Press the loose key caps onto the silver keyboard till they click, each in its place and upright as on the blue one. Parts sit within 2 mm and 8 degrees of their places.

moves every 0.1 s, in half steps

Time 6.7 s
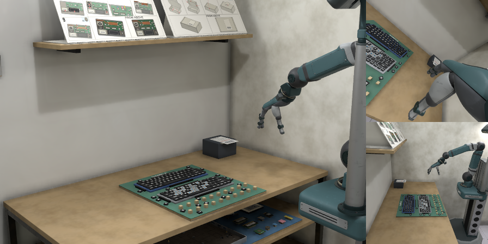C513 R583609706499600500443500582096t515488623i521606624m504606625e652530616

hold
R500498500
R500492500e500492500
R500484500e500482500
R500476500e500474500
R500470500e500468500
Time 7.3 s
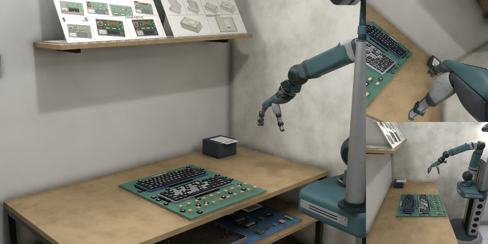C513 R583606706499600500443500582096t515488623i521606624m504606625e652526616

R500462500e500462500
R500454500e501458498
R500448500e502458497
R500450500e501458498
R500454500e501458498
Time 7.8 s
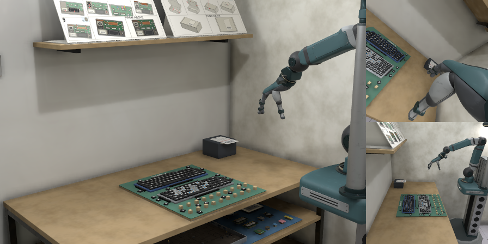C513 R583594706499600500443500582096t515488623i521606624m504606625e652516616

R502458501e500458500
R502460501e500458500
R500458500e500458500
R500456500e500458500
R500460500e500458500
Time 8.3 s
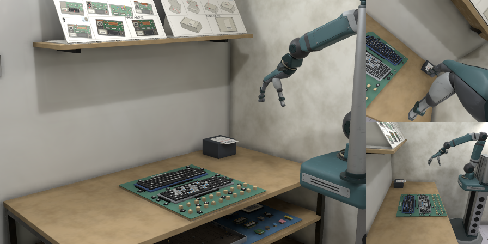C513 R583583706499600500443500582096t515488623i521606624m504606625e652504616

R500458500e500458500
R500458500e500458500
R500460500e500458500
R500460500e500458500
R500458500e500458500
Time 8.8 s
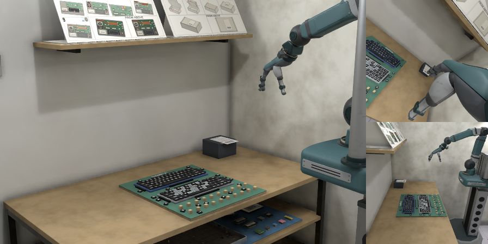C513 R583571706499600500443500582096t515488623i521606624m504606625e652493616

R500460500e500458500
R500458500e500458500
R500460500e500458500
R500458500e500458500
R500456500e500458500
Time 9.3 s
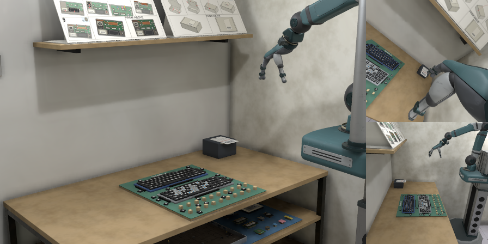C513 R583560706499600500443500582096t515488623i521606624m504606625e652482616

R500458500e500458500
R500460500e500458500
R500460500e499458502
R500456500e500458500
R500456500e500458500
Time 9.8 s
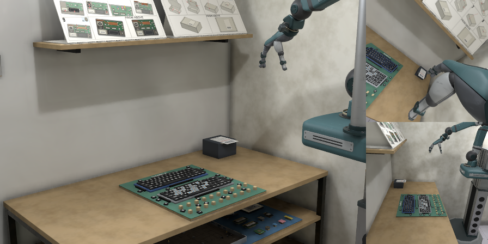C513 R583549706499600500443500582096t515488623i521606624m504606625e652470616

R500458500e500458500
R500460500e499458502
R502460501e500458500
R502458501e500458500
R500460500e500458500
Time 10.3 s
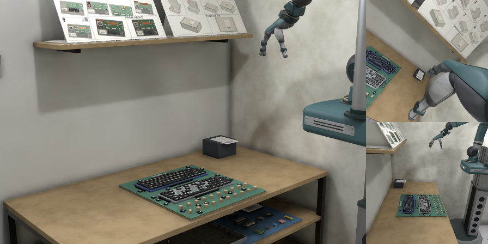C513 R583537706500600500443500582096t515488623i521606624m504606625e652459616

R500466500e499458502
R500474500e498462503
R500484500e498476503
R500492500e500490500
hold
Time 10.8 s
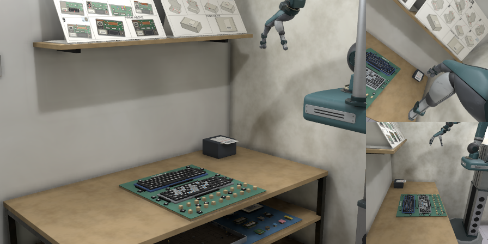C513 R583531706499600500443500582096t515488623i521606624m504606625e652451617

hold
Rt501500500i500501500
Rt515509503i502509496m500504500
Rt543538498i506519490m500519496
Rt555570481i510533477m501535487
Rt538586463i511532475m502541476
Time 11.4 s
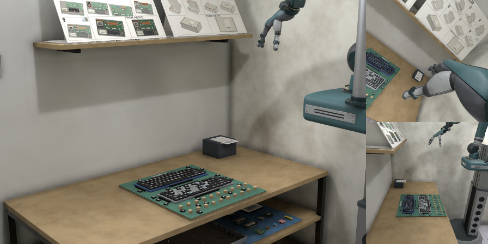C513 R583531706499600500443500582088t557521622i527622616m504626621e652451616

Rt514566464m502529479
Rt500532479i504512487m501516485
Rt495512493i501506492m500506493
Rt495505499
R498504503t496504499
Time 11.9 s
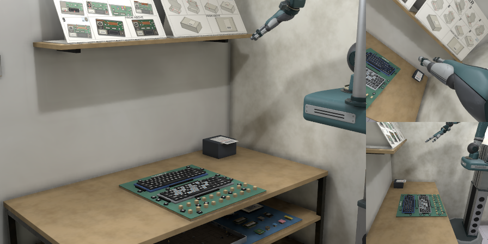C513 R583531706499600500443500582051t572584588i534645595m506656599e652451616

R493520512500496497500m500501499
R485542526502492494500
R478568541503490492500
R474588546503486490500
R475600544504484488500
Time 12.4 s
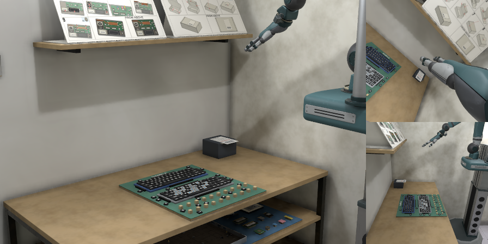C513 R580542713504600501438502578049t568588587i534646593m506657597e642449630

R478606541506484489500
R483610535505486491500
R488612529503486490500
R493614522504484488500
R496618515506484489500
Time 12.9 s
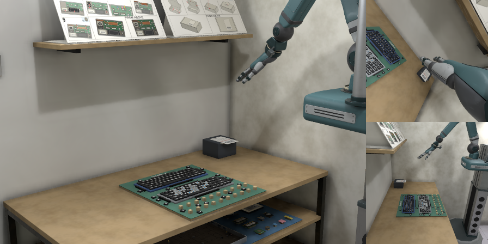C513 R575574723516599505427508568049t568588587i534646593m506657597e625455654

R501618508505484491500
R503618502505484491500
R508620496505484491500
R512614491503484490500
R513592487502486491500
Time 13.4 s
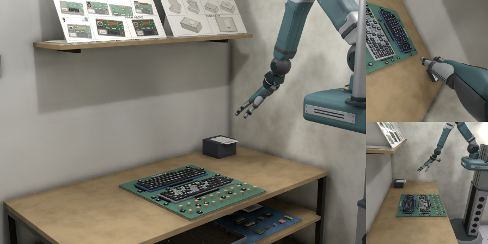C513 R577606724524596512419513556049t568588587i534646593m506657597e610470676

R510564487502490494500
R506530492
R502508497
hold
hold
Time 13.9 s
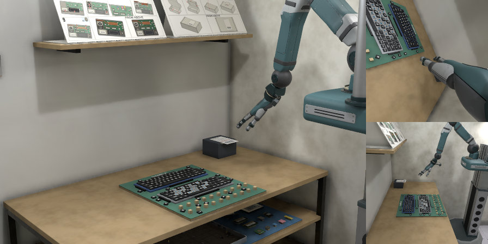C513 R579615722526596513416515553049t568588587i534646593m506657597e607476681

hold
B500500504
B500500511
B500500519
B500500526
R498500499 B500500533
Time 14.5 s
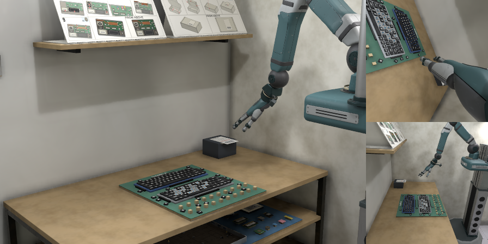C513 R574615719525596515414515549049t568588587i534646593m506657597e604475678

B500500540
B500500546
B500500552
B500500558
B500500563
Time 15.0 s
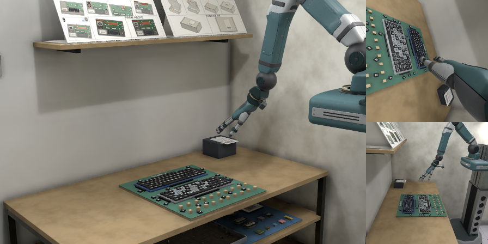C513 R557615703522596519407515533049t568588587i534646593m506657597e594475669

R498500499 B500500567
B500500572
B500500575
B500500579
B500500581
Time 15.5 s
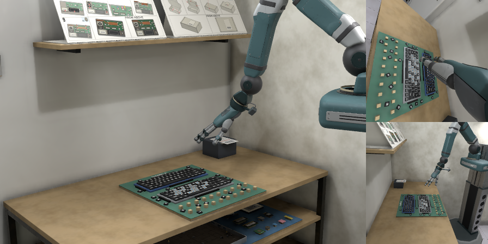C513 R537615674516596524401515506049t568588587i534646593m506657597e582476652

B500500583
B500500584
B500500584
B500500585
B500500584
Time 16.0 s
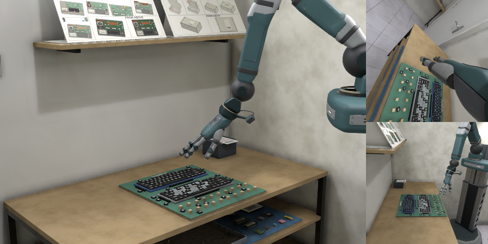C513 R526615640509596528404515478049t568588587i534646593m506657597e575476629

B500500584
B500500582
B500500579
B500500575
B500500571
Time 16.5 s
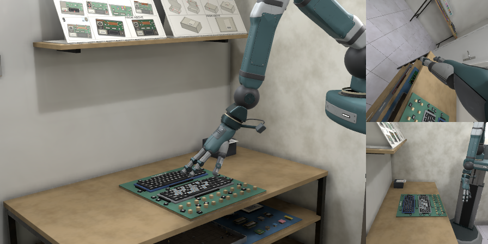C513 R525615602500596529415515450049t568588587i534646593m506657597e575476606

B500500567
B500500562
B500500557
B500500551
B500500545
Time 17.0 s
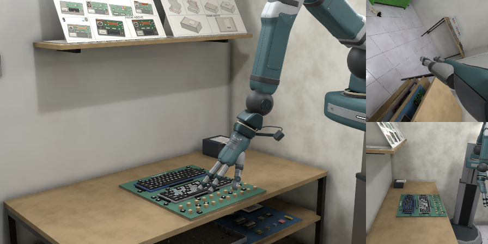C513 R532615573493596528429515432049t568588587i534646593m506657597e580476589

R499500502 B500500539
B500500532
B500500525
B500500518
R499500502 B500500510
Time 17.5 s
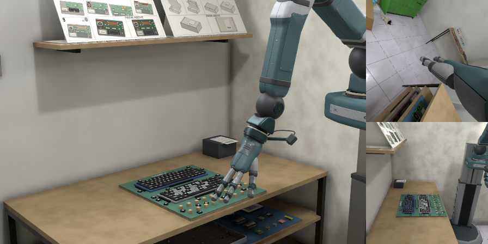C513 R539615558489596527438515423049t568588587i534646593m506657597e583476581

B502500504
B509500500
R500500500 B521500499
B535500499
B547500500
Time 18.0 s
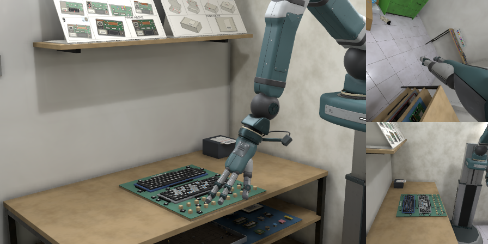C513 R534614555489596527439515422049t568588587i534646593m506657597e576475577

B555500500
B561500500
B562500500
B561500501
B556500501
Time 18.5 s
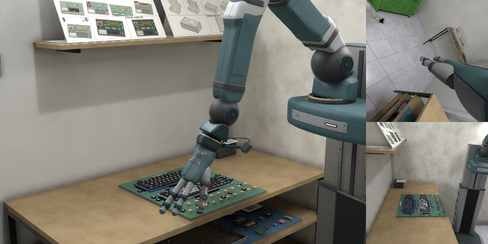C513 R504615538489596527439515422049t568588587i534646593m506657597e548475562

B548500500
B538500500
B526500500
B512500500
B502500494
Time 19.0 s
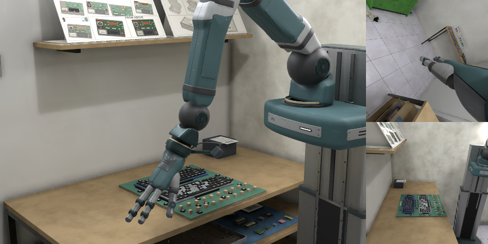C513 R488615529490596527439515422049t568588587i534646593m506657597e533475553

B499500483
B499500468
B500500455
R497502500 B500500443
B500500435
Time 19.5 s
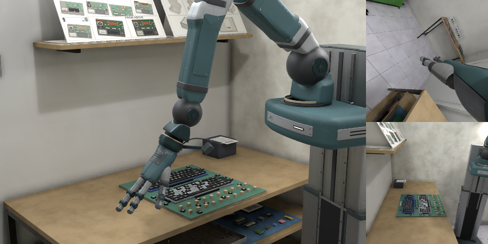C513 R482615544493596528429515431049t568588587i534646593m506657597e529476562

R500498503 B500500428
B500500425
B500500426
B500500430
B500500436
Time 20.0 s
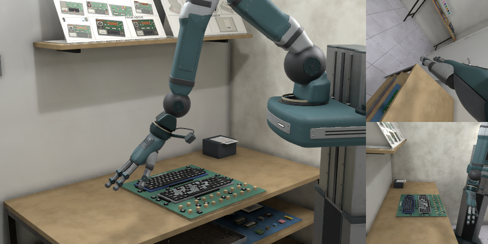C513 R474615578501596529413515453049t568588587i534646593m506657597e524475583

B500500444
R500500500 B500500455
B500500468
R501500498 B500500482
hold
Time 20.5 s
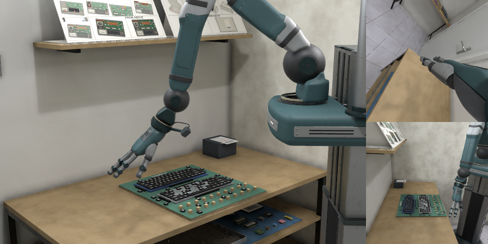C513 R473615597505596529407515466049t568588587i534646593m506657597e524475594

R500500497
hold
hold
hold
R506500522500506500500
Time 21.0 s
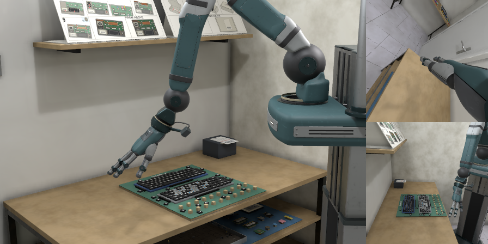C513 R473615597505596529407515466049t568588587i534646593m506657597e524475594

R509500547500512500500
R514500577500520500500
R516500599500526500500
R521500613500528500500
R527500618500530500500
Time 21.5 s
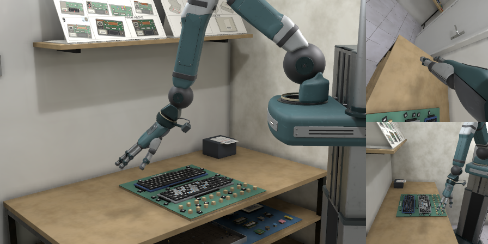C513 R477615617510596527402515484049t568588587i534646593m506657597e525475605

R536500620500532500500
R545500621502532501500
R555500622502532501500
R562500619501532498500
R568498617501532498500
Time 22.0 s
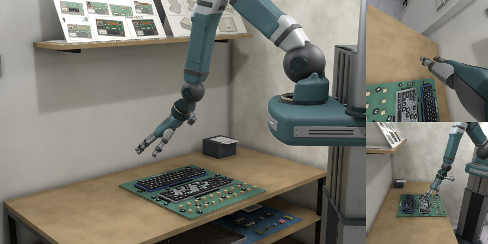C513 R490615648518596522402515514049t568588587i534646593m506657597e532475622

R577498613500534500500
R583500605502534501500
R588500599503532500500
R591500591501530498500
R591500584501530498500
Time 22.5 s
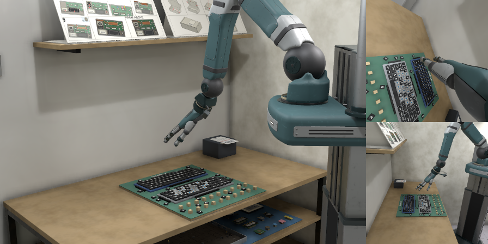C513 R511615673523596516411515543049t568588587i534646593m506657597e544475636

R593500576501528498500
R589500567501528498500
R571500555500522500500
R547500544501514498500
R526500525501506498500
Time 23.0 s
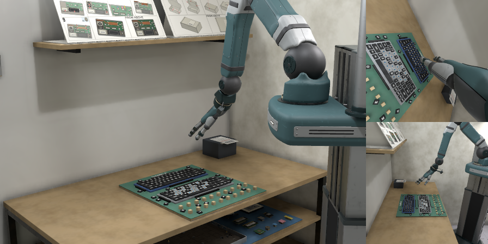C513 R530615689527596511422515561049t568588587i534646593m506657597e555476645

hold
hold
hold
hold
hold
R479526511478476476500
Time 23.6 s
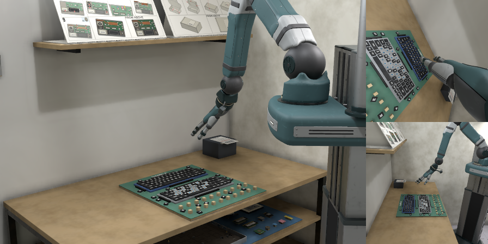C513 R532616690529595510422517560049t568588587i534646593m506657597e555476645

R458552521457452454500
R451560520445440450500
R460550512446442455500
R479528501464464474500
hold
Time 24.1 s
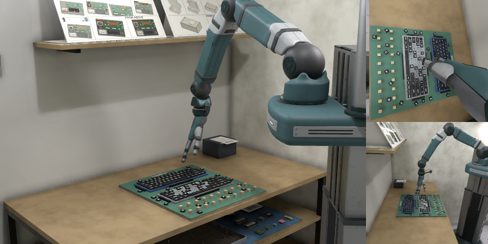C513 R524627693560580494421560508049t568588587i534646593m506657597e544496655

R500498497500498500500
hold
hold
R508500509500524500500
R518500516500548500500
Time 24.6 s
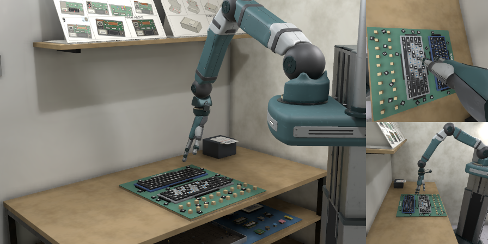C513 R525627694559580488422560517049t568588587i534646593m506657597e544496655

R527500521500574500500
R530500521500592500500
R526500515500600500500
R519498508500598500500
R510498500500596500500
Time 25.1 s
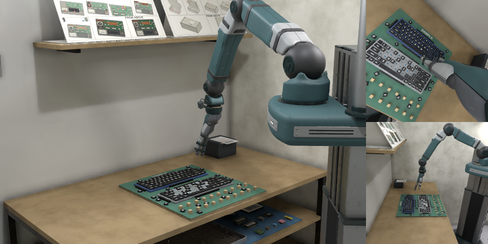C513 R530627696529580447461560570049t568588587i534646593m506657597e551496659

R502500497500594500500
R494500495500592500500
R485500493500590500500
R477500494500586500500
R471500495500580500500
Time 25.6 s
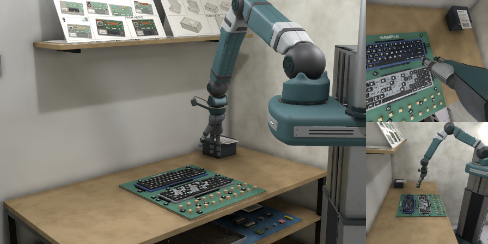C513 R525627695481580443526560575049t568588587i534646593m506657597e552494658

R472500496500564500500
R478500498500546500500
R487500500500524500500
R496500499500508500500
R500500500
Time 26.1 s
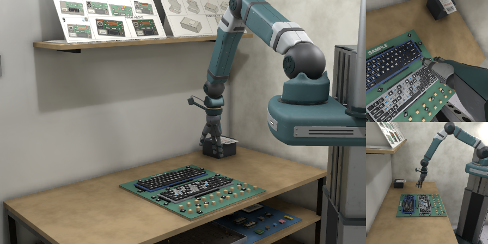C513 R520627695465580451546560565049t568588587i534646593m506657597e550493657

hold
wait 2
R509534472512482507500
R520570445524466511500
R526586434531460512500
R526582441530462511500
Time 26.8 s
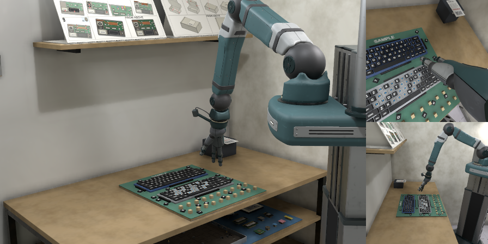C513 R524639686470585456528552581049t568588587i534646593m506657597e549497658

R517552462519476505500
hold
R501502498
R500500500500500500500
R502502504500498500500
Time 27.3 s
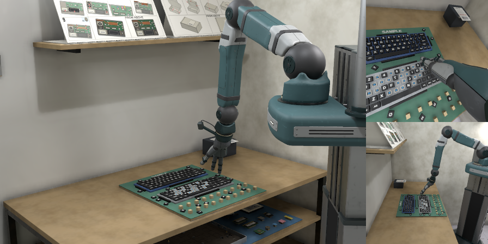C513 R526646681472588460518545587049t568588587i534646593m506657597e547501660

R506510525501488496500
R513516545503478492500
R515518555503474492500
R515518550503476492500
R510518536504484495500
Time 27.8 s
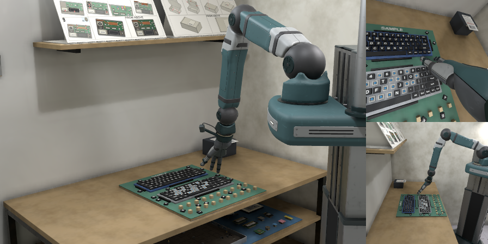C513 R529650692485590458504543590049t568588587i534646593m506657597e551506664

R506518518502492497500
R504516508501496498500
R503516500
R505510494
R506504489500502500500
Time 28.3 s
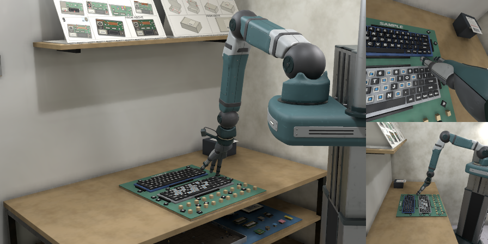C513 R530653694487590459500542591049t568588587i534646593m507658596e551510665

R499504494
R496504502498494499500m498498503
R512506507502466491500
R533508513504436482500m499497504
R544506522506420479500m499497504
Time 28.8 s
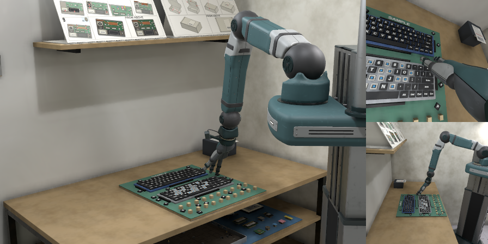C513 R534654695498592460487539591049t568588587i534646593m505659596e553511667

R545504530507416478500
R542502540504418478500m500497503
R539498551504418478500
R533496561504416478500m501497503
R528494565504420478500
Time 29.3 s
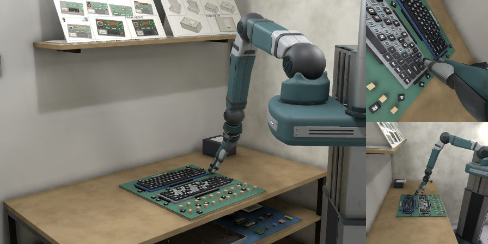C513 R546654707540590483434541563048t568588587i534646593m504657598e559513669

R516496558502438484500
R504498544500460490500m502499503
R502500527499480494500
hold
R507502501497498498500m502498503
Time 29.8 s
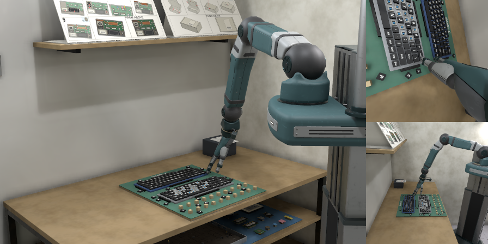C513 R548652719551586504419547534049t568588587i534646593m505658597e559516670

hold
R507504501
Rm503497503
R507502501
R505490504
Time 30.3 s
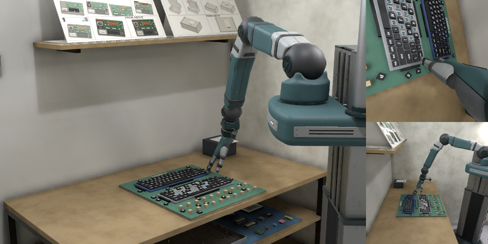C513 R548652719552586504419547534048t568588587i534646593m506657598e559516670

R499476507497504500500
R475472509495528506500m501499501
R447478507495554513500m499502499
R428492507494566518500m498502498
R428502507492564517500
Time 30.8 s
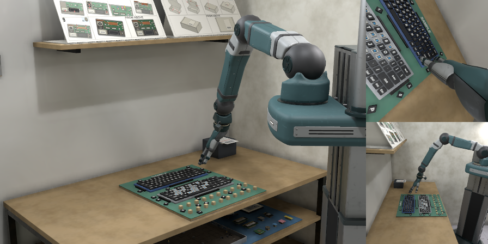C513 R536648720540590482433542561048t568588587i534646593m506656598e556514668

R452504506495540509500
R483502502499514504500
hold
hold
R477504513500496500500
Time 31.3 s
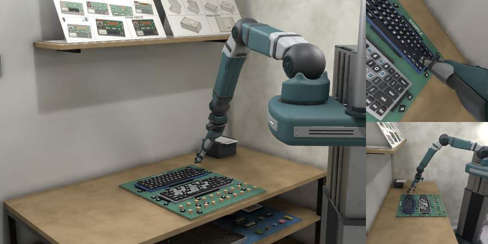C513 R532648721535591476439541568048t568588587i534646593m505657598e554517668

R456510524500492500500
R449514526500492500500
R456514524500494500500
R469514517
R484516508502498501500
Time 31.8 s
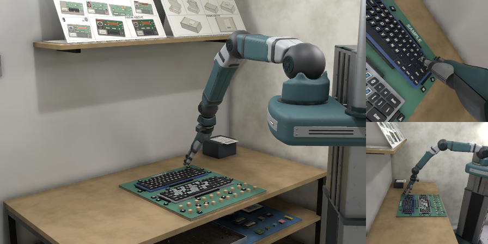C513 R521652727536591478436542564048t568588587i534646593m505657598e549527668

R493518502
R497516500
R493510489499508502500
R483506476498516503500
R466504469494532508500
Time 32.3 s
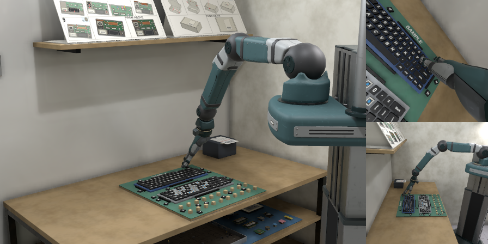C513 R518654724532591475440540569049t568588587i534646593m504658596e548529667

R456504465494542511500m502499502
R465502473494530508500
R481502485
R497502498m501498503
R502502504497506500500
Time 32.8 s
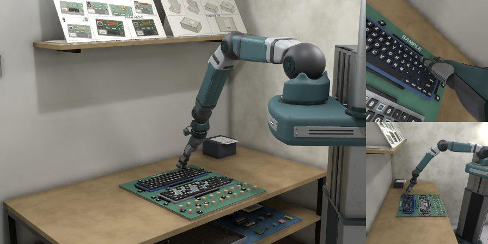C513 R511654720522592468451539578049t568588587i534646593m507658596e544528666

R490500503495530506500m500497503
R476500502491556511500m499497503
R464498504489570514500
R459496511488574516500m499498503
R458494521488574516500m498499503
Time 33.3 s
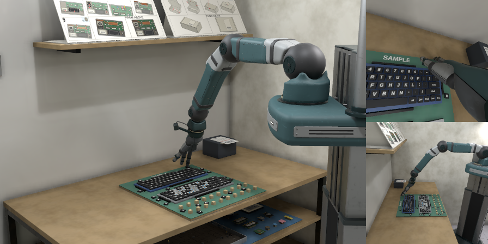C513 R503654721494591458488541591048t568588587i534646593m507657597e543530665

R459494529489572514500
R471494531491556511500
R486498527494538508500m498498502
R493502515496520505500m497499501
R496504502m497500500
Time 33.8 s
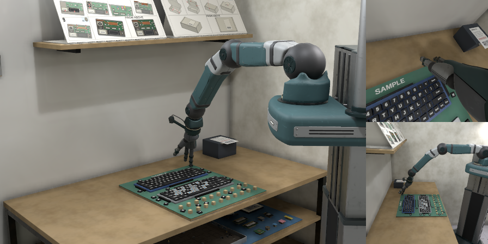C513 R497651729467587463523546586047t568588587i534646593m507655601e543534665

Rm497501498
hold
R495502496m497502497
R493490499m496502496
R493476499m496503495
R506468479m499503495
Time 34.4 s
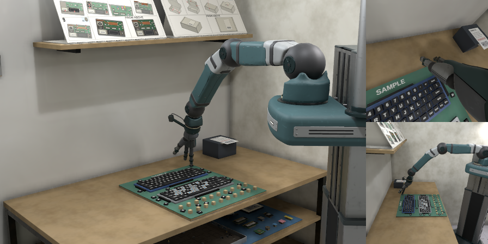C513 R496649729468587462523546586047t568588587i534646593m503654601e543533665

R527470453498502499500m502503496
R549482421
R565494401m502502497
R571500390
R573500387498502499500
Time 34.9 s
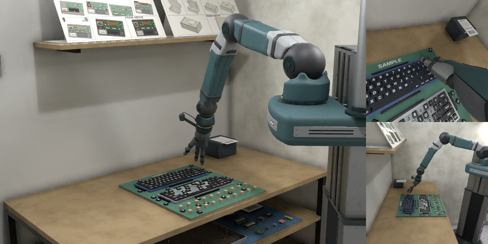C513 R510645708467587462524546585048t568588587i534646593m506655600e545511663

R572500389
R572502389498502499500
R570502387498502499500
R567500392498502499500
R556500412498502499500
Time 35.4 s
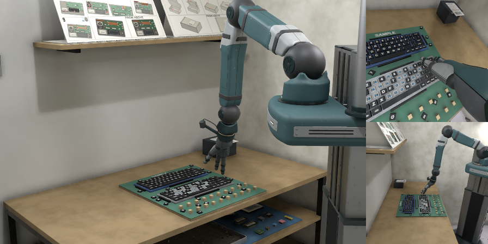C513 R529645679466587463526546585047t568588587i534646593m506655601e549500660

R539502437
R520502468
R506500489
hold
hold
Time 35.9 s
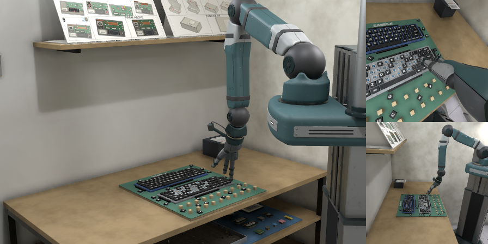C513 R534645670466587463526547584047t568588587i534646593m506655601e549499660

R498506529500504500500
R497512559500508500500
R499512570500508500500
R500512561500506500500
R499514540500504500500
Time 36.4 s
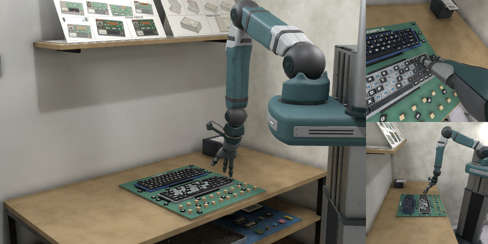C513 R533648683465586464531547583047t568588587i534646593m506655601e552502663

R501516521
R501518508500502500500
R502518501502500501500
R509514482501490498500
R520510465502476494500
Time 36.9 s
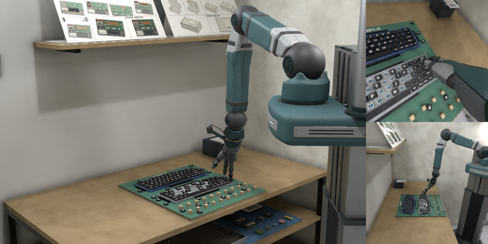C513 R535652685466587465529546584048t568588587i534646593m508655600e553506665

R536512457504454488500m497502497
R555512456505436484500m497502497
R565512462505430481500
R562508470504436482500m497501497
R540506478501460488500
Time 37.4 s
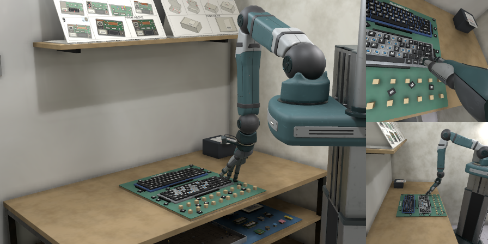C513 R550654675499592461488539591049t568588587i534646593m506657597e559507667

R518504486m498500498
R502502497497496498500m499500498
R496502505m500500498
R490502515m500501497
R486502522m501502495
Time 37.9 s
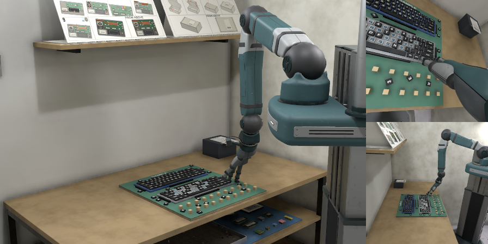C513 R552654676503592462483538591048t568588587i534646593m504657598e560507668

R484502523m501502494
R484502520498498499500m501503494
R490500513m501501495
Rm501501497
Rm501499504
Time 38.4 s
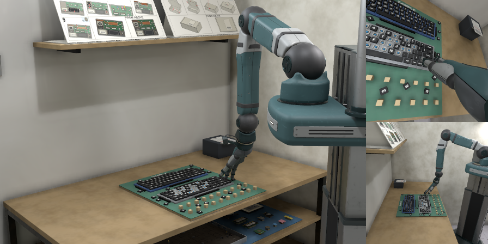C513 R550654680504592461482539590050t568588587i534646593m505660591e559507667

R498500499m500497507
R497498500m500497506
R498488503m500497504
R497476500497502500500m500499502
R496470479498510503500
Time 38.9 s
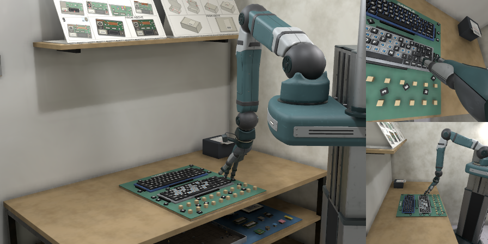C513 R549652680504592460482540590048t568588587i534646593m506656600e559505667

R492470448498522506500m500501498
R491478414495536509500m500501499
R489488390495544513500
R490492380493546515500
R492492384492546514500
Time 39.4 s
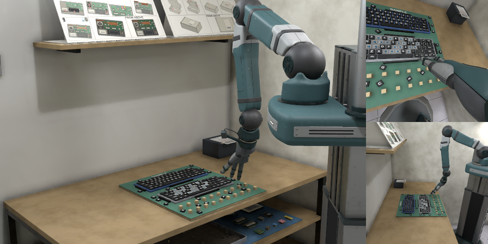C513 R547647660484590459505542591049t568588587i534646593m506657597e553500662

R494494407493536512500
R496496434494526508500
R497498465
R497500488499504502500
R498500499
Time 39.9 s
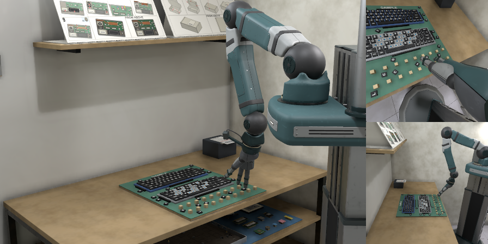C513 R545645642468586462523547585049t568588587i534646593m506657598e546503660

hold
R498500506
R495506529500504500500
R492512555500508500500
R494514563500510500500
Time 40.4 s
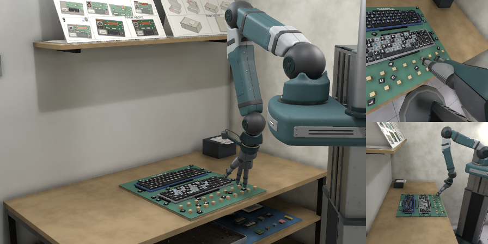C513 R544647648467586463526547585049t568588587i534646593m506657598e548503661

R494514559500508500500
R496514540500504500500
R498516522500502500500
R501518508
R502516501
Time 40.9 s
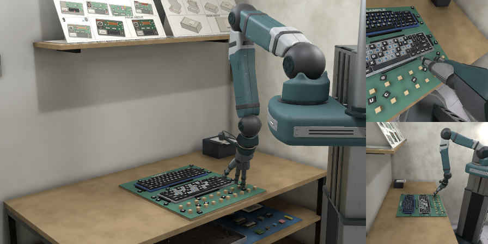C513 R543651658465586464529547583049t568588587i534646593m506657598e550505663

R495508491500498500500
R488504480500494500500
R479502471500492500500
R480500467500492500500
R497500462497496500500m499497503
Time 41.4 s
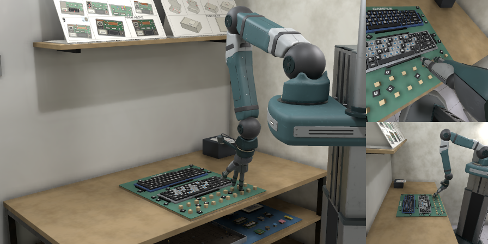C513 R541652653467587463525546585049t568588587i534646593m506659595e547507662

R515500458497502500500
R522500459499506502500m499497503
R527502463498502499500m498498503
R543508475502476491500
R561512487505448484500
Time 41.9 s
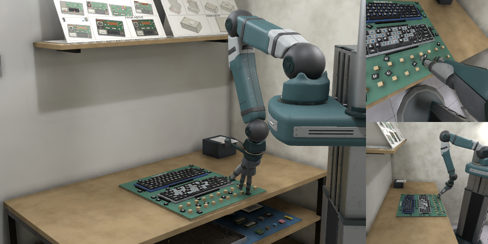C513 R549652645471588462521545587049t568588587i534646593m506657597e549510664

R572514498507434478500m498498503
R576512506507430478500
R579508516506430477500m498498503
R581506526504430475500
R581502536501428476500
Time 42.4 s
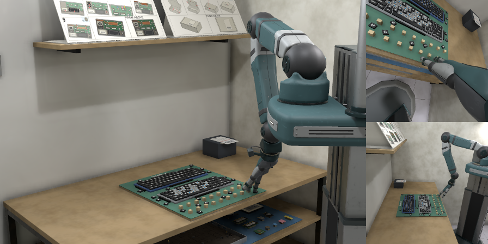C513 R571655647514592464473538588049t568588587i534646593m505657597e569512672

R579498542500432474500
R564496538499450482500
R546498529499472489500
R529500518498488493500
R517500508497496498500
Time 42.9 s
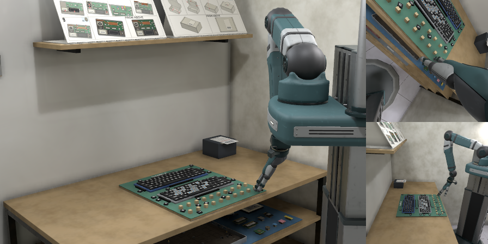C513 R585654656538589476447543574049t568588587i534646593m504658597e582509672

Rm501497504
hold
R507500501m502497504
R506488505
R502476504
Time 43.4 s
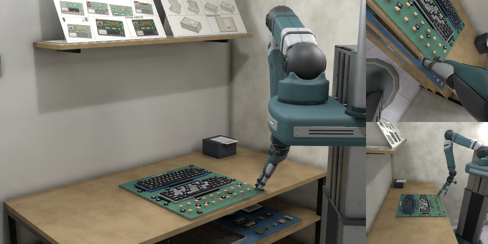C513 R585652657539589475447543573048t568588587i534646593m506655600e583507672

R484470488496502502500m501499500
R460470464493504505500m500502498
R434480441492506507500m500503497
R415490423489504507500
R406494416487502507500
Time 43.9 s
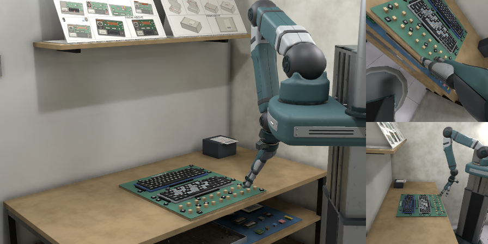C513 R570646643534589468447546571048t568588587i534646593m506656599e567502668

R404494418486500505500
R406492419488498503500
R408492420489496501500
R422494434490494500500
R444496451493496499500
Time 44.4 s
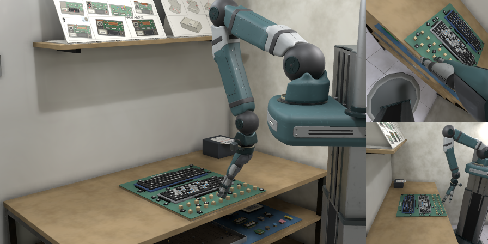C513 R548644624534585460444552565048t568588587i534646593m506656600e533500650

R470496474
R487498490
R497500498500500500500
hold
R496502502
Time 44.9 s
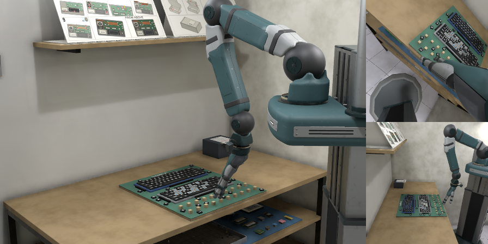C513 R546644622534585460444553564048t568588587i534646593m506656600e528500644

R481512508505496507500
R465524516511494511500
R459528516512494514500
R462526516510494513500
R476524512508496509500
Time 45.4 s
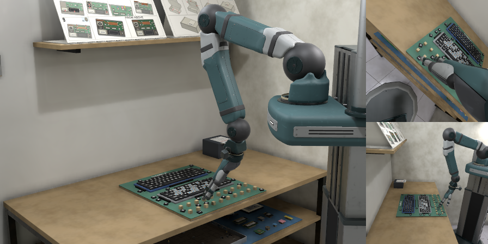C513 R537650626527591469436541565048t568588587i534646593m506656600e524506643

R488522506
R496520502
R496518499500504503500
R488508496495530506500
R476500492487562510500
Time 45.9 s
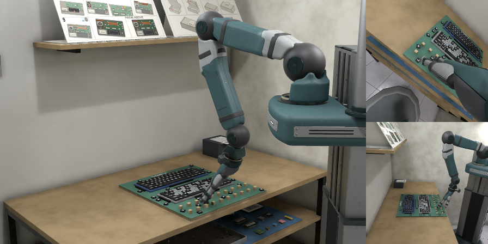C513 R534654626518592464445539574049t568588587i534646593m507657598e522511644

R459494501480586512500m499500499
R450490509480590512500
R471494498485560509500m498500499
R502498481493524502500
R518500471496506499500m497501498
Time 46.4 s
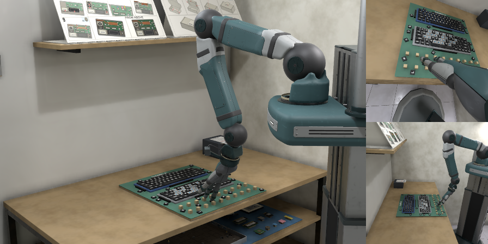C513 R527652625489588453483545588048t568588587i534646593m507656598e521509641

R517502468m497500498
R510502475m497500498
Rm497500498
Rm497501497
Rm498502495
R495500491m498502494
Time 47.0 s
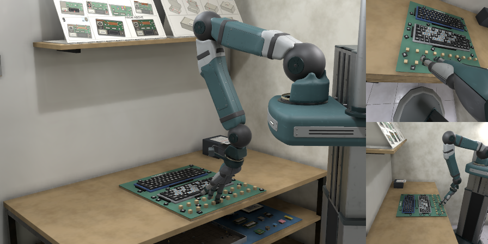C513 R530652622488587453483545588048t568588587i534646593m506657598e520511641

R492488494m498503493
R492476497498498499500m498502494
R506470489501480493500m501500500
R522472479501460488500m502498505
R538480471502436481500
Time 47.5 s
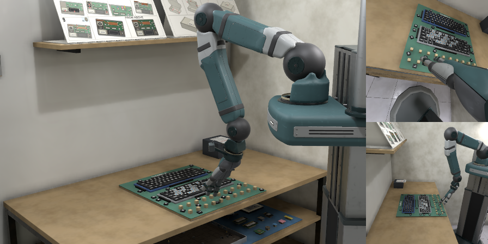C513 R532646620499588452472546585050t568588587i534646593m505659593e521504638

R549490470502416478500m501498504
R548492477500408477500
R543488488498410480500
R531488496497426485500
R520492500496446489500
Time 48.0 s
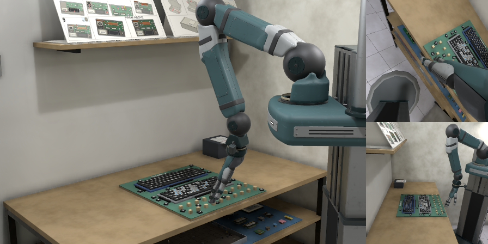C513 R545643616547584471429555545049t568588587i534646593m506657597e522499637

R509496502498470493500
hold
hold
R484516500507492511500
R472530503514480518500
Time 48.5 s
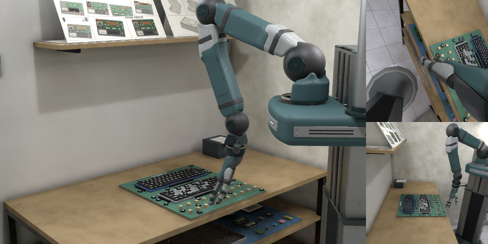C513 R546643617552583478425556534049t568588587i534646593m506657597e521500636

R468536503515478520500
R470532502514482518500
R479528501510486513500
R489524501505492507500
R496520499
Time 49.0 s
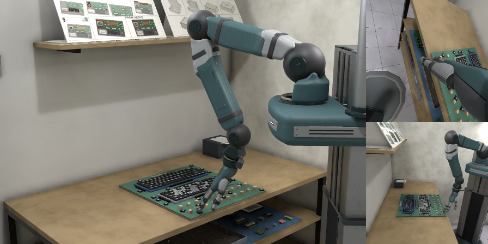C513 R539652618541591496412541526049t568588587i534646593m506657597e515511634

R500516500
R507510501500502500500
R513504503500504500500
R513502503498506499500
R512502501m499498503
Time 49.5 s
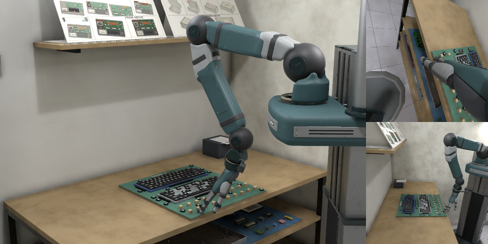C513 R540655618540592495413540528049t568588587i534646593m506659595e515514635

R506502499m499498504
R496500492497504500500
R481500470490528503500m500496505
R466500446482554506500
R452498435477570507500m502498503
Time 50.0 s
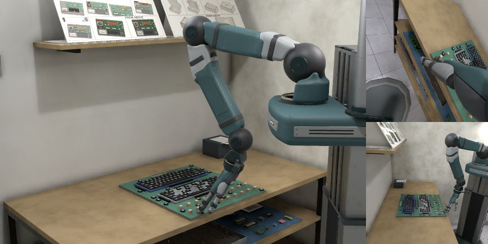C513 R536654612534592482418538543048t568588587i534646593m504656599e511514629

R441496433474576507500m502499501
R429492442472578506500m502499500
R424490448473576505500m502499500
R434492458480556502500
R452496467487534500500m500500499
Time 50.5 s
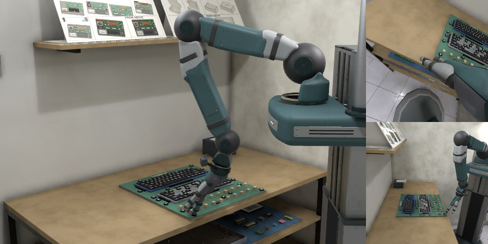C513 R518652599504587450455546576048t568588587i534646593m507655600e506510611

R473498476491516498500m499500498
Rm498501498
R495502483497502498500m498501497
Rm498501496
Rm497502495
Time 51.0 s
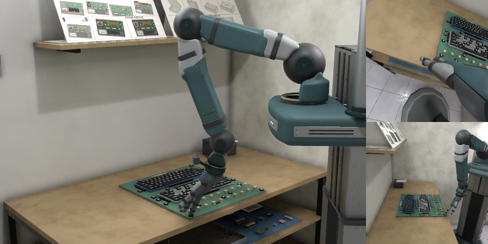C513 R515651598500585448460548578048t568588587i534646593m507656599e506508609

Rm497502495
R495488491
R487474500
R469468524501502498500m500500502
R455474548m501499503
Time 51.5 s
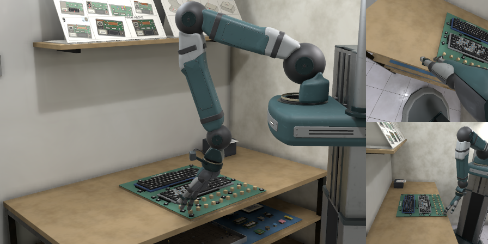C513 R511647599500585448461548578049t568588587i534646593m504659594e508503609

R446486562504500498500m501498504
R451496563
R469500539503500500500
R490500515
hold
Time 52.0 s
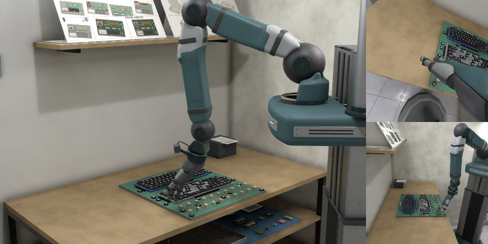C513 R502645610501586450462547580048t568588587i534646593m505657598e512499616

hold
hold
hold
R480508520500504500500
R458514538500506500500
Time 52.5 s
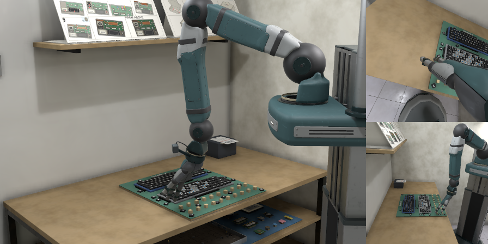C513 R500646612500586450463547580048t568588587i534646593m505657598e512499617

R453514544500506500500
R460514542500506500500
R472516529500506500500
R486516515
R495516506
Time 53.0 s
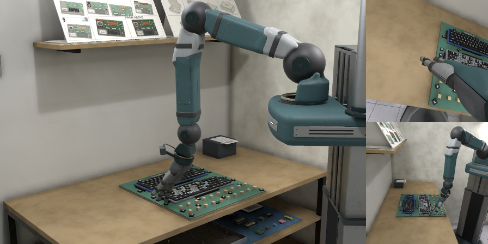C513 R491650620498586450467547582048t568588587i534646593m505657598e512504621

R503516502502498501500
R517510495503488500500
R536508490507476498500
R556510493512454494500
R572512503516432492500
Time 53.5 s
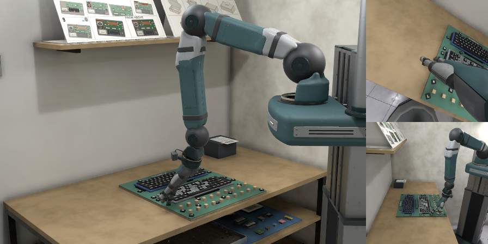C513 R500653621512590457447542574049t568588587i534646593m506658596e512506624

R574510512519426489500m499498503
R568508517516430490500
R545506510511458493500
R523504500
R504502498500498497500m499497504
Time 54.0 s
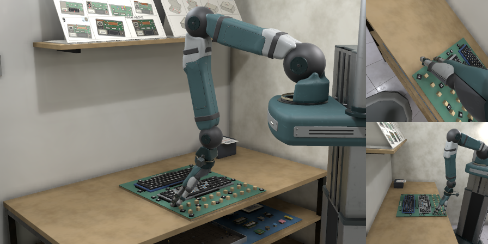C513 R514655624530592476423538552049t568588587i534646593m506658596e514507629

R493502505500496497500
R497502526505472494500
R503502548511446489500m500498503
R502500562515432487500
R498500567515428487500
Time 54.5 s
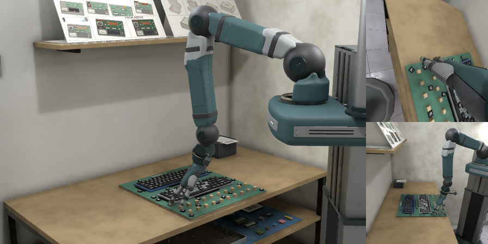C513 R514654634540592496412539527049t568588587i534646593m505658597e517507634

R490498558511444489500
R487498543506464492500
R490500525502484494500
Rm501497503
R502502507
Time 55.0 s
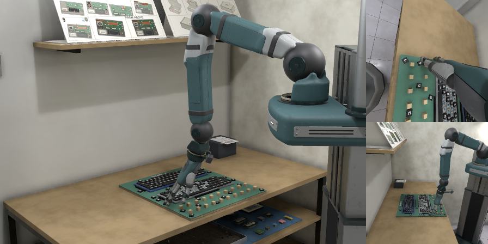C513 R511654643542589515409542503049t568588587i534646593m505657598e519506636

Rm502497503
R503500505
R501488506
R496476505498502499500
R492472494496518502500m500500501
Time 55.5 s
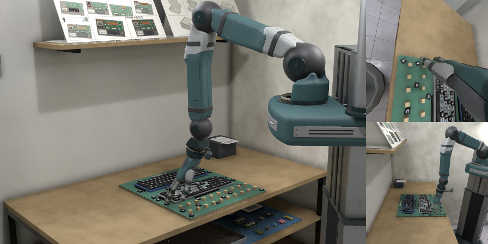C513 R511650644543589514410543505047t568588587i534646593m507654600e519503636

R489474479491536505500m499502498
R478486460487558507500
R467498449481574511500
R457500448479582511500m500502497
R449496452479582511500
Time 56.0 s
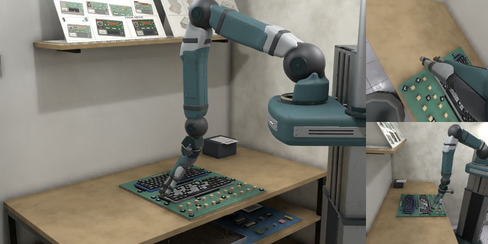C513 R502648631532592476424540551047t568588587i534646593m506654601e517500629

R441494459479582511500
R433492465479584511500
R427488476479586511500
R428486485478584508500
R438488492482570506500
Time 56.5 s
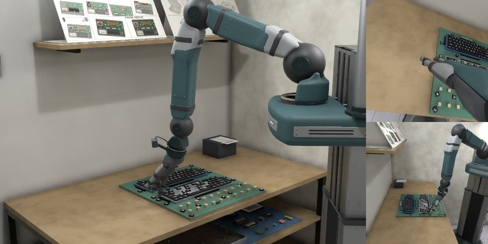C513 R483645623493585448474549584047t568588587i534646593m506655601e513500621

R453490499488550506500
R475494503495528503500
hold
R500500500
hold
R498500503500500500500
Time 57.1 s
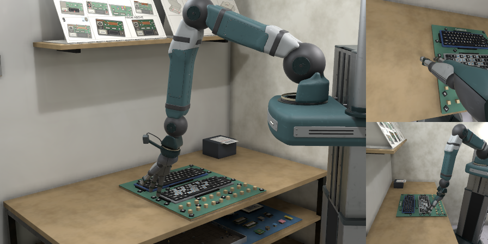C513 R477644623482583447488552585047t568588587i534646593m506655601e512500619

R486506525500504500500
R475510549500508500500
R470512558500510500500
R472512555500510500500
R483514538
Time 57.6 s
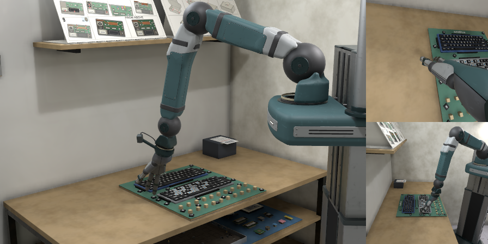C513 R471646634478583448494552585047t568588587i534646593m506655601e513505625

R492514519
R497518508
R500520503
R501514498503490500500
R505510494506478499500
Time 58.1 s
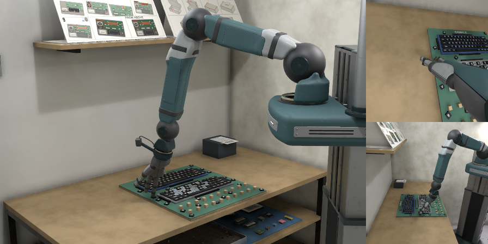C513 R471650637479583449492551586048t568588587i534646593m507656600e512509627

R515514497509460495500m499502497
R528514504512444491500
R531514512515436491500m498501497
R528514517515438491500
R513510513508460493500m498501497
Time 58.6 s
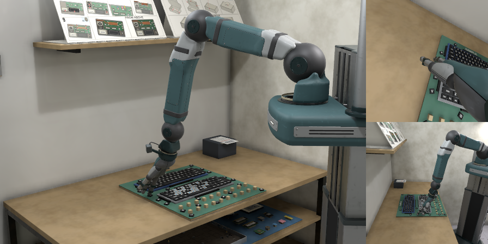C513 R478653641504589455458543580048t568588587i534646593m506657598e514510631

R498504506502484494500m498501497
R499502494m498500497
R511504486500494497500m499500497
R537506491507466495500m499500498
R558506504513436490500
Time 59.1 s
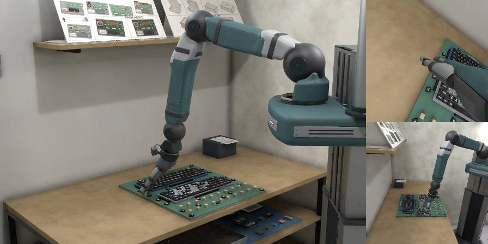C513 R483654642517591462442540571049t568588587i534646593m505658594e514510632

R563504516517424488500m500498503
R558502523517426488500m501497504
R539502512511452493500m501497504
R521502499504480495500m501498504
R506502499m501498504
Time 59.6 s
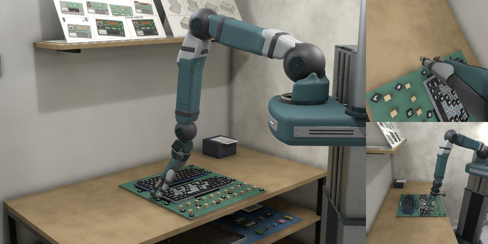C513 R496655646537592487417539539048t568588587i534646593m505657596e517508635

R497502510500496497500m501499503
R498502532505474494500
R502500552510448490500
R501498564514438488500
R497496569514436488500
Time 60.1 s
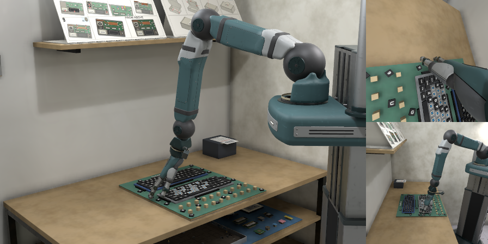C513 R496654656542590507410541515049t568588587i534646593m506658597e519509638

R489494570513434487500
R483494570513436487500m500498503
R482494559509452489500
R484496543505470494500m501497504
R492500527502484497500
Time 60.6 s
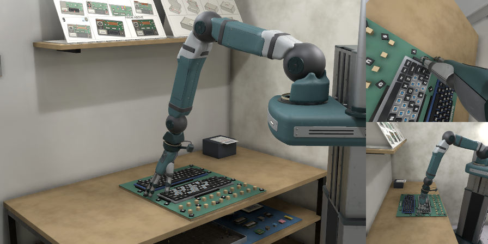C513 R491652672539585536416549477049t568588587i534646593m505657597e520511642

hold
hold
hold
R501490511
R501476511497502498500m501498502
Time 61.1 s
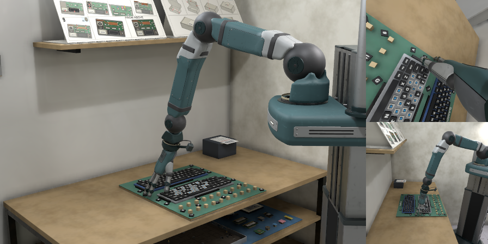C513 R490651673538584538417549475048t568588587i534646593m506656599e521511642

R514470501498508499500m501500500
R534472486497514500500m500502498
R556484470496522502500
R571498461495528503500m499501499
R577504456495530503500
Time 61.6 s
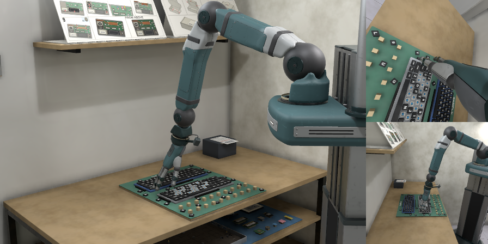C513 R501646667542586529413547487048t568588587i534646593m506656599e524503642

R574504457495530503500
R558502464496524502500
R541502474496518502500
R523502487
hold
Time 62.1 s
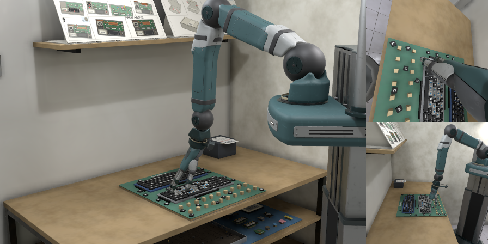C513 R514647659545588518411545503049t568588587i534646593m506657598e527500643

R502500501500500500500
hold
R496500499
R479506494500496500500
R461512488500490500500
R454514484500488500500
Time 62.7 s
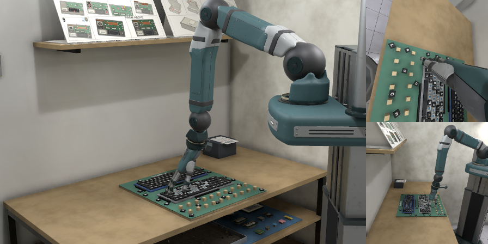C513 R510648658544588519411545500049t568588587i534646593m506657598e525501641

R458514485500490500500
R470514489500494500500
R484516495500496500500
R494518498
R498516499
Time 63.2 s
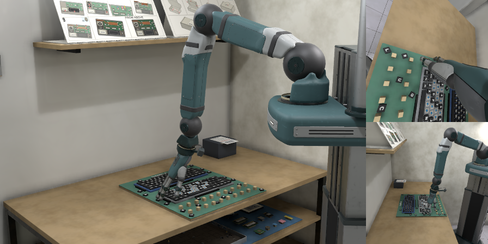C513 R504652656543587522411545495049t568588587i534646593m506657598e521506639

R500510497
R500504497500502500500
R498504499497512500500
R494506498493526502500
R488508483488550506500m501498502
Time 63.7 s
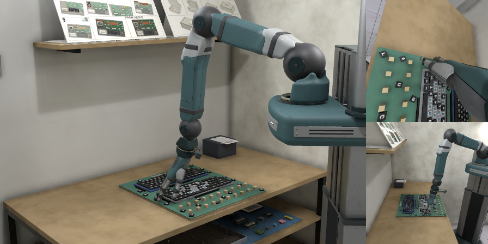C513 R503653654543588518410544500049t568588587i534646593m505658596e520507638

R482508468483570509500
R473506463481580511500m501497503
R463504466481582511500
R451500472480582510500m500498503
R445498480480576510500
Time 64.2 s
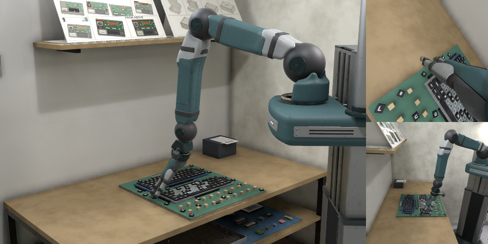C513 R493654644529592475426539555048t568588587i534646593m507657597e516509634

R459498494488550506500
R479500504494522501500
R494502501
R499500489497506500500m499498503
R486498469492526501500
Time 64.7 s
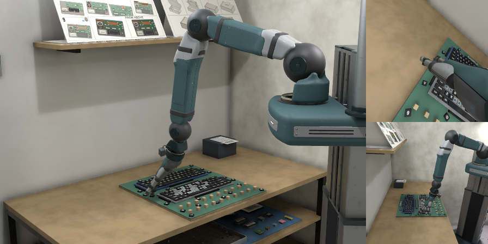C513 R487654643518591464440540570049t568588587i534646593m507657597e515509633

R470494457486550505500m499498503
R460492456482562506500m499498503
R458492462482562506500
R466494469486548505500
R478496476490530503500m499497504
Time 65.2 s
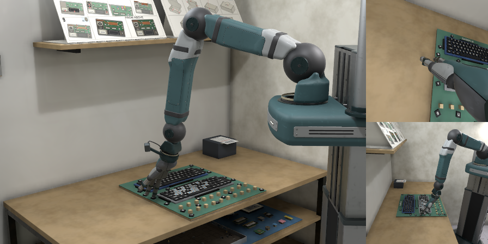C513 R477651634491586450475547585049t568588587i534646593m506658597e512508627

R488500483494514501500m498497504
R496502489
R499502492498502499500
Rm498497503
R497500490
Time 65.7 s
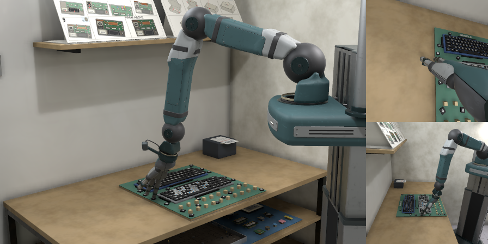C513 R476651633487585449480548585049t568588587i534646593m506657598e512508626

R493490492
R487476500
R467470523500498497500m500501500
R454472540501496498500m501502498
R465484531m501502498
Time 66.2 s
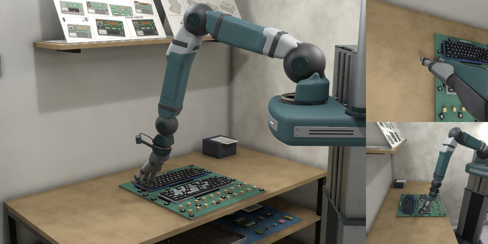C513 R470645637489585449479548585048t568588587i534646593m505656599e513505626

R486494512
hold
hold
R484506523500504500500
R470514545500506500500
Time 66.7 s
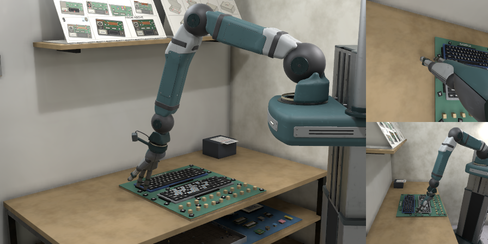C513 R467645640488585449480548585048t568588587i534646593m505657598e513506627

R467516553500506500500
R470514548500506500500
R480514532
R489516517
R497516508
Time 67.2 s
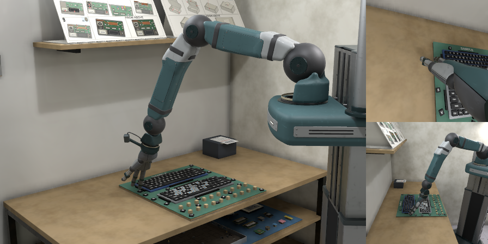C513 R460649650487585449483548586049t568588587i534646593m505657598e513514631

R500516503
R502512504503490500500
R505510507505476497500
R519512512511452493500
R534514521516430490500
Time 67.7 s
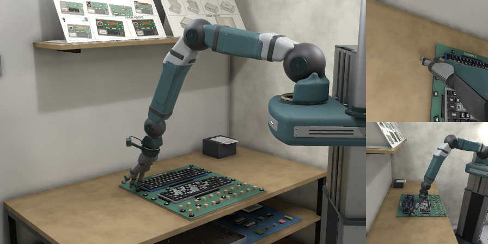C513 R462652653498588452468545584049t568588587i534646593m506658596e513517633

R538514532517420488500
R534512544518418486500m500498502
R526508551518422486500
R518506552515430487500
R504504536507458491500
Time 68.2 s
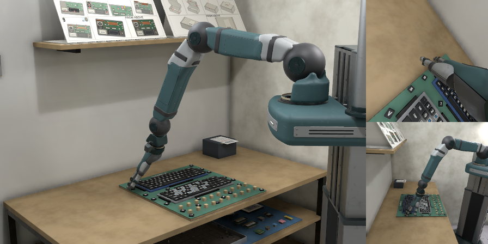C513 R472655666533592480423538551049t568588587i534646593m506657597e516520639

R496502518502484494500
R500500500500496497500m499498503
R512500494500494497500
R528500507505470494500
R540498524511440489500m500497504
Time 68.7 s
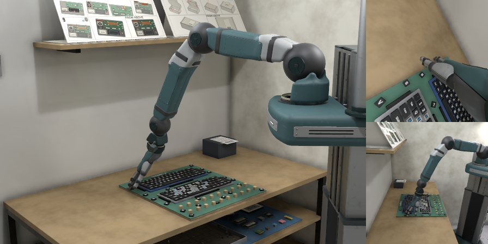C513 R474654669538592489417539539049t568588587i534646593m505658597e517519640

R543496536515422487500
R538494542517420485500m501498503
R527496531511438489500
R518498516506460492500m502498503
R511500509502480494500
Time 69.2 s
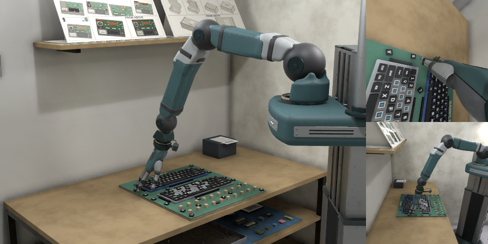C513 R482653678542587525411546492049t568588587i534646593m504658597e520517643

hold
R505502504
Rm503497504
R502500504
R501490506
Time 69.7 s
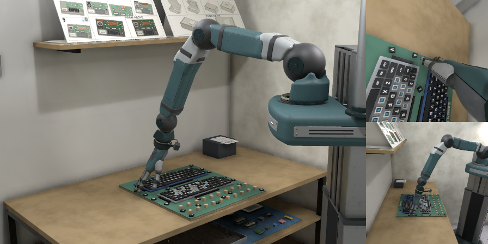C513 R482652678542587527412546490048t568588587i534646593m506657598e520517643

R500476513498506499500
R518468532491536498500
R539468551484568498500m499501498
R542476563480584497500m498502497
R533488561482580496500
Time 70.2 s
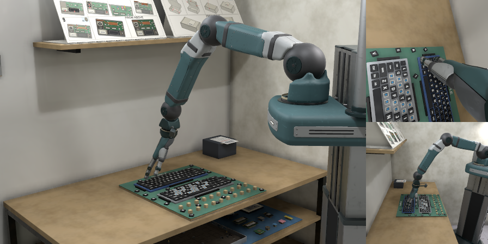C513 R490645688549587493417549527048t568588587i534646593m506656599e526514649

R518496539490550497500
hold
R502498501500502500500
hold
R497502500
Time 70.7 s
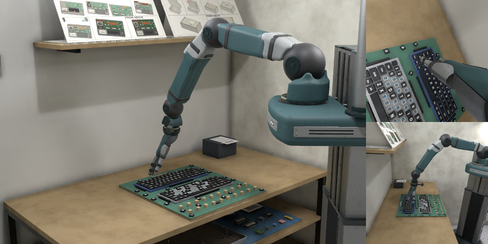C513 R491645691548586483422550538048t568588587i534646593m506657598e528516652

R479508501500496500500
R459512501500494500500
R450514502500494500500
R455514503500494500500
R470514502
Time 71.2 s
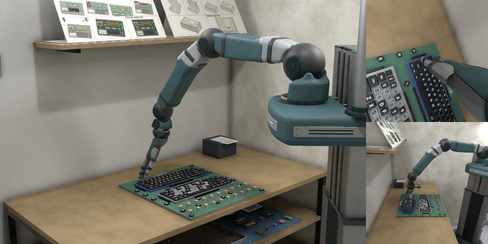C513 R482648692549586485421551534048t568588587i534646593m506657598e524524650

R484516500502498501500
R494516501
R497516498
R491510488499510502500
R481506472498524503500
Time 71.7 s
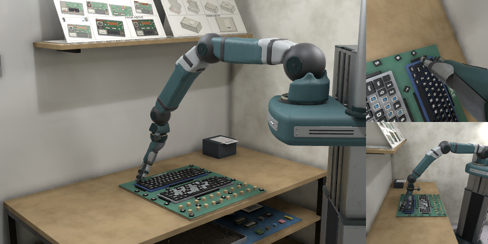C513 R478651690547587483422549538049t568588587i534646593m505658596e523528649

R461504452493548505500
R444502438491570505500m501499502
R432500437488580506500
R425498444488582506500m501498503
R415498453488584506500
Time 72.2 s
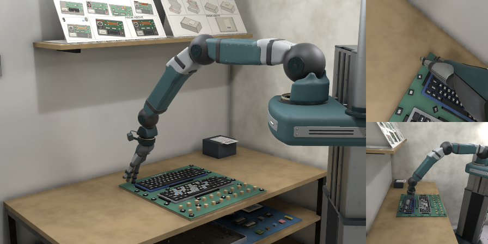C513 R463651676523587456451549572049t568588587i534646593m505658596e517529643

R412496464488584506500
R410496473488584506500m501498503
R412496482489580504500m501497503
R429496487492562504500
R449500491495538503500m500497504
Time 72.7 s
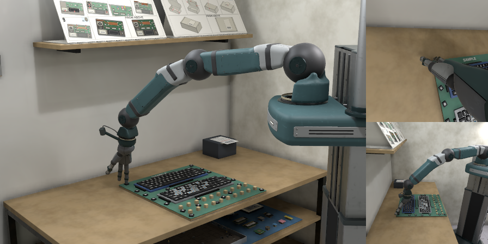C513 R438649671480582447507556583049t568588587i534646593m506657597e513540636

R472502491497518500500
hold
hold
hold
R494490498
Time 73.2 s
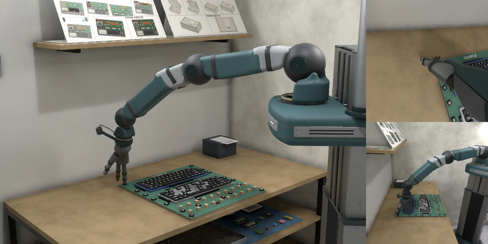C513 R436649670477582447511556582049t568588587i534646593m506658597e512544635

R492476497m499497504
R511470483500498500500
R540472465502496501500m500501498
R570482446502492501500m500502497
R593494430502490501500
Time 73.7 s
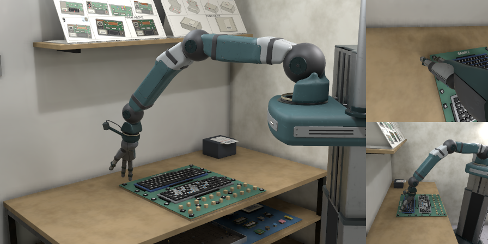C513 R445643662478582447507555583048t568588587i534646593m506656598e512525634

R603500423502488501500
R606502420502488501500
R606504420502488501500
R607504421502486501500
R606504423503486500500
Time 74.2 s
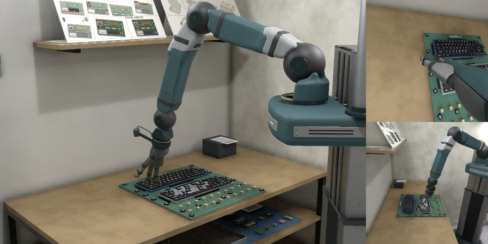C513 R470643643482583447497553585048t568588587i534646593m506657598e515504629

R604504422503488500500
R603504423502486501500
R603504423503486500500
R603504423502486501500
R606504423502484501500
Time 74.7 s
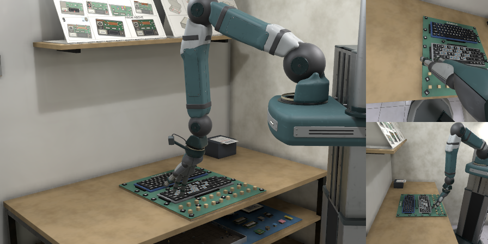C513 R502644621487584448484550585048t568588587i534646593m506657598e516498625

R606504423502484501500
R601504426502484501500
R584504438502486501500
R562502457502488501500
R531500476
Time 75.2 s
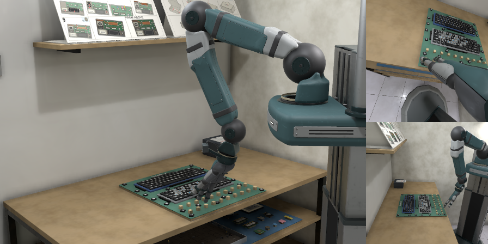C513 R523645606492585449473548584048t568588587i534646593m506657598e512503621

R510500490
hold
hold
R478508521500506500500
R461514543500510500500
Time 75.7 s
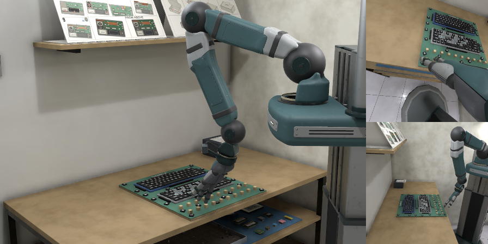C513 R523645607492585449474548584048t568588587i534646593m506657598e511504621

R456514550500512500500
R461514546500510500500
R475514532500506500500
R489516517
R497516508500502500500
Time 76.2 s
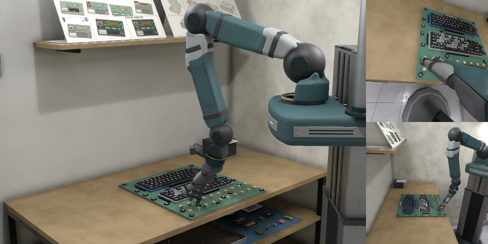C513 R514650616489585449480548585048t568588587i534646593m506657598e513505627

R500516500500500500500
R505510484500496500500
R510502467500492500500
R518502458498492499500
R525502458498494499500m499498503
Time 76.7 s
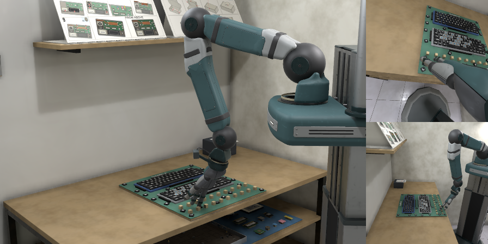C513 R517651611491585449476548584049t568588587i534646593m507659595e511508624

R528500461498496499500
R530500468498496499500m498497504
R541504486504488498500m498497504
R554508509508476496500m498497504
R571512530513460490500
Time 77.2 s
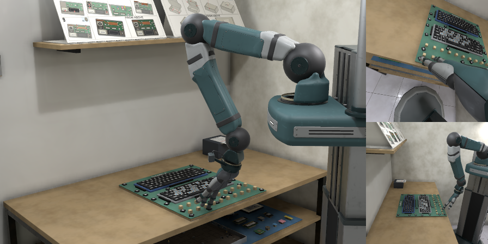C513 R529652610499588452465544582049t568588587i534646593m507657597e511513627

R577514538516452490500
R560510534510474490500m497498503
R535504530502502494500
R523502528500518497500
R522502530498522499500m497498503
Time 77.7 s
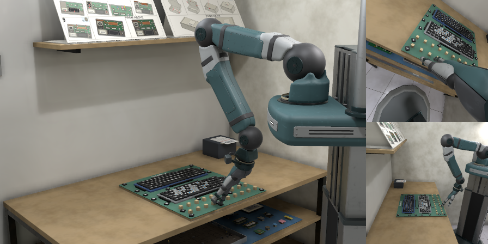C513 R542654620507591459459540582049t568588587i534646593m506657598e522516645

R519502528497520498500
R514502524497516498500m497498503
R507502513
hold
hold
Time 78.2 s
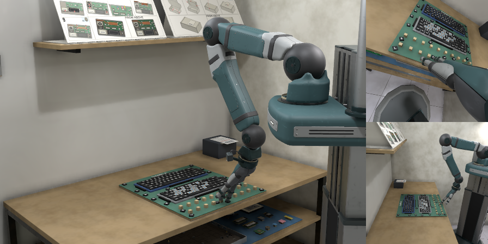C513 R545654624504591459467540585049t568588587i534646593m504657598e528516652

hold
hold
hold
Rm500497503
R497500495
R493488499
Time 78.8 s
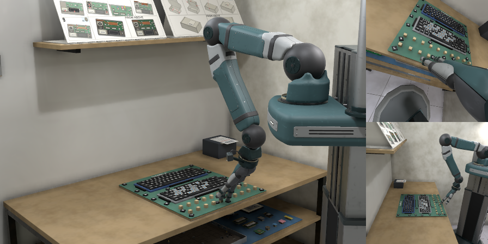C513 R545653624504591459467540585048t568588587i534646593m504657598e529516652

R496474505498496496500
R525462520495480486500m501500500
R558460533494462478500m501502498
R575474541496454479500
R570490537500456484500m501502498
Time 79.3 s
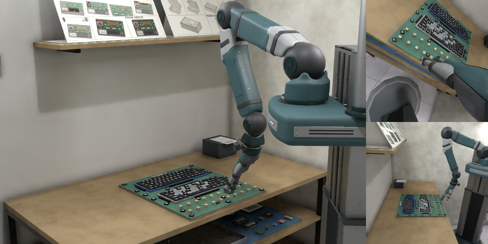C513 R555645631525588459454547575048t568588587i534646593m505656598e542503657

R543498523501474493500
R515500510501490498500
hold
R500500500500500500500
R496504502
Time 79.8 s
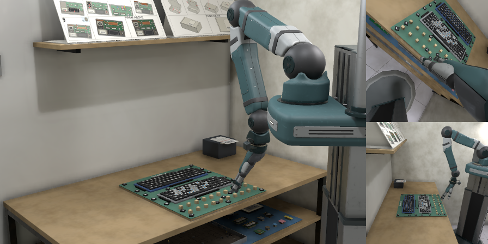C513 R561645634532587464446549569049t568588587i534646593m506657597e549502661

R481512511505494504500
R467522520511490506500
R462524523511490506500
R464524520509490505500
R477522513506494505500
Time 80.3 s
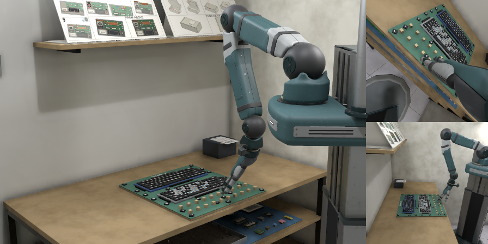C513 R553650639531591472440542568049t568588587i534646593m506657597e543507660

R488520506503498502500
R496518502502498501500
R497516500
R492508501500498500500
R481504495499502502500m500499501
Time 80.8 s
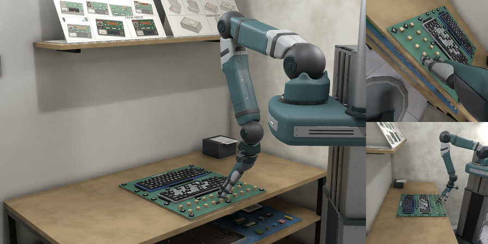C513 R551654640531592475438539568049t568588587i534646593m505658596e541511660

R461502475492526507500
R442500454486552515500
R428496446484566518500m501498503
R421492451481570518500
R416488462479572517500m501497504
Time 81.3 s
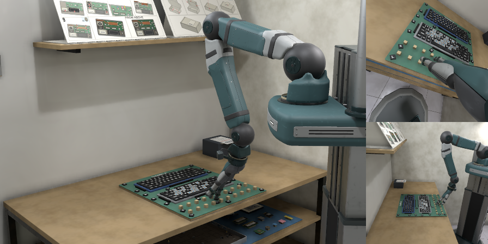C513 R535653630503591458467541585049t568588587i534646593m505658596e527511648

R412488469479574514500
R411486481479574514500
R420486488481568511500m500497504
R449492491487542507500
R477498490m499496505
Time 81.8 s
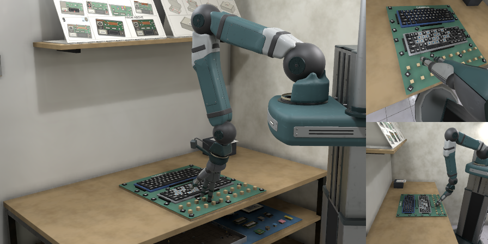C513 R515649627466582454513553584049t568588587i534646593m507658596e519506636

hold
Rm498496505
R493500489
R489488491
R492476491500496500500m498497504
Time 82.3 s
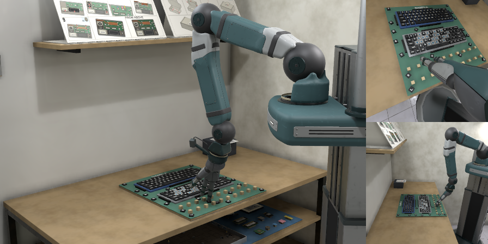C513 R514648628465581454514553583048t568588587i534646593m506655600e519504635

R513474487504478495500m499500500
R541480484509458492500m500502497
R570494486513438487500m501503497
R587508489515422484500
R592512496516418482500
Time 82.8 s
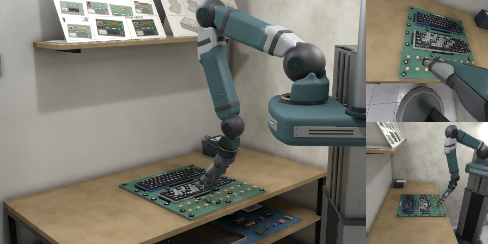C513 R525645625488587451486547587048t568588587i534646593m505657598e523502639

R592510506515420484500
R589504516514420483500
R581502523512426481500
R563500524508440486500
R544498519506458489500
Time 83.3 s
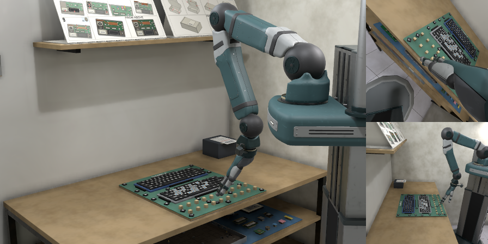C513 R551647629534590473434543561048t568588587i534646593m506657598e535505653

R521498512502478494500
hold
R502500501
R502500501500500500500
hold
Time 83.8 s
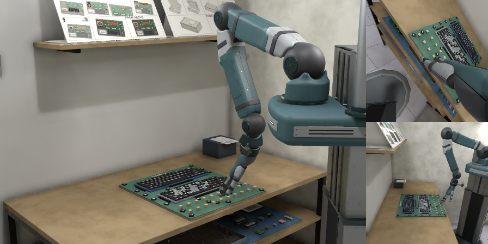C513 R554647630539589477430545555048t568588587i534646593m506657598e538504655

R494502501
R473510505502498504500
R454516510503496505500
R449518511503496505500
R454518507503498505500
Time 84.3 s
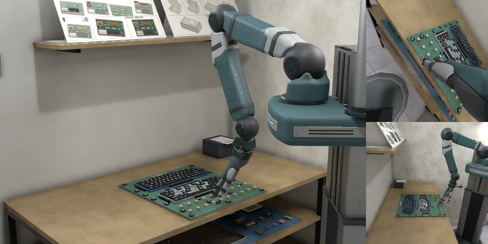C513 R548649632537590479427542554048t568588587i534646593m506657598e532506651

R469518504502500504500
R483518502
R493518499
R495516496
R493510487499506502500
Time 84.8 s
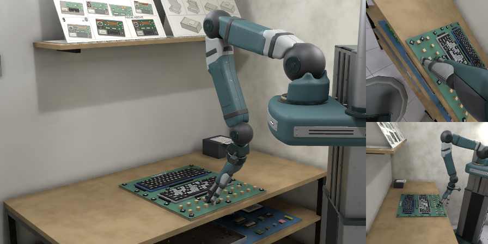C513 R542654633535592480426540555049t568588587i534646593m505657597e528510650

R484504475496516505500
R468502463489534507500
R455500454484550510500
R443496453483558512500
R439494458481558511500m501498503
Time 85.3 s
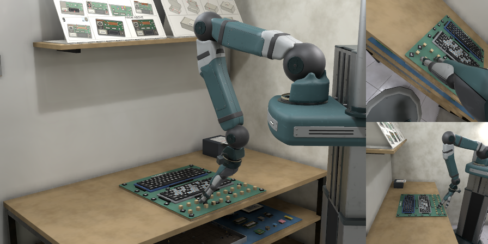C513 R532654623517592463445540573049t568588587i534646593m505658596e520511640

R437492464483556509500m501497503
R441492469484550508500m501497504
R457496477489528504500
R478500483
R490502487m499497504
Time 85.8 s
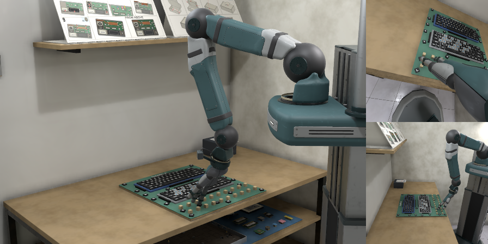C513 R520652617497588452468545584049t568588587i534646593m507658596e514509631

hold
hold
R496500492m499497504
R492488494m498496504
R497476495500496497500
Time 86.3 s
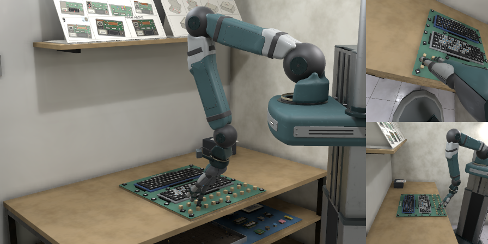C513 R519651617497588452468545583047t568588587i534646593m505654600e514507630

R535470492503472490500m499499501
R579472490506448482500m500503497
R598480495505440481500m501503497
R592490499504442482500
R556496500501464488500
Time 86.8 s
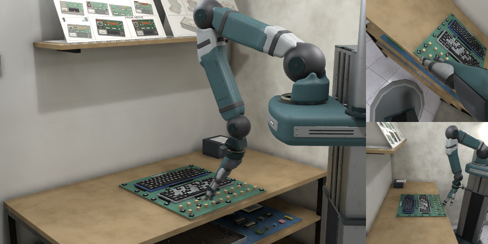C513 R540645616529588462441548565048t568588587i534646593m506657598e520502636

R520498500
hold
R500500500500500500500
hold
R496502502
R480512510502498504500
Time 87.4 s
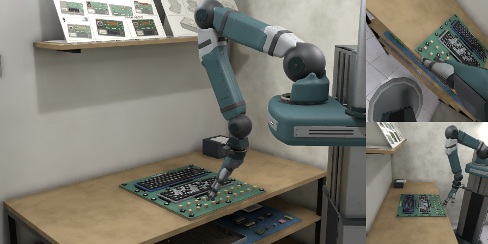C513 R540646617531588463440548564048t568588587i534646593m506657598e521502637

R462522519507496508500
R456524521507496511500
R458522521507496511500
R472520513505498507500
R485520506502500504500
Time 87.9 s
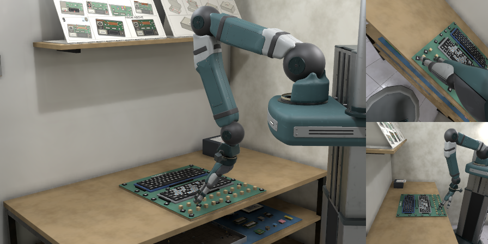C513 R530652622525591468435541564048t568588587i534646593m506657598e518507637

R493518502
R498516499499504502500
R496508489493528505500
R489498481488554509500
R478494483483570509500m499499502
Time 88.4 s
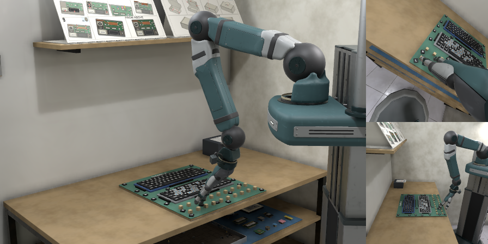C513 R528654620514591461447540575049t568588587i534646593m507658596e517511636

R473492492484570508500
R481494498489544504500m498498503
R491498498494516501500
Rm498497504
hold
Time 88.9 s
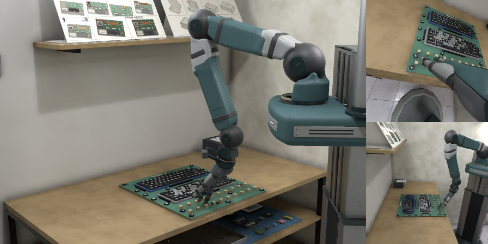C513 R524652619495588452472545585049t568588587i534646593m506658597e516509635

R497500495
R492488497m498497503
R493476502498502499500
R506470518498512499500m499499501
R525472540500522500500m501502498
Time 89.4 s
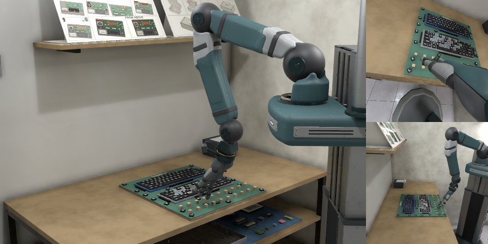C513 R524648621494588452475545586047t568588587i534646593m505655600e519504635

R544482570500534500500
R558494594500544500500
R567500609500550500500
R569500610500548500500
R560500592500538500500
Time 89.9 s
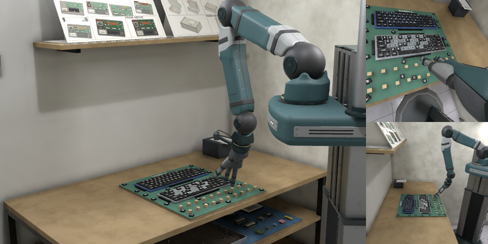C513 R539646647474587459513546588048t568588587i534646593m506657598e541501656

R545500569500526500500
R526500538501512498500
R512500514
hold
hold
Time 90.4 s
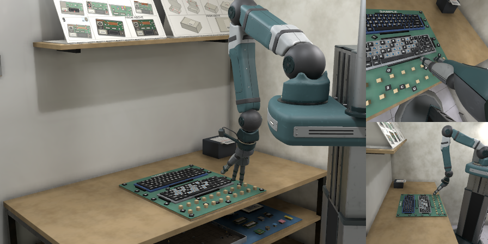C513 R543646654471587461520545587048t568588587i534646593m506657598e550500661

R502500501
R502500501500502500500
R498504516
R494510543500504500500
R492512562500508500500
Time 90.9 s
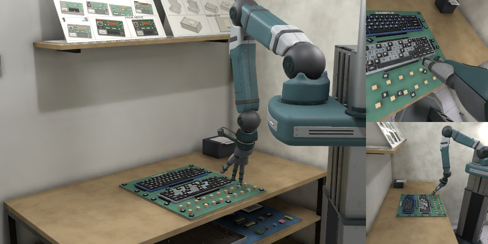C513 R543647660470588462523545586048t568588587i534646593m506657598e551501661

R492514565500508500500
R496514550
R499514530500502500500
R500516513
R500518503
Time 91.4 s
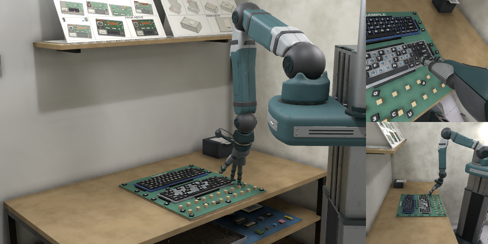C513 R542651669469587462526546585048t568588587i534646593m506657598e553504664

R498514493503496500500
R491506475501486498500
R491506460502466494500
R498508448504444488500
R506510447505430487500m500498503
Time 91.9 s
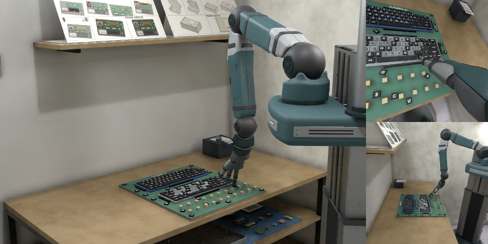C513 R543653661486590459501542591049t568588587i534646593m505659595e550506664

R511508453507424485500
R506506459505436487500m500497504
R491504463501464493500
R480502464498482499500m501497504
R476502463498486499500
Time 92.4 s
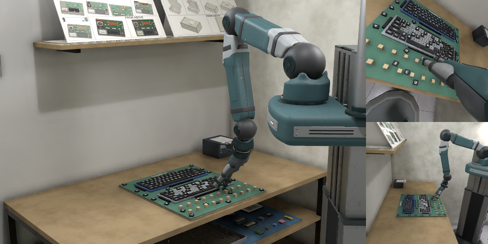C513 R543654652509592462467539586049t568588587i534646593m505658597e545508661

R476502466498488499500
R477500467497490500500m501497504
R487500467496494499500m501497504
R503502467
R516502467m501497504
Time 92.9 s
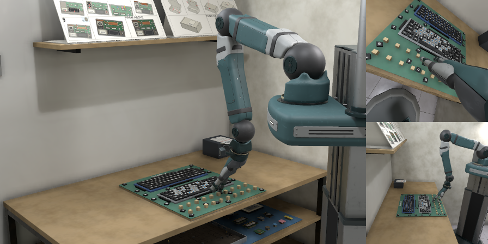C513 R542654644511592462462539584049t568588587i534646593m506658597e539509658

R521502466498502499500
R523502464
R525502461497504500500
R526502464
R519502472496504499500
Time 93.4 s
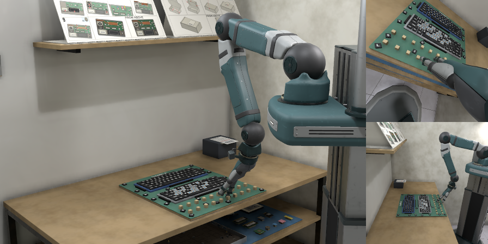C513 R548654636510592462463539584049t568588587i534646593m507657598e539512659

R512502481m499497504
hold
R501502496m498497504
hold
hold
R497488500
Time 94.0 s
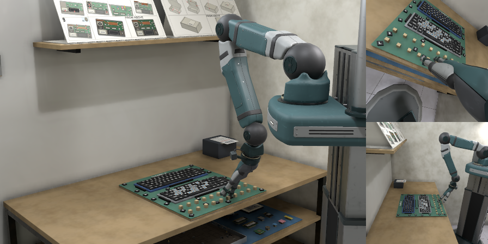C513 R549654635510592462463539585048t568588587i534646593m506657598e539513660

R498472499494502498500
R523454477480506487500m499499500
R546446455466510479500m500502497
R536462464474506485500
R514484485489502494500
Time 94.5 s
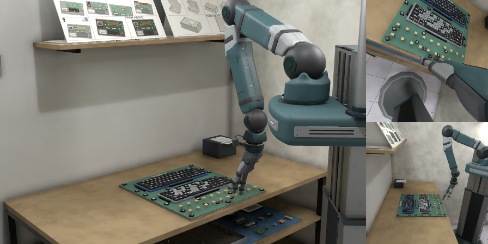C513 R556643627518583447472556578048t568588587i534646593m505656598e544500657

Rm501501499
R500500500498500499500
hold
hold
hold
Rt504490506i497496506m499493508
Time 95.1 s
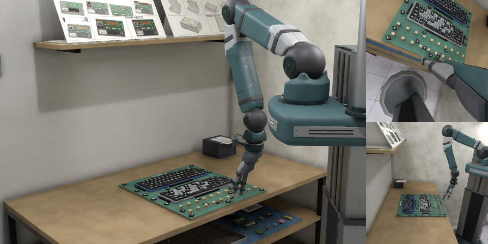C513 R556643627518582446473557577049t568588587i534646593m506657598e544500657

Rt504466521i490484518m498456528
Rt485434535i486473524m498408516
Rt448414530i487465524m501399471
Rt449437517i490474514m503433454
Rt461464503i495487506
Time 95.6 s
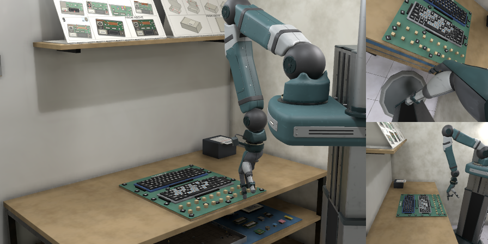C513 R556643627518582446473557577062t527499626i516608623m506545584e544500657

Rt485483496
Rt493491497m500499494
R496500502t496505500i500494502m500500495
R479502514503494502500t498514501i500487501m500500496
R455504528506488505500t499514501i500487501
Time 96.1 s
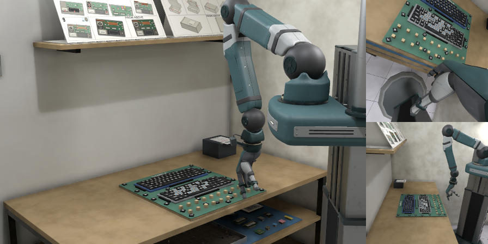C513 R553644629519583448470556577056t515498624i515595626m506543575e543499656

R427508545509482507500i500490496
R406510556513478510500i500490488
R398510560514480511500i501488483
R396508561514484511500t500499496i501490486
R396508561515486514500t500505492i501490493
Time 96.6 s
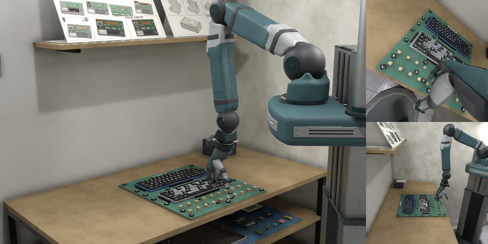C513 R528646646519590461452543576040t516505623i516577608m506543575e534498649

R398510560515486514500t501511484i501490498
R396510561513488513500t500511485i501490500
R396510561513490513500t500509489i500495500
R398510560513492513500t500509495i500497500
R398510560515492514500t501511498i500498500
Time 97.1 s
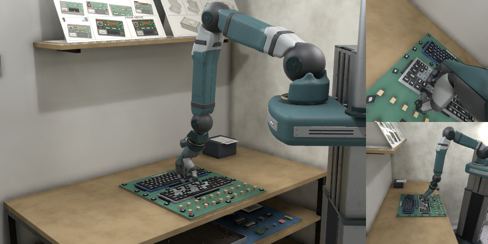C513 R500649663512596474440528575019t516521607i517566608m506543575e527504645

R398510560513494515500t500501499i500497499m500500499
R396508561513494515500t501505498i502491496m500500497
R398508562512494514500t501502500i500499500m499500500
R398510562512494514500i500502501m500500501
R398510562513494515500t500502501i499504502
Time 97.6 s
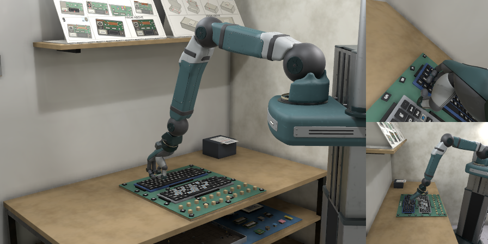C513 R475652678503599484434514574011t517527606i518563607m506543574e522515645

R398510562513496515500
R399510561513496515500i500501500
R402510560512496514500t500501500
R421510550511496511500
R444506535508498509500
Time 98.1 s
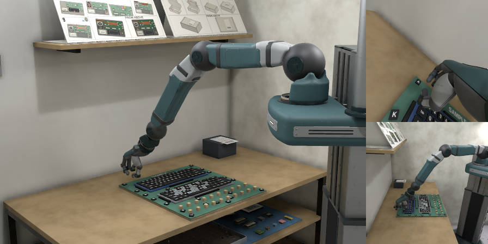C513 R447654695491600495430497571010t517529606i518565608m506543574e518534644

R470502519505500507500
hold
hold
hold
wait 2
R502502501
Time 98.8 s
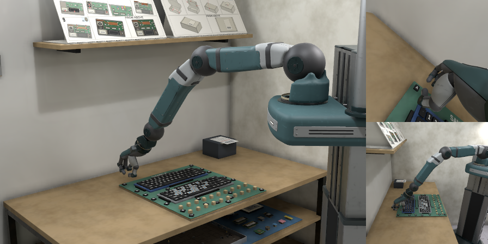C513 R444654697489599497430495572010t517529606i518565608m506543574e518538644

hold
hold
hold
R489514494500498500500
R482530491500496500500
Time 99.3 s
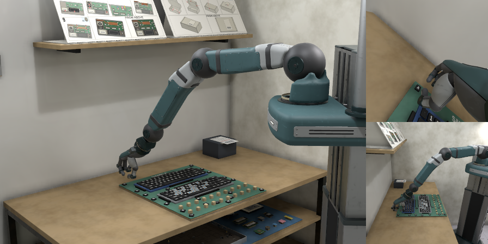C513 R444656697489599497430495571010t517529606i518565608m506543574e518540644

R485536493
R494530498
R500520500
R501512498
R500506500
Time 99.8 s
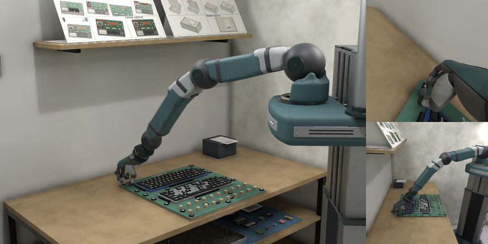C513 R442663696489599497429495570010t517529606i518565608m506543574e518548643

hold
hold
Rt500505500i500495500
hold
Ri500495500
Ri500495500
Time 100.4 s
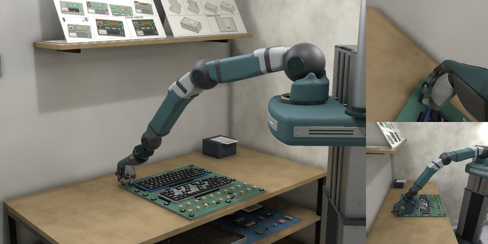C513 R442663696489599497429495570004t517533606i518561608m506543574e518549643

Rt500501500i500495500
Rt500498499i500499499m500500499
Rt500499498i500499498m500500497
Rt501503498i501497498
Rm500500497
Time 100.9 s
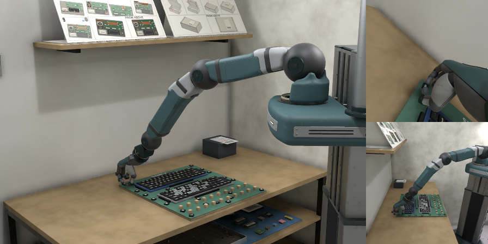C513 R442663696489599497429495570004t517532606i518559607m507543572e518549643

Rm500500497
Rt500502499i500497499
R500498500m500500498
R500492500
R500486500
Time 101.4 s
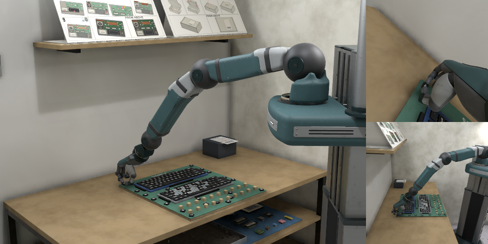C513 R442662696489599497429495570003t518533606i518559608m507543569e518548643

R500476500
R504468498
R520474488
R541484476
R566492461500502500500
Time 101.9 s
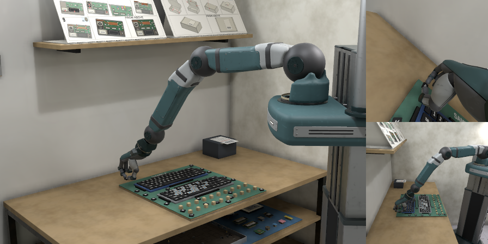C513 R446656693489599497429494571003t518533606i518559608m507543568e518537643

R585498450
R594500444498504499500
R596500446
R594500444498502499500
R594502444498504499500
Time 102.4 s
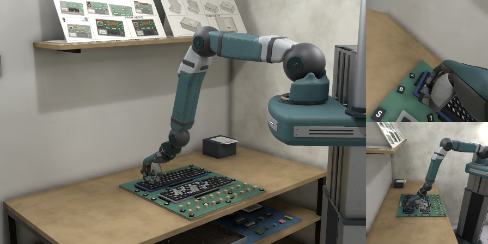C513 R468656681489599497431494572003t518533606i518559608m507543568e520522645

R594502444
R592502447500504500500
R574504457
R553510468498502499500
R529518482
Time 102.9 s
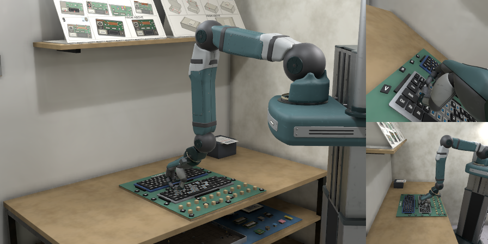C513 R492657666489599498434494575003t518533606i518559608m507543568e522518646

R509524495
R502516501
hold
R500500500500500500500
hold
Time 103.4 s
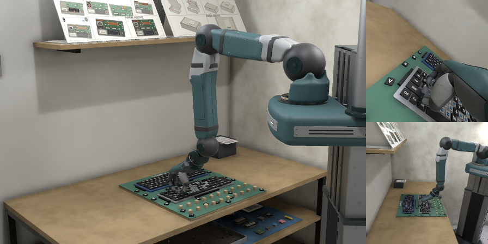C513 R493660666489599497434495575003t518533606i518559608m507543568e522521647

hold
hold
R500502500501498498500
R500504500502494497500
R500504500
R500504500t499501500
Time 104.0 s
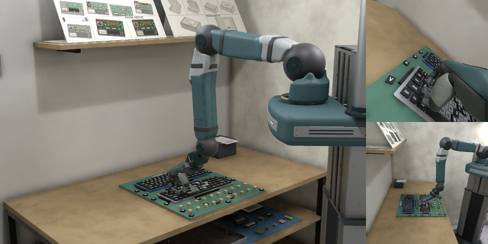C513 R493660666491600498432495573003t518533606i518559608m507543568e522522647

R502504501t500501500i500499500
Rt500499500i500501500
Rt500496500i499504500
Rt500495500i499505499
Ri500504500
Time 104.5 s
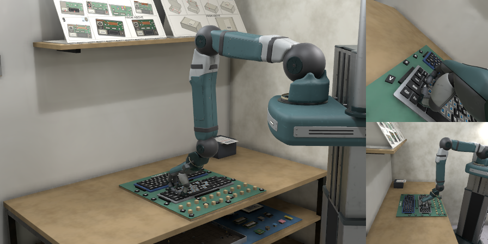C513 R493661666491600498432495573007t518530606i518563608m507543568e522522647

Rt500497501i500502500
Rt500497501
hold
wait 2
R504494495493500492500
R510488490485502486500
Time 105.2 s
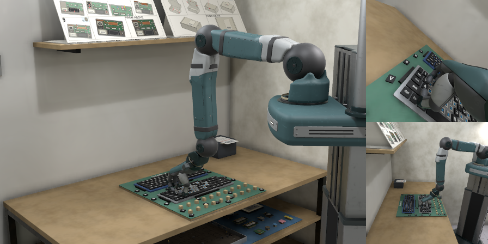C513 R493660665493600496432498573012t518527606i518564608m507543568e522521647

R515490484484502482500t500501500i500501500m500500502
R520496480484502482500t500502500m500500504
R514504485489500489500m500500504
R504512495m500500503
R500514500m500500502
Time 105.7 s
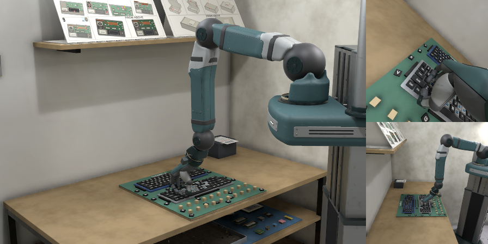C513 R497660662504599485433514573010t518528607i518565607m507543572e522517646

R501516498
R501518498
R501520498498500499500
R502520497i499503503
Ri498504504
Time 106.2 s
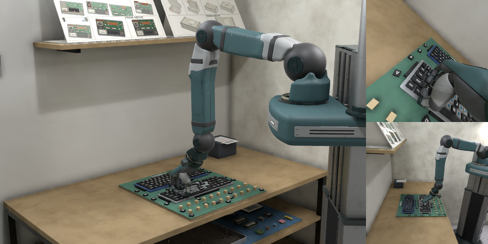C513 R497661662502599486433512574009t518529607i518562605m507543574e522518646

Ri498505505
Ri498506506
R505516497
R505502497i498507506
R504488498497500498500i498507506
R500482510503502505500i498506505
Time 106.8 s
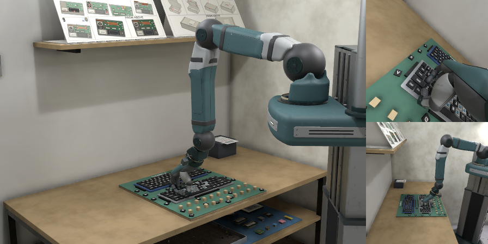C513 R497660661503599486433512573010t518529607i517565608m507543574e522516646

R497482520512504514500i499503502
R496484525516504518500i501497498
R496486525515504517500i501496496
R498490516510502510500
hold
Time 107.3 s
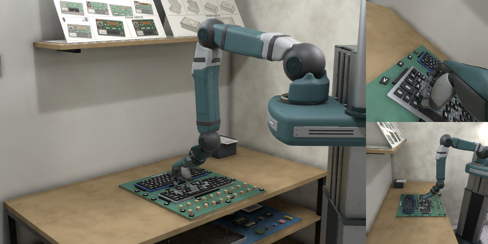C513 R496656667490599497435496576011t518529607i517566608m507543574e524517648

R500500500502500501500
Rm500500501
hold
R501500506
R504494524500504500500
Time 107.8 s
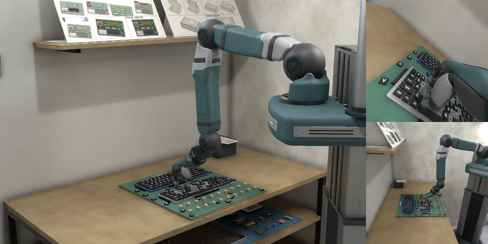C513 R496656667490599498435495576010t518529607i517565608m507543574e524517648

R507490549500510500500
R513492581500514500500
R518498603500518500500
R519500612501518498500
R520500614501518498500
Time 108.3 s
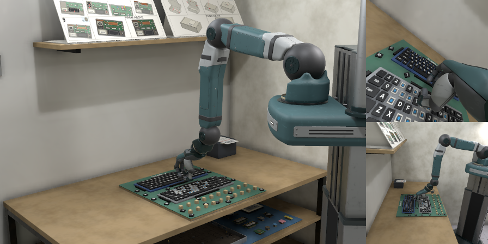C513 R499654689490599500446495584010t518529607i517565608m507543574e532517656

R521500616501516498500
R522500618501516498500
R521500616501514498500
R521498616503514500500
R522500614503514500500
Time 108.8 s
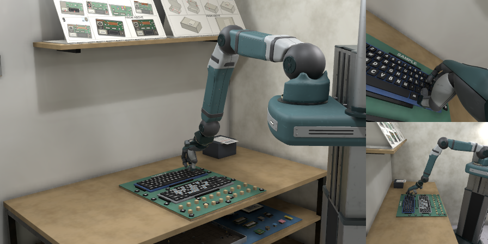C513 R503654717491600501457495590010t518529607i517565608m507543574e542523664

R521500613501512498500
R520500614501510498500
R519498612503510500500
R518498590503508500500
R512500565502506501500
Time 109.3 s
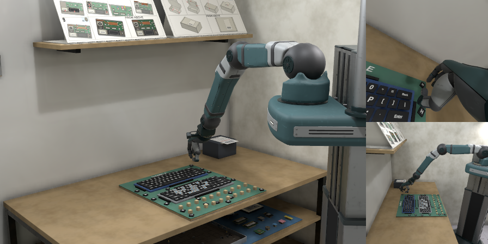C513 R509654749492600502467495594010t518529607i517565608m507543574e550537669

R506500535
hold
hold
R503498500500500500500
hold
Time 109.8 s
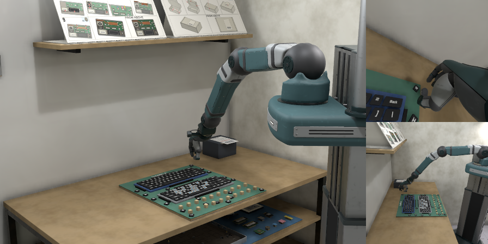C513 R510654753492600503468495595010t518529606i517565608m507543574e551541669

R500500500
R497504500
R490518497500498500500
R481532495500496500500
R485536496
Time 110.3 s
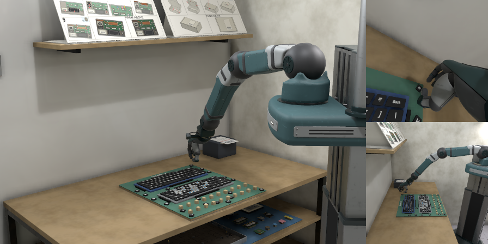C513 R508658753492600502467495594010t518529606i517565608m507543574e551546668

R494532498
R500522500
R500512500
hold
R500500500
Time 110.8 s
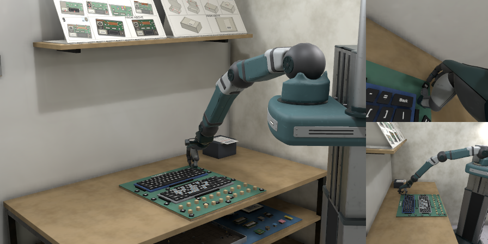C513 R507663753492600502467495594010t518529606i517565608m507543574e551552667

Rt500505500i501495500
hold
Ri501495500
Ri500495500
Rt500501500i500495500
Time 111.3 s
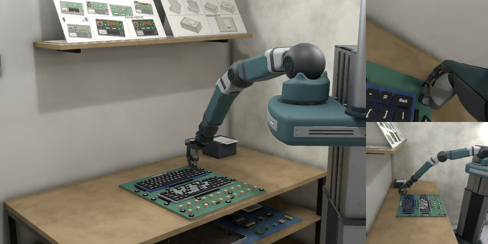C513 R507663753492600502467495594003t518533607i518560608m507543574e551552667

Rt500498499i500499499m500500499
Rt500500498i500499498m500500497
Rt500503498i500497498
Rt500503499m500500497
Rm500500497
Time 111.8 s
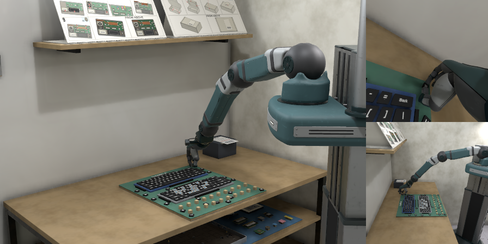C513 R507663753492600502467495594004t518533606i518559608m507543571e551552667

Rt500502499
Rm500500498
R500494500
R500486500
R500474500
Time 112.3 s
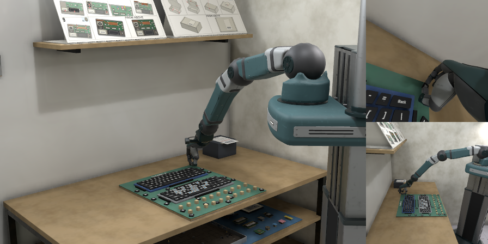C513 R507661753492600502467495594003t518533607i518559608m507543569e551550667

R499468494
R495474473500498500500
R492484445500494500500
R485492412500490500500
R479498387500488500500
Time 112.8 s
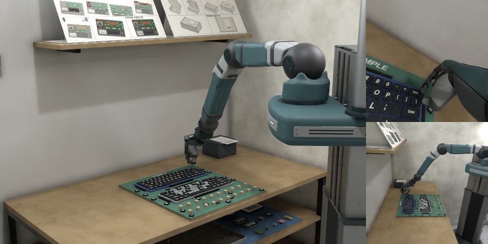C513 R505656739492600503462494592003t518533607i518559608m507543569e547535667

R476500375498486499500
R476500372498486499500
R477500373498484499500
R477502370498484499500
R476502372498482499500
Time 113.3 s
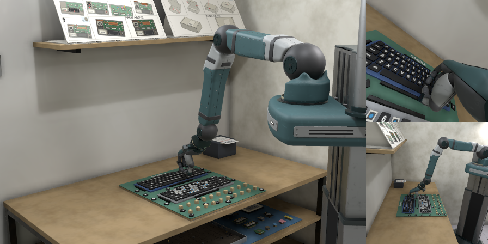C513 R499656705492600501449495586003t518533607i518559608m507543569e538522661

R474502371500480500500
R473502372500480500500
R475500376497480500500
R479504397497482500500
R484510424500486500500
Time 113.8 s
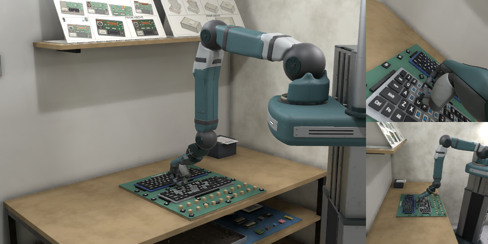C513 R494656675492600500435495576003t518533607i518559608m507543569e526518650

R489518459500492500500
R494522485
R497516498
hold
hold
hold
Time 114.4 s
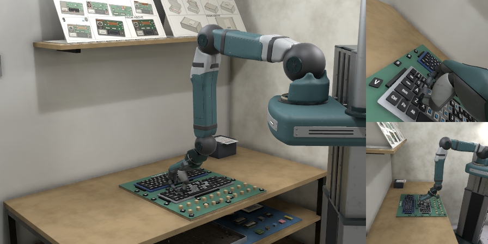C513 R492660671491600500433495574003t518533607i518559608m507543569e524521649

R500500500
hold
R500502500502496497500
R500502500505492494500
R500504500504492495500
R500504500t500501499i501497499
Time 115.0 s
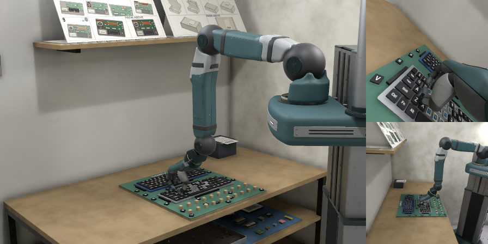C513 R493660672494600501430495571003t518533607i518559608m507543569e523522648

R500504500500500500500i500499500
Rt500499500i500501500
Rt500496501i500504500
Rt499495500i499505500
Rt500497500i499505500m500500501
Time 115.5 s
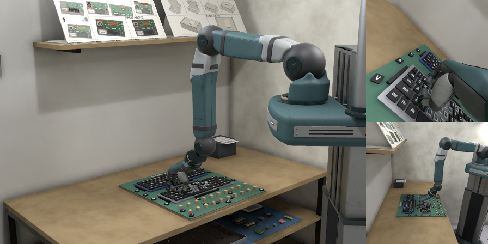C513 R493661672494600501430495571008t518529607i518562608m507543569e523522649

hold
Ri499503500
Ri500501500m500500501
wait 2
R505492494492502494500
R511484489483504486500
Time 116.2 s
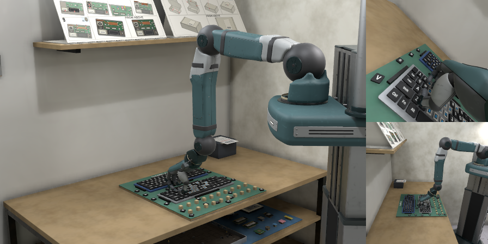C513 R493660671496600499430498571011t518528607i517566608m507543570e523521648

R518488484480506484500m500500501
R519496482481506485500m500500503
R513504487487504490500
R504512495m500500503
R500514500
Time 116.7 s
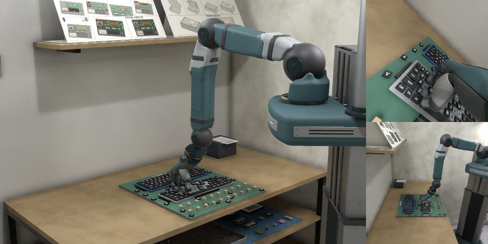C513 R497660667506599486434514573011t518528607i518565608m507543573e524517648

R500514500
R501516498
R502518497
R504518498
Ri499504505
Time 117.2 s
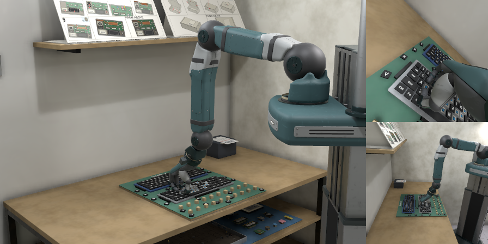C513 R496661668505599487433513574009t518528607i518562604m507543574e524518648

hold
Ri498505507
R505512497i498506507
R505492497i498507507
R498474493498498499500i498508507
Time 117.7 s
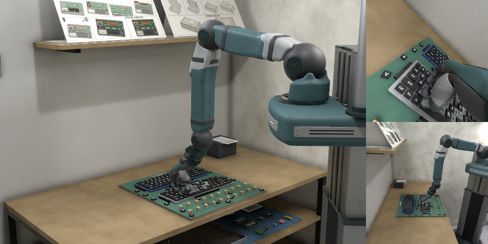C513 R497660667505599487433513573010t518529607i517564609m507543574e524517648

R461468485505490507500
R422470470512482514500i501499498
R403482462516478518500i501496496
R407494463515480520500i501496496
R442500477509488512500
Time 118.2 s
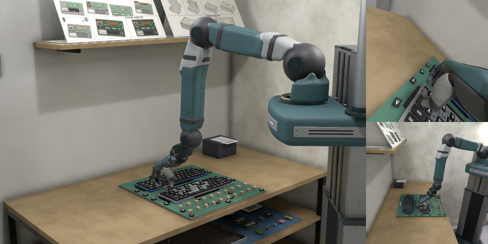C513 R478654661494600497423497563011t518528607i517566609m507543574e517516639

R479500488503496505500
hold
hold
hold
R500500500
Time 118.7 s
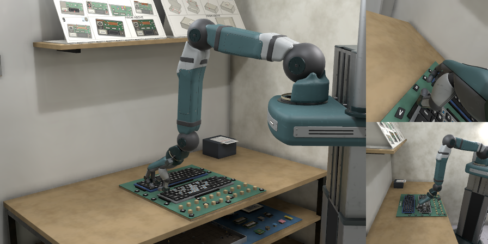C513 R475654659492600498422495562011t518528607i518565608m507543574e516517638

R495508496500500500500
R486524492500496500500
R485536490
R491536495
R498526499
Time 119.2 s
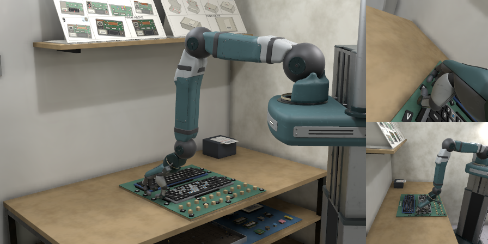C513 R473661658492600498420495560011t518528607i518565608m507543574e514523637

R501516498
R500508500
hold
hold
Rt500504500i501495500
hold
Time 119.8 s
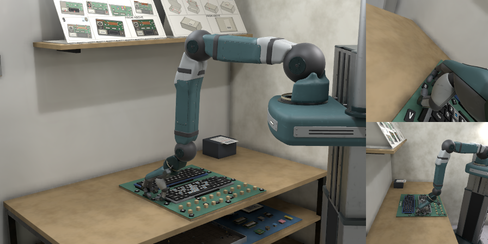C513 R473663658492600498421495560010t518529607i518564608m507543574e514525637

Ri501495500
Rt500502500i500495500
Rt500502500i500495500
Ri500497500
Rt500500498i500498498m500500499
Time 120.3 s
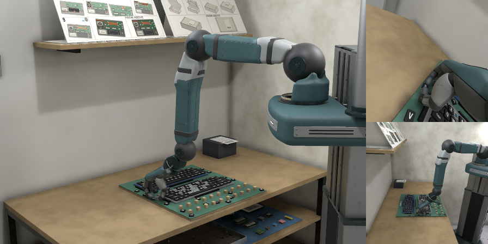C513 R473663658492600498421495560004t518532607i518558609m507543574e514525637

Rt500501498m500500497
Rt500503498i501497498
Rm500500497
Rm500500497
hold
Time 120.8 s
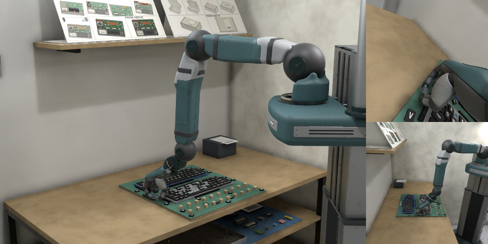C513 R473663658492600498421495560003t518532607i519559608m507543570e514525637

hold
R500494500
R500486500
R500474500
R508468503
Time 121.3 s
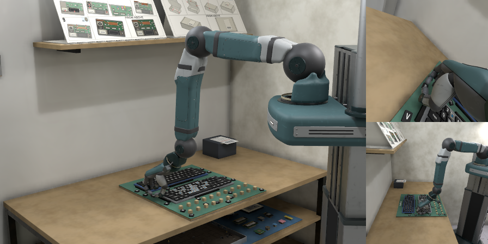C513 R473659658492600498421495560003t518533607i519559608m507543569e514522637

R547474521500510500500
R588484541500520500500
R609496549500524500500
R607508548500524500500
R566518529500516500500
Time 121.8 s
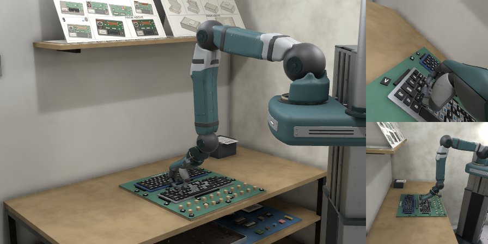C513 R494657667491600500431494573003t518533607i519559608m507543569e523518647

R526522513
R505516504
hold
hold
hold
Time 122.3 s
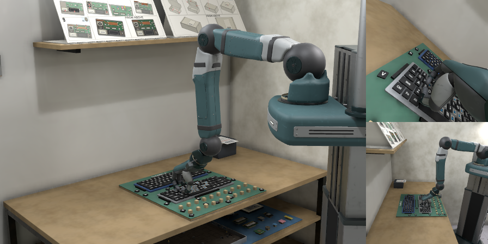C513 R497660669492600500433494574003t518533607i519559608m507543569e524521649

hold
R499502502
R500506500
R500506500t500501499i500497499
R500504500t500501500i500499500
Rt500499500i500501500
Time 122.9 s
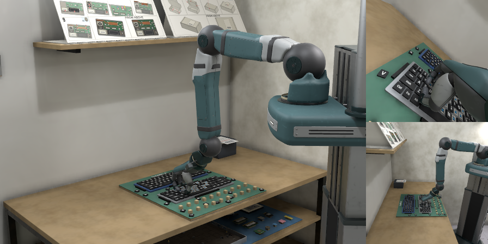C513 R497661669492600500433494574003t518533607i518559608m507543569e524522649

Rt500496502i500503500
Rt500494501i500505499
hold
Ri500503500
Rt500497500
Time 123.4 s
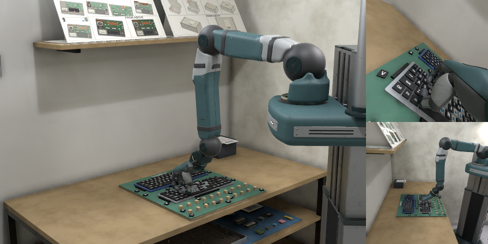C513 R497661669492600500433495574011t518528607i518564608m507543569e524522649

hold
hold
hold
R507494495493500492500
R511486489485500483500t499498500
R517488485482500481500t499501500i499501500m500500502
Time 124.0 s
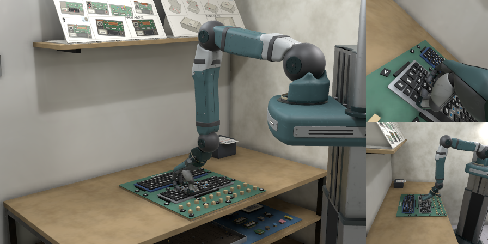C513 R499659667499600493433505574013t518526606i518564608m507543569e524518649

R519496482484500482500t500502500m500500503
R513504487490500490500t500503500m500500504
R504512495
R500514500498500499500m499500502
R500514500
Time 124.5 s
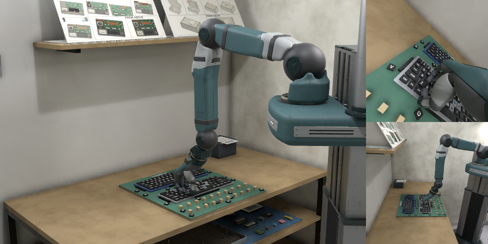C513 R501660665505599487434514574009t517529606i518564606m506543573e525517648

R501518498
R503520500
Ri499503503
Ri499505504
Ri498505505
Ri498506506
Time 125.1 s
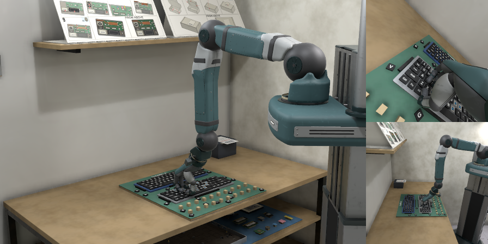C513 R501661665504599488434512574008t517529606i518562605m506543573e524518649

R504512495i498507506
R504494495i498508507
R509474492498500499500
R541466466506500505500i499506504
R581470436513500513500i500498498
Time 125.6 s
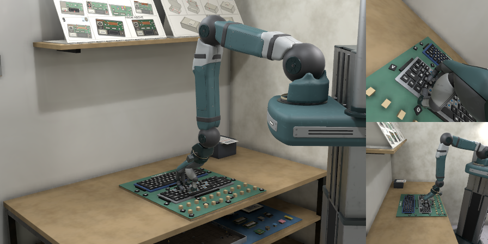C513 R504657662503599489434510574012t517529606i516570612m506543574e525513648

R598482420518500516500i501496497m500500501
R592494422518500516500i501496497
R557500450511500511500
hold
R502500497500500500500i500499499
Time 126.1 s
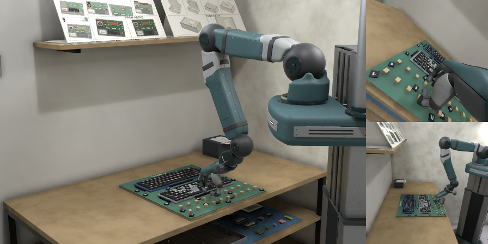C513 R521654647492600501434494574011t517529606i517566608m506543574e525521650

R501500498
R500502497
R492518494500496500500
R485532490500494500500
R488536493
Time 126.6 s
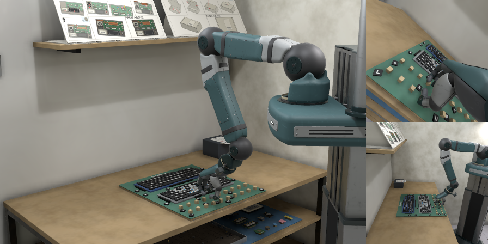C513 R520658646493600500432495573010t517529606i517566608m506543574e523524649

R495532496500498500500
R500522500
R500512500
hold
hold
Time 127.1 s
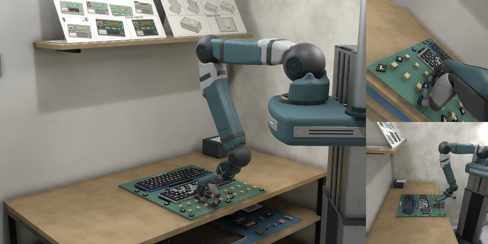C513 R519663646493600500431495572010t517529606i517566608m506543574e523529649

Rt500504500i500495500
hold
Ri500495500
Rt500502500i500495500
Rt500502500i500495500
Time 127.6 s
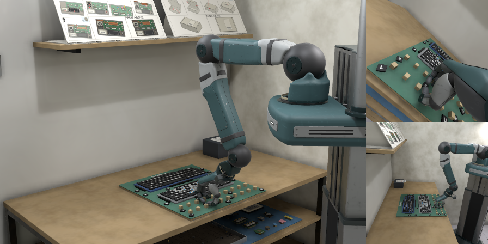C513 R519663646493600500431495572003t517533607i518560608m506543574e523529649

Rt500502500i501495500
Rt500499499i500498499m500501499
Rt501500498i501498498m500500497
Rt501502498i501496498
Ri500497499m500500497
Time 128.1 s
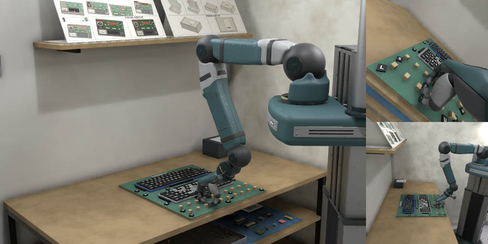C513 R519663646493600500431495572003t518532606i519559608m506543572e523529649

Ri500497499m500500497
hold
hold
R500494500
R500486500
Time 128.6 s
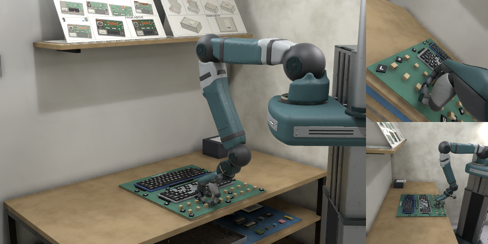C513 R519662646493600500431495572003t518533607i518559609m506543569e523529649

R500476500
R496468505
R482472519
R462482542500502500500
R438492566
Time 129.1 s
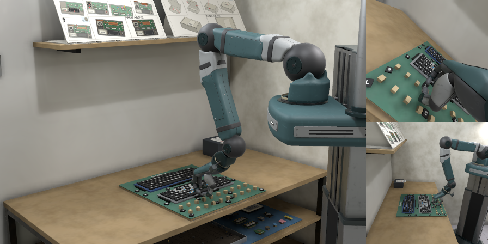C513 R514656652493600500432495573003t518533607i518559609m506543569e524520648

R421498585500502500500
R413500595500502500500
R417500593500502500500
R434502575
R452508554
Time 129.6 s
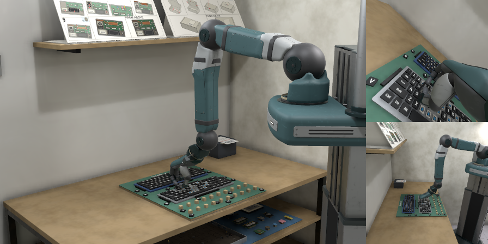C513 R493657674493600500433495574003t518533606i518559609m506543569e525517649

R475516529
R493520509
R500514500
hold
hold
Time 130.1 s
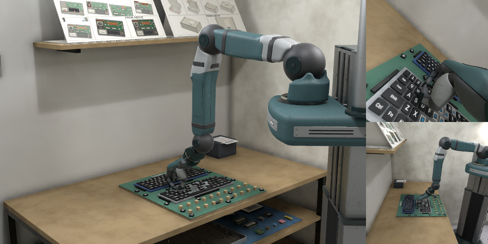C513 R491660677493600501433495574003t518533606i518559609m506543569e525521650

Rt499502499i501496498m500501499
hold
R500500500502494497500
R500502500507488495500
R500504500507490495500
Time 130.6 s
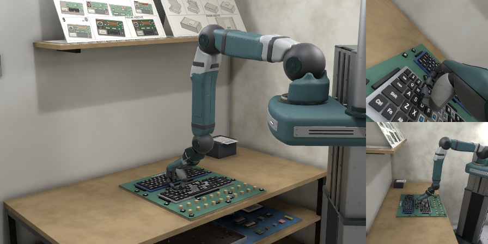C513 R491660677496600503429495570004t518533607i518559609m506544568e525521650

R500506500t500501499i501497498
Ri500499500
Rt500499500i500501500
R500500500t500496501i499503500
Rt500494502i500506500
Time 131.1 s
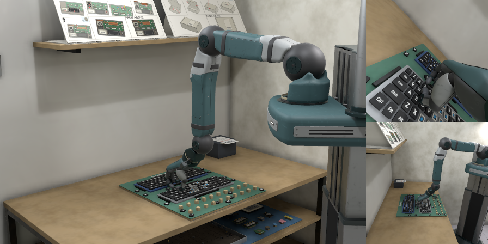C513 R491661677496600504428495570007t518531607i518561609m506544568e524522650

Rt500497500i499506500m500500502
Rm500500503
hold
hold
hold
R504492495489504494500
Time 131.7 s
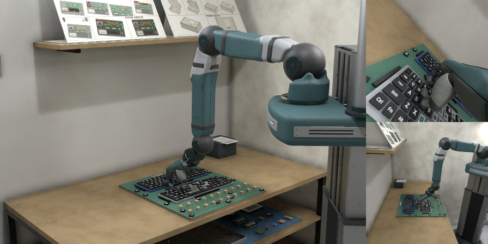C513 R491661677496600504428495570011t518529607i518566609m506544571e524522650

R510486490481508488500
R518488484478508486500m500500501
R520496480480508487500i500500499m500499502
R513506487487506490500i500499499m500500503
R504512495495502496500m500500502
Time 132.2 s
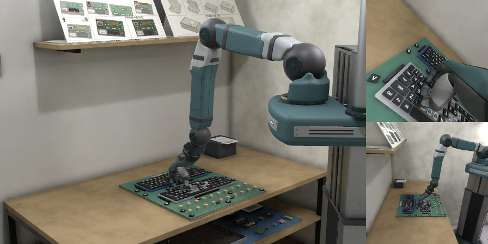C513 R495659672506599488434513574011t518528607i518566608m506543573e525517649

R500514500
R500514500m500500501
R501518498
R501518498i499502502
R502518497
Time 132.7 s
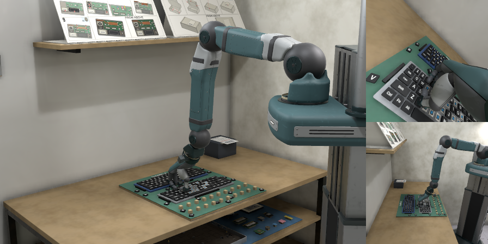C513 R495661673505599488434513574009t518529607i518562604m506543574e525519650

R504516495i499505505
hold
Ri498506507
R504512495i498507507
R504492495i498508507
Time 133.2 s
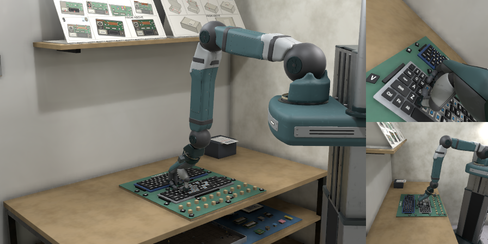C513 R495661673505599488434512574010t518529607i518563607m506543574e525519650

R508474493i498508507
R524468486500500500500i499506504
R549470473505502504500i500498498
R579482455509502507500i501496496
R601494439514504508500i501496496
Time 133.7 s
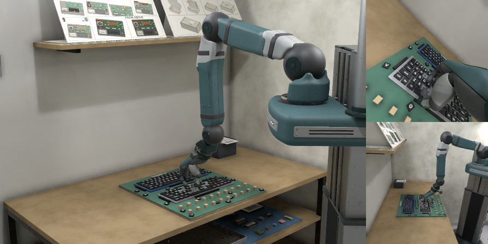C513 R505654666503600491434509575012t518528607i517568610m506544574e528512650

R612500435514506508500
R610500434514506508500
R592500445512506507500i500499500
R564502461509506505500
R534502479
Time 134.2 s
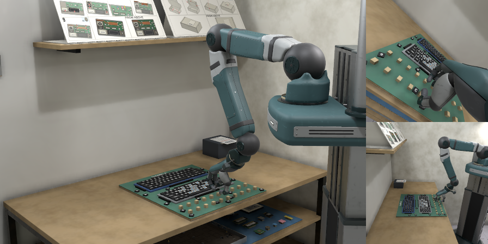C513 R530654651495600503438495579011t517529607i517566608m506544574e531521656

hold
R503500500
hold
R500504500500500500500
R492518497500498500500
R487532495500494500500
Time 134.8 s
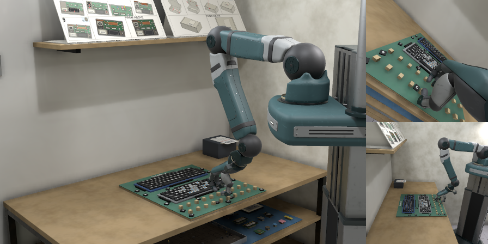C513 R531655651496600503438495579011t517529607i517566608m506544574e531524656

R488536496
R494532498
R500522500
R500512500
hold
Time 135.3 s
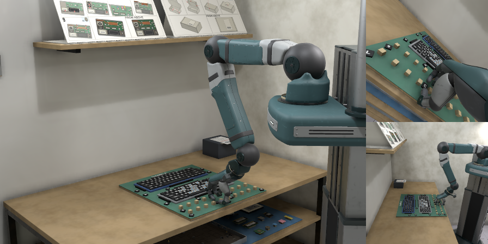C513 R529663650496600503436495577011t517529607i517566608m506544574e529531656

hold
Rt500505500i501495500
hold
Ri501495500
Ri500495500
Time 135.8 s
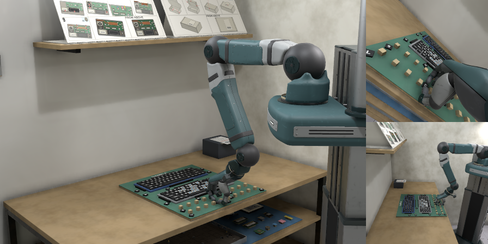C513 R529663650496600503436495577004t518533607i518561608m506544574e529531656

Ri500495500
Rt500497499i500499499
Rt500500498i500498498m500500498
Rm500500497
Rt500502499i500497499m500500497
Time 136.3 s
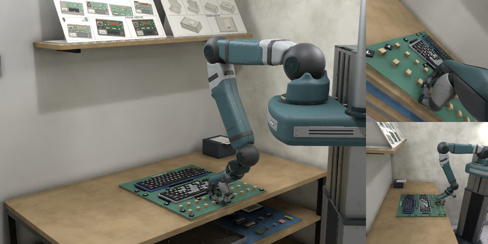C513 R529663650496600503436495577004t517532606i518559608m506544572e529531656

Rm500500497
Rm500500497
hold
hold
R500494500
R500486500
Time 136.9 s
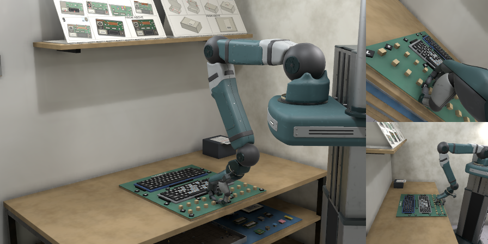C513 R529662650496600503436495577004t517532606i518559608m506544569e529530655

R500476500
R499468502
R485472513
R469484527500498500500
R448492543500496500500
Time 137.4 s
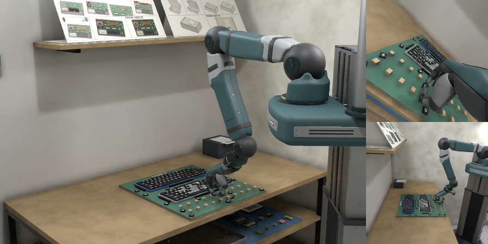C513 R527656652495600503436495577004t517532606i518559608m506544569e529522654

R433498557500496500500
R426500562500496500500
R430500560
R442502548500498500500
R457508535
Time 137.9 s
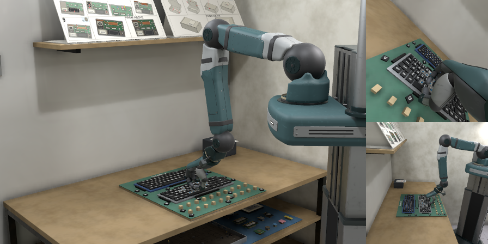C513 R508656668496600502434495575004t518532606i518559608m506544569e528517652

R478516518
R493520505
R500514500
hold
hold
R501502498
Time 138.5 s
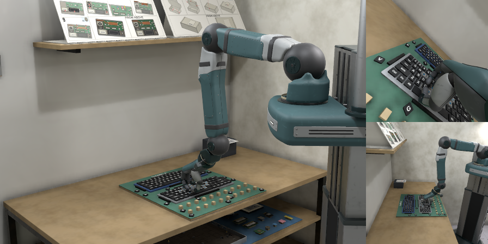C513 R505660670495600502433495574004t518532606i518559608m506544569e528520652

hold
R500504500
R500506500t500501500i500498499
Ri500499500
Rt500499500i500501500
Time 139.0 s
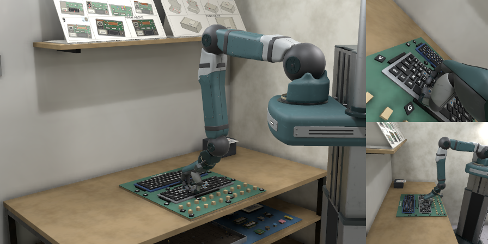C513 R505661670495600503433495574004t518532607i518559608m506544569e527521652

Rt500496500i500503500
Rt500494501i500505500
hold
Rt499497500i499502500
hold
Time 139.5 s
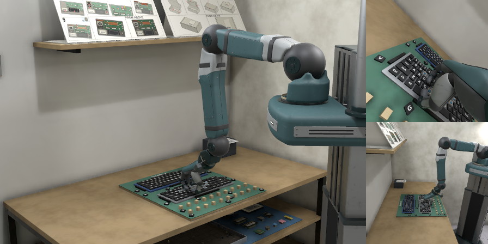C513 R505661670495600502433495574011t517527606i518564608m506544569e527521652

hold
Rt500499500
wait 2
R504494495493500492500
R509488489485500486500
R514488483481500482500t501502500i500502499m500500502
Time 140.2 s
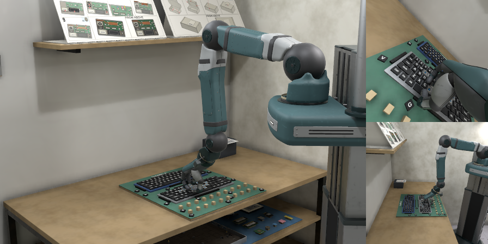C513 R507659668502600496433505574012t517527606i518564608m506544569e528518652

R518496481482500484500m500500504
R511504489489500489500t500502500i500501500m500500504
R505512497m500500503
R500514500m500500502
R501516498
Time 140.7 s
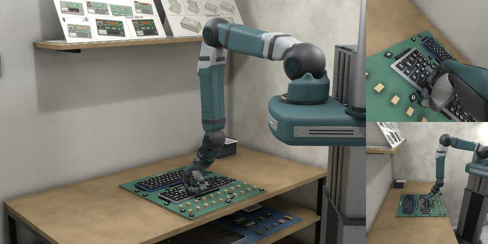C513 R509660666508599489434514574010t517529606i518564606m506543573e528516652

R501518498
R502520497i499502502
Ri499503503
R504518495i499504504
Ri498505505
hold
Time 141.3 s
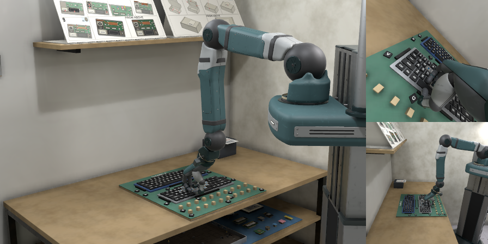C513 R509661666507599490434512574009t517529606i518563605m506543574e528517652

R504514495i498506506
R505494497
R507474498i498506506
R526466505500504500500i499505504
R554468512503512502500i500499499
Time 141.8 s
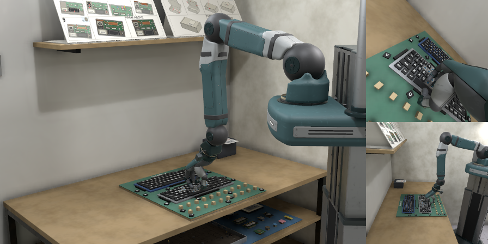C513 R513656666507599490436512576012t517529606i516569612m506543574e530513652

R588482518505522504500i501497497
R610494525506528505500i501496496
R621500526509532505500
R626502527509534505500i500499499
R626502527510536503500
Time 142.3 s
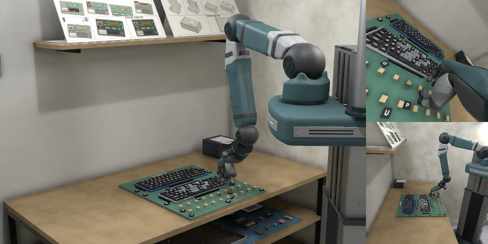C513 R542654673500600496459504591010t517529606i517565608m506543574e547513664

R627502526510538503500
R627500526509538502500
R623500525510538500500
R602500522510532500500
R575500515506522499500
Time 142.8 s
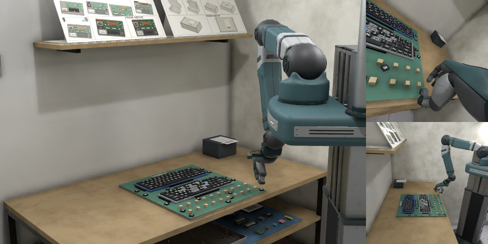C513 R571654679498600504490496599010t517529606i517565608m506543574e574518674

R542500508504512498500
R518500504
hold
hold
hold
hold
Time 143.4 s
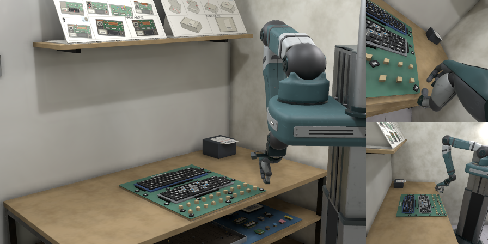C513 R574654680499600506493494600010t517529606i517565608m506543574e579519675

R492518501500498500500
R486534502500496500500
R490538503
R497532500
R498522499
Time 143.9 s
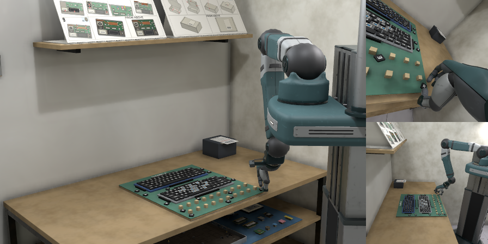C513 R573662680499600505491494599010t517529606i517565608m506543574e577526675

R500512500
hold
hold
Rt501504500i501495500
hold
Rt500504500
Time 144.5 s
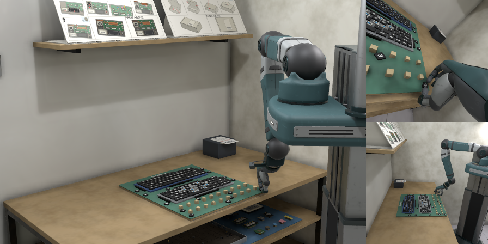C513 R573663680499600506491494599006t518531606i518562608m506543574e577528676

Ri500495500
Rt500502500i500495500
Rt500499500i499500500
Rt500500499i500499499m500500499
Rm500500497
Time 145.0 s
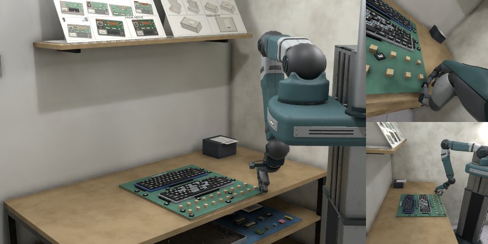C513 R573663680499600506491494599004t518533607i518560608m506543574e577528676

Rt500502499i500497499
Rm500500497
Rm500500497
hold
hold
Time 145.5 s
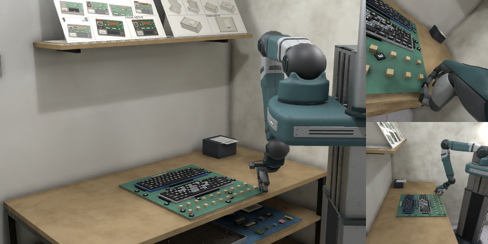C513 R573663680499600506491494599003t517533606i518559608m506544569e577528676

R499494502
R499486502
R498474499
R497468498
R477474500500492500500
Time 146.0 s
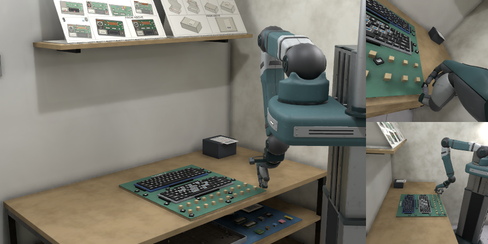C513 R572659680499600506491494599003t518533606i518559608m506543569e577523675

R450484499498484499500
R421492497498476499500
R398498497500470500500
R386500497500468500500
R383500497500468500500
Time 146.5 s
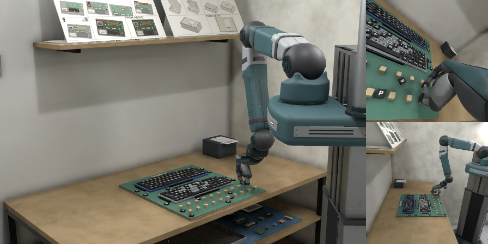C513 R551656680498600505469495595003t518533606i518559608m506543569e558519670

R384500496500470500500
R385500494500470500500
R385498494502472501500
R382498494500474503500
R382500494499476502500
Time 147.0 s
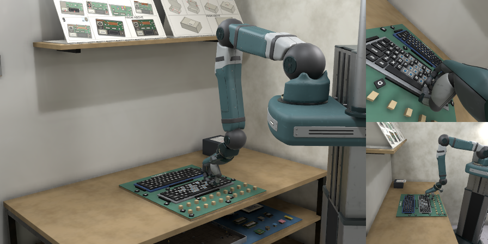C513 R521656679497600504445495583003t518533606i518559608m506543569e538517660

R388500494500478500500
R408504494500482500500
R434508494500488500500
R465516496
R487520497
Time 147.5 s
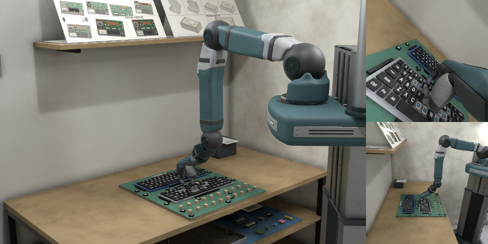C513 R501657678497600503433495574003t518533606i518559608m506543569e529519653

R497514498
hold
hold
R501502498500500500500
R500504500
R500506500
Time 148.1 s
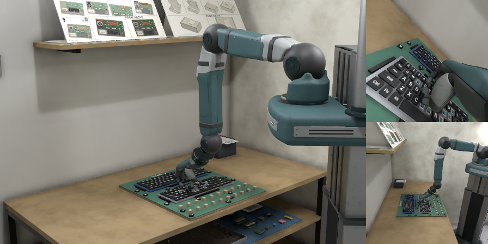C513 R500660678496600503433495574003t518533606i518559608m506543569e528521653

R500506500t500501499
R500504500t500501500i500499500
Rt500499500i500501500
Rt500496502i500503500
Rt500495501i500505500
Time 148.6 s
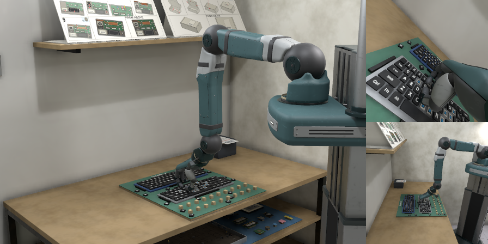C513 R500661678496600503433495574004t517532606i518560608m506543569e528522653

Rt500495501i499504500
Rt500496501
Rt500497500
Rt500497500
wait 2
Rt499498501
hold
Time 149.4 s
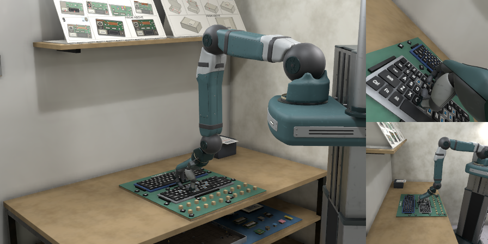C513 R500661678496600503433495574012t517527606i518564608m506543569e528522653

R501500498
R505494494492500494500
R510488490485500486500t500499501
R514488485482500484500t501502500i500501500m500500501
R516494482482500484500m500500503
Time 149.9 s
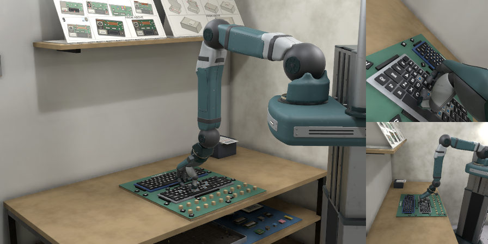C513 R502659676504600494433507574012t517526607i517564608m506543569e529517653

R511504489489500489500m500500504
R505512497t500501500m500500504
R500514500t500501500
R501516498
R501518498
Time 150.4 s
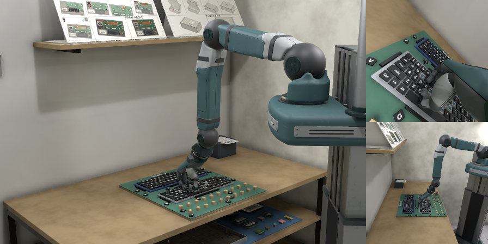C513 R504661674508599490434513574010t518528607i518563605m506543573e529517653

R502520497
Ri499504504
hold
Ri498506506
hold
R505512497i498507507
R505494497i498508508
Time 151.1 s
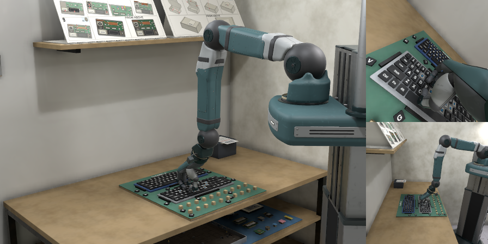C513 R503661674507599490434512574009t518529607i518562605m506543573e528518653

R508474499i498508507
R525466517500506500500
R548470535503514502500i500499499
R577482558506522505500i501496497m500500501
R599494572511528506500i501496496
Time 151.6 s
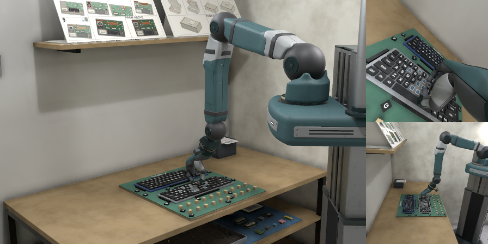C513 R513654681506599492441510580012t518529607i517568610m506543574e536512657

R609500578511530506500i501497497
R611500579512532504500
R612500580512532504500
R609500578513530503500
R592500564512524501500
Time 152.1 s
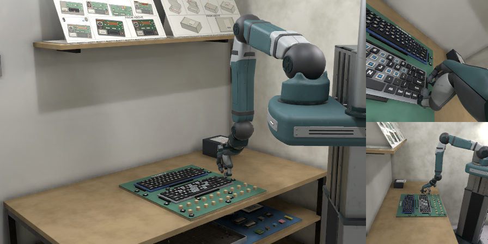C513 R539654699500600500464500593010t518529607i518565608m506543574e557514669

R568500546509516502500
R537500524506508499500
hold
R504500501
hold
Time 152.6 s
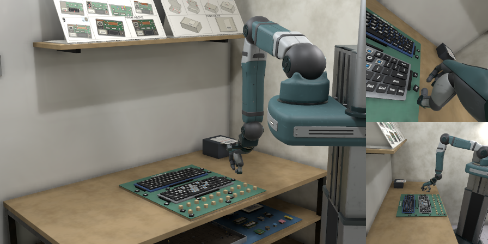C513 R550654708499600506473495596010t518529607i518565608m506543574e564515671

hold
hold
R492518501
R484534500500498500500
R488538499
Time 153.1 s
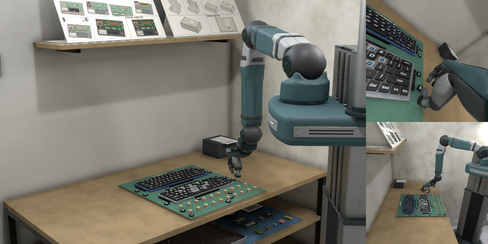C513 R549659708499600505472495596010t518529607i518565608m506543574e563519672

R496530499
R500520500500500500500
R501512498
R500506500
hold
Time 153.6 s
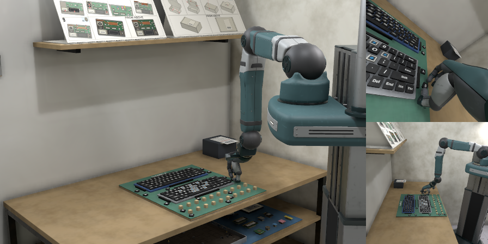C513 R549663708499600505472495596010t518529607i518565608m506543574e562524672

hold
Rt500504500i500495500
hold
hold
Rt500502500i501495500
Rt500502500i501495500
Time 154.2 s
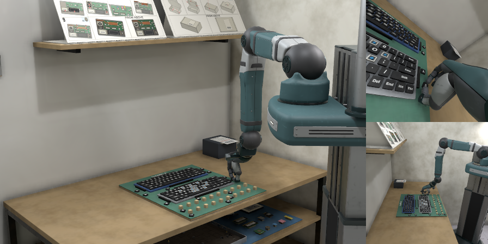C513 R549663708499600505472495596004t518533607i518560608m506543574e562524672

Rt500501500i500498500
Rt500500499i500499499m500500499
Rt500500498m500500497
Rt500502498i500497498
Rt500503499i500497499m500500497
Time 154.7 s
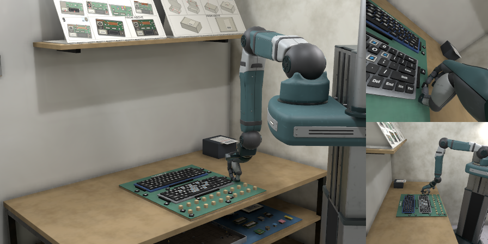C513 R549663708499600505472495596004t518532606i518559608m506543572e562524672

Rm500500497
hold
Rt500502499m500500498
R500500500
R500494500
R500486500
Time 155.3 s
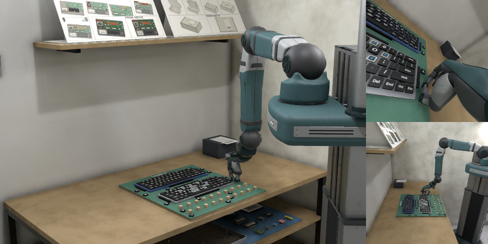C513 R549663708499600505472495596003t518533607i518559608m507543569e562523672

R500474500
R496468499500498500500
R476474489500494500500
R450484476500488500500
R418492459500478500500
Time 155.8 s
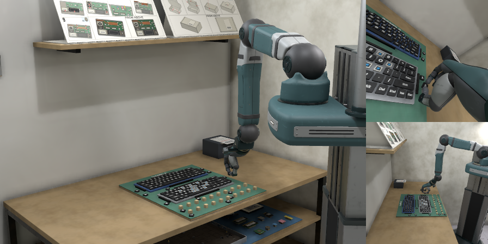C513 R543656705499600505468495595003t518533607i518559608m507543568e559517670

R394496447500472500500
R383500442500470500500
R382500440500470500500
R382500440499470502500
R383502442499472502500
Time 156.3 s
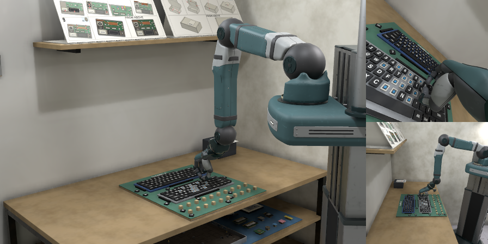C513 R514656691498600505444495582003t518533607i518559608m507543568e539517660

R404506450500476500500
R430510463500482500500
R460516479
R486520492
R497514498
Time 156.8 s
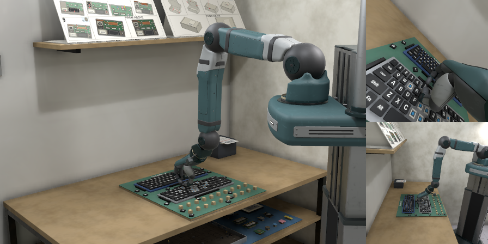C513 R499659683497600504433495574003t518533607i518559608m507543568e529521654

hold
R498500499500500500500
hold
R500500500
hold
R501502498
R498504499
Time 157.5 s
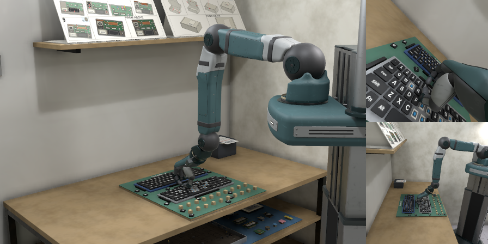C513 R499660683497600504433495574003t518533607i518559608m507543568e529521654

R498506499t500501500
R500504500i500499500
Rt500499500i500501500
Rt500496500i500503500
Rt500494500i500505499
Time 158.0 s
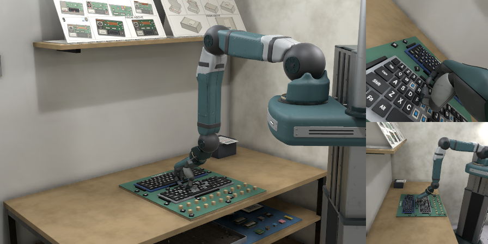C513 R498661683497600504433495574005t518532606i518560608m507543568e529522654

hold
Ri499503500
hold
hold
hold
R504492495492500494500
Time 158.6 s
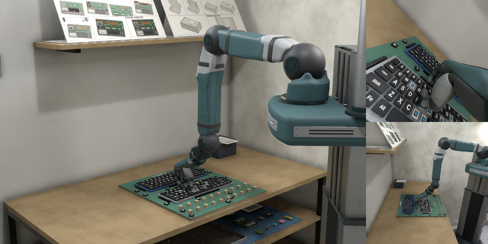C513 R498661683497600504433495574011t518527606i517565608m506543568e529522654

R510486490485500486500t499499501
R517490485481500482500t500501500i500501500m500500502
R519496482482500484500m500500504
R513504487489500489500t500502500m500500504
R504512495t500501500m500500503
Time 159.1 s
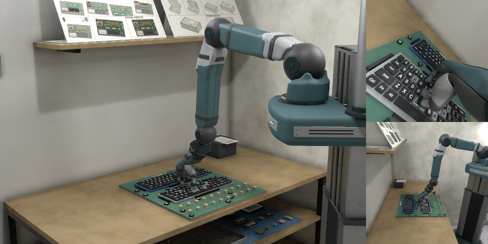C513 R502659679510599490434514574011t518528607i517565608m506543572e530516653

R500514500m500500502
R500514500500500500500
R501518498
R501520498
R502520497
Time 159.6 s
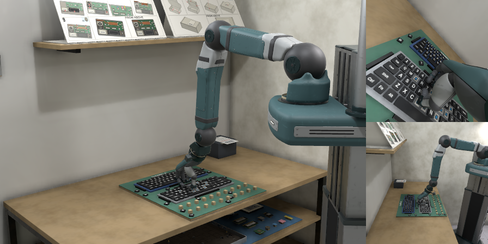C513 R502661680509599491434513574009t518529607i518562604m507543574e530519654

Ri499504505
Ri499505506
Ri498506507
R505512494i498507507
R505494494i498508508
R502476491i498508507
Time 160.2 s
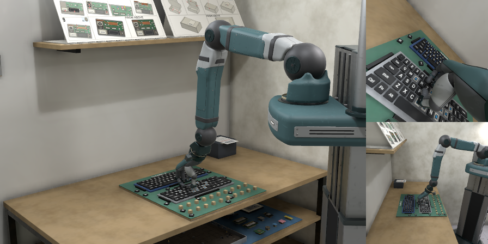C513 R502660679509599491434513574010t517529607i517564608m507543574e530517654

R490468480502494501500i499507504
R481470460505488504500i500500499
R468482434508482506500i501496496
R458494414510478510500i501495496
R453500405513474513500
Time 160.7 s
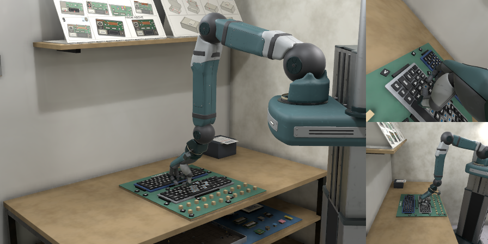C513 R496654666505600497425506566011t517529607i517566609m506543574e524512646

R453500405510474513500
R460500421507478511500
R470500441505484509500
R483500466
R493500487
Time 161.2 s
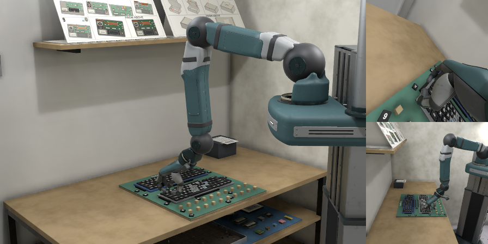C513 R487654649496600504415495552011t518529607i517565608m506543574e515515635

R498500496500498500500
hold
R498500499500500500500
R498502499
R494516495500498500500
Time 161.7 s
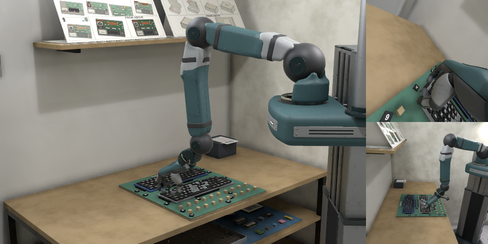C513 R486655648496600504414495551011t518529607i517565608m506543574e515515635

R489532491500496500500
R491538493
R494532498
R499520502
R500512500
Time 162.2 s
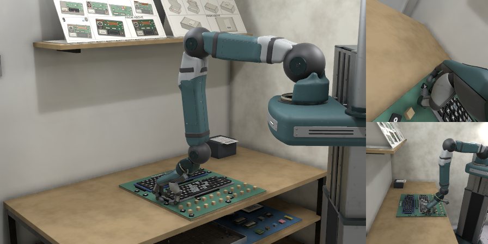C513 R485663647496600504413495550011t518529607i517565608m506543574e513523635

hold
hold
Rt500503500i501495500
hold
Rt500503500i501495500
Rt500503500i500495500
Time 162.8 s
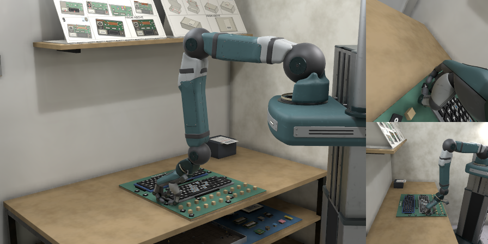C513 R485663647496600504413495550006t518531607i518561608m506543574e512524635

Ri500495500
Rt500503500i500495500
Rt500500499i500498499
Ri500498498m500500498
Rt500501498m500500497
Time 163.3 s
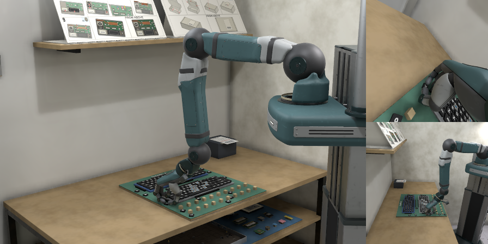C513 R485663647496600504413495550004t517532607i518558608m507543573e513523635

Rt501503498i501497498m500500497
Rt500503499m500500497
hold
hold
R500494500
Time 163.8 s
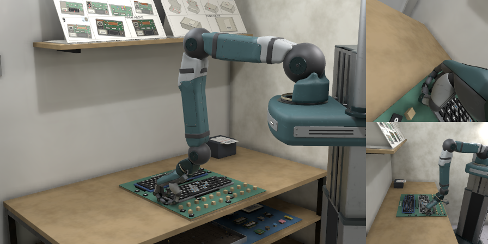C513 R485663647496600504413495550003t518532607i519558608m507543569e513523635

R500486500
R500474500
R503468502
R518474516500506500500
R533484536500512500500
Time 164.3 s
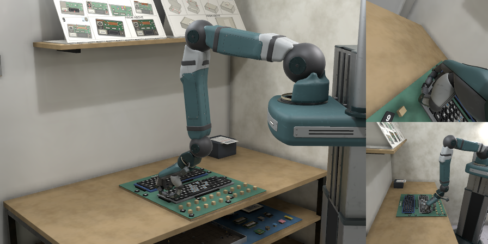C513 R486657649496600504414495551003t518532607i519558608m507543569e514517635

R551492558500518500500
R566498575500524500500
R574500581500528500500
R574502581500528500500
R562504566500522500500
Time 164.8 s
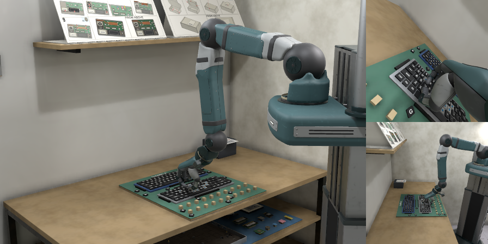C513 R504656668497600505429495570003t518532607i519558608m507543569e525517649

R546510549501516498500
R525516527
R510520510
R503514502500502500500
hold
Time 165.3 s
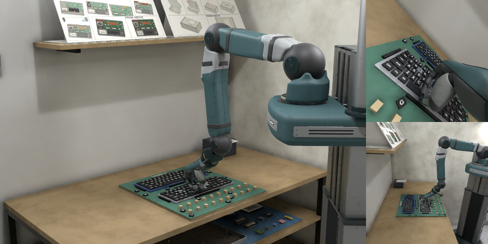C513 R509660673498600505433495574003t518532607i519558608m507543569e530520654

R502500501500500500500
R500500500
hold
R500502500498504503500
R499502502495510506500
R499504502
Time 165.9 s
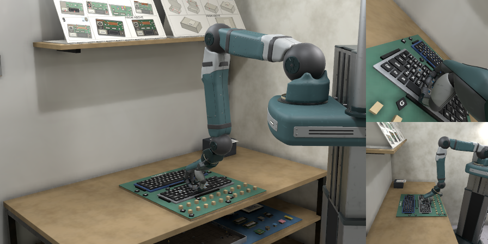C513 R509660673496600504435495576003t518532607i519558608m507543569e530521655

R500506500t500502499i500497499m500500499
Rt500501500i500499500
Rt500499500i500501500m500500501
Rt500496501i500503499m500500501
Rt500494501i500505499
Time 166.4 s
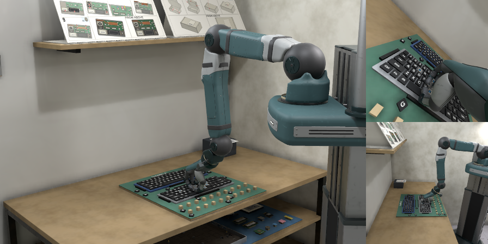C513 R509661673495600503436495577005t518532607i519559608m507543569e530522655

hold
hold
Rt500497500
hold
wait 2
R505494497493498492500
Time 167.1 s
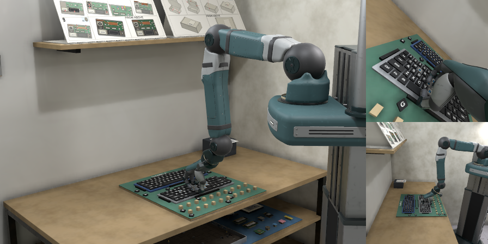C513 R509661673495600503436495577012t518527607i518564608m507543569e530521655

R510490490485496483500t499498500
R517490485483494479500t499501500i499502500m500500501
R519496482485494480500t500503500m500500503
R514504488m500500504
R505512497495500496500
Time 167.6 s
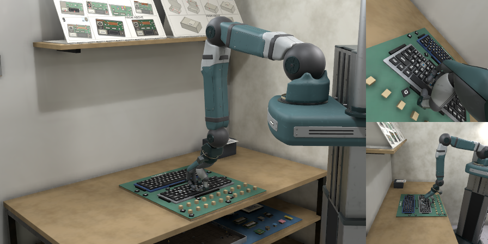C513 R513660669510599491434513574011t517528607i518565608m507543572e531515654

R500514500498500499500
R500516500
R501520498
R501520498i499502503
R502518497i499503505
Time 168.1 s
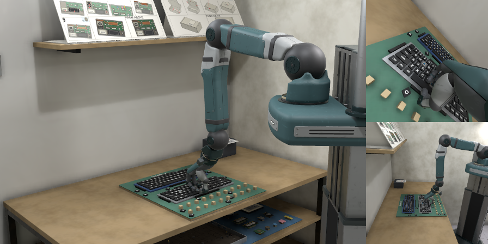C513 R513661670509599491434512574009t518529607i518562603m507543573e531517654

R504518495i499505507
Ri498506507
Ri498507508
R505514494i498508508
R504494495i498509509
R501476496i498509508
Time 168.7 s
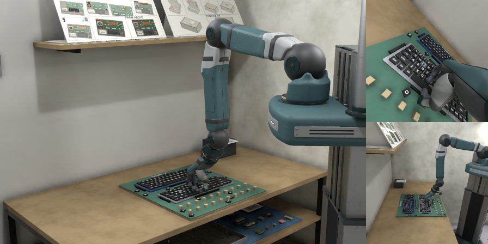C513 R513661670509599491434512574009t518529607i518563606m507543573e531516654

R480468500501494498500i499508505
R455468503503488502500i500500499
R424482499506484505500i501495496m500500501
R402494499509480507500i501494495
R393500497509480507500
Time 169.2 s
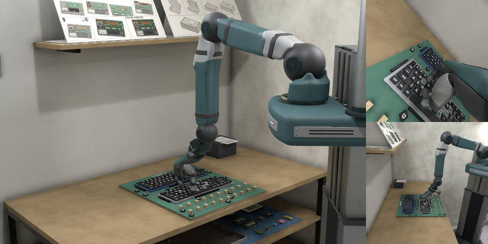C513 R498654670507600496426508567011t518528607i517566609m507543574e526512648

R391500496510480510500
R390500495510482510500
R395500494510482510500
R412498495508486509500
R438498495505490507500
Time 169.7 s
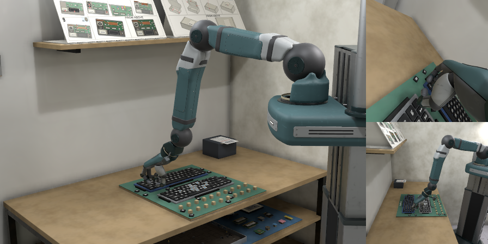C513 R472654670500600505416498555011t518529607i517565608m507543574e517518640

R467498497
hold
R498500499
hold
R498504499
R494518495500498500500
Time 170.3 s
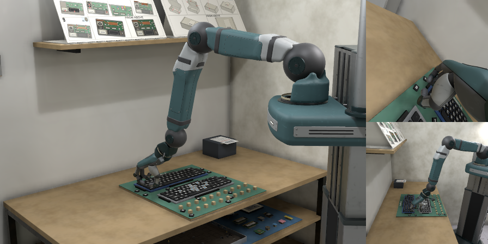C513 R466654669498600506415495552011t518529607i517565608m507543574e516519639

R491532493
R494538495500498500500
R497532498
R500522500
R500512500
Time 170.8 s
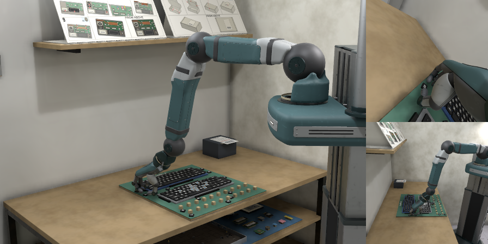C513 R465662668498600506414495551011t518529607i517565608m507543574e515527638

hold
hold
Rt500503500i501495500
hold
Ri501495500
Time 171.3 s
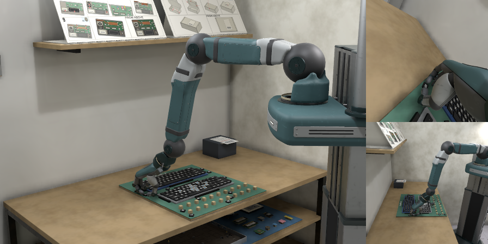C513 R465663668498600507414495551007t518530607i518562608m507543574e514528638

Rt500503500i500495500
Ri500495500
Rt500503500i500497500
Rt500500498i500498498m500500499
Rt500501498m500500497
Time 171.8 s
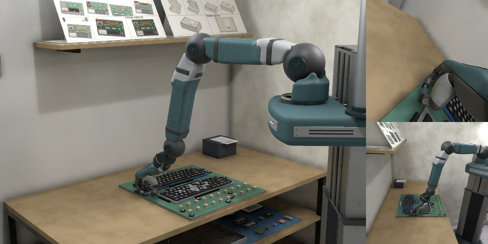C513 R465663668498600507414495551004t517532607i518558608m507543574e514528638

hold
Rt500503499i500497499m500500497
Rm500500497
hold
hold
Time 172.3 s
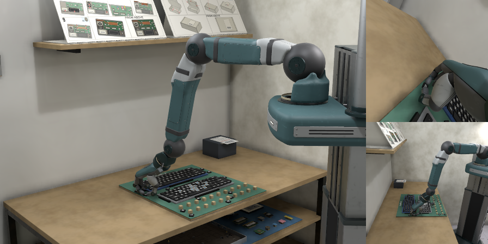C513 R465663668498600507414495551004t517532607i518559608m507543569e514528638

R500494500
R500486500
R500474500
R506470499
R523474503500504500500
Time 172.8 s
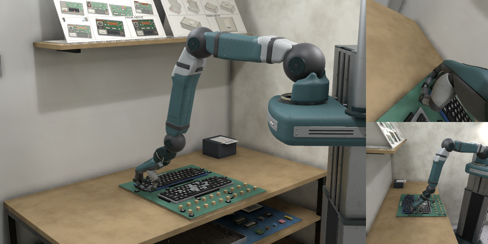C513 R465657668498600507414495551004t517532607i518559608m507543569e515523638

R549484508500508500500
R577492515500512500500
R599498519500516500500
R610500522500518500500
R612500522500520500500
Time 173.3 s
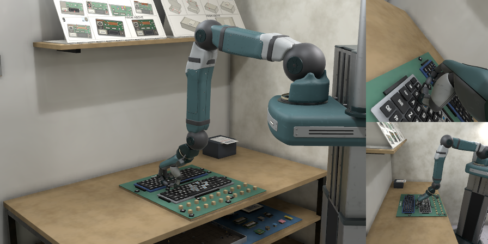C513 R489656672498600507422494562004t517532607i518559608m507543569e522518645

R612500522500520500500
R608502521500520497500
R590506517500518497500
R566510513500514500500
R537518508500508500500
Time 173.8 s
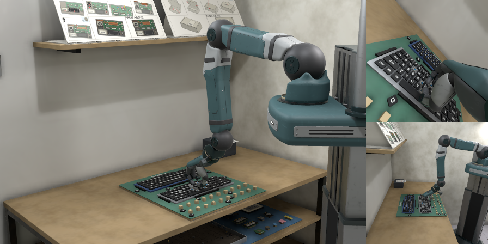C513 R511657676500600507432495573004t517532607i518559608m507543569e532518655

R513522505
R503514502
R502504501
hold
hold
R498500499
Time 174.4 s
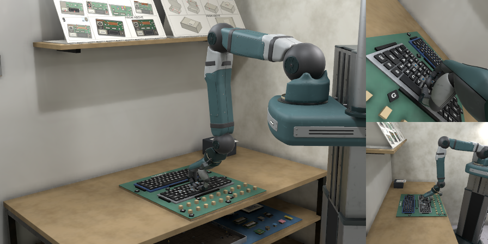C513 R512660676500600507433495574004t517532607i518559608m507543569e532520657

R497502500
R497504500
R500506500t500501499m500500499
Ri500499500m500500499
Rt500499500i500501500m500500501
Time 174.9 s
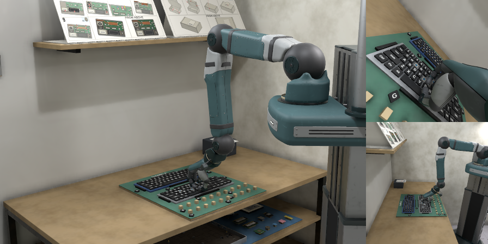C513 R512661676500600507433495574004t517532607i518559609m507543568e532521657

Rt500496502i500503500m500500501
Rt500494501i500505499
hold
Ri499503500
Rt499497500
hold
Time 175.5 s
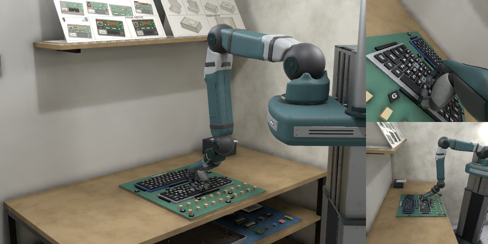C513 R512661676500600507433495574012t517527607i517564608m507543569e532521657

hold
Rt500498500
hold
Rt500499501
R501500498498500499500
R505492497492500494500
R510488490484500488500
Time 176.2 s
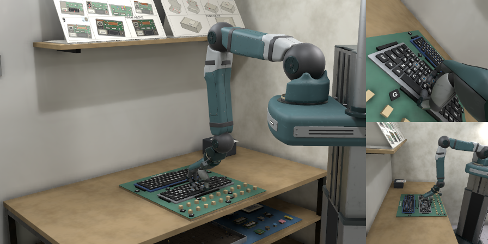C513 R513660676503600503433500574013t517526607i517564608m507543569e532520656

R517488485481500485500t501502500i500501500m500500501
R519496482481502485500m500500503
R514504488487502490500t501503499m500500504
R505512497t500502499
R500514500i500500499
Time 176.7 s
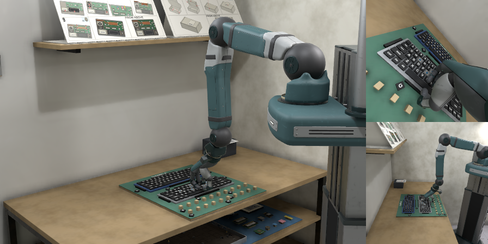C513 R516660672512599492434514574010t518528606i518564607m507543573e533516656

R500514500m499500501
R501518498
R501520498i499503502
Ri499504504
Ri499505506
Ri498506507
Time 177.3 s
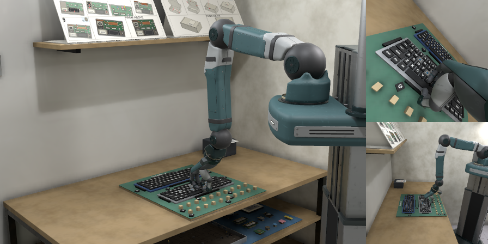C513 R516661673510599493435512575008t517529606i518562604m506543574e533517656

hold
R504512495i498507508
R504494495i498508508
R505474494i498508507
R517468488501498498500i498507504
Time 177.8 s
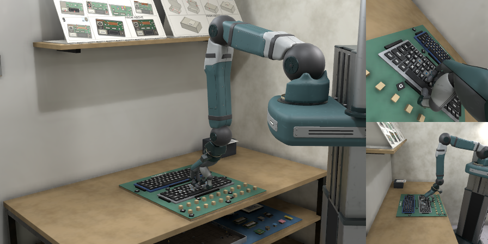C513 R517657672511599492434513574012t517529606i516570612m506543574e533514656

R534470476506500502500i500499498
R555482456511500506500i501496496
R568494442514502508500i501495496
R578500436514504508500
R576502438515504507500
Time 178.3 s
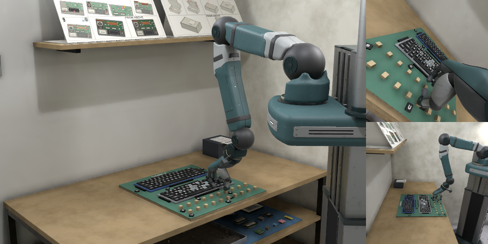C513 R533654658505600503435501576011t517529606i517566608m506543574e536515658

R561500448513502505500
R544498463509502505500
R523500480506502502500
hold
hold
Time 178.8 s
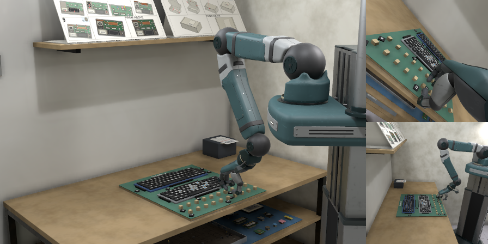C513 R541654652503600509436495577011t517529606i517566608m506543574e538524661

hold
R494518501500498500500
R490534500500496500500
R491538498
R496532499
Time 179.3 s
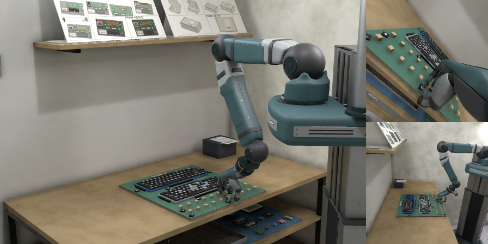C513 R539661652503600509435495576011t517529606i517566608m506543574e536530661

R500522500
R500512500
hold
hold
Rt500503500i501495500
hold
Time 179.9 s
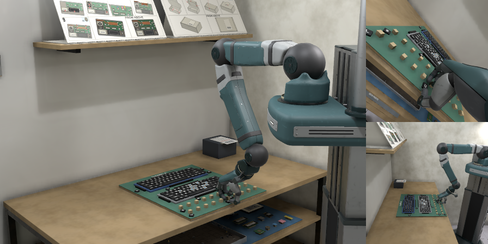C513 R539663652503600509435495576010t517529606i517566608m506543574e536533661

Ri501495500
Rt500502500i500495500
Rt500502500i500495500
Rt500503500i500494500
Rt500499500i500498499
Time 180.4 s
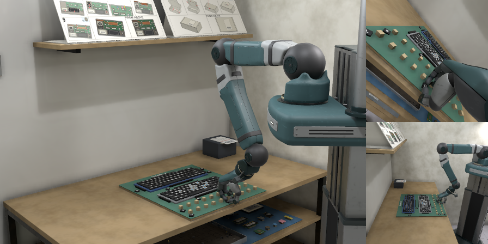C513 R539663652503600509435495576004t517532607i518559609m506543574e536533661

Rt500501499i500498498m500500498
Rm500500497
Rt501503499i501497499
Rm500500497
Rt500502499i501496498
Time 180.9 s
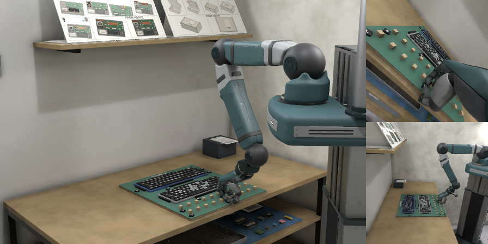C513 R539663652503600509435495576003t518532607i519559609m506543570e536533661

Rm500501498
hold
R500494500
R500486500
R500476500
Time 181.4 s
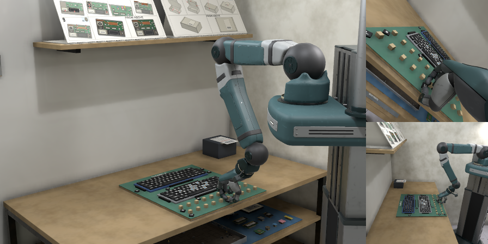C513 R539661652503600509435495576004t518532607i519558609m506544568e536531661

R498468503
R486472517
R472484536
R454492558500498500500
R439498574
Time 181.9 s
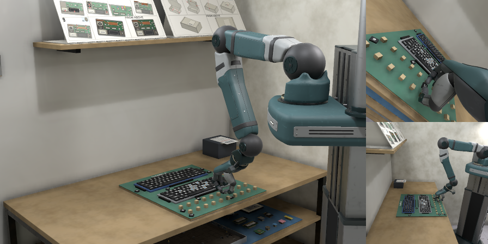C513 R533656659502600509435495575004t518532607i519558609m506544568e536522660

R434500581500498500500
R433498582
R433498582500498500500
R436500579
R448504563
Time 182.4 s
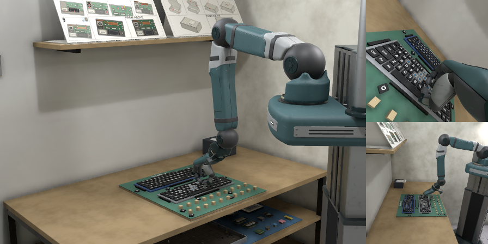C513 R516656681503600509433495574004t518532607i519558609m506544568e536516658

R461508546
R480514525
R494520508
R501516498
hold
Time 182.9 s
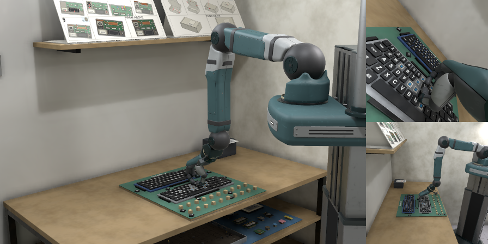C513 R511660688502600509433495574004t518532607i519558609m506544568e535521659

hold
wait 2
R499500502
R499502502
R500506500i500497499
Rt500501500i500499500
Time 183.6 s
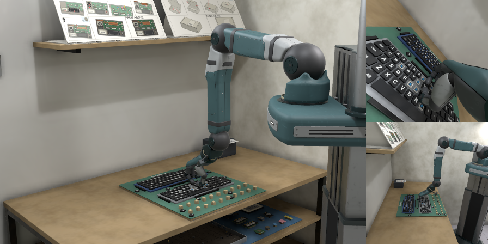C513 R511660688502600509433495574004t518532607i518559609m506544568e535521659

Rt500499500i500501500
Rt500496501i500503499
Rt500494501i500506499
Rt500497501i499506500m500500502
Rt500499499
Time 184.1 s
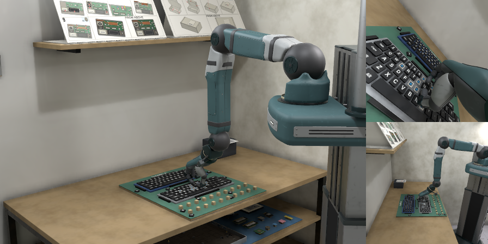C513 R511660688502600509433495574010t518529607i518563608m506544568e535521659

Rt500500499m500500501
Ri500501500
Rm500500502
Rm500500503
hold
Ri500499499m500500502
R500498500498500499500
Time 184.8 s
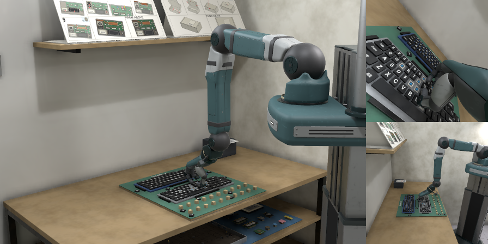C513 R511660688502600509433495574011t518528606i518566608m506544573e535521659

R504492495491500493500m500500501
R510488490484500488500
R515490484481502485500m500500501
R520496480480502487500
R513504487487500490500
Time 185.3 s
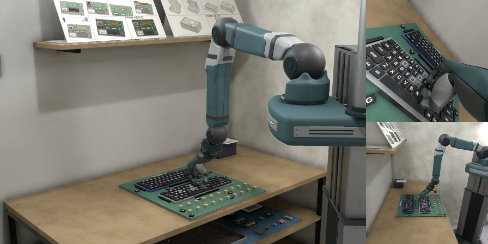C513 R514659684512599496434511574011t518528606i518565607m506544574e536516658

R507512495495500496500
R500514500
R500514500
R501516498
R501518498i499502503
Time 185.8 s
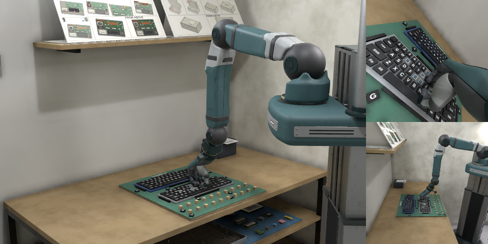C513 R514661684513599494434513574010t518528606i518563605m506544574e536518659

Ri499503504
hold
R505516497i499505505
Ri498506506
R505512497i498507506
R505494497i498507507
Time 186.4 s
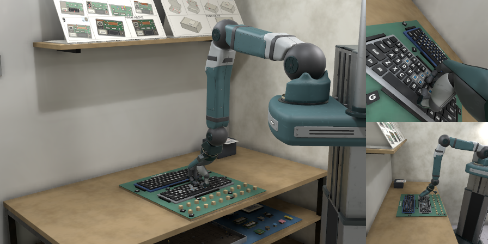C513 R514661684512599495434512575009t518528606i518562605m506544574e536518659

R504474501i498508507
R507466523501504498500
R515470550504508501500i500499498
R522484578508512503500i501496496
R526494599509514505500i501496496
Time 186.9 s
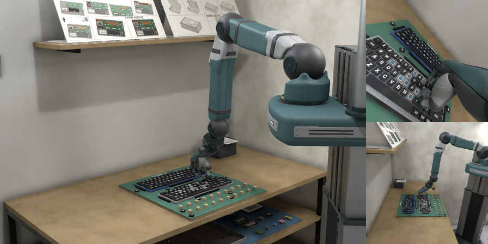C513 R517654693511599496438510578013t518528606i517568610m506544574e541513660

R529498609512514504500t500501500
R531500610513514505500
R531500610513514505500
R529500606513512503500i500499500
R525498588512508501500
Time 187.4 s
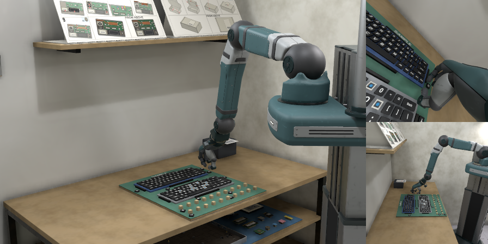C513 R524654722508600506449499586011t518529606i517566608m506544574e551520668

R519498563509506502500
R511498534506504502500
hold
hold
hold
hold
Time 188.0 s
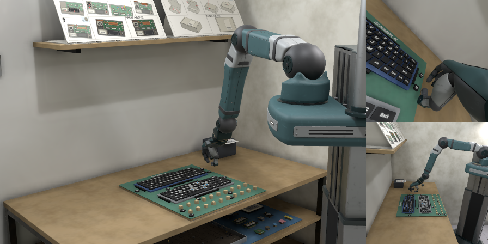C513 R527654731507599510451495587010t518529606i517566608m506544574e554522669

R496516499
R492532501500498500500
R493538499
R497532500
R500522500
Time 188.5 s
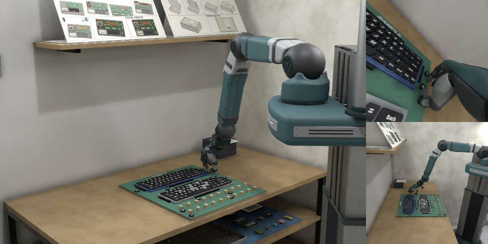C513 R526661731507599510450495587010t518529606i517566608m506544574e553529670

R500512500
hold
hold
Rt500504500i501495500
hold
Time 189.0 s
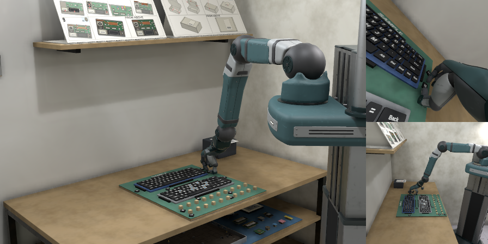C513 R526663731507599510450495587008t518531607i518563608m506544574e553531670

Ri501495500
Rt500502500i500495500
Rt500502500i500495500
Rt500499500i500499500
Rt500500499i500498498m500500498
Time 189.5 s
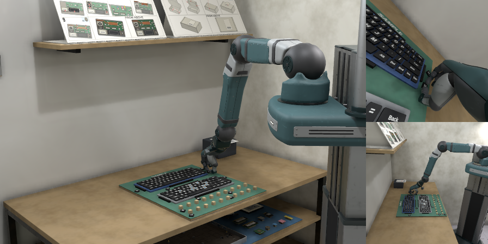C513 R526663731507599510450495587004t518533607i518559609m506544574e553531670

Rm500500497
Rt500502499i500497499m500500497
Rm500500497
Rm500500497
hold
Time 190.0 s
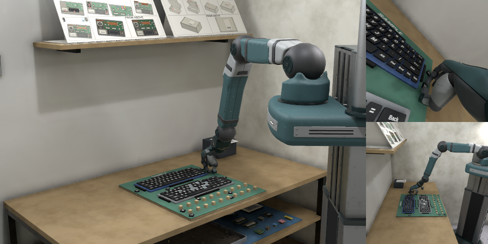C513 R526663731507599510450495587004t518533607i518559609m506544569e553531670

Ri501497498
hold
R500494500
R500486500
R500474500
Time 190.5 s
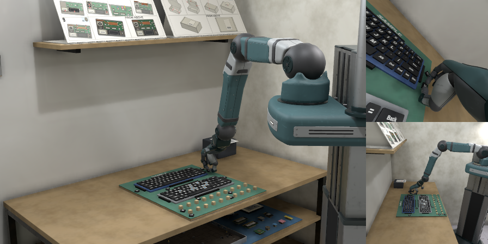C513 R526661731507599510450495587004t518532607i519559608m506544569e553529670

R499468494
R498474476500498500500
R494484452500496500500
R490492421500492500500
R488498399500490500500
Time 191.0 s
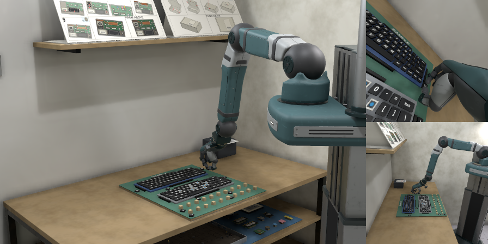C513 R524655718506599511447494584004t518532607i519559608m506544569e551521668

R486500388498488499500
R486500388498486499500
R486502388500484500500
R484502391500484500500
R486504411498486499500
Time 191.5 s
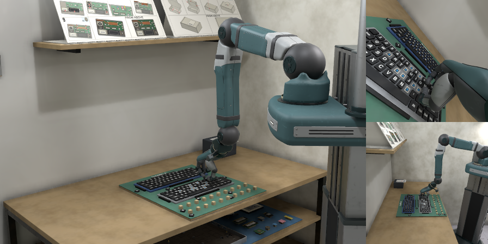C513 R521656689505599511436495576004t518532607i519559608m506544569e542516662

R489510436497490500500
R494518465
R497522488
R498514499
hold
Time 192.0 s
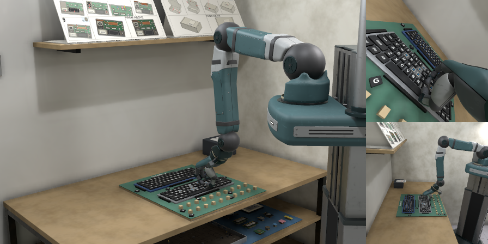C513 R520659683505599511434495575004t518532607i519559608m506544569e538520660

R500500500
hold
hold
R500502500498506503500
R498504499494512508500
R498504499495510506500
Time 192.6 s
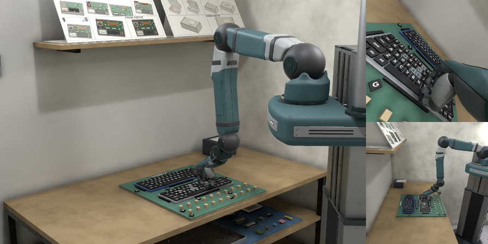C513 R519660683502600508438495578004t518532607i519559608m506544569e538520661

R500506500i500498499
Rt500501500i500499500
Rt500499500i500501500
Rt500496502i500503500
Rt500494501i500505499
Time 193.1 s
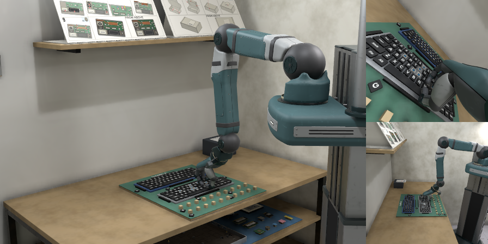C513 R519661683501600508438495579006t518531607i519561608m506544569e538521661

Ri500505500
hold
Rt500497499
hold
hold
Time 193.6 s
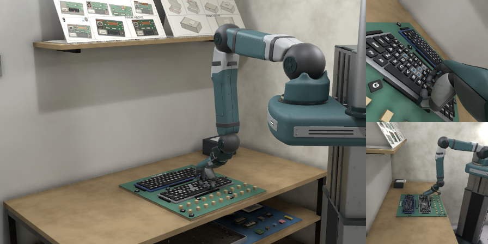C513 R520661683501600508438495579013t518526606i519565608m506544569e538521661

hold
Rt500501501
hold
R500498500498500499500
R505492497493496492500
R509488492487494485500t500501500i500501500m500500501
R515490487484492482500t500502500i499501500m500500503
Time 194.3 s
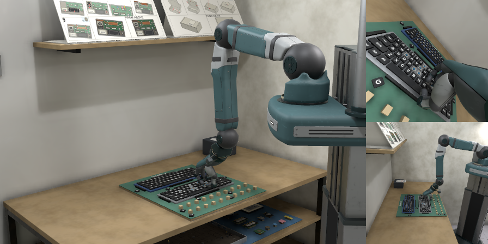C513 R521659681509600501436505577012t518527607i519565608m506544569e538518660

R519496482484492482500t500502499m500500504
R513504487489496489500m500500504
R504510495
R500514500
R500514500m500500501
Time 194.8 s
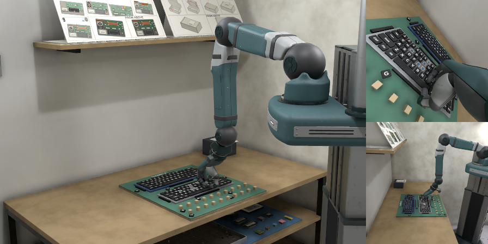C513 R523660679515599495434514574010t518529606i518565607m506544574e539516660

R501518498
R501520498
R502518497
Ri499503504
Ri499504505
Ri499505506
R507512495i498506506
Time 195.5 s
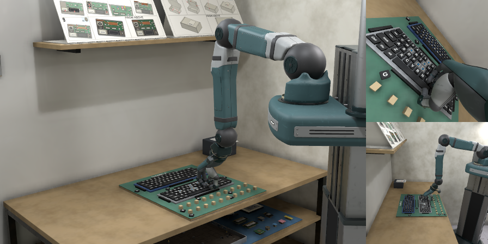C513 R523661680514599496435512575009t518529606i518562604m506543574e539517660

R507492495i498507507
R501474496
R476468502500494500500
R449470501503488502500i501498498
R414482499505482504500i501496497
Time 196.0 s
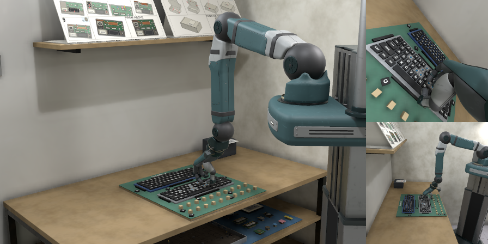C513 R520656679514599496433513573012t518529606i516569611m506544574e537511657

R389494499506478505500
R378500496508476506500
R376500497509478507500i500499499
R377500495508480509500
R374500493507480508500
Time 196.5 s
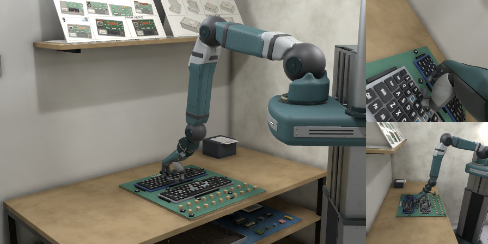C513 R487654679509599506418504557010t518529606i518565608m506544574e524515648

R374500493507482508500
R380500495508484509500
R402498495507488508500
R430496496503492505500
R462498496502496504500
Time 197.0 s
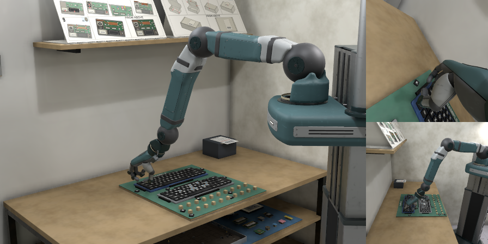C513 R459654679502599512411496546010t518529606i518565608m506544574e516523640

R487500497
hold
hold
R497518498
R492534497500498500500
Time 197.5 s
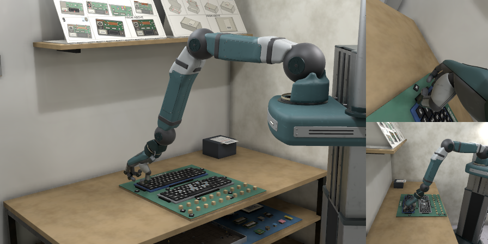C513 R457655678501599513411495545010t518529606i518565608m506544574e516525640

R494538498
R498532499
R500522500
R500510500
R500504500
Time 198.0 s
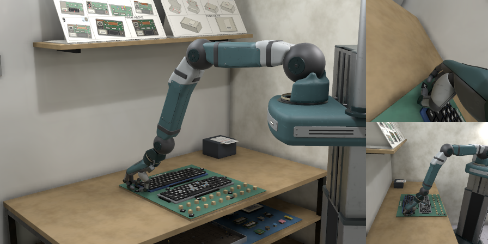C513 R456663678501599513411495544010t518529606i518565608m506544574e515532640

R500502500
hold
Rt500504500i501495500
hold
Rt500504500i501495500
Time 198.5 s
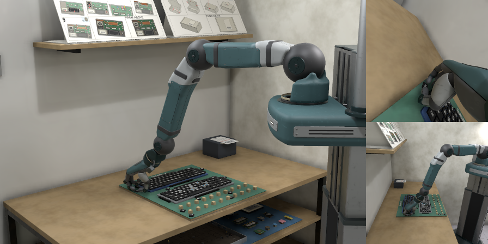C513 R456663678501599513411495544005t518532606i518561608m506544574e515533640

Ri500495500
Rt500502500i500495500
Rt500498499i500499499
Rt500500499i500498498m500500498
Rm500500497
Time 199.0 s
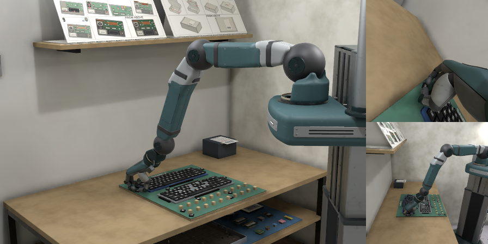C513 R456663678501599513411495544004t518532606i518559608m506544573e515533640

Rt500503499i500497499m500500497
Rm500500497
Rt500502499m500500497
hold
R500494500
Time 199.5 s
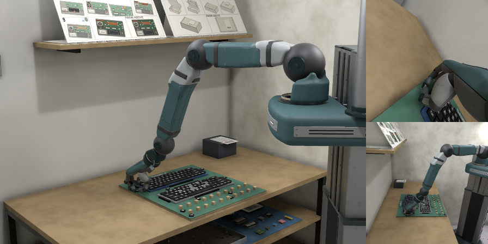C513 R456663678501599513411495544004t518533606i518559608m506544569e515533640

R500486500
R500474500
R504468501
R525472504500504500500
R549484508500506500500
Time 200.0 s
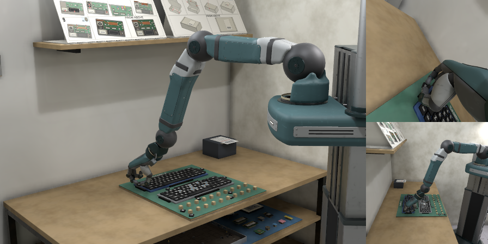C513 R460656679501599513411495546004t518533606i518559608m506544569e516526640

R580494514500510500500
R605498519500516500500
R615500519500518500500
R616500520500518500500
R615500522500520500500
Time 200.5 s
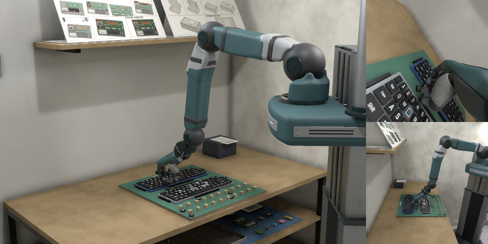C513 R485656682502599513418494557004t518533606i518559608m506544569e524519648

R615500522498520499500
R618500521500522497500
R614500520501522498500
R595506518500520500500
R567510515500514500500
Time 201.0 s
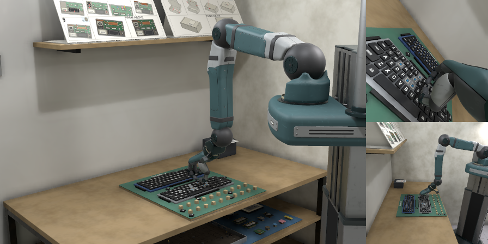C513 R515656687505599512432494573004t518533606i518559608m506544569e536517659

R538518510500508497500
R515522504
R504514501500500500500
hold
hold
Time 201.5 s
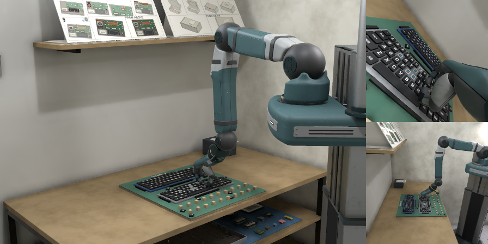C513 R518660688505599512433495574004t518533606i518559608m506544569e539520661

R500502500498504503500
R499504502496508505500
R499504502496506505500
R500506500i501497499
Rt500501500i500499500
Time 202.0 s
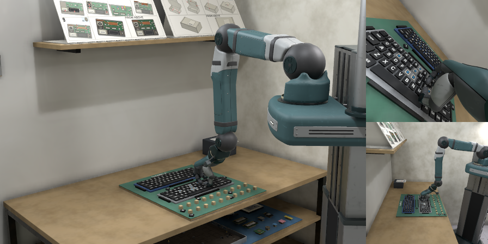C513 R518661688503599510437495577003t518533606i518559608m506544569e539521661

R500502500500500500500t500499500i500501500
Rt500496501i499503500
Rt500495500i499505500
hold
Rt500496501i500503500
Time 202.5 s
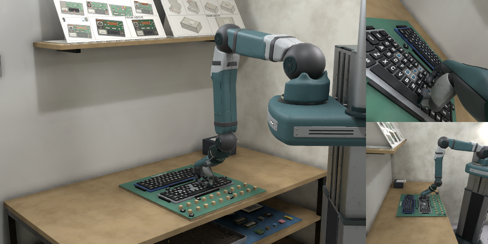C513 R518661688503599509437495577010t518528606i518564608m506544569e539521661

Rt500497500i500502500
Ri500502500
Ri500501500
hold
Ri500499500
Rt500499501
R501498498498500499500
R507492495492498494500
R512486491485496486500t500501500i500502500m500500501
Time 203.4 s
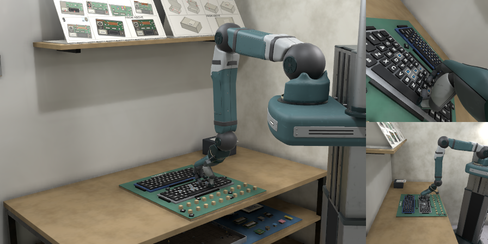C513 R519660687505600507436498577013t518526607i518564608m506544569e539520661

R517488485482496484500t500502500i500501500m500500503
R520496480482496484500t500502500m500500504
R513506487487498490500m500500504
R504512495t500501500
R500514500
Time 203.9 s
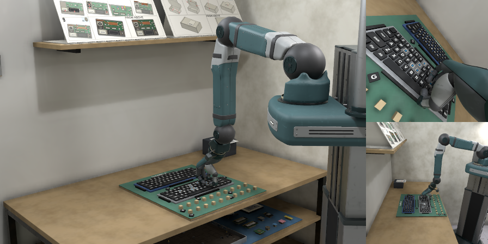C513 R522660684516599495435514575011t518528607i518565608m506543573e540516661

R500514500m500500501
R501518498
R501520498i499502502
Ri499504504
hold
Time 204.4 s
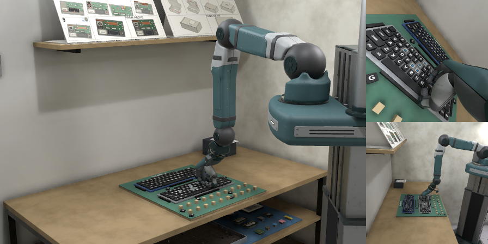C513 R522661684514599496435512575009t518529607i518562604m506543574e540517661

Ri499506506
R505516497i498507506
R505512497i498507507
R505494497i498508507
R503474492498498496500i498508507
R497466478501494498500
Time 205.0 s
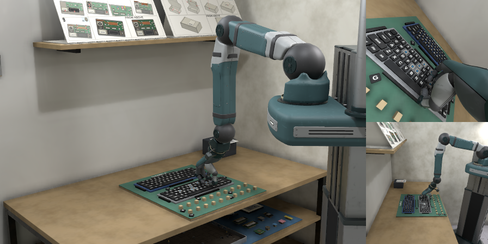C513 R522657683515599496434513574013t518529607i516570612m506543574e540514660

R490468454504488501500i501498498
R482484422506482502500i501496496
R476496397508476503500
R473500385508472506500i500498498
R472500384508470506500
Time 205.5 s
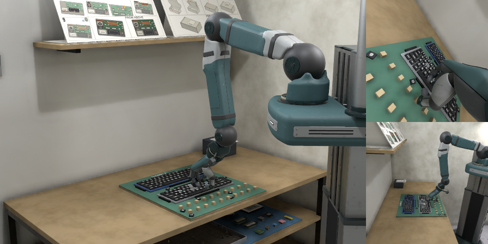C513 R517654662512599504422507562011t518529607i517566608m506543574e530512652

R472500384508468506500
R470502385507466508500i500499500
R470502383507464508500
R470500385507462508500
R477500406504468508500
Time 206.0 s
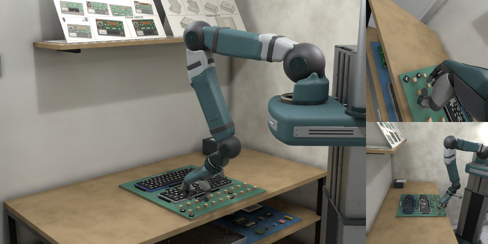C513 R509654630502599515405497531010t518529607i517565608m506543574e513518633

R483498431502478507500
R490500461500488503500
R495500486
R498500496
hold
hold
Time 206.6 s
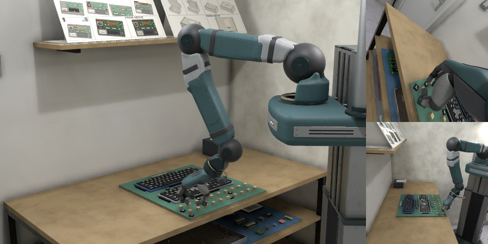C513 R507654623499599515403495523010t518529607i517565608m506543574e508520625

hold
hold
R497500500
hold
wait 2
R498518499
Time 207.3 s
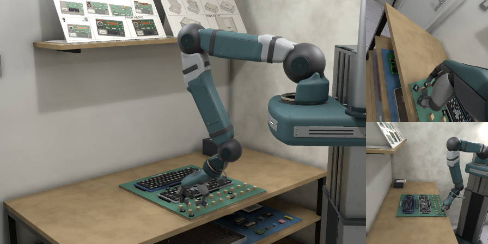C513 R507654623499599515403495524010t518529607i517565608m506543574e508520625

R496536499500498500500
R496538499
R498532499
R500522500
R502512501
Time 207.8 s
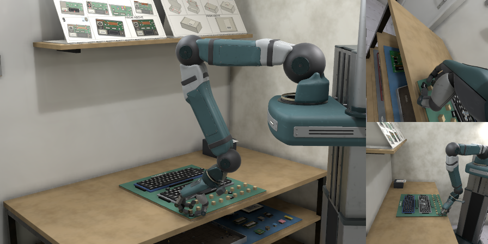C513 R506662623499599515403495523010t518529607i517565608m506543574e507528625

R500504500
hold
hold
Rt500505500i501495500
hold
Ri501495500
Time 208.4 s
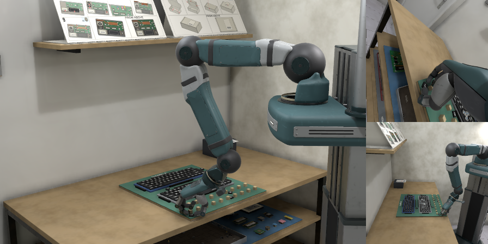C513 R506663623499599515403495523006t518532607i518562608m506543574e507529625

Ri501495500
Rt500501500i500495500
Rt500498499i500499499
Rt500500498i500499498m500500498
Rm500500497
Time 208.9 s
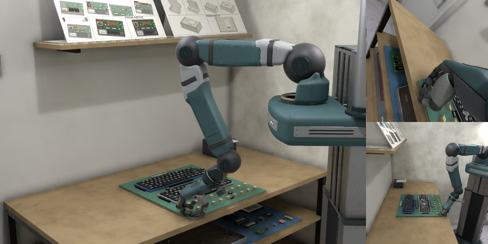C513 R506663623499599515403495523004t518532607i518559608m506543574e507529625

Rt500503499i500497499m500500497
Rm500500497
Rt500502500m500500497
hold
R500494500t500502499
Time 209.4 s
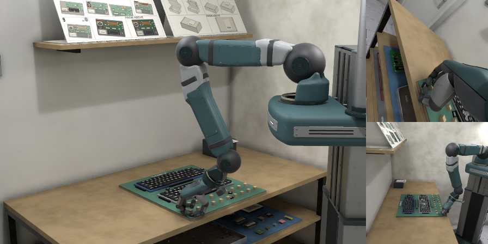C513 R506663623499599515403495523004t518532607i518559608m506544569e507529625

R500486500
R500474500
R501468506500502500500
R506474528500508500500
R512484555500518500500
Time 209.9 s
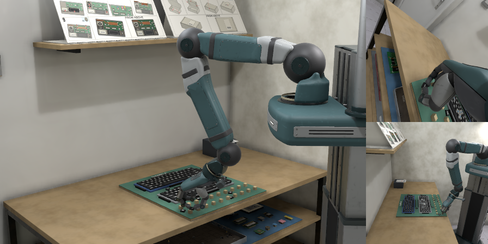C513 R506657624499599515403495524004t518532607i518559608m506543569e509523627

R519492589500528500500
R524498615500536500500
R528500626500536500500
R529498629502536501500
R530498630502534501500
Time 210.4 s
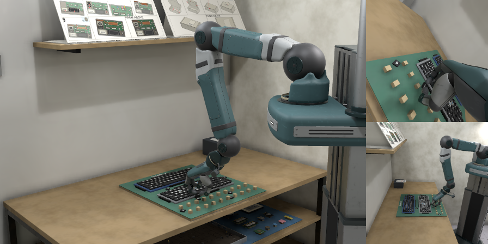C513 R513656654503599515416495553004t518532607i518559608m506543569e523519647

R531500629501530498500
R531500629501528498500
R529500625500526500500
R525504604500520500500
R520508574501512498500
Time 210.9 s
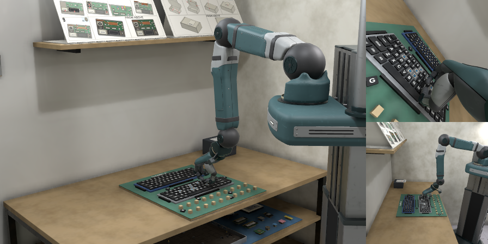C513 R520656686507599513431495573004t518532607i518559608m506543569e539517661

R512516540503506500500
R505520514
R502514501
R501504498500500500500
hold
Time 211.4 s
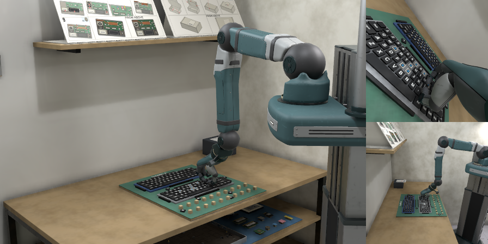C513 R522660691508599514433495574004t518532607i518559608m506543569e541520663

hold
R500500500501498498500
R497502500502494497500
R498504499
R500506500
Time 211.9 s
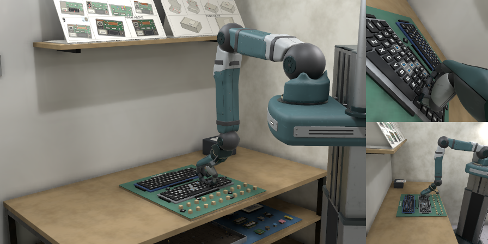C513 R522660691509598515431495573004t518532607i518559608m506543569e541521663

Rt500501500i500499500
R500502500t500499500i500501500
Rt500496502i500503500
Rt500494501i500505499
Ri499504500
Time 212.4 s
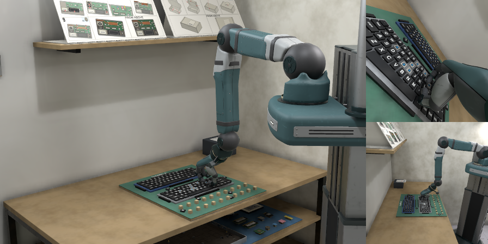C513 R521660691509598515431495573008t518529607i518562608m506543569e541521663

hold
Rt500497500
hold
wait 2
R505492497491502495500
R510486490480504490500
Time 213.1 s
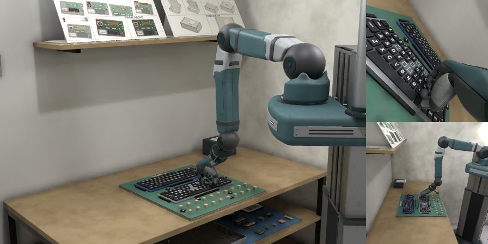C513 R522660691510599512432498573012t518526607i518564608m506543569e541520663

R517488485476506489500t500501500i500502500m500500502
R521498483479506488500t500502500m500500504
R513506490486504492500t500502500m500500504
R505512497m500500503
R500514500m500500502
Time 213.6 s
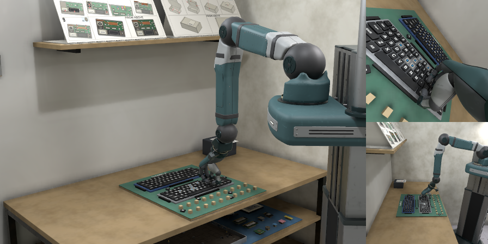C513 R526660687518598497435514575012t518528607i518565608m506543572e542516662

R500514500500500500500t500501499
R501518498
R501520498
Ri499503504
Ri499504505
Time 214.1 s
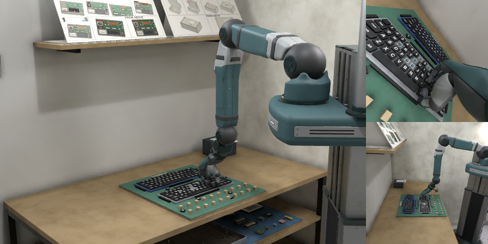C513 R525661688516599498435512575009t518529606i518562604m506543574e542518663

Ri499505506
Ri498506506
R505514494i498507507
R505494494i498508507
R506474492i498508507
R514468485503498500500i499506504
R526468467506498502500i501499498
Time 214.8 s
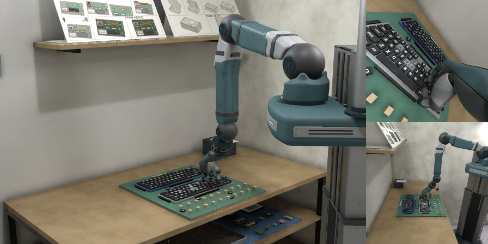C513 R526656686517599498435512575013t518529606i516570612m506543574e543513662

R542482444509500505500i501496496
R552494427515500507500i501496496
R556502419517500508500
R554500421515500507500
R545500433512500504500i500499500
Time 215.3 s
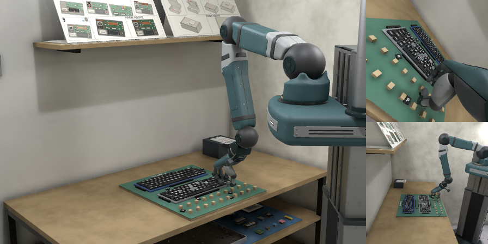C513 R539654668511599510434499575011t518529606i518566608m506543574e543516663

R533500452509500505500
R517500475506500502500
R505500491
hold
R500500500
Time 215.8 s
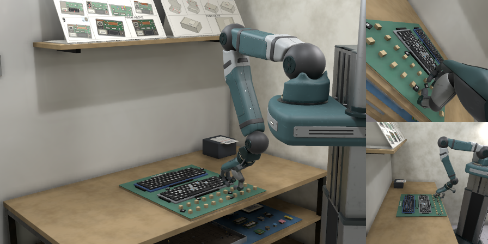C513 R543654661509599515434495575010t518529606i518565608m506543574e543521664

hold
hold
hold
R501502498
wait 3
R498518503
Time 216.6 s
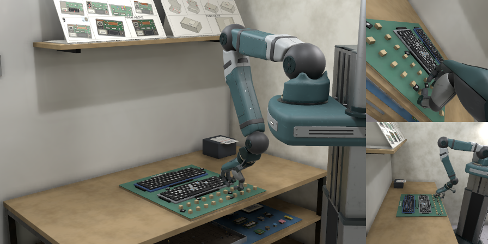C513 R543654661509599515434495575010t518529606i518565608m506543574e543522664

R493534505500498500500
R495536503
R499532502
R501522498
R500512500
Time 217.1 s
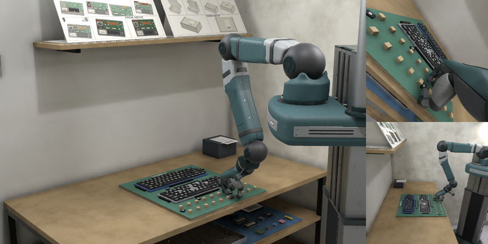C513 R542662662509598515434495575010t518529606i518565608m506543574e542530665

hold
hold
Rt500504501i501495500
hold
Rt500504500i500495500
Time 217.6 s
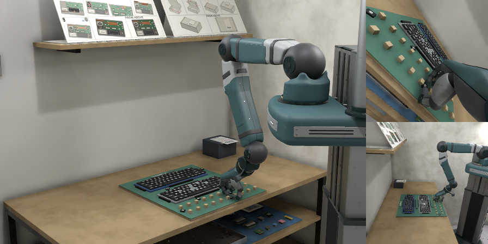C513 R542663662509598515434495575005t518532607i518561608m506543574e542530665

Rt500503500i500495500
Ri500495500
Rt500498499i500499499
Rt500499498i500498498m500500498
Rt500500498m500500497
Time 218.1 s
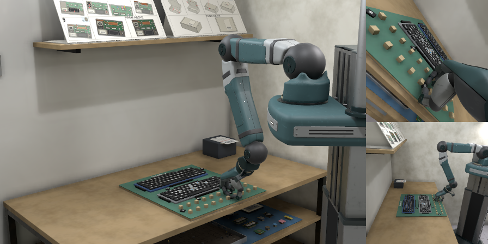C513 R542663662509598515434495575004t517531606i518558608m506543573e542530665

Rt500503499i500497499m500500497
Rm500500497
hold
Rm500500498
R500494500t500501499
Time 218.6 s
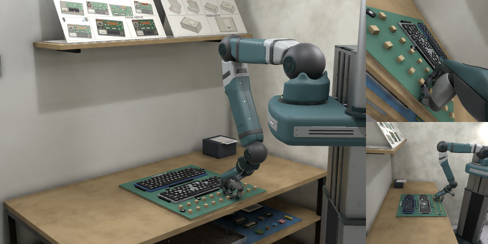C513 R542663662509598515434495575003t518533606i518559608m507543569e542530665

R500486500
R500474500
R498468503
R487474523
R473484547
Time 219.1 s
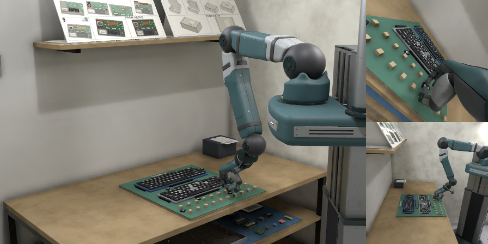C513 R540656665509598515434495575003t518533606i518559608m507543569e543523664

R455494577
R441498598
R435498609
R436500605
R447502588
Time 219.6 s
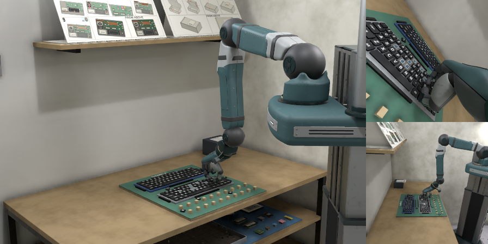C513 R525656691509599515433495575003t518533606i518559608m507543569e543517663

R462508562
R481516531
R495520509
R500514500
hold
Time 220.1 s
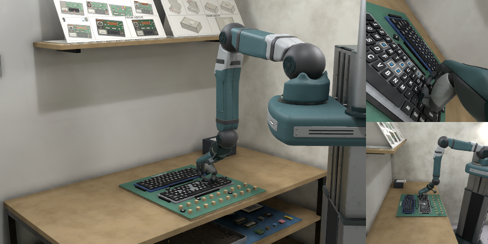C513 R521659697509599515434495575003t518533606i518559608m507543569e543521664

hold
R501502498498506503500
R501504498494512508500
R500504500
R500504500
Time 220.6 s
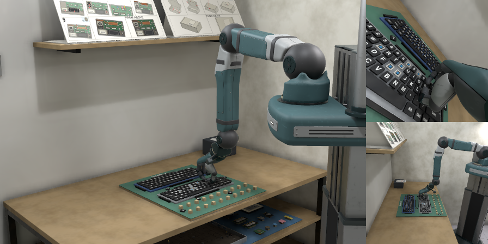C513 R521660697506599512438495578003t518533606i518559608m507543569e543521664

R500504500t500501500i500499500
Rt500499500i500501500
Rt500496500i500503500
Rt500495500i500505500
hold
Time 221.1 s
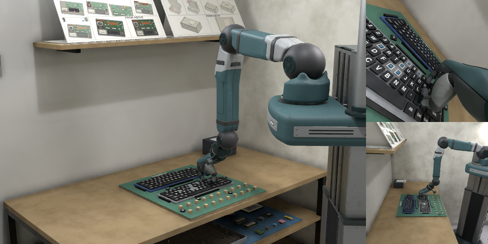C513 R521661697506599512438495578009t518529606i518563609m506543569e543522664

Rt500497501
hold
Rt500498500
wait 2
Ri499500500
hold
R501498498498500499500
R504492495491498493500t499500501
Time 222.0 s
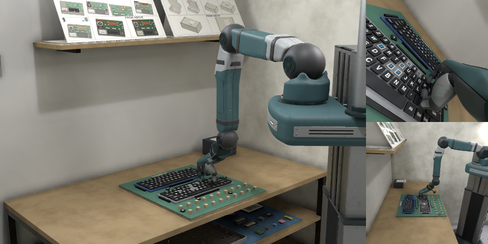C513 R522660697507599510438496578012t518526606i517564609m506543569e543521664

R509486492485496486500t500502501i500502500m500500501
R514488485482494484500t500502500i500501499m500500503
R519496482482494484500m500500504
R513504487487496490500m500500504
R505512494
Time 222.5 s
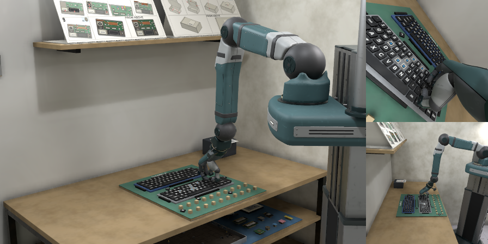C513 R525659693518598498435514575011t517528606i517565608m506543573e544516663

R501514498
R500514500
R500518500m500500501
R501520498
Ri499503504
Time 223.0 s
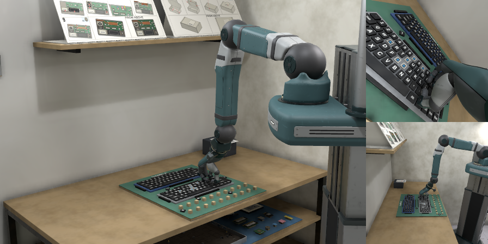C513 R525661694517598499435512575009t517528606i518562604m507543574e544518664

Ri499505505
Ri499505506
Ri498506506
R504512495i498507507
R504494495
R510474503500498497500i498508506
R532468540511502499500i499506504
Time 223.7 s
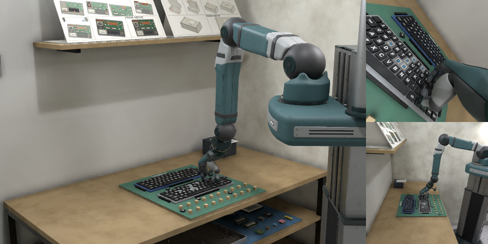C513 R525658693518598499435513575012t517528606i517568611m507543574e544515663

R558470576523506503500i500499498
R571482594530506503500i501496496
R569492590530506501500i501496496
R542498556518504499500
R518500522
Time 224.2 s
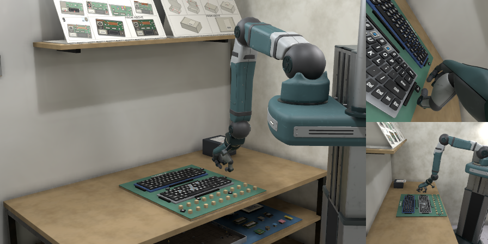C513 R540654714517597519439496579011t518528606i517566608m507543574e556516669

R506500502503500500500i500499500
hold
hold
R499518504
R501536508
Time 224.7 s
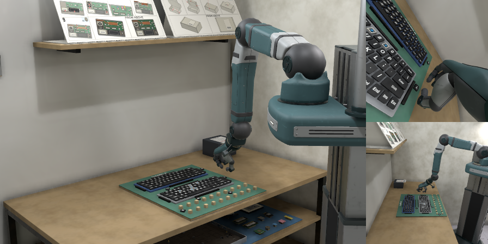C513 R541655714518596520439495579011t517528606i517565608m507543574e557518670

R501540506
R500532503
R500520500
R500510500
R500504500
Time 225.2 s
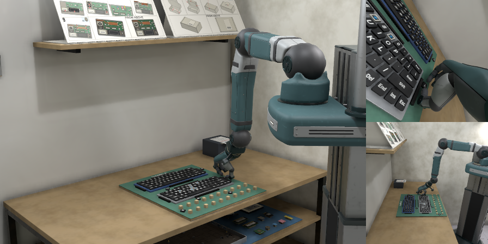C513 R541662715518596520439495579011t517528606i517565608m507543574e557525671

R500502500
Rt500505500i501495500
hold
Ri500495500
Rt500502500i500495500
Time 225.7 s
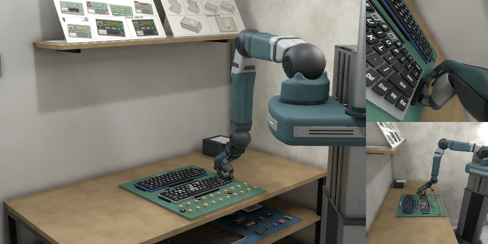C513 R541663715518596520439495579005t518532606i518561608m507543574e557526671

Ri500495500
Rt500498499i500499499
Rt500500498i500499498m500500498
Rm500500497
Rt500502500i500497500m500500497
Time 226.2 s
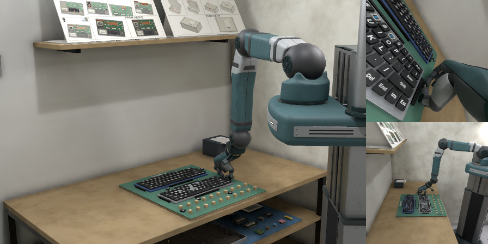C513 R541663715518596520439495579004t517532605i518559607m507543573e557526671

Rm500500497
Rm500500497
Ri501497498
R500494500
R500486500
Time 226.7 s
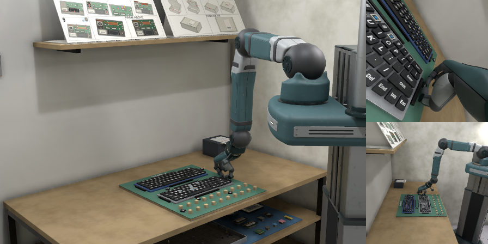C513 R541663715518596520439495579003t517532607i518559608m507543569e557525671

R500474500
R500466500498498499500
R501466498494486485500
R501474496488470470500
R501486493480448454500
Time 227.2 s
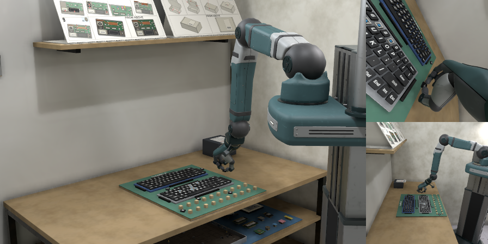C513 R541655715526595518431505572003t517532607i519558608m507543569e557516669

R501496493472430445500
R502500491469420445500
R503502490467416451500
R505504487462414458500
R505502487460414464500
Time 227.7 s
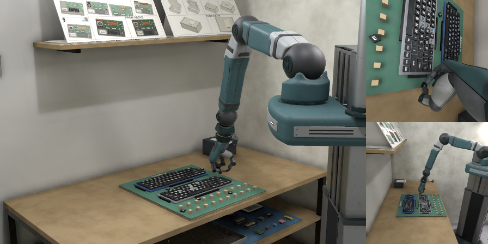C513 R543654712553581524416554502003t517532607i519558608m507543569e554515668

R505502487458412472500
R510502485455412480500
R511500486450412486500
R511500486448416492500
R511500486446418501500
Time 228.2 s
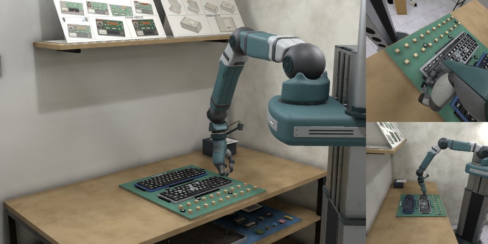C513 R545654709543585530458548423003t517532607i519558608m507543569e552525669

R511500486443420508500
R513498487439426516500
R511500489438432520500
R507512491448448521500
R506524492464466517500
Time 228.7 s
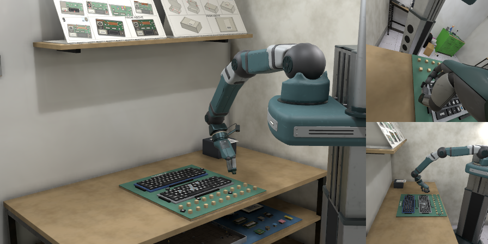C513 R547655705517599501515498401003t517532607i519558608m507543569e554546670

R502530494480482510500t501502498i500498499m500501499
R500532497
R498526499
R500516500i500498499
R500506500500500500500t499500500i500499500
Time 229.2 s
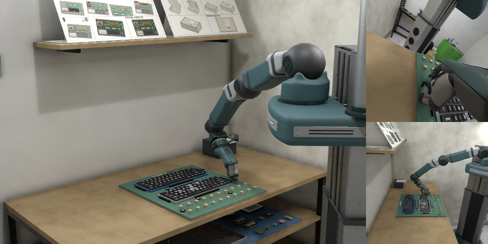C513 R547662704513599493523490403004t519533606i518559608m507544568e556562667

Rt499498500i500501500
Rt500496502i500503500
Rt500497500i500505499m500500501
Rt500499500m500499503
Ri500502500m500499505
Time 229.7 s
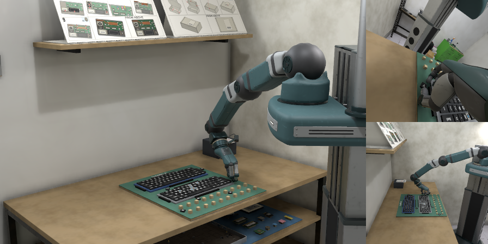C513 R547662704513599493523490403009t518530607i518563608m507544568e556562666

hold
Rm500500503
hold
hold
R500484500t499499500i499501500
R500470500503502500500m500500501
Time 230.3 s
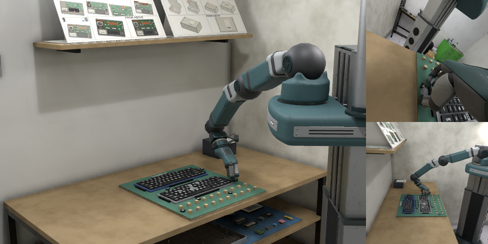C513 R547661704513599493523490403009t518530607i518564608m507543574e556560667

R500464500513512493500t500499500
R500466500525526484500
R502480501541546476500
R504494501551562474500
R504498501554572476500
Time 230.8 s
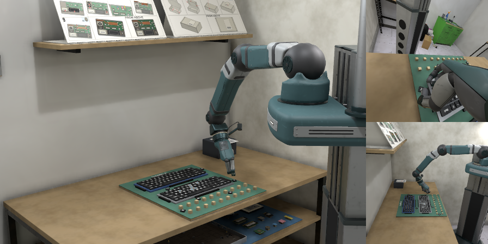C513 R548655705530594514492517402010t518529607i517565608m507543574e554536670

R503498502553578481500
R505498504551582487500
R506500502549584493500
R508500503547588499500
R508498503543590506500
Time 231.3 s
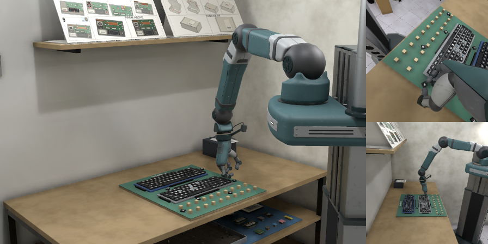C513 R550654706555581521435558450010t518529607i517565608m507543574e554520669

R506498502541590512500
R504498501539590518500
R504500501537590524500
R504498501535590530500
R504498501533590536500
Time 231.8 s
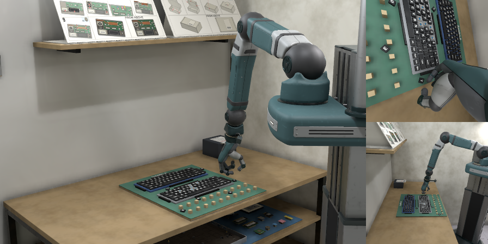C513 R551654705553585505418550528010t518529607i517565608m507543574e559511669

R504500501532588543500
R504502498531584547500
R504500498529578551500
R504498498523562546500
R503498500516544535500
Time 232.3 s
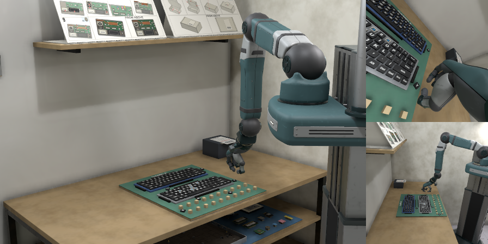C513 R551654705511599503459502591010t518529607i517565608m507543574e563513670

R502500501510524520500
hold
hold
R500500500
R500502500
R494518501500498500500
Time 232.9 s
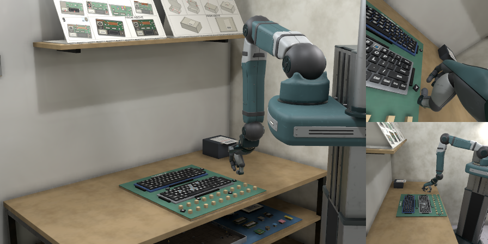C513 R551654705503600507469495595010t518529607i517565608m507543574e563515671

R487532500500496500500
R490536500
R497532500
R500522500
R501512498
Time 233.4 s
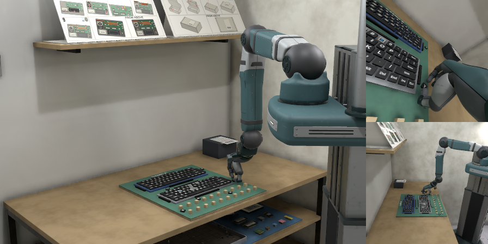C513 R549662705503600506467495594010t518529607i517565608m507543574e562523672

R500504500
hold
hold
Rt500505500i501495500
hold
Ri501495500
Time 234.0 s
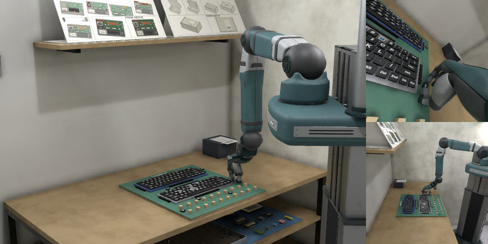C513 R549663705503600507467495594005t518532607i518562608m507543574e562524672

Ri500495500
Rt500501500i500497500
Rt500499499i500498499m500500499
Rm500500497
Rt501502498i501496498
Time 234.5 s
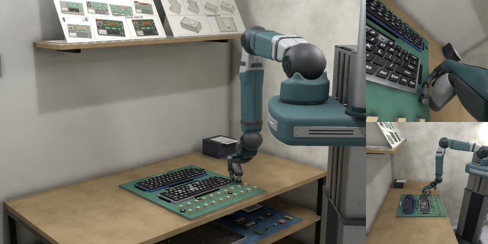C513 R549663705503600507467495594004t517532606i518559608m507543572e562524672

Rt500503499m500500497
Ri500497499m500500497
Rt500502499
R500498500
R500490500m500501499
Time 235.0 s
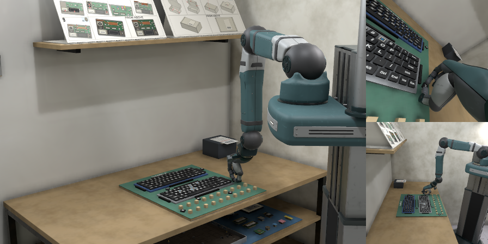C513 R549662705503600507467495594003t518533607i518559608m507543569e562523672

R500480500
R500470500
R489470494500498500500
R470478487500492500500
R444490471498484499500
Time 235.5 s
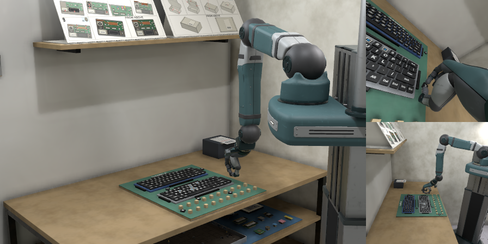C513 R547656704503600507465495593004t518533607i518559608m507544568e560517671

R418496459500478500500
R406498452500476500500
R400500450500474500500
R398500448500474500500
R398500448500474500500
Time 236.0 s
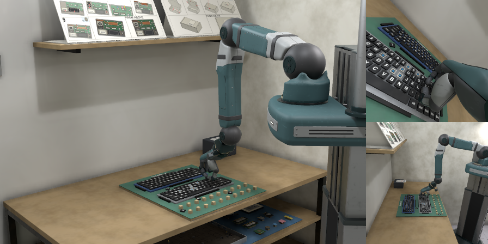C513 R523656692501600507445495583004t518533607i518559608m507544568e543516663

R409502454500476500500
R427506463500482500500
R453514476499490502500
R479520488499496502500
R494518495
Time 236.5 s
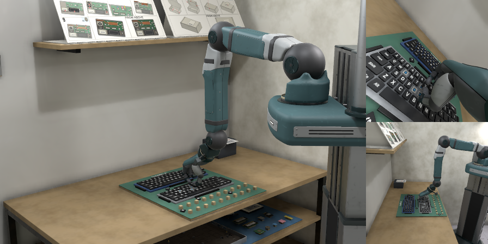C513 R507659684500600507434495575004t518533607i518559608m507544568e533519657

hold
hold
R500500500
hold
R499500502501498498500
R497502500502496497500
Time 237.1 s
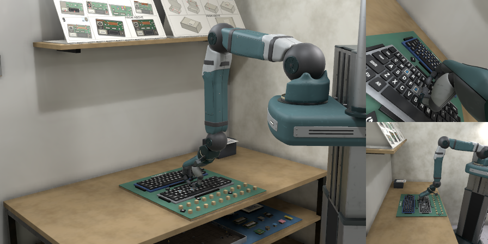C513 R507660684501600507433495574004t518533607i518559608m507544568e533521657

R497504500501496498500
R498506499
R500504500t500501499i501498499
R500502500t500500499i500500501
Rt500498500i500502500
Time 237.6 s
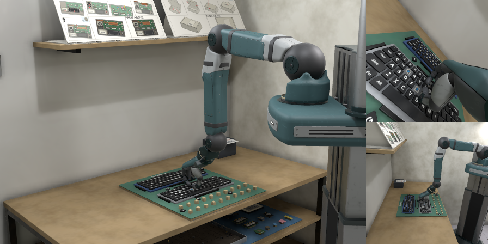C513 R507661684501600508432495573004t518532606i518559608m507544568e532521657

Rt500495500i499505500
Rt500495501
Rt500498500i499504500
Ri500503500
Ri500502500
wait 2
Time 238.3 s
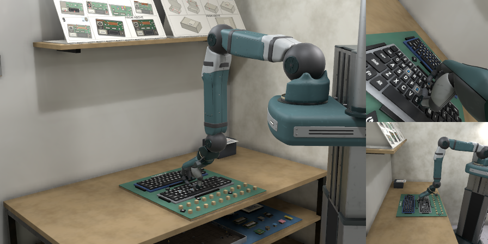C513 R507661684501600508432495573011t518528607i518565608m507544568e532522657

R507492495492500494500
R512486491484502488500
R517488485478504486500i500501500m500500502
R519496482480504487500m500499504
R514504488486504492500m500499504
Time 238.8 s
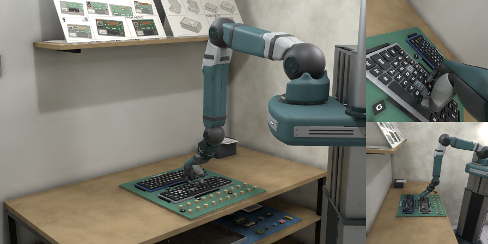C513 R510659681510599494434511574011t518528607i518566608m507544570e533516656

R507512495m500500503
R500514500i500499500
R500514500m499500501
R501518498
R502520497m500500501
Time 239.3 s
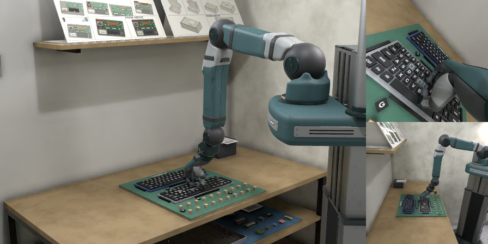C513 R511661681511599492435513575010t518528607i518563606m506543573e533518657

Ri499503504
Ri499504505
Ri499505506
Ri498506506
R504512495498498496500i498506507
R504494495i498507507
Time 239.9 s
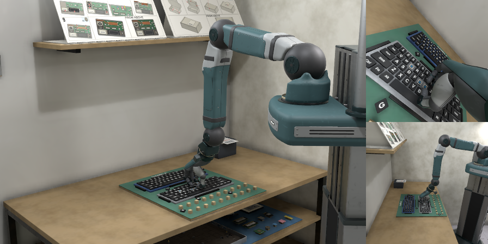C513 R511660680511599493435512575010t518528607i518563607m507544574e533518657

R506474499i498507507
R506468522501502498500i499506504
R509470550503508502500i501499498
R514484580505514504500i501496496
R517494605508516503500
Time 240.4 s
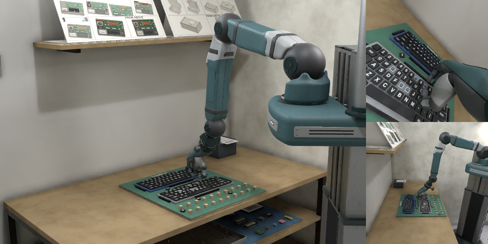C513 R512654690509599494439511578012t518528607i517567610m507544574e538513659

R518500613509516505500i500498498
R521500613511514506500
R521498613511514506500
R519500612509512505500
R518500613510512503500
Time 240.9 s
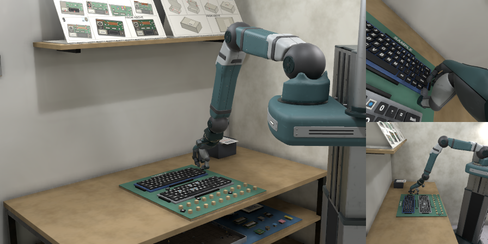C513 R517655723505600501451501587011t518529607i517565608m507544574e547520666

R519500609510510503500
R517498589510508503500
R512498563508506503500
R507498533
hold
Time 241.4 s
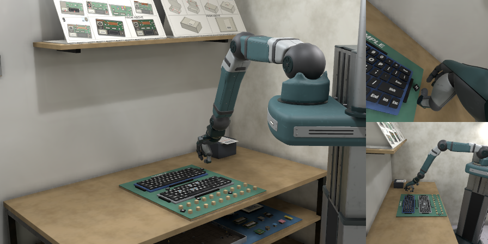C513 R520654741503600507456495590011t518529607i517565608m507544574e553528670

hold
hold
R493518499
R488534499500498500500
R491540498
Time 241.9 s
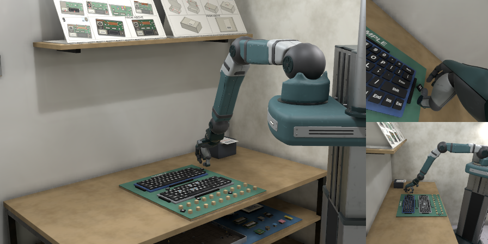C513 R519659741503600507455495589011t518529607i517565608m507544574e552532670

R496532499
R500522500
R500512500
hold
hold
Rt500504500i501495500
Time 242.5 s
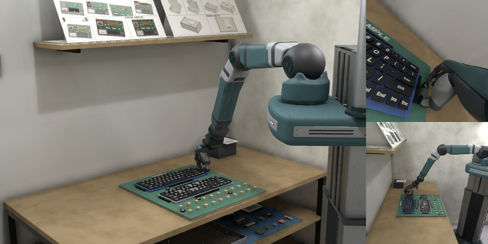C513 R519663741503600507455495589011t518529607i517565608m507544574e552537670

hold
Ri501495500
Rt500502500i501495500
Rt500502500i500495500
Rt500498499i500499499
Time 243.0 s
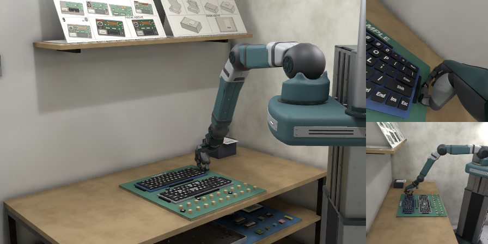C513 R519663741503600507455495589004t518532607i519559608m507544574e552537670

Rt500500498i500499498m500500498
Ri500500499m500500497
Rt500503500i500497500m500500497
Rm500500497
Rm500500497
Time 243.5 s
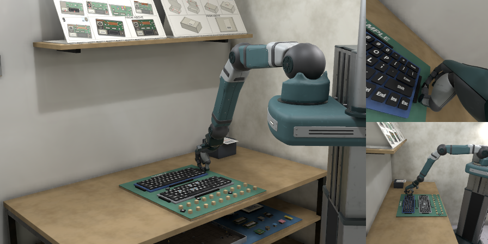C513 R519663741503600507455495589004t518532607i518558608m507544571e552537670

Rt500502499
R500494500
R500486500
R500474500
R501466498499502502500
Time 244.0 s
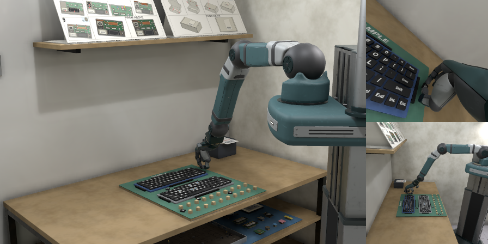C513 R519660741503600507455495589004t518532607i518558609m507544569e552534670

R508466493488516509500
R516472490475534516500
R525486481460556522500
R533498475449574526500
R535502472446586524500
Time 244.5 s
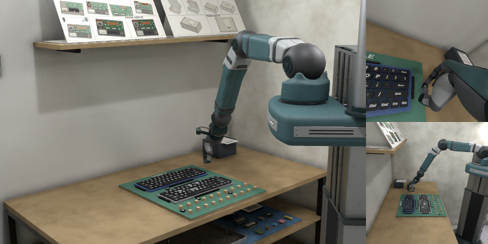C513 R523654736485597483492516598004t518532607i518558609m507544569e555526670

R535502469447590519500
R533500467450592515500
R534500466454592507500
R534500466456592501500
R531500466458592495500
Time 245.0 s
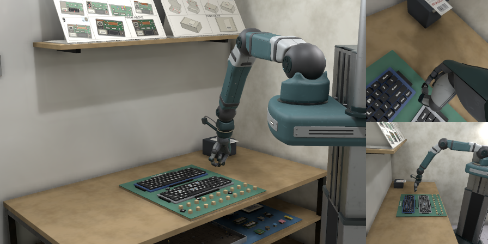C513 R530654726451582471559556557004t518532607i518558609m507544569e558525671

R529500467460592489500
R527498465462590483500
R526498464464590474500
R524498466466588469500
R521500466468586463500
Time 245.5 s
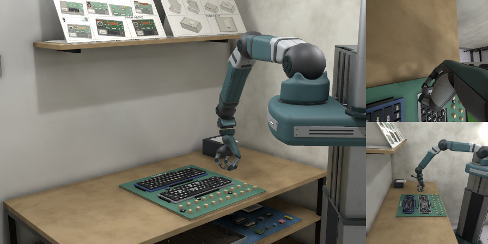C513 R538654718448584489583548473004t518532607i518558609m507544569e559528672

R520498468470582457500
R520500468474580449500
R519502469476574446500
R516514477481558452500
R511528483488540463500
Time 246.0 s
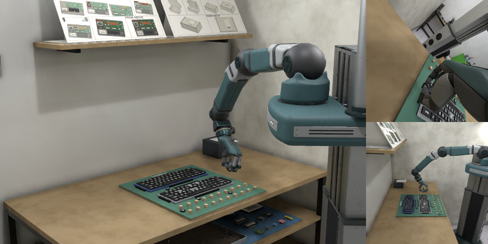C513 R545655710484598493554503416004t518532607i518558609m507544569e557545671

R506536489493522479500
R504536495
R501526498
R500514500t500501499
Ri500499500
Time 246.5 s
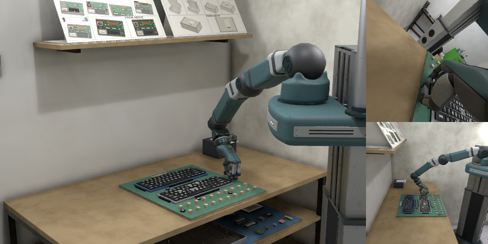C513 R546662708492599491546496411004t518532607i518558609m507544569e558560668

Rt500499500i500501500
Rt500496501i500503500
Rt500495501i500504500
Rt500499500i499505500m500500502
R500500500t500501499i499503499m500500504
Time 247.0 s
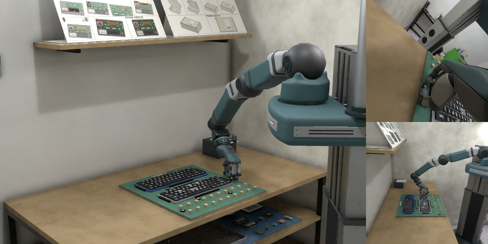C513 R546662709492599492546496411009t518528608i518562609m507544569e558560668

Rm500500504
Ri500500499m500500503
hold
Rm500500502
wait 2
R500484500t500499500i500501500
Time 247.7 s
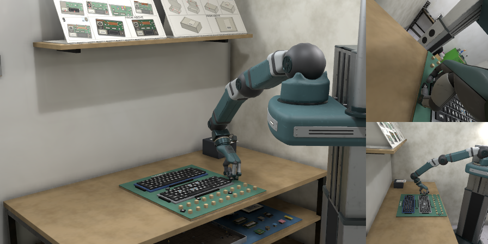C513 R546662709492599492546496411009t518530607i518564608m507543574e558560668

R500470500500498503500
R500462500505486514500
R501464498509472527500
R503474500515452542500
R504490498521436552500
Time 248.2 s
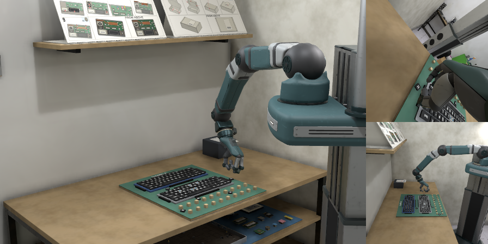C513 R545654709474596495562513423010t518529607i518565608m507543574e558536672

R505498497525426553500
R505500497528422545500
R504500498530420539500
R503500500533418533500
R503502500536414526500
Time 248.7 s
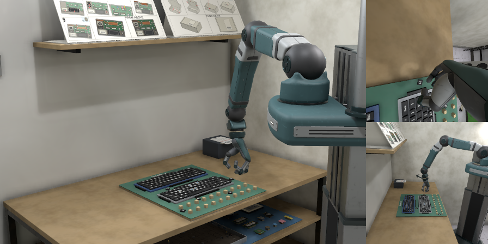C513 R546654708445583488583552481010t518529607i518565608m507543574e563518672

R502502501538412520500
R502500501539412512500
R503500502542412505500
R503500502542412498500
R502500501545412492500
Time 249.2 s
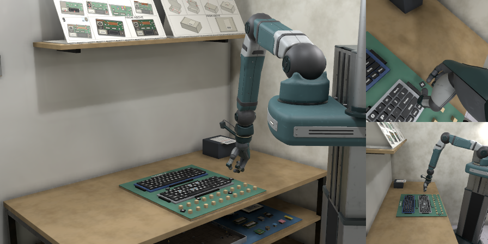C513 R547654708455585472552550569010t518529607i518565608m507543574e565513671

R500500503547412486500
R500500503549414480500
R500500500549416473500
R498498499550420468500
R497498500543436470500
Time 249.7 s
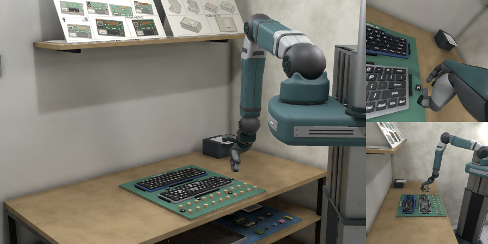C513 R549654709492599492487507599010t518529607i518565608m507543575e564514671

R497498500531456476500
R500498500515478487500
R500500500507492495500
hold
hold
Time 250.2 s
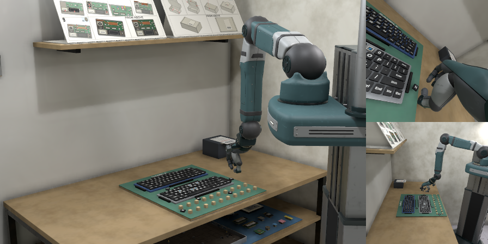C513 R549654710504600507466494594010t518529607i518565608m507543575e563515671

R491518498499500502500
R484534498499498502500
R488538499
R496532499500498500500
R500520500
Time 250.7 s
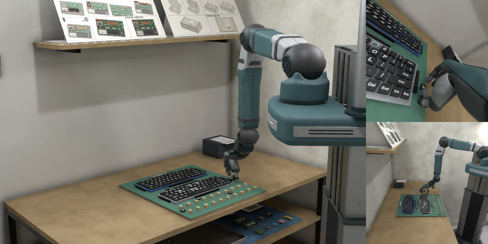C513 R547661710503600507465495594010t518529607i518565608m507543575e561522672

R500510500
R500504500
hold
Rt500505500i500495500
R500500500
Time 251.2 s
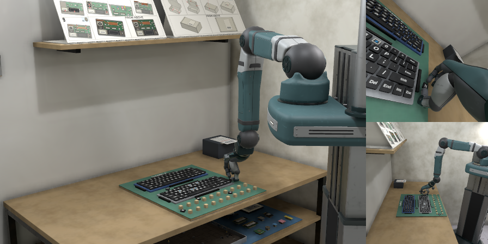C513 R547663710503600507465495594009t518530607i518564608m507543574e561524672

Ri501495500
Rt500502500i501495500
Rt500498500i500499500
Rt500499499i500498499m500500498
Ri500499498m500500497
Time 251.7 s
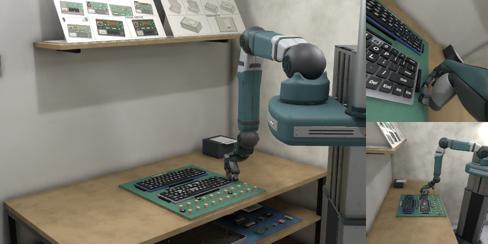C513 R547663710503600507465495594004t518532607i518559608m507543574e561524672

Rt500502499i500497499m500500497
Rm500500497
Rm500500497
hold
hold
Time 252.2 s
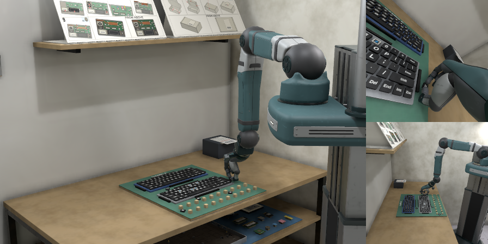C513 R547663710503600507465495594004t518533607i518559608m507544570e561524672

R500494500m500500499
R500486500
R500474500
R497468498
R484474485500496500500
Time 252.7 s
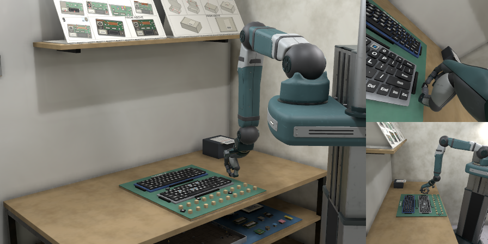C513 R547659710503600507465495594004t518533607i518559608m507544568e561519671

R464484472500490500500
R442494454500484500500
R424498441500478500500
R417500435500476500500
R415500433500474500500
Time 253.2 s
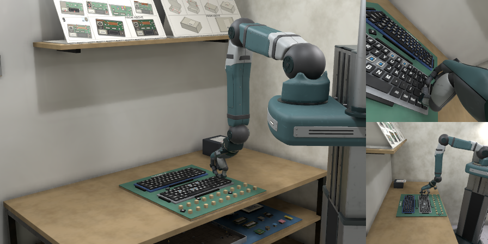C513 R533656699503600507453495588004t518533607i518559608m507544568e549517666

R416500432500474500500
R418500433500476500500
R429504445499480502500
R448510459499486502500
R472516478500492500500
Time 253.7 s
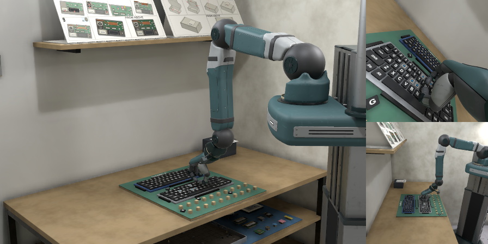C513 R512657682501600508435495575004t518533607i518559608m507544568e535518658

R489520491
R497516498
R498506499
hold
hold
R498500499500500500500
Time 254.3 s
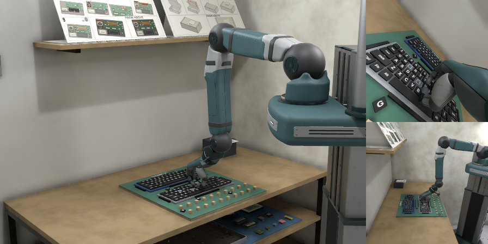C513 R511660681501600508433495574004t518533607i518559608m507544568e533521657

hold
R498502499
R498504499t500501499i500498499
R500504500i500499500
Rt500499500i500501500
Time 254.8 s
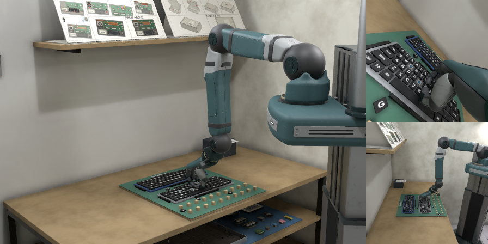C513 R510660681501600508433495574004t518533607i518559608m507544568e533521657

Rt500496502i500503500
Rt500494502i500505500
Rt500497501i499506500m500500502
Rt500498499
hold
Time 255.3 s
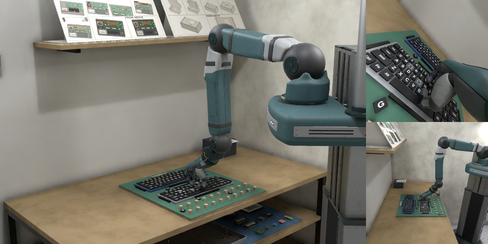C513 R511660681501600508433495574011t518529607i517565608m507544570e533521657

Rt500499499
hold
Rm500500501
Ri500499499m500500503
Rt500501500
R501498498498500499500
R505492494492500494500m499500501
R510488490484500488500
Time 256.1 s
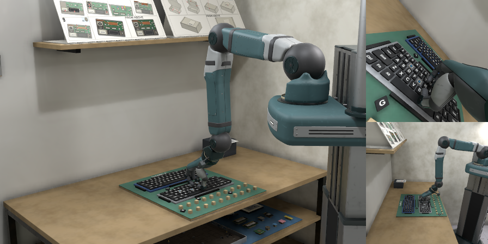C513 R511660680502600505433498574010t518529606i517565608m507544573e533520657

R517490485480500484500m500500501
R519496482480502484500m500500501
R514504488
R505512497495500496500
R500514500
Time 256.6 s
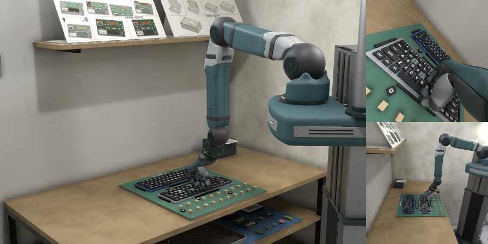C513 R515660677512599493434514574010t518529606i517565608m506543574e534516657

R500514500
R501516498
R502518497i499503503
R502518497
Ri499505505
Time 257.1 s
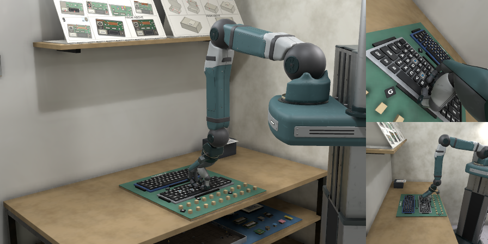C513 R515661677511599493434513574008t518529606i518562604m506543574e534517657

hold
Ri499506506
R504512495i498507507
R504496495
R503478490495500496500i498508507
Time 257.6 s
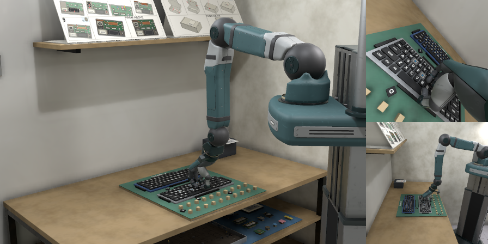C513 R515660676512599493434513574010t518529606i517566610m506543574e534516657

R497460455483500492500
R493446415473500486500i500499499
R490450396468502483500i501496496
R492462400469502481500i501496496
R494480437480502487500
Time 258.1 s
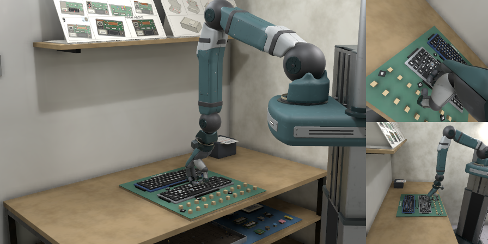C513 R514648654524593470438538569011t518529606i517566608m506543574e529502647

Ri500499499
R497500495498500499500
Ri500499500
R500500497
hold
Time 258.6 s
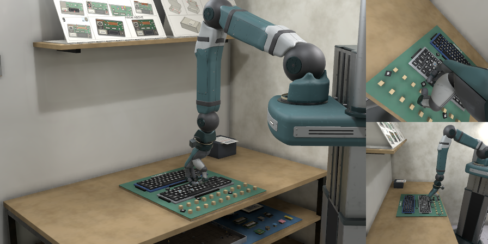C513 R513648653524592469439540569010t518529606i517566608m506543574e528501645

Rt503501501i500503502m500500501
Rt520510504i498521509m499502516
Rt540527499i504551506m498531547
Rt545543488i510567490m498583543
Rt532548477i516554480m500609504
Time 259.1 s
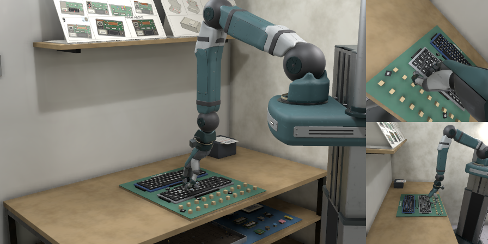C513 R513648653524592469439540569036t564560604i523626611m504596627e528501645

Rt511538478i512530480
Rt501518488i509513487m502535477
Rt498507495m501510489
Rt499502499
R485502509500498500500
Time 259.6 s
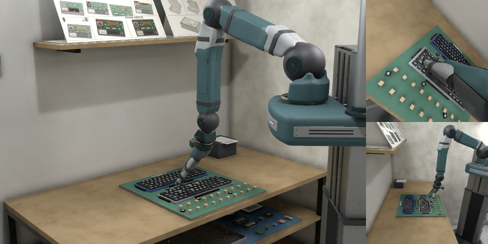C513 R513648653525592469439540569048t570587587i534645594m506656598e528501645

R462506523i500501499
R445510531500496500500t499500500
R441510533
R455512525500498500500
R475514516
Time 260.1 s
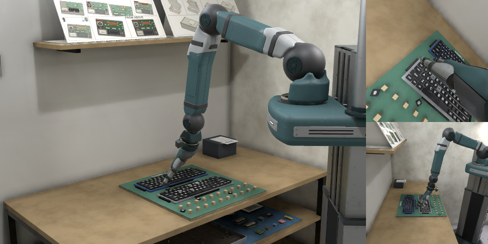C513 R501651660526592469437540567048t568588586i534646593m506657598e525505645

R489518507
R496520502
R495516493
R492510478499502502500
R476502463496510505500
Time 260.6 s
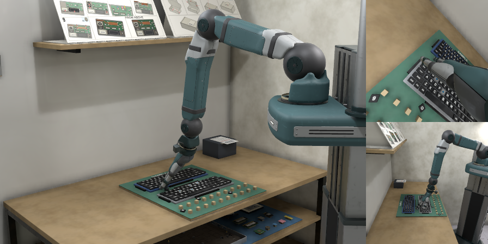C513 R499654659525592469437540567049t569588586i534646593m505658595e523509644

R451500452492524507500
R435498447489536507500m501498503
R429496447487542507500
R428494449485544506500m502498504
R424492451485544506500
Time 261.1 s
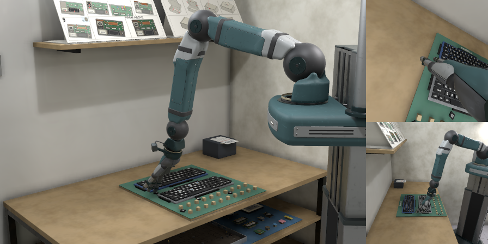C513 R481653646503589454461543581050t569588586i534646593m505659595e516510635

R430494456488534506500m501497505
R447498464492520504500
R467500474
Rm501497504
R493502489498500499500
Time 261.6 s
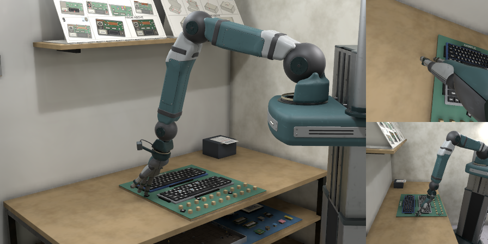C513 R471652640495587451471546584049t569588586i534646593m507657598e512511629

Rm500498503
Rm499498503
Rm498498503
hold
R498494496
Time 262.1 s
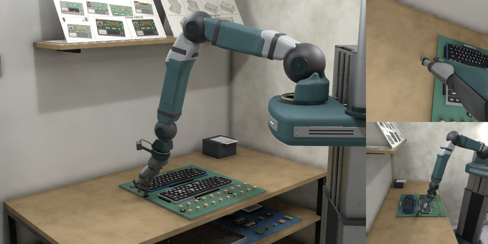C513 R470651640494587451471546584049t569588586i534646593m507657598e512511629

R494482498m498498502
R508474496500496497500m498499501
R533470493501490498500m500502497
R568480487504484498500
R598494485507476495500
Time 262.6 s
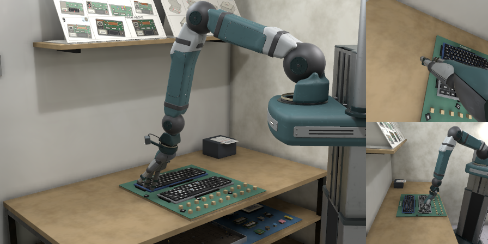C513 R481646638500588453464544582047t569588586i534646593m505654602e515504629

R612504483507472495500
R615506483508472496500m500503496
R612504483507474495500
R612504486508476493500
R612504486508476493500
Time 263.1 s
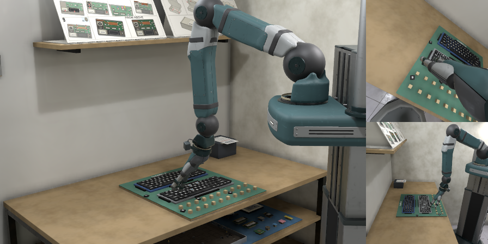C513 R512647634515591462447540575048t569588586i534646593m506656599e521500635

R611504485506478492500
R608504485506480492500
R605504486508482493500
R593502489505486494500
R570500491504490495500
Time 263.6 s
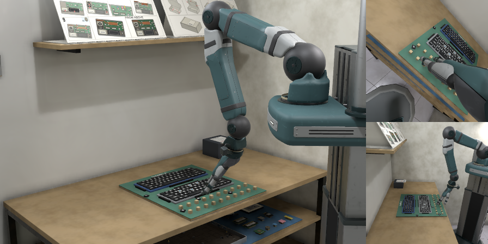C513 R537648631525592470438539568048t569588586i534646593m506656599e528503646

R545500495502494497500
hold
hold
hold
hold
hold
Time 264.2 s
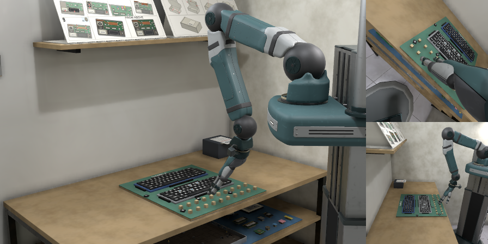C513 R543648630527592472437539567048t569588586i534646593m506656599e530505649

R476506514500496500500
R453512527500492500500
R445514531500492500500
R451512527500494500500
R465514518
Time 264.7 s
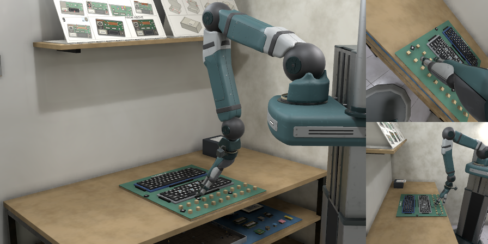C513 R534650636529592473434539564048t569588586i534646593m506656599e528504646

R483516509
R493518502
R498518499
R496512492500496500500
R489504481
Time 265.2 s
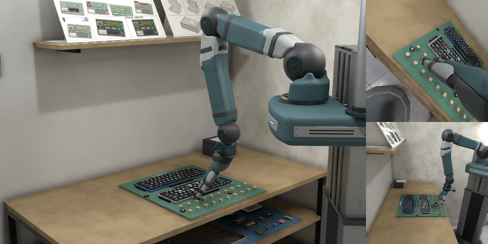C513 R530654637528592473433539563049t569588586i534646593m505657598e526508646

R466502463492516504500
R443500446487538507500
R424496438481554511500m501499500
R412492437479562511500m502499501
R406490442477566510500
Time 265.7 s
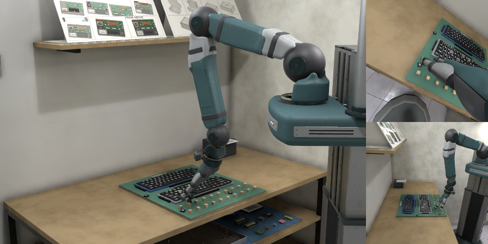C513 R514653625508590457454542578049t569588586i534646593m505657597e516507633

R404488448478566508500m502499500
R403488455479564507500m501499500
R407490463481558505500m501499500
R425494482488536503500m500499499
R442500500494514501500m499500498
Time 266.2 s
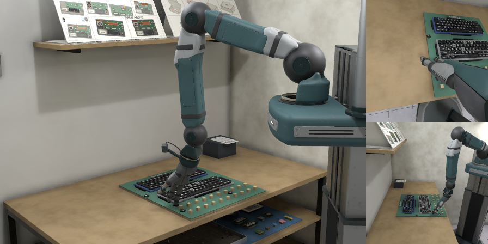C513 R491650618477582447493553585048t569588587i534646593m508656598e511504620

R454502507m499501496
R464502504m498502495
R475502496m498501495
Rm498501497
Rm499500500
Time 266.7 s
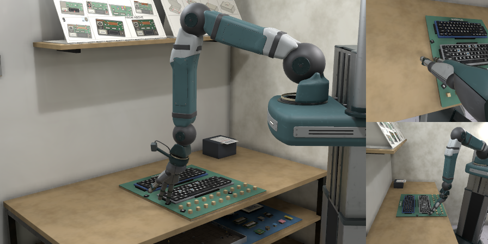C513 R484650621477582447494553585050t569588587i534646593m506659593e511505620

Rm499500502
Rm500499504
Rm500498504
R498500496m500497505
R497502495
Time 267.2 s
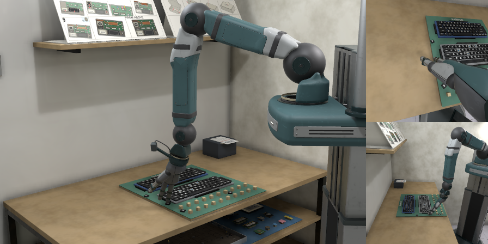C513 R483649621477582447494553585050t569588586i534646593m505659595e511505620

Rm500497505
hold
R496502492
Rm500497504
R493496489
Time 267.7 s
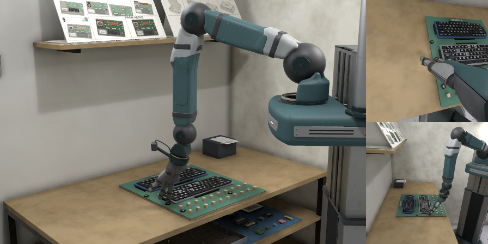C513 R484649621477582447494553585049t569588587i534646593m506657598e511505620

R489482491
R500474487500496500500
R526472477503484500500m500501499
R558482464507470498500m500502497
R587496454509456495500
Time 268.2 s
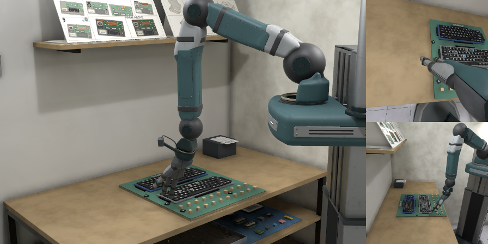C513 R492644616486584447481550584048t569588587i534646593m506656599e513499618

R602506450511448496500
R607510454511446496500
R606510459512448494500
R604508462512448494500
R590506466509454495500
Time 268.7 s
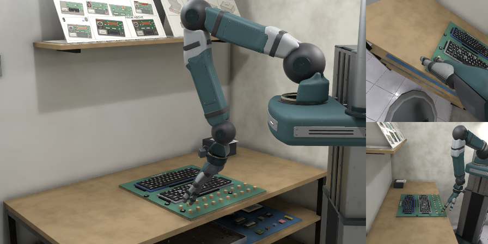C513 R521646605514589457444543571048t569588587i534646593m506655601e511502618

R567504476508464496500
R542502485504478498500
R518502494
hold
hold
hold
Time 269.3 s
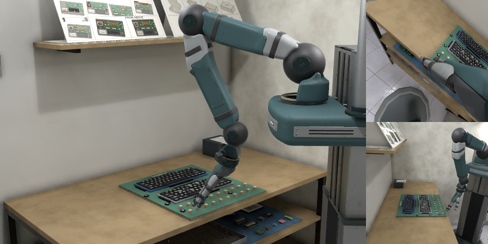C513 R529647603520590462436542564048t569588587i534646593m506655601e509506618

hold
hold
R500500503
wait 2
R500500500500498500500
hold
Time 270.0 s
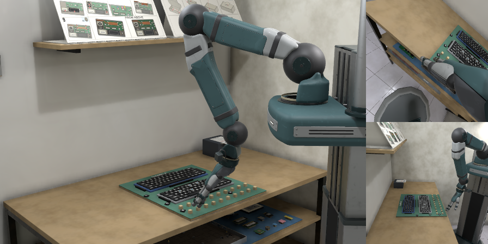C513 R529647603521590462435542564048t569588587i534646593m506655601e509506618

R496500502500500500500
R473504512500502500500
R449510526500504500500
R441512530
R445510528500502500500
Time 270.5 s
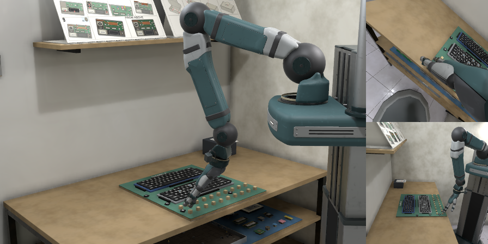C513 R522648607520590462436542565048t569588587i534646593m506655601e510504619

R462512519500502500500
R480516510
R493520505
R502518501
R510512500500502500500
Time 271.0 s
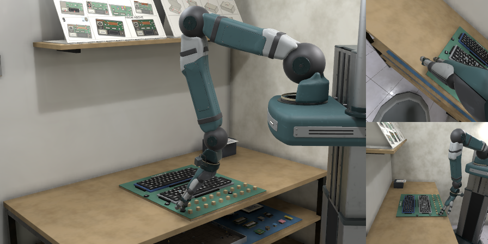C513 R515653610520590462437542565048t569588587i534646593m506655600e510507620

R519506502500504500500
R524504508498508499500m498502497
R526502515498514499500
R526502518498516499500m497501497
R527502521497516498500
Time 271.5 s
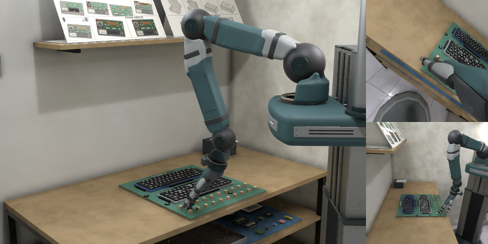C513 R520653613516591461441541570048t569588587i534646593m507656598e512509626

R526502523498514496500m497501497
R526502523497514498500m497501497
R526502523498516499500m497501497
R526502523498516499500m497501497
R526502523497516498500m497501496
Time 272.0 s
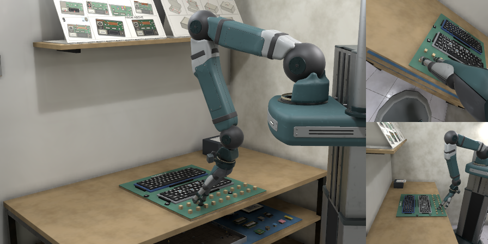C513 R527653621510591459452540578049t569588587i534646593m506657598e517510636

R524502524497516498500m497502494
R524500524498518499500m497502495
R524500521498516499500m498501497
R523500506m501500502
R523500487m502498505
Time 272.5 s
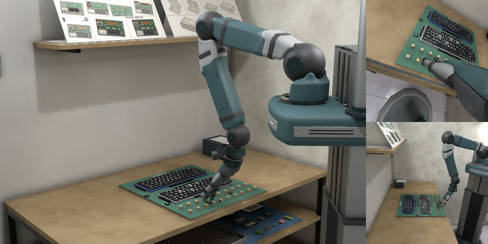C513 R533653625505590457463542583050t569588587i534646593m503659592e522511644

R520500480m502498505
R515500484
hold
hold
hold
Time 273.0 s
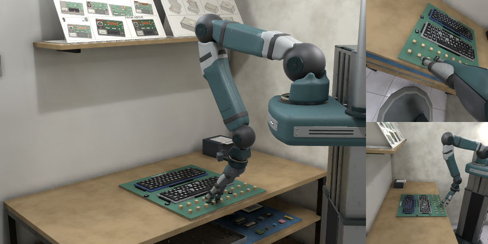C513 R536653622505590457463542583049t569588587i534646593m505657597e522513644

R496488502m501500500
R497474508
R512470517502494497500
R532474527507488495500
R555486540509480492500
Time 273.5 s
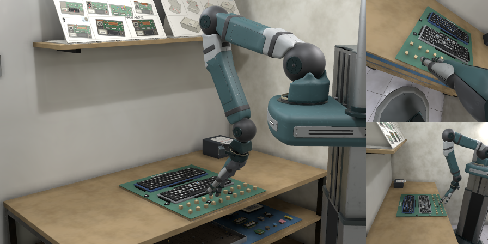C513 R539648626509591459460541582049t569588587i534646593m506657597e527506647

R573498552510472487500
R584502555510470485500
R588502556510470485500
R588500556510468485500
R585498557508468483500
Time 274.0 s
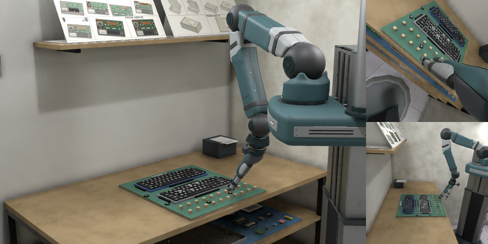C513 R561648640530591472444540573049t569588587i534646593m506657597e551505664

R570496547505474487500
R550496537503480490500
R528498522502488494500
hold
hold
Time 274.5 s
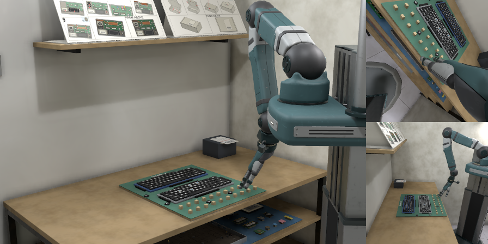C513 R572647648540589480437543565049t569588587i534646593m506657597e565503668

hold
hold
hold
R481506511500494500500
R461512520500486500500
R453514524500484500500
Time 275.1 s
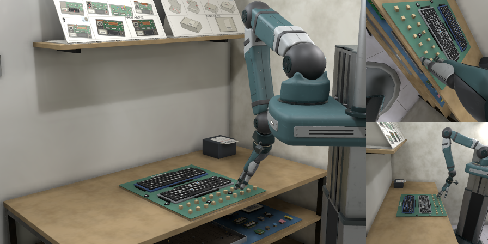C513 R567649651542589483433543560049t569588587i534646593m506657597e562503667

R458514521500486500500
R470514515500490500500
R484516508
R493518502
R498516499
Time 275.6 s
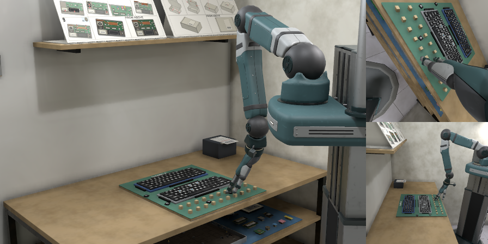C513 R562653654543589485429543556049t569588587i534646593m506657597e556507666

R508510496500502500500
R514504495500506500500m500499501
R517502495
R515502497498504499500m500497503
R505502491497504500500m500497504
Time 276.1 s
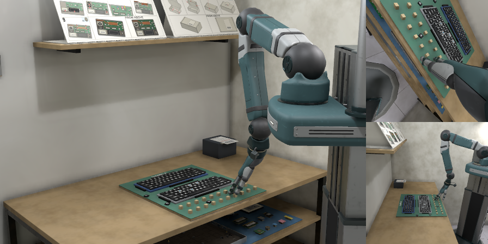C513 R564654653541590484431542559049t569588587i534646593m505658596e557508667

R492502481498508503500
R470504464495528509500
R448504447490552515500
R427502438486570522500m501498503
R416500439484578523500
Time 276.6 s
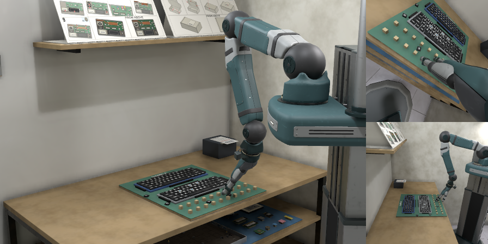C513 R550654641518592466455539581049t569588587i534646593m505657597e545511662

R407494447482582524500m502498503
R401490458480582522500
R397486473478584521500
R404484486479580517500
R435490492486552512500m500497504
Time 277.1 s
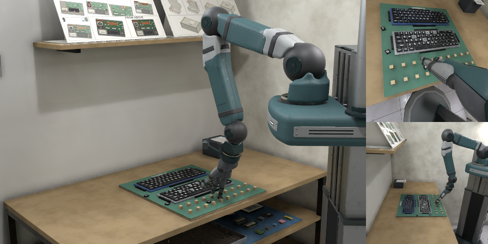C513 R525651634470584455510549586049t569588587i534646593m507657597e527508647

R471498492
hold
hold
R487488495m498497503
R488476496498498499500
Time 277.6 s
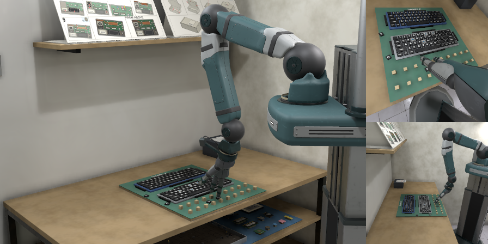C513 R523649635468584456513550586047t569588587i534646593m506654601e526506645

R507474491501482496500m499500500
R535478487506462492500m500503497
R564492487511440486500
R584504490512424481500m500501498
R591508497513420480500
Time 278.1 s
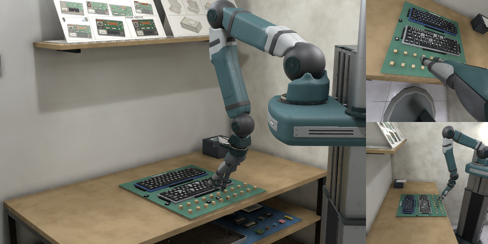C513 R536646632495589454481544588049t569588587i534646593m506657598e532502649

R591506507513420480500
R588502518510422480500
R581500523509424479500
R564498525506436482500
R547496521504454488500
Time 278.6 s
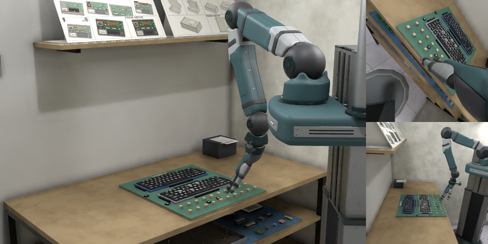C513 R560646638539589476434545560047t569588587i534646593m506654602e547503661

R525498514502476494500
R509500505500492497500
hold
hold
R480504510500492500500
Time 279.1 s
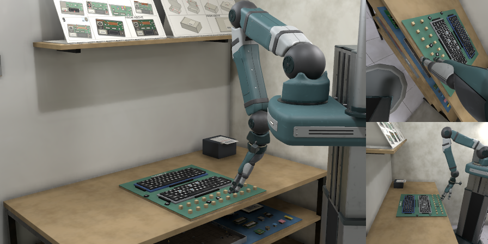C513 R562646639542588480430546555047t569588587i534646593m506654602e551503662

R458508518500486500500
R448510521500484500500
R452512519500486500500
R469514514
R485516506500496500500
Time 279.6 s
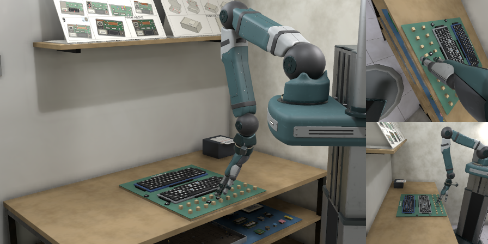C513 R552650644544588484425546547047t569588587i534646593m506654602e542503658

R494518501
R495520496502500501500
R494514485500508503500
R489506469496520505500m501503496
R468506450489544507500m502503496
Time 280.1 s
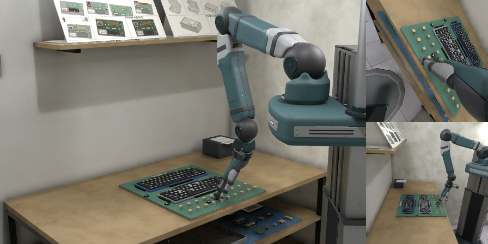C513 R549653639539590480428544554048t569588587i534646593m504656599e539507657

R447504435486568512500m502502496
R428500433483578515500
R417496440483580515500m502500499
R409492451482582514500
R407490460480582512500m501500498
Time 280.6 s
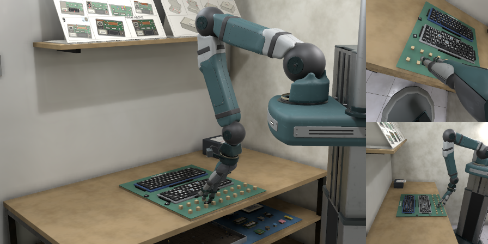C513 R527652625500587452473547584049t569588587i534646593m506657598e522508642

R412490469483574509500m501500498
R426490475484562508500m500500498
R461494475489536504500m500501497
R496498469m499501495
R511500470m498502494
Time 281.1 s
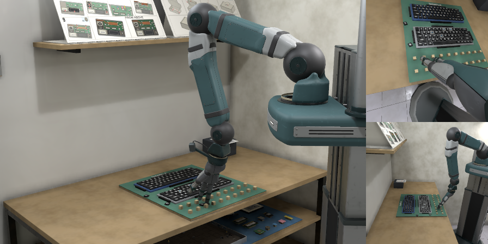C513 R517649619478583448502553584049t569588587i534646593m507658595e516505631

R510502475m498501495
R505502484m499501499
Rm500498505
hold
Rm500497506
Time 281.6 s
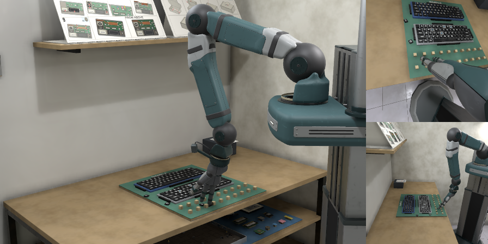C513 R518650617478582448502554584050t569588587i534646593m506659594e515506629

R498498496m499497505
R494488498m499497505
R492478497
R507478475500494500500m500499501
R528484448500486500500m500501499
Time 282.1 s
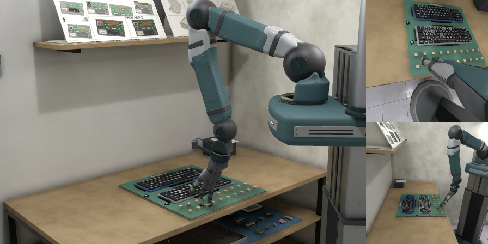C513 R519646614480582447499554584048t569588587i534646593m506655601e515502627

R536486437500484500500
R537488440500484500500
R522494462500490500500
R507498485
hold
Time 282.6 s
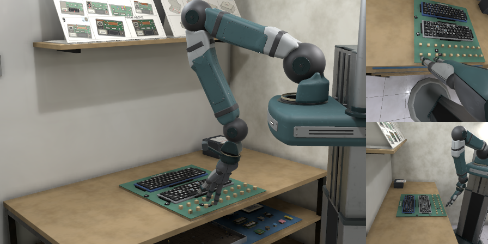C513 R525644604484582445491554584049t569588587i534646593m506656599e511503620

hold
hold
hold
Rt504490506i496495506m500497504
Rt505466522i490484518m498458526
Rt485435536i486471525m499409517
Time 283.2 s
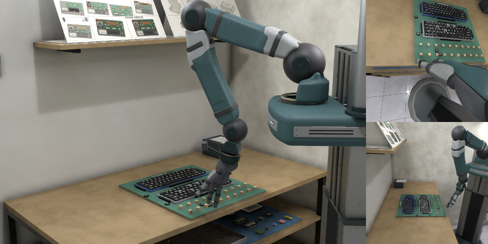C513 R525644604484582445491554584051t574568600i528637605m504632619e511503619

Rt448414530i488471521m501397473
Rt445432516i490474514m502433452
Rm502476460
Rt484484497
Rt494494498m500499495
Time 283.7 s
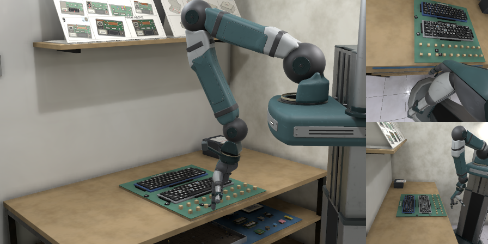C513 R525644604484582445491554584070t518490624i515606623m506544577e511503619

Rt497498499
hold
R501502511503494502500t499511501i500484501m500500499
R498510534511486509500t500516501i500482498
R497518566523472516500t500515498i500485495
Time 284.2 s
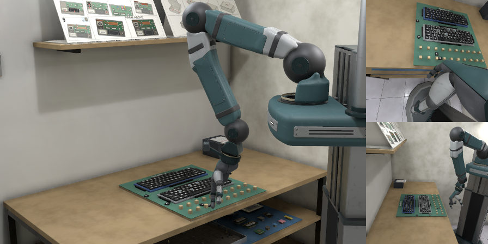C513 R525645609485585449483549586051t515500624i515589623m506544574e512504623

R496524596538458520500t500512492i501486483
R494530615552448518500t500513483i501489485
R495532620563444511500i501490490
R498528610563446504500t501511490i501491498
R499520588554458499500t501510496i501489500
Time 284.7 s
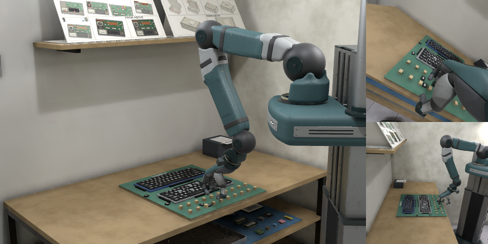C513 R524653637491598485442507581027t516516608i516573608m506544574e522518646

R500514558538474497500t502510499i501495500
R500506526517488498500t501506500
Rt500501499i501496498m500500499
R502500501t499497500i500497500m500500501
Rt500501500m500500501
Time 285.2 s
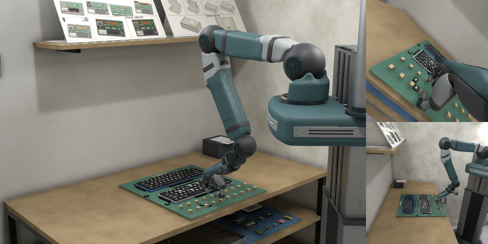C513 R524654645494600501433495574015t517524606i518565607m506544574e525522650

Rt501503500m500500501
Rt501504500
R495508496502498501500t500504498i501495498m500500499
R488524493502496501500t500502500i500500499
R485534493500494500500i500501500
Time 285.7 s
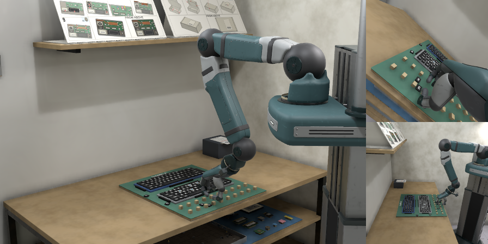C513 R523657644493600501431494573009t517529606i518563607m506543574e524525649

R492534497m500500501
R498528499
R500518500
R500508500
R500502500
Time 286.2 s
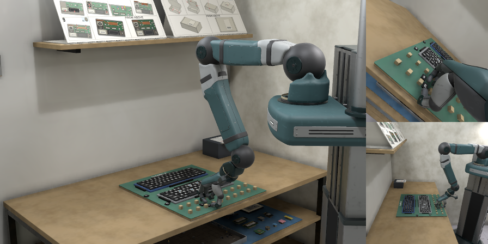C513 R522663644493600501430495572010t518529607i518565608m506543575e523531649

Rt500505500i500495500
R500500500
Ri500495500
Ri501495500
Rt500501500i501495500
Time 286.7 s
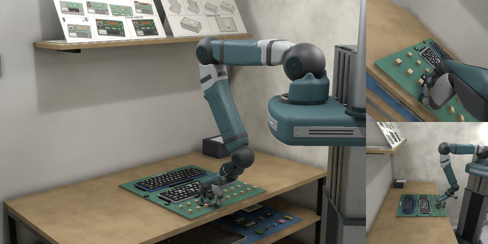C513 R522663644493600501430495572003t518533607i518560608m506543575e522531649

Rt500498499i500499499m500500499
Rt500499498i500499498m500500497
Rt500501498i500497498
Rt500502499m500500497
Rm500500497
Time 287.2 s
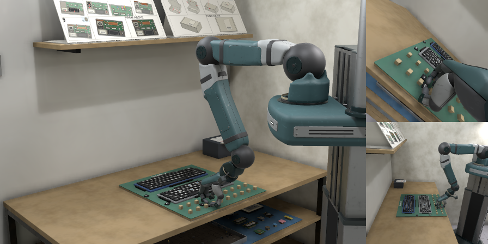C513 R522663644493600501430495572004t518532606i518559608m506543572e522531649

Rt500502500m500500497
hold
R500494500
R500486500
R500476500
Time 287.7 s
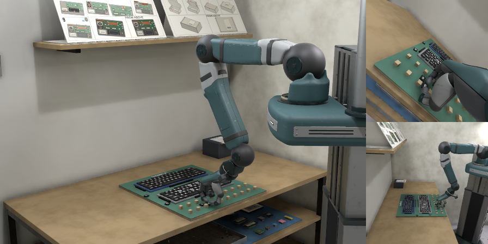C513 R522661644493600501430495572004t518533607i518559608m506543569e523529649

R499470502
R485474519500502500500
R468484538
R445492564500502500500
R429496584500504500500
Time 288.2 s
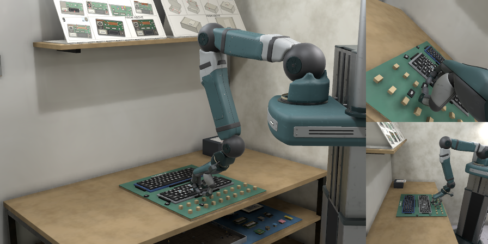C513 R513656654493600501432495573004t518533607i518559608m506543569e524520649

R422498594500504500500
R422500594500504500500
R437502578
R453506557
R475514532
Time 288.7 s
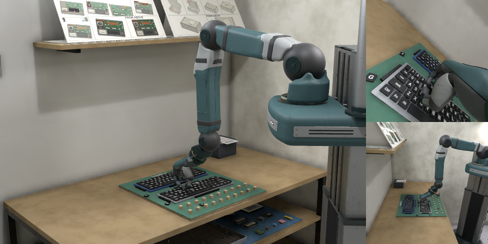C513 R496657674494600501433495574004t518533607i518559608m506543569e526518650

R491520511
R500516500
hold
hold
hold
hold
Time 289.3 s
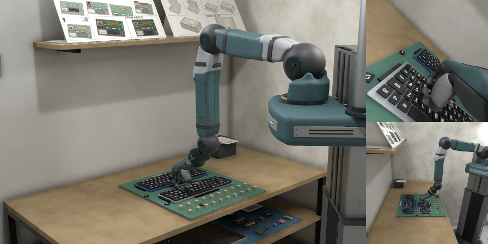C513 R496660674493600501433495574004t518533607i518559608m506543569e526521651

R502502501499504502500
R502504504498506503500
R500504503498506503500
R500504500i500498499
R500504500t500501500i500499500
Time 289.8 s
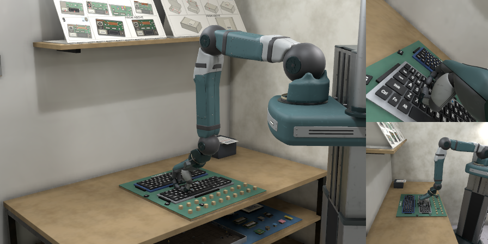C513 R496661675491600500436495577003t518533607i518559608m506543569e526522651

Rt500499500i500501500
Rt500496502i500503500
R500502500t500494501i500505499
hold
hold
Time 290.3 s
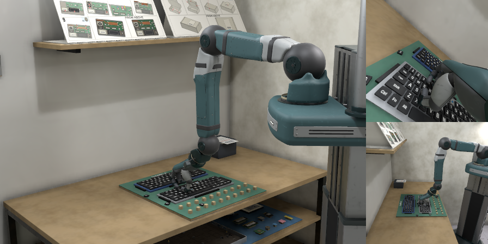C513 R496661675491600500436495577010t518529606i518564607m506543569e526522651

Rt499497500
hold
Rt500497501
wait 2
R505494494493498492500
R511488489486496482500
R516488482483496479500t500501500i499501500m500500501
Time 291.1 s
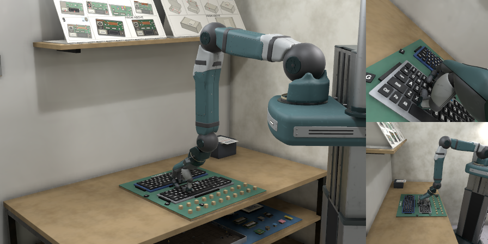C513 R497660674496600496435500576013t517526607i518564607m506543569e526519651

R518494481484496482500t500502500m500500503
R513504487490498490500t500503499m500500504
R504512495m500500504
R500514500
R500514500i500500501
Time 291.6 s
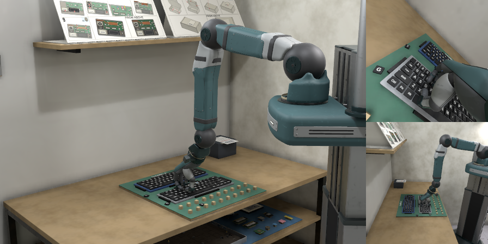C513 R500660670506599488435513574010t518529606i518564606m506543573e526517650

R501518498
R501520498i499502503
Ri499504504
Ri499505505
Ri498506505
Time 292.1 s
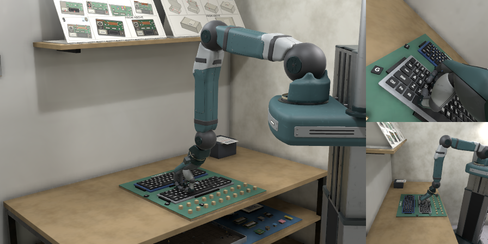C513 R500661671505599489435511575008t517529606i518562605m506543573e526518651

R504518495497498495500i498507506
hold
Ri498508507
R504514495i498509507
R504494495
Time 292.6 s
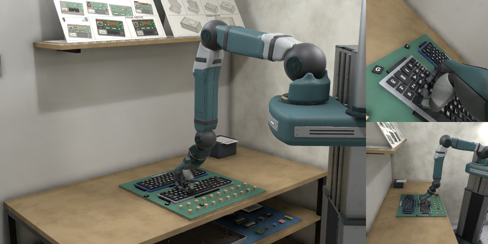C513 R500661671505599489434512574009t517529606i518563607m506543574e526518650

R499474489498498496500i498510507
R475468457508482503500
R453470417517466511500i500498498
R440482395522460514500i501494496
R442492399519462515500i501494496
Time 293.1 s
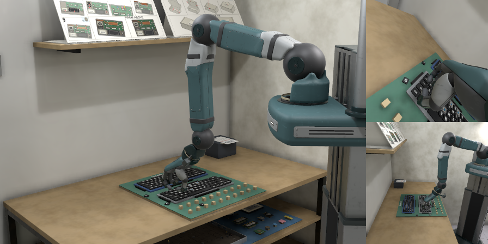C513 R490654654500600501418499557011t517529606i517567609m506543574e519513641

R465500434513476510500m500500501
R487502475
R497500495
R497500498500500500500
R497502495
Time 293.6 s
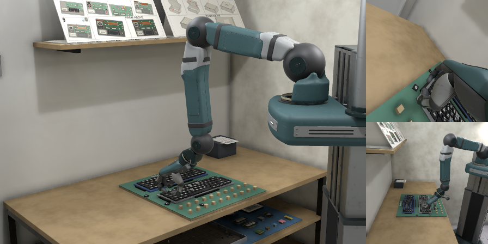C513 R487654648497600505414495551010t517529606i517566608m506543574e515515635

R493516492500498500500
R489532491500496500500
R491538493
R495532496
R500522500
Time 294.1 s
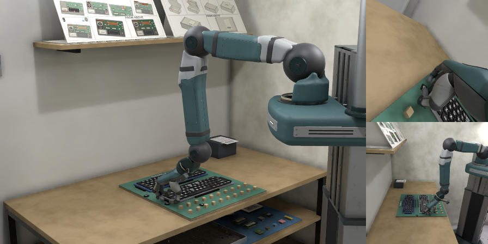C513 R485662647497600505413495549010t517529606i517566608m506543574e513522634

R503512500
R500504500
hold
Rt500503500i501495499
hold
Rt500503500i501495500
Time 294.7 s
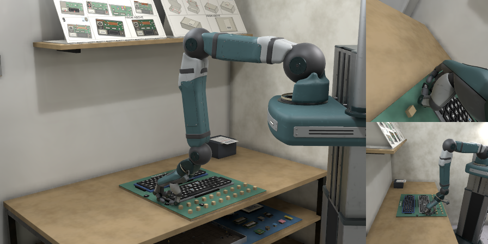C513 R485663647496600505413495549007t517531606i518562608m506543574e512524634

Rt500503500i500495500
Ri500495500
Rt500502500i500495500
Rt500500499i500498498m500500499
Rm500500497
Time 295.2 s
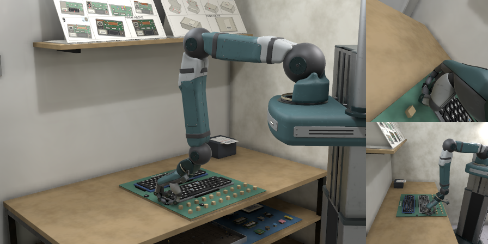C513 R485663647496600505413495549003t517532607i518559609m506543574e513523635

hold
Rt501503499i501497499m500500497
Rm500500497
hold
hold
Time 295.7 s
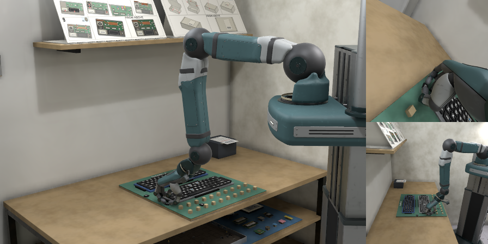C513 R485663647496600505413495549003t518533606i519559608m506543570e513523635

R500494500
R500486500
R500476500
R502468504
R514474521500506500500
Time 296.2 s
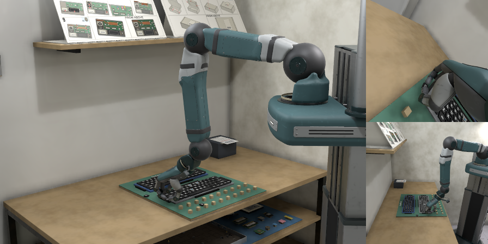C513 R485658647496600505413495549003t518533607i519559608m506543569e513519634

R528484542500514500500
R547492567500520500500
R561496588500526500500
R567500596500528500500
R566502595500528500500
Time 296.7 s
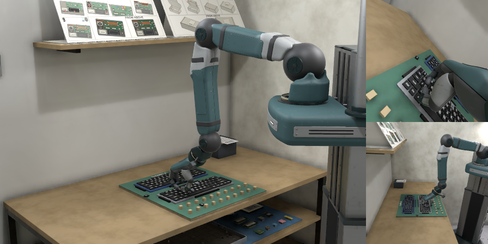C513 R498656665497600505424495565003t518533607i519559608m506543569e523516647

R555504579500524500500
R540508559500516500500
R523516533501508498500
R510522513
hold
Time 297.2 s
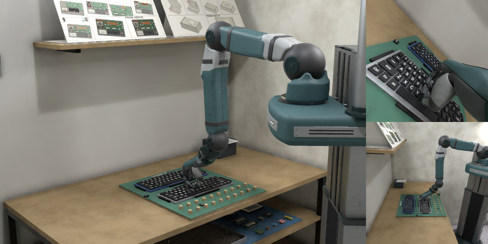C513 R507659678498600505433495574003t518533607i519559608m506543569e531520655

R502504501
R500500500
hold
hold
R500500500498504503500
R500502500496508505500
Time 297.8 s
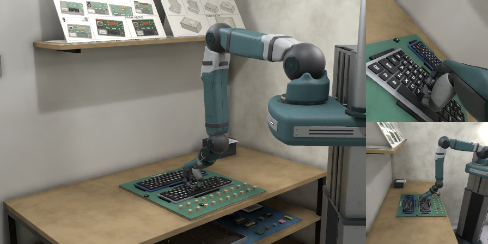C513 R507660678497600505434495575003t518533607i519559608m506543569e531520655

R501504498
R500506500t500501499m500500499
Ri500499500
Rt500499500i500501500m500500501
R501500498t500496500i500503500m500500501
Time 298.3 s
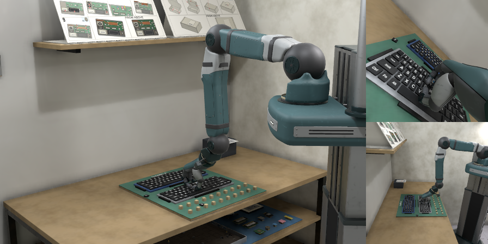C513 R507661678496600504436495577003t518533606i519559608m506543569e531521655

Rt500495500i500505500
Rt500497500i499505500m500500502
hold
Rm500500502
hold
hold
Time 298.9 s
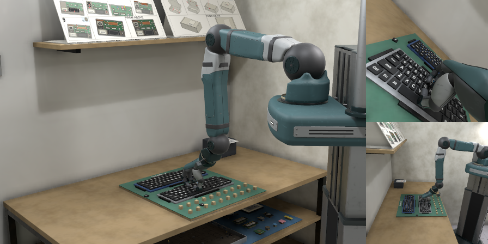C513 R507661678496600504436495577010t518528606i518565608m506543571e531521655

R505492497492498491500
R510486490485496483500
R515488487482496481500m500500501
R520498485484498482500m500500502
R513506490490498490500
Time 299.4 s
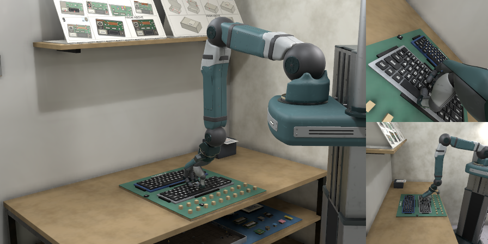C513 R511659675509599492435512575010t518528606i518565608m506543573e532515655

R505512497t499500500
R500514500498500499500
R501514498m500500501
R501518498i499502501
R501520498i499503502
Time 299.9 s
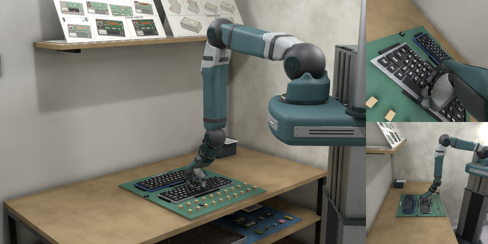C513 R511661675510599491435513574009t517528606i518562605m506543574e532517655

hold
R504516495i498505505
Ri498506505
Ri498507506
R504512495
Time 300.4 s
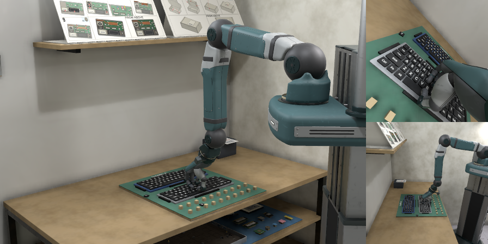C513 R511661675509599492435512575009t517528606i518562605m506543574e531517655

R502494497i498508507
R500474497
R480466497501494498500i498506504
R458470492503488502500i500498498
R430484486506482505500i501496497
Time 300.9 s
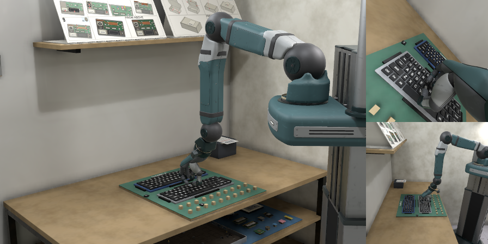C513 R505655673509599493430511571012t517528606i517569610m506543574e530512652

R408494484509478507500i501496497
R400500482511478509500
R396500480510478510500i500499499
R396500477510480510500
R399500477508480509500
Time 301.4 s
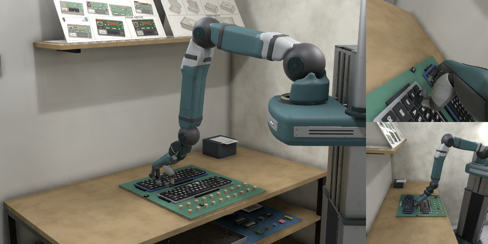C513 R481654669503600503418501557011t517529606i517566608m506543574e520516642

R416498480507484508500
R441498484505490507500
R469498491503494505500
hold
hold
hold
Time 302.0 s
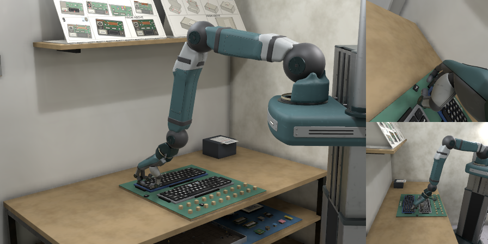C513 R467654667498600508413495550011t517529606i517566608m506543574e516518638

R495518496
R492534494500498500500
R494538495
R497532498
R500522500
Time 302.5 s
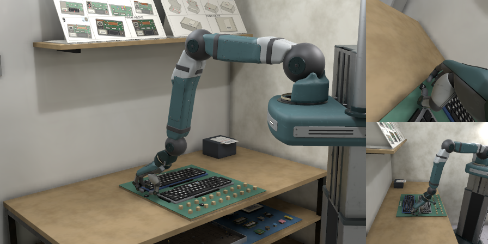C513 R466661666498600507413495549011t517528606i517566608m506543574e514525638

R500512500
hold
hold
Rt501504500i501495500
hold
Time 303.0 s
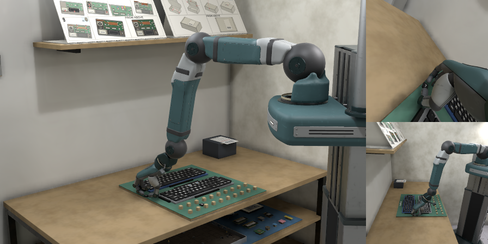C513 R466663666498600508413495549008t518530606i518563608m506543574e514527638

Rt500504500i500495500
Ri500495500
Rt500502500i501495500
Rt500502500i501495500
Rt500500499i500498499m500500499
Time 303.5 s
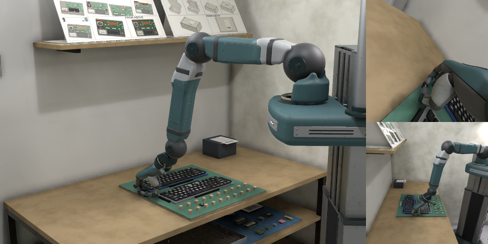C513 R466663666498600508413494549003t518532607i519559609m506543574e514527638

Ri500498498m500500497
Ri500499498
Rt501503499i501497499m500500497
Rm500500497
hold
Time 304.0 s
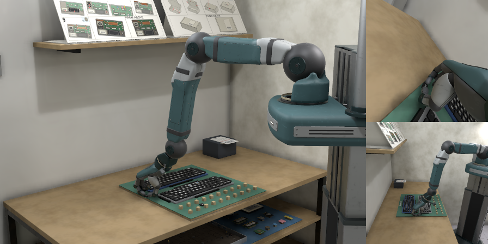C513 R466663666498600508413495549003t518532607i519559609m507543570e514527638

hold
R500494500
R500486500
R500476500
R503468502
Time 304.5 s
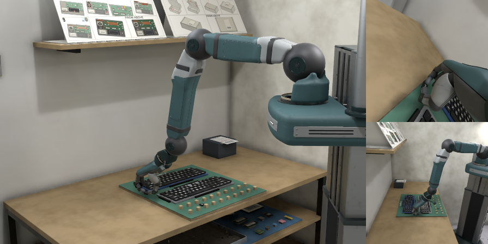C513 R466659666498600508413494549003t518532607i519558609m507543569e514524637

R519472512500504500500
R540484524500508500500
R564492538500514500500
R582498551500518500500
R591500556500522500500
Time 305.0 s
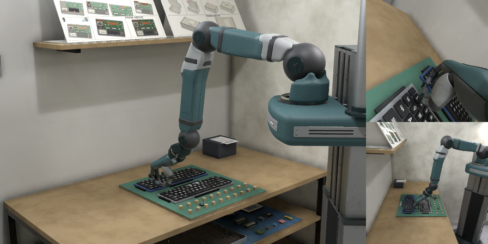C513 R481656675499600508419494559003t518532607i519558609m507543569e520519644

R592500557498522499500
R592500557498522499500
R591502556500522500500
R575504546500518500500
R555510533500514500500
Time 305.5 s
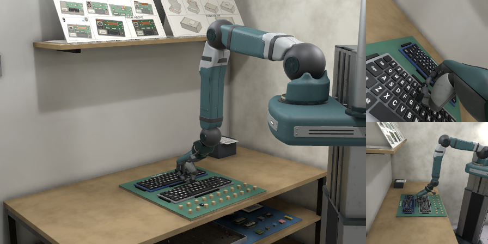C513 R503656687500600507432495573003t518532607i519558609m507543569e531518655

R531518519
R511522509
R503514502501500498500
hold
R502500501500500500500
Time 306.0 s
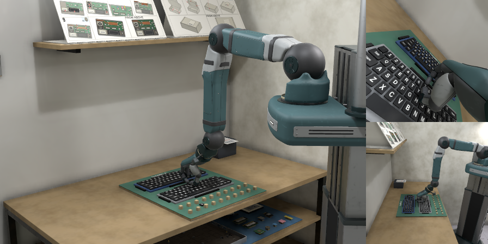C513 R505660689501600508434495575003t518532607i519558609m507543569e533521658

hold
R500500500
hold
R500500500499502502500
R500500500498504503500
R500502500498506503500
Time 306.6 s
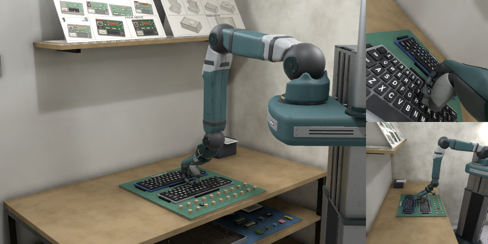C513 R505660689500600507435495576003t518532607i519558609m507543569e534521658

R500504500
R500506500t500501500i500498499
Rt501500500i500499500
R500500500t500497500i500502500
Rt500495500i500505500
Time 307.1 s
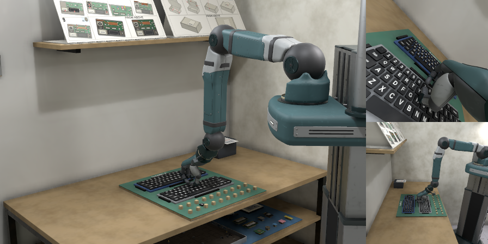C513 R505661689499600506436495577004t519532607i519559609m507543569e534522658

Rt499493501i499508499m500500501
Ri499505499m500500503
Rt499496500m500500504
hold
Rm500500502
Rt499500500
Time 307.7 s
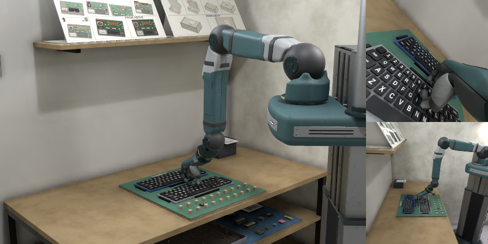C513 R505661689499600506436495577014t517525607i518565608m506543574e534522658

hold
Rt500501500
Rt500501500
R502496497495498496500
R508490493489498489500t500501500
R513488487484496485500t500503500m500500501
R519492482481496482500
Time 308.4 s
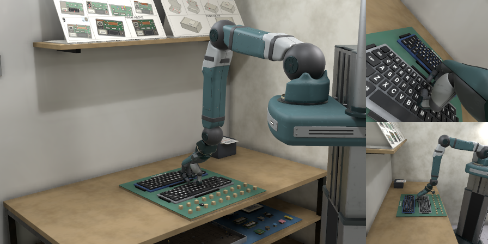C513 R508659687508600498435507575012t517527607i518565608m506543574e534518657

R518502484485498486500
R508508493492498494500
R501514498
R500514500
R501516498
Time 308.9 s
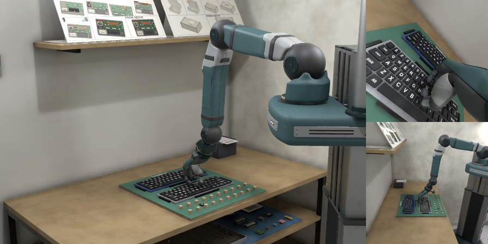C513 R509661685512599493434513574010t517529607i518564606m507543574e534518657

R502518497498500499500
R502518497i499502503
R504518495i499503504
Ri499504505
Ri498505506
Ri498506506
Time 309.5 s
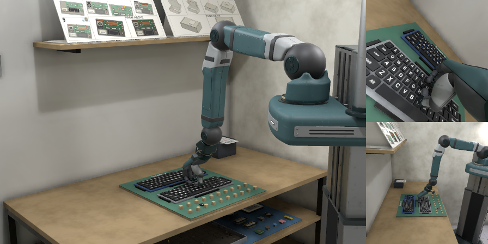C513 R509661686511599493435512575008t517529607i518562605m507543574e534519658

R505504494i498507507
R505482494
R511470486500498497500i498507505
R520468468504496501500i500502501
R538476438509494505500i501497497
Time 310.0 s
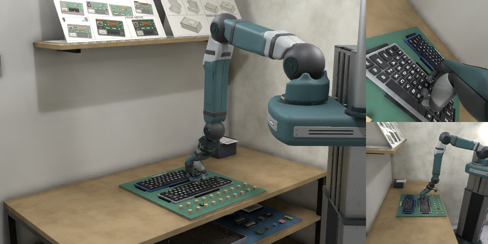C513 R512655680511599495433511573012t517529607i517569611m507543574e535513656

R555490411513490505500
R563498394515488507500i501497497
R566502387517486508500
R558500400515488507500
R544498420511490506500
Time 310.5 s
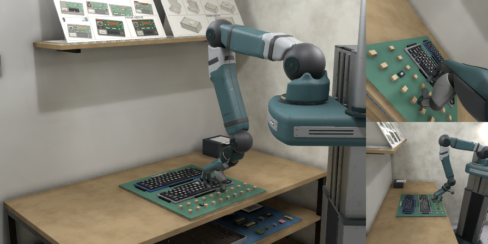C513 R528654654505599510425497567010t517529607i518566608m507543574e531517655

R528498448508494503500
R511500476
R502502494
R500502500500500500500
hold
hold
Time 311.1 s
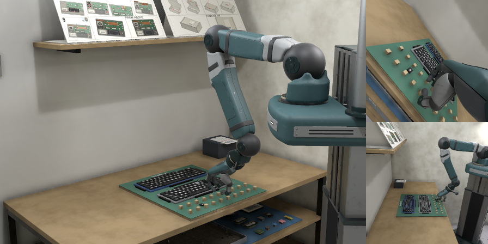C513 R530654650503599512424494565010t517529607i518566608m507543574e529522654

R506494477487504497500
R515488448474510495500
R522480420460518489500
R525474403451524485500
R525468397447526474500
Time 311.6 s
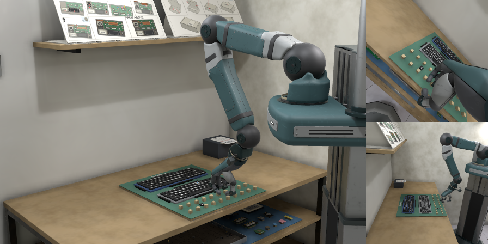C513 R535650633510598485433518572010t517529607i518566608m507543574e526512648

R521468402450524466500
R516476421465518473500
R513488441480514484500
R507498468
R501500488497502498500
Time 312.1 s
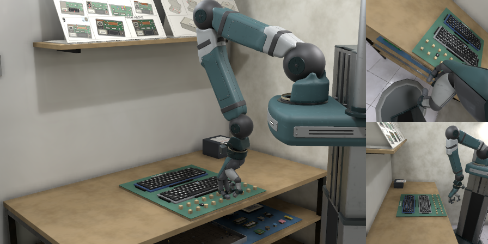C513 R539645614522587456450549572010t517529607i518566608m507543574e520502636

hold
hold
Rt501500500
Rt510505502i499510506m499500506
Rt533519502i501539510m498511531
Rt546536494i509564498m497553551
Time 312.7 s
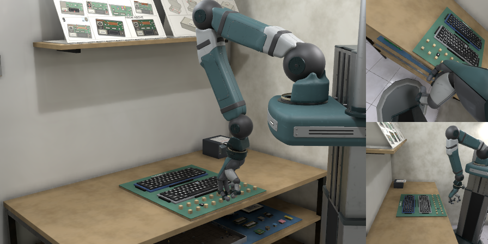C513 R539645614523587456450549572011t523531608i517571612m506543578e520502635

Rt541549479i512565481m499604524
Rt521542477i514540479m501599494
Rt505526484i510517485m502562471
Rt500509494i506506492m502521480
Rt497504498
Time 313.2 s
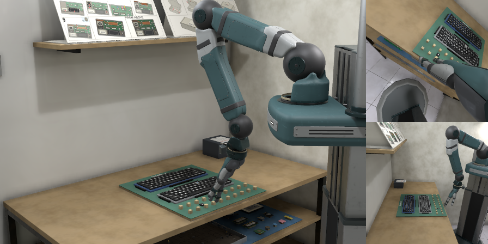C513 R539645614523587456450549572049t571585588i533645595m505654602e520502635

R498502503t498503499
R479508514502500504500
R460516525505500509500
R454520530507500511500
R459520529505500509500
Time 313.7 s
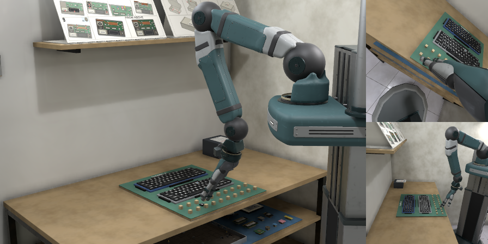C513 R532648619519589459448544573048t569588587i534644596m506657598e519504636

R472518519505500507500
R487518510
R495520503
R500522503
R512514504
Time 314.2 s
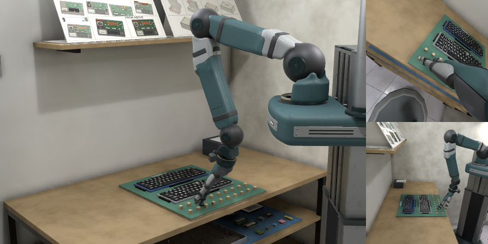C513 R528653622516591461447541574048t569588587i534644596m506657597e518510637

R527506508503498500500
R541504519504492495500m498499501
R550504534506486492500
R554504542507484491500
R555504543507484491500m497499501
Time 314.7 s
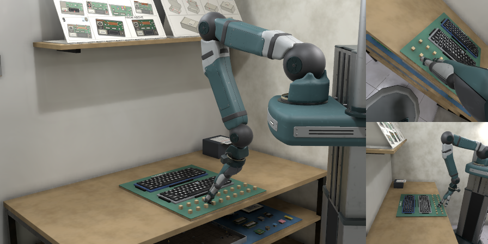C513 R539654629522592468441538571047t569588587i534644596m507657598e526512648

R551504542505488491500
R546502536502496491500m497500499
R537502514m497500499
R530502491m497500498
R521502483m498500498
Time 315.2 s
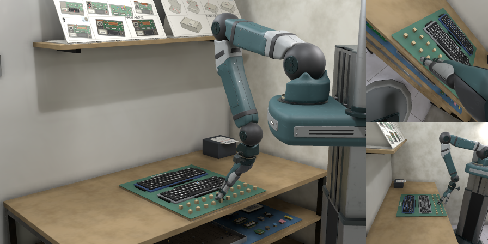C513 R549654634527592473440538570047t569588587i534644596m504656599e536513657

R517502485m499500497
Rm500501496
R505502497m501501496
hold
Rm502501500
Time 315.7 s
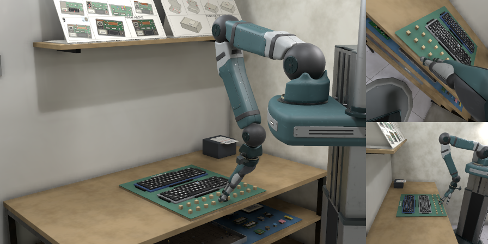C513 R551655632527592472440539570048t569588587i534644595m504658594e536514658

Rm502500502
Rm502499503
R500498500m501498504
R498486503m501497504
R502472501495502496500m500497504
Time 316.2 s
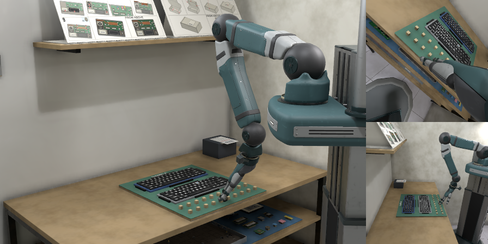C513 R551653632528592472440540570048t569588587i534645595m506658597e536512657

R531452486480512487500m500499502
R558442472469518478500m499501500
R544460479477512484500
hold
R501498498497500498500
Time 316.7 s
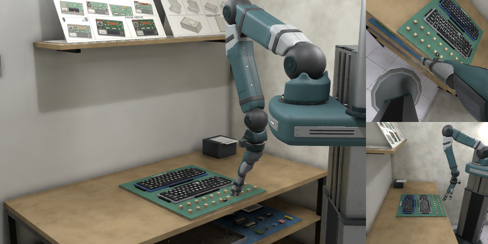C513 R559643628534583455451556567047t569588587i534645595m505656599e545500657

R497500500
R500500500
Rt500499500i500501499m500502498
Rt505488507i496496505m500492509
Rt503463523i489483517m498448527
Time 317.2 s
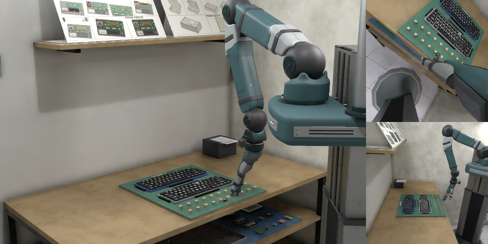C513 R559643628534582454451557566049t569586588i533644596m505655600e545499657

Rt482431536i486472524m499404511
Rt451417529i488472520m501403469
Rt450435515i491476513m502440450
Rt465463501
Rt487484497m501497487
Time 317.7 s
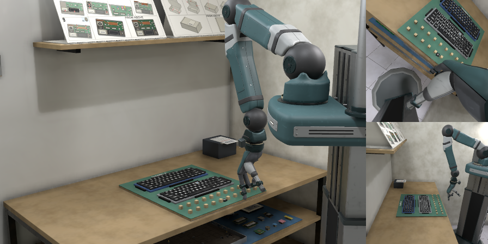C513 R559643628534582454451557566067t524494625i516608623m506544579e545499657

Rt491494498m500500495
R498502503502500501500t494508500i500493502m500500498
R485506519512496507500t495511501i500488502
R470514535525492514500t498513500i500487501
R452522554536488523500t500510496i500493499
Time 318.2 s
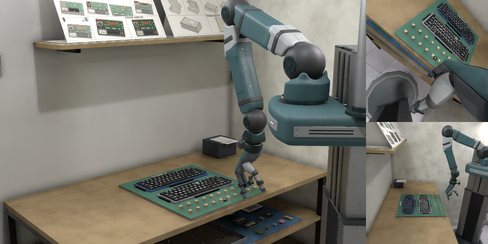C513 R556645632531588463447548569054t515499624i515593627m506544574e543501657

R440528570546488529500t500511489i500497498
R435530576551488532500t501512483i500493488
R438530573551488529500t500510486i500489482
R450526557540490524500t501512492i501490484
R465518541529494518500t500511497i501491492
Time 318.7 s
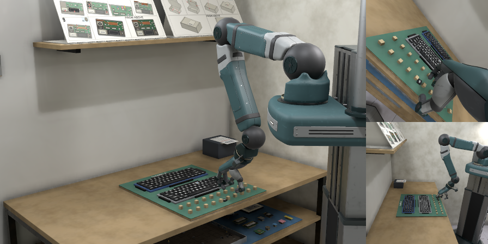C513 R541652651511599501433506574031t516516608i515579612m506543574e537518659

R481510521517498511500t501511499i501490498
Ri502489500
R500500500t500500499i501496498m500500499
Rt500497500i501496500m501500500
Rt500498500i500495499
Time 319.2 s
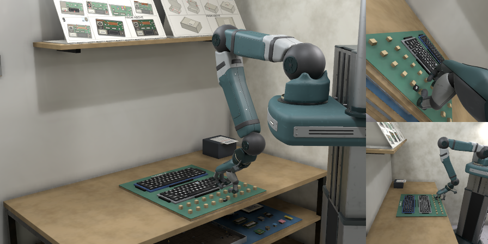C513 R537654655505599512432495573015t517526606i518568607m506543574e536522660

Rt500496501i500500501
Rt501504500i500499500
Rt501507498i501494498m499500498
R497512500500498500500t500501499i500499500m499500499
R493530499t500501500i500499500
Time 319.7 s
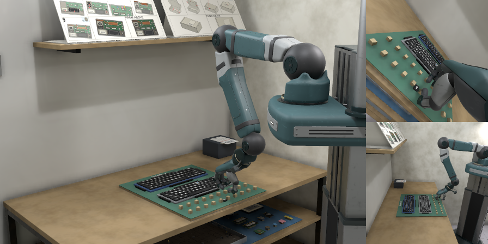C513 R537655655505599512431495573009t518529605i518562606m506543573e536523660

R493538499t500500501i499503501m500500501
R497534500
R500524500
R501514498
R500508500
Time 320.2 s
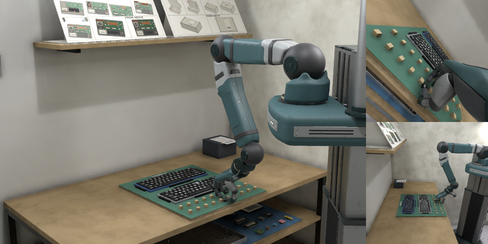C513 R536662655505599512431495572010t518529606i518565607m506543574e535531660

R500502500
hold
Rt500505500i500495500
hold
Ri501495500
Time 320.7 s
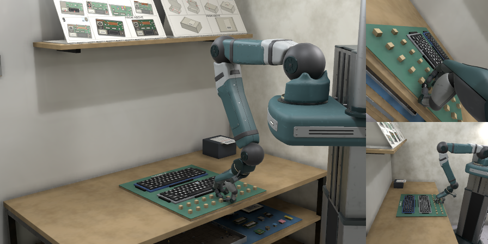C513 R536663655504599512431495572005t518532607i518562608m506543574e535531660

Rt500502500i501495500
Ri500498500
Rt500499499i500498499m500500499
Rm500500497
Rt500501499i500497499
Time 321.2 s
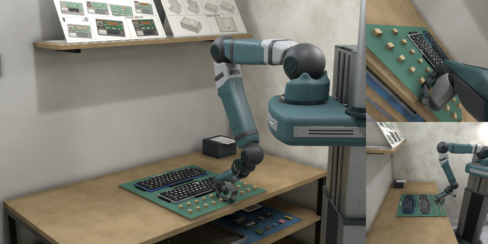C513 R536663655505599512431495572004t518533607i518559608m506543573e535531660

Rm500500497
Rm500500497
hold
R500498500
R500492500
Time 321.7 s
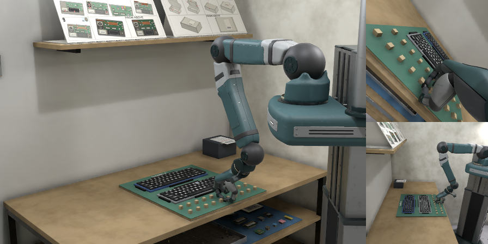C513 R536663655505599512431495572004t518533607i518559608m506543569e535531660

R500484500
R500474500
R496470505
R486476525
R474486546
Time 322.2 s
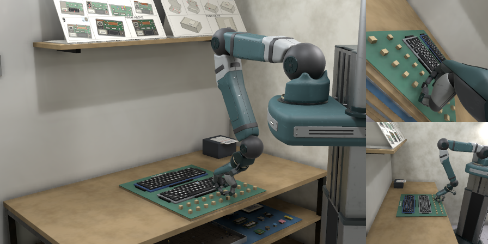C513 R535657657505599512431495572004t518533607i518559608m506543569e536524660

R460494570500502500500
R449498587500504500500
R444498594
R443498595500502500500
R444498594500502500500
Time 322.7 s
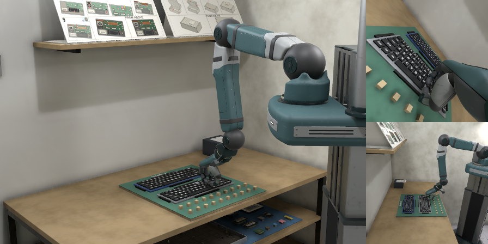C513 R522656680505599511433495574004t518533607i518559608m506543569e538517660

R449500587
R460504570
R473510547
R487518523
R496520505
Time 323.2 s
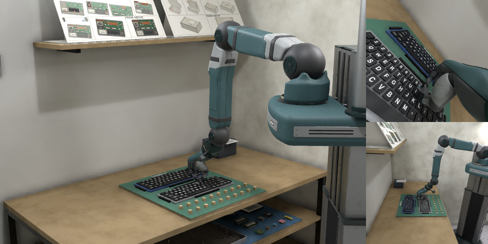C513 R513658696506599511433495574004t518533607i518559608m506543569e538520661

R501512498
hold
hold
hold
hold
R500502500495510506500
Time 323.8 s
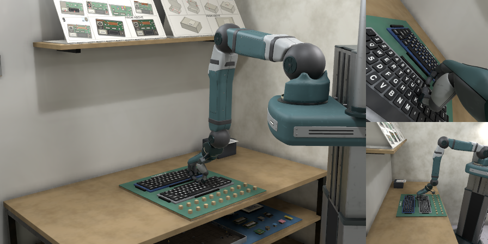C513 R513660696505599511434495575004t518533607i518559608m506543569e538521661

R499502502493516509500
R499504502495512506500
R500506500
Rt500501500i500499500
R500502500500500500500t500499500i500501500
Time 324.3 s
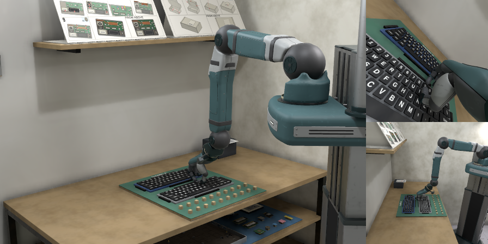C513 R512661696501600507440495579004t518533607i518559609m506543569e539522661

Rt500496502i500503500
Rt500494501i500505499
R501500498i499504500
hold
Rt500497500
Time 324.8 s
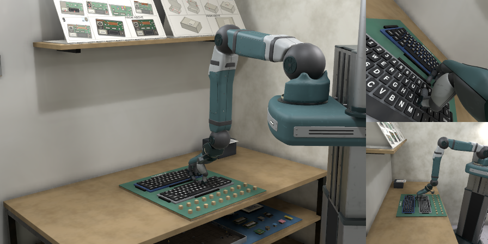C513 R512661696501600507440495579011t517527607i518564608m506543569e539522661

hold
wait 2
R504492495493496492500
R510486490487492485500
R514488485483490479500t500501500i500502500m500500502
R518496484484490482500t500502500m500500504
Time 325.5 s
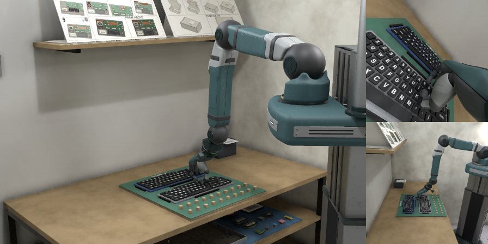C513 R514659694509600501437504577012t517526607i518564608m506543569e539517661

R511506489489494489500m500500504
R505512497m500500503
R501514498t500501500m500500502
R501516498500500500500
R501518498i500500501
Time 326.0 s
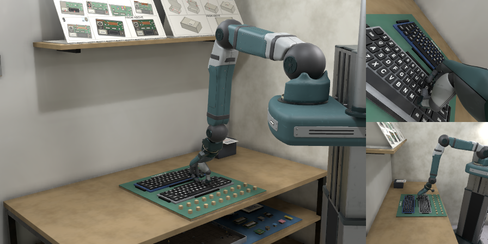C513 R516660692515599496435513574010t517528607i518564606m506543574e539518661

R502520497
R504520495i499502503
Ri499504505
hold
Ri498505506
R505514494i498506507
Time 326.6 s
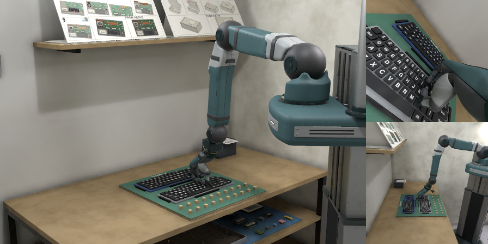C513 R516661692514599497435512575009t517529607i518562605m506543574e539519661

R505498494i498507507
R508482493497500498500t499494500i497514506
R520474490500504500500t500493500i498515503
R537468486502510504500t499494500i499508499
R558460472504518508500t500497500i501499497
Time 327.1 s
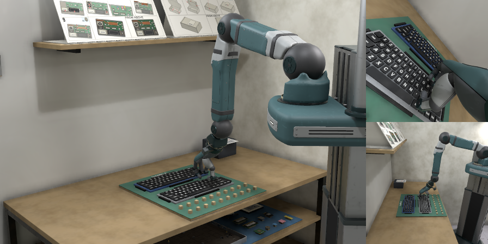C513 R521654689512599496438511578023t517522607i516577611m506543574e541513661

R574452464506524512500i501495497
R581448462506528512500
R581448462506528512500
R566456468505522509500
R548470477504516508500
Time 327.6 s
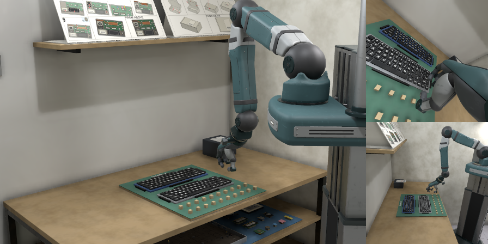C513 R540642679501600500457500590021t517521607i516573608m506543574e551502662

R524484488502510504500
R510496497
hold
hold
R500500500
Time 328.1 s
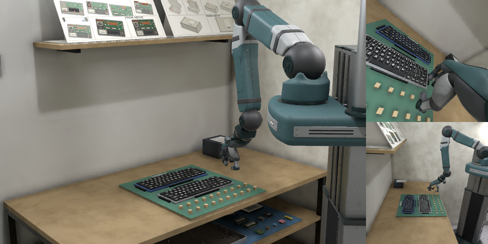C513 R542641678500600500459500591021t517521607i516573608m506543574e553500662

hold
hold
hold
hold
hold
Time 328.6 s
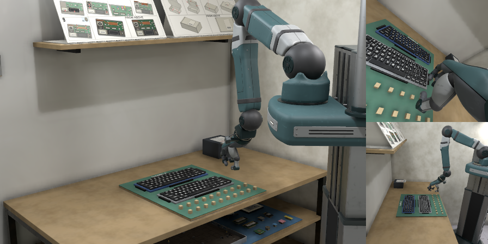C513 R542641678500600500459500591021t517521607i516573608m506543574e553500662

done
